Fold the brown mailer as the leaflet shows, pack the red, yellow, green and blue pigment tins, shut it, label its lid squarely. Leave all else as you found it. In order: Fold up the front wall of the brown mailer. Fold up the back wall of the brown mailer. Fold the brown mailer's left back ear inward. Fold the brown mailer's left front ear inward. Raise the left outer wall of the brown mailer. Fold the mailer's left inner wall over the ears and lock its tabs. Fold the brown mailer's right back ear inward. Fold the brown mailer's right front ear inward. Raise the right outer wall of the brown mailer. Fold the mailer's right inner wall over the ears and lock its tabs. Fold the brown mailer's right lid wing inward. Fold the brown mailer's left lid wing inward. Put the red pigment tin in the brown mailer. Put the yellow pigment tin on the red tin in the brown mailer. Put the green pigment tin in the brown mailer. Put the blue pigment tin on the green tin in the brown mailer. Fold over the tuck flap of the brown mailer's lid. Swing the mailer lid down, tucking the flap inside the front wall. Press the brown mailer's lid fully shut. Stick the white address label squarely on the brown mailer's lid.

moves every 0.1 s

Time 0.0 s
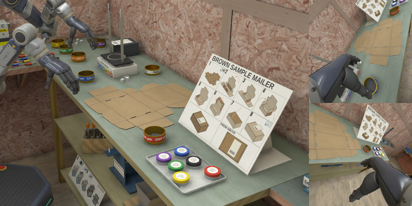C525 R412657616500600500598500481096t515488623i521606624m504606625r487607622l472604602e337663632 L414649721500600500402500519096t515512623i521394624m504394625r487393622l472396602e362642785

R499499500 L499499500
B500497502
B501491508
B502482517
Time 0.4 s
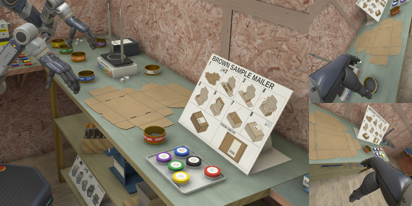C525 R413657616500600500599500483096t515488623i521606624m504606625r487607622l472604602e337663631 L413649721500600499402500517096t515512623i521394624m504394625r487393622l472396602e360642784

B503473525
B505464532
B506456539
B507450545
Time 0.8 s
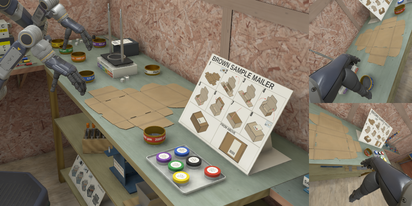C525 R420657611500600500600500493096t515488623i521606624m504606625r487607622l472604602e342663619 L409649715500600500400500507096t515512623i521394624m504394625r487393622l472396602e351642774

B508445551
B509440555
B509437558
B510435559
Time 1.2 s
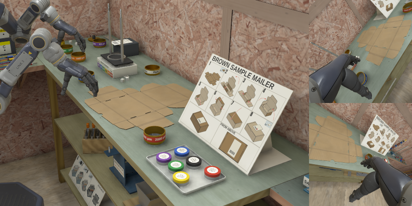C525 R431657606500600500599500511096t515488623i521606624m504606625r487607622l472604602e353663601 L402649707500600500401500489096t515512623i521394624m504394625r487393622l472396602e335642755

B510433560
B510433561
B510435560
B510439557
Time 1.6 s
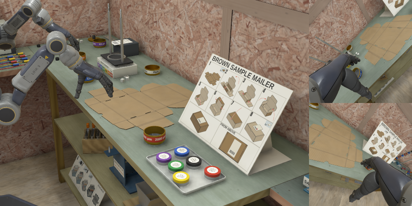C525 R445657602500600500596500529096t515488623i521606624m504606625r487607622l472604602e369663583 L398649696500600500404500471096t515512623i521394624m504394625r487393622l472396602e323642731

R499500500 B509442553
B508447548
B506453543
B505460536
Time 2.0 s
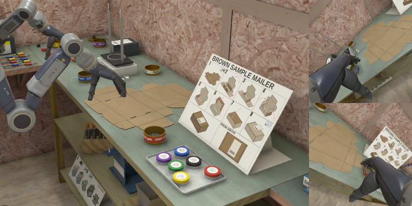C525 R456657601500600500590500543096t515488623i521606624m504606625r487607622l472604602e384663571 L396649687500600500410500457096t515512623i521394624m504394625r487393622l472396602e316642710

B504468529
L498500501 B503476522
B502485514
B501494506
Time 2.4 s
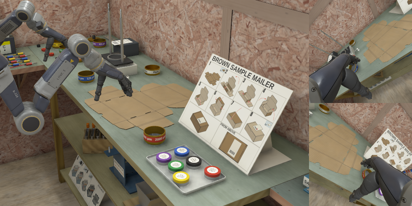C525 R461657601500600500588500548096t515488623i521606624m504606625r487607622l472604602e392663566 L396649683500600500412500452096t515512623i521394624m504394625r487393622l472396602e314642700

hold
hold
hold
hold
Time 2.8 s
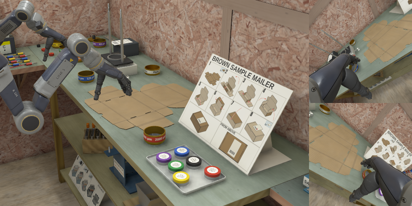C525 R460657602500600500588500548096t515488623i521606624m504606625r487607622l472604602e392663566 L395649684500600500412500452096t515512623i521394624m504394625r487393622l472396602e314642700

hold
hold
Li501500500r500507501l500501501
Li502500500m501500500r500533498l502518507
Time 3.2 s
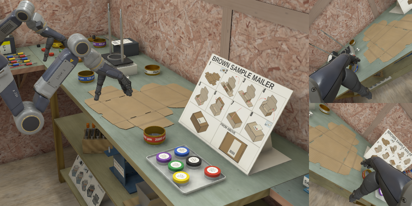C525 R460657601500600500588500548096t515488623i521606624m504606625r487607622l472604602e392663566 L395649684500600500412500452096t515512623i522394624m504394625r487397622l472397603e314642700

Lm502500500r502562474l505549500
Li502500500r502555453l507563474
Lr503532452l505544454
Ll503516458
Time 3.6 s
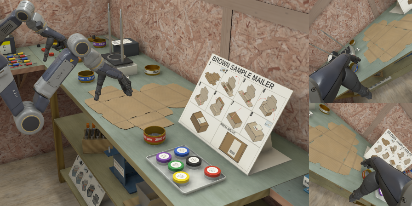C525 R460657601500600500588500548096t515488623i521606624m504606625r487607622l472604602e392663566 L395649684500600500412500452096t515512623i524395624m506394625r490460575l478462572e314642700

Lr500501491l500501480
Lr500500497l501500497
L500499500r501500498l501500498
L504498502500499499500r500500498
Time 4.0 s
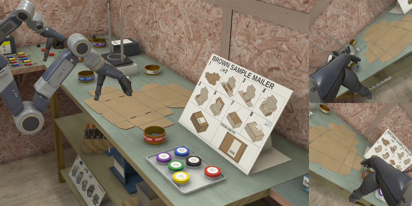C525 R460657601500600500588500548096t515488623i521606624m504606625r487607622l472604602e392663566 L395649684500600500412500452096t515512623i524395624m506394625r490461569l479462561e314642700

L511496507501499498500r500500498e508501499
L519493512502498496500r500500498l500500499e514503498
L526490518502497495500e520504497
L532489522502496494500r500499499e525504496
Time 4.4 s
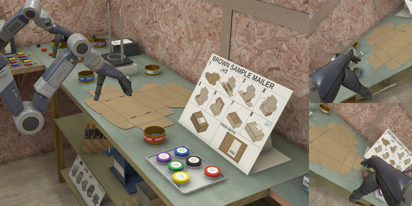C525 R460657601500600500588500548096t515488623i521606624m504606625r487607622l472604602e392663566 L406645691506600502414506449096t515512623i524395624m506394625r490461567l479461560e320643699

L537489525502495494500r500499499e529504494
L540490527502495494500e533505490
L541493528501494494500e535506486
L540499526500494496500e535507483
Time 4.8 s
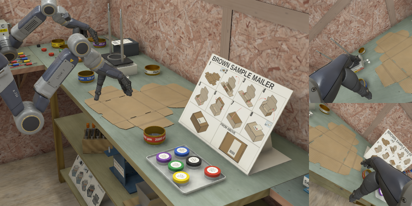C525 R460657601500600500588500548096t515488623i521606624m504606625r487607622l472604602e392663566 L424642703514599504420513442096t515512623i524395624m506394625r490460567l479461560e334644695

L538506523500495498500e535506479
L536515518499496500500e534506476
L533524512498496502500e532506473
L529532505498498505500e529506471
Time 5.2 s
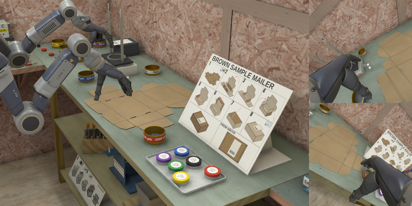C525 R460657601500600500588500548096t515488623i521606624m504606625r487607622l472604602e392663566 L440651710510599501423509437096t515512623i524395624m506394625r490460567l479461560e349647685

L525538498498500507500e526505471
L520541492498501507500e521505472
L515542487498502507500e517504474
L511539484498502508500e514503476
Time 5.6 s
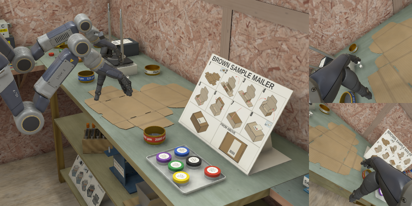C525 R460657601500600500588500548096t515488623i521606624m504606625r487607622l472604602e392663566 L448669706498600497421497439096t515512623i524395624m506394625r490460567l479461560e358649673

L507534483498503507500e511502480
L504526485499503505500e507502485
L502517490500502503500e505501491
L500507495500501502500e503500496
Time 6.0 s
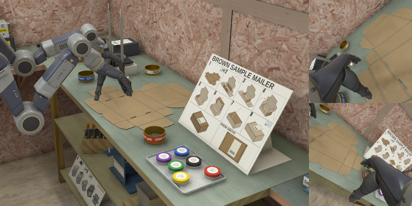C525 R460657601500600500588500548096t515488623i521606624m504606625r487607622l472604602e392663566 L449680701490599496419490442096t515512623i524395624m506394625r490460567l479461560e362650666

L499501498
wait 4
L498499500
L498498500
hold
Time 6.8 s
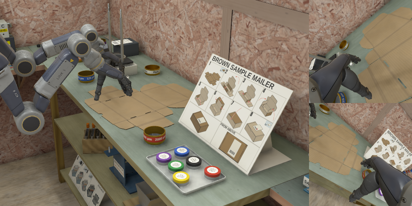C525 R460657601500600500588500548096t515488623i521606624m504606625r487607622l472604602e392663566 L449679701490599496419489442096t515512623i524395624m506394625r490460567l479461560e362650666

hold
hold
R510505505500499500500t500507501i500493501m500492500r500493500l500495503
R522511511499498501500t500506501m500499500r500494500l500496502
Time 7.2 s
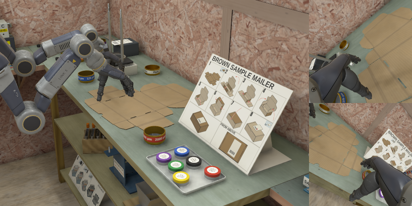C525 R463659603499600500587501549095t515492624i521601625m504602625r488603622l472602604e393663566 L449679701490599496419489442096t515512623i524395624m506394625r490460567l479461560e362650666

R535517518498497502500t500515503i500492502m500494500r500493500l500495503
R546522523498496502500t500504500i500498500r500498500
R550525524498496502500t500504500i500496500m500495500r500495500l500497501
R550524525498496502500i500498499m500495500
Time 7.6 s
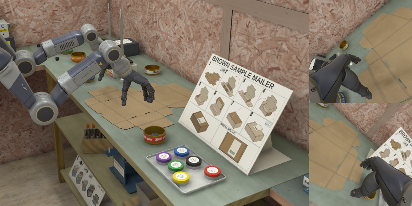C525 R484669613495600496584507554082t515499625i521595626m504598625r488597622l472596606e403657571 L449679701490599496419489442096t515512623i524395624m506394625r490460567l479461560e362650666

R548523524498497501500t500505500i500498500m500498500
R546523523499497501500t500500499m500498500
R538519519499497500500t500508501i500495501m500498500r500499500
R528513514499498500500t500497500i500500499
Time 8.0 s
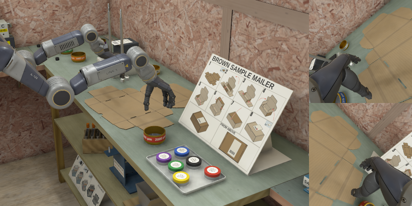C525 R502678622492599492581511557075t515504625i521592626m504595625r488595622l472595606e417644577 L449679701490599496419489442096t515512623i524395624m506394625r490460567l479461560e362650666

R515506507i500501500
hold
Ri500501500
hold
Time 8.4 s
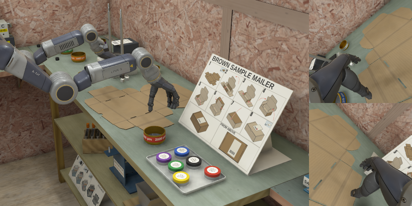C525 R505679623492599492581511558080t515499625i521594626m504595625r488595622l472595606e420640578 L449679701490599496419489442096t515512623i524395624m506394625r490460567l479461560e362650666

R499500500
hold
R499501500 L499501500t500493501i500508501m500508500
R499504501 L499505500t500488501m500512500
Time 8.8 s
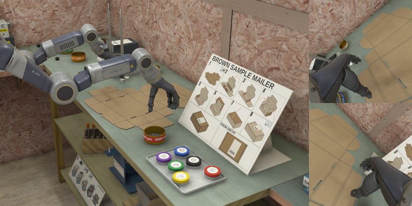C525 R505680623492599493581511558080t515499625i521594625m504595625r488595622l472595606e420640578 L449680701490599496419489442095t515508624i524399625m506398625r490460567l479461560e362650666

R499509501 L499510500t500492501i500507501
R500514502500499500500 L500514501t500495500i500504500
R500517503 L500517502499499499500t500493501i500505500m500503500r500500499
R500516503 L500518502t500499500i500501500m501500500
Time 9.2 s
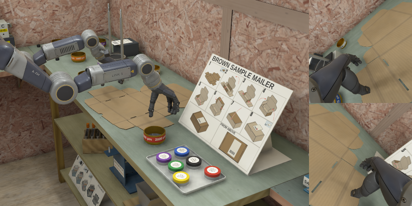C525 R506687624492599492580511558080t515499625i521594625m504595625r488595622l472595606e420640578 L449687702491599495420489441078t515499625i524406626m506406625r490460566l479461560e361651665

R499515502 L499516501i500500499
R498513501 L499513499i500499500m500499500
R498511500 L499510499t500501500
R498508500 L499508499
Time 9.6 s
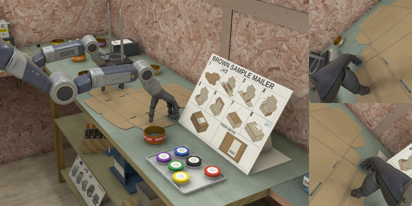C525 R506692625493599493581510558079t515499625i521594625m504594625r488595622l472595606e420641578 L450692702491599495420490441080t515501624i524405625m506406625r490460566l479461560e360652665

R498506499 L499505499
L498505499
Li500501500
hold
Rm500502501
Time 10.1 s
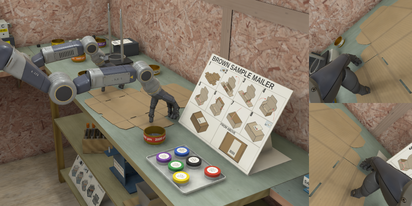C525 R506692625494600493581509558079t515499625i521594625m504593625r488595622l472595606e420641578 L450692702492600495420491441080t515501625i524405625m506406625r490460566l479461560e359652664

R497504498 L498503499
R496503498m500503501 L498502498
R493502499 L497501495m501499501
R488501498 L495500491
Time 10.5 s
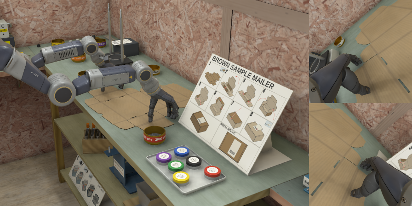C525 R505692625494600493581509558081t515499625i521594625m503596625r488595622l472595606e419642577 L449692701492600495420491441081t515501625i524406625m506404625r490460566l479461560e359653664

R481501496499501501500 L490500489499501501500
R474502492 L483500490500502501500
R469502489499502501500m501498500 L478501491500503501500m500502501
R467501487500503502500m501497500 L475501492499503501500
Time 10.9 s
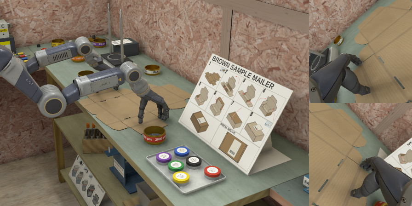C525 R494692622494600493582509556081t515499625i521594625m504597625r488595622l472595606e410651575 L442692697492600496418491444081t515501625i524406625m507404626r490460566l479461560e354657662

R466501486500503502500m500496500 L474501492499503501500m499503501
R467501486499502502500 L474501492499503501500m499503500
R467501487499502501500m500497500 L474501492499503501500
R467501487499503501500 L474501492499503501500m500503500
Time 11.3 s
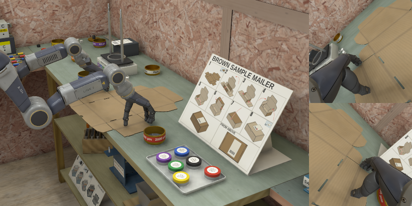C525 R480692616493600494585509553080t515499625i521594625m504594625r488595622l472595606e398660569 L432692694492600496416491447080t515501625i524406625m506406626r490460566l479461560e345662658

R466501486499503501500m500498500 L474501492500503501500m500502500
R467501486499503501500 L474501492500503501500
R469501487 L475501492499503501500
R471501488500502502500 L478501493499502501500
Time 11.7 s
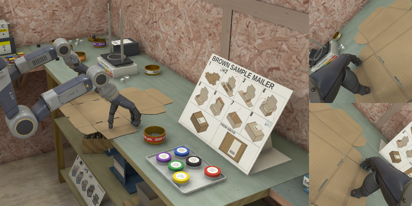C525 R466692611493600494587509549080t515499625i521594625m504593625r488595622l472595606e387665563 L421692690491600496413491451080t515501625i524406625m506406626r490460566l479461560e336666654

R478499491500502501500 L483499495
R488496495 L490496498500501501500
R497491498m500501500 L497491500m500500499
R501485499 L500485501m500499500
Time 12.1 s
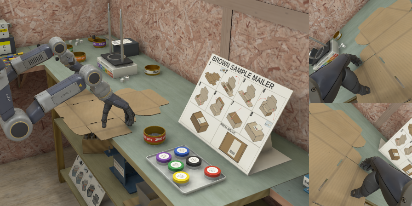C525 R462689609492600494587510548079t515499625i521594625m504593625r488595622l472595606e383667561 L418689690490599496413490452079t515501625i524406625m506407625r490460566l479461560e333667653

R501484499 L501484502m500498500
R500491499 L500490501
R500497499
hold
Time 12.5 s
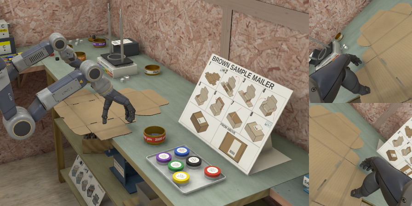C525 R463686609492600494587510548080t515499625i521594625m504594625r488595622l472595606e385666562 L418686690490599496413490452080t515501625i524406625m506406626r490460566l479461560e335666654

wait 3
R498499499 L499500499
hold
hold
R499500500 L500500500
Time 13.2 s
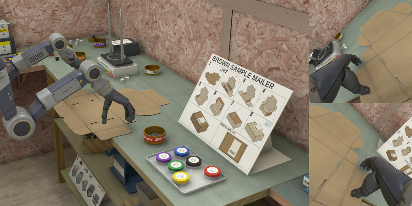C525 R462686609492599494587510548080t515499625i521594625m504594625r488595622l472595606e385666562 L418686690490599496413490452080t515501625i524406625m506406626r490460566l479461560e335666654

hold
hold
B491501500
B477502500
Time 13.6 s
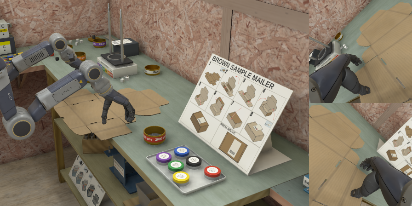C525 R462687609492599494587510548080t515499625i521594625m504594625r488595622l472595606e384666562 L418687690490599496413489452080t515501625i524406625m506406626r490460566l479461560e334666654

B466502499
B464501499
L497498498 B473501499
hold
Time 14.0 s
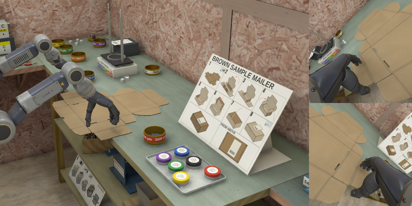C525 R447685601493600494587509548080t515499625i521594625m504594625r488595622l472595606e371666555 L403685682491600497413491452080t515501625i524406625m506406626r490460566l479461560e321666647

hold
hold
hold
R496497498500500500500
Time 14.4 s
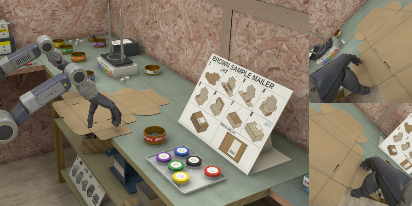C525 R450687603492599494587511548080t515499625i521594625m504594625r488595622l472595606e371666556 L406687684490599496413489452080t515501625i524406625m506406626r490460566l479461560e322666648

hold
hold
hold
hold
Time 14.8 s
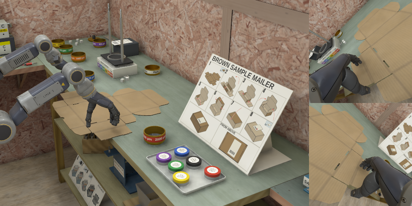C525 R449686602492599494587510548080t515499625i521594625m504594625r488595622l472595606e371666556 L404686683490599496413490452080t515501625i524406625m506406626r490460566l479461560e321666648

hold
R498499504500495500500 L496498493502499497500
R496500511500488500500 L492497485504497494500
R495501518500481500500 L490497476506495490500
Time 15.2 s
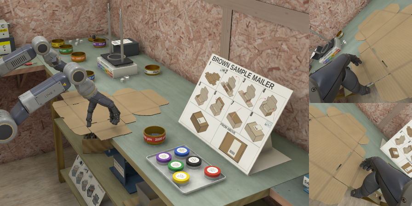C525 R448686605492599493583511555080t515499625i521594625m504594625r488595622l472595606e372666556 L403686680495600499413495450080t515501625i524406625m506406626r490460566l479461560e317667645

R495501523500475499500 L488497470508494488500
R494501525500473499500 L486496468509493487500
R494501526500473500500 L486496467509493486500
R494502526501473500500 L486498466509494486500
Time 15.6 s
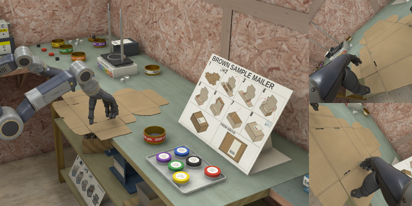C525 R446687615496599490555511583080t515499625i521594625m504594625r488595622l472595606e377664559 L398684667514598512420519442080t515501625i524406625m506406626r490460566l479461560e298669635

R495502525501473500500 L486500465509494487500
R495502525500473500500 L486504463510493487500
R494501525500473500500 L485507462511493488500
R494501525501473499500 L485509460511494488500
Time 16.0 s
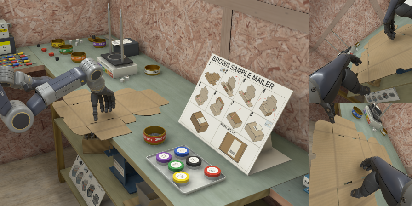C525 R444688627500599489516511598080t515499625i521594625m504594625r488595622l472595606e385659564 L393686652531591529432542440080t515501625i524406625m506406626r490460566l479461560e281665632

R494502525501474499500 L485510460511494488500
R495503522500477500500 L487511463511494488500
R496504518500480500500 L489513468510495489500
R497508511500488500500 L493519476508497491500
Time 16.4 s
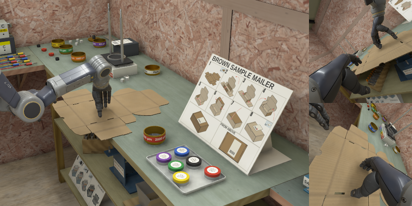C525 R443690637505599490480511597080t515499625i521594625m504594625r488595622l472595606e392653569 L387690636543578546446563444080t515501625i524406625m506406626r490460566l479461560e281665635

R498510504500495500500 L497524484506498494500
R499509500 L498521490504499496500
R499511498 L499515494503500498500
L500508498
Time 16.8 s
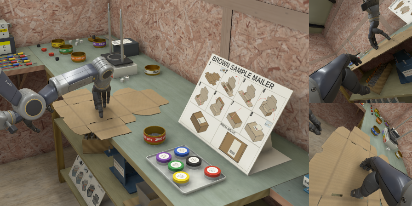C525 R443691639505600493475508596079t515499625i521594625m504593625r488595622l472595606e393652570 L386699631548570552452571448080t515501625i524406625m506406626r490460566l479461560e287667637

Rm500502501 L500503500
hold
R498510497
R498510497 L500500500
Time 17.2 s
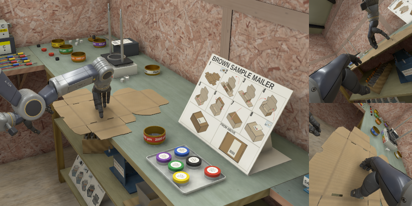C525 R443692639505600494475507597080t515499625i521594625m504593625r488595622l472595606e393652570 L386700630548571552452571448080t515501625i524406625m506406626r490460566l479461560e288667637

L502507500
L504515500
Rm500503501 L508521503
L513523506
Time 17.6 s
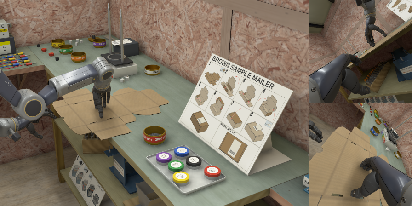C525 R443692639505600494475507597080t515499625i521594625m504594625r488595622l472595606e393652570 L389707631548570552452571448080t515501625i524406625m506406626r490460566l479461560e292668638

L517514509
Ri500499500 L517499510
Rm499503501 L512484508
L508473504
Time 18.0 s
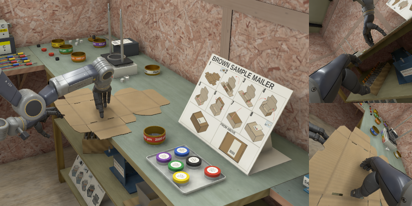C525 R443692639505600494475507597080t515499625i520595625m503594625r488595622l472595606e393652570 L395705635548571552452571448078t515501625i524406625m505410626r490460566l479461560e296668638

Ri501498501 L508469504
R496510496496500500500 L510469505m502494499
Rm502503501 L515472508499501500500i500499500m502493499
Ri502497501 L519475510497500502500m502492499
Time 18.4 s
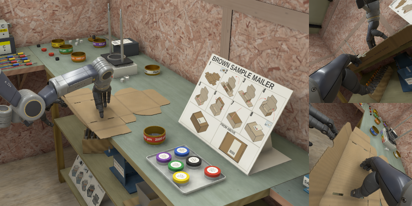C525 R443691639506600494476507597081t515499625i520596625m503595625r488595622l472595606e393653570 L400694637547572551451569447078t515501625i524407626m506409625r490460566l479461560e295668638

L521479512492500508500m501492499
L521483513487502512500m501494500
Ri502496501 L520489513486504514500i501495499m500496500
Rm503501502 L518494513486506514500i501493499m500498500
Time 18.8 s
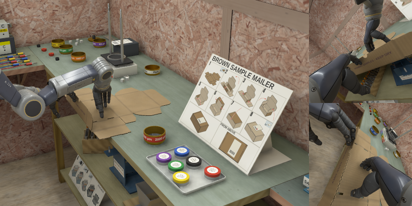C525 R443692639506600494476507597082t515499625i521596626m503596625r488595622l472595606e393653570 L408688642534587535438549438080t515501625i523410626m507401625r490460566l479461560e302669639

Ri502495500m503500501 L514498512488508512500i502492499m499502500
Ri501494500 L509500509492508508500i502492499m499504501
Rm503500501 L503500503497503503500i502491499
L497500497503498497500i502491498m500502500
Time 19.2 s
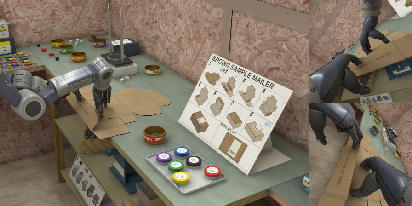C525 R443692639506600494476507597080t515499625i522594625m504595625r488595622l472595606e393653570 L411688644528593525431538439080t515501625i524406626m506405626r490460566l479461560e305669639

L490502491509493491500
L484504487513491487500
L480507486515494485500
R497508496 L479509486515497486500i500498500
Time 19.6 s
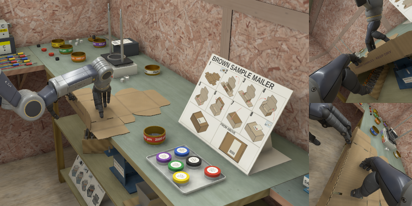C525 R443692639506600494476507597080t515499625i522593625m504595625r488595622l472595606e393653570 L404689640542579545446562442082t515501625i525402624m506405625r490460566l479461560e299669638

R498502496i499497501 L480506487509499492500i500499500
R500494495 L482500489502501498500i500501501
R505483491i499500500m501500501 L486487492494502506500i500502501
R511472488i500503500m499499500 L490474496488503512500i499504501
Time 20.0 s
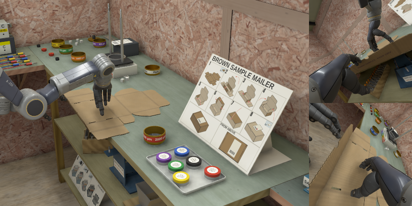C525 R445687636505599491475510596079t515499625i521591626m506595626r488595622l472595606e394652570 L398686636541580543445560442082t515501625i524403625m506405625r490460566l479461560e293668637

R514471487499504501500i500503499m498499499 L499469502485505515500
R517475489500508502500 L508472506485507517500
R520481491500515503500 L520479512486511517500i500501500
R521484494500521504500i500501500 L530486517486515517500
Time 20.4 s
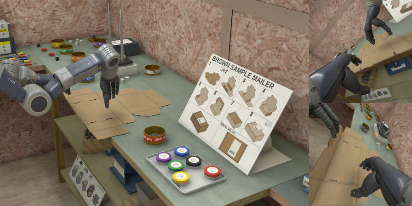C525 R452677632500600491492509599080t515499625i521594625m504594625r488595622l472595606e399648570 L403676639523595520425530441081t515501625i524405625m506405625r490460566l479461560e302669638

R521485495500523505500 L535489520487515516500
R521485496500523505500 L537492519489512514500
R521486495500523505500 L540496520492508511500
R520486495501524504500 L542502519494504509500e547481522
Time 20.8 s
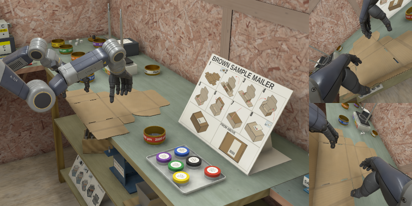C525 R462670630489599493527510596080t515499625i521594625m504595625r488595622l472595606e402645571 L420674647504600503413505451080t515501625i524406625m506405625r490460566l479461560e326665647

R520486495501524504500 L534514515496501506500e531486515
R520485495500523505500 L523526510498499503500e513494506
R520486495500523505500 L512533504
R520485495500523504500 L504534501500500499500
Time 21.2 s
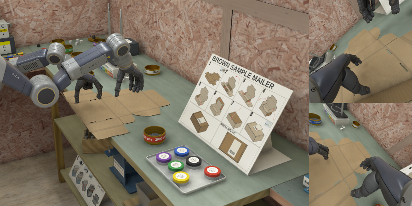C525 R471664628480598500559512580080t515499625i521594625m504595625r488595622l472595606e405641572 L430685651499600500413499451080t515501625i524406625m506405625r490460566l479461560e334661651

R520486494500524504500 L499530499
R519486494500523504500 L498521499
R515489496500518504500 L499513499
R511492498501513502500 L499508500
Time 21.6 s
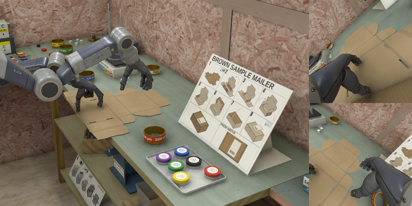C525 R479659626475596507579517558080t515499625i521594625m504595625r488595622l472595606e409636574 L430693651501600500413501451080t515501625i524406625m506406625r490460566l479461560e331663650

R505496499500507501500 L498507499
hold
R499500500 Lm500499501
hold
Rt500503500i500495500m500496500r500496500l500491503 Lt500499500
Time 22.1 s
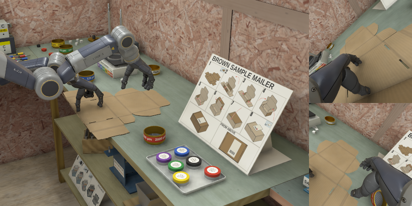C525 R480658626474596508581517555080t515499625i521594625m504594625r488595622l472595607e409635574 L430693651501600500413501451081t515502624i524406625m506407625r490460566l479461560e331662650

R500497502501500499500t500510500m500490500r500490500 L496506499501500499500
R501495504501501499500i500495500m500495500r500495500 L496506499502500496500t500498500m500498501
R501492506502502499500t500503500i500495500m500495500r500495500 L495505498504500493500
R501490508502503498500t500503500i500495500m500497500r500497500 L495505498506500490500
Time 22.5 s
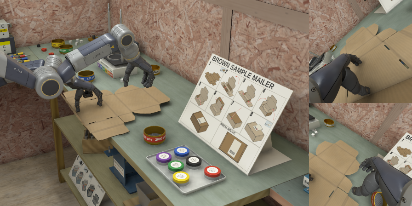C525 R481656628476596511583515554065t515507625i521587625m504587625r488587622l472587609e409634575 L430692651509599505413511451081t515501624i524406625m506406625r490460566l479461560e328664648

R502488509502503498500t500507500i500495500r500497500 L495505498507500489500
R503488509503503498500t500501500i500498500 L495505498506500489500t501498500
R503489509503503498500t500507500i500494500m500497500 L495504499506500489500
R502489509502503498500t500498500i499500500m499500500 L496504499507500489500m501498500
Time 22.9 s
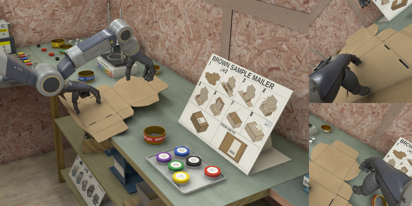C525 R482651632480597515586510550055t515513625i521582625m504583625r488585622l472587609e409632576 L429692651526595514417530454081t515501624i524406625m506406625r490460566l479461560e318667645

R502489509502503498500i500501500 L496504499507500488500
R502489508503503497500m500501500 L496504498506500488500t500497501
R502489508503503497500 L496504498506499489500
R502490508502503498500 L497504499507499489500
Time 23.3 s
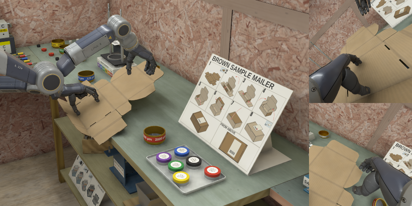C525 R483646636484597520588505547059t515510625i521584625m504584625r488585622l472587609e409631578 L428691650542588523424548457081t515501624i524406625m507405625r490460566l479461560e310669641

R502491507502502499500 L498504499506500491500
R501494505501501499500 L498504500504500494500m499498501
R501497502501501499500 L499504500502500496500
hold
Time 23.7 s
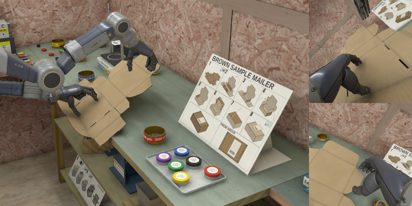C525 R484644638486597522589503545059t515510625i521584625m504584625r488585622l472587609e410630579 L427691650549583527428556459080t515500624i524406625m506405626r490460566l479461560e306669639

L500503501500500500500m500499500
R499500500
hold
R500501500
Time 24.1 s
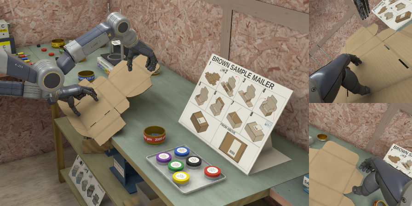C525 R484644638486597522589503545059t515510625i521584625m504584625r488585622l472587609e409630579 L427691650549583527428556459080t515500625i524406625m506405625r490460566l479461560e305669639

R503506502
R507512504
R511518505 Lm501500500
R512523506 Lt501499500
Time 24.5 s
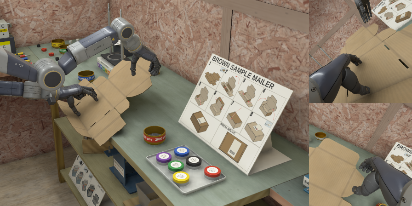C525 R488650640486597522589503545059t515510625i521584625m504584625r488585622l472587609e410629579 L427691650549583527428556459080t515500625i524406625m506405625r490460566l479461560e305669639

R510524505
R506522503 Lm500501500
R498518499
R490514495 L501503501
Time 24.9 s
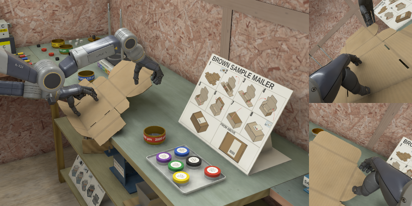C525 R489660640486597522589503545059t515510625i521584625m504584625r488585622l472587609e410630579 L427691650549583527428556459081t515501624i524406625m506405625r490460566l479461560e305669639

R488508495 L501503502498500503500
R489503495 L502504502496500507500
R490499496 L503504503494499510500
R490497497i500495501 L504504504493499513500t502496501
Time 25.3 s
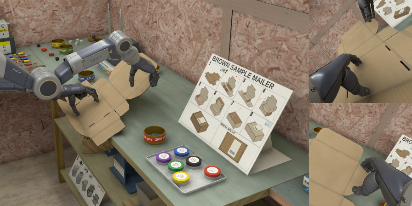C525 R485660638487597523590502544061t515510625i521589625m504584625r488585622l472587609e406636577 L428692650539590521422544456082t514503624i524406625m506407625r490460566l479461560e309669641

R490496497 L505505504492500514500t503495501m500498501
R489497496500500500500i500492501 L504505504492500515500t503494501
R487497496i500491500 L503506503491500515500t503493501m500496502
R485497495i501491500 L503507503491500515500t503492501m500495502
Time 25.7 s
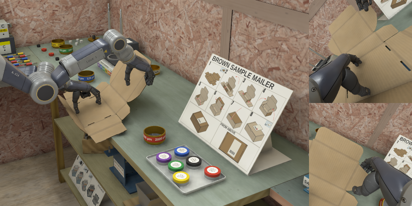C525 R481658636488596523590501544061t515510625i521587625m504584625r488585622l472587609e404640576 L429692651519598510415521452082t514503624i524406625m506408625r490460566l479461560e320667645

R482497493500500500500i501491500 L503508502492500515500
R478497490500500499500i501492500 L502509502492500514500t503492501m500494501
R471494487i500492500 L501509501494500510500t503491502
R465491484500500499500 L500509501497499506500m500494501
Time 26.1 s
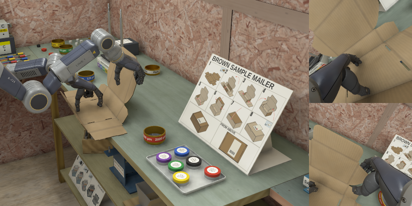C525 R471655631490597524590499543058t515510625i521582625m504584625r488585622l472587609e398647574 L430693651502600501412502452081t514502624i524406625m506407625r490460566l479461560e330663649

R460490481 L498509500498499503500
R459492480500500499500i500496500 Lt505492501m500494501
R463496482i500498500 Lt503497500i500502500m500501500
R470499486500500500500 Lt502494501i500504501m499505500r500500498l500499498
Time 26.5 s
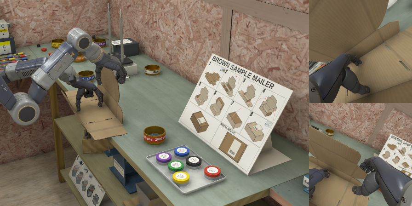C525 R454652624492597525590496542058t515510625i522581626m504584625r488585622l472587609e388656569 L430693651502600500412501452079t514499625i524407625m507405625r490460566l479461560e331663649

R484500492i499500500 Lt502489501i500507501m499508500r500500497l501500497
R495499497 Lt502489501i500505501m499507500r500500497l501500497
Ri499501500 Lt502491501i500502500m499506500r500500497l501500497
R500500500 Lm499503500r500500497
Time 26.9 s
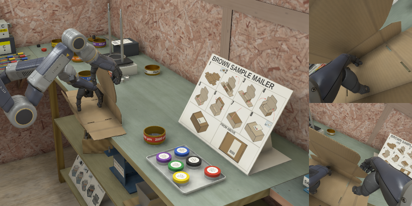C525 R451652622492597525590496543059t515510625i521582626m504584625r488585622l472587609e386658567 L430692651502600500413501452073t514498625i524411626m506409625r490460562l479461556e331663649

Ri500501500 Lt501496500i499499499m500501500r500500497l500500498
Lt501498500i499498500m500499501r500500497l500499498
Lt501499500r500499499
R500501500i500500499 Lt501500500i500498500m500498501r499498500l500499500
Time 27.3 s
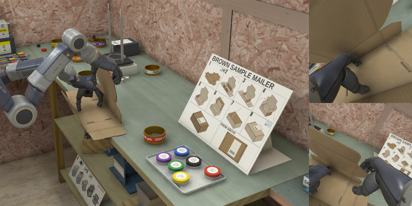C525 R452652622492597525590496543059t515510625i521584625m504584625r488585622l472587609e386658567 L430693651501600500413501451074t514497625i523409626m507409625r491460559l479460554e331663649

Li500498500r499499502l500500502
Lt501501500
Ri500499500 Lr500500502l500501502
Lm500497501r500500502l500501502
R501501499502500502500t500494500i500505501m500506500r500506500l500505499 Lr500500502
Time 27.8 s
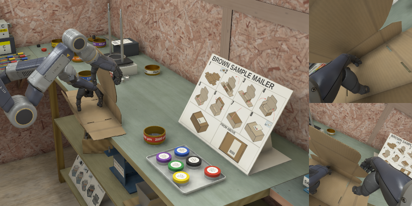C525 R452652622492597525590496543060t515510625i521585625m504584625r488585622l472587609e386658567 L430693651501600500413501451075t514498625i523407626m507410625r490459562l478461556e331663649

R503503496505500505500i500507501 Lt501502500
R505505493509500508500 Lr500500501l501500501
R507508490514501512500i499503500l500502499 Lr500500501
R509511490516500515500
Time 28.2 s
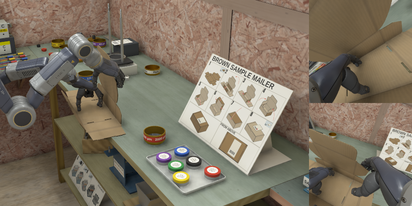C525 R453654620481590538591502542072t515504625i521592626m504591625r488591622l472592608e386658566 L430693651501600500413501451075t514498625i523407626m507410625r490459564l479461558e331663649

R509513492517498515500i500499500
R507516494517497514500i500498500l501500500
R505519497516496514500
R503523501515496512500i500498500 Lr500500501l500500501
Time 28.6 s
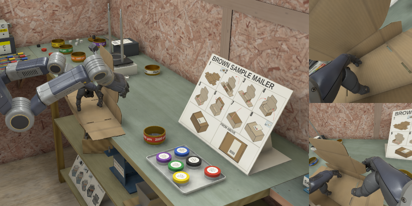C525 R456660618460571558587510548073t515504625i521592625m504591625r488591622l473592608e387658563 L430693651501600500413501451075t513498625i523407626m507410625r490459564l479461558e331663649

R501527505514498509500i500498500
R497529509512499507500m499499500
R493528513509501503500i500498500
R492528514505504500500m500499500 L496509499500500501500
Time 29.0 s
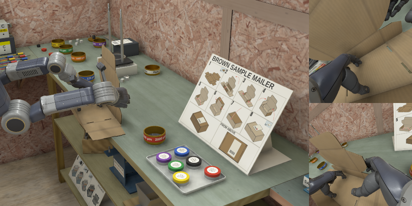C525 R456671622453554570585509551072t515504625i521591625m504591625r488591622l473592608e383661562 L430693651501600500413501451075t513499625i523407626m507410625r490459565l479461559e331663649

R492529512502506497500
R492527510500509493500
R493524509498513489500 L497509499
R494520508498516487500l500498501
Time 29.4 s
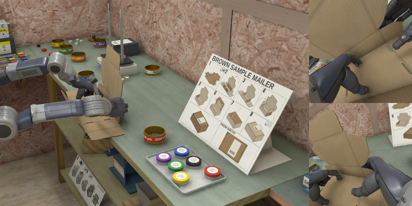C525 R454683626469557576592499539072t515504625i521591625m504590625r488591622l473592608e371665559 L430693651501600500413501452075t513499625i523407626m507411625r490459565l479461559e331663649

R494515507498517486500i499497501
R494511507498516487500l499499501
R494509507499514489500l499501500
R494507506500510492500
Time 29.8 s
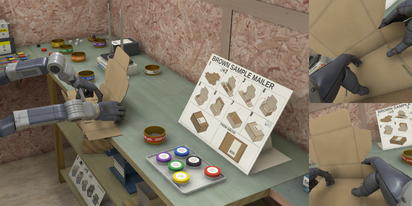C525 R454688628499562579597482515072t515504625i521592626m504590625r488591622l473591609e359668551 L430693651501600500412501452076t511500624i523407626m507412625r490459565l479461559e331663649

R495504504500504496500i499496500
Ri499495500
hold
hold
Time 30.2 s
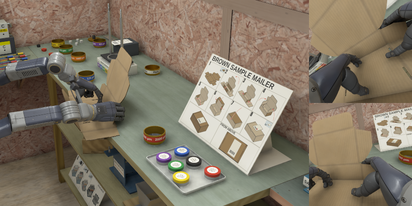C525 R454689629505561579597478511072t515504625i521591625m504590625r488591622l472592608e357669550 L430693652501600500413501451077t511501624i523407626m506412625r490459565l479461559e331663649

hold
hold
hold
hold
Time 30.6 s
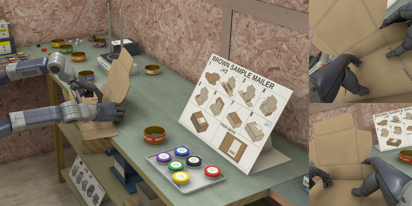C525 R454689629505561579597478511071t515504625i521591625m504590625r488591622l472592608e357669550 L430693652501600501413501451077t511501624i523407626m506412625r490459565l479461559e331663649

R501499502498498502500i500496501
R505496499496497503500
R510493495495497505500
R515490492493496506500i500497500
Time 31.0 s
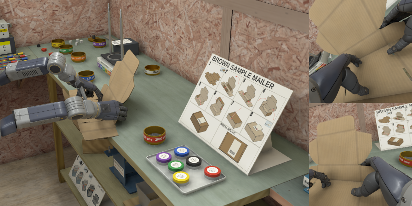C525 R457687627497566575598486516070t515504625i521587626m504590625r488591622l472592608e360668553 L430693652501600500413501451077t511501624i523407626m507412625r490459565l479461559e331663649

R519490488490494506500
R521492485487493505500i500501500
R519493480484494502500i500502500
R516495475482495500500i500503500
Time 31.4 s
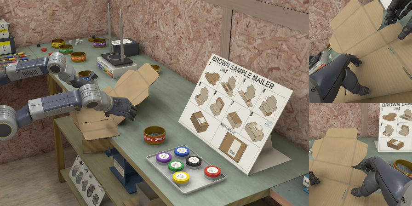C525 R465685618487580559596496527070t515504625i521588626m504590625r488591622l472592608e372665561 L430693651501600500413501451077t512500624i523407626m507411625r490459565l479461559e331663649

R510495470481497497500
R501496468480500494500i500502500
R487497470481501491500
R475499474483502488500
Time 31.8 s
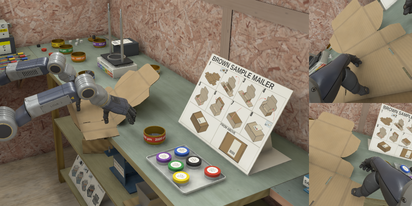C525 R463684604496594533596494528071t515504625i521590626m504590625r488591622l472592608e373665559 L430693651501600500413501451076t512500624i523407626m507411625r490459565l479461559e331663649

R462502481485502487500
R453505485486502487500
R452508487488501487500
R457510490490501488500
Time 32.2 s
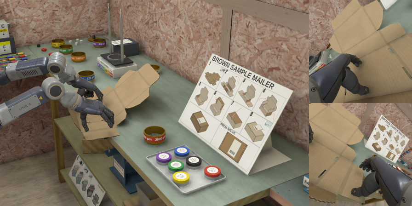C525 R444687596516598513594480528071t515504625i521590626m504590625r488591622l472592608e352669544 L430693651501600500413501451076t512500624i523407626m507411625r490459565l479461559e331663649

R471513494493500491500
R487515498495498495500
R504512501497496498500
R515507503499494500500
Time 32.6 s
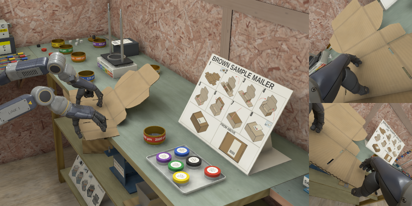C525 R441692595523597508591476533071t515504625i521590626m504590625r488591622l472592608e345668535 L430693651501600500413501451076t512500624i523407626m507411625r490459565l479461559e331662649

R519503504500493500500
R521500505500493500500
R521499505500493500500
R520499504501492500500t500501500
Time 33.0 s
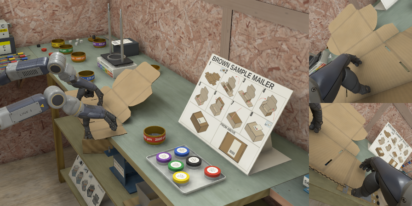C525 R450692597522597510587476543073t515502625i521590626m504590625r488591622l472592608e351669542 L430693651501600500413501451077t517499625i523407626m506408625r490459565l479461559e332662649

R517500503501494500500
R512499503500496500500t500502500
R505494501
R502488500500499500500 Lm500499500
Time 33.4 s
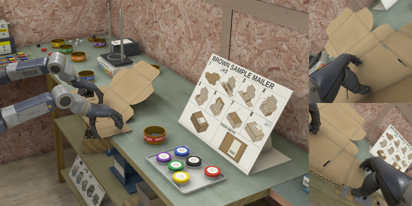C525 R454691598520597512585476548072t516502625i521590626m504590625r488591622l472592608e355669547 L430693651501600500413501451078t517500625i523407626m506407625r490459565l479461559e331662649

R509483503503499503500t499503500 Lt498499500
R519481507506499508500 Lr500500499l500500499
R533485512508499514500t499500500e545489538
R543489516510499517500t500499500
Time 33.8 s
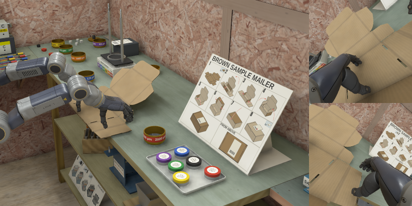C525 R465683603505597522587485547070t515504625i521590626m504590625r488591622l472592608e368667557 L430693651501600500413501451078t516500625i523407626m506407625r490459564l478461558e332662649

R538491516510499514500
R527493510507499510500
R512496504504500505500 Lt499499500
R503499501
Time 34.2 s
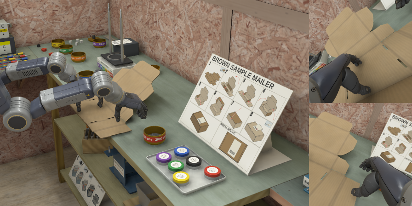C525 R475681606492595531588492547071t515504625i521590626m504590625r488591622l472592608e384659565 L430693651501600500413501451078t516500625i523407626m506407625r490459564l478461558e331663649

hold
hold
R506499507504499503500 Lr500500501
R514498515508499507500 L497510500500500502500
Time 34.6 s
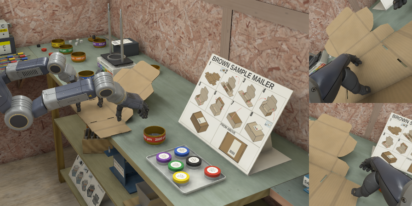C525 R477681609489593535588492547071t515504625i521590626m504590625r488591622l472592608e386658566 L430693651501600500413501451078t516500624i523407626m506407625r490459564l478461558e331663649

R524497524513500510500 L497512500499500503500l501500501
R530497530516500512500 L496513499499500503500
R529497532516499512500 L496515499498500504500
R524498531515499511500 L496516499498500505500
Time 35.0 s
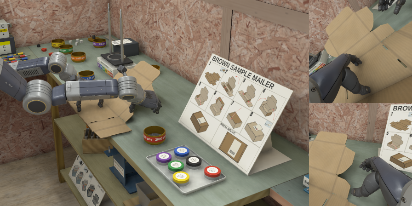C525 R488679622473579555588498547071t515504625i521590626m504590625r488591622l472592608e402646570 L431693651501600499413500451078t516500625i523407626m506407624r490459565l479461559e332662649

R511498528510500507500
R498499525505500503500 L495516499
R489498522
R486493517500500501500
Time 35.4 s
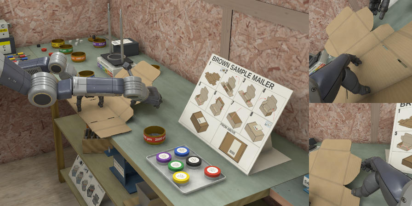C525 R487678633469573560588499548071t515504625i520590626m504590625r488591622l472592608e406640572 L431693651501600499413500451078t516500624i523407626m506407624r490459565l479461559e332662649

R484486509500499503500
R480480502501497504500
R478478495502496505500i502498500
R477478491502495506500
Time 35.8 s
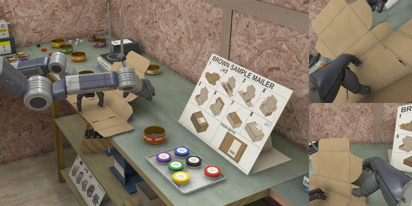C525 R479668631463570561587503550072t515504625i520591625m504590625r488591622l472592608e401644574 L431693652501600499413500450078t518500625i522406626m505407624r490459565l479461559e332662649

R475480489501495506500
R474482488501495505500i502498500
R473485486502495504500
R473488485502496504500
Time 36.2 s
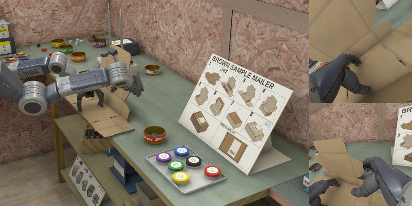C525 R467661625455566561583507555071t515504625i521590625m504590625r488591622l472592608e397648573 L431693652500600499413500450078t518500625i522406626m505407624r490459565l479461559e332662649

R478491488501497503500
R484494491501497502500
R492498495
R498499499
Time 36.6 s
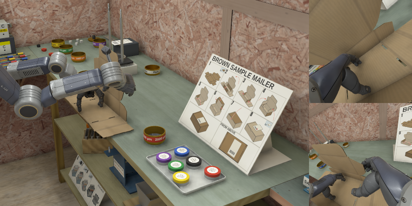C525 R461659622452564560582509557071t515504625i521590625m504590625r488591622l472592608e393651572 L431693652501600499413500450078t517500625i522406626m505407624r490459565l479461559e332662649

Re500498503
hold
hold
R499507502501499501500
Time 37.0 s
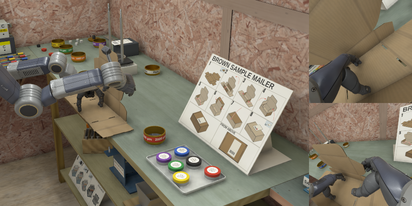C525 R461659622451563560582509557071t515504625i521590625m504590625r488591622l472592608e393651573 L431693652501600499413500450078t517500625i522406626m505407624r490459565l479461559e332662649

R498515504503498503500
R497523506504496505500
R496529507505496505500i499498500
R494531510505499503500
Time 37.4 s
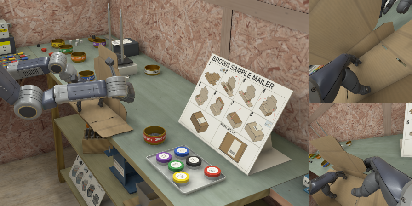C525 R460669625445556562578509561071t515504625i522590625m504590625r488591622l472592608e393651572 L431693652501600499413500451078t517500625i523406626m505407624r490459565l479461559e332662649

R491530512504502501500
R491529511503505498500
R492529510501508495500i499498501
R493526508500512491500
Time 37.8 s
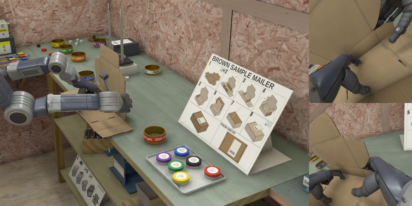C525 R457681630454556569584502554071t515504625i521591625m504590625r488591622l472592608e385656571 L431693652501600499413500451078t517500625i523406626m505407624r490459565l479461559e332662649

R493523506500515488500
R494518505500517487500i499498500
R495513505501517487500
R495510505501515488500
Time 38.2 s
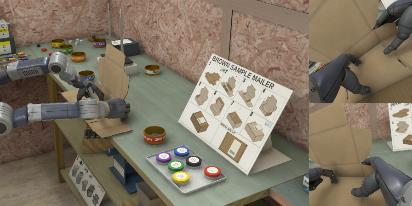C525 R456687632484561578594484532071t515504625i521591625m504590625r488591622l472593608e368664566 L431693651501600499413500451078t516500625i523406626m505407624r490459565l479461559e332662649

R495508504500512491500
R497506503500506496500
hold
Ri499496500
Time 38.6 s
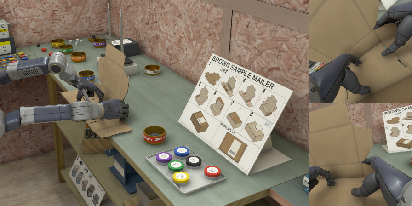C525 R456688633494562579595478524072t515504625i521592625m504590625r488591622l472593608e362666562 L431693651501600499413500451078t516500624i523406626m505407624r490459565l479461559e332662649

hold
R498504501500500500500i499495501l500499500
R497505499500501499500
R495507498500502498500
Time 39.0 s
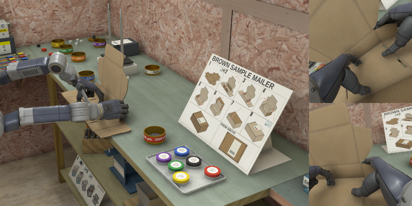C525 R456689633497561579594476523072t515504625i521592625m504590625r488591622l472592608e361667561 L431693651501600499413500451078t515500624i523407626m506407624r490459565l479461559e332662649

R495511499502501495500
R496515499503501492500l500499501
R497517500502500493500i499494501
R498517501501500494500i499494500l500500501
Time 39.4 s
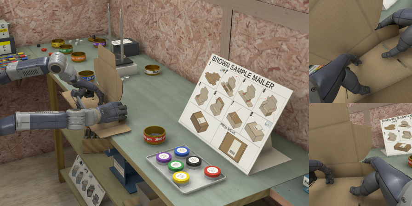C525 R456690632504558582591465520069t522506625i522591626m504590625r488591622l472591609e359667558 L430693651501600499413500451078t515499625i523406626m506406624r490459565l479461559e332662649

R499516501t492497500l500501500
Rt489496499i498495500
Rt486494499
Rt484493499
Rt482493499i497497501 L497516500t500496500i500505500m501506501
Rt480492499 L497511502t500482500i500512500m500512500r500500498l500500499
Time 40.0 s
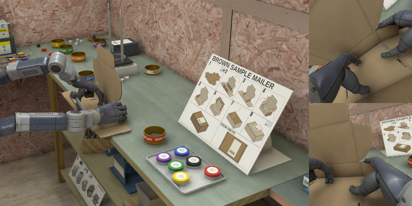C525 R455691632505557582591463520067t524507624i522589625m504590625r488591622l472592608e359668557 L430693651500600499413500451078t515499624i523406626m506406624r490459565l479461559e332662649

Rt478492498 L498506504499501503500t501466497i499520500m500519499r500500497l500500497
R499514501498500499500t477492498r499500500 L499497509500501502500t502459494i499524499m500523498
R499514501t475492497 L498489515500502500500t501472495i499516499m500512499r500500497
R498514501498501499500t474492496i498497500 L492485524499503499500t499517502i501496500m500495502r500500502l500500503
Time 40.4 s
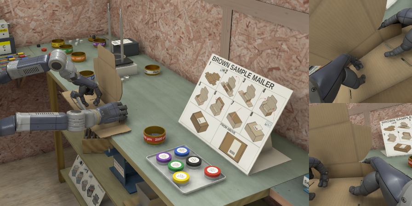C525 R456691632505557582591464520069t524505625i521590626m504590625r487591622l472592608e359668557 L430690655500600499412500453018t517461620i523428625m506428623r490459562l479461556e332662651

Rt472492496 L482489533498505499500t498535504i501482501m500483503r500499503
R498514500498500498500t471492496 L482494531498505499500m500484502
R498515500t470492495r501500500 L490499517r500500502
R498515500i499498500
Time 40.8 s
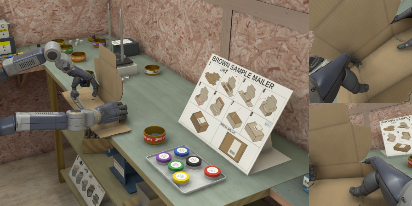C525 R456690632505556582591464519070t522505625i520589625m504590625r487591622l472592608e359668557 L423687667502600497409500458068t515495625i524411626m506411626r490459565l478461559e326664652

Rt470491495 L502501499500500500500t500501500r500501501
Rt470491495
Ri500499500 L501501500
R501501500500500500500t470491494
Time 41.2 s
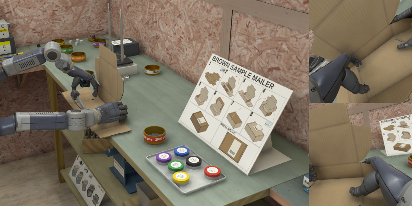C525 R456690633505556583592465519070t522504625i520589625m504590625r488591622l472592608e359668557 L424687666502600497409500458070t515496625i524411626m506411626r490460566l478461559e326664652

hold
Rt473494494
Rt477498495i501499501
Rt478499495
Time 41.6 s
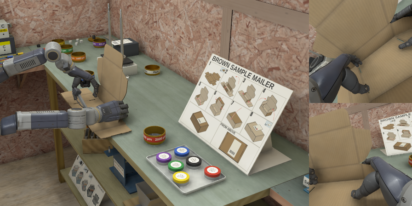C525 R457689633503555583593467518075t514499624i519590625m504590625r488591622l472592608e359668558 L424687667502600497409500458070t515496625i524411626m506411626r490460566l478461559e326664652

Rt484497497
Rt497507501i501495500m500498500r500499500l500494501
Rt500517501i501490500m500495500r500498500 L500500500
R497511499497499494500t500526500i501486500m500493500r500497500 L494499509499501500500
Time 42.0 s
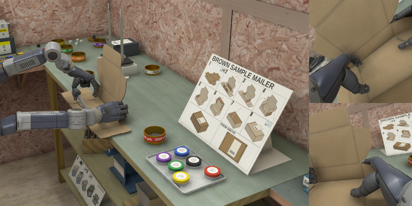C525 R457689632504556583593467518069t517504625i521588625m504588625r488590622l473587609e359668558 L424687667501600497409500458070t515496625i524411626m506411626r490460566l478461559e326664652

R495516499496499492500t499519500i500490500m500496500r500497500 L485498523498503499500
R494516499496499494500t498510498i499489499m500492499l500496500 L478499535497505499500
Rt495499499i499492499l500491500 L476498542496507498500
R498509500t492492500i499495500m500496500r500499500 L482500545495509498500
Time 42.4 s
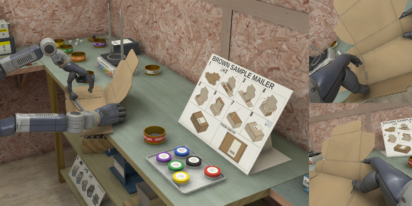C525 R456693632507558581590461520039t524525623i521580625m504579625r488587622l473582609e358668556 L416686681503600492406500465069t515495625i524411626m506411626r490460566l478461559e322665654

Rt491489501i500498500 L493503545494510498500
Rt491488501m500502500 L508503536494506499500
Ri500499500l499498500 L522503521496500499500
Rt490488501 L524503501499497499500
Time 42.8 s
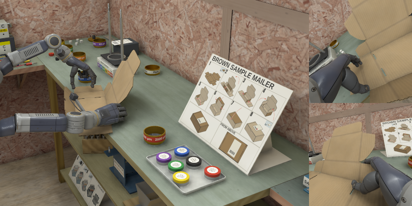C525 R456693632507558581590461520041t525523623i521579625m504580625r488587622l474579609e358668557 L419687696504599483404499473070t515495625i524411626m506411626r490460566l478461559e327660662

Rt490488501 L517502483500496500500
Rt490487502i500500501 L505502475502495500500
L493502474504495501500
L489501472505494502500
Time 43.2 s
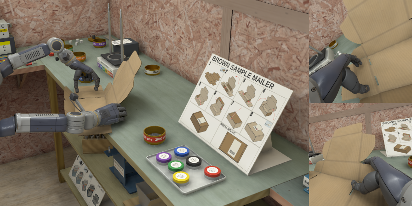C525 R456693632507558581590461520044t526522623i521581626m504580625r488587622l474579609e358668557 L421688687505599486406500466070t515495625i524411626m506411626r490460566l478461559e326662658

L491501470507492503500
L498501470508492503500
Rm500501501 L507500470507493503500
L513500473505495503500
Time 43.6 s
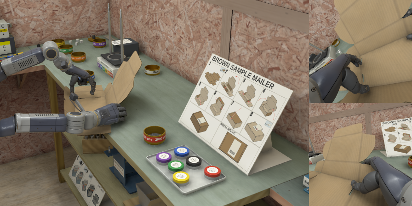C525 R456693632507558581590461520044t526522624i521581626m504580625r488587622l474579609e358668557 L420689674502600497411500455070t515495625i524411626m506411626r490460566l478461559e324665652

L515500476503497502500
Rt489488501 L513500482
L509500489
L499500500
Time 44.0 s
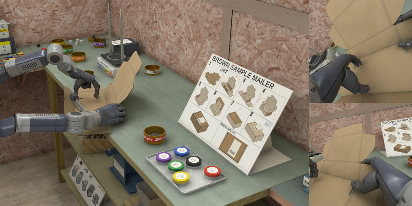C525 R456693632507558581590461520044t527521624i521581626m504581626r488587622l474579609e358668557 L426689666500600500412500453070t515495625i524411626m506411626r490460566l478461559e328663651

L488500512
L480500523
L476499531
L473497535499500502500
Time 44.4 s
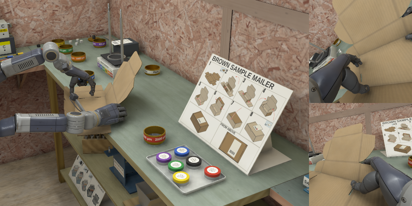C525 R456693632507558581590461520045t527521624i521581626m504581626r488587622l474579609e358668557 L418688675500600500412500453070t515495625i524411626m506411626r490460566l478461559e323665651

L471496535498500504500
L468497521497500505500
L466498503498500504500t499502500
L475500487499500504500
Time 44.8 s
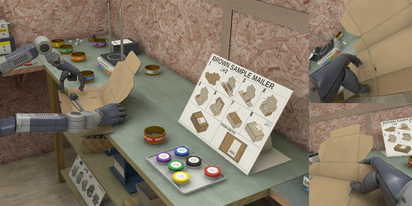C525 R456693632507558581590461520047t528519624i521580626m504581626r488587622l474580609e358668557 L404687685495600497412494453069t515494625i524411626m506411626r490460566l478461559e318666650

L489501477499500503500
L505502479499500502500
L518503487t501502499
L525504495501500498500
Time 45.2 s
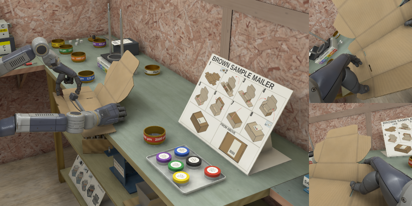C525 R455692632507558581590461521047t528519624i521581626m504581626r488587622l473579609e358668557 L404688677491600496412490453070t514496625i524411626m506411626r490460566l478461559e318666649

L528504500502500496500
L527503498502500495500t501500500
L526502491503500495500t500499501
L522502483503500496500
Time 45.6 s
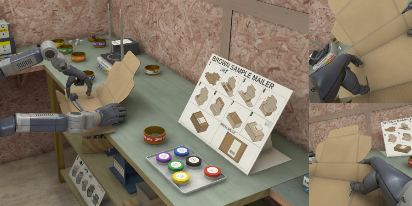C525 R456692632507558581590461520047t528519624i521581626m504581626r488587622l474579609e358668557 L417689675498600499412497453071t515497624i524411626m506411626r490460566l478461559e323665651

L518502477
L514502477500500499500e507498502
L511502478
L507501487
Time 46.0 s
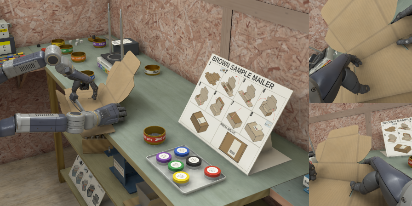C525 R456693632507558581590461520047t528519624i521581626m504581626r488587622l474579609e358668557 L423690665500600500412500453070t515496625i524411626m506411626r490460566l478461559e326664651

L504500498
L498499513
L493497526
L486495533
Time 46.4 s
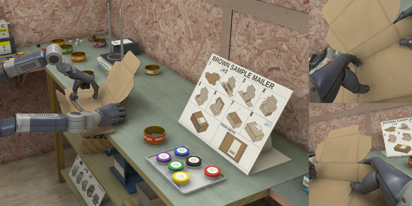C525 R456693632507558581590461520047t528519624i521581626m504581626r488587622l474579609e358668557 L423690670500600500412500453070t515496625i524411626m506411626r490460566l478461559e326664652

L478494533501501499500
L470493528502504495500
L466491521503507491500
L462489516505509489500
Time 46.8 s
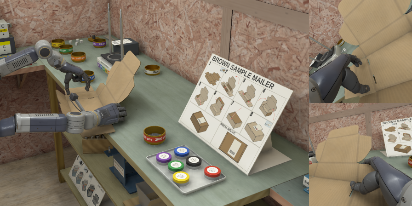C525 R456693632507558581590461520047t528519624i521581626m504581626r488587622l474579609e358668557 L411686683507600502410508458070t515496625i524411626m506411626r490460566l478461559e316667649

L461489513506510488500
L467490511505509489500
L476493508504507491500
L486497505502505495500
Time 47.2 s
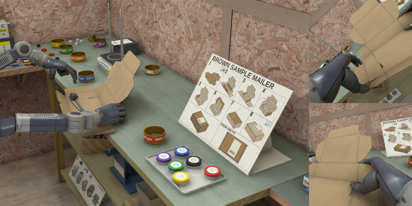C525 R456693632507558581590461520047t528519624i521581626m504581626r488587622l474579609e358668557 L398682688525597507408526471070t515495625i524411626m506411626r490460566l478461559e303669637

hold
hold
hold
L500500499
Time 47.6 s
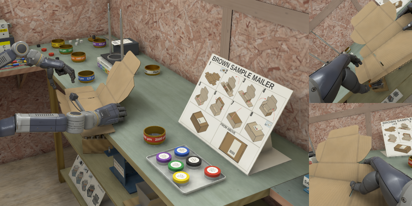C525 R456693632507558581590461520047t528519624i521581626m504581626r488587622l474579609e358668557 L396682689526596507408527473070t515495625i524411626m506411626r490460566l478461559e303669636

hold
L502499498500500501500
L510497493499500504500
L519494487498499508500
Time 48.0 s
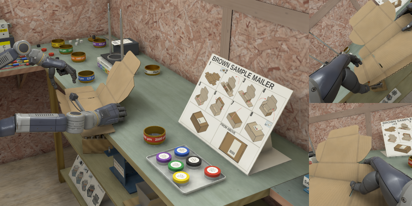C525 R456693632507558581590461520047t528519624i521581626m504581626r488587622l474579609e358668557 L399681686522597506407523473070t515496625i524411626m506411626r490460566l478461559e304669638

L529491481497499512500
L535491475496499513500
L535496470496499511500
L533502467497498509500
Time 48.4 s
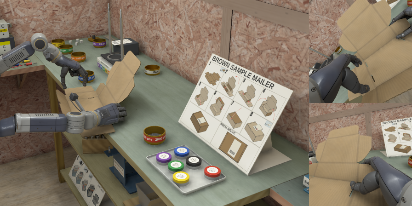C525 R456693632507558581590461520047t528519624i521581626m504581626r488587622l474579609e358668557 L413679674504600501405504471070t515495625i524411626m506411626r490460566l478461559e318666651

L532506466498498507500
L529510468498499505500
L521517475498499504500
L513523483499499502500
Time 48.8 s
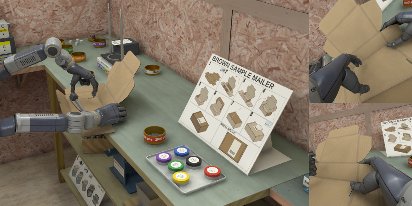C525 R456693632507558581590461520047t528519624i521581626m504581626r488587622l474579609e358668557 L424685662496600499405496468070t515495625i524411626m506411626r490460566l478461559e329663653

L506525490
L502524496500500500500
L500520499
L500515499
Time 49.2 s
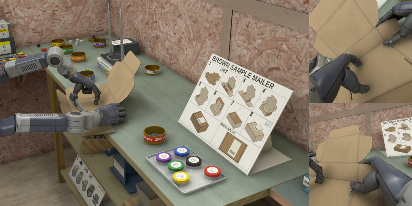C525 R456693632507558581590461520047t528519624i521581626m504581626r488587622l474579609e358668557 L425692660497600499405497468069t515496625i523411626m506412625r490460566l478461559e328663652

L498516499
R500508501 L498517499499499503500i500499499
R504508502498498499500 L499517498499497504500m501498501
R508508503498495499500 L501516497499496505500i501498500
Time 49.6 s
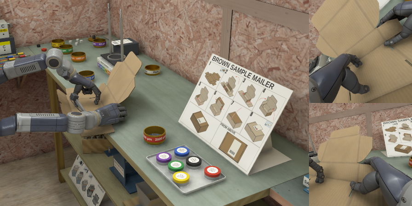C525 R456692632505558581589461522047t528518624i521580626m504581626r488587622l474578609e359667558 L426693660500600500406500465069t514496625i523413625m506412624r490460566l478461559e327664651

R512508505498494499500 L503516495498495505500i501497500m501497501
R513508506498493499500 L503516495498493504500t502500499
R513508506498492499500 L503516494498493504500i501497500
R512508505498493499500 L503516494498493504500m501497502
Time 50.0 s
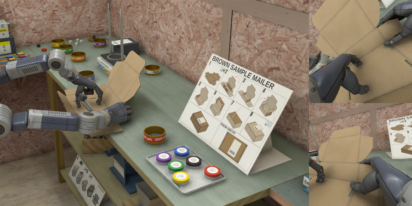C525 R462692634497558581586461531047t528519624i521580626m504581626r488587622l474578609e367665564 L429693658500600499410500456070t514496624i524411625m506411624r490460566l478461559e330663651

R509507505498494499500 L501516495498495505500
R506507504498496499500 L499515496498497505500t503500501i500497501
R503507503499498499500 L498515497m501498503
hold
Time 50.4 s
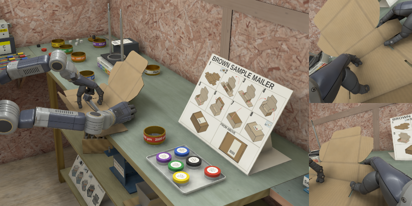C525 R464692635493558581585461535047t527518624i521580626m504581626r488587622l474577609e373663567 L430693658500600500412500452070t515495624i524411626m506410625r490460566l478461559e331662650

L497516498
Lm502499502
R500508501498499499500 L497516498498499505500t501501500
R500508502498498499500 L496516497497498505500
R501508504499497499500 L496516497497497505500
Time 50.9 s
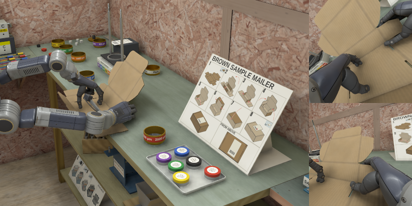C525 R464692635492558581584461537047t527518624i521580626m504581626r488587622l474577609e374663567 L430693657500600500413500450071t516496624i524410626m506409625r490460566l478461559e332662650

R501508505499495499500 L495516496497496505500m501500502
R501508506498494499500 L494516496497496505500i500499499m501501502
R500507506498496500500 L494516496497496505500
R499506504 Lt500501500i500501500m501503503
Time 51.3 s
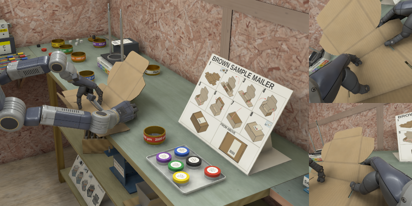C525 R465692636487559580582462542048t527517624i521580626m504581626r488587622l473578609e378661568 L429693657500600500416500445073t515496624i524409625m507407625r490460566l478461559e332662649

R496502504497502502500t488496501i500496500m500496500l499496500 Li500501500m501504503
R494496503496504505500 Li500502500
R492491503496504508500 Lm501505503
R492487502496503510500
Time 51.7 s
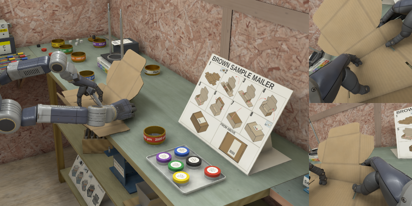C525 R463690637485561578588473538048t516514625i520577626m504577626r488587622l473574609e374662567 L430693657500600501416501445072t515497624i524411625m507409625r490460566l478461559e332662649

R491486500496499512500t498500500i501501500m500501500r500496500l500504500 Lt501499500
R491489498496496513500t499493500i501512500m500510500r500501500l500516500 Lt500498500m501504502
R491492496497495510500t500490500i501517499m500513500r500505500l500518499
R494495498499496505500i502516498
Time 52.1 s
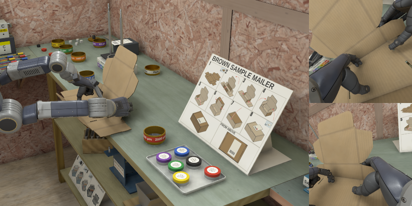C525 R458687635471561574590490543067t515507625i520590626m504588626r488589622l472590609e375662567 L430693657500600501417501445072t516497624i524411625m506410625r490460566l478461559e332662649

Ri502511498 Lt500498500
Lt499497500
R500500500500500500500i503503500 L500500500500500500500
Ri503501500
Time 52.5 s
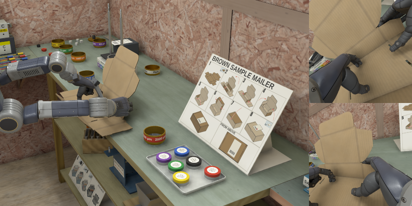C525 R458687635470560574589491544075t515504625i521597624m504590626r488591622l473592608e376662567 L430692657502600502417503445068t515495624i524411625m507413627r490460566l478461559e332663649

Ri502498501 Lm500502501
Ri501496501
Ri501496501 Lt500500501m500499500
Ri501495500 Lt500501500m500498500
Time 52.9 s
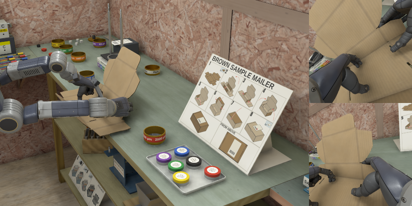C525 R458687635470560574589491544073t515504625i522594625m504590626r488591622l473592608e376662567 L430692657501600501417502445067t515495625i524411625m507414627r490460566l478461559e332662649

L498502500m500497500
Ri500496500
L498503500t500501500m500496500
R497498499500499502500 L495510499497500503500m500496499
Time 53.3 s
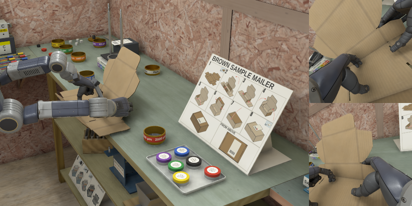C525 R458687635469560574589492544072t515504625i521591625m504590626r488591622l473592608e376662567 L430692657501600501417501445068t515495624i524411625m506413626r490460566l478461559e332662649

R496496497501498504500i500498501 L491517498495500505500m500495499
R495495497501497504500 L491518498496501505500
R495498497500497504500 Lm500497502
R497500498i501498500 Lm500497502
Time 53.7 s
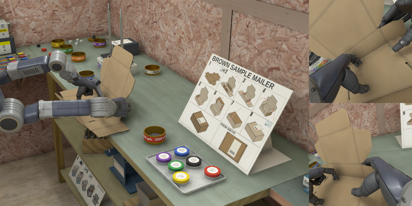C525 R456686633463557573588497547072t515504625i521591626m504590626r488591622l473592608e377661567 L429693657500600499416499445070t514495624i524410625m506411624r490460566l478461559e332662649

Lt501502500
Ri501497500 Li500502501
Lt501502500m501496503
Rr500494500l500495501
Rr499484500l497490503 Li499502501
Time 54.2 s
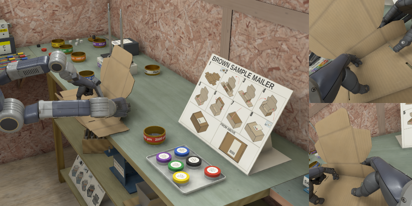C525 R456686633463557573588497547072t515504625i521591625m504590626r488588622l473589609e377661567 L429693657501600499416500446070t515495624i524410625m506412624r490460566l478461559e331663649

Rr497487502l497482504
Rr498482497l498482502
Rr500482496l500482501 Lm501495503
Rr502482495l503483499
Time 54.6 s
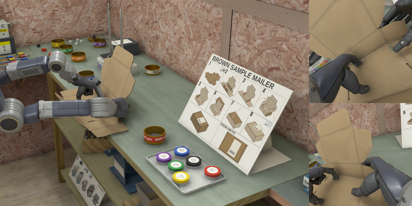C525 R456686633463557573588497547071t515504625i521589625m504590626r485570621l470567612e377661567 L429693657501600499416500446070t515497624i524411626m506412625r490460566l478461559e331663649

Rr502483494l505484497 Lm501494503
Rr502483494l506485496 Lt501501500
Rr502484493l506486495 Lt501500500i499500500m501493503
Rr503484493l505486494 Lm501492503
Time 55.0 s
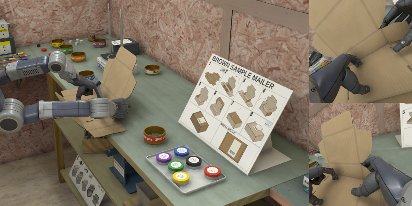C525 R456686633463557573588497547070t515504625i520587626m504590626r486560618l477548607e377661567 L429693657501600500416501446070t515497624i524413626m506413625r490460566l478461559e331663649

Rr503485492l505487493 Lt501499500i499498500
Rr503485491l504490493 Li499498499m502491502
Rr502486490l503493494
Rr501487489l502496495 Li500498499m502491502
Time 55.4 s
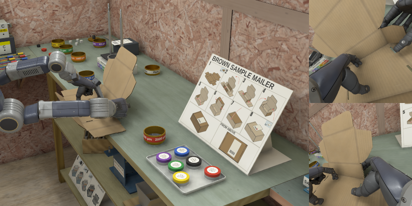C525 R456686633463557573588498547070t515504625i521588626m504590626r489542607l482535599e377661567 L429693657500600500416500445070t516497624i523411625m506412625r490460566l478461559e331663649

R500498502r501488489l501497495 Lt501499500
Rr502489488l501498496 Lm502491503
Rr502490487l501498496 L494518498497500504500t500499500m502491503
Rr502491487l501499496 L494518498497500503500m502491503
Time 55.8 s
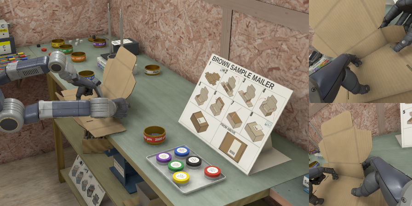C525 R456686633462557573588498547071t515504625i521589625m504590626r491531595l482530591e377661567 L429693657501600500416501445070t516496624i523410625m506411625r490460566l478461559e331663649

Rr501492487l502500496 L495518498498500502500i500500501m502491503
R499498501r500496490l503500496 L496518498499499501500
R499498501500500499500r500499492l503500495 Li500501500
R498499501501501499500r500500494l502500495 L498518498498498502500t500499500
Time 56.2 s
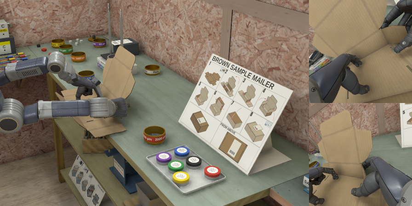C525 R455686633463557573588497547071t515504625i520589625m504590626r492526583l482529585e377662567 L429692657502600500417502444070t515496624i523411625m506411626r490460566l478461559e330663649

R498499500r500501494l502500495 L499518498498497502500m502491502
R498499500501501499500r499501494l502500495 L498518499498497503500
R499499500501501499500r499501495l502500495 L498518499498498503500t503499501
R499499500501501499500r499502495l502500495 Lm501491501
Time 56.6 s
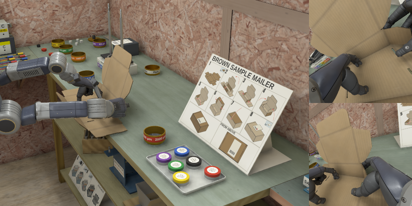C525 R455686632465556575589496545072t515504625i521591625m504590626r491527576l482529579e375662566 L430692657503600501420502440070t512496624i523411625m507411626r490460566l478461559e332662648

Rr500502495l502501495 L497518499498499503500t505499501
Rr500502495l502501495 Lm501490501
R500500501r500503495l502501495 Lt506498501
Rr499503496l501501495 Lt507498501m500490501
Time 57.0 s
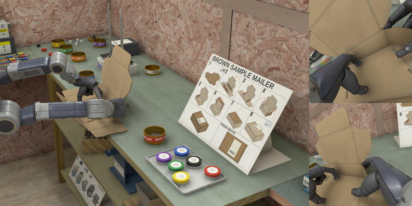C525 R455686633465556575590496544072t515504625i521591625m504590626r492531569l482529573e374663566 L430693657502600500420502440071t511496624i523411625m507411625r490460566l478461559e333662649

Rr499503496l501501495 Lt508498501
Rr499503496l501501495 Lt509498501
Rl501502495
Rr500501499l501502495 Lt510498501
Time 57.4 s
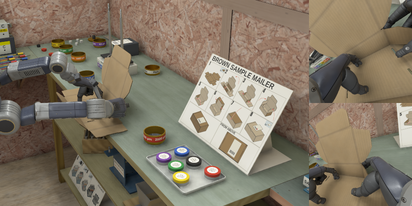C525 R455686633465556575590496544072t515504625i521591625m504590626r491534564l481531566e374663566 L430693657501600500420501440070t512496624i523411625m507411625r490460566l478461559e333662649

Rl501502496
Rt498492500l500502496 Lt511497501
Rt497486499l500502496 Lt511497501m499490501
Rt497487498l500502497 Lt512497501
Rr499499501 L496518498499499501500
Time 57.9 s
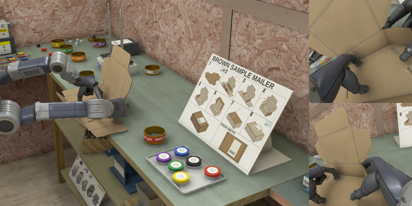C525 R455686633465556575590496544085t513491624i521591625m504590626r491534565l480534561e374663566 L430693656501600500420501441070t513496625i523411625m507410625r490460566l478461559e333662649

Lt513498501m499490502
Rt500499500r499498502
hold
Rr500499501 Lt510497500m499495501
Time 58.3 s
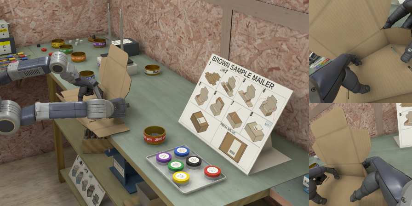C525 R455686632466556575590495544087t512489623i521592625m504590626r490532567l480534561e374663566 L430692656502600500420501441074t517497625i523411625m506405626r490460566l478461559e333662649

Rr500501499 Lm499497501
Rr500502498 Lm499499501
Rr500503497 Lt508495500m499500501
Rr501503497 L495518499t507494500m500502501
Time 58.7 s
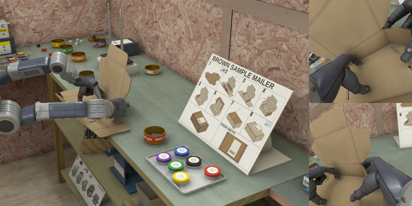C525 R455686633466556575590495544087t512489623i521591625m504590626r491535565l480534560e374663566 L430693656502600500420502441075t517498624i523411625m506405625r490460566l478461559e333662649

Lm500503501
Rr500500499 Lt506493500m500504501
Rr499498501 Lm499505501
R497501501500503498500r499498502 Lt505492500m499506501
R494502502501507496500 Lt505491501m499507502
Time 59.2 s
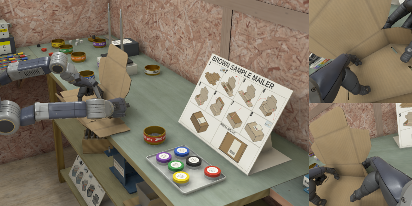C525 R455686633468556576590494542086t512489623i521591625m504590626r491535564l480534561e373663566 L431693656502600500420502441076t517499624i523411625m506405625r490460566l478461559e333662649

R491503503503511493500r500499501 Lt504490501m499508502
R489504504504513490500r500499501 Lm499509501
R489506503504511488500r500498502 Lt504489501m500510501
R491507502504507487500 Lt504488501m500511501
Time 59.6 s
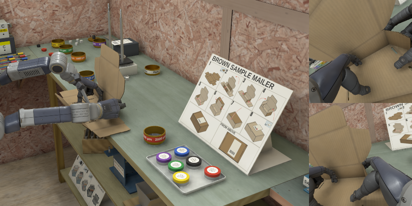C525 R452687634490555583594480526087t512489623i521592625m504590626r491533566l480534561e361667558 L430693656502600500420502440076t517499624i523411625m506406625r490460566l478461559e332662649

R493510501504503489500 Lm500512501
R496512501502501492500r500500499 Lt504486501m500512501
R497514501r499502498 Lt504485501m500513500
R497517501r499503497 Lt504484501
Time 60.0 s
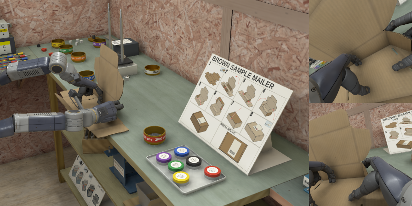C525 R452689633499552585592468521088t519489624i522594625m504590626r491533566l480534561e358668555 L430693656502600500420502440076t515500624i523411625m506407626r490460566l478461559e332662649

R497518502t492500500r499503497 Lm500514500
R498517502t486499499 Lt505483501
R498515502t480496497r500499500 Lt505482501
Rt475493494r500498501 Lt505481501
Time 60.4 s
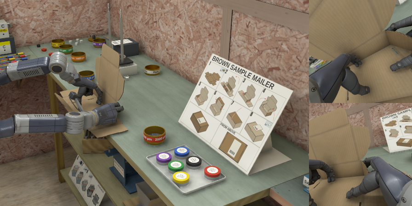C525 R452691633498551586593469521086t526491624i523594625m504590626r490535564l480534560e358668555 L430693656502600500420502440073t515499624i523411625m506411625r490460566l478461559e332662649

Rt474491493r500498502 Lt505482500
Rt484496498 Lt505483500
R498514501498500497500t492501501r501499502
Rt497506502 Lm500505501
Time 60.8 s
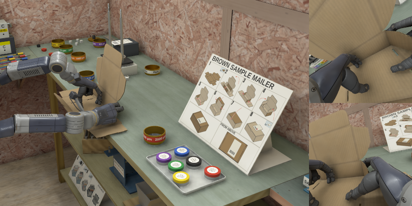C525 R452691633498552586593469521088t528488623i522593625m504590626r491533565l480534561e358668555 L430692656501600499420501440064t515492625i523411625m506416625r490460566l478461559e333662649

R497512502t496507502 Lt504489500m501503501
Rt491504501 Lt504492500m501501501
Rt486502501r499500499l501500500 Lt503495500m501499501
Lt503497500m501497501
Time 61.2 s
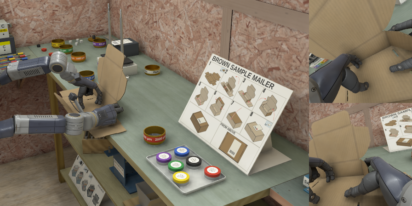C525 R451692633499552585592468521084t531492624i522593625m504590626r491533566l481534561e358668555 L430692656501600499420501440059t516488624i523411625m506417625r490460566l478461559e333662649

Lt503499500m501496501
Rt484495499 Lt502500501m501495501
Rt479492497r500501499 Lt502502501m501494501
Rt475489494r499501498 Lt502504501m501493501
R498509502t473488493r499502498 Lt501505501m501491501
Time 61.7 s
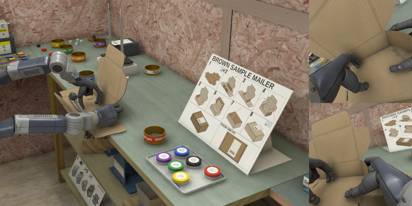C525 R452692633499551586593469520086t530491623i522593625m504590626r491534565l480534560e358668555 L430693656501600499420500440059t516488624i523411625m506417625r490460566l478461559e333662649

Rt474492495 Lt501507501m500490502
Rt475502500r500500499 Lt501508501m500490502
Lt501508500m500490501
Rr500499501 Lt502509500m500489501
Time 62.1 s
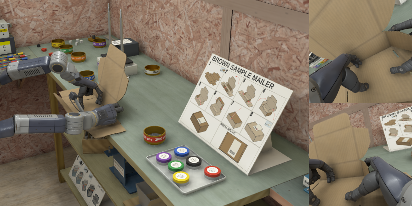C525 R451691634498551586593470520088t528488622i521592625m504590626r491534564l480534560e358668555 L430692656501600499420500440062t515490625i523411625m506414625r490460566l478461559e333662649

Rt476502499r500498502 Lt502510499m500489501
Rt476500499 Lt502511499m500490501
R501510502498498496500r500498502 L497518499500500502500t502512499
R503510503r500499501 L499518500499499503500t502512499
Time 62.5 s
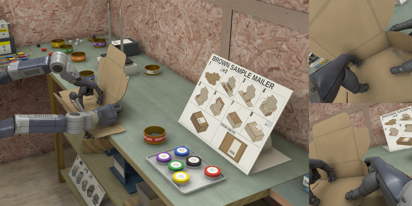C525 R452691634497551586593470521088t528488622i521592625m504590626r491533566l480534561e359668555 L430693656501600499420500440067t516492624i523411625m506411625r490460566l478461559e333662649

R505510504498498497500r500500499 L501518501499498504500t501512500m501492502
R506510504498497497500 L502517502498498504500
R506512504499497497500 L502517502497498504500t500503500
R504513503501497497500 L501516501497499505500t499497500
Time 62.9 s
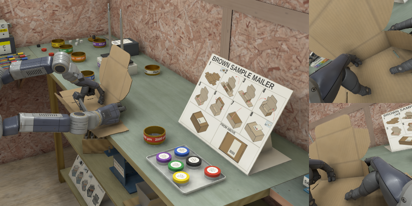C525 R454692635495550586593470523088t528487622i521592625m504590626r491533566l481534560e362667559 L432693657501600500422501437078t517503624i523411625m506410624r490460566l478461559e336661649

R501516501502496497500r499501499 L499515501t499494500i501500501m502492503
R500518500503497498500 Lt499494500
R499520500503497499500l500500501 L499514500t499495500
R499522500503497500500 L499514500i500502500
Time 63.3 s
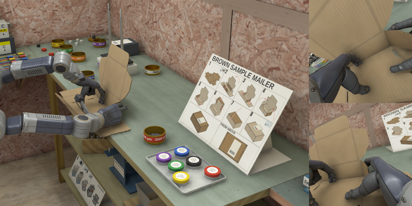C525 R455691635493546589592468524087t529489623i521591625m504590626r491533566l481534560e364666561 L432693657500600500422500437073t516497624i524409626m506409625r490460566l478461559e336660649

Rl500501502
Lm502495503
Li500501500m502496503
hold
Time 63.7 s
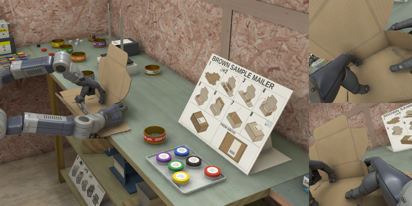C525 R455692635493545589592468524086t529490623i522591625m504590626r491533566l481535560e364666561 L432692657500600500422500437071t515496624i524411626m506408626r490460566l478461559e336660649

L499514500i500499500m502497502
L499511500i500499500
L498506501m501498502
L495499503497503503500m501499502
L490493508498506501500m500501501
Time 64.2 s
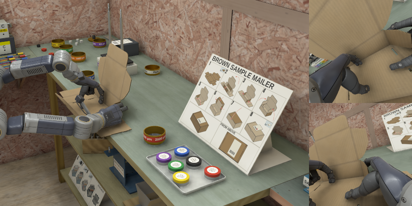C525 R455692636492545589592468524086t529489623i522591625m504590626r491533566l481535560e364666561 L431692657498600499421498438073t515496624i524411626m508405627r490460566l478461559e336661649

L483489518498509499500m500503500
L478490526498511498500m499504498
L474494535497511498500
L472496541496510499500m499502498
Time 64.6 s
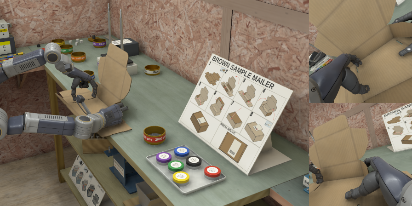C525 R455692636492545589591468525086t529489623i522591625m504590626r491533566l481535560e365666561 L421687668501600496413499451071t515496624i524411626m507410626r490460566l478461559e326664651

L473497543496510498500
L477499544496511498500
L485501545495511498500
L492502543495511499500
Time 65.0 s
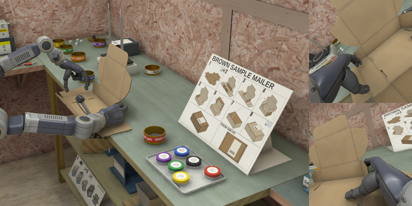C525 R455692636492545589591468525086t529489623i522591625m504590626r491534566l481535560e365666561 L411686688503599489406499466070t515496624i524411626m507410625r490460566l478461559e321665654

L498502534496509499500
L501502523497506499500
L502502511
L502501503
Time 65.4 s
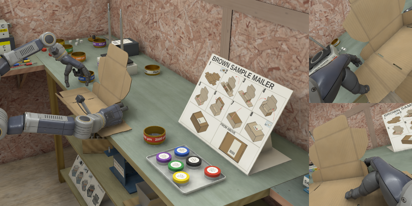C525 R455692636492545589591468525086t529489623i522591625m504590626r491534566l481535560e365666561 L410687698503599484403499475070t515496624i524411626m506410625r490460566l478461559e324662661

hold
hold
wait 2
L503502500
L504503500
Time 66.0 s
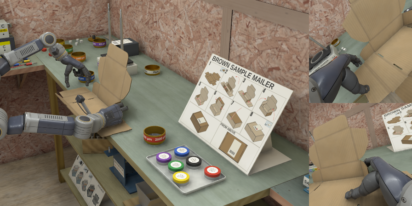C525 R455692636492545589591468525086t529489623i522591625m504590626r491534566l481535560e365666561 L411687698503599484403499475070t515496624i524411626m506410625r490460566l478461559e324662661

L503503500
hold
hold
L503501500
L511502503499498500500
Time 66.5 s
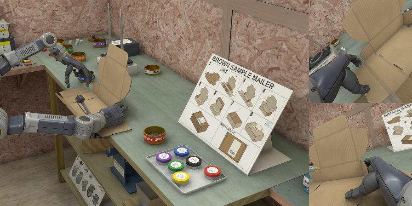C525 R455692636492545589591468525086t529489623i522591625m504590626r491534566l481535560e365666561 L411687698504599484403499475070t515496624i524411626m506410625r490460566l478461559e324662661

L521503505499496500500
L527503499500495499500
L526503489500495499500
L514502480501495500500
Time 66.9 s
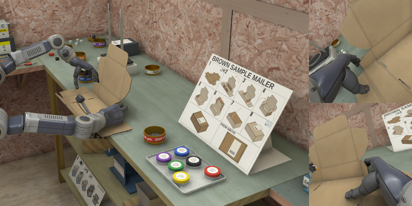C525 R455692636492545589591468525086t529489623i522591625m504590626r491534566l481535560e365666561 L421688696506598483405500468070t515496624i524411626m506410625r490460566l478461559e329660662

L501502475503495501500
L493502473504494502500
L490501472505494503500
L495500469507493504500
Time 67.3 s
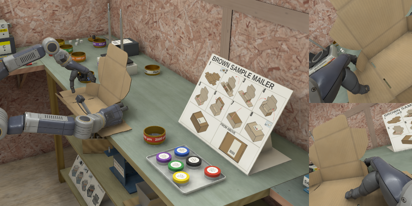C525 R455692636492545589591468525086t529490623i522591625m504590626r491534566l481535560e365666561 L418687685505599491409500458071t515496624i523410625m506410625r490460566l478461559e325664655

L503501467507492505500i501501500
L511502469506494504500
L516503473505496503500
L518503479
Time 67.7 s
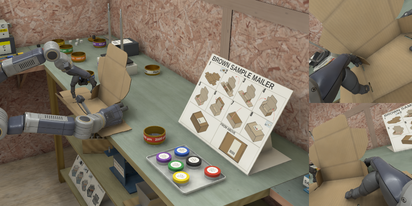C525 R455692636492545589591468525086t529490623i522591625m504590626r491534566l481535560e365666561 L422688672501600500413501450070t515496624i523411625m506410625r490460566l478461559e326664651

L516501484
L508501494500500501500
L498501504
L487501517
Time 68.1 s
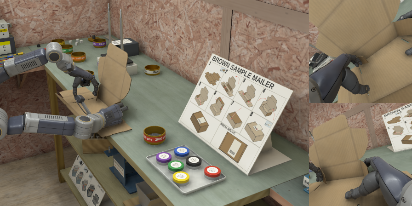C525 R455692636492545589591468525086t529490623i522591625m504590626r491534566l481535560e365666561 L423687671500600500413500450070t515496624i524412626m506410625r490460566l478461559e328663651

L479500526
L479500527i500499500
L484501522
L493501513
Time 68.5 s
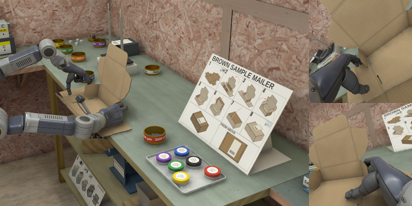C525 R455692636492545589591468525086t529490623i522591625m504590626r491534566l481535560e365666561 L414687681500600500413500450070t515496624i524411626m506410625r490460566l478461559e322665651

hold
L501501501
hold
hold
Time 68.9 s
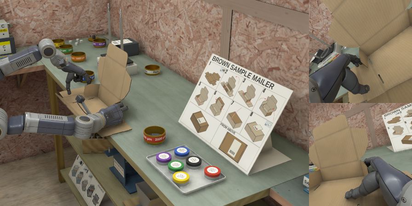C525 R455692636492545589591468525086t529490623i522591625m504590626r491534566l481535560e365666561 L414687682500600500413500450070t515496624i524411626m506410625r490460566l478461559e322665651

L495501509499500502500t500504500i500496500m500496500
L487501517498500503500t500508500i500492500m500493500
L478501515498500503500t500507500
L470502508498500503500
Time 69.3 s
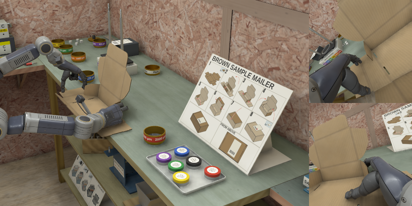C525 R455692636492545589591468525086t529490623i522591625m504590626r491534566l481535560e365666561 L406687687497600498413496450084t515503624i524403626m507404625r490460566l478461559e320666651

L469502494
L475503481
L491503476
L508503477
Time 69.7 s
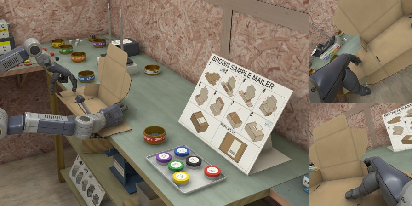C525 R455692636492545589591468525086t529490623i522591625m504590626r491534566l481535560e365666561 L398688679496600497413495450085t515503624i524403626m507404625r490460566l478461559e312668644

L520502488
L527501501
L531500506500500500500e520494518
L532502504501500498500t504495501
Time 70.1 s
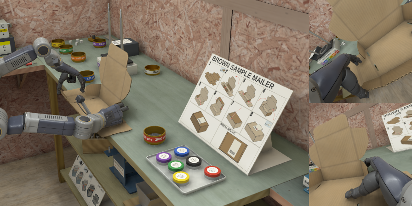C525 R456692635493545589591467524085t529491623i521592625m504590626r491534566l481535561e365666561 L408686680496600498413495450090t508508622i524403626m507404625r490460566l478461559e319666649

L531504497502499497500t508494502
L529507487502499497500t511493503
L524510477501500497500t516494503
Rr500500499l501498499 L518510472t515495502
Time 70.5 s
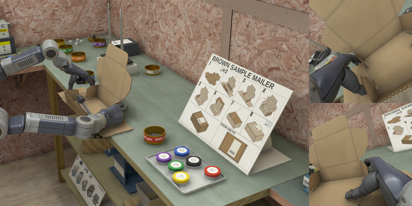C525 R456692635491545589591468525086t529489623i522591625m504590626r491534566l481535560e365666561 L419687673499600499413499451083t516502625i523403626m507404625r490460566l478461559e325664652

Rl502498500 L514507474501499499500t509497501
L511505478
Rl503499500 Lt504500500
L501500502t501502499
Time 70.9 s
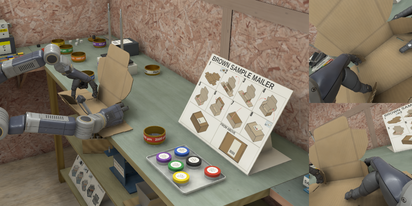C525 R456691636491545589591468525087t529488623i521591625m504590626r492533566l483534560e365666561 L422689666500600500413500450080t521499626i524403626m507404625r490460566l478461559e326664650

Rl502500500 L495499518t499503499
L489498530t497504499
L482497535500501499500t497504499
L476496534501502498500t496502499
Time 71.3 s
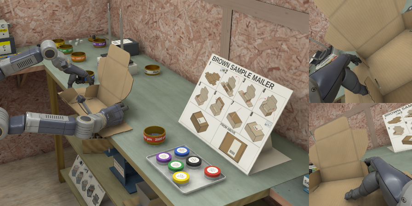C525 R456691636491546589591468526087t529488622i521590625m504590626r492533566l483534560e365666561 L416687679501600500413501451085t519503624i524403626m507404625r490460566l478461559e323665651

L469495527503506494500t496501500
L463494519504510490500
L460494514505511488500
L461494513506511488500
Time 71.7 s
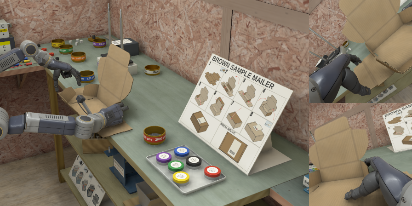C525 R456691636492546589591468525087t529488622i521590625m504590626r492533566l483534560e365666561 L399684688518598505408518464085t515503624i524403626m507404625r490460566l478461559e308669642

L468495511505510491500
L478496508503507494500
L490499504502504497500
hold
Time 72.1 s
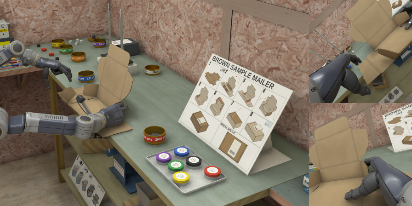C525 R456691636492546589591468525087t529488622i521590625m504590626r492533566l483534560e365666561 L391682691527596508408528474085t515503624i524403626m507404625r490460566l478461559e301669634

hold
hold
hold
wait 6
Le503500496
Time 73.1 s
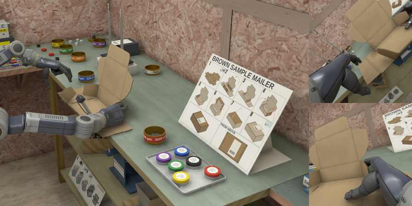C525 R456691636492546589591468525087t529488622i521590625m504590626r492533566l483534560e365666561 L391682691526596508408527474085t515503624i524403626m507404625r490460566l478461559e302669634

hold
hold
hold
hold
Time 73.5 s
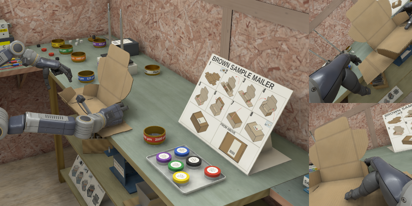C525 R456691636492546589591468525087t529488622i521590625m504590626r492533566l483534560e365666561 L391682691526596508407527474085t515503624i524403626m507404625r490460566l478461559e302669633

hold
L495506497500501496500t500506499i500494499m500493500
L487513493501503492500e464497493
L480519490503505488500
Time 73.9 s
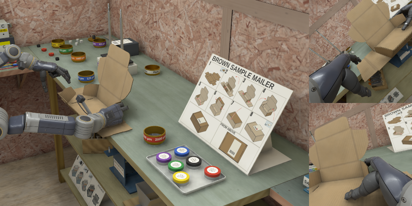C525 R456691636492546589591468525087t529488622i521590625m504590626r492533566l483534560e365666561 L388685688534594507409535477096t515508624i524398625m507397625r490460566l478461559e297669631

L473524488504508484500t500502500i500498500
L471523491504506485500
L476523490502505486500e461483492
L480526491502505487500e479489489
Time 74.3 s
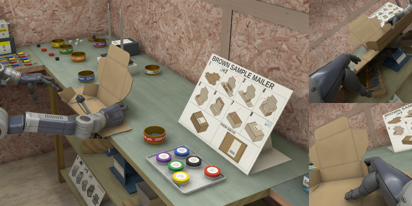C525 R456691636492546589591468525087t529488622i521590625m504590626r492533566l483534560e365666561 L376695684555583507418555487096t515509624i524396625m507397625r490460566l478461559e272661629

L486531495502506486500
L494534498502506484500
L504533504502505485500
L512530508502504489500
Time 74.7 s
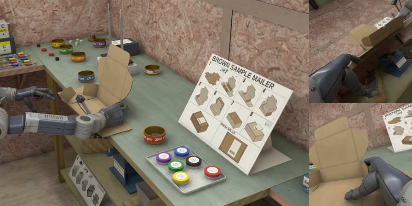C525 R456691636492546589591467525087t529488622i521590625m504590626r492533566l483534560e365666561 L375709684572569505431572495096t515509624i524396625m507397625r490460566l478461559e278664626

L519522510
L522515512500501499500
L520508511
L517499509500502501500
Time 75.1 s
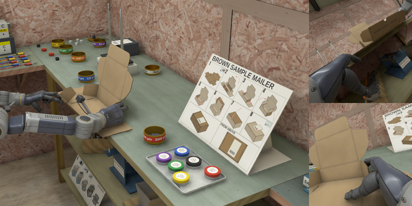C525 R456691636492546589591468525087t529488622i521590625m504590626r492533566l483534560e365666561 L383714688575566503434575497096t515509624i524396625m507397625r490460566l478461559e293668629

L511486505500503501500
L506476502500504501500
L504471501500505501500
L504470500500504501500
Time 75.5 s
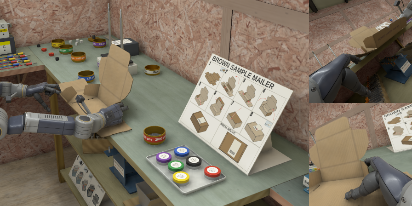C525 R456691636493546589591467525087t529489623i521590625m504590626r492533566l483534560e365666561 L385703689574567499433574501096t515509624i524396625m507397625r490460566l478461559e296668630

L506470497501502503500m499499500
L507471492501500507500
L508472488502497510500
L509475486503494512500e469493501
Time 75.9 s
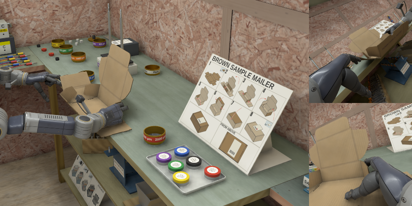C525 R456691636493546589591467524087t529489623i521590625m504590626r492533566l483534560e365666561 L387690685566575502425566502096t515509624i524397625m506397625r490460566l478461559e288667629

L511479484503489512500
L511482483503485509500
L510487486502485506500
L509491489502487504500i500499500
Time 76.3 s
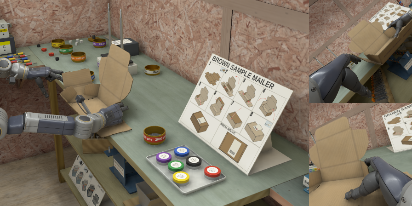C525 R456691636493546589591467524087t529489623i521590625m504590626r492533566l483534560e365666561 L390683679554582518418556488096t515509624i524397625m506396625r490460566l478461559e277664630

L508494490502487504500
L508495491501487504500
L508496491501487503500
L509497490501487503500
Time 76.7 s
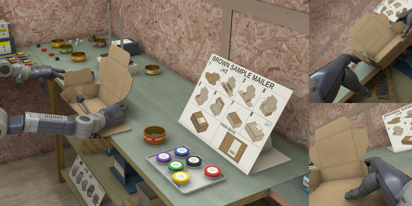C525 R456691636493546589591467524087t529489623i521590625m504590626r492533566l483534560e365666561 L392681676546584529420553473096t515509624i523397625m506396625r490460566l478461559e279664623

L509498489501486503500
L510499489501485502500
L511499488501485501500
L511499488501484501500
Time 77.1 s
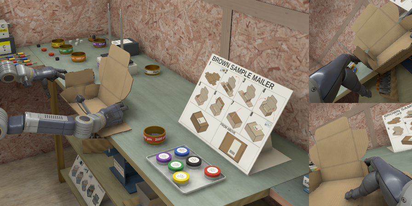C525 R456691636493546589591467524087t529489623i521591625m504590626r492533566l483534560e365666561 L395680671536584540427552455096t515509624i523397625m506396625r490460566l478461559e284664617

L513499487501482501500
L515499485501479501500
L513498487501481501500
L509499491501485501500i501498499
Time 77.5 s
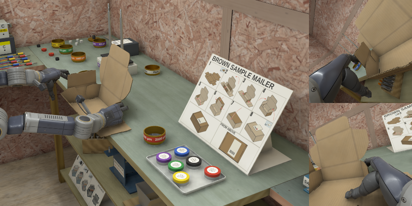C525 R456691636493546589591467524085t529490623i521591625m504590626r492533566l483534559e365666561 L399678665523584550443553437096t515509624i523398625m506396625r490460566l478461559e295668631

L506500494500491501500
hold
hold
Li501494498
Ri500497500l497501501 L502502500500500501500
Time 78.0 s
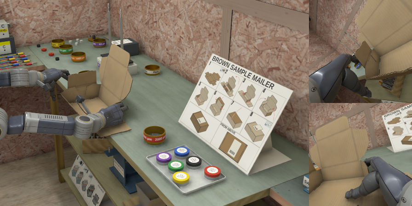C525 R456691636493545589591467524085t529490623i521591625m504590626r492533566l483534559e365666561 L400678664520584551446553434096t515509624i524399626m506396625r490460566l478461559e301669640

Ri500486500l496502503 Li501494498
Rl495503504 Li501494498
Rl497503505
Rl499502505
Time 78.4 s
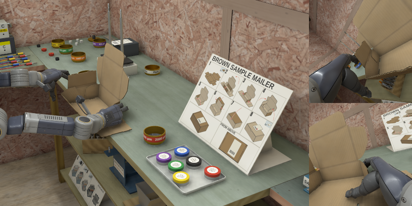C525 R456692636492545589592468524081t528492624i522586625m504590626r491534566l480536560e365666561 L400678664520584551446553434096t515509624i524395624m506396625r490460566l478461559e301669640

Rl501501505
Rl502499505 Li500499499
Li500500499
Li500500499
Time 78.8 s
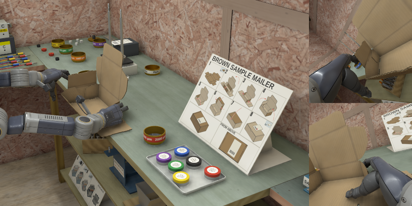C525 R456691636492544589592468524081t528492624i522585625m504590626r492534567l482535562e365666561 L400678664520584551446553434096t515509624i524397625m506396625r490460566l478461559e302669640

Li500499499
Li500497498
Li501495497
Li501494497
Ri499498500l499500498 Li501493497
Ri499488500l499500497 Li501493496
Rl499500496 Li501493496
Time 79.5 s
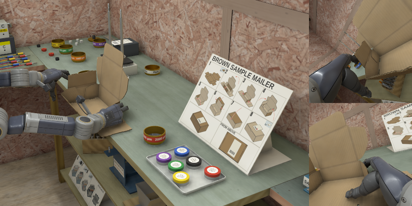C525 R456691636492544589591468524081t528491623i521584625m504590626r492534566l482535560e365666561 L400678664520584551446552434096t515509624i524395625m506396625r490460566l478461559e302669640

Li501493496
Ri500490500l500499499
Rl501498502 Li501494497
Rl501498504 Li501494497
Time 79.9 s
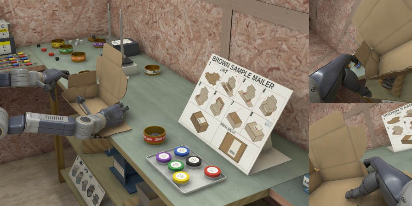C525 R456691636492544589591467524081t528490623i522582626m504590626r492533566l482534559e365666561 L400678664520584551446553434096t515509624i524393624m506396625r490460566l478461559e301669640

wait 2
Li501495497
Li501495497
Li501495497
Li502495497
Li502495497
L502500499500502500500i501495497
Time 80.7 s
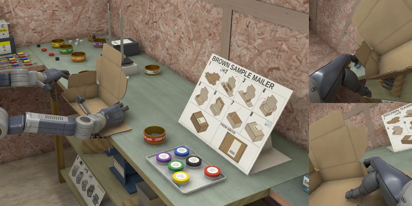C525 R456691636492544589591467524081t528490623i522582626m504590626r492533567l482534560e365666561 L400678664520584551446553435096t515509624i525393624m506396625r490460566l478461559e301669640

L501500498501506499500i501495497
L501499496502510498500i501495497
L502499494503512497500i501495497e475495457
L506499498502510497500i501495497e486496473
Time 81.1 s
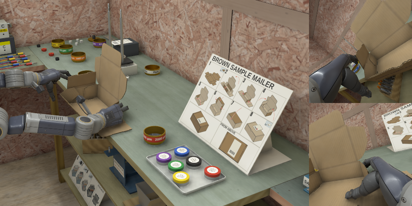C525 R456691636492544589591468525081t528490623i522582626m504590626r492533567l482534560e365666561 L400678663530582549439556444096t515509624i524393624m506396625r490460566l478461559e293668627

L512499502501505499500i500495497e502500500
L515499505i500495497e512503518
L514501506501500501500i500495497e514504524
L510502504i501495497
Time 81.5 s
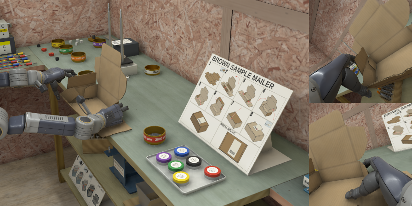C525 R456691636492544589591468525081t528490623i522582626m504590626r492533567l482534560e365666561 L406677664532581550438558447096t515509624i524392623m506396625r490460566l478461559e296668631

Li501496497
Li501496497
hold
Lt500498500i501497498m500502500
L502501501500500501500t500488501i500510501m500510500
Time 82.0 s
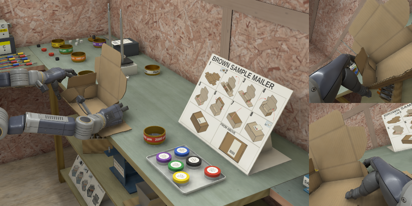C525 R456691636492544589591468525081t528490623i522582626m504590626r492533567l482534560e365666561 L406677664532581550438557447096t515508624i524393624m506398625r490460566l478461559e297669633

L503501500501500501500t500486500i500514501m500512500
L504501498503500501500t500493500i500512501m500512500
L505501498504500501500t500505500i500512500m500511500
L505500497504501502500i501507500m500505500
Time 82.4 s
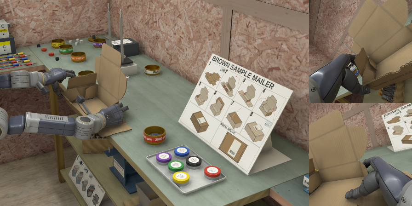C525 R456691636492544589591468525081t528490623i522582626m504590626r492533567l482534560e365666561 L407677664532579553437559449077t515503625i523409625m506413625r490460566l478461559e298669635

L506500497503503502500m500504500
L507501498502505502500i501506500
L507501498502506502500t500487502i501506501m500506500r500500499
L507502497502509502500t501467501i500514500m500514497r500500497l500500498
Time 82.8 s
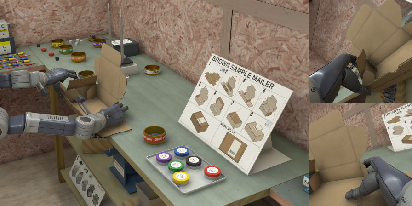C525 R456691636491544589591468525081t528490623i522581626m504590626r492533567l482534560e365666561 L409676664533578554433559456071t514502625i522415625m506418625r490460566l478461559e298669635

L507502497502513502500t503450496i500521498m500521495l501500497
L506502497501515503500t503455493i500520497m500517495r500500497
L506501496501516503500t503466490i500520496m500513497r500500497l501499497
L506501497500518505500t505468486i499526494m500518497r500500497
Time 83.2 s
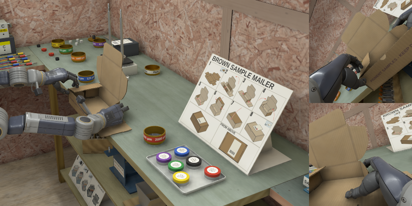C525 R456691635493544589592468523080t528491623i521582626m504590626r492533567l482534560e365666561 L410678663540579547422556473024t513473625i522430624m506439620r490460562l479460555e293668626

L507503497499520508500t504479492i500520497m500512500r500500497l500500498
L507503498498520511500t503492497i500510499m500505502r500500497l500500498
L508504497497519514500t503501501i501498502m500497504l500500498
L508507496497516517500t503504501i501494503m500495504r500499498l500499498
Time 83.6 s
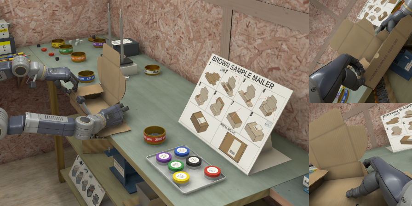C525 R456691635493544589592467523078t528493624i521582626m504590626r492533567l482534560e365666561 L412679661537587534409540495012t512471623i523442623m506447621r490460558l479460553e296669631

L508510496498511521500i501496502m500495503
L507513498499507523500t503498500i500501501m500498503r499498500
L506514499499505522500t502497500i500504500m500500503l500500501
L504513500499504519500t501498500i500503500r500500502l500500502
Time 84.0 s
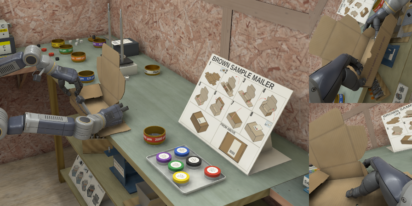C525 R456691636493544589591467524078t528493624i522582626m504590626r492533567l483533560e365666561 L413682660512594531401511505015t514473624i523442625m506446624r490458558l478459553e310668649

L503510501500502514500t501499500i500501500m500499501r500501503l501501503
L502507501500501509500t501500500r500501503l501501503
Lm501498501r500500503
Li500499500r500500502l500500502
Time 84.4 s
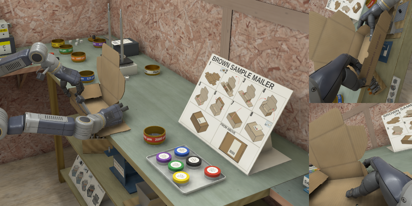C525 R456691636493544589592467524078t528493624i522582626m504590626r492533567l483533560e365666561 L413684660503595531400500507015t514474624i523443625m506446624r490459562l479460556e316666655

Lt501500500r500500502
Lm500500501
Lt500502501i501497501m500496502l500500501
L501503502t500510501i501485502m500483503r500500502l500500501
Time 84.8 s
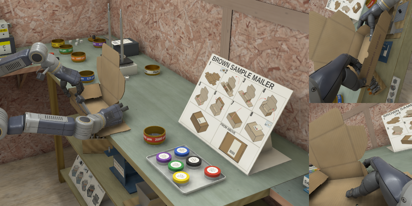C525 R456691636493544589592467524078t528493624i522582626m504590626r492533567l483533560e365666561 L413684660503595531400500507018t515475624i524440626m506445624r490459564l478460557e316666655

L501503503499500501500t500518501i501474501m501471502l500500502
L501503504498501501500t500518500i500475500m500475501
L500502503498502501500i499484498m499476498r500501501
L500502503m499483498
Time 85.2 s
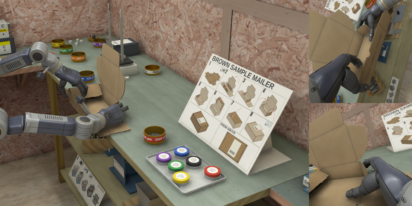C525 R456691636493544589592467524078t528493624i522582626m504590626r492533567l483533560e365666561 L413684661502596529400500509066t515494625i524413626m506413625r490460566l478460559e316665655

L501502502499501501500m499487498l501501501
L501501502499502501500i500499500
L501501502499502501500
L501501502498501501500m500501500
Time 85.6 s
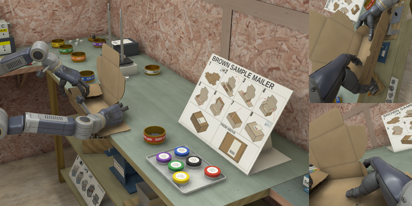C525 R456691636493544589592467524078t528493624i522582626m504590626r492533567l483533560e365666561 L413684661502596527401499512072t515495625i523412625m506404624r490460566l479461560e316665656

L501501502498501501500m500503500
L501501503499501501500m500505501
L501502503499501501500m500506501
L501502503499502501500m500507501
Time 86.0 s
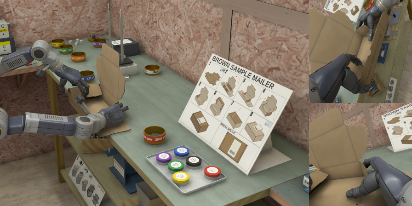C525 R456691636492544589591467524078t528493624i522581626m504590626r492533567l483533560e365666561 L413684662502597525401499514071t515495625i523412625m506406624r490460566l479461560e317665656

L500501503498504501500m500507501
L499501503498506502500m500507501
L498501504497511502500m499506501
L497501506496517503500m499506500
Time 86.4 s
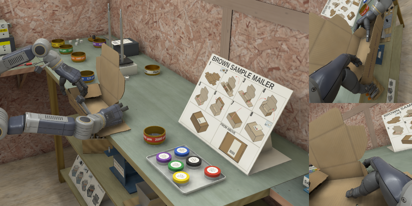C525 R456691636492544589591468524078t528493624i522581626m504590626r492533567l483533560e365666561 L412684663503598521404497528069t515495625i523412625m506411626r490460566l479461560e317665658

L500501509497520503500
L506501511498520502500
L512501512500514501500
L516501511502506500500m500502500
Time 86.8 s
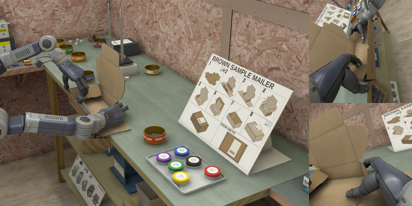C525 R456691636492544589591468524078t528493624i522581626m504590626r492533567l483533560e365666561 L415684668506598519414496551067t515495625i523412625m506414625r490460566l479461560e320661665

L513501507m500501500
hold
Lm500499501
L502502500
Li500501500m500501501
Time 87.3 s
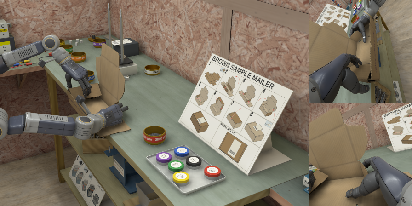C525 R456691636492544589591468524078t528493624i522581626m504590626r492533567l483533560e365666561 L417684669507598520414496551067t515495625i523412625m506413626r490460566l479461560e323660667

L502502500501501499500t500496500i500506500m500501500
L503502501502504499500
L504502502503509498500t500496500i500505500
L505502502505514497500t500496500i500505500m500499500
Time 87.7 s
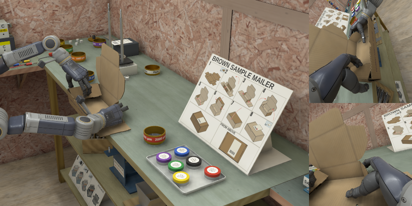C525 R456691636492544589591468524078t528493624i522581626m504590626r492533567l483533560e365666561 L418684669511597522418496557061t515491625i523417625m506414625r490460566l479461560e322660667

L505502502505518496500t500496500i500505500
L504502502504521495500t500496500i501500500
L504503502504521495500t500496500i500499500e500495511
L504503502504520495500t500496500
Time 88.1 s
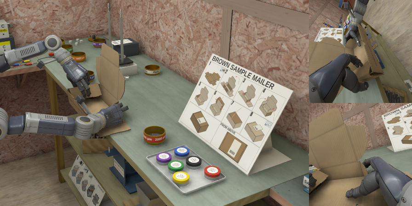C525 R456691636492544589591468524078t528493624i522581626m504590626r492533567l483533560e365666561 L420684670525594523438497579056t515487625i524419625m506413626r490460566l479461560e322658671

L502505502504515495500t500496500
L501508502505508496500t500496500
L501510502505504496500t500496500
L500510502504501495500
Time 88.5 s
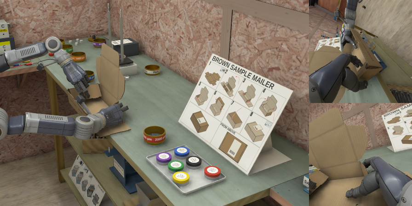C525 R456691636492544589591468524078t528493624i522581626m504590626r492533567l483533560e365666561 L420686671536590525451495587051t515482625i523419625m506413626r490460566l479461560e321658671

L500509503504499496500t500497500
L500508504504499497500t499497500
L500506505503498498500t499497500
L500504505502497500500t500497500
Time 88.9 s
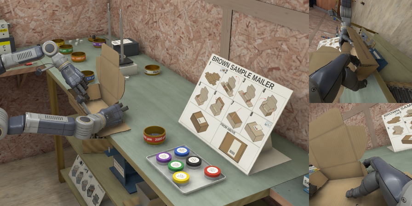C525 R456691636492544589591468524078t528493624i522581626m504590626r492533567l483533560e365666561 L420689672540587530450494586048t515479625i523419625m506413626r490460566l479461560e317661668

L501502504502497501500t500496500
L501502503
L502502502501498501500t500497500
L502503502501498501500t500497500
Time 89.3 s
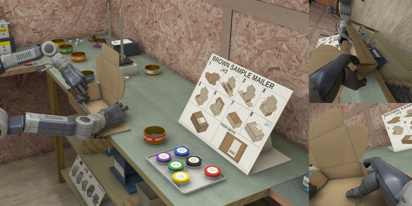C525 R456691636492544589591468524078t528493624i522581626m504590626r492533567l483533560e365666561 L419689673539586533447492584045t515475625i524418625m506413626r490460566l479461560e317661667

Lt500497500
L501502502500500500500t500496500
L501501502496502498500
L500500502492505496500t500496500
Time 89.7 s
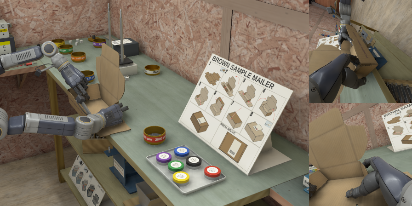C525 R456691636492544589591468524078t528493624i522581626m504590626r492533567l483533560e365666561 L419689673540586531448494585041t515471625i524417625m506413626r490460566l479461560e317661667

L499499503490506495500t500497500
L499498503490506494500t500497500i500501500
L500497503490507494500t500497500i500501500
L499498503490507495500t500497500i500501500
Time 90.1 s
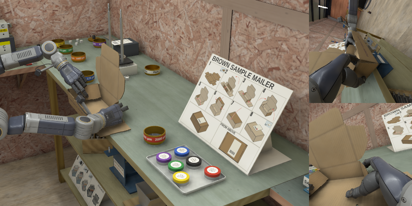C525 R456691636492544589591468524078t528492624i522581626m504590626r492533567l483533560e365666561 L419688674550586513457511590039t515468625i524415625m506413626r490460566l479461560e316661668

L499498503491506495500t500497500i500501500
L500498502493504496500t499496500i500501500
L501498501495503497500t499500499i500501500m500501500
L501499501497502498500t501483493i499512500m500510498r500499499l500499498
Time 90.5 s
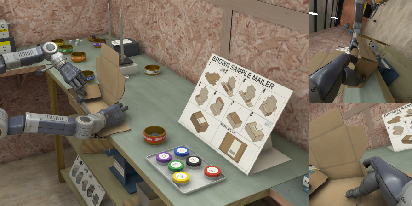C525 R456691636492544589591468525078t528492624i522581626m504590626r492533567l483533560e365666561 L419687674556583500464524590039t516467625i524412625m506413626r490460566l479461560e316660669

Lt503467483i499521498m500518496r500500497l500500497
L501500500499501500500t505459476i498527496m499522494l501500497
L501499498t505464479i498521497m499515496r500500497l501500497
Rl498501501 Lt506468482i499516497m499514496r500500497
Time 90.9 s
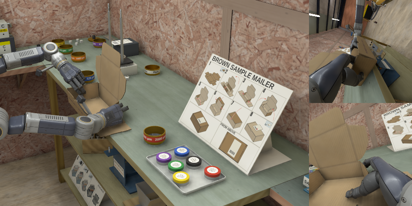C525 R456691636491544589592469525078t528492624i522581626m504590626r492533567l483533560e365666561 L418687675556583498465525590009t515453620i523429624m506429622r490460563l479461557e316660669

Rl498503501 Li499513497l500500498
Rl498504502 Lt506468481i499510497m500511497r500500497l500500498
Rl498504504 Lt506467480i499510497m500512497l500500498
Rl499503506 L503500495500500504500r500499497l500499498
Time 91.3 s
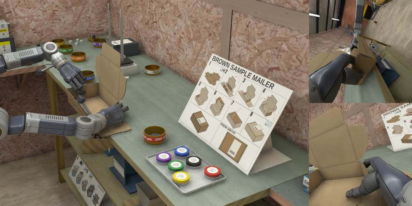C525 R456691635491544589592469525078t528493624i522582626m504590626r491534566l482536559e365666561 L418687675556583499465525590004t515451621i523433624m506432622r490460559l479461554e316660669

Rl500501507 L503500495501498509500i499511497m499512496l500499498
L504501496501496515500m499513495
L504503497502495521500r499499499l500499499
L504504498502495524500
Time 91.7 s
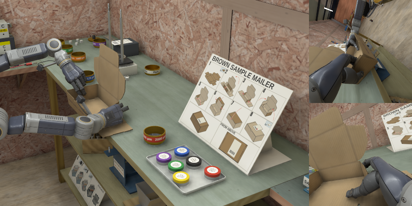C525 R456691635492545589592468524078t527493624i521582626m504590626r492534568l482537562e365666561 L418688675537593504456514589003t515451621i523432624m506432622r490459557l478460552e321657674

L505507498502495524500
L505512498502496521500t506466479i499515495m500515495r500498499l500499499
L504517498502497519500
L503520498503497517500t507462477i499516495m500514496
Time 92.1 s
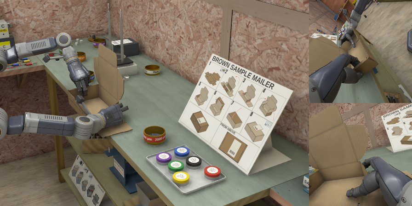C525 R456691635493545589591467524076t527494624i521581626m504590626r492534568l482537562e365666561 L418688674512599509450498587004t514452622i523433624m506433622r490458554l478458551e330650679

L502523498505498514500
L501524499506498512500t507461475i498515495m499513496
L501525499505499512500
L500526499503499511500e509494501
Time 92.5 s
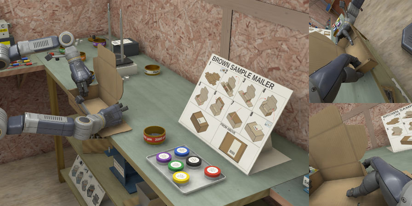C525 R456691635493544589591467524076t527495624i521581626m504590626r492534568l482538563e365666561 L418688674504598519449486585003t514452623i523434624m506434621r490458553l478458551e334647680

L500525500
hold
hold
Rt479494498l499497498
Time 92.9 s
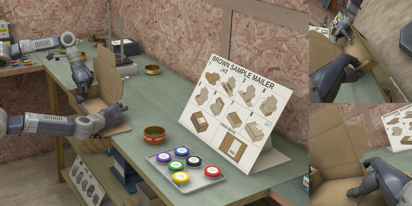C525 R456691635493544589591467524076t527495624i521581626m504590626r492534568l482538563e365666561 L418688674501598520449484584003t514453624i523435624m506435621r490457554l478458551e335646681

Rt480494498i501498501m500501500
Rt486493498i501509501m501506500r499501499
Rt490493498i502516500m501511500l499500499
Ri502519499m502514500r499505500l499501500
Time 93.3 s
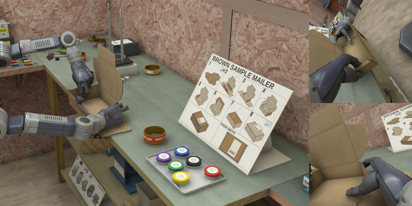C525 R456692635493545589591466525085t529495624i523593627m505598626r491534567l481536561e365666561 L419688674501598520449483584003t513453624i523435624m506435621r490457555l478458551e335646681

Rt490492498i502516497r499504500
Rt490491499l499501500
Rt488489498l498501500
Rt486488497r499502500l498502500
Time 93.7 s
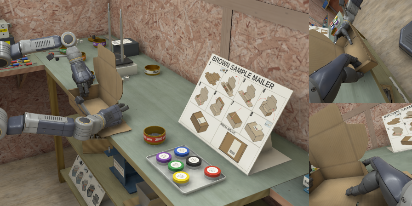C525 R455692635493545589591466525092t530496625i524601626m506606626r491537567l481538560e365666561 L419688674501598520449483584003t513453624i523435624m506435621r490457555l478458551e335646681

Rt483486496l498502499
Rt481484494
R497519503t480497499i500498500m500496500r499502499l498500500 Lt505470484i499510497m500508498
R497516503t484507500i500491500m500489500 Lt501491496i500503499m500503499
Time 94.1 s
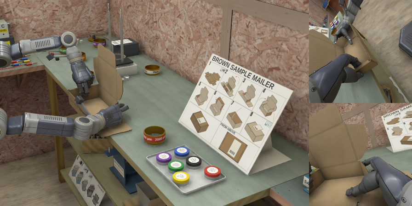C525 R455692635493545589591467524090t529496625i524598627m506604626r490539567l480540559e365666561 L419688674501598520449483584004t513453624i523435624m506435621r490457554l478458551e335646681

R497511503t486508500m500489500 Lt500501500i500499500m500499500r500500501
R498503502499499501500t486507499m500489499 L498523500t500502500i500497500m500497501r500500501
R500496500497499501500t488499500i500506499m500500499 L497518500498500503500t501501500i500495501m500495502r500500501
R503493493491499502500t492512500i500496500m500492499r500501498l500499499 L496507500495500497500t501500499i500494501m500494501
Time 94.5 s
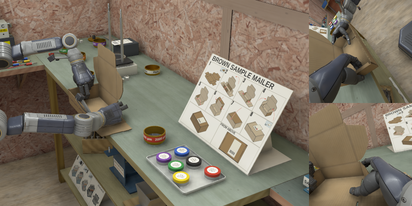C525 R455690635490549586591470528077t520503625i524595626m506594625r490540566l478540559e364667560 L419690674501598518450485585017t512463626i523432624m506432621r490457554l478458551e335646680

R505491487484499502500t496528498i499485500m500485499r500500497l500500497 L496497500492500493500t503518498i501486501m500485503r500501504l500501501
R506491484479500502500t500543492i499476499m500477497l501500497 L497488498492500491500t504532497i501478501m500476503r500503509l501502505
R506492483478499501500t501535491i499479498m500481497r500500497 L499478496495499491500t504540496i501477501m500473503r500503509l501502504
R505495483480497499500t498476501i501509500m500511502r500500502l500500502 L501471495497497494500t501522499i500484500m500483501r500501506l501501506
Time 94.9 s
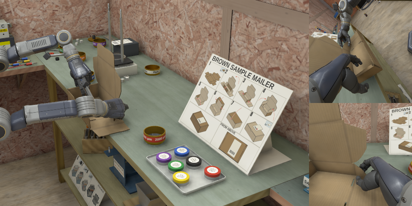C525 R458688628487573567591483537012t518543619i523571625m506571622r490540563l479540557e367666560 L419683673514599509448499585076t516497623i524407626m506405625r490460563l478460555e329650679

R504497484481494497500m500517503r500500502l500500502 L504469493498495498500t499506501i500495500m500494501r500500502
R504499484481493496500 L512476483497495502500i500502500m500502500r500500502l500501504
R503500486482492495500r500500501l500500501 L519486474496495504500i500505500m500505500l500500502
R502500488484492495500r500500501 L521500473496496505500m500506500l500500501
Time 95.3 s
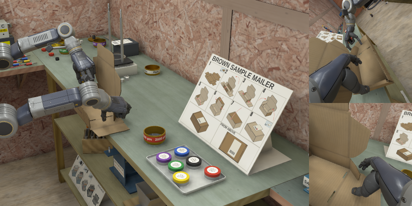C525 R459688620486589543586490550069t515505625i524588626m506589625r490540565l478540559e372664563 L425674664510599505442501581075t515497625i524408626m506406625r490460565l478461559e334647679

R500500490486494496500 L518513477496498504500m500505500
R498499494489496496500 L512527487i500501500
R496500497491497497500 L507536497
R494500499491497497500 L503534501500500500500
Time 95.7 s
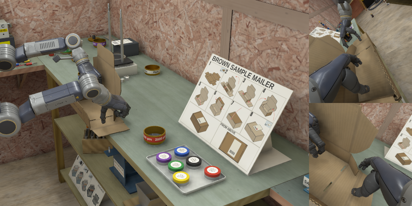C525 R459688617488596526582494557069t515504624i524589626m506589625r490540566l478540559e374663564 L431686660506600503441502581072t515497625i523409625m506409625r490460566l478461559e339647676

R495500500492498497500 L501527501
R496500499492498498500 L500520501
R496500498492498498500 L499516500
R496499499494499498500 L498513499e499500500
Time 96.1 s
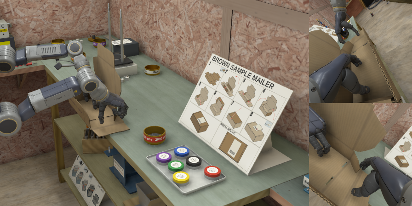C525 R457688616491599514580498559069t515504624i524589626m506589625r490540566l478540559e374663564 L431693660507600503441501580075t514499624i523410625m506409625r490460566l478461559e339648674

R497500500496499498500 L498515500t501498500
L498515501i500501500m500501500
R501502501499500500500 Lt501492501i500503500m500504500r500500499l501500499
Lt501486501i500506501m500506500r500500497l501500497
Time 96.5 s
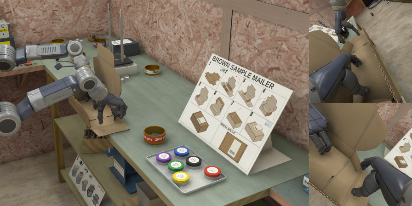C525 R456688616493599511580499560069t515504624i524589626m506589625r490540566l478540559e374663564 L432693660507600503441502580074t514500624i524410625m506412625r490460565l479461559e340647674

Lt501487501i500505501m500504500
Lt501490501i500503501m500501500r500500497
L496515500t501493501i500503500m500498500r500500497l500500498
R498500503500501500500 Lt501494501i500502500m500497500
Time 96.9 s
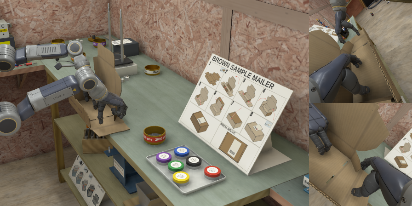C525 R456688616493599511580499560069t515504624i524589626m506589625r490540566l478540559e374663565 L432693660507600503440501580073t514499624i524410625m506413625r490460561l479461556e340647674

R493501507499502500500 Lt501495500r500499499l500499499
R486502511498504499500 Lt501496500i500501500
R479502514496506497500 Lm500499500r500499501l500500501
R476501518494508496500i500501499 Lr500500502l500501502
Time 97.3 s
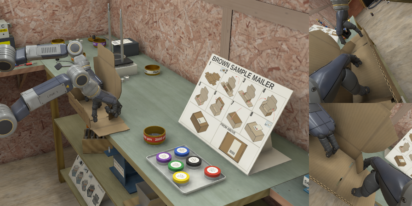C525 R450689621496600507585499553069t515504624i523588626m506589625r490540566l478540559e370664564 L432693660507600503440501580074t514499624i524409625m506412625r490459561l479460555e340647674

R478501522493508496500
R483501526494506497500 Lr500500502
R488500528497503498500e498496515 Lm500499500l500500501
R492500524499501499500i501501500
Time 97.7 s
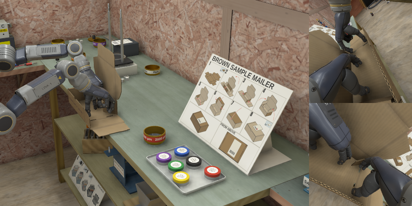C525 R443689632501600500588499547070t515504624i523589625m506589625r490540566l478540559e367664567 L432693660507600503440501580074t514499624i524409625m506411625r490459563l478461557e340647674

R495500517 Lr500500501
R499500504 Ll501500501
R503500489
R507501475i500499500 Lt501497501
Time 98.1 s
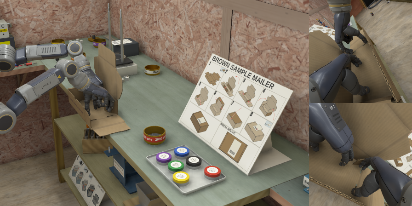C525 R443689631501600500588499547070t515504624i524590625m506589625r490540566l478540559e367664568 L432693660507600503440501580074t514499624i523409625m506411625r490459564l479461558e340647674

R512501465
R515499460499500502500
R515496457498500503500
R505496461497500504500 L496515500
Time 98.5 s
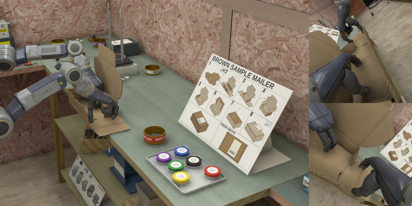C525 R448687613498600499589502546069t515504625i524589625m506589625r490540566l478540559e367665563 L432693660507600503440501580075t514500624i523410625m506411625r490459564l479461558e340647674

R491497468497500505500
R483499485498500504500
R481501505498500503500
R488502518
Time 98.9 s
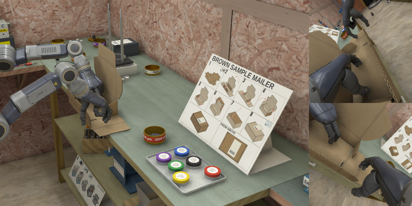C525 R441687609493600496588508547069t515504625i524589625m506589625r490540566l478540559e364667559 L432693660507600504440501580075t514500624i523410625m506411625r490459564l479461558e340647674

R500503522
R510504523501500499500
R516503523502500496500
R513503524503500495500
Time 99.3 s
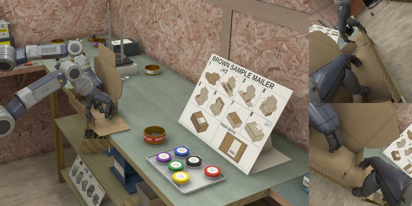C525 R446688619496600497588504546070t513503624i524589625m506589625r490540566l478540559e367665564 L432693660507600503440501580075t514500624i523410625m506411625r490459564l479461558e340647674

R506503527503500495500
R497504529502500496500 Lt501495501
R488504528t503501500 Lt501493501l500500499
R484504525t504500500i500501500 Li500500501m500501500r500500499
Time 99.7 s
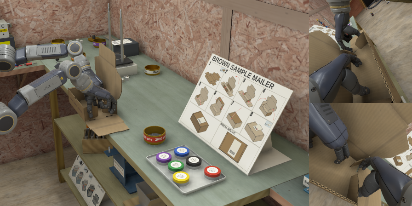C525 R444689631500600500588500547069t513505624i524589625m506589625r490540566l478540559e368664567 L432693660507600503440502580075t513501624i523411625m506411625r490459564l479461558e340647674

R484505521 Lt502491501i500501501r500500498l500499498
R489503514 Lr500500497
R497500505t503499500 Lt502490501i500502500m500502500l500499498
R506499492m501501500 Lt502489501r499500497l500500498
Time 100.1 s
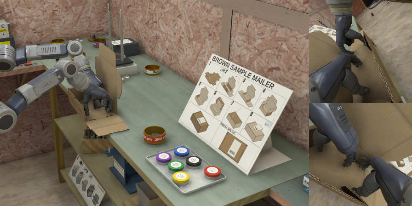C525 R441690635501600500588500547068t517505624i524589625m506588625r490540566l478540559e367663569 L432693660507600503440502580074t513500624i523411625m506412625r490459561l479460556e340647674

R515497478 Ll500500498
R518496468t500499500 Lr500499498l500499498
R515495463501499499500t499499500 Lt502491501i500502501m500499500
R508493460503497496500t498499500 Lt502493501i500501501r500499500l501500500
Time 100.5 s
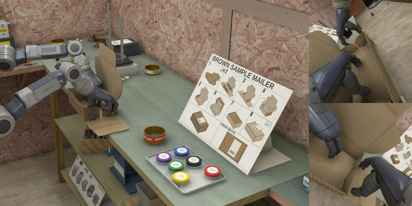C525 R448688621502600501588497548070t517504624i524589625m507589625r490540566l478540559e367665564 L432693660507600503440502580073t513500624i523411625m506413625r490458559l478459553e340647675

R500491459505493493500t498500500 Lm500498500r500500501l501501501
R494490460506491490500 Lt502494501r500501502l500501502
R491490461507490488500 Lt502492501i500502500m501500500
R491491466507491490500 Lt502489501i500503500m500502500r499500500l500500499
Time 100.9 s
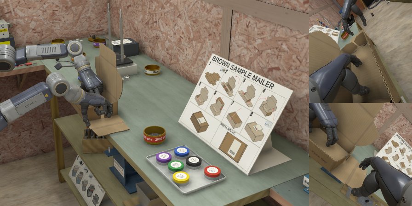C525 R445683603517598512579479558070t515504624i524589625m507589625r490540566l478540559e356669549 L432693660507600503440502580074t513500624i523411625m506411625r490459561l478460555e340647674

R494493474506493492500 Lt503487501i500504500m500503500r500499498
R497496485503495495500 Lr500499497l501499498
R499499495 Lt503489501m500501500l500499498
Lt503491501i501503501m500499500
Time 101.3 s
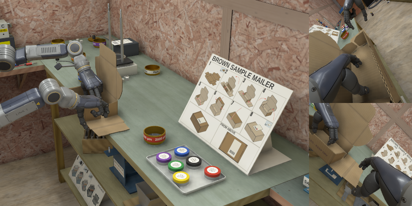C525 R444681598522596517574472562070t515504624i524589625m507589625r490540566l478540559e350669542 L432693660507600503440502580073t512499624i523410625m506414625r490458558l478459553e340647674

Lt503493501i501502501m500498500l500500501
Li501501500r500500501
Lt502494501m500498500r500500503l501501502
Lt502492501i500502500m501500500
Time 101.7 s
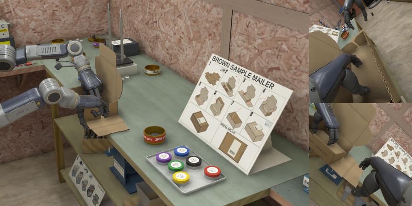C525 R444681598522596517574472562070t515504624i524589625m507589625r490540566l478540559e350669542 L432693660507600503440501580074t513500624i523410625m506412625r490458560l479460554e340647674

R501501501 Lr500500501
hold
Lt503493501m499500500
hold
Lr500500501l500500501
R499502499501500500500t500495500i500505500m500505500 Lm500499500
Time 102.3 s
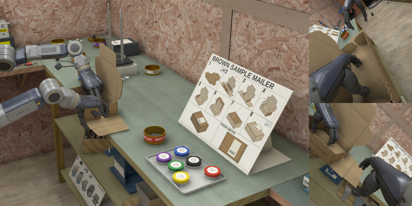C525 R444682598522596517574472562070t515504624i524589625m507589625r490540566l478540559e350669542 L432693660507600503440502580074t513500624i523410625m506412625r490459561l479460555e340647674

R495507495503498498500t500487500i500513500m500513500
R489512491505496495500t500487500i500510501m500513500
R483518486509493492500
R479523482511492490500i500502500 Lt502491501m500501500r500500499
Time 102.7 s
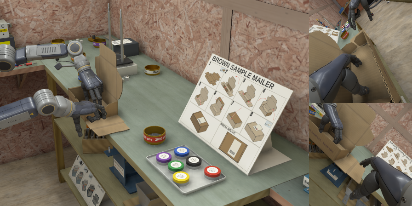C525 R439686595528592527567462564095t515492624i524601626m507603626r490540566l478540559e341667534 L432693660507600503440502580074t513500624i523410625m506411625r490459561l479460556e340647674

R481522481510493490500e471486462 Ll500500499
R484519484509494492500e481486467
R486519486508494493500e485489480 Lr500500499
R489523489508495493500e487495498
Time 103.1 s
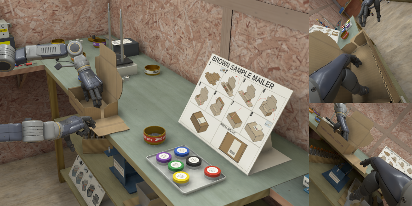C525 R432695588536583542555445563096t515491624i524603625m507603625r490540566l478540559e330661520 L432693660507600503440502580073t512500624i523410625m506412625r490459560l478460555e340647674

R492526492510495492500e490502516
R497528495511494491500e500507525 Lt503492501
R505531500510494491500
R512530505508495493500
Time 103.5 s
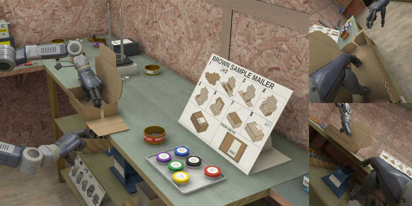C525 R430707585542571557542429557096t515491624i524603625m507603625r490540566l478540559e330664529 L432693660507600503440502580073t512499624i523410625m506412625r490459560l478460555e340647674

R518523509505498496500
R519515511501499499500
R518507511
R514496508500498500500
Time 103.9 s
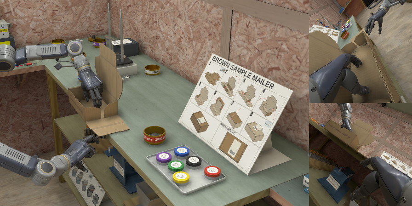C525 R438714590543566561537425555096t515491624i524603625m507603625r490540566l478540559e341668538 L432693660507600503440502580073t512500624i523410625m506412625r490459560l478460555e340647674

R508483505500496500500
R503474503499496501500
R501470502499495501500
R501472502500495500500m499501500
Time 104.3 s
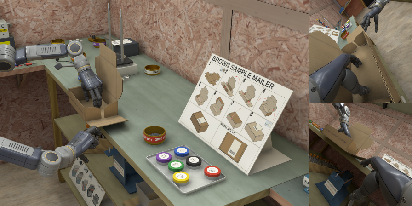C525 R440704591538567563534426558096t515491624i524603625m507603626r490540566l478540559e342668539 L432693660507600504440501580073t513499624i523410625m506412625r490459560l478460555e340647674

R501478502500497500500
R501486502500498500500
Rm500501499
Rm500502499
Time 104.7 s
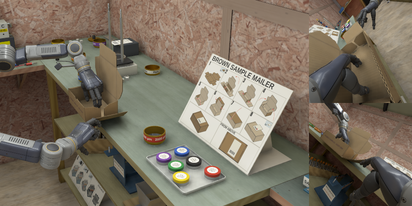C525 R440698592536567565532426559096t515491624i524603625m506602626r490540566l478540559e342668539 L432693660507600504440501580073t513499624i523410625m506412625r490459560l478460555e340647674

hold
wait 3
R500499501
hold
hold
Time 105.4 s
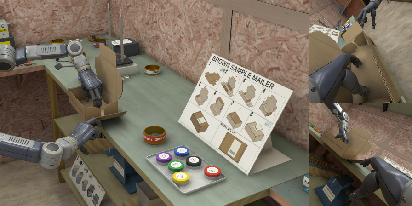C525 R440697592536567565532426559096t515491624i524603625m506603625r490540566l478540559e342668539 L432693660507600503440501580073t513499624i523410625m506412625r490459560l478460555e340647674

hold
R502494503498496500500t500510501i500494500m500492500
R504488506495492500500t500515501i500490500m500488500
R506482510493487500500i500490499m500488500
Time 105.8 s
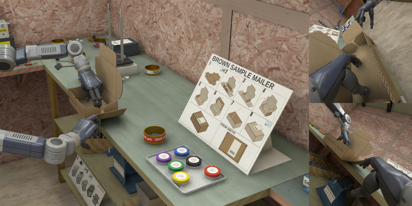C525 R441694593531570565526428565077t515502625i524594626m506594625r490540566l478540559e345668541 L432693660507600504440501580073t512499624i523410625m506412625r490459560l478460555e340647674

R507478512491484501500t500511500i500490500m500488500
R508477513489483501500t500511500i500488500m500488500
R507477513489482501500t500511500i500487500m500488500
R506479514490483500500t500504500i500490500m500495500
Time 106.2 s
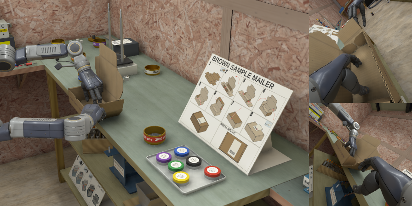C525 R443684599514579560508439579050t515514625i524580625m506579625r490540566l478540559e361668552 L432693660507600504440501580073t513500624i522410625m506412625r490459560l478460555e340647674

R505482515490484499500t500502500m500496500
R503485515491485498500t500502500
R502487516493486497500t500506499i499497499m500496499r500500499
R502489517493487496500t501517497i499491499m500491498r500500497l501500498
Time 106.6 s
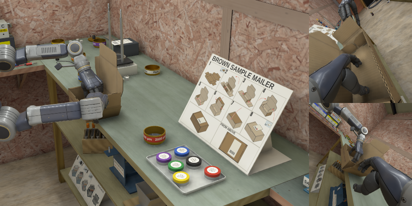C525 R445677605504586551487450585041t515518624i523575625m506575625r490540565l478540559e375664558 L432693660507600504440501580073t513500624i522410625m506412625r490459560l478460555e340647674

R502489518493487496500t500501500i500501500m500501500r500500501l501500500
R501490518494487496500i501503500r500500501
R500491518495487496500t499492501m501507501
R499494520498488496500m501504501
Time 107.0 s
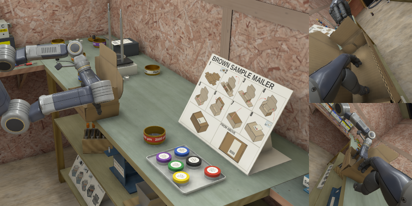C525 R445673613501590544467459585042t515518624i524576625m506576625r490540566l479540559e385660562 L432693660507600504440501580073t513500624i522410625m506412625r490459560l478460555e340647674

R498497522501490496500m501504501
R496499524503492497500m500503501
R495501524505494498500
R495505521508499500500m499501500
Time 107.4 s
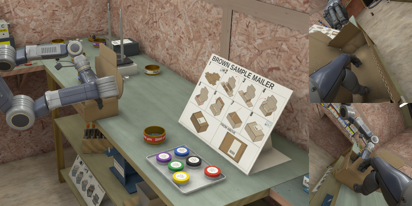C525 R443673623499587549456455578043t515518624i524573624m507578626r490540566l479540559e387657565 L432693660507600504440501580074t513500624i522410625m506412625r490459560l478460555e340647674

R495509519511503503500
R495512518511506503500i500505501m500499500
R495513516508507502500i500506502
R496512512500506498500i500506502m500498500
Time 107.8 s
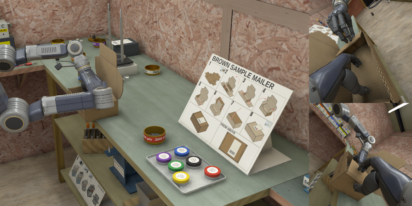C525 R441677630501580560464444575044t515518624i524577625m506577626r490540566l479540559e382660566 L432693660507600504440502580074t512500624i522410625m506412625r490459560l478460555e340647674

R497509508492504493500
R497506506487503489500
R498507505485502489500e492502503
R498507505484501490500i500499500
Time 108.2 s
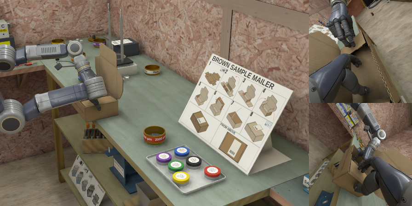C525 R441680632515589543460466585045t515517624i524579626m506576626r490540566l479540559e378662566 L432693660507600504440502580074t512500624i522410625m506412625r490459560l478460555e340647674

R498507505483501490500
R499507504483501490500i500498499
R499507504484500491500
R499507503486500492500
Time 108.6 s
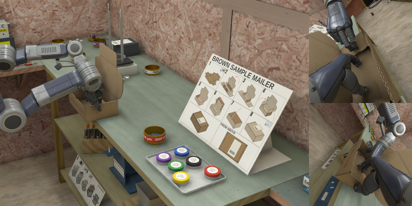C525 R441682633529594521457493590045t515517624i524577625m506576626r490540566l479540559e378661567 L432693660507600504440502580073t512500624i522410625m506412625r490459560l478460555e340647674

R500506502489500494500i500499500
R500504500494500497500i500499500
hold
hold
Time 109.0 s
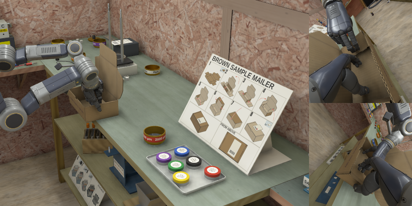C525 R441683633533593514457502590045t515517624i523577625m506576626r490540566l479540559e378661568 L432693660507600504440501580073t512500624i522410625m506412625r490459560l478460555e340647674

Rt501501501
Rt501500500i501500500m500495500
R501505498501500499500
R502508497502500497500m500494500
R502512495504500494500m500494500
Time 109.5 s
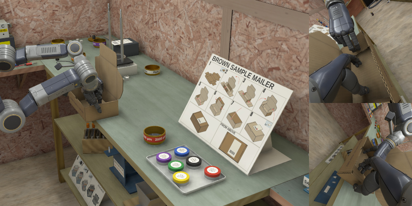C525 R441685632536592516457501590042t516517624i524576625m506571626r490540566l479540559e376662567 L432693660507600504440501580073t512500624i522410625m506412625r490459560l478460555e340647674

R503514493505500492500t500508499i499497500m500496499
R504513493504500492500r500501499l500500499
R505510494501501493500r500501498
R504507495498503495500l500500498
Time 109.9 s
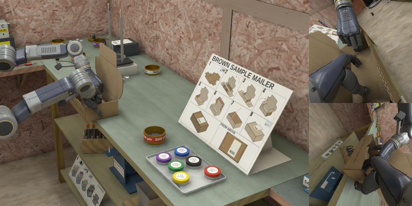C525 R442689630547586519458503591032t516524623i523574625m506569624r490541564l479540558e371665562 L432693660507600504440501580073t512499624i522410625m506412625r490459560l478460555e340647674

R504504496495503497500
R503503497496503498500t500504500i500497500m500496500r500500499
R503503498497502499500t500504500i500496500r500500499
R502503498497502499500t500503500i500497500
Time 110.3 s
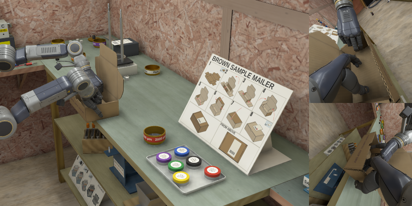C525 R443689629550586513461509592026t516528623i523571625m506567624r490541563l479540557e370665561 L432693660507600504440501580072t513498624i522409625m506412625r490459560l478460555e340647674

hold
R502503498500500501500 Lt502495500i501503500m500499500r500500501
R502502498502499502500 Lt502496500l501500501
R502500497505497503500 Lt502497500i501502500r500500502
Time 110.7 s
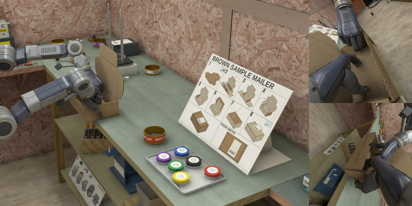C525 R443689629549586516460506591025t516528623i523571625m506567625r490541563l479540557e370665561 L432693660507600504440501580072t513497624i523409625m506412625r490459561l479460555e340647674

R502499496508494505500t500502500i500497500m500495500 Lm500499500l500500502
R501497496510493506500m500495499 Lt502498501r500501502
R501496496511493506500t500504499i500496499m500494498 Li501501501
R502496496511494505500t500506499i500495499m500493498r500500499 Lm500499500l501501501
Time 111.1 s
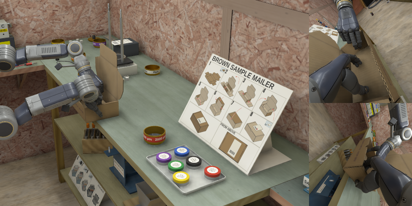C525 R443688628539586533451490586022t516530623i523569625m506566625r490541563l479540557e372665561 L432693660507600504440501580072t513497624i523409625m506411625r491460563l478460557e340647674

R502495497510494505500t500506499i500494499m500492498l500500499 Lr499500501
R502495497509495504500t500507499
R501495498507496503500t500509498i499494499m499491497 Lr500500501l500500501
R501496499505497502500t500511497i499493499m499491497
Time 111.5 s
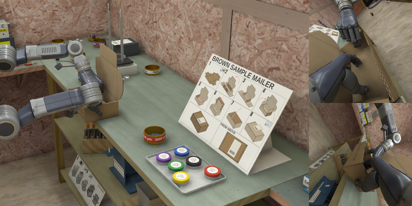C525 R443688628532583545446478581018t516532624i523566625m506563626r490540562l478540556e374664561 L432693660507600503441501580072t513497624i524409625m506411625r490460564l479461558e340647674

R501496499t500512496i499493498m499490496r500501499
R501496500502500501500t500514496i499492498m500490496l500500499
R501496500t500515496i499492498m500489496
Rt500516495i499492498m499489495r500500499
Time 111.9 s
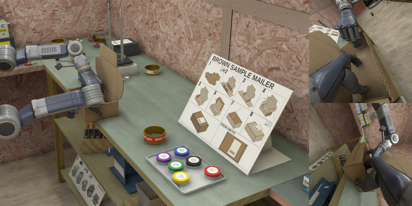C525 R443687628531583547445475580016t517532624i523564625m507562626r490541561l478540555e375664561 L432693660507600503441501580072t513497624i523409625m506411625r490460564l479461558e340647674

Rt500518494i499491498m499488495
Rt500519493i499491497m499487494r500500499l501501499
Rt500521492i499491497
hold
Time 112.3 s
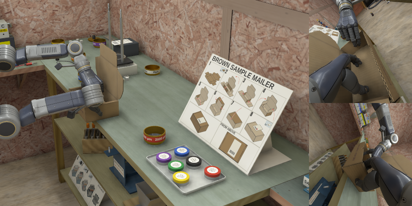C525 R443687628531583547445475580010t517534623i523560624m506558625r490541560l479540555e375664561 L432692660507600503440502580072t513497624i523409625m506411625r490460564l479461558e340647674

Rt500522491m499488495r500500499
Rt500523491i499494499m499488495
Rt500524490i499494498l500500499
R499498500499500500500t501525490i499493498m499487494
R500499501495501502500t501527488i499491497m499485493r500501499
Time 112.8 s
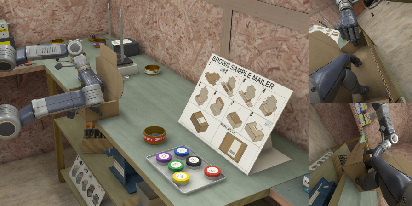C525 R443687628531583546445476580007t517536623i523558624m506557625r490541560l479541554e375664561 L432692660507600503440502580072t512497624i523410625m506411625r490460564l479461558e340647674

R500499502489503505500t501528487
R500501503483505509500t501529487i498491497m499484493
R501503503479506511500t501530486i498492497m498484492 Lt503497500
R502506503478505511500t502531485i498491497r500500499l500500499 Ll500500499
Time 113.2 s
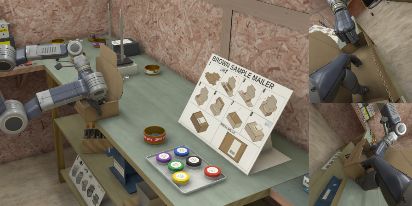C525 R444688628523594524453489587004t516537623i523556624m510555625r490542559l479540554e381660566 L432693660507600503440502580072t512498624i523410626m506411625r490460564l479461558e340647674

R502510502479504511500t502532484 Lr500500499
R501514501482503509500t503533483m496484493
R501517500485502505500t503534482i499491496
R501519500487502501500t505534483i498487494m497483493l500501499
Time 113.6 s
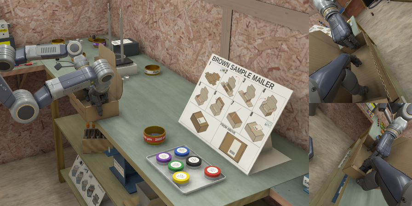C525 R444688629513599499457506590003t513536623i522555624m504555623r490542558l478540553e389654572 L432693660508600503440502580072t511497624i522409625m506411625r490460563l478461557e340647674

R500520499489502499500t506535482m501483492r499501499 Lr500500501
R499520498491501499500 Lt504499501l500500501
R499521497493501500500t506538480i498487494m498483492
R499520496495500501500
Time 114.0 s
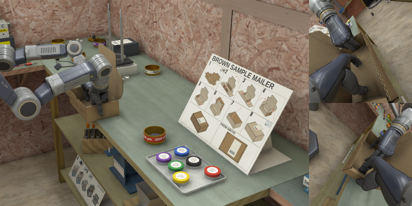C525 R444689629517598489459517590003t514535624i522552623m506553622r490543557l478541552e389653573 L431693660508600504440502580072t511497624i522409625m506411625r490460564l478461558e340647674

Rt507540478m498483492r500500499
hold
R500520495t507542476i498486493m498482491
R500519495 L497514500
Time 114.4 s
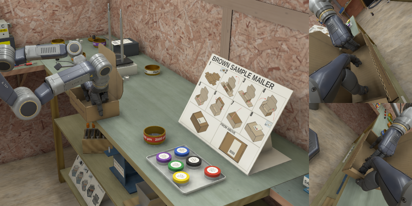C525 R444689629517598488459518589003t514534624i520552623m506553622r490543557l478541552e389653573 L431693660508600504440502580072t511497624i522409625m506411625r490460564l478461558e340647674

R500516496500500502500 L497511500
R501512497503499502500 L497506500
R502506497507499502500 L498499499499500501500
R504500497508498502500 L501493497499498501500
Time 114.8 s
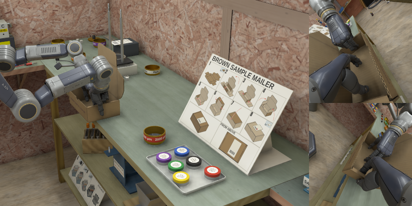C525 R445689629516599496457511590003t513535623i518553623m506554623r490543557l478541552e388654572 L431692660506600503440501580071t514496624i523410626m506411625r490460564l478461558e340648674

R509498494506499501500 L507490492499494500500
R514498489504499501500e506495501 L512490488499489499500t501501500m500499500r500500502l501500501
R518498486t506534483i502487494m499484492r500501499l500501499 L516495485500486500500t500501500
R515499489501500500500t504529487i503488495m499486494 L514498488500488500500
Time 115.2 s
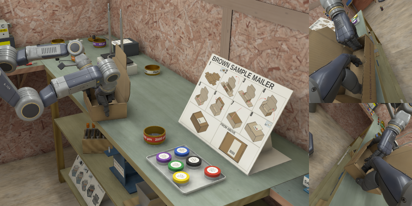C525 R452687625515599501456506590003t516536623i519555624m506553624r490543556l478542551e391653572 L437689655505600503427502569071t515496624i524410626m506410625r490460566l479461559e341648673

L507500494l500500501
R500501499t501529487
hold
R499499500 L499499500
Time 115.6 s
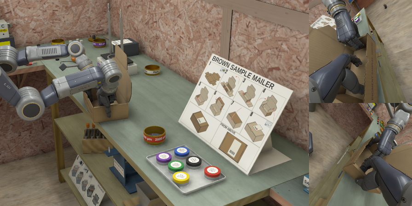C525 R453688625516599502456505590003t517535624i523555624m509553624r490544556l478542551e392652572 L438689655506600503426502567072t515497624i524410626m506410625r490460566l479461560e342648672

R501499498 L500499498500498500500
R503501496500500501500 L501498497500496500500
R510501492 L507499492500492500500
R518500488 L515499487500487500500
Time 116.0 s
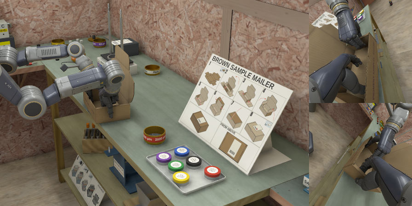C525 R456687623515599502456505590003t517535624i523555624m509553624r490544556l478542551e394651571 L441689652505600503419502559072t515497624i524410626m506410625r490460566l479461560e342648671

R522500486 L520500484500484500500
R522500485 L521500484500484500500
R519500488 L517502487500486500500
R514500491 L512505490500489500500
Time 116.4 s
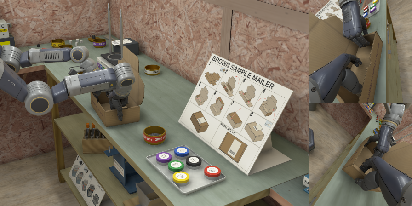C525 R466688617515599502456505590003t516535624i523554624m509553624r490544556l478542551e401646570 L450690646503600504408501540072t515497624i524410626m506410625r490460566l479461560e348647667

R507500495 L506510494500494500500
L501513498
L499513500
Rt502532485i497487494m496485492 L498512500i500499500
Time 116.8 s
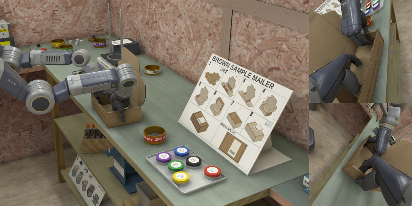C525 R467688616515599502456505590003t516535624i523554624m509553624r490544556l478542551e403645569 L451693645504600504407502537073t514499624i524411626m506410625r490460566l479461560e349646664

Rt503536482i497485492m496484490 L497513500500500500500
R500498501t504539479i497483491m496482489 Lt501497500
Rt505541477i497482490m497480487 L496513501i500497499
Lt502496501
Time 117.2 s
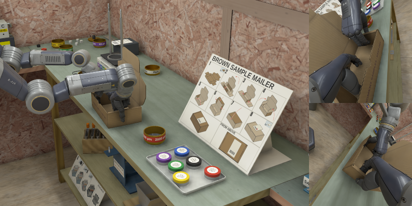C525 R467688616515599502456505590003t515535624i521554623m507553624r490544556l478542551e403645569 L452693645504600504407502536074t514499624i523411625m506410625r490460566l479461560e350646664

R500500500i499483491 Lt502495501i500497499
hold
R499500500 Lt502495501i501497500
Lt502494501
Rt505539479m498482489
R499499500t502520492i498492496m499491495 Lt503494501i500500501
R500498500t500499500i500501500m501500500 L496513501500500500500t503493501
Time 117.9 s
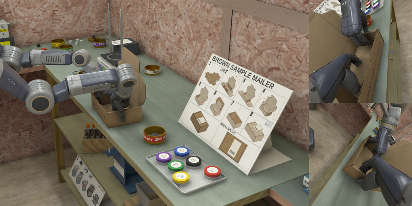C525 R467688616515599502456505590003t515535624i523554624m506553624r490544556l478542551e403645569 L451693645503600505407501536075t514499624i524408625m506410625r490460566l479461560e350646664

R500496499502502500500t500498500i500502500m501501500 L496513501500500501500i500501501
R500495497504505500500t500498500i501503500m500502500 L496514500501500502500t503493501
R499491496505506499500t500498499i500503500m500503499 L496514500501500503500t503493501i499502500
R498484496504505497500t500493500i501509501m500511500r500498502l500499501 L496515500501500504500i499503500
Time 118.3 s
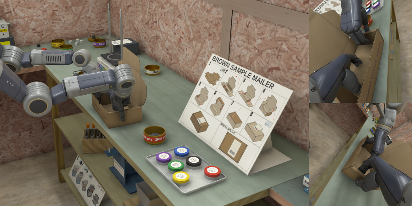C525 R467686615516598506462501592010t515532624i523557624m507557625r490544556l478542551e401647568 L452693645502600505407500536074t515497625i525406625m506409625r490460566l479461560e351645664

R499476497502506497500t500490500i501512501m500516500r500499503l501497503 Li499504500
R501469498501508499500t500492500m499513500r500498507l501497506 Li499505500
R504472495500514502500i500506501m499506501r500500505l501499503 L495515501i499506501
R508482491500520504500t500499501m499500501r500499502l500500502 Li499507501
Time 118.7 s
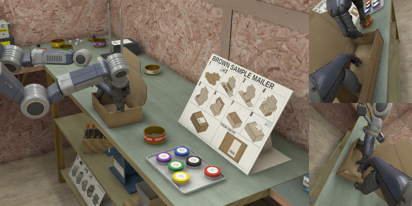C525 R467673613519598506475499597032t515523624i524569625m507571625r490541562l478539556e399649569 L452693645501600505407500536074t515496625i524406625m506410625r490460566l479461560e352645664

R511490488501523505500t500500501r500500502l500500502 Lt502495500m501500501
R513492486501525505500r500500502 Li499508501
R513493486501526505500t500501500r500500502
R512493487501526504500r500500502l501500502 Lt502495500i498509501
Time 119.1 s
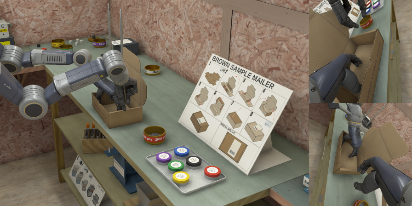C525 R472669607512599501513497599032t515523625i524570625m506570625r490541564l478539557e398650569 L452693645502600505407500536072t516496625i524407625m506410625r490460566l479461560e351645664

R512493487501525504500
R513493487501525505500
R513493486501526505500r500499501l500500501 Lt501497500i499507500
R513493487501526505500
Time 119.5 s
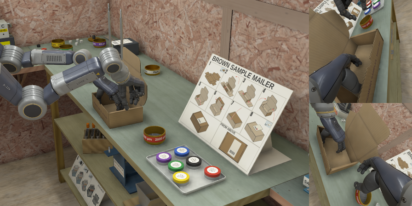C525 R477666601505600500551497586032t515523625i524570625m506570625r490541565l479539559e397650569 L452693645502600504407500536070t516495624i523411625m507410625r490460566l479461560e351645664

R515494492500525505500e503494508 Lt500498500i500506500
R521494500500525504500e506489512 Lt500498500
R524496512499524503500 Lt500499500i501504501
R524498522498522502500
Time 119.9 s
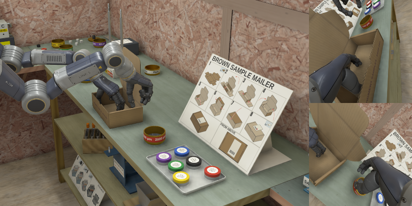C525 R486664601498600499579502561032t515523625i524570625m506570625r490540566l478539559e400646573 L452693645502600505407500536069t516495624i523412625m507410625r490460566l479461560e351645664

R513499526498518501500 Lm500499501
R498500527499514500500 Lt499499500i501503500
R485500517500509499500 Lt499500500m499499500
R476500505501503500500 Li502501500
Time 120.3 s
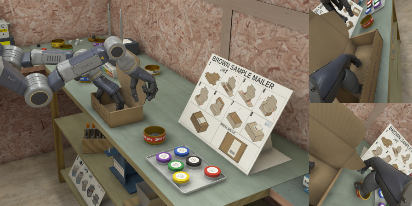C525 R487664609497600498591503541032t515523625i523570626m506570625r490540566l478539559e398644578 L452693645502600505406501535068t517497624i522414625m506412625r490460566l479461560e351645664

R471501499503500500500 Lt498499501
R469503498507499500500i502499500 Li503497502m500496501
R471506504510499500500 Lt498498501i504495502
R475510511511499501500 Lt497498500i504494501m500497500
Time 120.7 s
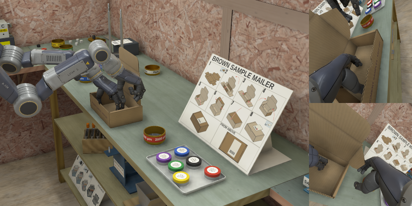C525 R475665610498600508592498540032t515523625i524570626m506570625r490540566l478539559e388652576 L452692645503600505406501535069t515496625i522416626m506409626r490460566l479461560e351645664

R482514519508499502500 Lt499500500i504493500m500500499
R490517524502500503500i501501500 Li503492499
R495517527496502503500 Lm500501500
R498513529492505503500i501502500 L495516500502501504500t500502499i502494500m500501500
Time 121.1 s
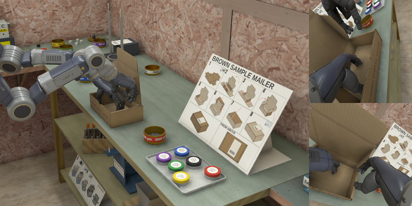C525 R470670619496599512592499538031t515523625i524569625m506570625r490540566l478539559e384654577 L452693645502600505406500535072t514496625i525409625m506409625r490460566l479461560e351645664

R500509529490508504500i500502500 L495515500
R502506528490511505500
R503503523492512505500 Li501499500
R504501516494510504500 Li501501500
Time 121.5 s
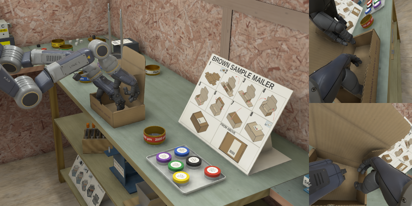C525 R470674630489599500597511522032t515523625i524570625m506570625r490540566l478539559e388646585 L452693645502600505406501535074t515497624i525406625m506409625r490460566l479461560e351645664

R501500505 Li501502500
R496500495499498498500 Li501503500
R490499485501490494500 Lm500501501
R486497478503485492500 Li500504501
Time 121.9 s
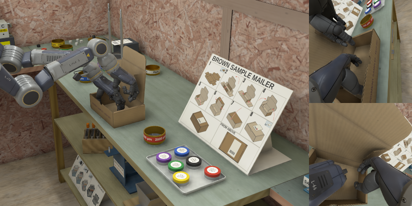C525 R468673629492600498597508524032t515523625i524571625m506570625r490540566l478539559e386649584 L452693645502600505406500535075t515497624i525406625m506409625r490460566l479461560e351645664

R484497473503482493500 Lt500500501i500505501
R483497472501479495500 Lm501501501
R486497473500478498500 Li500506501
R491497475500477500500i500499500
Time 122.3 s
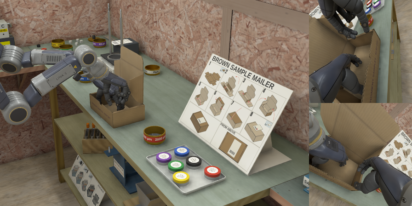C525 R461672617501600500585500553032t515523625i524571625m506570625r490540566l478539559e379658573 L452693645502600505406500535074t515498625i525407625m506410625r490460566l479461560e351645664

R495497478500477501500 L494515500i500506500
R498497481500479501500 Lt501499500i499507500
R500498487500486500500 Lt501498500
R500499495 Lm501499501
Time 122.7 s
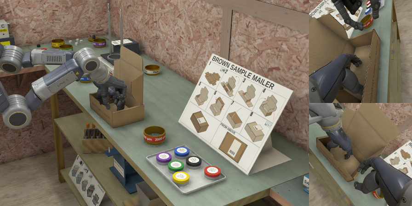C525 R460670609501600500566499575032t515523625i524570625m506570625r490540566l478539559e382659569 L452693645502600505406500535074t515499624i525408625m506411625r490460566l479461560e351645664

Lt501497500i499507501m501498501
Lt501496500
Li499508501m501498501
R506499499501501501500e503496505 Lt501496500m501497501
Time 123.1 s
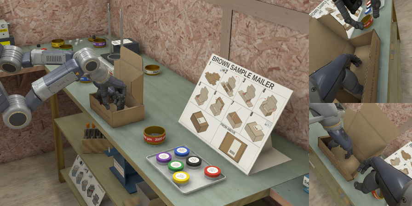C525 R460670609500600500566500576032t515523625i524570625m506570625r490540566l478539559e382659569 L452693645503600505407501536074t515498624i525408625m506411625r490460566l479461560e351645664

R515496496502503502500 L494516500501501503500i498509501
R524493495504508503500 L494517500t501495501
R531491496506512503500 L494518501501501502500i498509501
R530492503507515503500 Lt502494501
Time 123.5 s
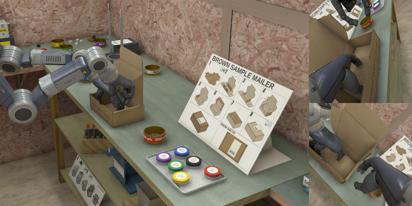C525 R469667608497600506573498568032t515523625i524570625m506570625r490540566l478539559e388654572 L452693645504600505407502536074t514499624i523412626m507409626r490460566l479461560e351645664

R523496512506517503500 Li500505500
R510502520505514503500 Lt502493501
R498507524503508502500 Lt503492501i500504500
R493511526500503501500 L493519501500500502500
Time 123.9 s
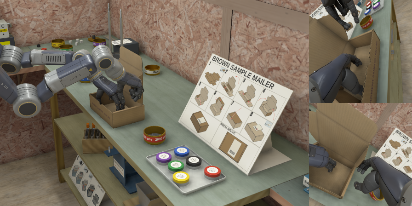C525 R474668615494599515585497552032t515523625i524570625m506570625r490540566l478539559e389652576 L452693645503600505407501536074t514499624i523412625m507408626r490460566l479461560e351645664

R492512527496502500500 Lt503491501i500503500m499500500
R494512528493504501500 Lm499501500
R496510529491506502500i500501500
R498507528490508503500 Lt504491501i501502501m499502500
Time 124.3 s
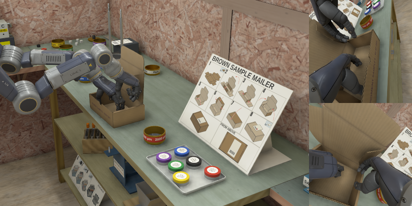C525 R472672627493600506589504546031t515523625i524570625m506570625r490540566l478539559e388650581 L452693645503600505407501536074t514499624i522412625m507408626r490460566l479461560e351645664

R500504526490511504500 Lt503490501
R502502520492510504500 Li502502501
R502502512495506502500 Lt502490500i503502500
R499501500499500499500 L494519499i503502500
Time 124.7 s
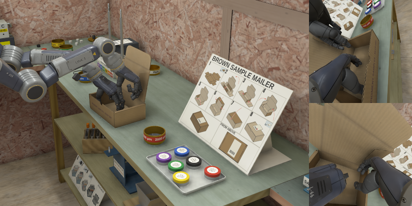C525 R472674635488599496594512533031t515523625i524571625m506569625r490540566l478539559e392642587 L452693645503600505406501535072t516497624i522410626m506410626r490460566l479461560e351645664

R494499488502494496500m501502500 Lm501500500
R490498479503489494500
R487497473503485493500m500501500 Lt501492501
R487497471503482494500
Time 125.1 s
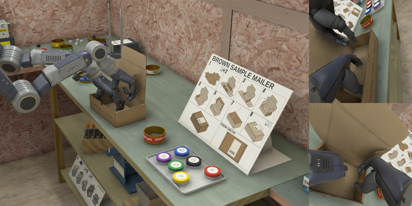C525 R468673627497600499588503547032t515523625i524570625m507571625r490540566l478539559e385652580 L452693645503600505407501536071t516495624i525410625m506409625r490460566l479461560e351645664

R489497472502480497500 Lt501493501
R492497474500478500500 Lt501494501i500502500
R495497477500477501500
R497498482500479501500e508499495 Lt501495501m500501500
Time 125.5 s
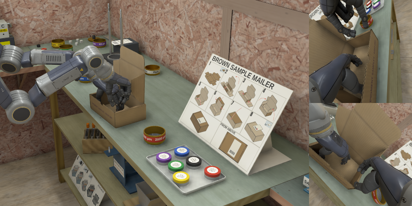C525 R464671616500600500569499573032t515523625i524571625m506571625r490540566l478539559e384656573 L452693645502600505407501536070t515495624i525411625m507409625r490460566l479461560e351645664

R499499488500483500500 Li500501501
R500499494500489500500
Li499500501
Lt501496500i499500500
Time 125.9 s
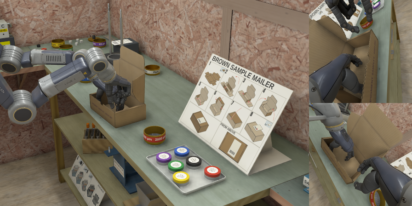C525 R463670612500600501555499584032t515523625i524571625m506571625r490540566l478539559e386656572 L452692645503600505407501536070t515495625i524411626m507410625r490460566l479461560e351645664

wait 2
Lt501497501
Rt500495500i500504500m500504500 L495517501t501493500i500504500m500505500
Rt500487500i500513500m500513500 L495511501t500487500i500511500m500512500
R500500502499499500500t500482500i500518500m500518500 L494501501t500489500i500512500m500512500
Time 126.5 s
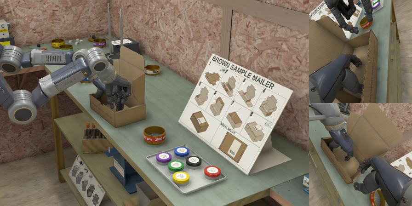C525 R463671612500600500555500583041t515519625i524575625m506575625r490540566l478539559e387656572 L452693645502600505407500536067t515494624i524411625m507414625r490460566l479461560e351645664

R499500509499494500500 L495484501t500488500m500512500
R497500517499489499500 L496465502t500490500i500512500m500505500
R495500526499483498500 L496451502t500492500i500505500m500505500
R494501533499478497500 L495451505500498500500t500498500i500505500m500505500
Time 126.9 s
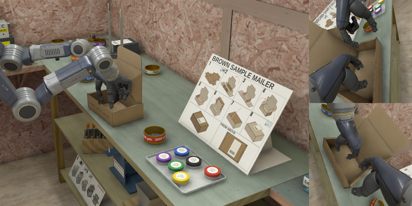C525 R463671620501600499541501591069t515505625i524589625m506589625r490540566l478539559e389653574 L450680646502600505407500536038t515479625i524426626m507425625r490460566l479461560e351644667

R495504535499477497500 L491463515500493500500i500501500m500501500
R497510531500479498500 L487477525499489500500t501484496i499510498m499508497r500500498l500500498
R498522520500487499500 L484488532498486501500t500498500i500502500m500501500r499500500l501500500e487503513
R498533509500494499500 L482493536498483501500t501490498i499506499m500506499r500500499l500500499
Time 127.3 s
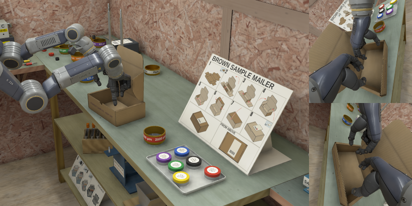C525 R462676633505600498512501599070t515505625i524589625m506589625r490540566l478539559e394648577 L446668656501600504402500521023t515470623i523433625m506432624r490460565l479461559e348643672

R498537503 L481495537499483500500t500507502i500497501m500498502r500500501l500500501
R498536499 L482494537499483500500t500505501m500498501
R499530498 L482495537499482501500
R499524499 L483495536499483500500m500499500
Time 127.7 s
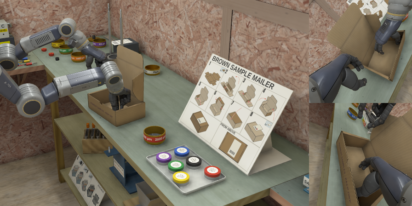C525 R462692633505600498510501599070t515505625i524589625m506589625r490540566l478539559e392651575 L438665673500600501400500494031t515476624i523430625m506430626r490460566l479461560e341646675

R499517499 L486496528499487500500
R498518498 L490497519499491500500
R498519497 L496500510
L501502503500499501500
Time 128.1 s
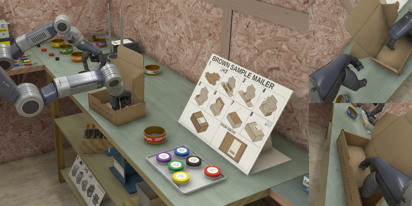C525 R462692634507600500511499599070t515503624i524588625m506589625r490540566l478539559e392651575 L433664682501600500402501479032t515477624i523430626m506430626r490460566l479461560e338648676

hold
hold
Rt500502500i499502501
hold
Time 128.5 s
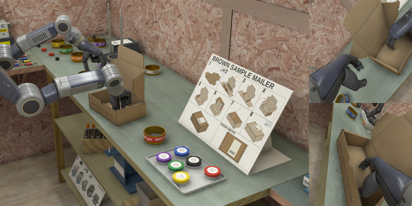C525 R463692634506600500511499599070t515503624i524588625m506589625r490540566l478539559e392651575 L433664682500600500402500479032t515477624i523430626m506430626r490460566l479461560e338647676

L501498499
Rt501502500
Ri500502500
L500500500
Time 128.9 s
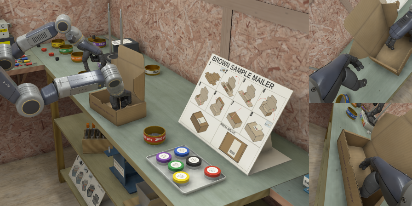C525 R463692634506600501511499599070t515504624i523589625m506589625r490540566l478539559e392651575 L433663682500600500402500479032t515477624i523430626m506430626r490460566l479461560e339647676

Rt501502501
hold
R495519495 L502501500
R494519493498502501500
R492519489498503501500i501501500 L503501500
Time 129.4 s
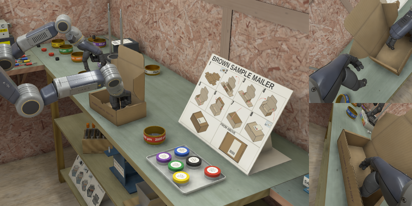C525 R462692634507600500512499599069t513506624i523591625m506590625r490540566l478539559e391651575 L433664682500600500402500479032t515477624i523430626m506430626r490460566l479461560e339647676

R489519486498504502500t503500501 L503502500500501500500
R488519484499505502500t504498501i501498501 L506502501500499500500
R488519485499505502500t505497501m500499500 L510501503500496501500
R490519488499503502500t506497501i501497501 L519500505500491502500
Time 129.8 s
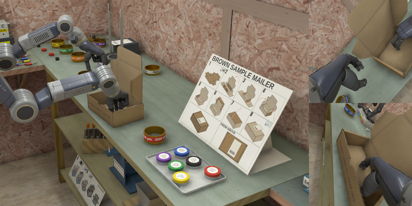C525 R460692630507600499519499598068t512507625i524592626m506590625r490540566l478539559e387655572 L436664683499600500403499477032t515477624i523430626m506430626r490460566l479461560e341646676

Rt507496500i501497500 L530500509499484502500
R495519494t504501500i500499500m500498500 L533500503499482502500
Rt503508500i499497500m500495500r500500498l501500498 L529499490500484501500e527480491
Rt503515499i499493500m500492499r500500497 L517499482501488500500
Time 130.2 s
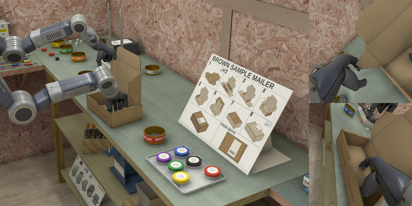C525 R459692629506600499520499598068t513507624i524591625m506588625r490540566l478539559e386656572 L448664683497600498411496454032t515477624i523430626m506430626r490460566l479461560e353637673

Rt503511500i499494500m500496499l501500497 L502500480501493500500
Rt503506500m499500500r500500497 L489501480500496499500
R496519497499500501500t503503501i500493501m500503501r500500497l501500498 L481502481499498498500
Rt503502501i500494501m500503501l500500498 L482504480497500495500i501501500
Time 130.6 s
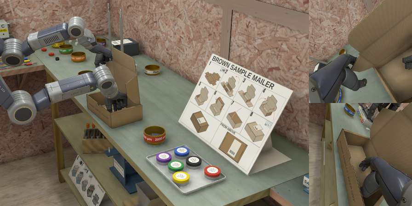C525 R459692629506600499520500598066t512507624i524592625m506584625r490540562l479539556e386656572 L445664675499600498415498447033t515477624i523428626m506430626r490460566l479461560e351641671

Rt503501501m500503501r500501498l500501498 L487506476494501491500
Rt503502500i500497500m500503500l500501499 L497510473493501492500i501504499
Rt503502500i500499500r500501501l500500501 L507514474494500495500i501504499
R496519496498500502500 L515516476497500499500
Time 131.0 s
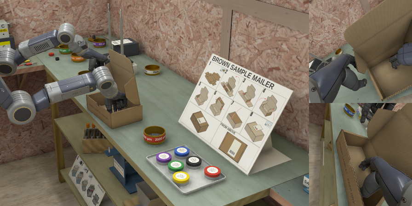C525 R459692629507600500521499598069t512504624i523589625m506587625r490541560l479540555e386656571 L443667665510599489415503447032t515477624i523431625m506430626r490460566l479461560e344649667

Rm500502500r500500502l500499502 L521517479500499505500
Rt503503501r500500502l500500502 L524516480502497509500
L525514480502495511500
Rr500500502 L525511483501493512500
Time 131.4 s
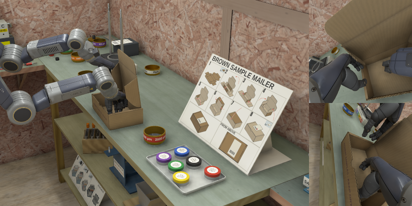C525 R459693628507600500522499598073t513499624i521587625m506588625r490541563l478540557e386656571 L451673657501600491419496441032t515477624i523430625m506430626r490460566l479461560e355642662

Ri502501501l501500501 L524505489501492511500i501500500
L518502493500493508500
Rt501507501 L509501496500495504500
Rt501510501i502497501m500498500r500500498l500500499 L497500499502501500500i501498501
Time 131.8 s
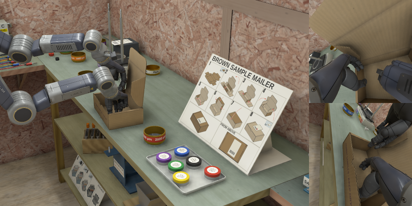C525 R459692628506600500522499598074t514500624i522590625m506588625r490541564l479540558e386656571 L458674654491599491427487433032t515477625i524431625m506430626r490460566l479461560e367631654

Rt502511501r500500497l500500498 L485499500504506496500
Rt502513501i501495501m500497500 L476498500505510494500e472529520
Ri501494500r500500497l501500498 L471498499505514494500i500499500
Rr500500497l501501498 L470498499503517496500
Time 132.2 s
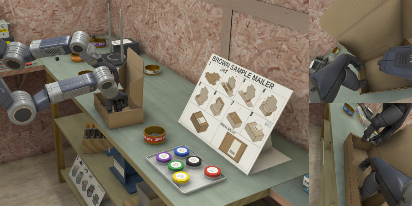C525 R459692629506600500521499598070t513503624i523591625m506586625r490541561l479540556e386656572 L449673654498600499418498443033t515477625i525429626m506430626r490460566l479461560e355642662

Rt502509500i501495500l500501498 L471497501501519498500
Rt502507500m500501500r499501498l500501498 L474497503500522500500i499500500
Rt502505500i501497501 L478497505500524501500i499501500
Rt502504500m500502500r500500501l500500501 L484497505500521500500
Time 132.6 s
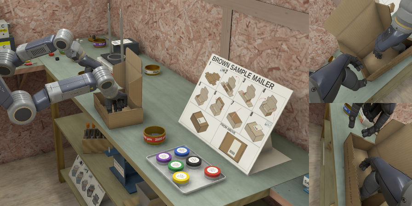C525 R459692629506600499521499598069t513504624i523590625m506586625r490542559l479541553e386656572 L437671655500600500404500473033t515477625i524429626m506430626r490460566l479461560e342650667

Rt502503500r500500502l500499502 L489498504500516500500
Ri500498500m500502500r500500503 L494500503500510501500
Rt502502501r500500503l501499502
L501500500
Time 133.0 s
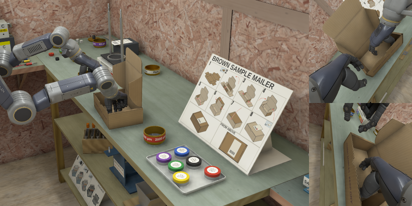C525 R459693629506600500521499598070t513504624i523590625m506588625r490541561l478540555e386656572 L434671657500600500401500489032t515477625i524430626m506430626r490460566l479461560e339651669

Rr500499502l501500502 L501500499500500500500
hold
R495519496498498501500 L500499504499497500500
R495519495498497501500r500500501l500500501 L500496512497491499500
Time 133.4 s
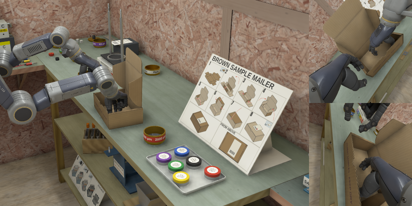C525 R459692629507600499520500598070t514504624i523590625m506588625r490540563l479540557e386656572 L434670657500600499401500487032t515477625i524430626m506430626r490460566l479461560e339651670

R494520495498495502500i501499501 L502493519496485498500
R493520495498492502500t501501500 L505491523494480497500
R493521495497491502500 L512493520494478496500
R493522495497492502500 L519497511494480496500
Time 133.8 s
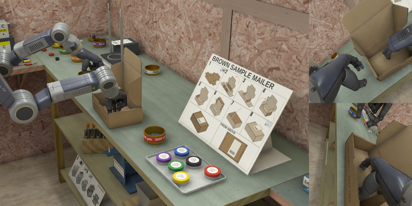C525 R458692629506600499512500599070t517504624i522591625m506588625r490540564l479540558e388655572 L436667666506599492408502460032t515477625i523430626m506430626r490460566l479461560e340651669

R494522495497494502500 L522502498496486497500e513493497
R494522495 L521508487497493498500
L520512482499498501500
L521512481501499504500
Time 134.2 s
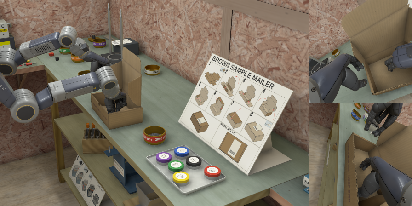C525 R458692629506600500508500600070t518504624i522591625m506588625r490540564l479540558e388655572 L445670662509599488415502448032t515477625i523430626m506430626r490460566l479461560e346648667

L524511482503498507500
L525510484503496509500
L524507487502495510500i501499500
L523504491501494510500
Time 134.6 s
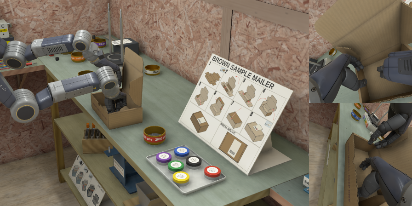C525 R458692629506600500508500600070t517504624i522591625m506588625r490540564l479540558e388655572 L455674655497600492418493443032t515477625i523430626m506430625r490460566l479461560e360638660

L518502495500494508500i501498499
L511501497500496505500i500499500
L500501499502500501500
L487500499503504496500i500501500m501498500
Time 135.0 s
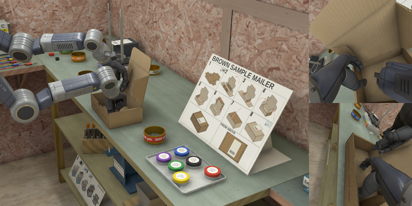C525 R458692629506600500508500600070t518504624i522591625m506588625r490540564l479540558e388655572 L459674653490599493422488438032t515477625i524429626m506431625r490460566l479461560e367630655

L477499500504507494500
L471498500505509493500
L468498500504513495500
L468498501502518498500i500499500e466524518
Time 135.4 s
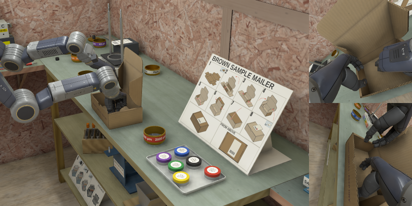C525 R458692629506600500508500600070t517504624i522591625m506588625r490540564l479540558e388655572 L448672653500600499414499449032t515477625i524430625m507429625r490460566l479461560e353644662

L471498503501522500500e469517518
L476497505500524500500
L482497505499522500500
L488498504499517501500
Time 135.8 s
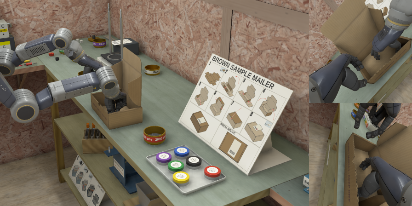C525 R458692629506600500508500600070t517504624i522591625m506588625r490540564l479540558e388655572 L437671655501600500402501481033t515477625i524429625m507429625r490460566l479461560e341650669

L494499503500510501500
L499500501500504500500
hold
hold
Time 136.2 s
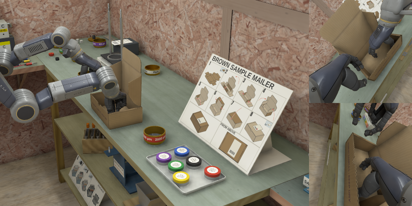C525 R458692629506600500508500600070t517504624i522591625m506588625r490540564l479540558e388655572 L435671655500600500400500490033t515477625i524429625m507429625r490460566l479461560e340651670

hold
hold
L501501501
L501502501
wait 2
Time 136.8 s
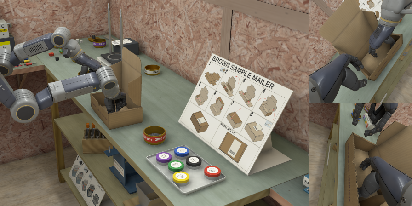C525 R458692629506600500508500600070t517504624i522591625m506588625r490540564l479540558e388655572 L435671656500600500401500490033t515477625i524429625m507429625r490460566l479461560e340651670

R495521495 L499501501
R495516495 L490499506500498500500
R496508496 L479498512500496500500
R497495497 L465496519501494500500
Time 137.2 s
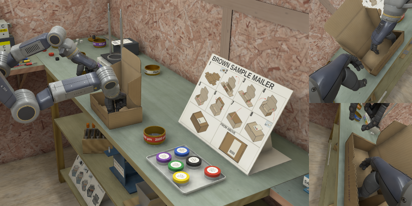C525 R458692628505600499507501600070t516505624i523592625m506589625r490540564l479540558e388655572 L429670660501600500401500486033t515477625i524429625m507429625r490460566l479461560e335653670

R498479498r500500501 L453493525501492499500
R499462500498499499500t500499500m500501500r500500502l500500501e507490510 L447492527500491498500
R499455499499500499500 L445492527501490499500
R499460493500503500500 L446493527501490500500e466513485
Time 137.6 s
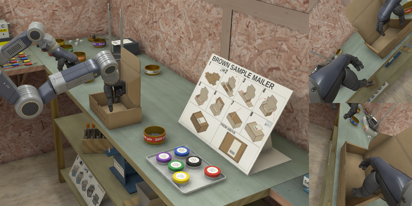C525 R458677628505600497507502600069t515505624i524589626m506589625r490540566l479540559e390652575 L406667672503600501404503472033t515477625i524429625m507429625r490460566l479461560e319662665

R500468485501508500500 L448493527501491500500e469512482
R501480473502514500500l500499501 L448494527501491499500e473511478
R500490463502519501500 L448494527501491499500e477509475
R500494459502522501500 L447493528500491500500
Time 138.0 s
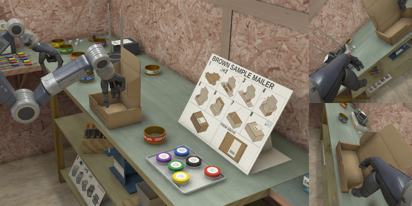C525 R458669615504600499531499595070t515504624i524589626m506589625r490540566l478539560e388655572 L383664685505600503409506458033t515477625i524429625m507429625r490460566l479461560e306667655

R500494460502523500500 L447493528500491500500
R500495460502522500500 L448494528501491499500
R500494459502522501500 L448494528501491499500
R500494459503522501500 L448493528501491500500
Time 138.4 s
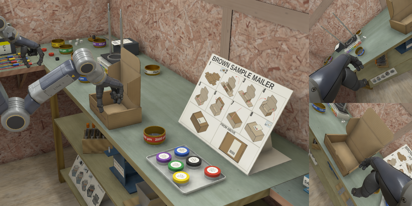C525 R458666597504600502562496579070t515504624i524589626m506589625r490540566l478539560e382660566 L361661698506600504416508446033t515477625i524429625m507429625r490460566l479461560e301669646

R500495461502521500500 L450493526501491500500
R500496469501517500500 L460495521500493499500
R500497478501512500500 L472496515500495500500
R500499489501506500500 L485498508
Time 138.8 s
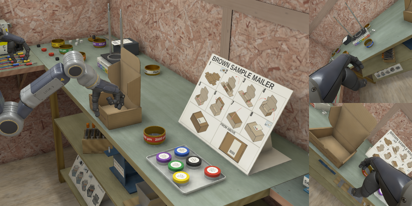C525 R458664585505600503578494562070t515504624i524589626m506589625r490540566l478539560e378663563 L345659707507600505422508438033t515477625i524429625m507429625r490460566l479461560e300668646

R500500496 L495500502500499500500
hold
hold
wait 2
R499499499 L499499498
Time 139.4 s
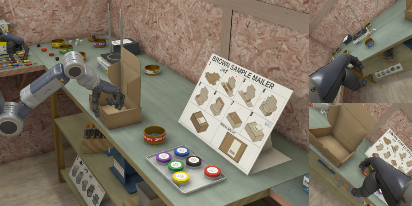C525 R458664585504600503578494562070t515504624i524589626m506589625r490540566l478539560e378663563 L345659707507600505422508438033t515477625i524429625m507429625r490460566l479461560e300668646

R498499498
hold
R499500499 L499499499
hold
hold
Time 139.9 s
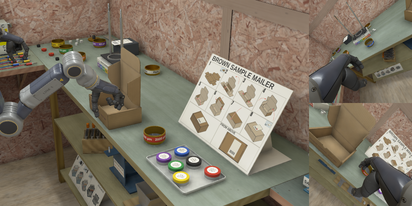C525 R458664584504600503578494562070t515504624i524589626m506589625r490540566l478539560e378663563 L345658707507600505422508438033t515477625i524429625m507429625r490460566l479461560e300668646

B503497500
B512489500
B523478500
R504503498500500501500 B533469500
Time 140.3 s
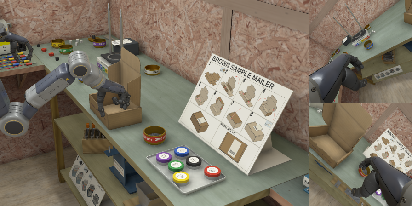C525 R466664582505600503578494562070t515504624i524589626m506589625r490540566l478539560e384663561 L352658704507600505422509438033t515477625i524429625m507429625r490460566l479461560e307668644

B537465500
B536467500
B529473500
B519483501
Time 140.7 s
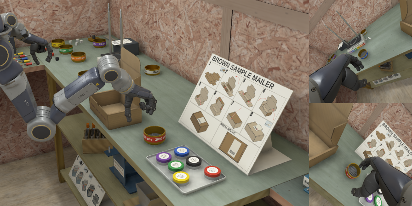C525 R487665577504600503578495562070t515504624i524589626m506589625r490540566l478539560e405663556 L375658699506600505422508438033t515477625i524429625m507429625r490460566l479461560e327668639

hold
hold
hold
hold
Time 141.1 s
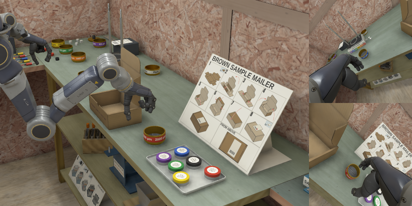C525 R485664577505600503578494562070t515504624i524589626m506589625r490540566l478539560e407663555 L372658699507600505422509438033t515477625i524429625m507429625r490460566l479461560e329668638

hold
hold
hold
hold
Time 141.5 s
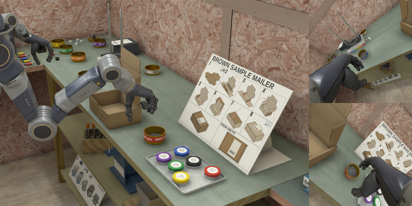C525 R487665577504600503578495562070t515504624i524589626m506589625r490540566l478539560e407663556 L374658699507600505422508438033t515477625i524429625m507429625r490460566l479461560e329668638

hold
hold
R503504496499505500500t500495500i500505500m500504500
R507508491498512499500t500493500i500507500m500507500
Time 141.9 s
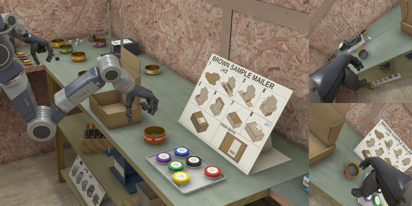C525 R488666576504600502582495558074t515502624i524592626m506591625r490540566l478539560e407663555 L374659699507600505422508438033t515477625i524429625m507429625r490460566l479461560e329668638

R511512487498518499500
R516514482497521499500
R525512476497517499500
R533510470499511499500
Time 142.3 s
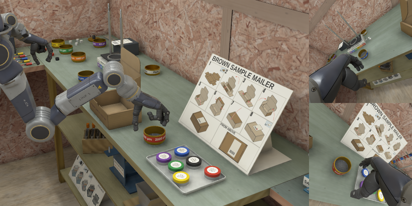C525 R497671567505600497594496534083t515497624i524596626m506596625r490540566l478539560e406663555 L374658699507600505422508438033t515477625i524429625m507429625r490460566l479461560e329668638

R539507466500506500500
R542506465499504500500
R543505464500503499500
R543505464500503499500
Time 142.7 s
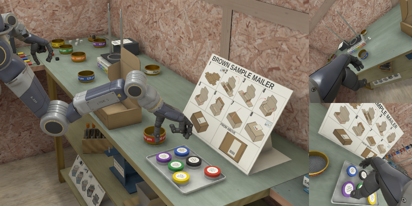C525 R516674551504600497596497528084t515497624i524596626m506596625r490540566l478539560e419658555 L374659699507600505422508438033t515477625i524429625m507429625r490460566l479461560e329668638

R543505464500503499500
R543505464500503499500
R543505464500503499500
R541504466499503499500
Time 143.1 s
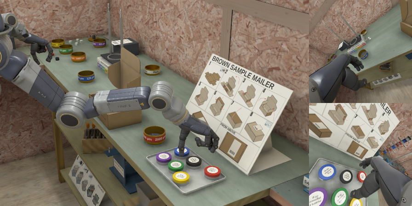C525 R535677535504600496597497523084t515497624i524596626m506596625r490540566l478539560e435647549 L374658699507600505422509438033t515477625i524429625m507429625r490460566l479461560e329668638

R533503472499503499500
R523501480
R511500490
hold
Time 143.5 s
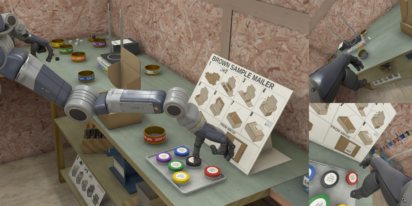C525 R544678528504600496598497521084t515497624i524596626m506596625r490540566l478539560e443639542 L374658699507600505422508438033t515477625i524429625m507429625r490460566l479461560e329668638

hold
hold
hold
R500499500
R500503501t500510501i500492500m500491501
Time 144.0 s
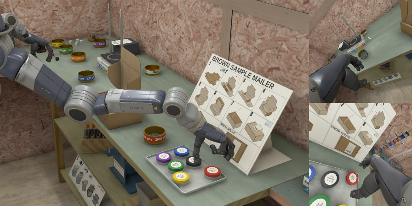C525 R544678528505600496598496521084t515497624i524596626m506596625r490540566l478539560e443639542 L374658699507600505422508438033t515477625i524429625m507429625r490460566l479461560e329668638

R501510502t500514501i500489500m500487501
R501518503t500513500i500489500m500488500
R501523503t500509500i500489500m500488500
R501522503t500509500i500489500m500488500
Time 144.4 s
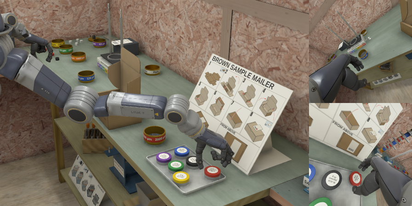C525 R545686529504600496598497521056t515511625i524583626m506582626r490540566l478539560e443640542 L374658699507600505422508438033t515477625i524429625m507429625r490460566l479461560e329668638

R500516502t500510500i500488500m500488500
R499509500t500509500i500495500m500494500
Rt500497500i500494500m500501500
Rt500503499i500497499m500496498
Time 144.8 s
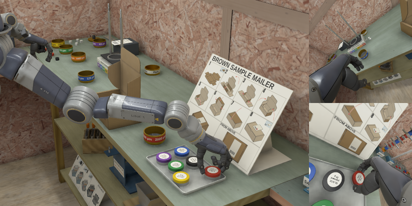C525 R545689529505600496598496521045t515514625i524574626m506576626r490540566l478539560e443640541 L373658699507600505422509438033t515477625i524429625m507429625r490460566l479461560e329668638

Rt501512498i499493498m500491497r500500497l501501498
Rt502522496i499491498m500488497
Rt502523496r500500497l501501497
Rt502524496i499491499m500488498r500500497l501500497
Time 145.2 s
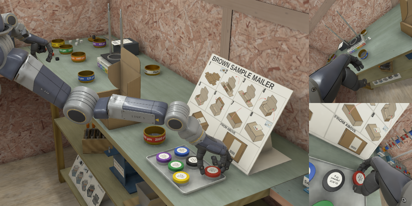C525 R545690530505600496598496521043t515515624i524572625m506574625r490540563l479540558e443640541 L374658699507600505422508438033t515477625i524429625m507429625r490460566l479461560e329668638

Rt501523496i499490498m500487497r500500497
Rt501522496r500500497l500500498
R498499500r500500497l500500498
R497494500
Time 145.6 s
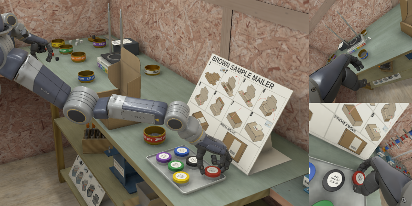C525 R545690530505600496598496521043t515514624i524571625m507574625r490540560l479540555e443640541 L374658699507600505422508438033t515477625i524429625m507429625r490460566l479461560e329668638

R497483500r500501497l500501498
R496471502e501497509
R486469510
R471477522500498500500r499501499l500501498
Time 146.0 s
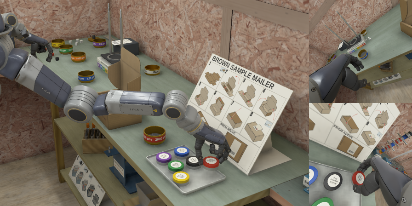C525 R542680531505600496598496521043t515514624i524571625m507574625r490541557l479541553e441641545 L374658699507600505422508438033t515477625i524429625m507429625r490460566l479461560e329669638

R459486531500497500500
R452490535500497500500
R449492537500496501500r500501499
R449493538501496501500
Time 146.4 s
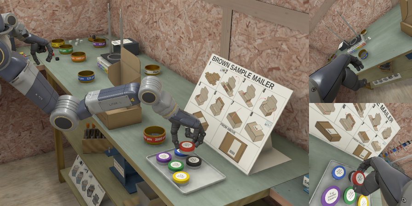C525 R523675546506600495596496526043t515514624i524571625m507574625r490542557l478541551e426654554 L374658699507600505422508438033t515477625i524429625m507429625r490460566l479461560e329669638

R449493539501496501500
R449493538500496501500
R450494538500496501500
R450494539500496501500
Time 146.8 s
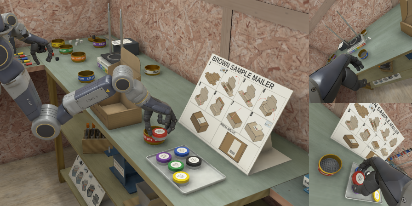C525 R501672564506600496595496532043t515514624i524571625m507574625r490542556l478541551e409662555 L374658699507600505422508438033t515477625i524429625m507429625r490460566l479461560e329669638

R451494541500496501500
R453495542501496501500
R454496543501496500500
R454496544500496500500
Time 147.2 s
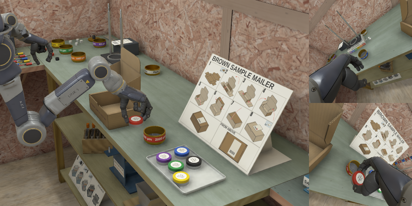C525 R480670582506600497593495537043t515514624i524571625m507574625r490542556l478541551e396666552 L374658699507600505422508438033t515477625i524429625m507429625r490460566l479461560e329669638

R454496544500497501500
R455496544500497501500
R457496544500496501500
R460496545500496501500
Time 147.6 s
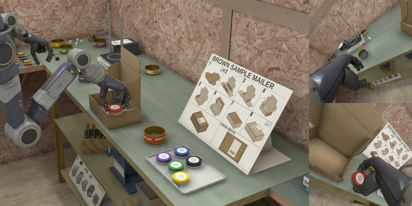C525 R461668603506600497591496542043t515514624i524571625m507574625r490542556l478541551e391667551 L374659699507600505422508438033t515477625i524429625m507429625r490460566l479461560e329669638

R469498550500496500500e498495519
R482501555500496500500
R491503559501496501500
R496504560501496500500
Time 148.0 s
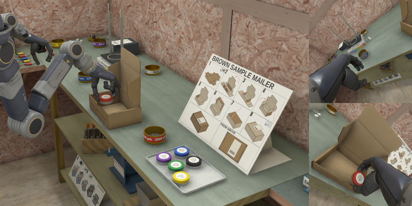C525 R452669627506600497588497547043t515514624i524571625m507574625r490542556l478541551e392664563 L374659699507600505422508438033t515477625i524429625m507429625r490460566l479461560e329668638

R497508554501497500500
R498516540501498500500
R500525524
R502533509501499500500
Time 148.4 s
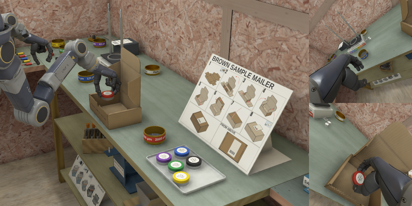C525 R451676646506600497587497550043t515514624i524571625m507574625r490542556l478541551e394660571 L374659699507600505422508438033t515477625i524429625m507429625r490460566l479461560e329668638

R502535501
R502530498t502523496
R501521498
R500514498
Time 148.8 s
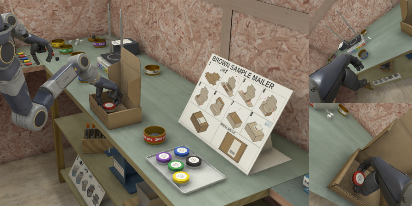C525 R452689647505600497586497550043t516514624i524571625m507574625r490542556l478541551e393662567 L374659699507600505422508438033t515477625i524429625m507429625r490460566l479461560e329668638

R500507499
hold
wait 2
R500500499500500500500
hold
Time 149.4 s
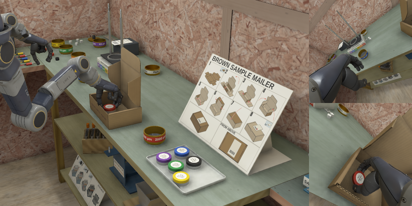C525 R452690647506600498586496550043t516514624i524571625m507574625r490542556l478541551e393662567 L374659699507600505422508438033t515477625i524429625m507429625r490460566l479461560e329668638

hold
hold
R500499499
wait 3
Rt500516498i499494499m499492498
Rt500505500i500498500m500497500
Rt500499500i500501500m500501500
Rt500498500i500502500m501502500
Rt500497500i500504500m500504500
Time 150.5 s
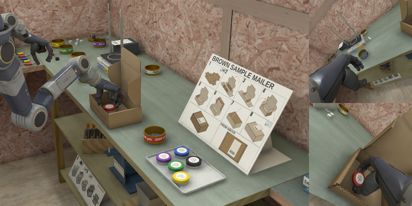C525 R452690647506600498586496550047t516512625i524573625m507575626r490542556l478541551e393662567 L374659699507600505422508438033t515477625i524429625m507429625r490460566l479461560e329668638

Rt500496500i500505500m500505500
Rt500489500i500515500m500513500r500498503l501498503
Rt499484500i500520500m500519500r500498506l500498505
Rt499489500i499517500r500499505l500499504
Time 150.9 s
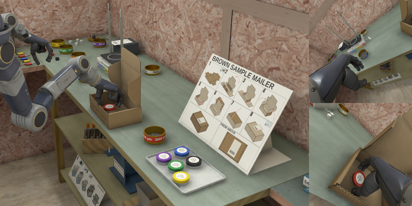C525 R452690647506600498586496550071t516502625i525587626m507588626r490541559l479540553e393662567 L374659699507600505422508438033t515477625i524429625m507429625r490460566l479461560e329668638

Rr500500503l500500502
Rr500500502l501500502
R499500498t500501500r500500502
R499496497r500500502
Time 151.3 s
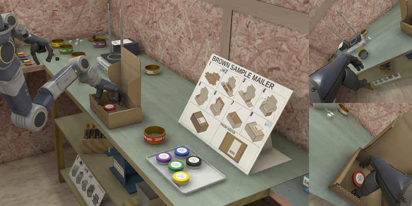C525 R452690647506600498586496550084t515497625i524596626m507597626r490541563l479539557e393662567 L374659699507600505422508438033t515477625i524429625m507429625r490460566l479461560e329668638

R499484498r500500502l500500502
R499470498r500500502
R500461494r500500502l500500502
R500459485
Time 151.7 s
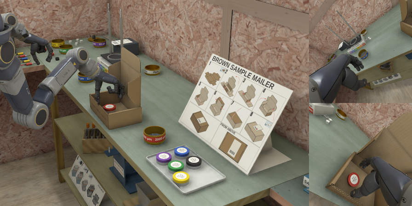C525 R452679646506600498586496550084t515497625i524596626m507597626r490541565l478539559e394661569 L374659699507600505422508438033t515477625i524429625m507429625r490460566l479461560e329668638

R501469465501501501500
R502482447502502502500
R502490436502503502500
R505492433502503502500
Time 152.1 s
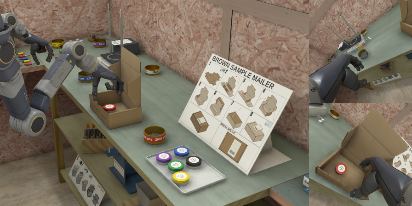C525 R452669626504600501588496548084t515497625i524596626m507597626r490541566l478539559e393665560 L374659699507600505422508438033t515477625i524429625m507429625r490460566l479461560e329668638

R515496436502503502500
R527500442
R538502447500502501500
R545504451500503500500
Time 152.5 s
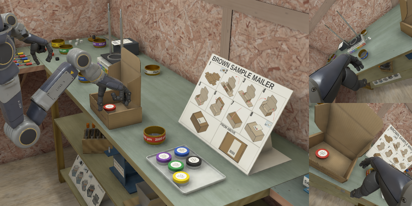C525 R463668600502600503589497545084t515497625i524596626m507597626r490541566l478539559e392667551 L374658699507600505422508438033t515477625i524429625m507429625r490460566l479461560e329668638

R547505452500503500500
R547504452499503500500
R546503452499503499500
R545504452500503499500
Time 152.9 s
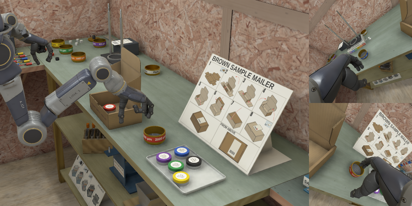C525 R484670579502600502591497541084t515497625i524596626m507597626r490541566l478539559e400665553 L374659699507600505422508438033t515477625i524429625m507429625r490460566l479461560e329668638

R540505451e525492506
R534506450500502500500
R530506450500503499500
R528506450500503499500
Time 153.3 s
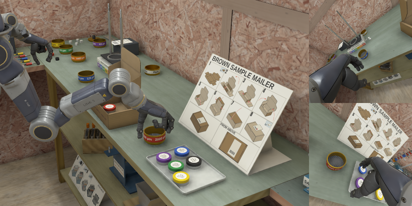C525 R500673557502600503593497537084t515497625i524596626m507597626r490541566l478539559e411662553 L374659699507600505422508438033t515477625i524429625m507429625r490460566l479461560e329668638

R528507450
R528507450500502500500
R528507449499503499500
R526506452499503499500
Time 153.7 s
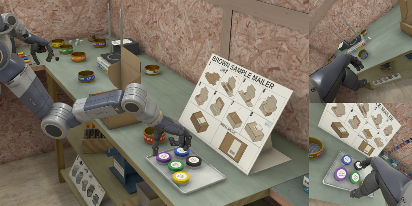C525 R513676534502600502594497534084t515497625i524596626m507597626r490541566l478539559e424656548 L374658699507600505422508438033t515477625i524429625m507429625r490460566l479461560e329668638

R521504462
R514502474
R507501487500501499500
hold
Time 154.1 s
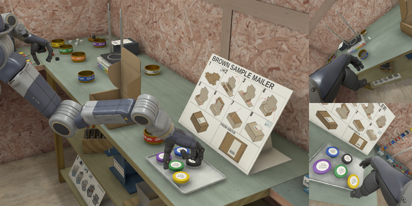C525 R520678521503600503594497533084t515497625i524596626m507597626r490541566l478539559e431652543 L374658699507600505422508438033t515477625i524429625m507429625r490460566l479461560e329668638

hold
hold
hold
R498507500t500503500i500496500m500496500
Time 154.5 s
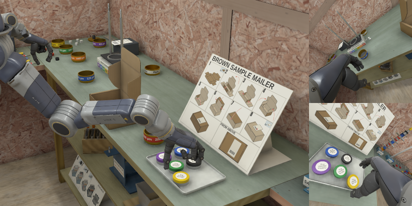C525 R520678522503600502595496532084t515497625i524596626m507597626r490541566l478539559e431652543 L374658699507600505422508438033t515477625i524429625m507429625r490460566l479461560e329668638

R498515499t500510500i500489500m500489500
R499522499i500489500m500489500
R499525499t500509500i500489500m500489500
R498520500t500509500i500489500m500488500
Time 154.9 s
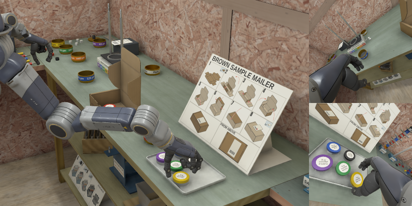C525 R520687521503600502595497532062t515507625i524584626m507585626r490541566l478539559e428654542 L374658699507600505422508438033t515477625i524429625m507429625r490460566l479461560e329668638

R499511500t500509500i500489500m500488500
R499505500t500509500i500488500m500488500
Rt500509500i500494500m500494500
Rt500499500i500499500m500498499
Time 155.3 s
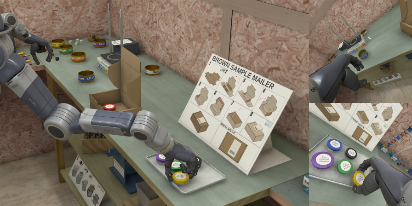C525 R520690521503600502595496532046t515513625i524572626m507575627r490541566l478539559e427655542 L374658699507600505422509438033t515477625i524429625m507429625r490460566l479461560e329668638

Rt500508499i500497499m499495498r500500499l500500499
Rt501516497i499493498m499491496r500500497l501500497
Rt502522496i499491498m499489497
Rr500500497
Rt501524496i499489498m500487497r500500497l501500498
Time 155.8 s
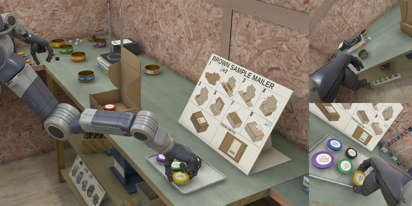C525 R520690521503600502595496532044t515514624i524571625m506574625r490541563l479539556e427655542 L374658699507600505422508438033t515477625i524429625m507429625r490460566l479461560e329668638

R499500500l500500498
R499495500t501523496r500500497l500500498
R499488500r500500497l500500498e504496504
R498476502
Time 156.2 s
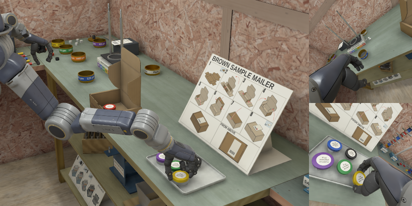C525 R520688521503600502595497532043t515514624i524571625m506573626r490540559l479539554e428654543 L374658699507600505422508438033t515477625i524429625m507429625r490460566l479461560e329668638

R495468506r500501497l500501498
R487472521500499500500
R479480536500498500500
R473487547500498500500
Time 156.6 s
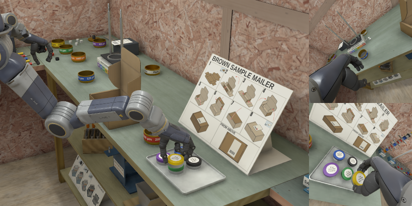C525 R515677531503600502594496534043t515514624i524571625m506573626r490541557l479540552e425655547 L374658699507600505422508438033t515477625i524429625m507429625r490460566l479461560e329668638

R469491552500498501500r499501499l500501499
R468492553500497501500
R469492552500497500500
R469492552500498500500
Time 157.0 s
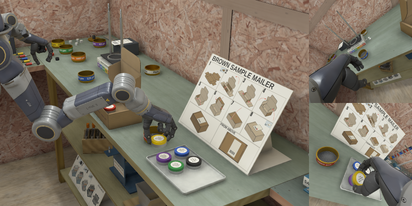C525 R501673554503600502593496537043t515514624i524570625m506573626r490542556l478541551e412662552 L374658699507600505422508438033t515477625i524429625m507429625r490460566l479461560e329668638

R468492552501498501500
R465493549501497501500
R461494546500497500500
R458495544500498500500
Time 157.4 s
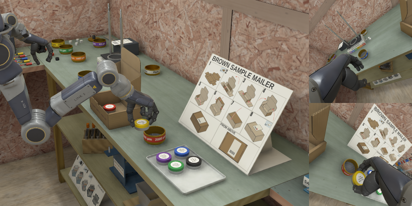C525 R486670577503600502591496540043t515514624i524570625m506573626r490542556l478541551e400665553 L374659699507600505422508438033t515477625i524429625m507429625r490460566l479461560e329668638

R456495543500498500500
R456495542500497501500
R456496542501497501500
R457496543501498500500e488502502
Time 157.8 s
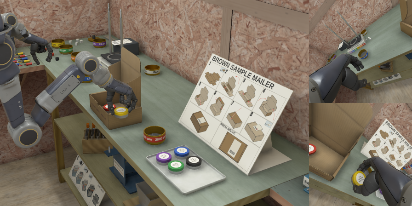C525 R467669596503600502590497544043t515514624i524570625m506573626r490542556l478541551e392667550 L374659699507600505422508438033t515477625i524429625m507429625r490460566l479461560e329668638

R459496544500498500500
R468498548500497501500
R480501552
R490502557500498500500
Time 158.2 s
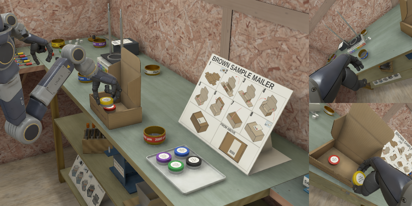C525 R453668618502600502589497546043t515514624i524570625m506573626r490542556l478541551e391666557 L374658699507600505422508438033t515477625i524429625m507429625r490460566l479461560e329669638

R495503559500497500500
R497506555501497500500
R498511548
R500520531501499500500
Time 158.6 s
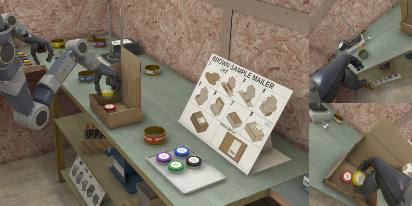C525 R452671643502600502587497549043t515514624i524570625m506573626r490542556l478541551e395660569 L374659699507600505422508438033t515477625i524429625m507429625r490460566l479461560e329669638

R502528514
R502528503
R502523499
R501515498
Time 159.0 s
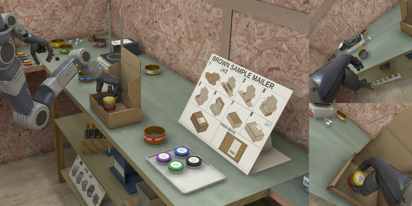C525 R452683647502600503587497550043t515514624i524570625m506573626r490542556l478541551e394661568 L374659699507600505422508438033t515477625i524429625m507429625r490460566l479461560e329669638

R500509498
R500504499
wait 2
Rt501512499i499495499m500493498
Rt499500500i500499500m500499500
Rt500499500i500502500m500501500
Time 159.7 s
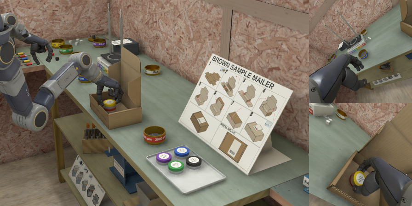C525 R453685647502600503587497550046t515512625i524571625m506574626r490542556l478541551e394662567 L374659699507600505422508438033t515477625i524429625m507429625r490460566l479461560e329669638

Rt500498500i500503500m500503500
Rt500497500i500504500m500504500
Rt500493500i500512500m500510500r500499502l500499501
Rt500486500i500519500m500517500r501497503l501497503
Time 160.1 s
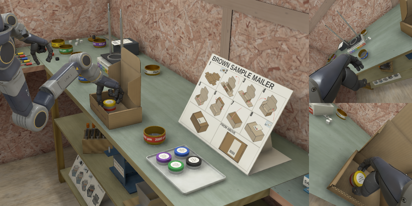C525 R453686647502600503587497550059t515507625i524580626m506581626r490541557l478541552e394662567 L374659699507600505422508438033t515477625i524429625m507429625r490460566l479461560e329669638

Rt500486500i500520500m500518500r500499506l501498505
Rt500493500r500499504l501499503
Rm500505499r500500503l500500502
Rr500500502l500501503
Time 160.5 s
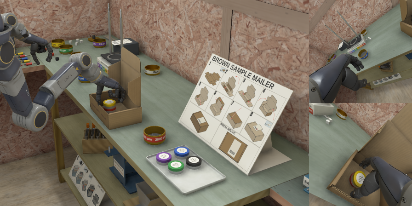C525 R453686647502600503587497550084t515497625i524596626m506596625r490540562l478539556e394662567 L374659699507600505422508438033t515477625i524429625m507429625r490460566l479461560e329669638

R500497499r500500502l500500504
R500489499r500500502
R499479499r500500502
R499471493500499500500r500500502
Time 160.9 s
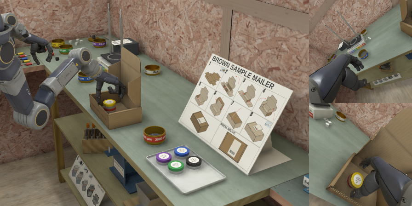C525 R452679647502600503586497550084t515497625i524596626m506596625r490540565l478539559e395661568 L374659699507600505422508438033t515477625i524429625m507429625r490460566l479461560e329669638

R500468483500497500500
R501473467500495500500
R501484449500493500500
R501491438500492500500
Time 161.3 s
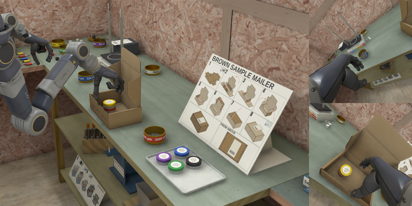C525 R453670630502600503582496557084t515497625i524596626m506596625r490540565l478539559e394663563 L374659699507600505422508438033t515477625i524429625m507429625r490460566l479461560e329669638

R502493435499491500500
R510495439499491500500
R524498445500491500500
R536501451500491501500
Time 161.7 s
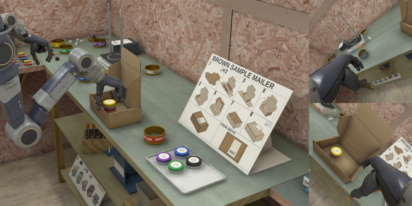C525 R460668604502600503573496568084t515497625i524596626m506596625r490540566l478539559e392667551 L373658699507600505422509438033t515477625i524429625m507429625r490460566l479461560e329669638

R544504454499491501500e516496507
R548505456499491500500e523493511
R548504457500491499500e531491510
R547504456500491499500e537488507
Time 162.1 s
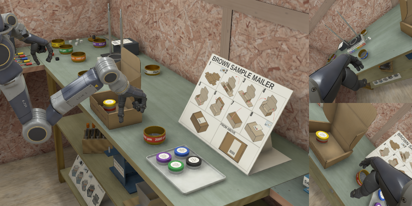C525 R481670585501600503563497578084t515497625i524596626m506596625r490540566l478539559e402664554 L374659699507600505422508438033t515477625i524429625m507429625r490460566l479461560e329668638

R546504456500491500500
R543505455500491500500
R538507454500492499500
R533507454499492499500
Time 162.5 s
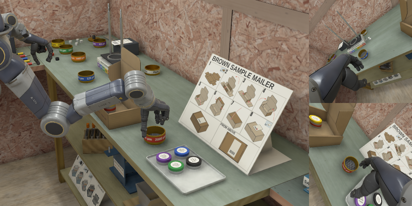C525 R499673565500600504552497585084t515497625i524596626m506596625r490540566l478539559e420658553 L374659699507600505422508438033t515477625i524429625m507429625r490460566l479461560e329669638

R530508453499492499500
R528508453500492499500
R528508453500493499500
R525507459500494499500
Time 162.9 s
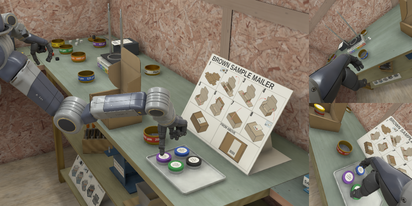C525 R512677544500600504542496591084t515497625i524596626m506596625r490540566l478539559e434649543 L374658699507600505422509438033t515477625i524429625m507429625r490460566l479461560e329669638

R518506469499495500500
R511503481499497500500
R504501492
hold
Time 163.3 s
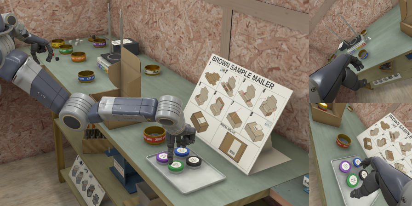C525 R516678536500600503538497592084t515497625i524596626m506596625r490540566l478539559e441643536 L374658699507600505422508438033t515477625i524429625m507429625r490460566l479461560e329669638

R498499501
hold
R499503500500498500500t500507500i500492500m500491500
R499511499500494500500t500511500i500489500m500488500
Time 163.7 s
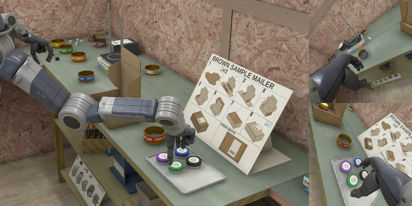C525 R516680537500600503536497593076t515501625i524592626m506592625r490540566l478539559e441643536 L374658699507600505422508438033t515477625i524429625m507429625r490460566l479461560e329669638

R498518499500492499500i500489500m500488500
R498523499500492499500t500509499i500489499m500488500
R498523499500494500500t500509500i500489500m500488500
R499515499t500510500i500488500m500488500
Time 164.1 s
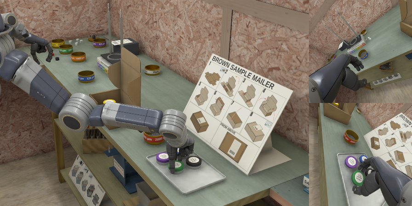C525 R516689536500600503526497596049t515513624i524577625m506576625r490540566l478539559e441642533 L374658699507600505422508438033t515477625i524429625m507429625r490460566l479461560e329669638

R499508500t500510500i500490500m500499500
Rt500498500i500495500m500503500
Rt500504499i499498499m500497499
Rt501512498i499494498m500492498r500501498l501500498
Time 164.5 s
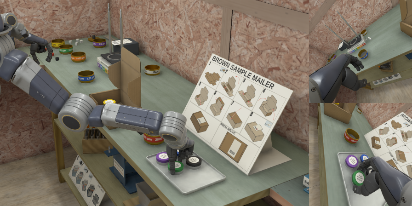C525 R516690536500600503526497596046t515513624i524574625m506575625r490540565l478539559e441642533 L374658699507600505422508438033t515477625i524429625m507429625r490460566l479461560e329668638

Rt502522496i499491498m500488497r500500497
Rt501522496i499490498l501501497
Rt501523496i499489498m500489497r500500497
Rr500500497l501500498
Rl500500498
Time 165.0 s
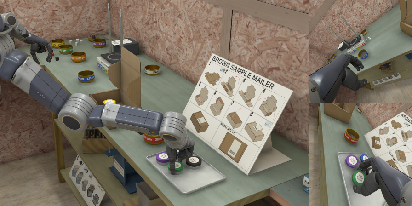C525 R516690536500600503526497596044t515515624i524573625m506574625r490540561l479540556e441642533 L374658699507600505422508438033t515477625i524429625m507429625r490460566l479461560e329669638

R499498500r500500497l500500498
R498492500
R498482501500502500500r500501497l500501498
R497472503500504500500
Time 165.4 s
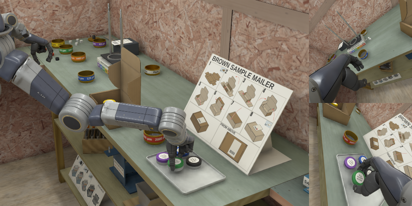C525 R516685536500600503528497596044t515515624i524573625m506574625r490540558l479540553e441642533 L374658699507600505422508438033t515477625i524429625m507429625r490460566l479461560e329669638

R492470512500506500500
R483475527500508500500r499501499l500501498e484516526
R475482540500510500500e475523533
R470487547500511500500
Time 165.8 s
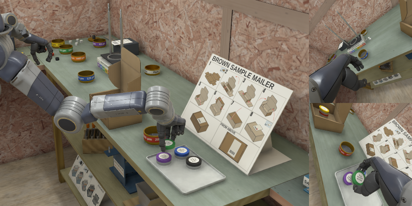C525 R508676550501600503541497591044t515515624i524573625m506574625r490541557l478542551e434649544 L374658699507600505422508438033t515477625i524429625m507429625r490460566l479461560e329669638

R468489549500511500500r500501499
R468489550501511500500
R466490548501511500500
R462492545500510501500
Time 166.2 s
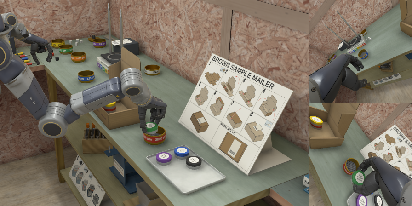C525 R493671572502600503556497583044t515515624i524573625m506574625r490542556l478542551e418659553 L374658699507600505422508438033t515477625i524429625m507429625r490460566l479461560e329669638

R459494543500509501500
R456495540501509500500
R455495539501509500500
R455495539500508500500
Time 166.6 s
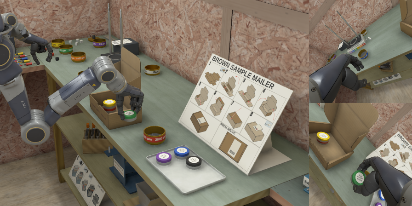C525 R474669591502600503566497575044t515515624i524573625m506574625r490542556l478542551e401665553 L374658699507600505422508438033t515477625i524429625m507429625r490460566l479461560e329669638

R454495539500508501500
R454495539500508501500
R462497542501508500500
R475499546501509500500
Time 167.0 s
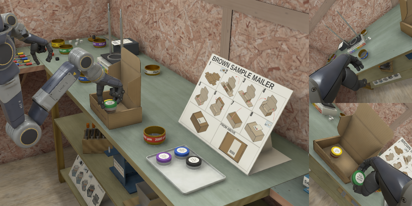C525 R456668610503600503575496566044t515515624i524573625m506574625r490542556l478542551e392667551 L374658699507600505422508438033t515477625i524429625m507429625r490460566l479461560e329669638

R490502549500509501500e503493524
R504505553500508501500t503523496m499489497r500501500
R509512547501506500500
R508521531501504500500
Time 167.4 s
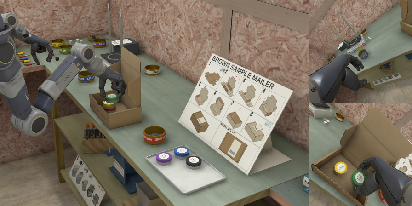C525 R458672631502600502582497557044t516515624i524573625m506574625r490543556l478542551e395663562 L374659699507600505422508438033t515477625i524429625m507429625r490460566l479461560e329668638

R505529515501503500500
R503533505
R502532500
R501526498
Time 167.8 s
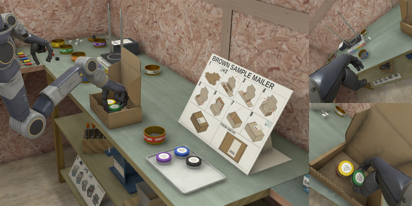C525 R459686634502600503583497556044t516515624i524573625m506574625r490543556l478542551e393664560 L374658699507600505422508438033t515477625i524429625m507429625r490460566l479461560e329668638

R501519498t500522496
R500512498
R500505499
R499501499
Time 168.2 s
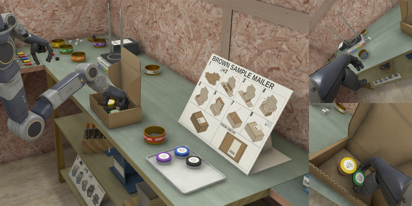C525 R459690634502600503583497556044t516515624i524573625m506574625r490543556l478542551e392665558 L374659699507600505422508438033t515477625i524429625m507429625r490460566l479461560e329668638

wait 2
R500500499
Rt500511499i499495500m500494499
Rt500501500i500500501m500499500
Rt500499500i500501500m500501500
Rt500498500i500503500m500503500
Rt500497500i500504500m500504500
Rt500493500i500510500m500509500r500499502l500499501
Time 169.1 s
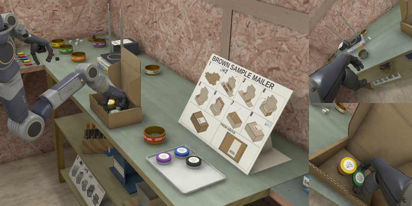C525 R459691634502600503583497556050t516512624i524576626m506577625r490543556l478542551e392665558 L374659699507600505422508438033t515477625i524429625m507429625r490460566l479461560e329668638

Rt500485500i500517500m500516500r500498504l501497503
Ri500517500m500517500r500499503l501498505
Rr500499506l500499503
Rm501505500l500500502
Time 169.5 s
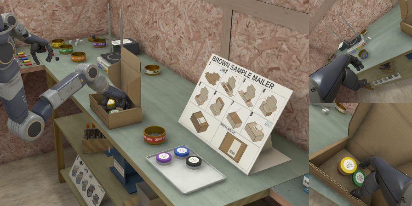C525 R459691634502600503583497556082t516498624i524595626m506595625r490541561l479539555e392665558 L374659699507600505422508438033t515477625i524429625m507429625r490460566l479461560e329668638

Rr500499505l500500502
Rr500500502
Rr500500502
R500498499l500500502
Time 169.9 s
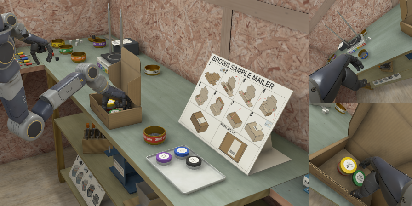C525 R459691634502600503583497556084t515497624i524596626m507596625r490541565l478539557e392665558 L374659699507600505422508438033t515477625i524429625m507429625r490460566l479461560e329668638

R500491499
R499480499
R499469498l501500501
R499461496
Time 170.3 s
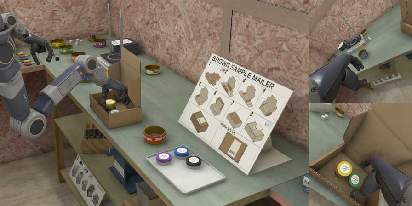C525 R459680634502600503583496556084t515497624i524596626m507596625r490541566l479539559e394664560 L374659699507600505422508438033t515477625i524429625m507429625r490460566l479461560e329668638

R496462485499502500500
R491471468498504499500
R490481454499505499500
R493488445499506499500
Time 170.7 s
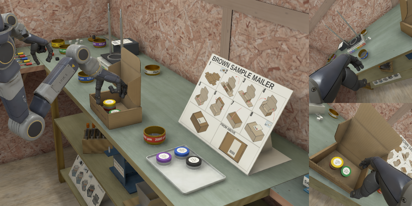C525 R456669619504600502586496551084t516497624i524596626m507596625r490541566l479539559e393665558 L374659699507600505422508438033t515477625i524429625m507429625r490460566l479461560e329668638

R505494445498507500500
R524499450499507500500
R538503454499507500500
R545504456499507500500
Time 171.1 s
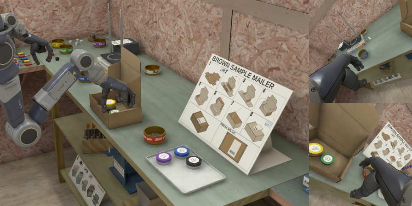C525 R467669597504600500591496541084t516497624i524596626m507596625r490541566l479539559e392667551 L374659699507600505422508438033t515477625i524429625m507429625r490460566l479461560e329668638

R547504457500507500500
R547504457500507500500e516495510
R547505458500507500500
R547505460500507499500
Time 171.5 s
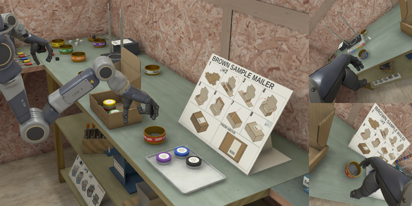C525 R489671578503600500595497531084t516497624i524596626m507596625r490541566l479539559e400665555 L374658699507600505422508438033t515477625i524429625m507429625r490460566l479461560e329668638

R548506464500507499500
R547509469500507499500
R547511474500507499500
R547511476499506499500
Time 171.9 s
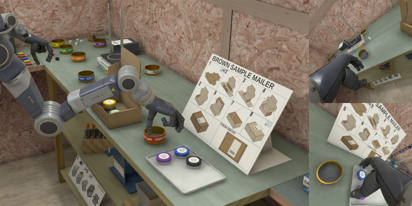C525 R510675565503600499598497521084t516497624i524596626m507596625r490541566l479539559e413660558 L374658699507600505422509438033t515477625i524429625m507429625r490460566l479461560e329668638

R541509479499505499500
R531507485500505499500
R519504491
R507501497
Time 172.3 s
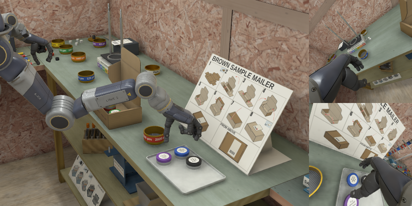C525 R522678559503600499599497516084t516497624i524596626m507596625r490541566l479539559e422654558 L374658699507600505422508438033t515477625i524429625m507429625r490460566l479461560e329668638

hold
hold
hold
R500505500500503500500t499509500i499493500m500492500
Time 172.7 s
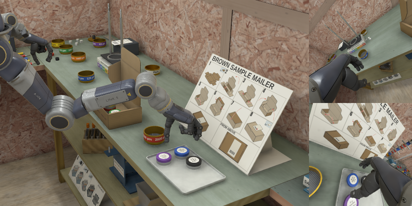C525 R522678559504600499599496516084t516497624i524595626m507596625r490541566l479539559e422654558 L374658699507600505422508438033t515477625i524429625m507429625r490460566l479461560e329668638

R500512500500507500500t499513500i499489500m500488500
R500518501500510500500t500512500i500489500m500488500
R501521502500510500500t500511500i500490500m500488500
R500520501500507500500t500511500i500489500m500488500
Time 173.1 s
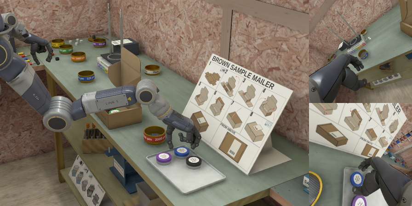C525 R523687560503600498600497502054t515512624i524582626m507581626r490541566l479539559e420656558 L374658699507600505422508438033t515477625i524429625m507429625r490460566l479461560e329668638

R499517500t500510500i500489500m500488500
R499510499t500510500i500490500m500495500
R499506499500500500500t500497500m500501500
Rt500503499i500498499m500497499
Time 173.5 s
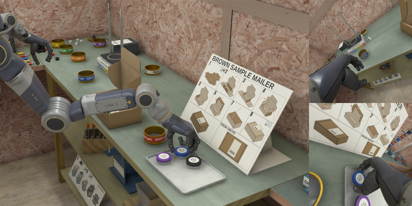C525 R523689560504600498600496501045t515514625i524573626m507577626r490541566l479539559e419656558 L373658699507600505422509438033t515477625i524429625m507429625r490460566l479461560e329668638

Rt501512498i499495498m500492498r500500497l500500498
Rt502522496i499492498m499488497
R498502499t502523496i499492498r500500497l501500497
Rt502523496i499491498m500488497r500500497
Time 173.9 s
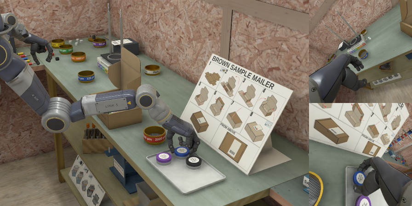C525 R523690560504600498600496501043t515516624i524572625m506575625r490540563l479539557e419656558 L374659699507600505422508438033t515477625i524429625m507429625r490460566l479461560e329668638

Ri499490498m500488497r500500497l501501498
Rr500500497l500500498
Rt501522496r500500497l500500498
R499501499
R499496499r500501497l500501498
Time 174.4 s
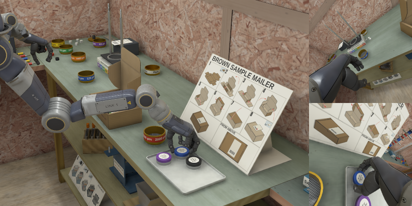C525 R523690560504600498600496501043t515515624i524571625m506575625r490540559l479539554e419656558 L374659699507600505422508438033t515477625i524429625m507429625r490460566l479461560e329668638

R498489499
R497476500500497500500
R492467503500493500500r499501499l500501499
R476469510500490500500
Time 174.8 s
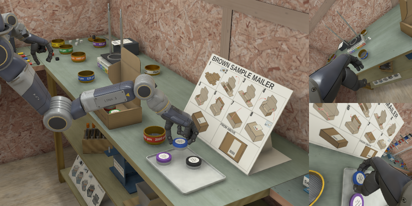C525 R520679561504600498600496507042t515515624i524571625m506575625r490542557l479541552e420656558 L374658699507600505422508438033t515477625i524429625m507429625r490460566l479461560e329668638

R460477517500489500500e478511503
R450483522500488500500r500501499l500501499
R445485525500488500500
R445488530500489501500
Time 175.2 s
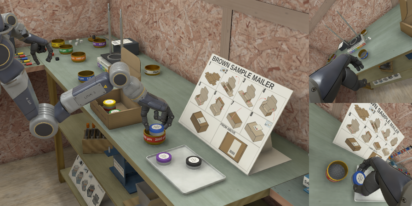C525 R498672571505600499597496525042t515515624i524571625m506575625r490542556l478542551e408662558 L374658699507600505422508438033t515477625i524429625m507429625r490460566l479461560e329668638

R448492534500491501500
R450494537500492501500
R451495540500492501500
R452496541501493501500
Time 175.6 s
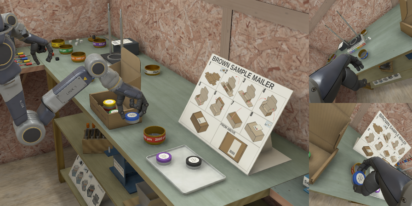C525 R476669589505600499593496537042t515515624i524571625m506575625r490543556l478542551e396666554 L374658699507600505422508438033t515477625i524429625m507429625r490460566l479461560e329668638

R452496541501493501500
R453495541500493500500
R456496542500493500500
R470498546500493501500
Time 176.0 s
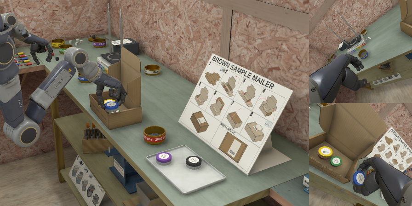C525 R457668608505600500588496547042t515515624i524571625m506575625r490543556l478542551e390667552 L374658699507600505422508438033t515477625i524429625m507429625r490460566l479461560e329668638

R485501550500493501500
R500506553500493500500
R508511551501494500500
R508519536501496500500
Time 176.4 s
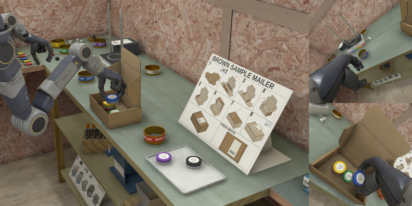C525 R458672631504600500584497555042t515515624i524571625m506575625r490543556l478542551e395664562 L374659699507600505422508438033t515477625i524429625m507429625r490460566l479461560e329668638

R506527518501498500500
R503528505
R502525499
R501518499
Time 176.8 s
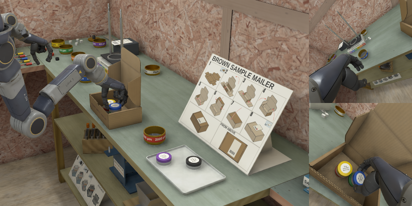C525 R459683634504600500583497556042t515515624i524571625m506575625r490543556l478542551e394664561 L374658699507600505422508438033t515477625i524429625m507429625r490460566l479461560e329668638

R500511499
R500505499
hold
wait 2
R500500499500500500500
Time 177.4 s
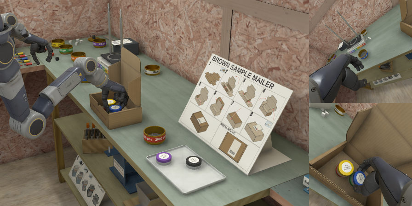C525 R459685634504600501583496555042t515515624i524571625m506575625r490543556l478542551e394665560 L374659699507600505422508438033t515477625i524429625m507429625r490460566l479461560e329668638

hold
hold
hold
R500499499
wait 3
Rt500516498i499494499m500492498 L509501495497501498500t500505500i500495500m500495500
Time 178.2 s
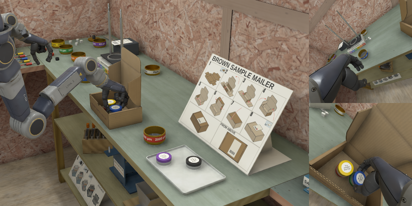C525 R459685634504600501583496556042t515515624i524571625m506575625r490543556l478542551e394664560 L374659699507600504422508438033t515477625i524429625m507429625r490460566l479461560e329668638

Rt500505500i500498500m500497500 L520503490494502496500t500513500i500487500m500487500
R499499498t500499500i500501500m500501500 L531504485490502495500t500521500i500479500m500479500
R499497498t500498500i500502500m500502500 L540506481487503493500t500519500i500482500m500482500
R499487498t500497500i500503500m500503500 L543507480486503492500
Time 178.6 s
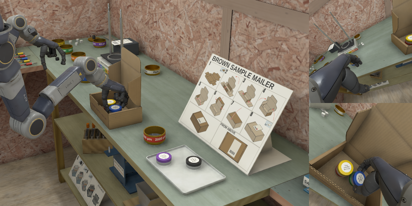C525 R459684634504600501583496555047t515513624i524573625m506577625r490543556l478542551e394665560 L390661692516598487420505440075t515498625i524408625m507408626r490460566l479461560e330668640

R499473498t500496500i500505500m500505500 L543507480486503491500
R496461496500501500500i500509500m500506500r500498503l500499501 L543507480486503491500
R492455494501503499500t500498500r500498506l501498505 L543507479486503492500
R486453490502506497500i500505500r500499505l500498504 L543507479487503492500
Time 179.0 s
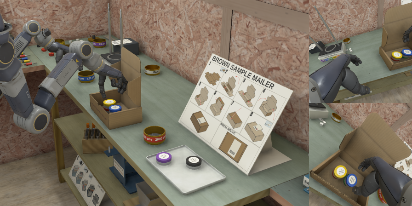C525 R457666632506600502585494553058t514509624i524582625m506583625r490541560l478540554e396662565 L409664682526590465418501443079t515501625i524406625m507406625r490460566l479461560e332668642

R484453487503508496500t501501500r500500503l501498506 L544507480487503491500
R491451491504506495500i500501500r500500502 L544508480486503491500
R501448499505504493500r500500502l501500504 L544508479486503491500
R512446505505502492500r500500502l500500502 L544508480486503491500
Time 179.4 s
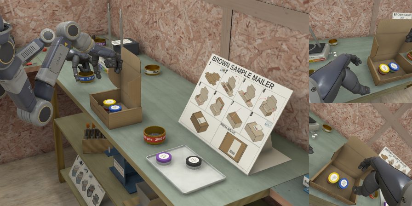C525 R455644631516598508588482545057t515510624i524583625m506583625r490541563l479539559e397659571 L430668672534576445415500448080t515501625i524406625m507406625r490460566l479461560e335667645

R518447507505501491500r500500502 L542508481487502492500
R516457507504500492500r500500502 L534506485490501493500e506497509
R510470504503500494500 L523504489493501495500
R504483501r500500501 L511501494496500497500
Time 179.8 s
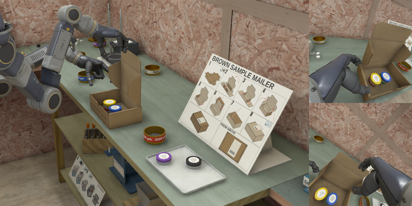C525 R462627634526596513585471543057t515510624i524583625m506583625r490541565l478539559e404651580 L443670665537565434413499450079t515501625i524406625m507406625r490460566l479461560e338666649

hold
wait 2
R500500499
hold
hold
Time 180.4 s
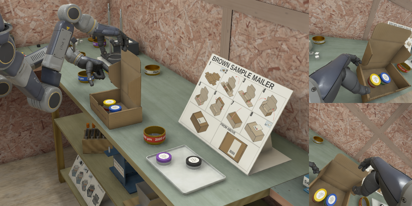C525 R462627634526596513585471543057t515510624i524583625m506583625r490541565l478539559e404651581 L443670665538564434414499449079t515501625i524406625m507406625r490460566l479461560e338666649

R500500498
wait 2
R500499499
hold
R501498500t500509500i500491500m500491500 L500501498
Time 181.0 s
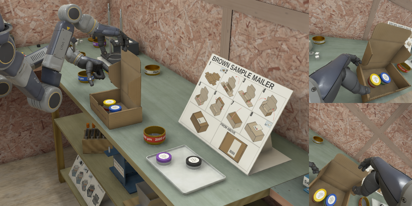C525 R462627634526596513585471543057t515511624i524583625m506583625r490541565l478539559e404651581 L443670665538564434414499449080t515501625i524406625m507406625r490460566l479461560e338666649

R504497502t500512500i500488500m500488500 L501504497
R508495504t500512500i500488500m500488500 L502507495500500501500
R513493506t500505500i500495500m500494500 L503510494500499501500
R516494508500499500500t500503500i500496500m500496500 L503512494
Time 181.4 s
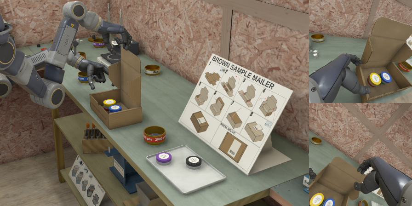C525 R467624636526596513585471543033t515522625i524570625m506570626r490541565l478539559e406648583 L444674664538564434414498449079t515501625i524406625m507406625r490460566l479461560e338666648

R516497509499499501500t500503500 L501512495499499501500
R517499509499500502500t500504499i499497500m500497499 L500511497
R518501509500500502500t500502500i500499500m500499500 L500511498
R516502508500500502500 L500510499
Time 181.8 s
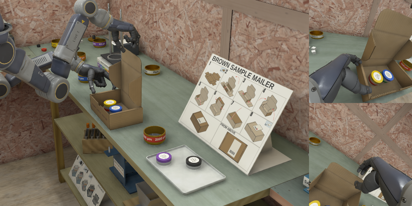C525 R475625641523597512586474544027t515526624i524568625m506568625r490541565l478539559e410643586 L445678663538564433415497448081t522502625i524406625m507406625r490460566l479461560e338667646

R512501506499500501500m500501500 L500510499t494499500
R508500504 L500508499t491498500i499499500
R503500501500500500500 L499508498t488497500
R501500500 Lt486497500
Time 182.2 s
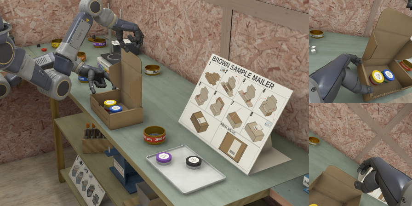C525 R477625642522597511586476545028t515525625i524568625m506568625r490541565l478539559e412641587 L445679663539563433415497448081t524502624i525406625m507406625r490460566l479461560e338667646

Lt484496499i497498500
R500500499 Lt483496499
R500502499t500506500i500495500m500496500 L500507498502500499500t481496499
R501506499 L500506498503501498500t480495499i497499500
R502510499i500495500m500495500 L500505498504502497500t478495499
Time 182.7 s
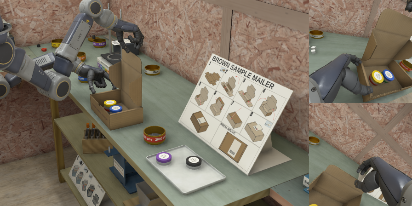C525 R478626642522597511586476545021t515529625i524564625m506566625r490541565l478539559e412642586 L445679663539563433414498448082t523503624i523405625m507406625r490460566l479461560e338667646

R502514498t500505500i500495500m500495500 L500504497505503495500t477494499i501501500
R502515497t500505500i500495500m500495500 L500505497504504496500t475493499
R501514497i500495500m500495500 L500507497503504499500t474493498
R501509499501499499500t499505500i500495500m500495500 L500509498502503501500t473493498
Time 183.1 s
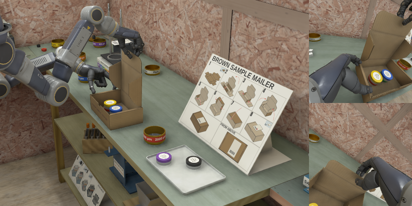C525 R478633641522597511586475545009t516535625i524559625m506560625r490541565l478539559e410646583 L445678662538563432412502452081t522502624i524406625m507406625r490460566l479461560e338667646

R500504500501499498500t499505500i500495500m500495500 L500511499501502503500t473493497
R499501499502500497500t500505500i499495500m500495500 L500511499500501503500t472493497
R499501499502500497500t500505500i499495500m500495500 L500512499501501503500
R498501499502500495500t500502500i499498500m500497500 L500513499501501503500t472493497
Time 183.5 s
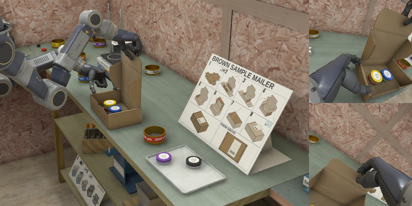C525 R478633641526596514585471544001t515538625i524554626m506554626r490541565l478539559e409648581 L445678663534563430412495453080t520501624i525406625m507406625r490460566l479461560e339666649

R497502499504500492500t501508497i499496498m500498498 L500513498501501502500t473493496
R495504498507500488500t502515494i498493497m500496497r500500497l501500498 L499513498502501502500t473493496i497500500
R493505497508500484500t502519492i498491496m499493496
R491507496509500483500i498490496r500500497l501501497 L499514497t473493497i496500500
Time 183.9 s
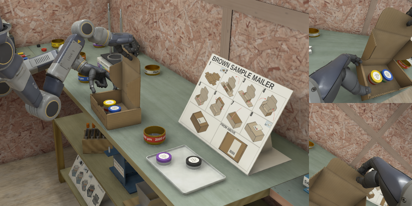C525 R477634640542588522578452541000t515541624i524555626m506554625r490541563l479539558e403656573 L445678663533563430412493452080t518501624i526406625m507406625r490460566l479461560e340665650

R491510495509500483500t502516494m499492496r500500497l501500497 Li495500500
R493515496508500484500i498488495
R497521498508500485500r500500497l500500498
R502528500506500488500 Li495501500
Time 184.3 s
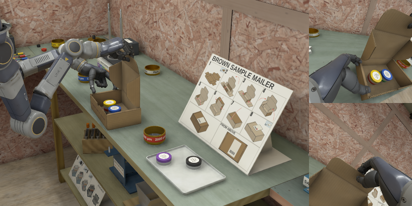C525 R473635639563570533562428532000t515543623i525557626m506556625r490540560l479539555e394665558 L445678662532563429412493453080t517500625i525405625m507406625r490460566l479461560e340665650

R507535504504500492500i496488496r500501497l500500498 Lt475495496
R512538507501500495500 Li495502500
R513532507500500498500t502515494m500492497r500501498l500501498 L500515499
R508521504t502517493i498491497r499501498 Lt476495496i495502500
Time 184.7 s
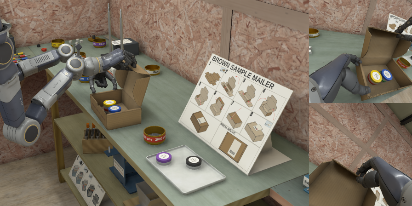C525 R477645640570561537554421528000t515540624i524555626m506556625r490541558l479539553e391667552 L445678662533563430412493453080t517500624i525405625m506406625r490460566l479461560e340665650

R500512501 Lt476495497i495502500m500499500
R490503496498500504500 Lt477495497
R481496491496500506500r500501499l500501499
R474496487495500507500 L499515498t477495497i494502500
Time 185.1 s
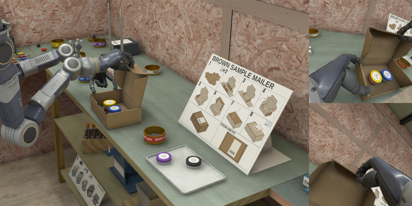C525 R472644638569563536556422529001t516541624i524556626m507557625r490542556l478541552e390668550 L445678663533563430412493453080t517501624i524405625m506406625r490460566l479461560e340665650

R471499484495500507500
R474504485496500507500
R482508489497500506500 L499515498502501501500t478495498
R491509493497501504500 Li494503501
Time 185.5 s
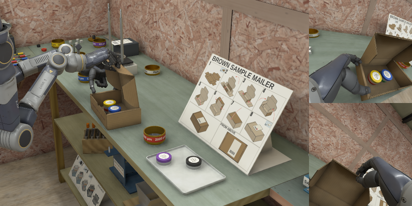C525 R460643633564568535561427532001t516541624i524556626m507556625r490543556l478541551e387669544 L445678662533563429412494453080t517501624i524405625m506406625r490460566l479461560e340665650

R498508496t500518493i498492497
Lt479496497
Lt487498499i496501500
Lt495495500i499503500m500503500r500500499l500500499
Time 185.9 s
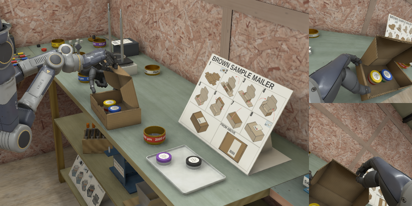C525 R459643632564569534561428532001t516540624i524556626m507556625r490543556l478541551e386669544 L445678663533563430412494453080t517500625i524405626m506406625r490460566l479461560e340665650

R503507499t500509497i499496499m499496499 Lt498490501i499505500m500506500r500500497l501500497
R502506498498503503500t501500500i500500501m500499500 Lt497488501i498506501m500506500
R499504498498504504500t500499500i500502500m500502500 Lt494490501i496506501m500503500r500500497
R497501498497504506500t501498500i500503500m500503500 L500511498t492493500i495505501m500499500r500500497l501500498
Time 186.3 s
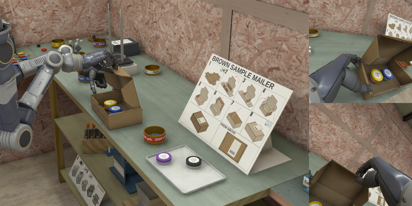C525 R458643631563571531564429531004t515538625i524557627m507557626r490543556l478541551e387669545 L445679663533563430412495454076t524499625i529404626m506411625r490460563l479461557e340666650

R496497498495503509500t500497499i500504499m500504499 Lt492496500i495504500m500497500l500500498
R496492500494501512500t500492500i500507499m500507500r500499502l500499501 Lt491497500m500497500r500500497l500500498
R499489504493500515500t500484500i500516499m500514500r500497503l501497503 Lt491498500i495503500r500499499l500499499
R503486509491500519500t500485500i500516498m500513500r500498506l501498505e515482554 Lm500498500l500499500
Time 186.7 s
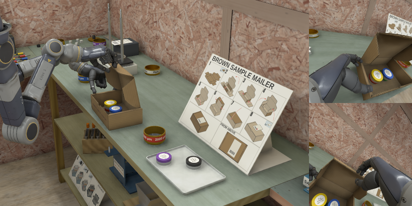C525 R456641631551583523576444534021t515530625i524567626m507567626r490541557l478540552e391666556 L445679663533563430412495454078t524500625i529405625m506408625r490460560l479460555e340666650

R508483516489500522500i499509499r500499504l501499503 Lt491498500i495502501r499499501l500500501
R511480524489500522500i499501500m499503500l500500502 Lt491499500r499500502l500500502
R517480529490500521500i499497501m499500500r500500502l500500502 Li495502500r500500502
R523485534491500520500m500499500 Lr500500502l500500502
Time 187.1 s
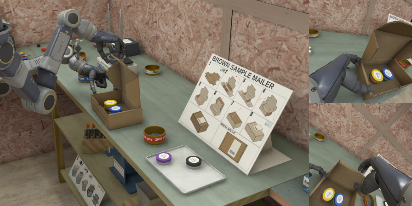C525 R460634641520598509589478541039t515521624i523575626m506575625r490540562l478539556e401650584 L445679663534563430412495453079t524500625i529405626m506407625r490459562l479460556e340666649

R524490532493500517500r500500502 Li495501500m500499500
R520495526495500512500m500499500r500500502l501500502 Lr500500501
R513498517497500507500r500500502 Lr500500501
R506499507r500500502 Lt491499500
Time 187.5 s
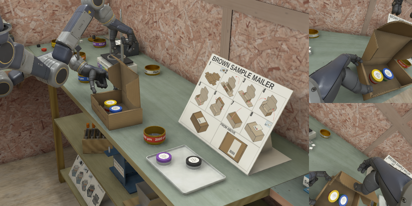C525 R468631652500600499591501542038t515520624i523573626m506574625r490540564l479539559e410632596 L445679663533563430412495453080t524501624i529405625m506406625r490459564l478460557e340666649

R502500501r500500502l500500501 Ll501501501
hold
hold
hold
Lr500500501
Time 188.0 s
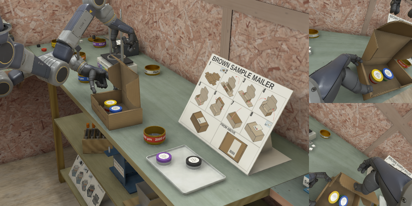C525 R468631652500600500591500542038t515520624i523573626m506574625r490540566l479539559e410632596 L445679663533563430412495453080t524500624i529405625m506406625r490459564l479461558e340666649

R501501500
hold
hold
hold
R505505501500500501500 L499511497
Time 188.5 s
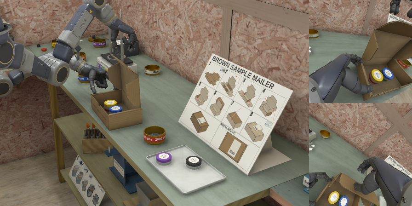C525 R468631652500600500591500542038t515520624i523573626m506574625r490540566l479539559e410632596 L445679663533563430412495453080t524500624i529405625m506406625r490459565l479461559e340666649

R509509503499500502500
R508513503499499503500 L499512497
R503517500499499503500
R493517495 L499513497
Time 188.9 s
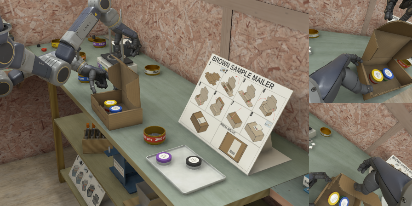C525 R471637653496600498590504543038t515520624i523573626m506574625r490540566l479539559e411632595 L445679663534563430412495454080t525500624i529405625m506406625r490459565l479461559e340666649

R483514491499500501500
R477512489
R476512488500500500500t499500500
R477514488
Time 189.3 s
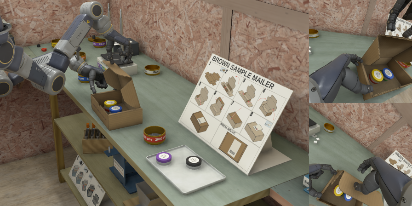C525 R462642649495600498590505543036t515522624i523573626m506574625r490540566l479539559e406640591 L445679663534563430412496454080t525500624i530405625m506406625r490459565l479461559e340666649

R478516489t499498500
R480517490
R482519490500500499500t500497501
R485519492502500495500
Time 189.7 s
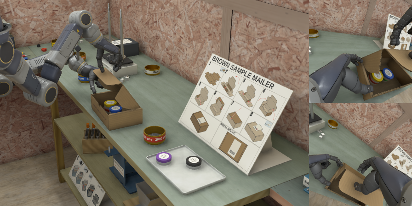C525 R452649645496600498590504543037t515521624i523573626m506574625r490540566l479539559e399649585 L445679663534563430412496454080t525500624i530405625m506406625r490459565l479461559e340666649

R488519493505500490500t500497501
R491519495507500486500t500498500
R494519496507500485500
R496521497507500485500t500501499
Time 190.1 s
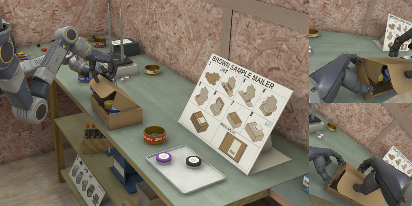C525 R448657643515599507589483542042t515516625i523573626m506574625r490540566l479539559e393660572 L445679663534563430412496454080t525500624i530405625m506406625r490459565l479461559e340666650

R497523498507500486500t500503499
R498522499506500487500t500505500
R499518499506500489500t501507500
R501511500504500494500t501508500
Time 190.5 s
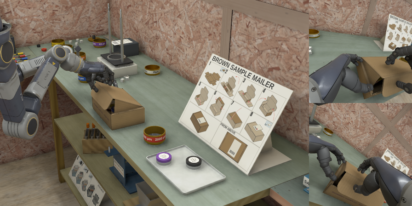C525 R447665642533593516584463540043t514515625i523573626m506574625r490540566l479539559e388666557 L445680663534563430412496453078t527497625i530402625m506406625r490459565l479461559e340666649

R502504501t502509499
R503502502500500499500t502509499
Rt502509499
R503501501t503509499
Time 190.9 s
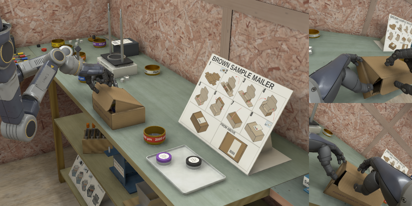C525 R447666642535592516583461540040t514518624i523573626m506574625r490540566l479539559e388666556 L446680663535563431412496452078t527497625i530402625m506406625r490459565l479461559e340666649

hold
Rt503503500i500505500m500505500
R503500502499500502500t503499500i500507500m500507500
R504499502497500506500t503498500
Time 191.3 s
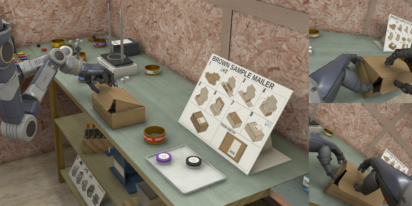C525 R447666642534593516584463540044t514519624i523577626m506578625r490540566l479539559e388666557 L446680663535563431412496452078t527497625i530402625m506406625r490459565l479461559e340666649

R505498502495499510500t503498500
R506497502493499513500t503499500
R506496503493499515500
R505496503493499515500
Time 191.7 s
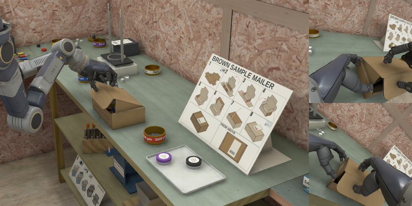C525 R448665642515599507588483544052t515513624i523580626m506581625r490540566l479539559e391662567 L446680663535563431412496452078t527497625i530402625m506406625r490459565l479461559e340666649

R503495502495499511500
R500494500497499507500t502501501
R497494498
R496493498500500500500
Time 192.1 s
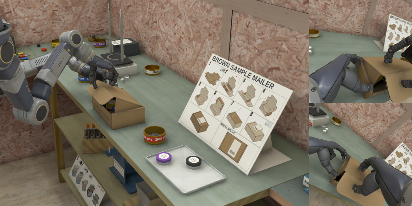C525 R447663642503600502589496546051t516514625i523580626m506581625r490540566l479539559e394659573 L446680663535563430412496453078t527497625i530402625m506406625r490459565l479461559e340666649

R495494497502500496500t501501500
R494496497503500494500
R495497497503500495500t500499500
R496498497502500497500t499498500
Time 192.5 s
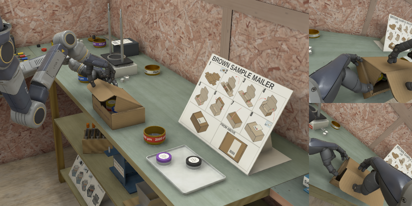C525 R445661641510599505588489546050t517515625i523580626m506581625r490540566l479539559e392661570 L446680663534563430412496453078t527497625i530402625m506406625r490459565l479461559e340666649

R498499498501500498500
Rt498498499
hold
Rt498498499
hold
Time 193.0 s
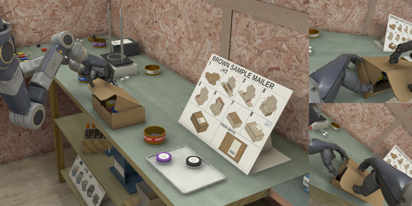C525 R445660641512599506588487546052t515513624i523580626m506581625r490540566l479539559e392661569 L446680663534563430412496453078t527497625i530402625m506406625r490459565l479461559e340666649

R501502500502500497500t499499500
R502505501504500493500
R504508502505500490500
R508510504505500490500
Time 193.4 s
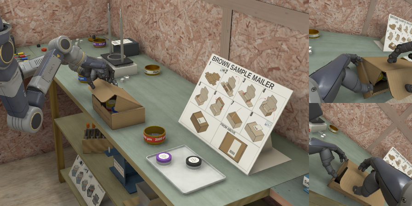C525 R446662641521597511586476545055t514511624i523580626m506581625r490540566l479539559e390664564 L446680663534563430412496453078t527497625i530402625m506406625r490459565l479461559e340666649

R510511505504500492500t500503501
R512511506503500495500t501504501
R511509505t501506501
R508508503t502508500
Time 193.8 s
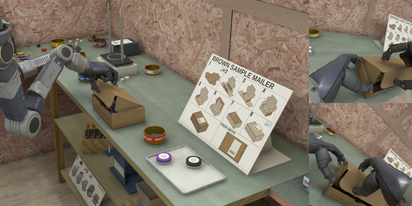C525 R450666644528595515584468544057t514508625i523580626m506581625r490540566l479539559e390665561 L446680663534563430412496453078t527497625i530402625m506406625r490459565l479461559e340666649

R505505501t502509500
Rt502509500
Rt502509500
hold
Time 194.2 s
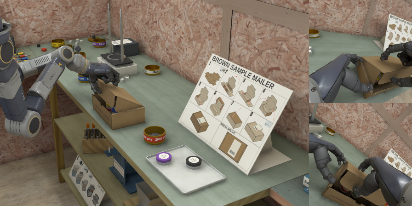C525 R451667644528595515584468544054t515511625i523580626m506581625r490540566l479539559e390665560 L446680663534563430412496453078t527497625i530402625m506406625r490459565l479461559e340666649

Rt502508499
Rt502508499
hold
hold
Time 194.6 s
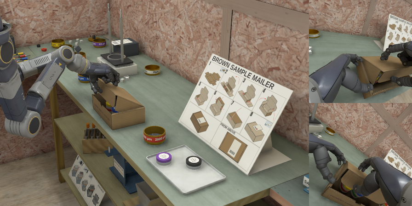C525 R451667644529595515584468544051t515515624i523580626m506581625r490540566l479539559e390665560 L446680663534563430412496453078t527497625i530402625m506406625r490459565l479461559e340666649

hold
R501502501500500499500
R500505500501500498500t501504500
R499509499502500496500
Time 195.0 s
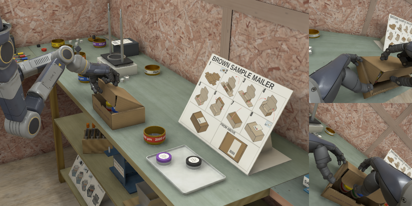C525 R451668644530594515584466544050t515515624i523580626m506581625r490540566l479539559e390665559 L446680663534563430412496453078t527497625i530402625m506406625r490459565l479461559e340666649

R497512498503501494500
R495515497504501493500t501503500
R494512496
R493508496
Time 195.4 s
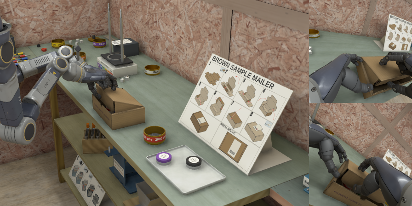C525 R449672643537591519581458541050t515515624i523580626m506581625r490540566l479539559e387667552 L446680663534563430412496453078t527497625i530402625m506406625r490459565l479461559e340666649

R493504496498500504500t501502501
R493502496496500508500
R494502496494500511500m500498500 L499511496
R494503497492500514500t501502500m500496500 L499510496
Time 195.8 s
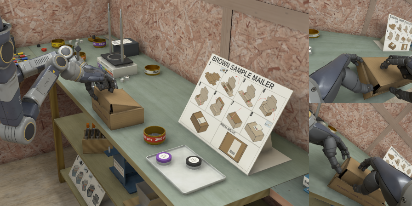C525 R446673641528595514585468543052t516516625i523582626m506583626r490540566l479539559e388667554 L445680663534563430412496453079t526499624i530404625m506406625r490459565l479461559e340666649

R494504497492500515500t500498499i501497499 L499508497
R495505497493500513500m500495499 L498504497
R497504498495500509500t499497500 L498501498
R498502498497500505500i500501500 L499498498
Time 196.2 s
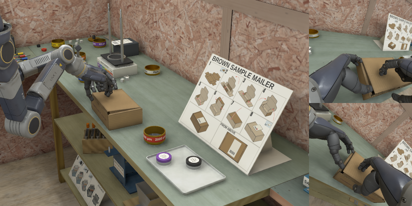C525 R443675640510599505588489545050t516514624i524579625m506580625r490540566l479539559e390665561 L445679663533564430412495454080t522500625i528405625m506406625r490459565l479461559e340666650

R498501498499500503500 L499496499
R499501498499500502500 L499493499
R499501498499500502500 L499491500
R499501499m500500501 L499490500t499501500r500500501l500500501
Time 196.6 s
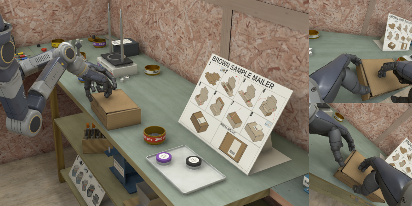C525 R442676639506600503589494546051t515513625i524580625m506579625r490540566l479539559e390664562 L445676663532564430412493454079t515500624i524406625m506406625r490459565l479461559e340666650

R499502499500500501500 L498492500
L498496500
Rm500501500 L499498500
Rm500501500
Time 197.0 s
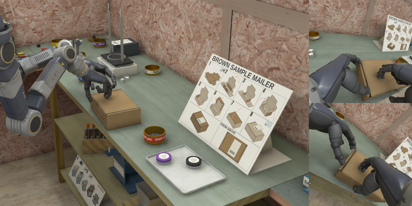C525 R442676639505600503589494546051t515513625i524580625m506579625r490540566l479539559e390664562 L445674663532564430412493454080t515501624i524406625m506406625r490459566l479461559e340665651

R499499499
R499499499 L500499499
R499500499 L500498499
R498501499m500501500 L499497500
R498502499 L498496501
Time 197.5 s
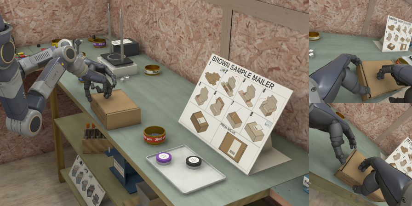C525 R442676639505600503589494546052t515513625i524580625m506580625r490540566l479539559e390664562 L445673663532564430412493454080t515501624i524406625m506406625r490459566l479461559e341665651

R499502499 L498496502
R500502499 L498497502
L499497501
R499499499 L499497501
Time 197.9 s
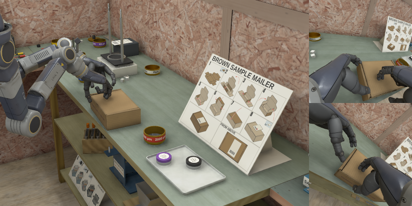C525 R442677639505600503589494546052t515513625i524580625m506580625r490540566l479539559e390665561 L444672665532564430412493454080t515501624i524406625m506406625r490459566l479461559e341665652

R499491499 L498495502
R500485499 L497493504
R500484499 L497493504
R499487498 L497494503
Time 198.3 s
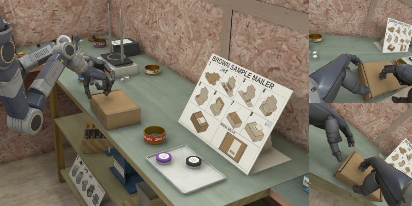C525 R442672639505600503589494546052t515513625i524580625m506581625r490540566l479539559e390664564 L443670666532564430412494454080t515501624i524406625m506406625r490459566l479461559e341664653

hold
R500498499
hold
hold
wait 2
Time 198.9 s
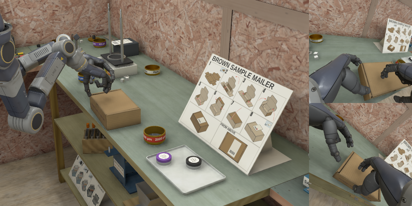C525 R442670639505600503589494546052t515513625i524580625m506581625r490540566l479539559e391663565 L443669667532564430412493454080t515501624i524406625m506406625r490459566l479461559e341664654

R499499498
hold
R499499499
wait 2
R502497490501498499500 L497496501506499499500t500499500i500501500m500502500
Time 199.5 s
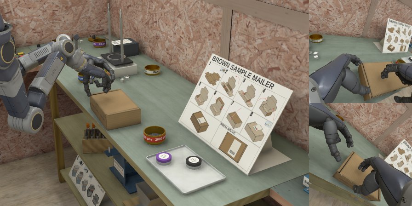C525 R441670639505600503589494546052t515513625i524580625m506581625r490540566l479539559e391663564 L443669667532564430412493454080t515501624i524406625m506406625r490459566l479461559e341664654

R505494480502496498500 L494492504512498499500t500490500i500510500m500510500
R507492469503493497500 L492487506519498498500t500488500i500512500m500512500
R509490461504490495500 L490485509524497498500t500489500i500511500m500512500
R511489459505489494500 L489485510526497498500t500491500i500504500m500505500
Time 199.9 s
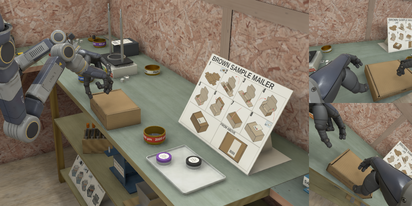C525 R445667627510599508583488555052t515513625i524580625m506581625r490540566l479539559e389667554 L440665671536580451414509451058t515490625i524417626m506418625r490459566l479461559e339665651

R511489459505490495500 L489485509526497498500t500497500i500504500m500504500
R511489459504490495500 L489486509525497498500t500497500i500503500
R511489459504489495500 L489487510525497498500t500499500i500502500m500502500
R510489459504489495500 L489487510526497498500t500493499i500504499m500505499r500500498l500500499
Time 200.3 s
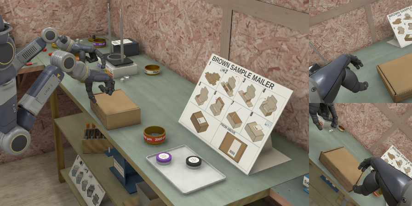C525 R450662609516597517571477566052t515513625i524580625m506581625r490540566l479539559e384669540 L435659677541590487417531455050t515486625i524421626m506422626r490459566l479461559e336667645

R510490460504490495500 L489487509525497498500t500498500i500502500m500501500r500501500l500499500
R508492468503492496500 L491490507520498499500t500501500i499500500m500499500r500500501l500500501
R506494478502494497500 L494493505514498499500t500503500i500499500l500500501
R503497489501497498500 L497496503508499499500i500499500
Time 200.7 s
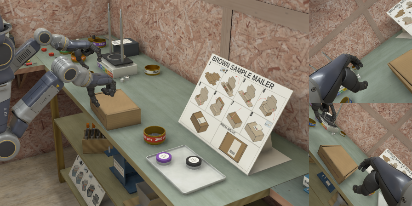C525 R454658595519595523561469573052t515513625i524580625m506581625r490540566l479539559e380669535 L432655682543589517419546464047t515484624i523422625m506422625r490460566l478461560e333668638

hold
hold
R499499500
hold
L499500502500499500500
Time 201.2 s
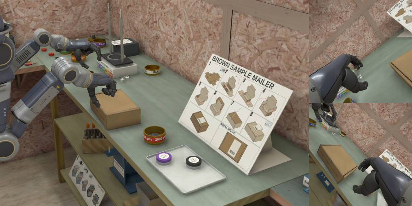C525 R454658595520595524560469573052t515513625i524580625m506581625r490540566l479539559e380669535 L432654683543588519419547465048t515485624i524422625m506422625r490460566l478461560e333669638

L497502508500496499500
L495503516501491497500
L493505524502487495500e494501491
L491506529504485493500e492501489
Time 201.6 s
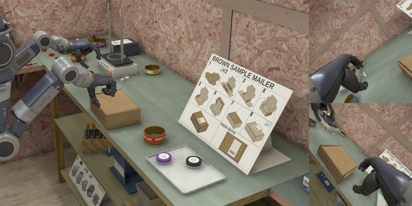C525 R454658595520595524560469573052t515513625i524580625m506581625r490540566l479539559e380669535 L430656690544586526426551456048t515485624i524422625m506422625r490460566l478461560e332669635

L488505533506484492500e493501484
L486504533507483491500e495500480
R499500499 L485503529509484489500e496500477
L486502523511487489500
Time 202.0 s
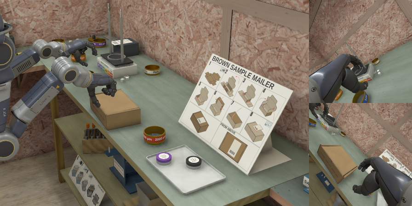C525 R454658595520595524560469573052t515513625i524580625m506581625r490540566l479539559e380669535 L425658705547576546447565446049t515485624i524422625m506422625r490460566l478461560e329669627

L489500516512491489500
L495498507513495489500e505497473
L501497498513500490500
L508496489512505491500
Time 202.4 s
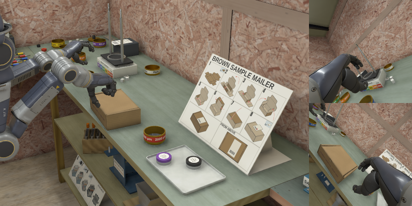C525 R454658595520595524560469573052t515513625i524580625m506581625r490540566l479539559e380669535 L423657710554557562463582456049t515485624i524422625m506422625r490460566l478461560e331668615

L514497481510508492500e514495476
L519499476508511493500e517494477
L522500472506513494500e517494482
L521500472505513495500e515495486
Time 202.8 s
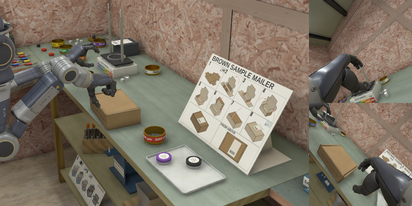C525 R454658595520595524560469573052t515513625i524580625m506581625r490540566l479539559e380669535 L432656699569543558467590472049t515485624i524422625m506422625r490460566l478461560e338665606

L519501474503513496500e513495490
L516501477502512497500e511496493
L512501482501509499500e509497495
L507500489500506499500e505499498
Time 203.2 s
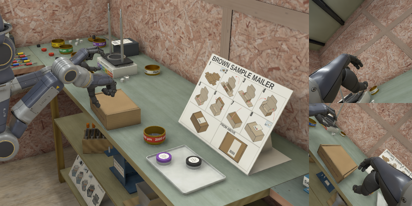C525 R454658595520595524560469573052t515513625i524580625m506581625r490540566l479539559e380669535 L440656689580538547467592481049t515485624i524422625m506422625r490460566l478461560e343663601

L502500495
hold
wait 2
L499499500
hold
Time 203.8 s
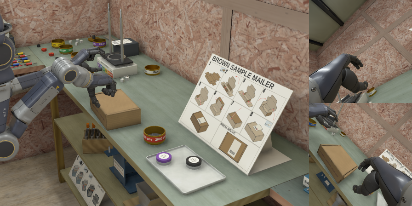C525 R454658595520595524560469573052t515513625i524580625m506581625r490540566l479539559e380669535 L441656688581538545467593481049t515485624i524422625m506422625r490460566l478461560e343663601

B501505500
B501513500
B502521500
L497501503500500500500 B503529500
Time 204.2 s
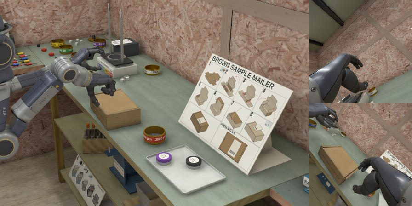C525 R452658599520595524561469573052t515513625i524580625m506581625r490540566l479539559e378669540 L439656692581538545467593481049t515485624i524422625m506422625r490460566l478461560e341663606

B505537500
B505543500
B506549499
B506555499
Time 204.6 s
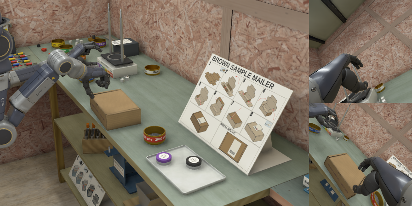C525 R445658617520595524560469573052t515513625i524580625m506581625r490540566l479539559e371669557 L432656709581538545467593482049t515485624i524422625m506422625r490460566l478461560e334663624

B507559500
B507563500
B508566499
B508567499
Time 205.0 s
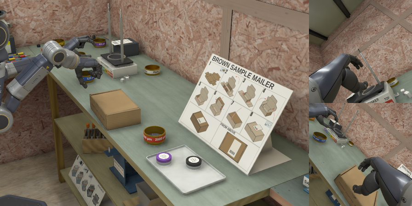C525 R434658643520595524561469573052t515513625i524580625m506581625r490540566l479539559e360669583 L422656735581538545467593482049t515485624i524422625m506422625r490460566l478461560e324663650

B508568500
L499499500 B508568500
B508567499
B508564499
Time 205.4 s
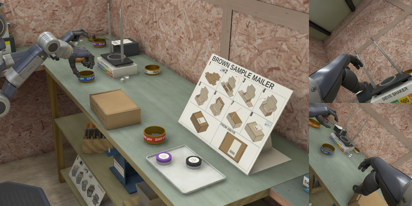C525 R423658671520595524561469573052t515513625i524580625m506581625r490540566l479539559e349669612 L410656764581538545467593482049t515485624i524422625m506422625r490460566l478461560e312663678

B507561500
B506557500
B506552500
B506546500
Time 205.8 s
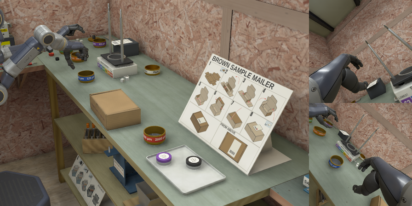C525 R413658695520595524561469573052t515513625i524580625m506581625r490540566l479539559e339669636 L401656788581538545467593482049t515485624i524422625m506422625r490460566l478461560e303663702

B505540500
B503533499
B503525499
B502517500
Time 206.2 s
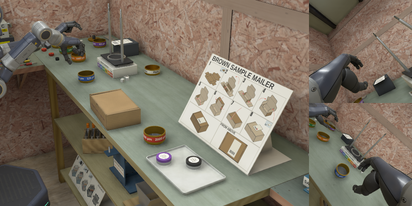C525 R408658710520595523561469573052t515513625i524580625m506581625r490540566l479539559e333669650 L395656803581538544467593482049t515485624i524422625m506422625r490460566l478461560e297663717

B501508500
hold
hold
hold
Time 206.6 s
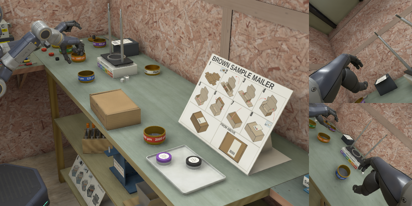C525 R407658711520595524561469573052t515513625i524580625m506581625r490540566l479539559e333669652 L395656804581538545467593482049t515485624i524422625m506422625r490460566l478461560e297663718

hold
hold
hold
hold
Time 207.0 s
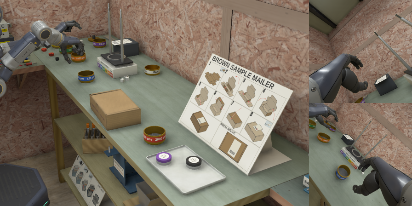C525 R407658711520595524561469573052t515513625i524580625m506581625r490540566l479539559e333669652 L395656804581538545467593482049t515485624i524422625m506422625r490460566l478461560e297663718

hold
Le495502504
Le486506511
Le481507516
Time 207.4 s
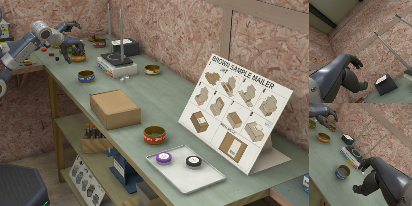C525 R407658711520595524561469573052t515513625i524580625m506581625r490540566l479539559e333669652 L395656804581538545467593482049t515485624i524422625m506422625r490460566l478461560e294665721

Le482506517
Le485505515
Le487505514
hold
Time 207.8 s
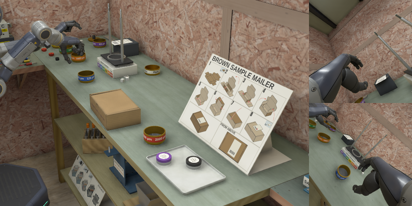C525 R407658711520595524561469573052t515513625i524580625m506581625r490540566l479539559e333669652 L395656804581538545467593482049t515485624i524422625m506422625r490460566l478461560e287667727

Le496501505
hold
hold
hold
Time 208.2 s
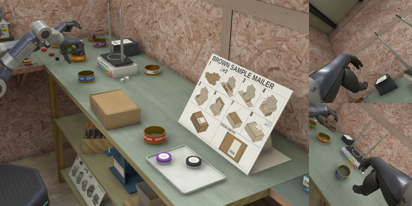C525 R407658711520595524561469573052t515513625i524580625m506581625r490540566l479539559e333669652 L395656804581538545467593482049t515485624i524422625m506422625r490460566l478461560e286667729

L499499508
L500498517
L501499519
L502500517
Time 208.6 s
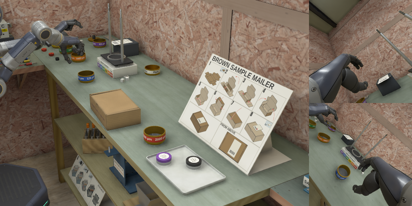C525 R407658711520595524561469573052t515513625i524580625m506581625r490540566l479539559e333669652 L395656810581538545467593482049t515485624i524422625m506422625r490460566l478461560e284669737

L502501516500499500500
L503502515
L510502511500500501500
L517504508
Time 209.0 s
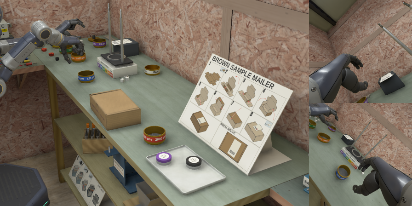C525 R407658711520595524561469573052t515513625i524580625m506581625r490540566l479539559e333669652 L398657816581539545466592481049t515485624i524422625m506422625r490460566l478461560e281669752

L521505505499500501500
L526507504499500502500e518497521
L532509503499500502500e524496521
L535510503498499502500e529495517
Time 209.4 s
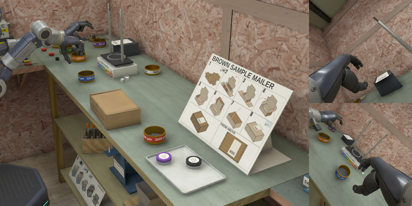C525 R407658711520595524561469573052t515513625i524580625m506581625r490540566l479539559e333669652 L410661819580541544464591480049t515485624i524422625m506422625r490460566l478461560e289667761

L536511502498499503500
L531509501499500502500
L522505500499500501500
L511502500
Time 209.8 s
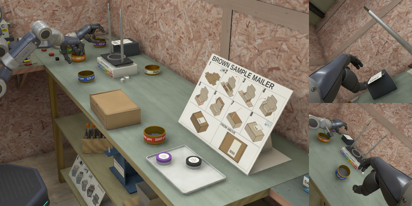C525 R407658711520595524561469573052t515513625i524580625m506581625r490540566l479539559e332669651 L424665820578545544461589478049t515485624i524422625m506422625r490460566l478461560e301665766

hold
hold
hold
hold
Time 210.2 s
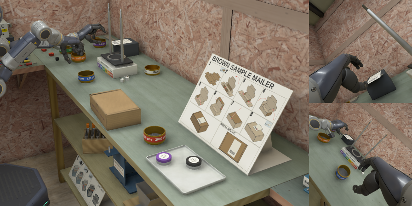C525 R407658711520595524561469573052t515513625i524580625m506581625r490540566l479539559e332669651 L425665820578545544461589478049t515485624i524422625m506422625r490460566l478461560e302664767

L505507503499500503500t500495500i500505500m500505500
L512514506498500505500
L518520510496501506500t500495500i500505500m500505500
L522522513496501507500t500496500i500505500m500505500
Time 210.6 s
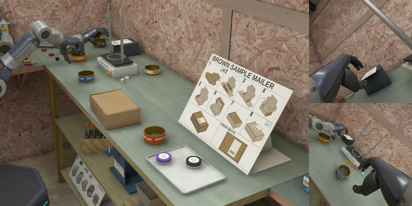C525 R407658711520595524561469573052t515513625i524580625m506581625r490540566l479539559e332669651 L431673823574553541454585474038t515480624i524427625m506427625r490460566l478461560e307662770

L522515512498500505500t500496500i500505500m500505500
L519506510i500505500m500505500
L513501507t500496500i500505500m500505500
L508499505t500496500i500505500m500505500
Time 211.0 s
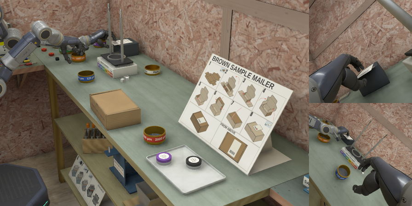C525 R407658711520595524561469573052t515513625i524580625m506581625r490540566l479539559e332669651 L439676828573556541451583473028t515476624i524433625m506433625r490460566l478461560e316656775

L503498502t500496500i500505500m500505500
L500497500500500499500t500496500i500505500m500505500
Lt500496500i500505500m500505500
L500498500t500496500i500505500m500505500
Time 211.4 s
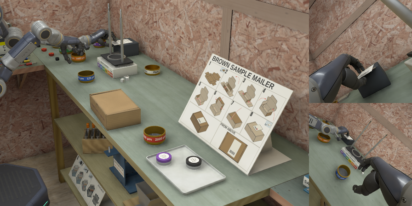C525 R407658711520595524561469573052t515513625i524580625m506581625r490540566l479539559e332669651 L440676828573555541452584473017t515472624i524440625m506439625r490460566l478461560e318655776

L500498499501500499500t500496500i500505500m500505500
L499497499t499496500i500505500m500505500
Lt499496500i500506500m500505500
L499498500500500499500t500495500i500506500m500505500
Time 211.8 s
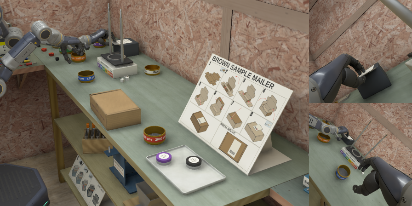C525 R407658711520595524561469573052t515513625i524580625m506581625r490540566l479539559e332669651 L440675828574554541453584474006t515467624i524446626m506446626r490460566l478461560e318655776

L499498499t500495500i500505500m500505500
L499498499501500499500t500495500
Lt500495500
Lt500494500
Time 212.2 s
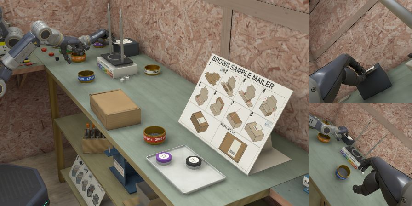C525 R407658711520595524561469573052t515513625i524580625m506581625r490540566l479539559e332669651 L440675828574553541454585475000t515463625i524448626m506448626r490460566l478461560e318655776

L500499500t500496498i499505498m500503498r500500499
Lt501491497i498508498m499506497r500500498l501500498
Lt501486494i497510496m499509495r500500497
Lr500500497l501500497
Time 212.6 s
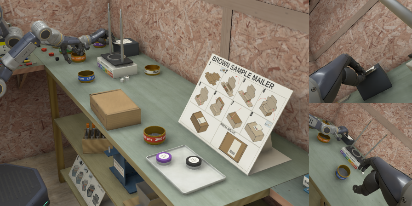C525 R407658711520595524561469573052t515513625i524580625m506581625r490540566l479539559e332669651 L440675828574553541454585475000t515463625i524451625m506450625r490460564l479461558e318655777

L499498499t502485494i498507497r500500497
L498494499501500499500t502484494m499505497r500500497l501500497
L497487498502500496500i499505498r500500497
L495479497503500494500r500500497l500500498
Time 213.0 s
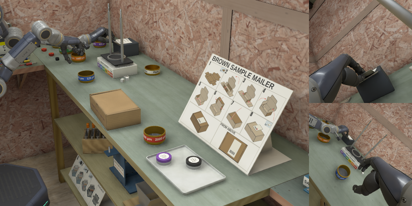C525 R407658711520595524561469573052t515513625i524580625m506581625r490540566l479539559e332669651 L440671828576549542457587476000t514462624i524453625m506450625r490460561l479461555e317655776

L491472495504500494500t502486495m500506497r500500497l500500498
L487470492504500494500
L481473485503500495500r500499498l500499498
L472478476502500497500
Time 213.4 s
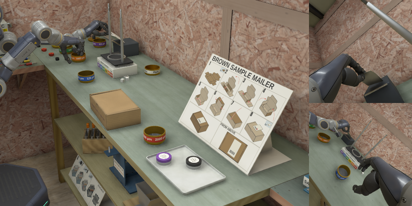C525 R407658711520595524561469573052t515513625i524580625m506581625r490540566l479539559e332669651 L433659823580541545464591480000t514462624i524453625m506450625r491459558l479460553e311660773

L465482469501500497500
L462485466501500497500i498503499m499507496r499499499l500499499
L461488464
L462492462501500499500
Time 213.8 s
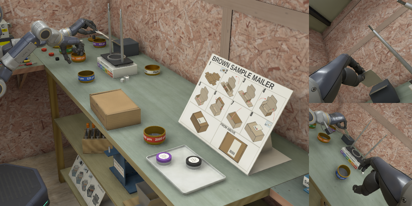C525 R407658711520595524561469573052t515513625i524580625m506581625r490540566l479539559e332669651 L416653808581538545467592481000t514462624i523451625m506450625r490458557l478459552e295668757

L464495460i499505498r500499499l500499499
L466497459
L466499458
L466500457
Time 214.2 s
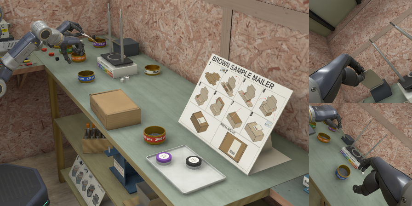C525 R407658711520595524561469573052t515513625i524580625m506581625r490540566l479539559e333669652 L400652790581538546467593482000t515461624i524451625m506450625r490458556l478458551e279669741

L470500462e468491468
L476500470
L485500480
L494500491
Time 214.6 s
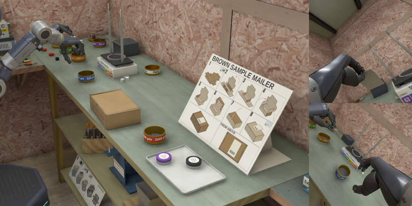C525 R407658711520595524561469573052t515513625i524580625m506581625r490540566l479539559e333669652 L391652779581538545467593482000t515461624i524451625m506450625r490458556l478458551e267665730

L499500498
hold
hold
B500498500
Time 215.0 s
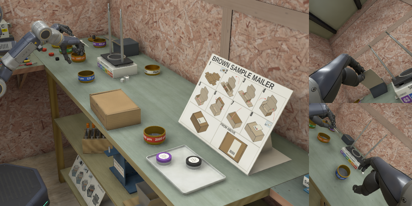C525 R407658711520595524561469573052t515513625i524580625m506581625r490540566l479539559e333669652 L391652779581538545467593482000t515461624i524451625m506450625r490458556l478458551e267665730

B499494500
B498487500
B498479500
B497472500
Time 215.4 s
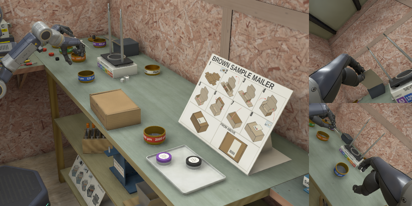C525 R410658705520595523561469573052t515513625i524580625m506581625r490540566l479539559e335669646 L393652773581538545467593482000t515461624i524451625m506450625r490458556l478458551e269665725

B496467500
B495461500
B495455500
Lt502486495i498507497m500506497r500499500 B494450500
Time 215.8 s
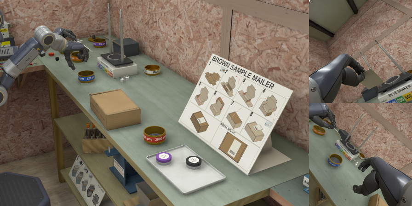C525 R416658687520595523561469573052t515513625i524580625m506581625r490540566l479539559e341669630 L400652756581538545467593482000t515461624i524451625m506450625r490458556l478458551e275665709

B494446500
B493442501
B493438501
B492435500
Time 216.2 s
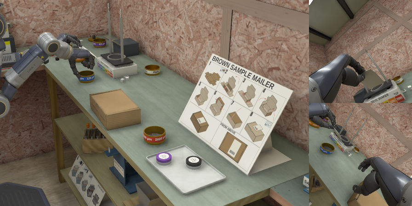C525 R426658663520595524561469573052t515513625i524580625m506581625r490540566l479539559e350669606 L410652731581538545467593482000t515461624i525451625m507450625r490457556l478458551e285665685

B492433500
B492431500
B492430500
B492430500
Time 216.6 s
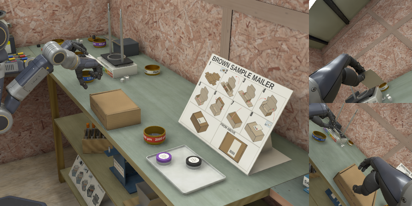C525 R438658633520595524561469573052t515513625i524580625m506581625r490540566l479539559e362669578 L421652702581538545467593482000t515461624i525451625m507450625r490457556l478458551e296665656

B492431500
B492432500
B492434501
B493436501
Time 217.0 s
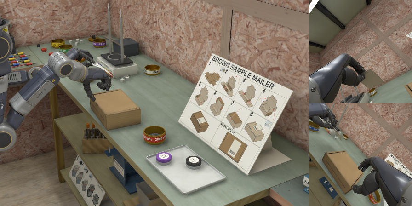C525 R449658605520595524561469573052t515513625i524580625m506581625r490540566l479539559e373669549 L433652673581538546467593482000t515461624i525451625m507450625r490457556l478458551e307665627

B493439500
B493443500
B494448500
Lt503486495m498507496 B495452500
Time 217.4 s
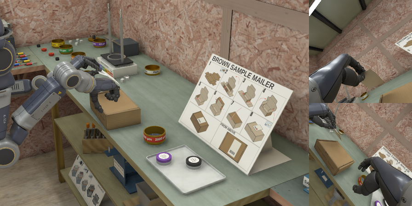C525 R459658582520595524561469573052t515513625i524580625m506581625r490540566l479539559e383669525 L442652650581538546467593482000t515461624i525451625m507450625r490457556l478458551e317665603

B495457500
B495463500
B496470500
B497476500
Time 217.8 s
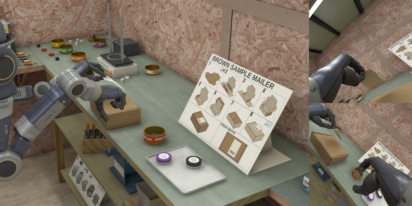C525 R464658567520595524561469573052t515513625i524580625m506581625r490540566l479539559e389669509 L448652635581538546467593482000t515461624i525451625m506450625r490457556l478458551e323665587

B498482500
B499489500
hold
hold
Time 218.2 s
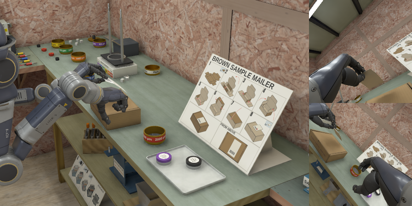C525 R466658563520595524561469573052t515513625i524580625m506581625r490540566l479539559e391669504 L449652632581538546467593482000t515461624i525451625m506450625r490457556l478458551e325665582

hold
hold
hold
hold
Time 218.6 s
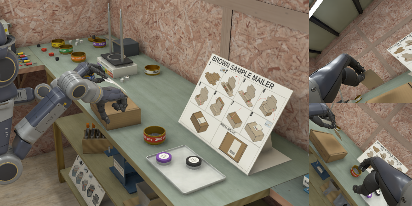C525 R466658564520595524561469573052t515513625i524580625m506581625r490540566l479539559e391669504 L449652632581538546467593482000t515461624i525451625m506450625r490457556l478458551e325665582

hold
hold
R501500508499500501500t500504499i500496500m500496500 L499501499
R503500518497501503500t500512499i500488500m500488500 L499502498500501500500
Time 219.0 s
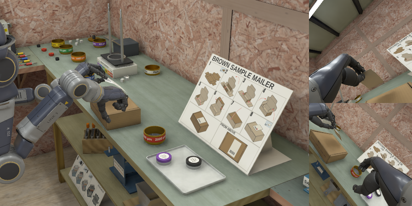C525 R466658566519596523561471573048t515515624i524578625m506579625r490540566l479539559e392669505 L449652632581538545467593482000t515461624i525451625m506450625r490457556l478458551e325665582

R507501529496502504500t500512500m500488500 L500504497
R508502538495502505500t500511500i500488500m500488500 L500506497500501501500
R508502541494502506500t500504500i500496500m500495500 L500506496499502501500
R509501541494502506500t500503500i500496500m500496500 L500506495
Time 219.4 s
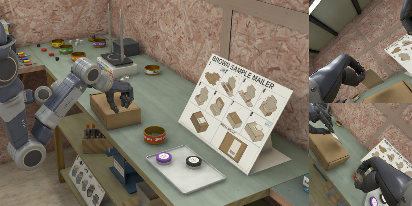C525 R470660583511598514566482573024t515527624i524566625m506566625r490540566l479539559e403667519 L449655630581539543466592482000t515461624i525451625m506450625r490457556l478458551e324665583

R509501541494502505500t500499500i499500500m500499500 L500506495500502500500
R509501541494502505500t500504499i499497500m500497499r500500499l500501499 L500507495500502501500
R508501541494502505500t500502500i500499500m500499500r499500500l500501500 L500506496500502501500
R509501540494503505500t500505499i500498499m500498499r500500499 L500506495
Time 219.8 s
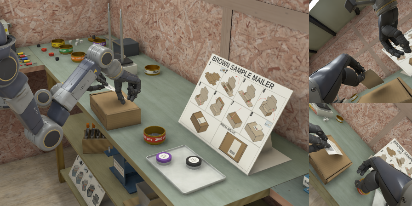C525 R475660601502600504569496572019t515529624i524564625m506564625r490540566l478539559e413660535 L450658628582540541464592483000t515461624i525451625m506450625r490457556l478458551e323665584

R508502539495502506500t500500501i501500500m500501500r500500501 L500506495499502500500
R507503536496502505500i500501500 L500507496
R504504526497501503500i500501501m500501501 L500510497500501501500
R501505516 L500513498
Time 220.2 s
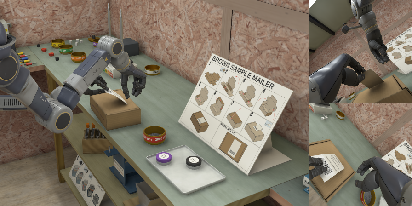C525 R477662615495600497571505571020t515529625i524565625m506564625r490540566l478540559e419652547 L450663627582541539463591483000t515461624i525451625m506450625r490457556l478458551e323665585

R499507509500500500500 L500514498
R497507505 L499514499i497508497m500506497
R496507504 L499513499
R496507505 L499512499
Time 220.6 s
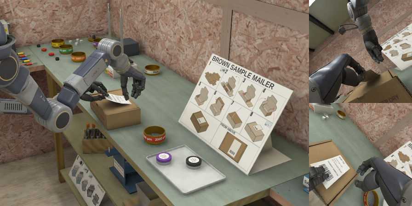C525 R476666618495600497571505571020t515529625i524564626m506564625r490540567l478540559e419651548 L450669627583541539463591483000t515461624i525452625m507450625r490457556l478458551e323665586

R497507505 L499512500
R498507504 L500511500
R498506503 L500508499
R498503502 L500506499
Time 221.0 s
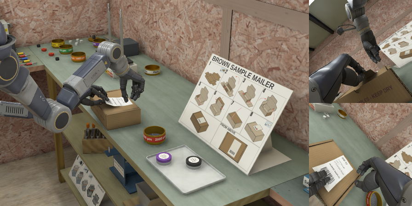C525 R476669620495600497571505571020t515529625i524564626m506564625r490540567l478540559e418652548 L450673627582541539463591483000t515461624i525452625m507450625r490457556l478458551e323665587

R498501500
L499500499
hold
hold
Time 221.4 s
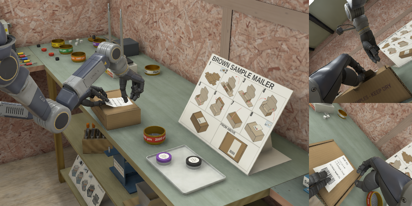C525 R475669620495600497571505571020t515529625i524564626m506564625r490540567l478540559e418652548 L450674627582541539463591483000t515461624i525452625m507450625r490457556l478458551e323665587

R496500505 L499499499499500499500
R492502512 L499499499499499499500
R487503518 L498500498498498499500
R484504522 L498500498497498499500
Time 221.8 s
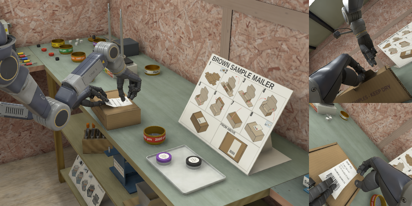C525 R471670626495600497571505571020t515529625i524564626m506564625r490540567l478540559e417651549 L450674626582541539465591480000t515461624i525452625m507450625r490457556l478458551e323665586

R484507522 L498499499498498499500
R486510518
R491511512 L499499499499499500500
R496512506
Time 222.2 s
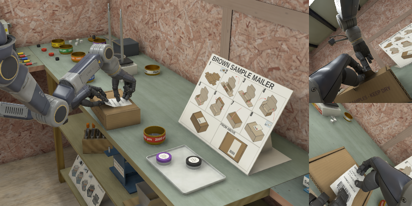C525 R467675634495600497571505571020t515529625i524564626m506564625r490540567l478540559e415649552 L449674627582541540465591477000t515461624i525452625m507450625r490457556l478458551e323665586

R498512502
R499510499
R498511498
R499512497t500501499
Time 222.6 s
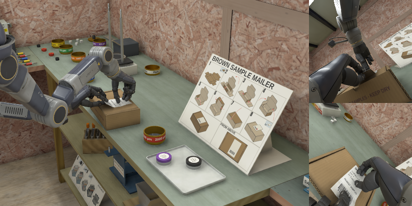C525 R467676635496600499571503571019t515528625i523562625m506562625r490540567l478540559e415650552 L449674626582541540465591477000t515462624i525452625m507450625r490457556l478458551e324665586

R499512497i501503501m500502501
Ri501504501m500503501
Rt500502500i501505502m500504502
Ri501507502m500505502
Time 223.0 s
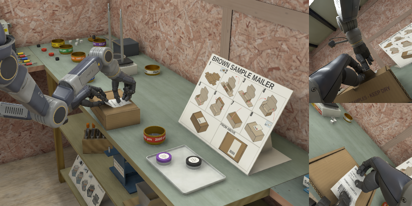C525 R467676635497600499571503571017t515529624i523561624m506561624r490540567l478540559e415650552 L449674626582541540465591477000t515462624i525452625m507450625r490457556l478458551e324665586

Rm501506502 Lt502489497i497505498m499505498
Ri501508502 Lt501496499i499502499m500502499
Ri501508502m501506503 Lt500501500i500499500m500499500
Ri501509502m500506503 Lt500502500i501498501m500498500
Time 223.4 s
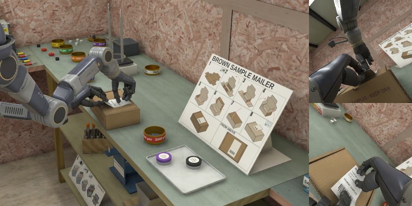C525 R467676635497600499571503571017t515530624i523561624m506563624r490540567l478540559e415650552 L449674626582541540465591477000t515463624i524451625m507449626r490457556l478458551e324665586

Rm500507503 Lt500503500i500497501m500496500
Rt500499500i502510502 Lt500504500i500496501m500495500
R499512497 Lt500509500i500489500m500490500r500502503l500502504
Ri502510502 Lt500509500i500489500r500501503l500501503
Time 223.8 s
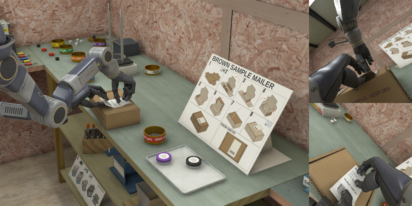C525 R467676635497600499571503571018t515530624i523562624m506563624r490540567l478540559e415650552 L449674626582541540466591477012t514470624i524444626m507442625r490458558l478459553e324665586

Ri502511503m500507504 Lt501508499i499491499r500502507l501502506
Lt501507500r500500504l501500503
Rm501508504 L500501499r500500504l500500503
Ri502512503 L499501499t500506500r500500502l500500502
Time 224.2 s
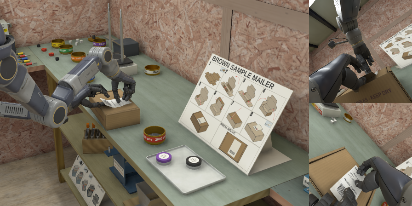C525 R466676635497600499571503571018t515529624i523562625m506563625r490540567l478540559e415650552 L449673627582541540466591477020t515472624i523437625m507438625r490459563l478460557e324665586

L499501499t500506500r500500502
Ri502512502 L500501499
Ri502513502m500508503 L499501499i500501500r500501501l500500501
L499500500r500501501
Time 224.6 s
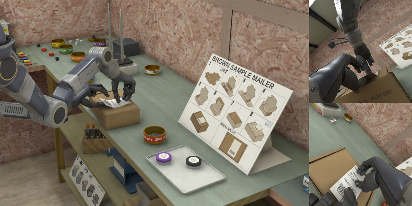C525 R466676635497600499571503571019t515529624i523563625m506564625r490540567l478540559e415650552 L449672627582541540466591477022t515475624i523438625m507438625r490459565l478460559e324665586

Ri502513502 L499500499t500504501
Rm500509504 L498500499t500502501r500500501
L496500498l501501501
L495500497t500499500
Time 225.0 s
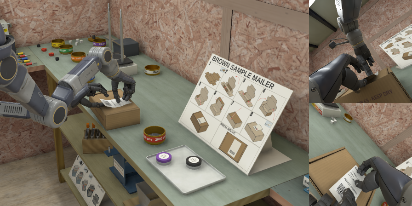C525 R466676635497600499571502571020t515529624i524565625m506564625r490540567l478540559e415650552 L449672626582541540466591477025t515478625i523438625m507438625r490460566l479461560e323665585

L493500496t500497500
Rm501507503 L491500496t500495500
Rm501506503 L491499496t500493500
Ri502506502m501505503 L492500496t500494500
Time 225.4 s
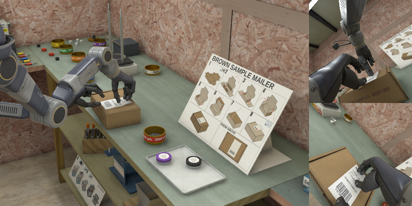C525 R467676635498600500571502571023t515529624i524569626m506567626r490540567l478540559e415650552 L445672624582541540465591477019t515472625i523438625m507438625r490460566l479461560e320663584

Ri501505502 L495500497
Rm500504503 L497500499
Ri501504501m500503502
Ri501503500 L501501500
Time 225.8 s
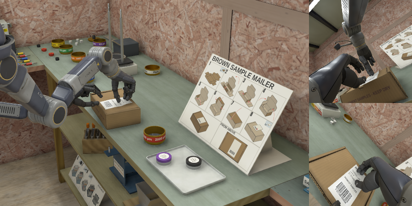C525 R467676635498600500571502571023t515529624i524568627m506566626r490540567l478540559e415650552 L443672624582541540466591477016t515469625i523438625m507438625r490460566l479461560e318662583

Ri501503500m500503502
R498513496i500502500m500503502 L499500500t500503500i500496500m500496500
R497508496497501503500i500502500m500503502 L492499498t500512500i500487500m500487500
R496503497i500501500m500502502 L484497495500501500500t500520500i500480500m500480500
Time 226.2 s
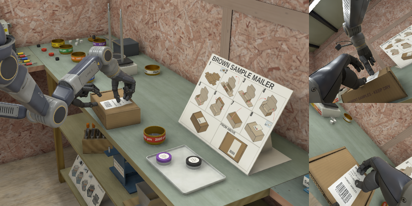C525 R466676635497600499571503570023t515529624i524568626m506566626r490540567l478540559e415650552 L441671623582541540465591477031t515476625i523430625m507430626r490460566l479461560e317662582

R491497496498501502500 L478496493500502500500t500518500i500482500m500482500
R484493494498502502500i500498500 L477495493500502500500
R479495491i499496499m501500500 L482495494
R478500490499500501500m500497498 L488495495
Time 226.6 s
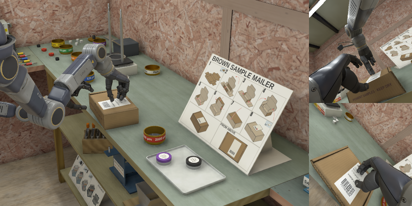C525 R459674632495600497572506569022t515529624i524566626m507567628r490540567l478540559e413651551 L433670621583541538465591478060t515490625i523416625m507416626r490460566l479461560e308657581

R485507492 L491496495
R495510496i500499500 L492497495
R499510499m500499499 L493497496
R499511498 L495497497
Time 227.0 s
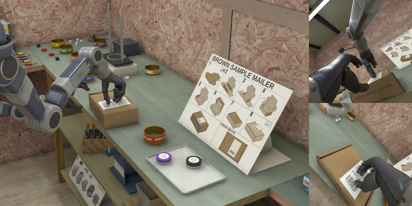C525 R457676631495600498572505569019t515529624i523563625m506563625r490540567l478540559e411653549 L429668619583541538465591478060t515491625i523416625m507416626r490460566l479461560e304654579

R498512498 L497499498
R498511497499500501500 L499500499
R498511496500500500500i501503501m500503501
R497511496501500498500
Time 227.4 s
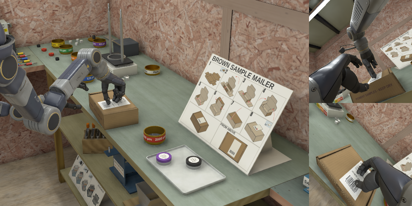C525 R457677632497600500573502569018t515529624i523562624m506562624r490540567l478540559e410654548 L429668619583541538465591478060t515491625i523416625m507416626r490460566l479461560e304654579

R496510496503500496500i501504502m500504502
R496510495504500495500
R496510496504500495500i501504501
R497510497503500496500 L500500500
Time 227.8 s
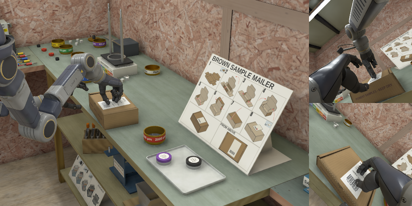C525 R456677631505600508572491568018t515533623i524566626m506566626r490540567l478540559e407658542 L429668619583541538465591478060t515491625i523416625m507416626r490460566l479461560e304654579

R499510498501500498500t500496502i500500499m500501501
R500510499500500499500i500498500m500499500
Rt500493502
Rt501492502
Rt501491502m500499499
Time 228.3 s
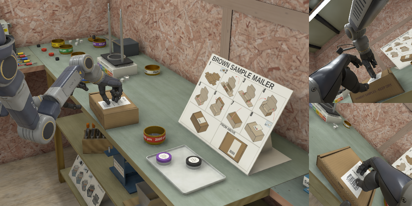C525 R456676631507599510572488568016t515534623i524564626m506565625r490540567l478540559e407659541 L429668619583541538465591478060t515491625i523416625m507416626r490460566l479461560e304654579

Rt501490502
Rt501489502
Rt501489502 L501500501
Rt501488502
Rt501487503
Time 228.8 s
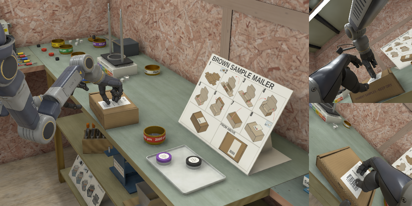C525 R456677631507599510572488568017t515533623i524564626m506564625r490540567l478540559e407659541 L429668619583541538465591478060t515491625i523416625m507416626r490460566l479461560e304654579

hold
Rt500487503
R499507497t500477501i499509499m500509500 L498499501t500505500i500495500m500495500
R499501497t500466499i499517499m500517500e496500501 L495498504
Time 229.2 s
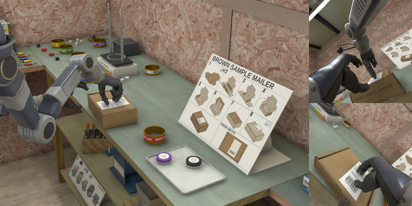C525 R456676631506599509572489568030t516523625i524569626m506569625r490540567l478540559e407659541 L428668620583541538465591478065t515493625i524413625m507413626r490460566l479461560e304654579

R499491494t500462497i500518499m500518500 L490496508
R497480489t500471496i500512500m500512500 L485494512
R495474478t499499500 L481493513
R492477465501500499500t499514502 L481492513
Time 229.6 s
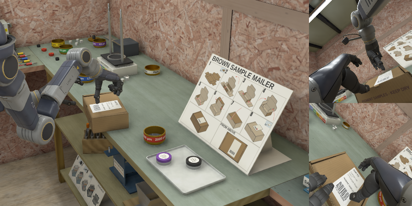C525 R454668624507599509572489568074t515495623i524584625m506584625r490540567l478540559e406659541 L422665626583541538465591478070t515496625i524411625m507411626r490460566l479461560e299651581

R490480456t500517502 L481493514
R490481453501500499500t500511501 L482493514
R490482453 L482493514
R490482453500499499500 L482493514
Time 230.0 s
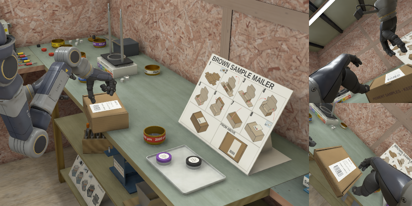C525 R450660604509599511572486568060t515509625i524584625m506584625r490540567l478540559e403665530 L414662632583541538465591478070t515496625i524411625m507411626r490460566l479461560e293646584

R491484459 L484494512
R493488468500500500500 L488495509
R496493480 L493497505
R498497492 L497499502
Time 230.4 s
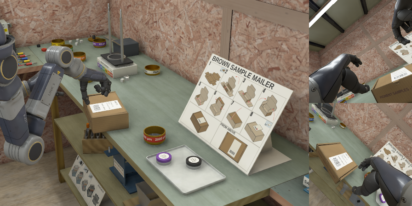C525 R447655592509599511572486568060t515509625i524584625m506584625r490540567l478540559e401667523 L409660636583541538465591478070t515496625i524411625m507411626r490460566l479461560e289643585

hold
hold
hold
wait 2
L498499498
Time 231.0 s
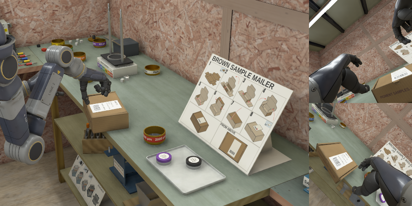C525 R447655592509599511572486568060t515509625i524584625m506584625r490540567l478540559e401667524 L409660636583541538465591478070t515496625i524411625m507411626r490460566l479461560e289643585

hold
hold
hold
R493506500502499498500 L503501500
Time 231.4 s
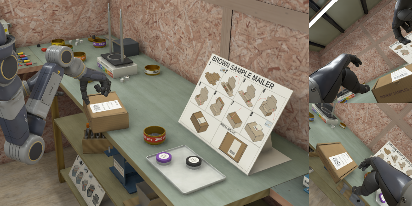C525 R447655592509599511572485568060t515509625i524584625m506584625r490540567l478540559e401667524 L409660636583541538465591478070t515496625i524411625m507411626r490460566l479461560e289642585

R484514501504499496500 L507503502500500502500
R475522502506498494500 L511504503500501503500
R469528503508498492500 L514505504500501504500
R467531503508498491500 L515506504500501504500
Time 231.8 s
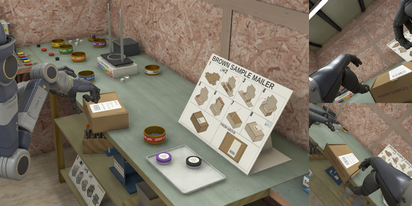C525 R436666594519596521567472568060t515509625i524584625m506584625r490540567l478540559e395669506 L415663638581545537460589478070t515496625i524411625m507411626r490460566l479461560e292646587

R467531503508497491500 L515507505501502504500
R468531504508497492500 L515508505500502504500
R471532504508498493500 L515509504500501503500
R482531503506498495500 L513515504500500502500
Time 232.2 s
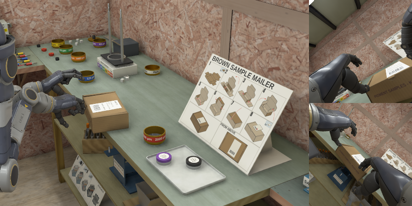C525 R423680597529590532560456567060t515509625i524584625m506584625r490540567l478540559e393667487 L422667640579549536455587479070t515496625i524411625m507411626r490460566l479461560e297652590

R495529503 L511521503
R505526503501500499500 L510522503500500501500
R511521503 L511520503
R514513504 L511513504
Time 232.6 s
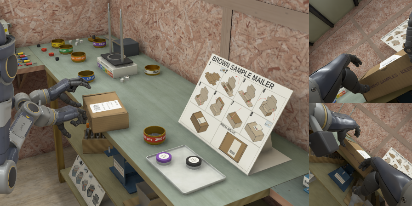C525 R426690599531589534559454566060t515509625i524584625m506584625r490540567l478540559e393666485 L427676642579550536454586479070t515496625i524411625m507411626r490460566l479461560e303656592

R515505504 L511506504
R515501505 L511502504
R516500505 L510500503
R516499505 L509500503
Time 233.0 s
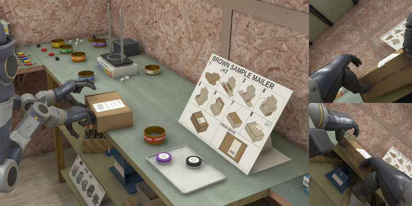C525 R433691601531589533559455566060t515509625i524584625m506584625r490540567l478540559e392667488 L432678643579550536454586479070t515496625i524411625m507411626r490460566l479461560e308659594

R516498504 L509499504
R515499505 L509499504
R515499505 L509499503
R515499505 L508499503
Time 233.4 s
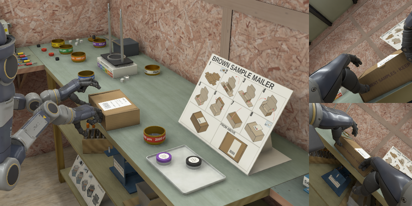C525 R440691603531589534559455566060t515509625i524584625m506584625r490540567l478540559e392668492 L436677645579550536454586479070t515496625i524411625m507411626r490460566l479461560e312661595

R515499504 L509499503
R515499505 L509500503
R515499504 L508499504
R510499503 L505499502
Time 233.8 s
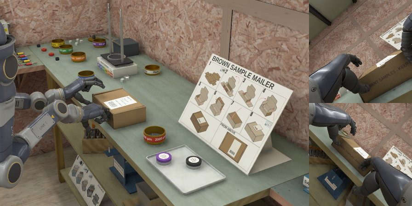C525 R447691606531589534559455566060t515509625i524584625m506584625r490540567l478540559e392668496 L440677647579550536454586479070t515496625i524411625m507411626r490460566l479461560e316663596

R504498500
R494496495 L493496496
R487491490 L486492493
R485481485 L482484493
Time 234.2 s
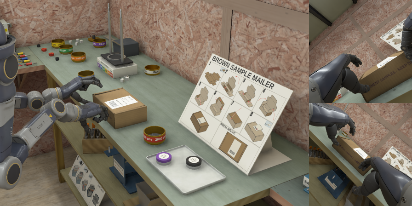C525 R444688603531589534559454566060t515509625i524584625m506584625r490540567l478540559e392668494 L436675646579550536454586479070t515496625i524411625m507411626r490460566l479461560e314662595

R487471480 L482476496
R491464477 L484471499
R494461477 L486469502
R496465480 L489473502
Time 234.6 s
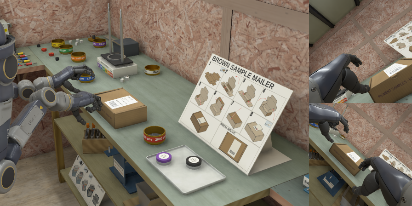C525 R440672593531589534559454566060t515509625i524584625m506584625r490540567l478540559e390667488 L429662646579550536454586479070t515496625i524411625m507411626r490460566l479461560e306658594

R497473484 L491479502
R499486491 L495488500
hold
hold
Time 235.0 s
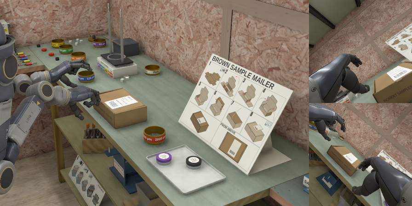C525 R440667590531589534559454566060t515509625i524584625m506584625r490540567l478540559e390666487 L428658646579550536454586479070t515496625i524411625m507411626r490460566l479461560e304657595

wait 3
R499499500
hold
L499499500
hold
hold
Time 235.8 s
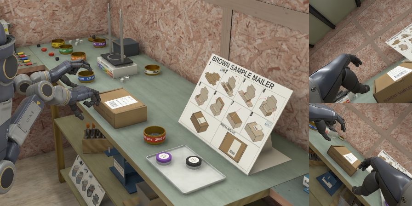C525 R440667591531589534559454566060t515509625i524584625m506584625r490540567l478540559e390666487 L428658646579550536454586479070t515496625i524411625m507411626r490460566l479461560e304657595

hold
hold
hold
hold
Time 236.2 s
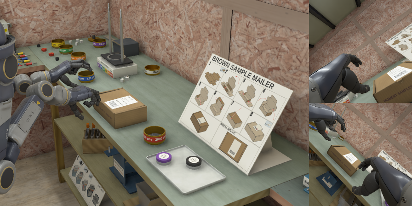C525 R440667591531589534559454566060t515509625i524584625m506584625r490540567l478540559e390666487 L428658646579550536454586479070t515496625i524411625m507411626r490460566l479461560e304657595

hold
hold
hold
hold
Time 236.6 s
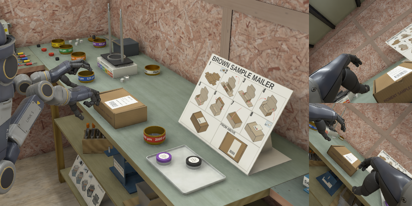C525 R440667591531589534559454566060t515509625i524584625m506584625r490540567l478540559e390666487 L428658646579550536454586479070t515496625i524411625m507411626r490460566l479461560e304657595

done
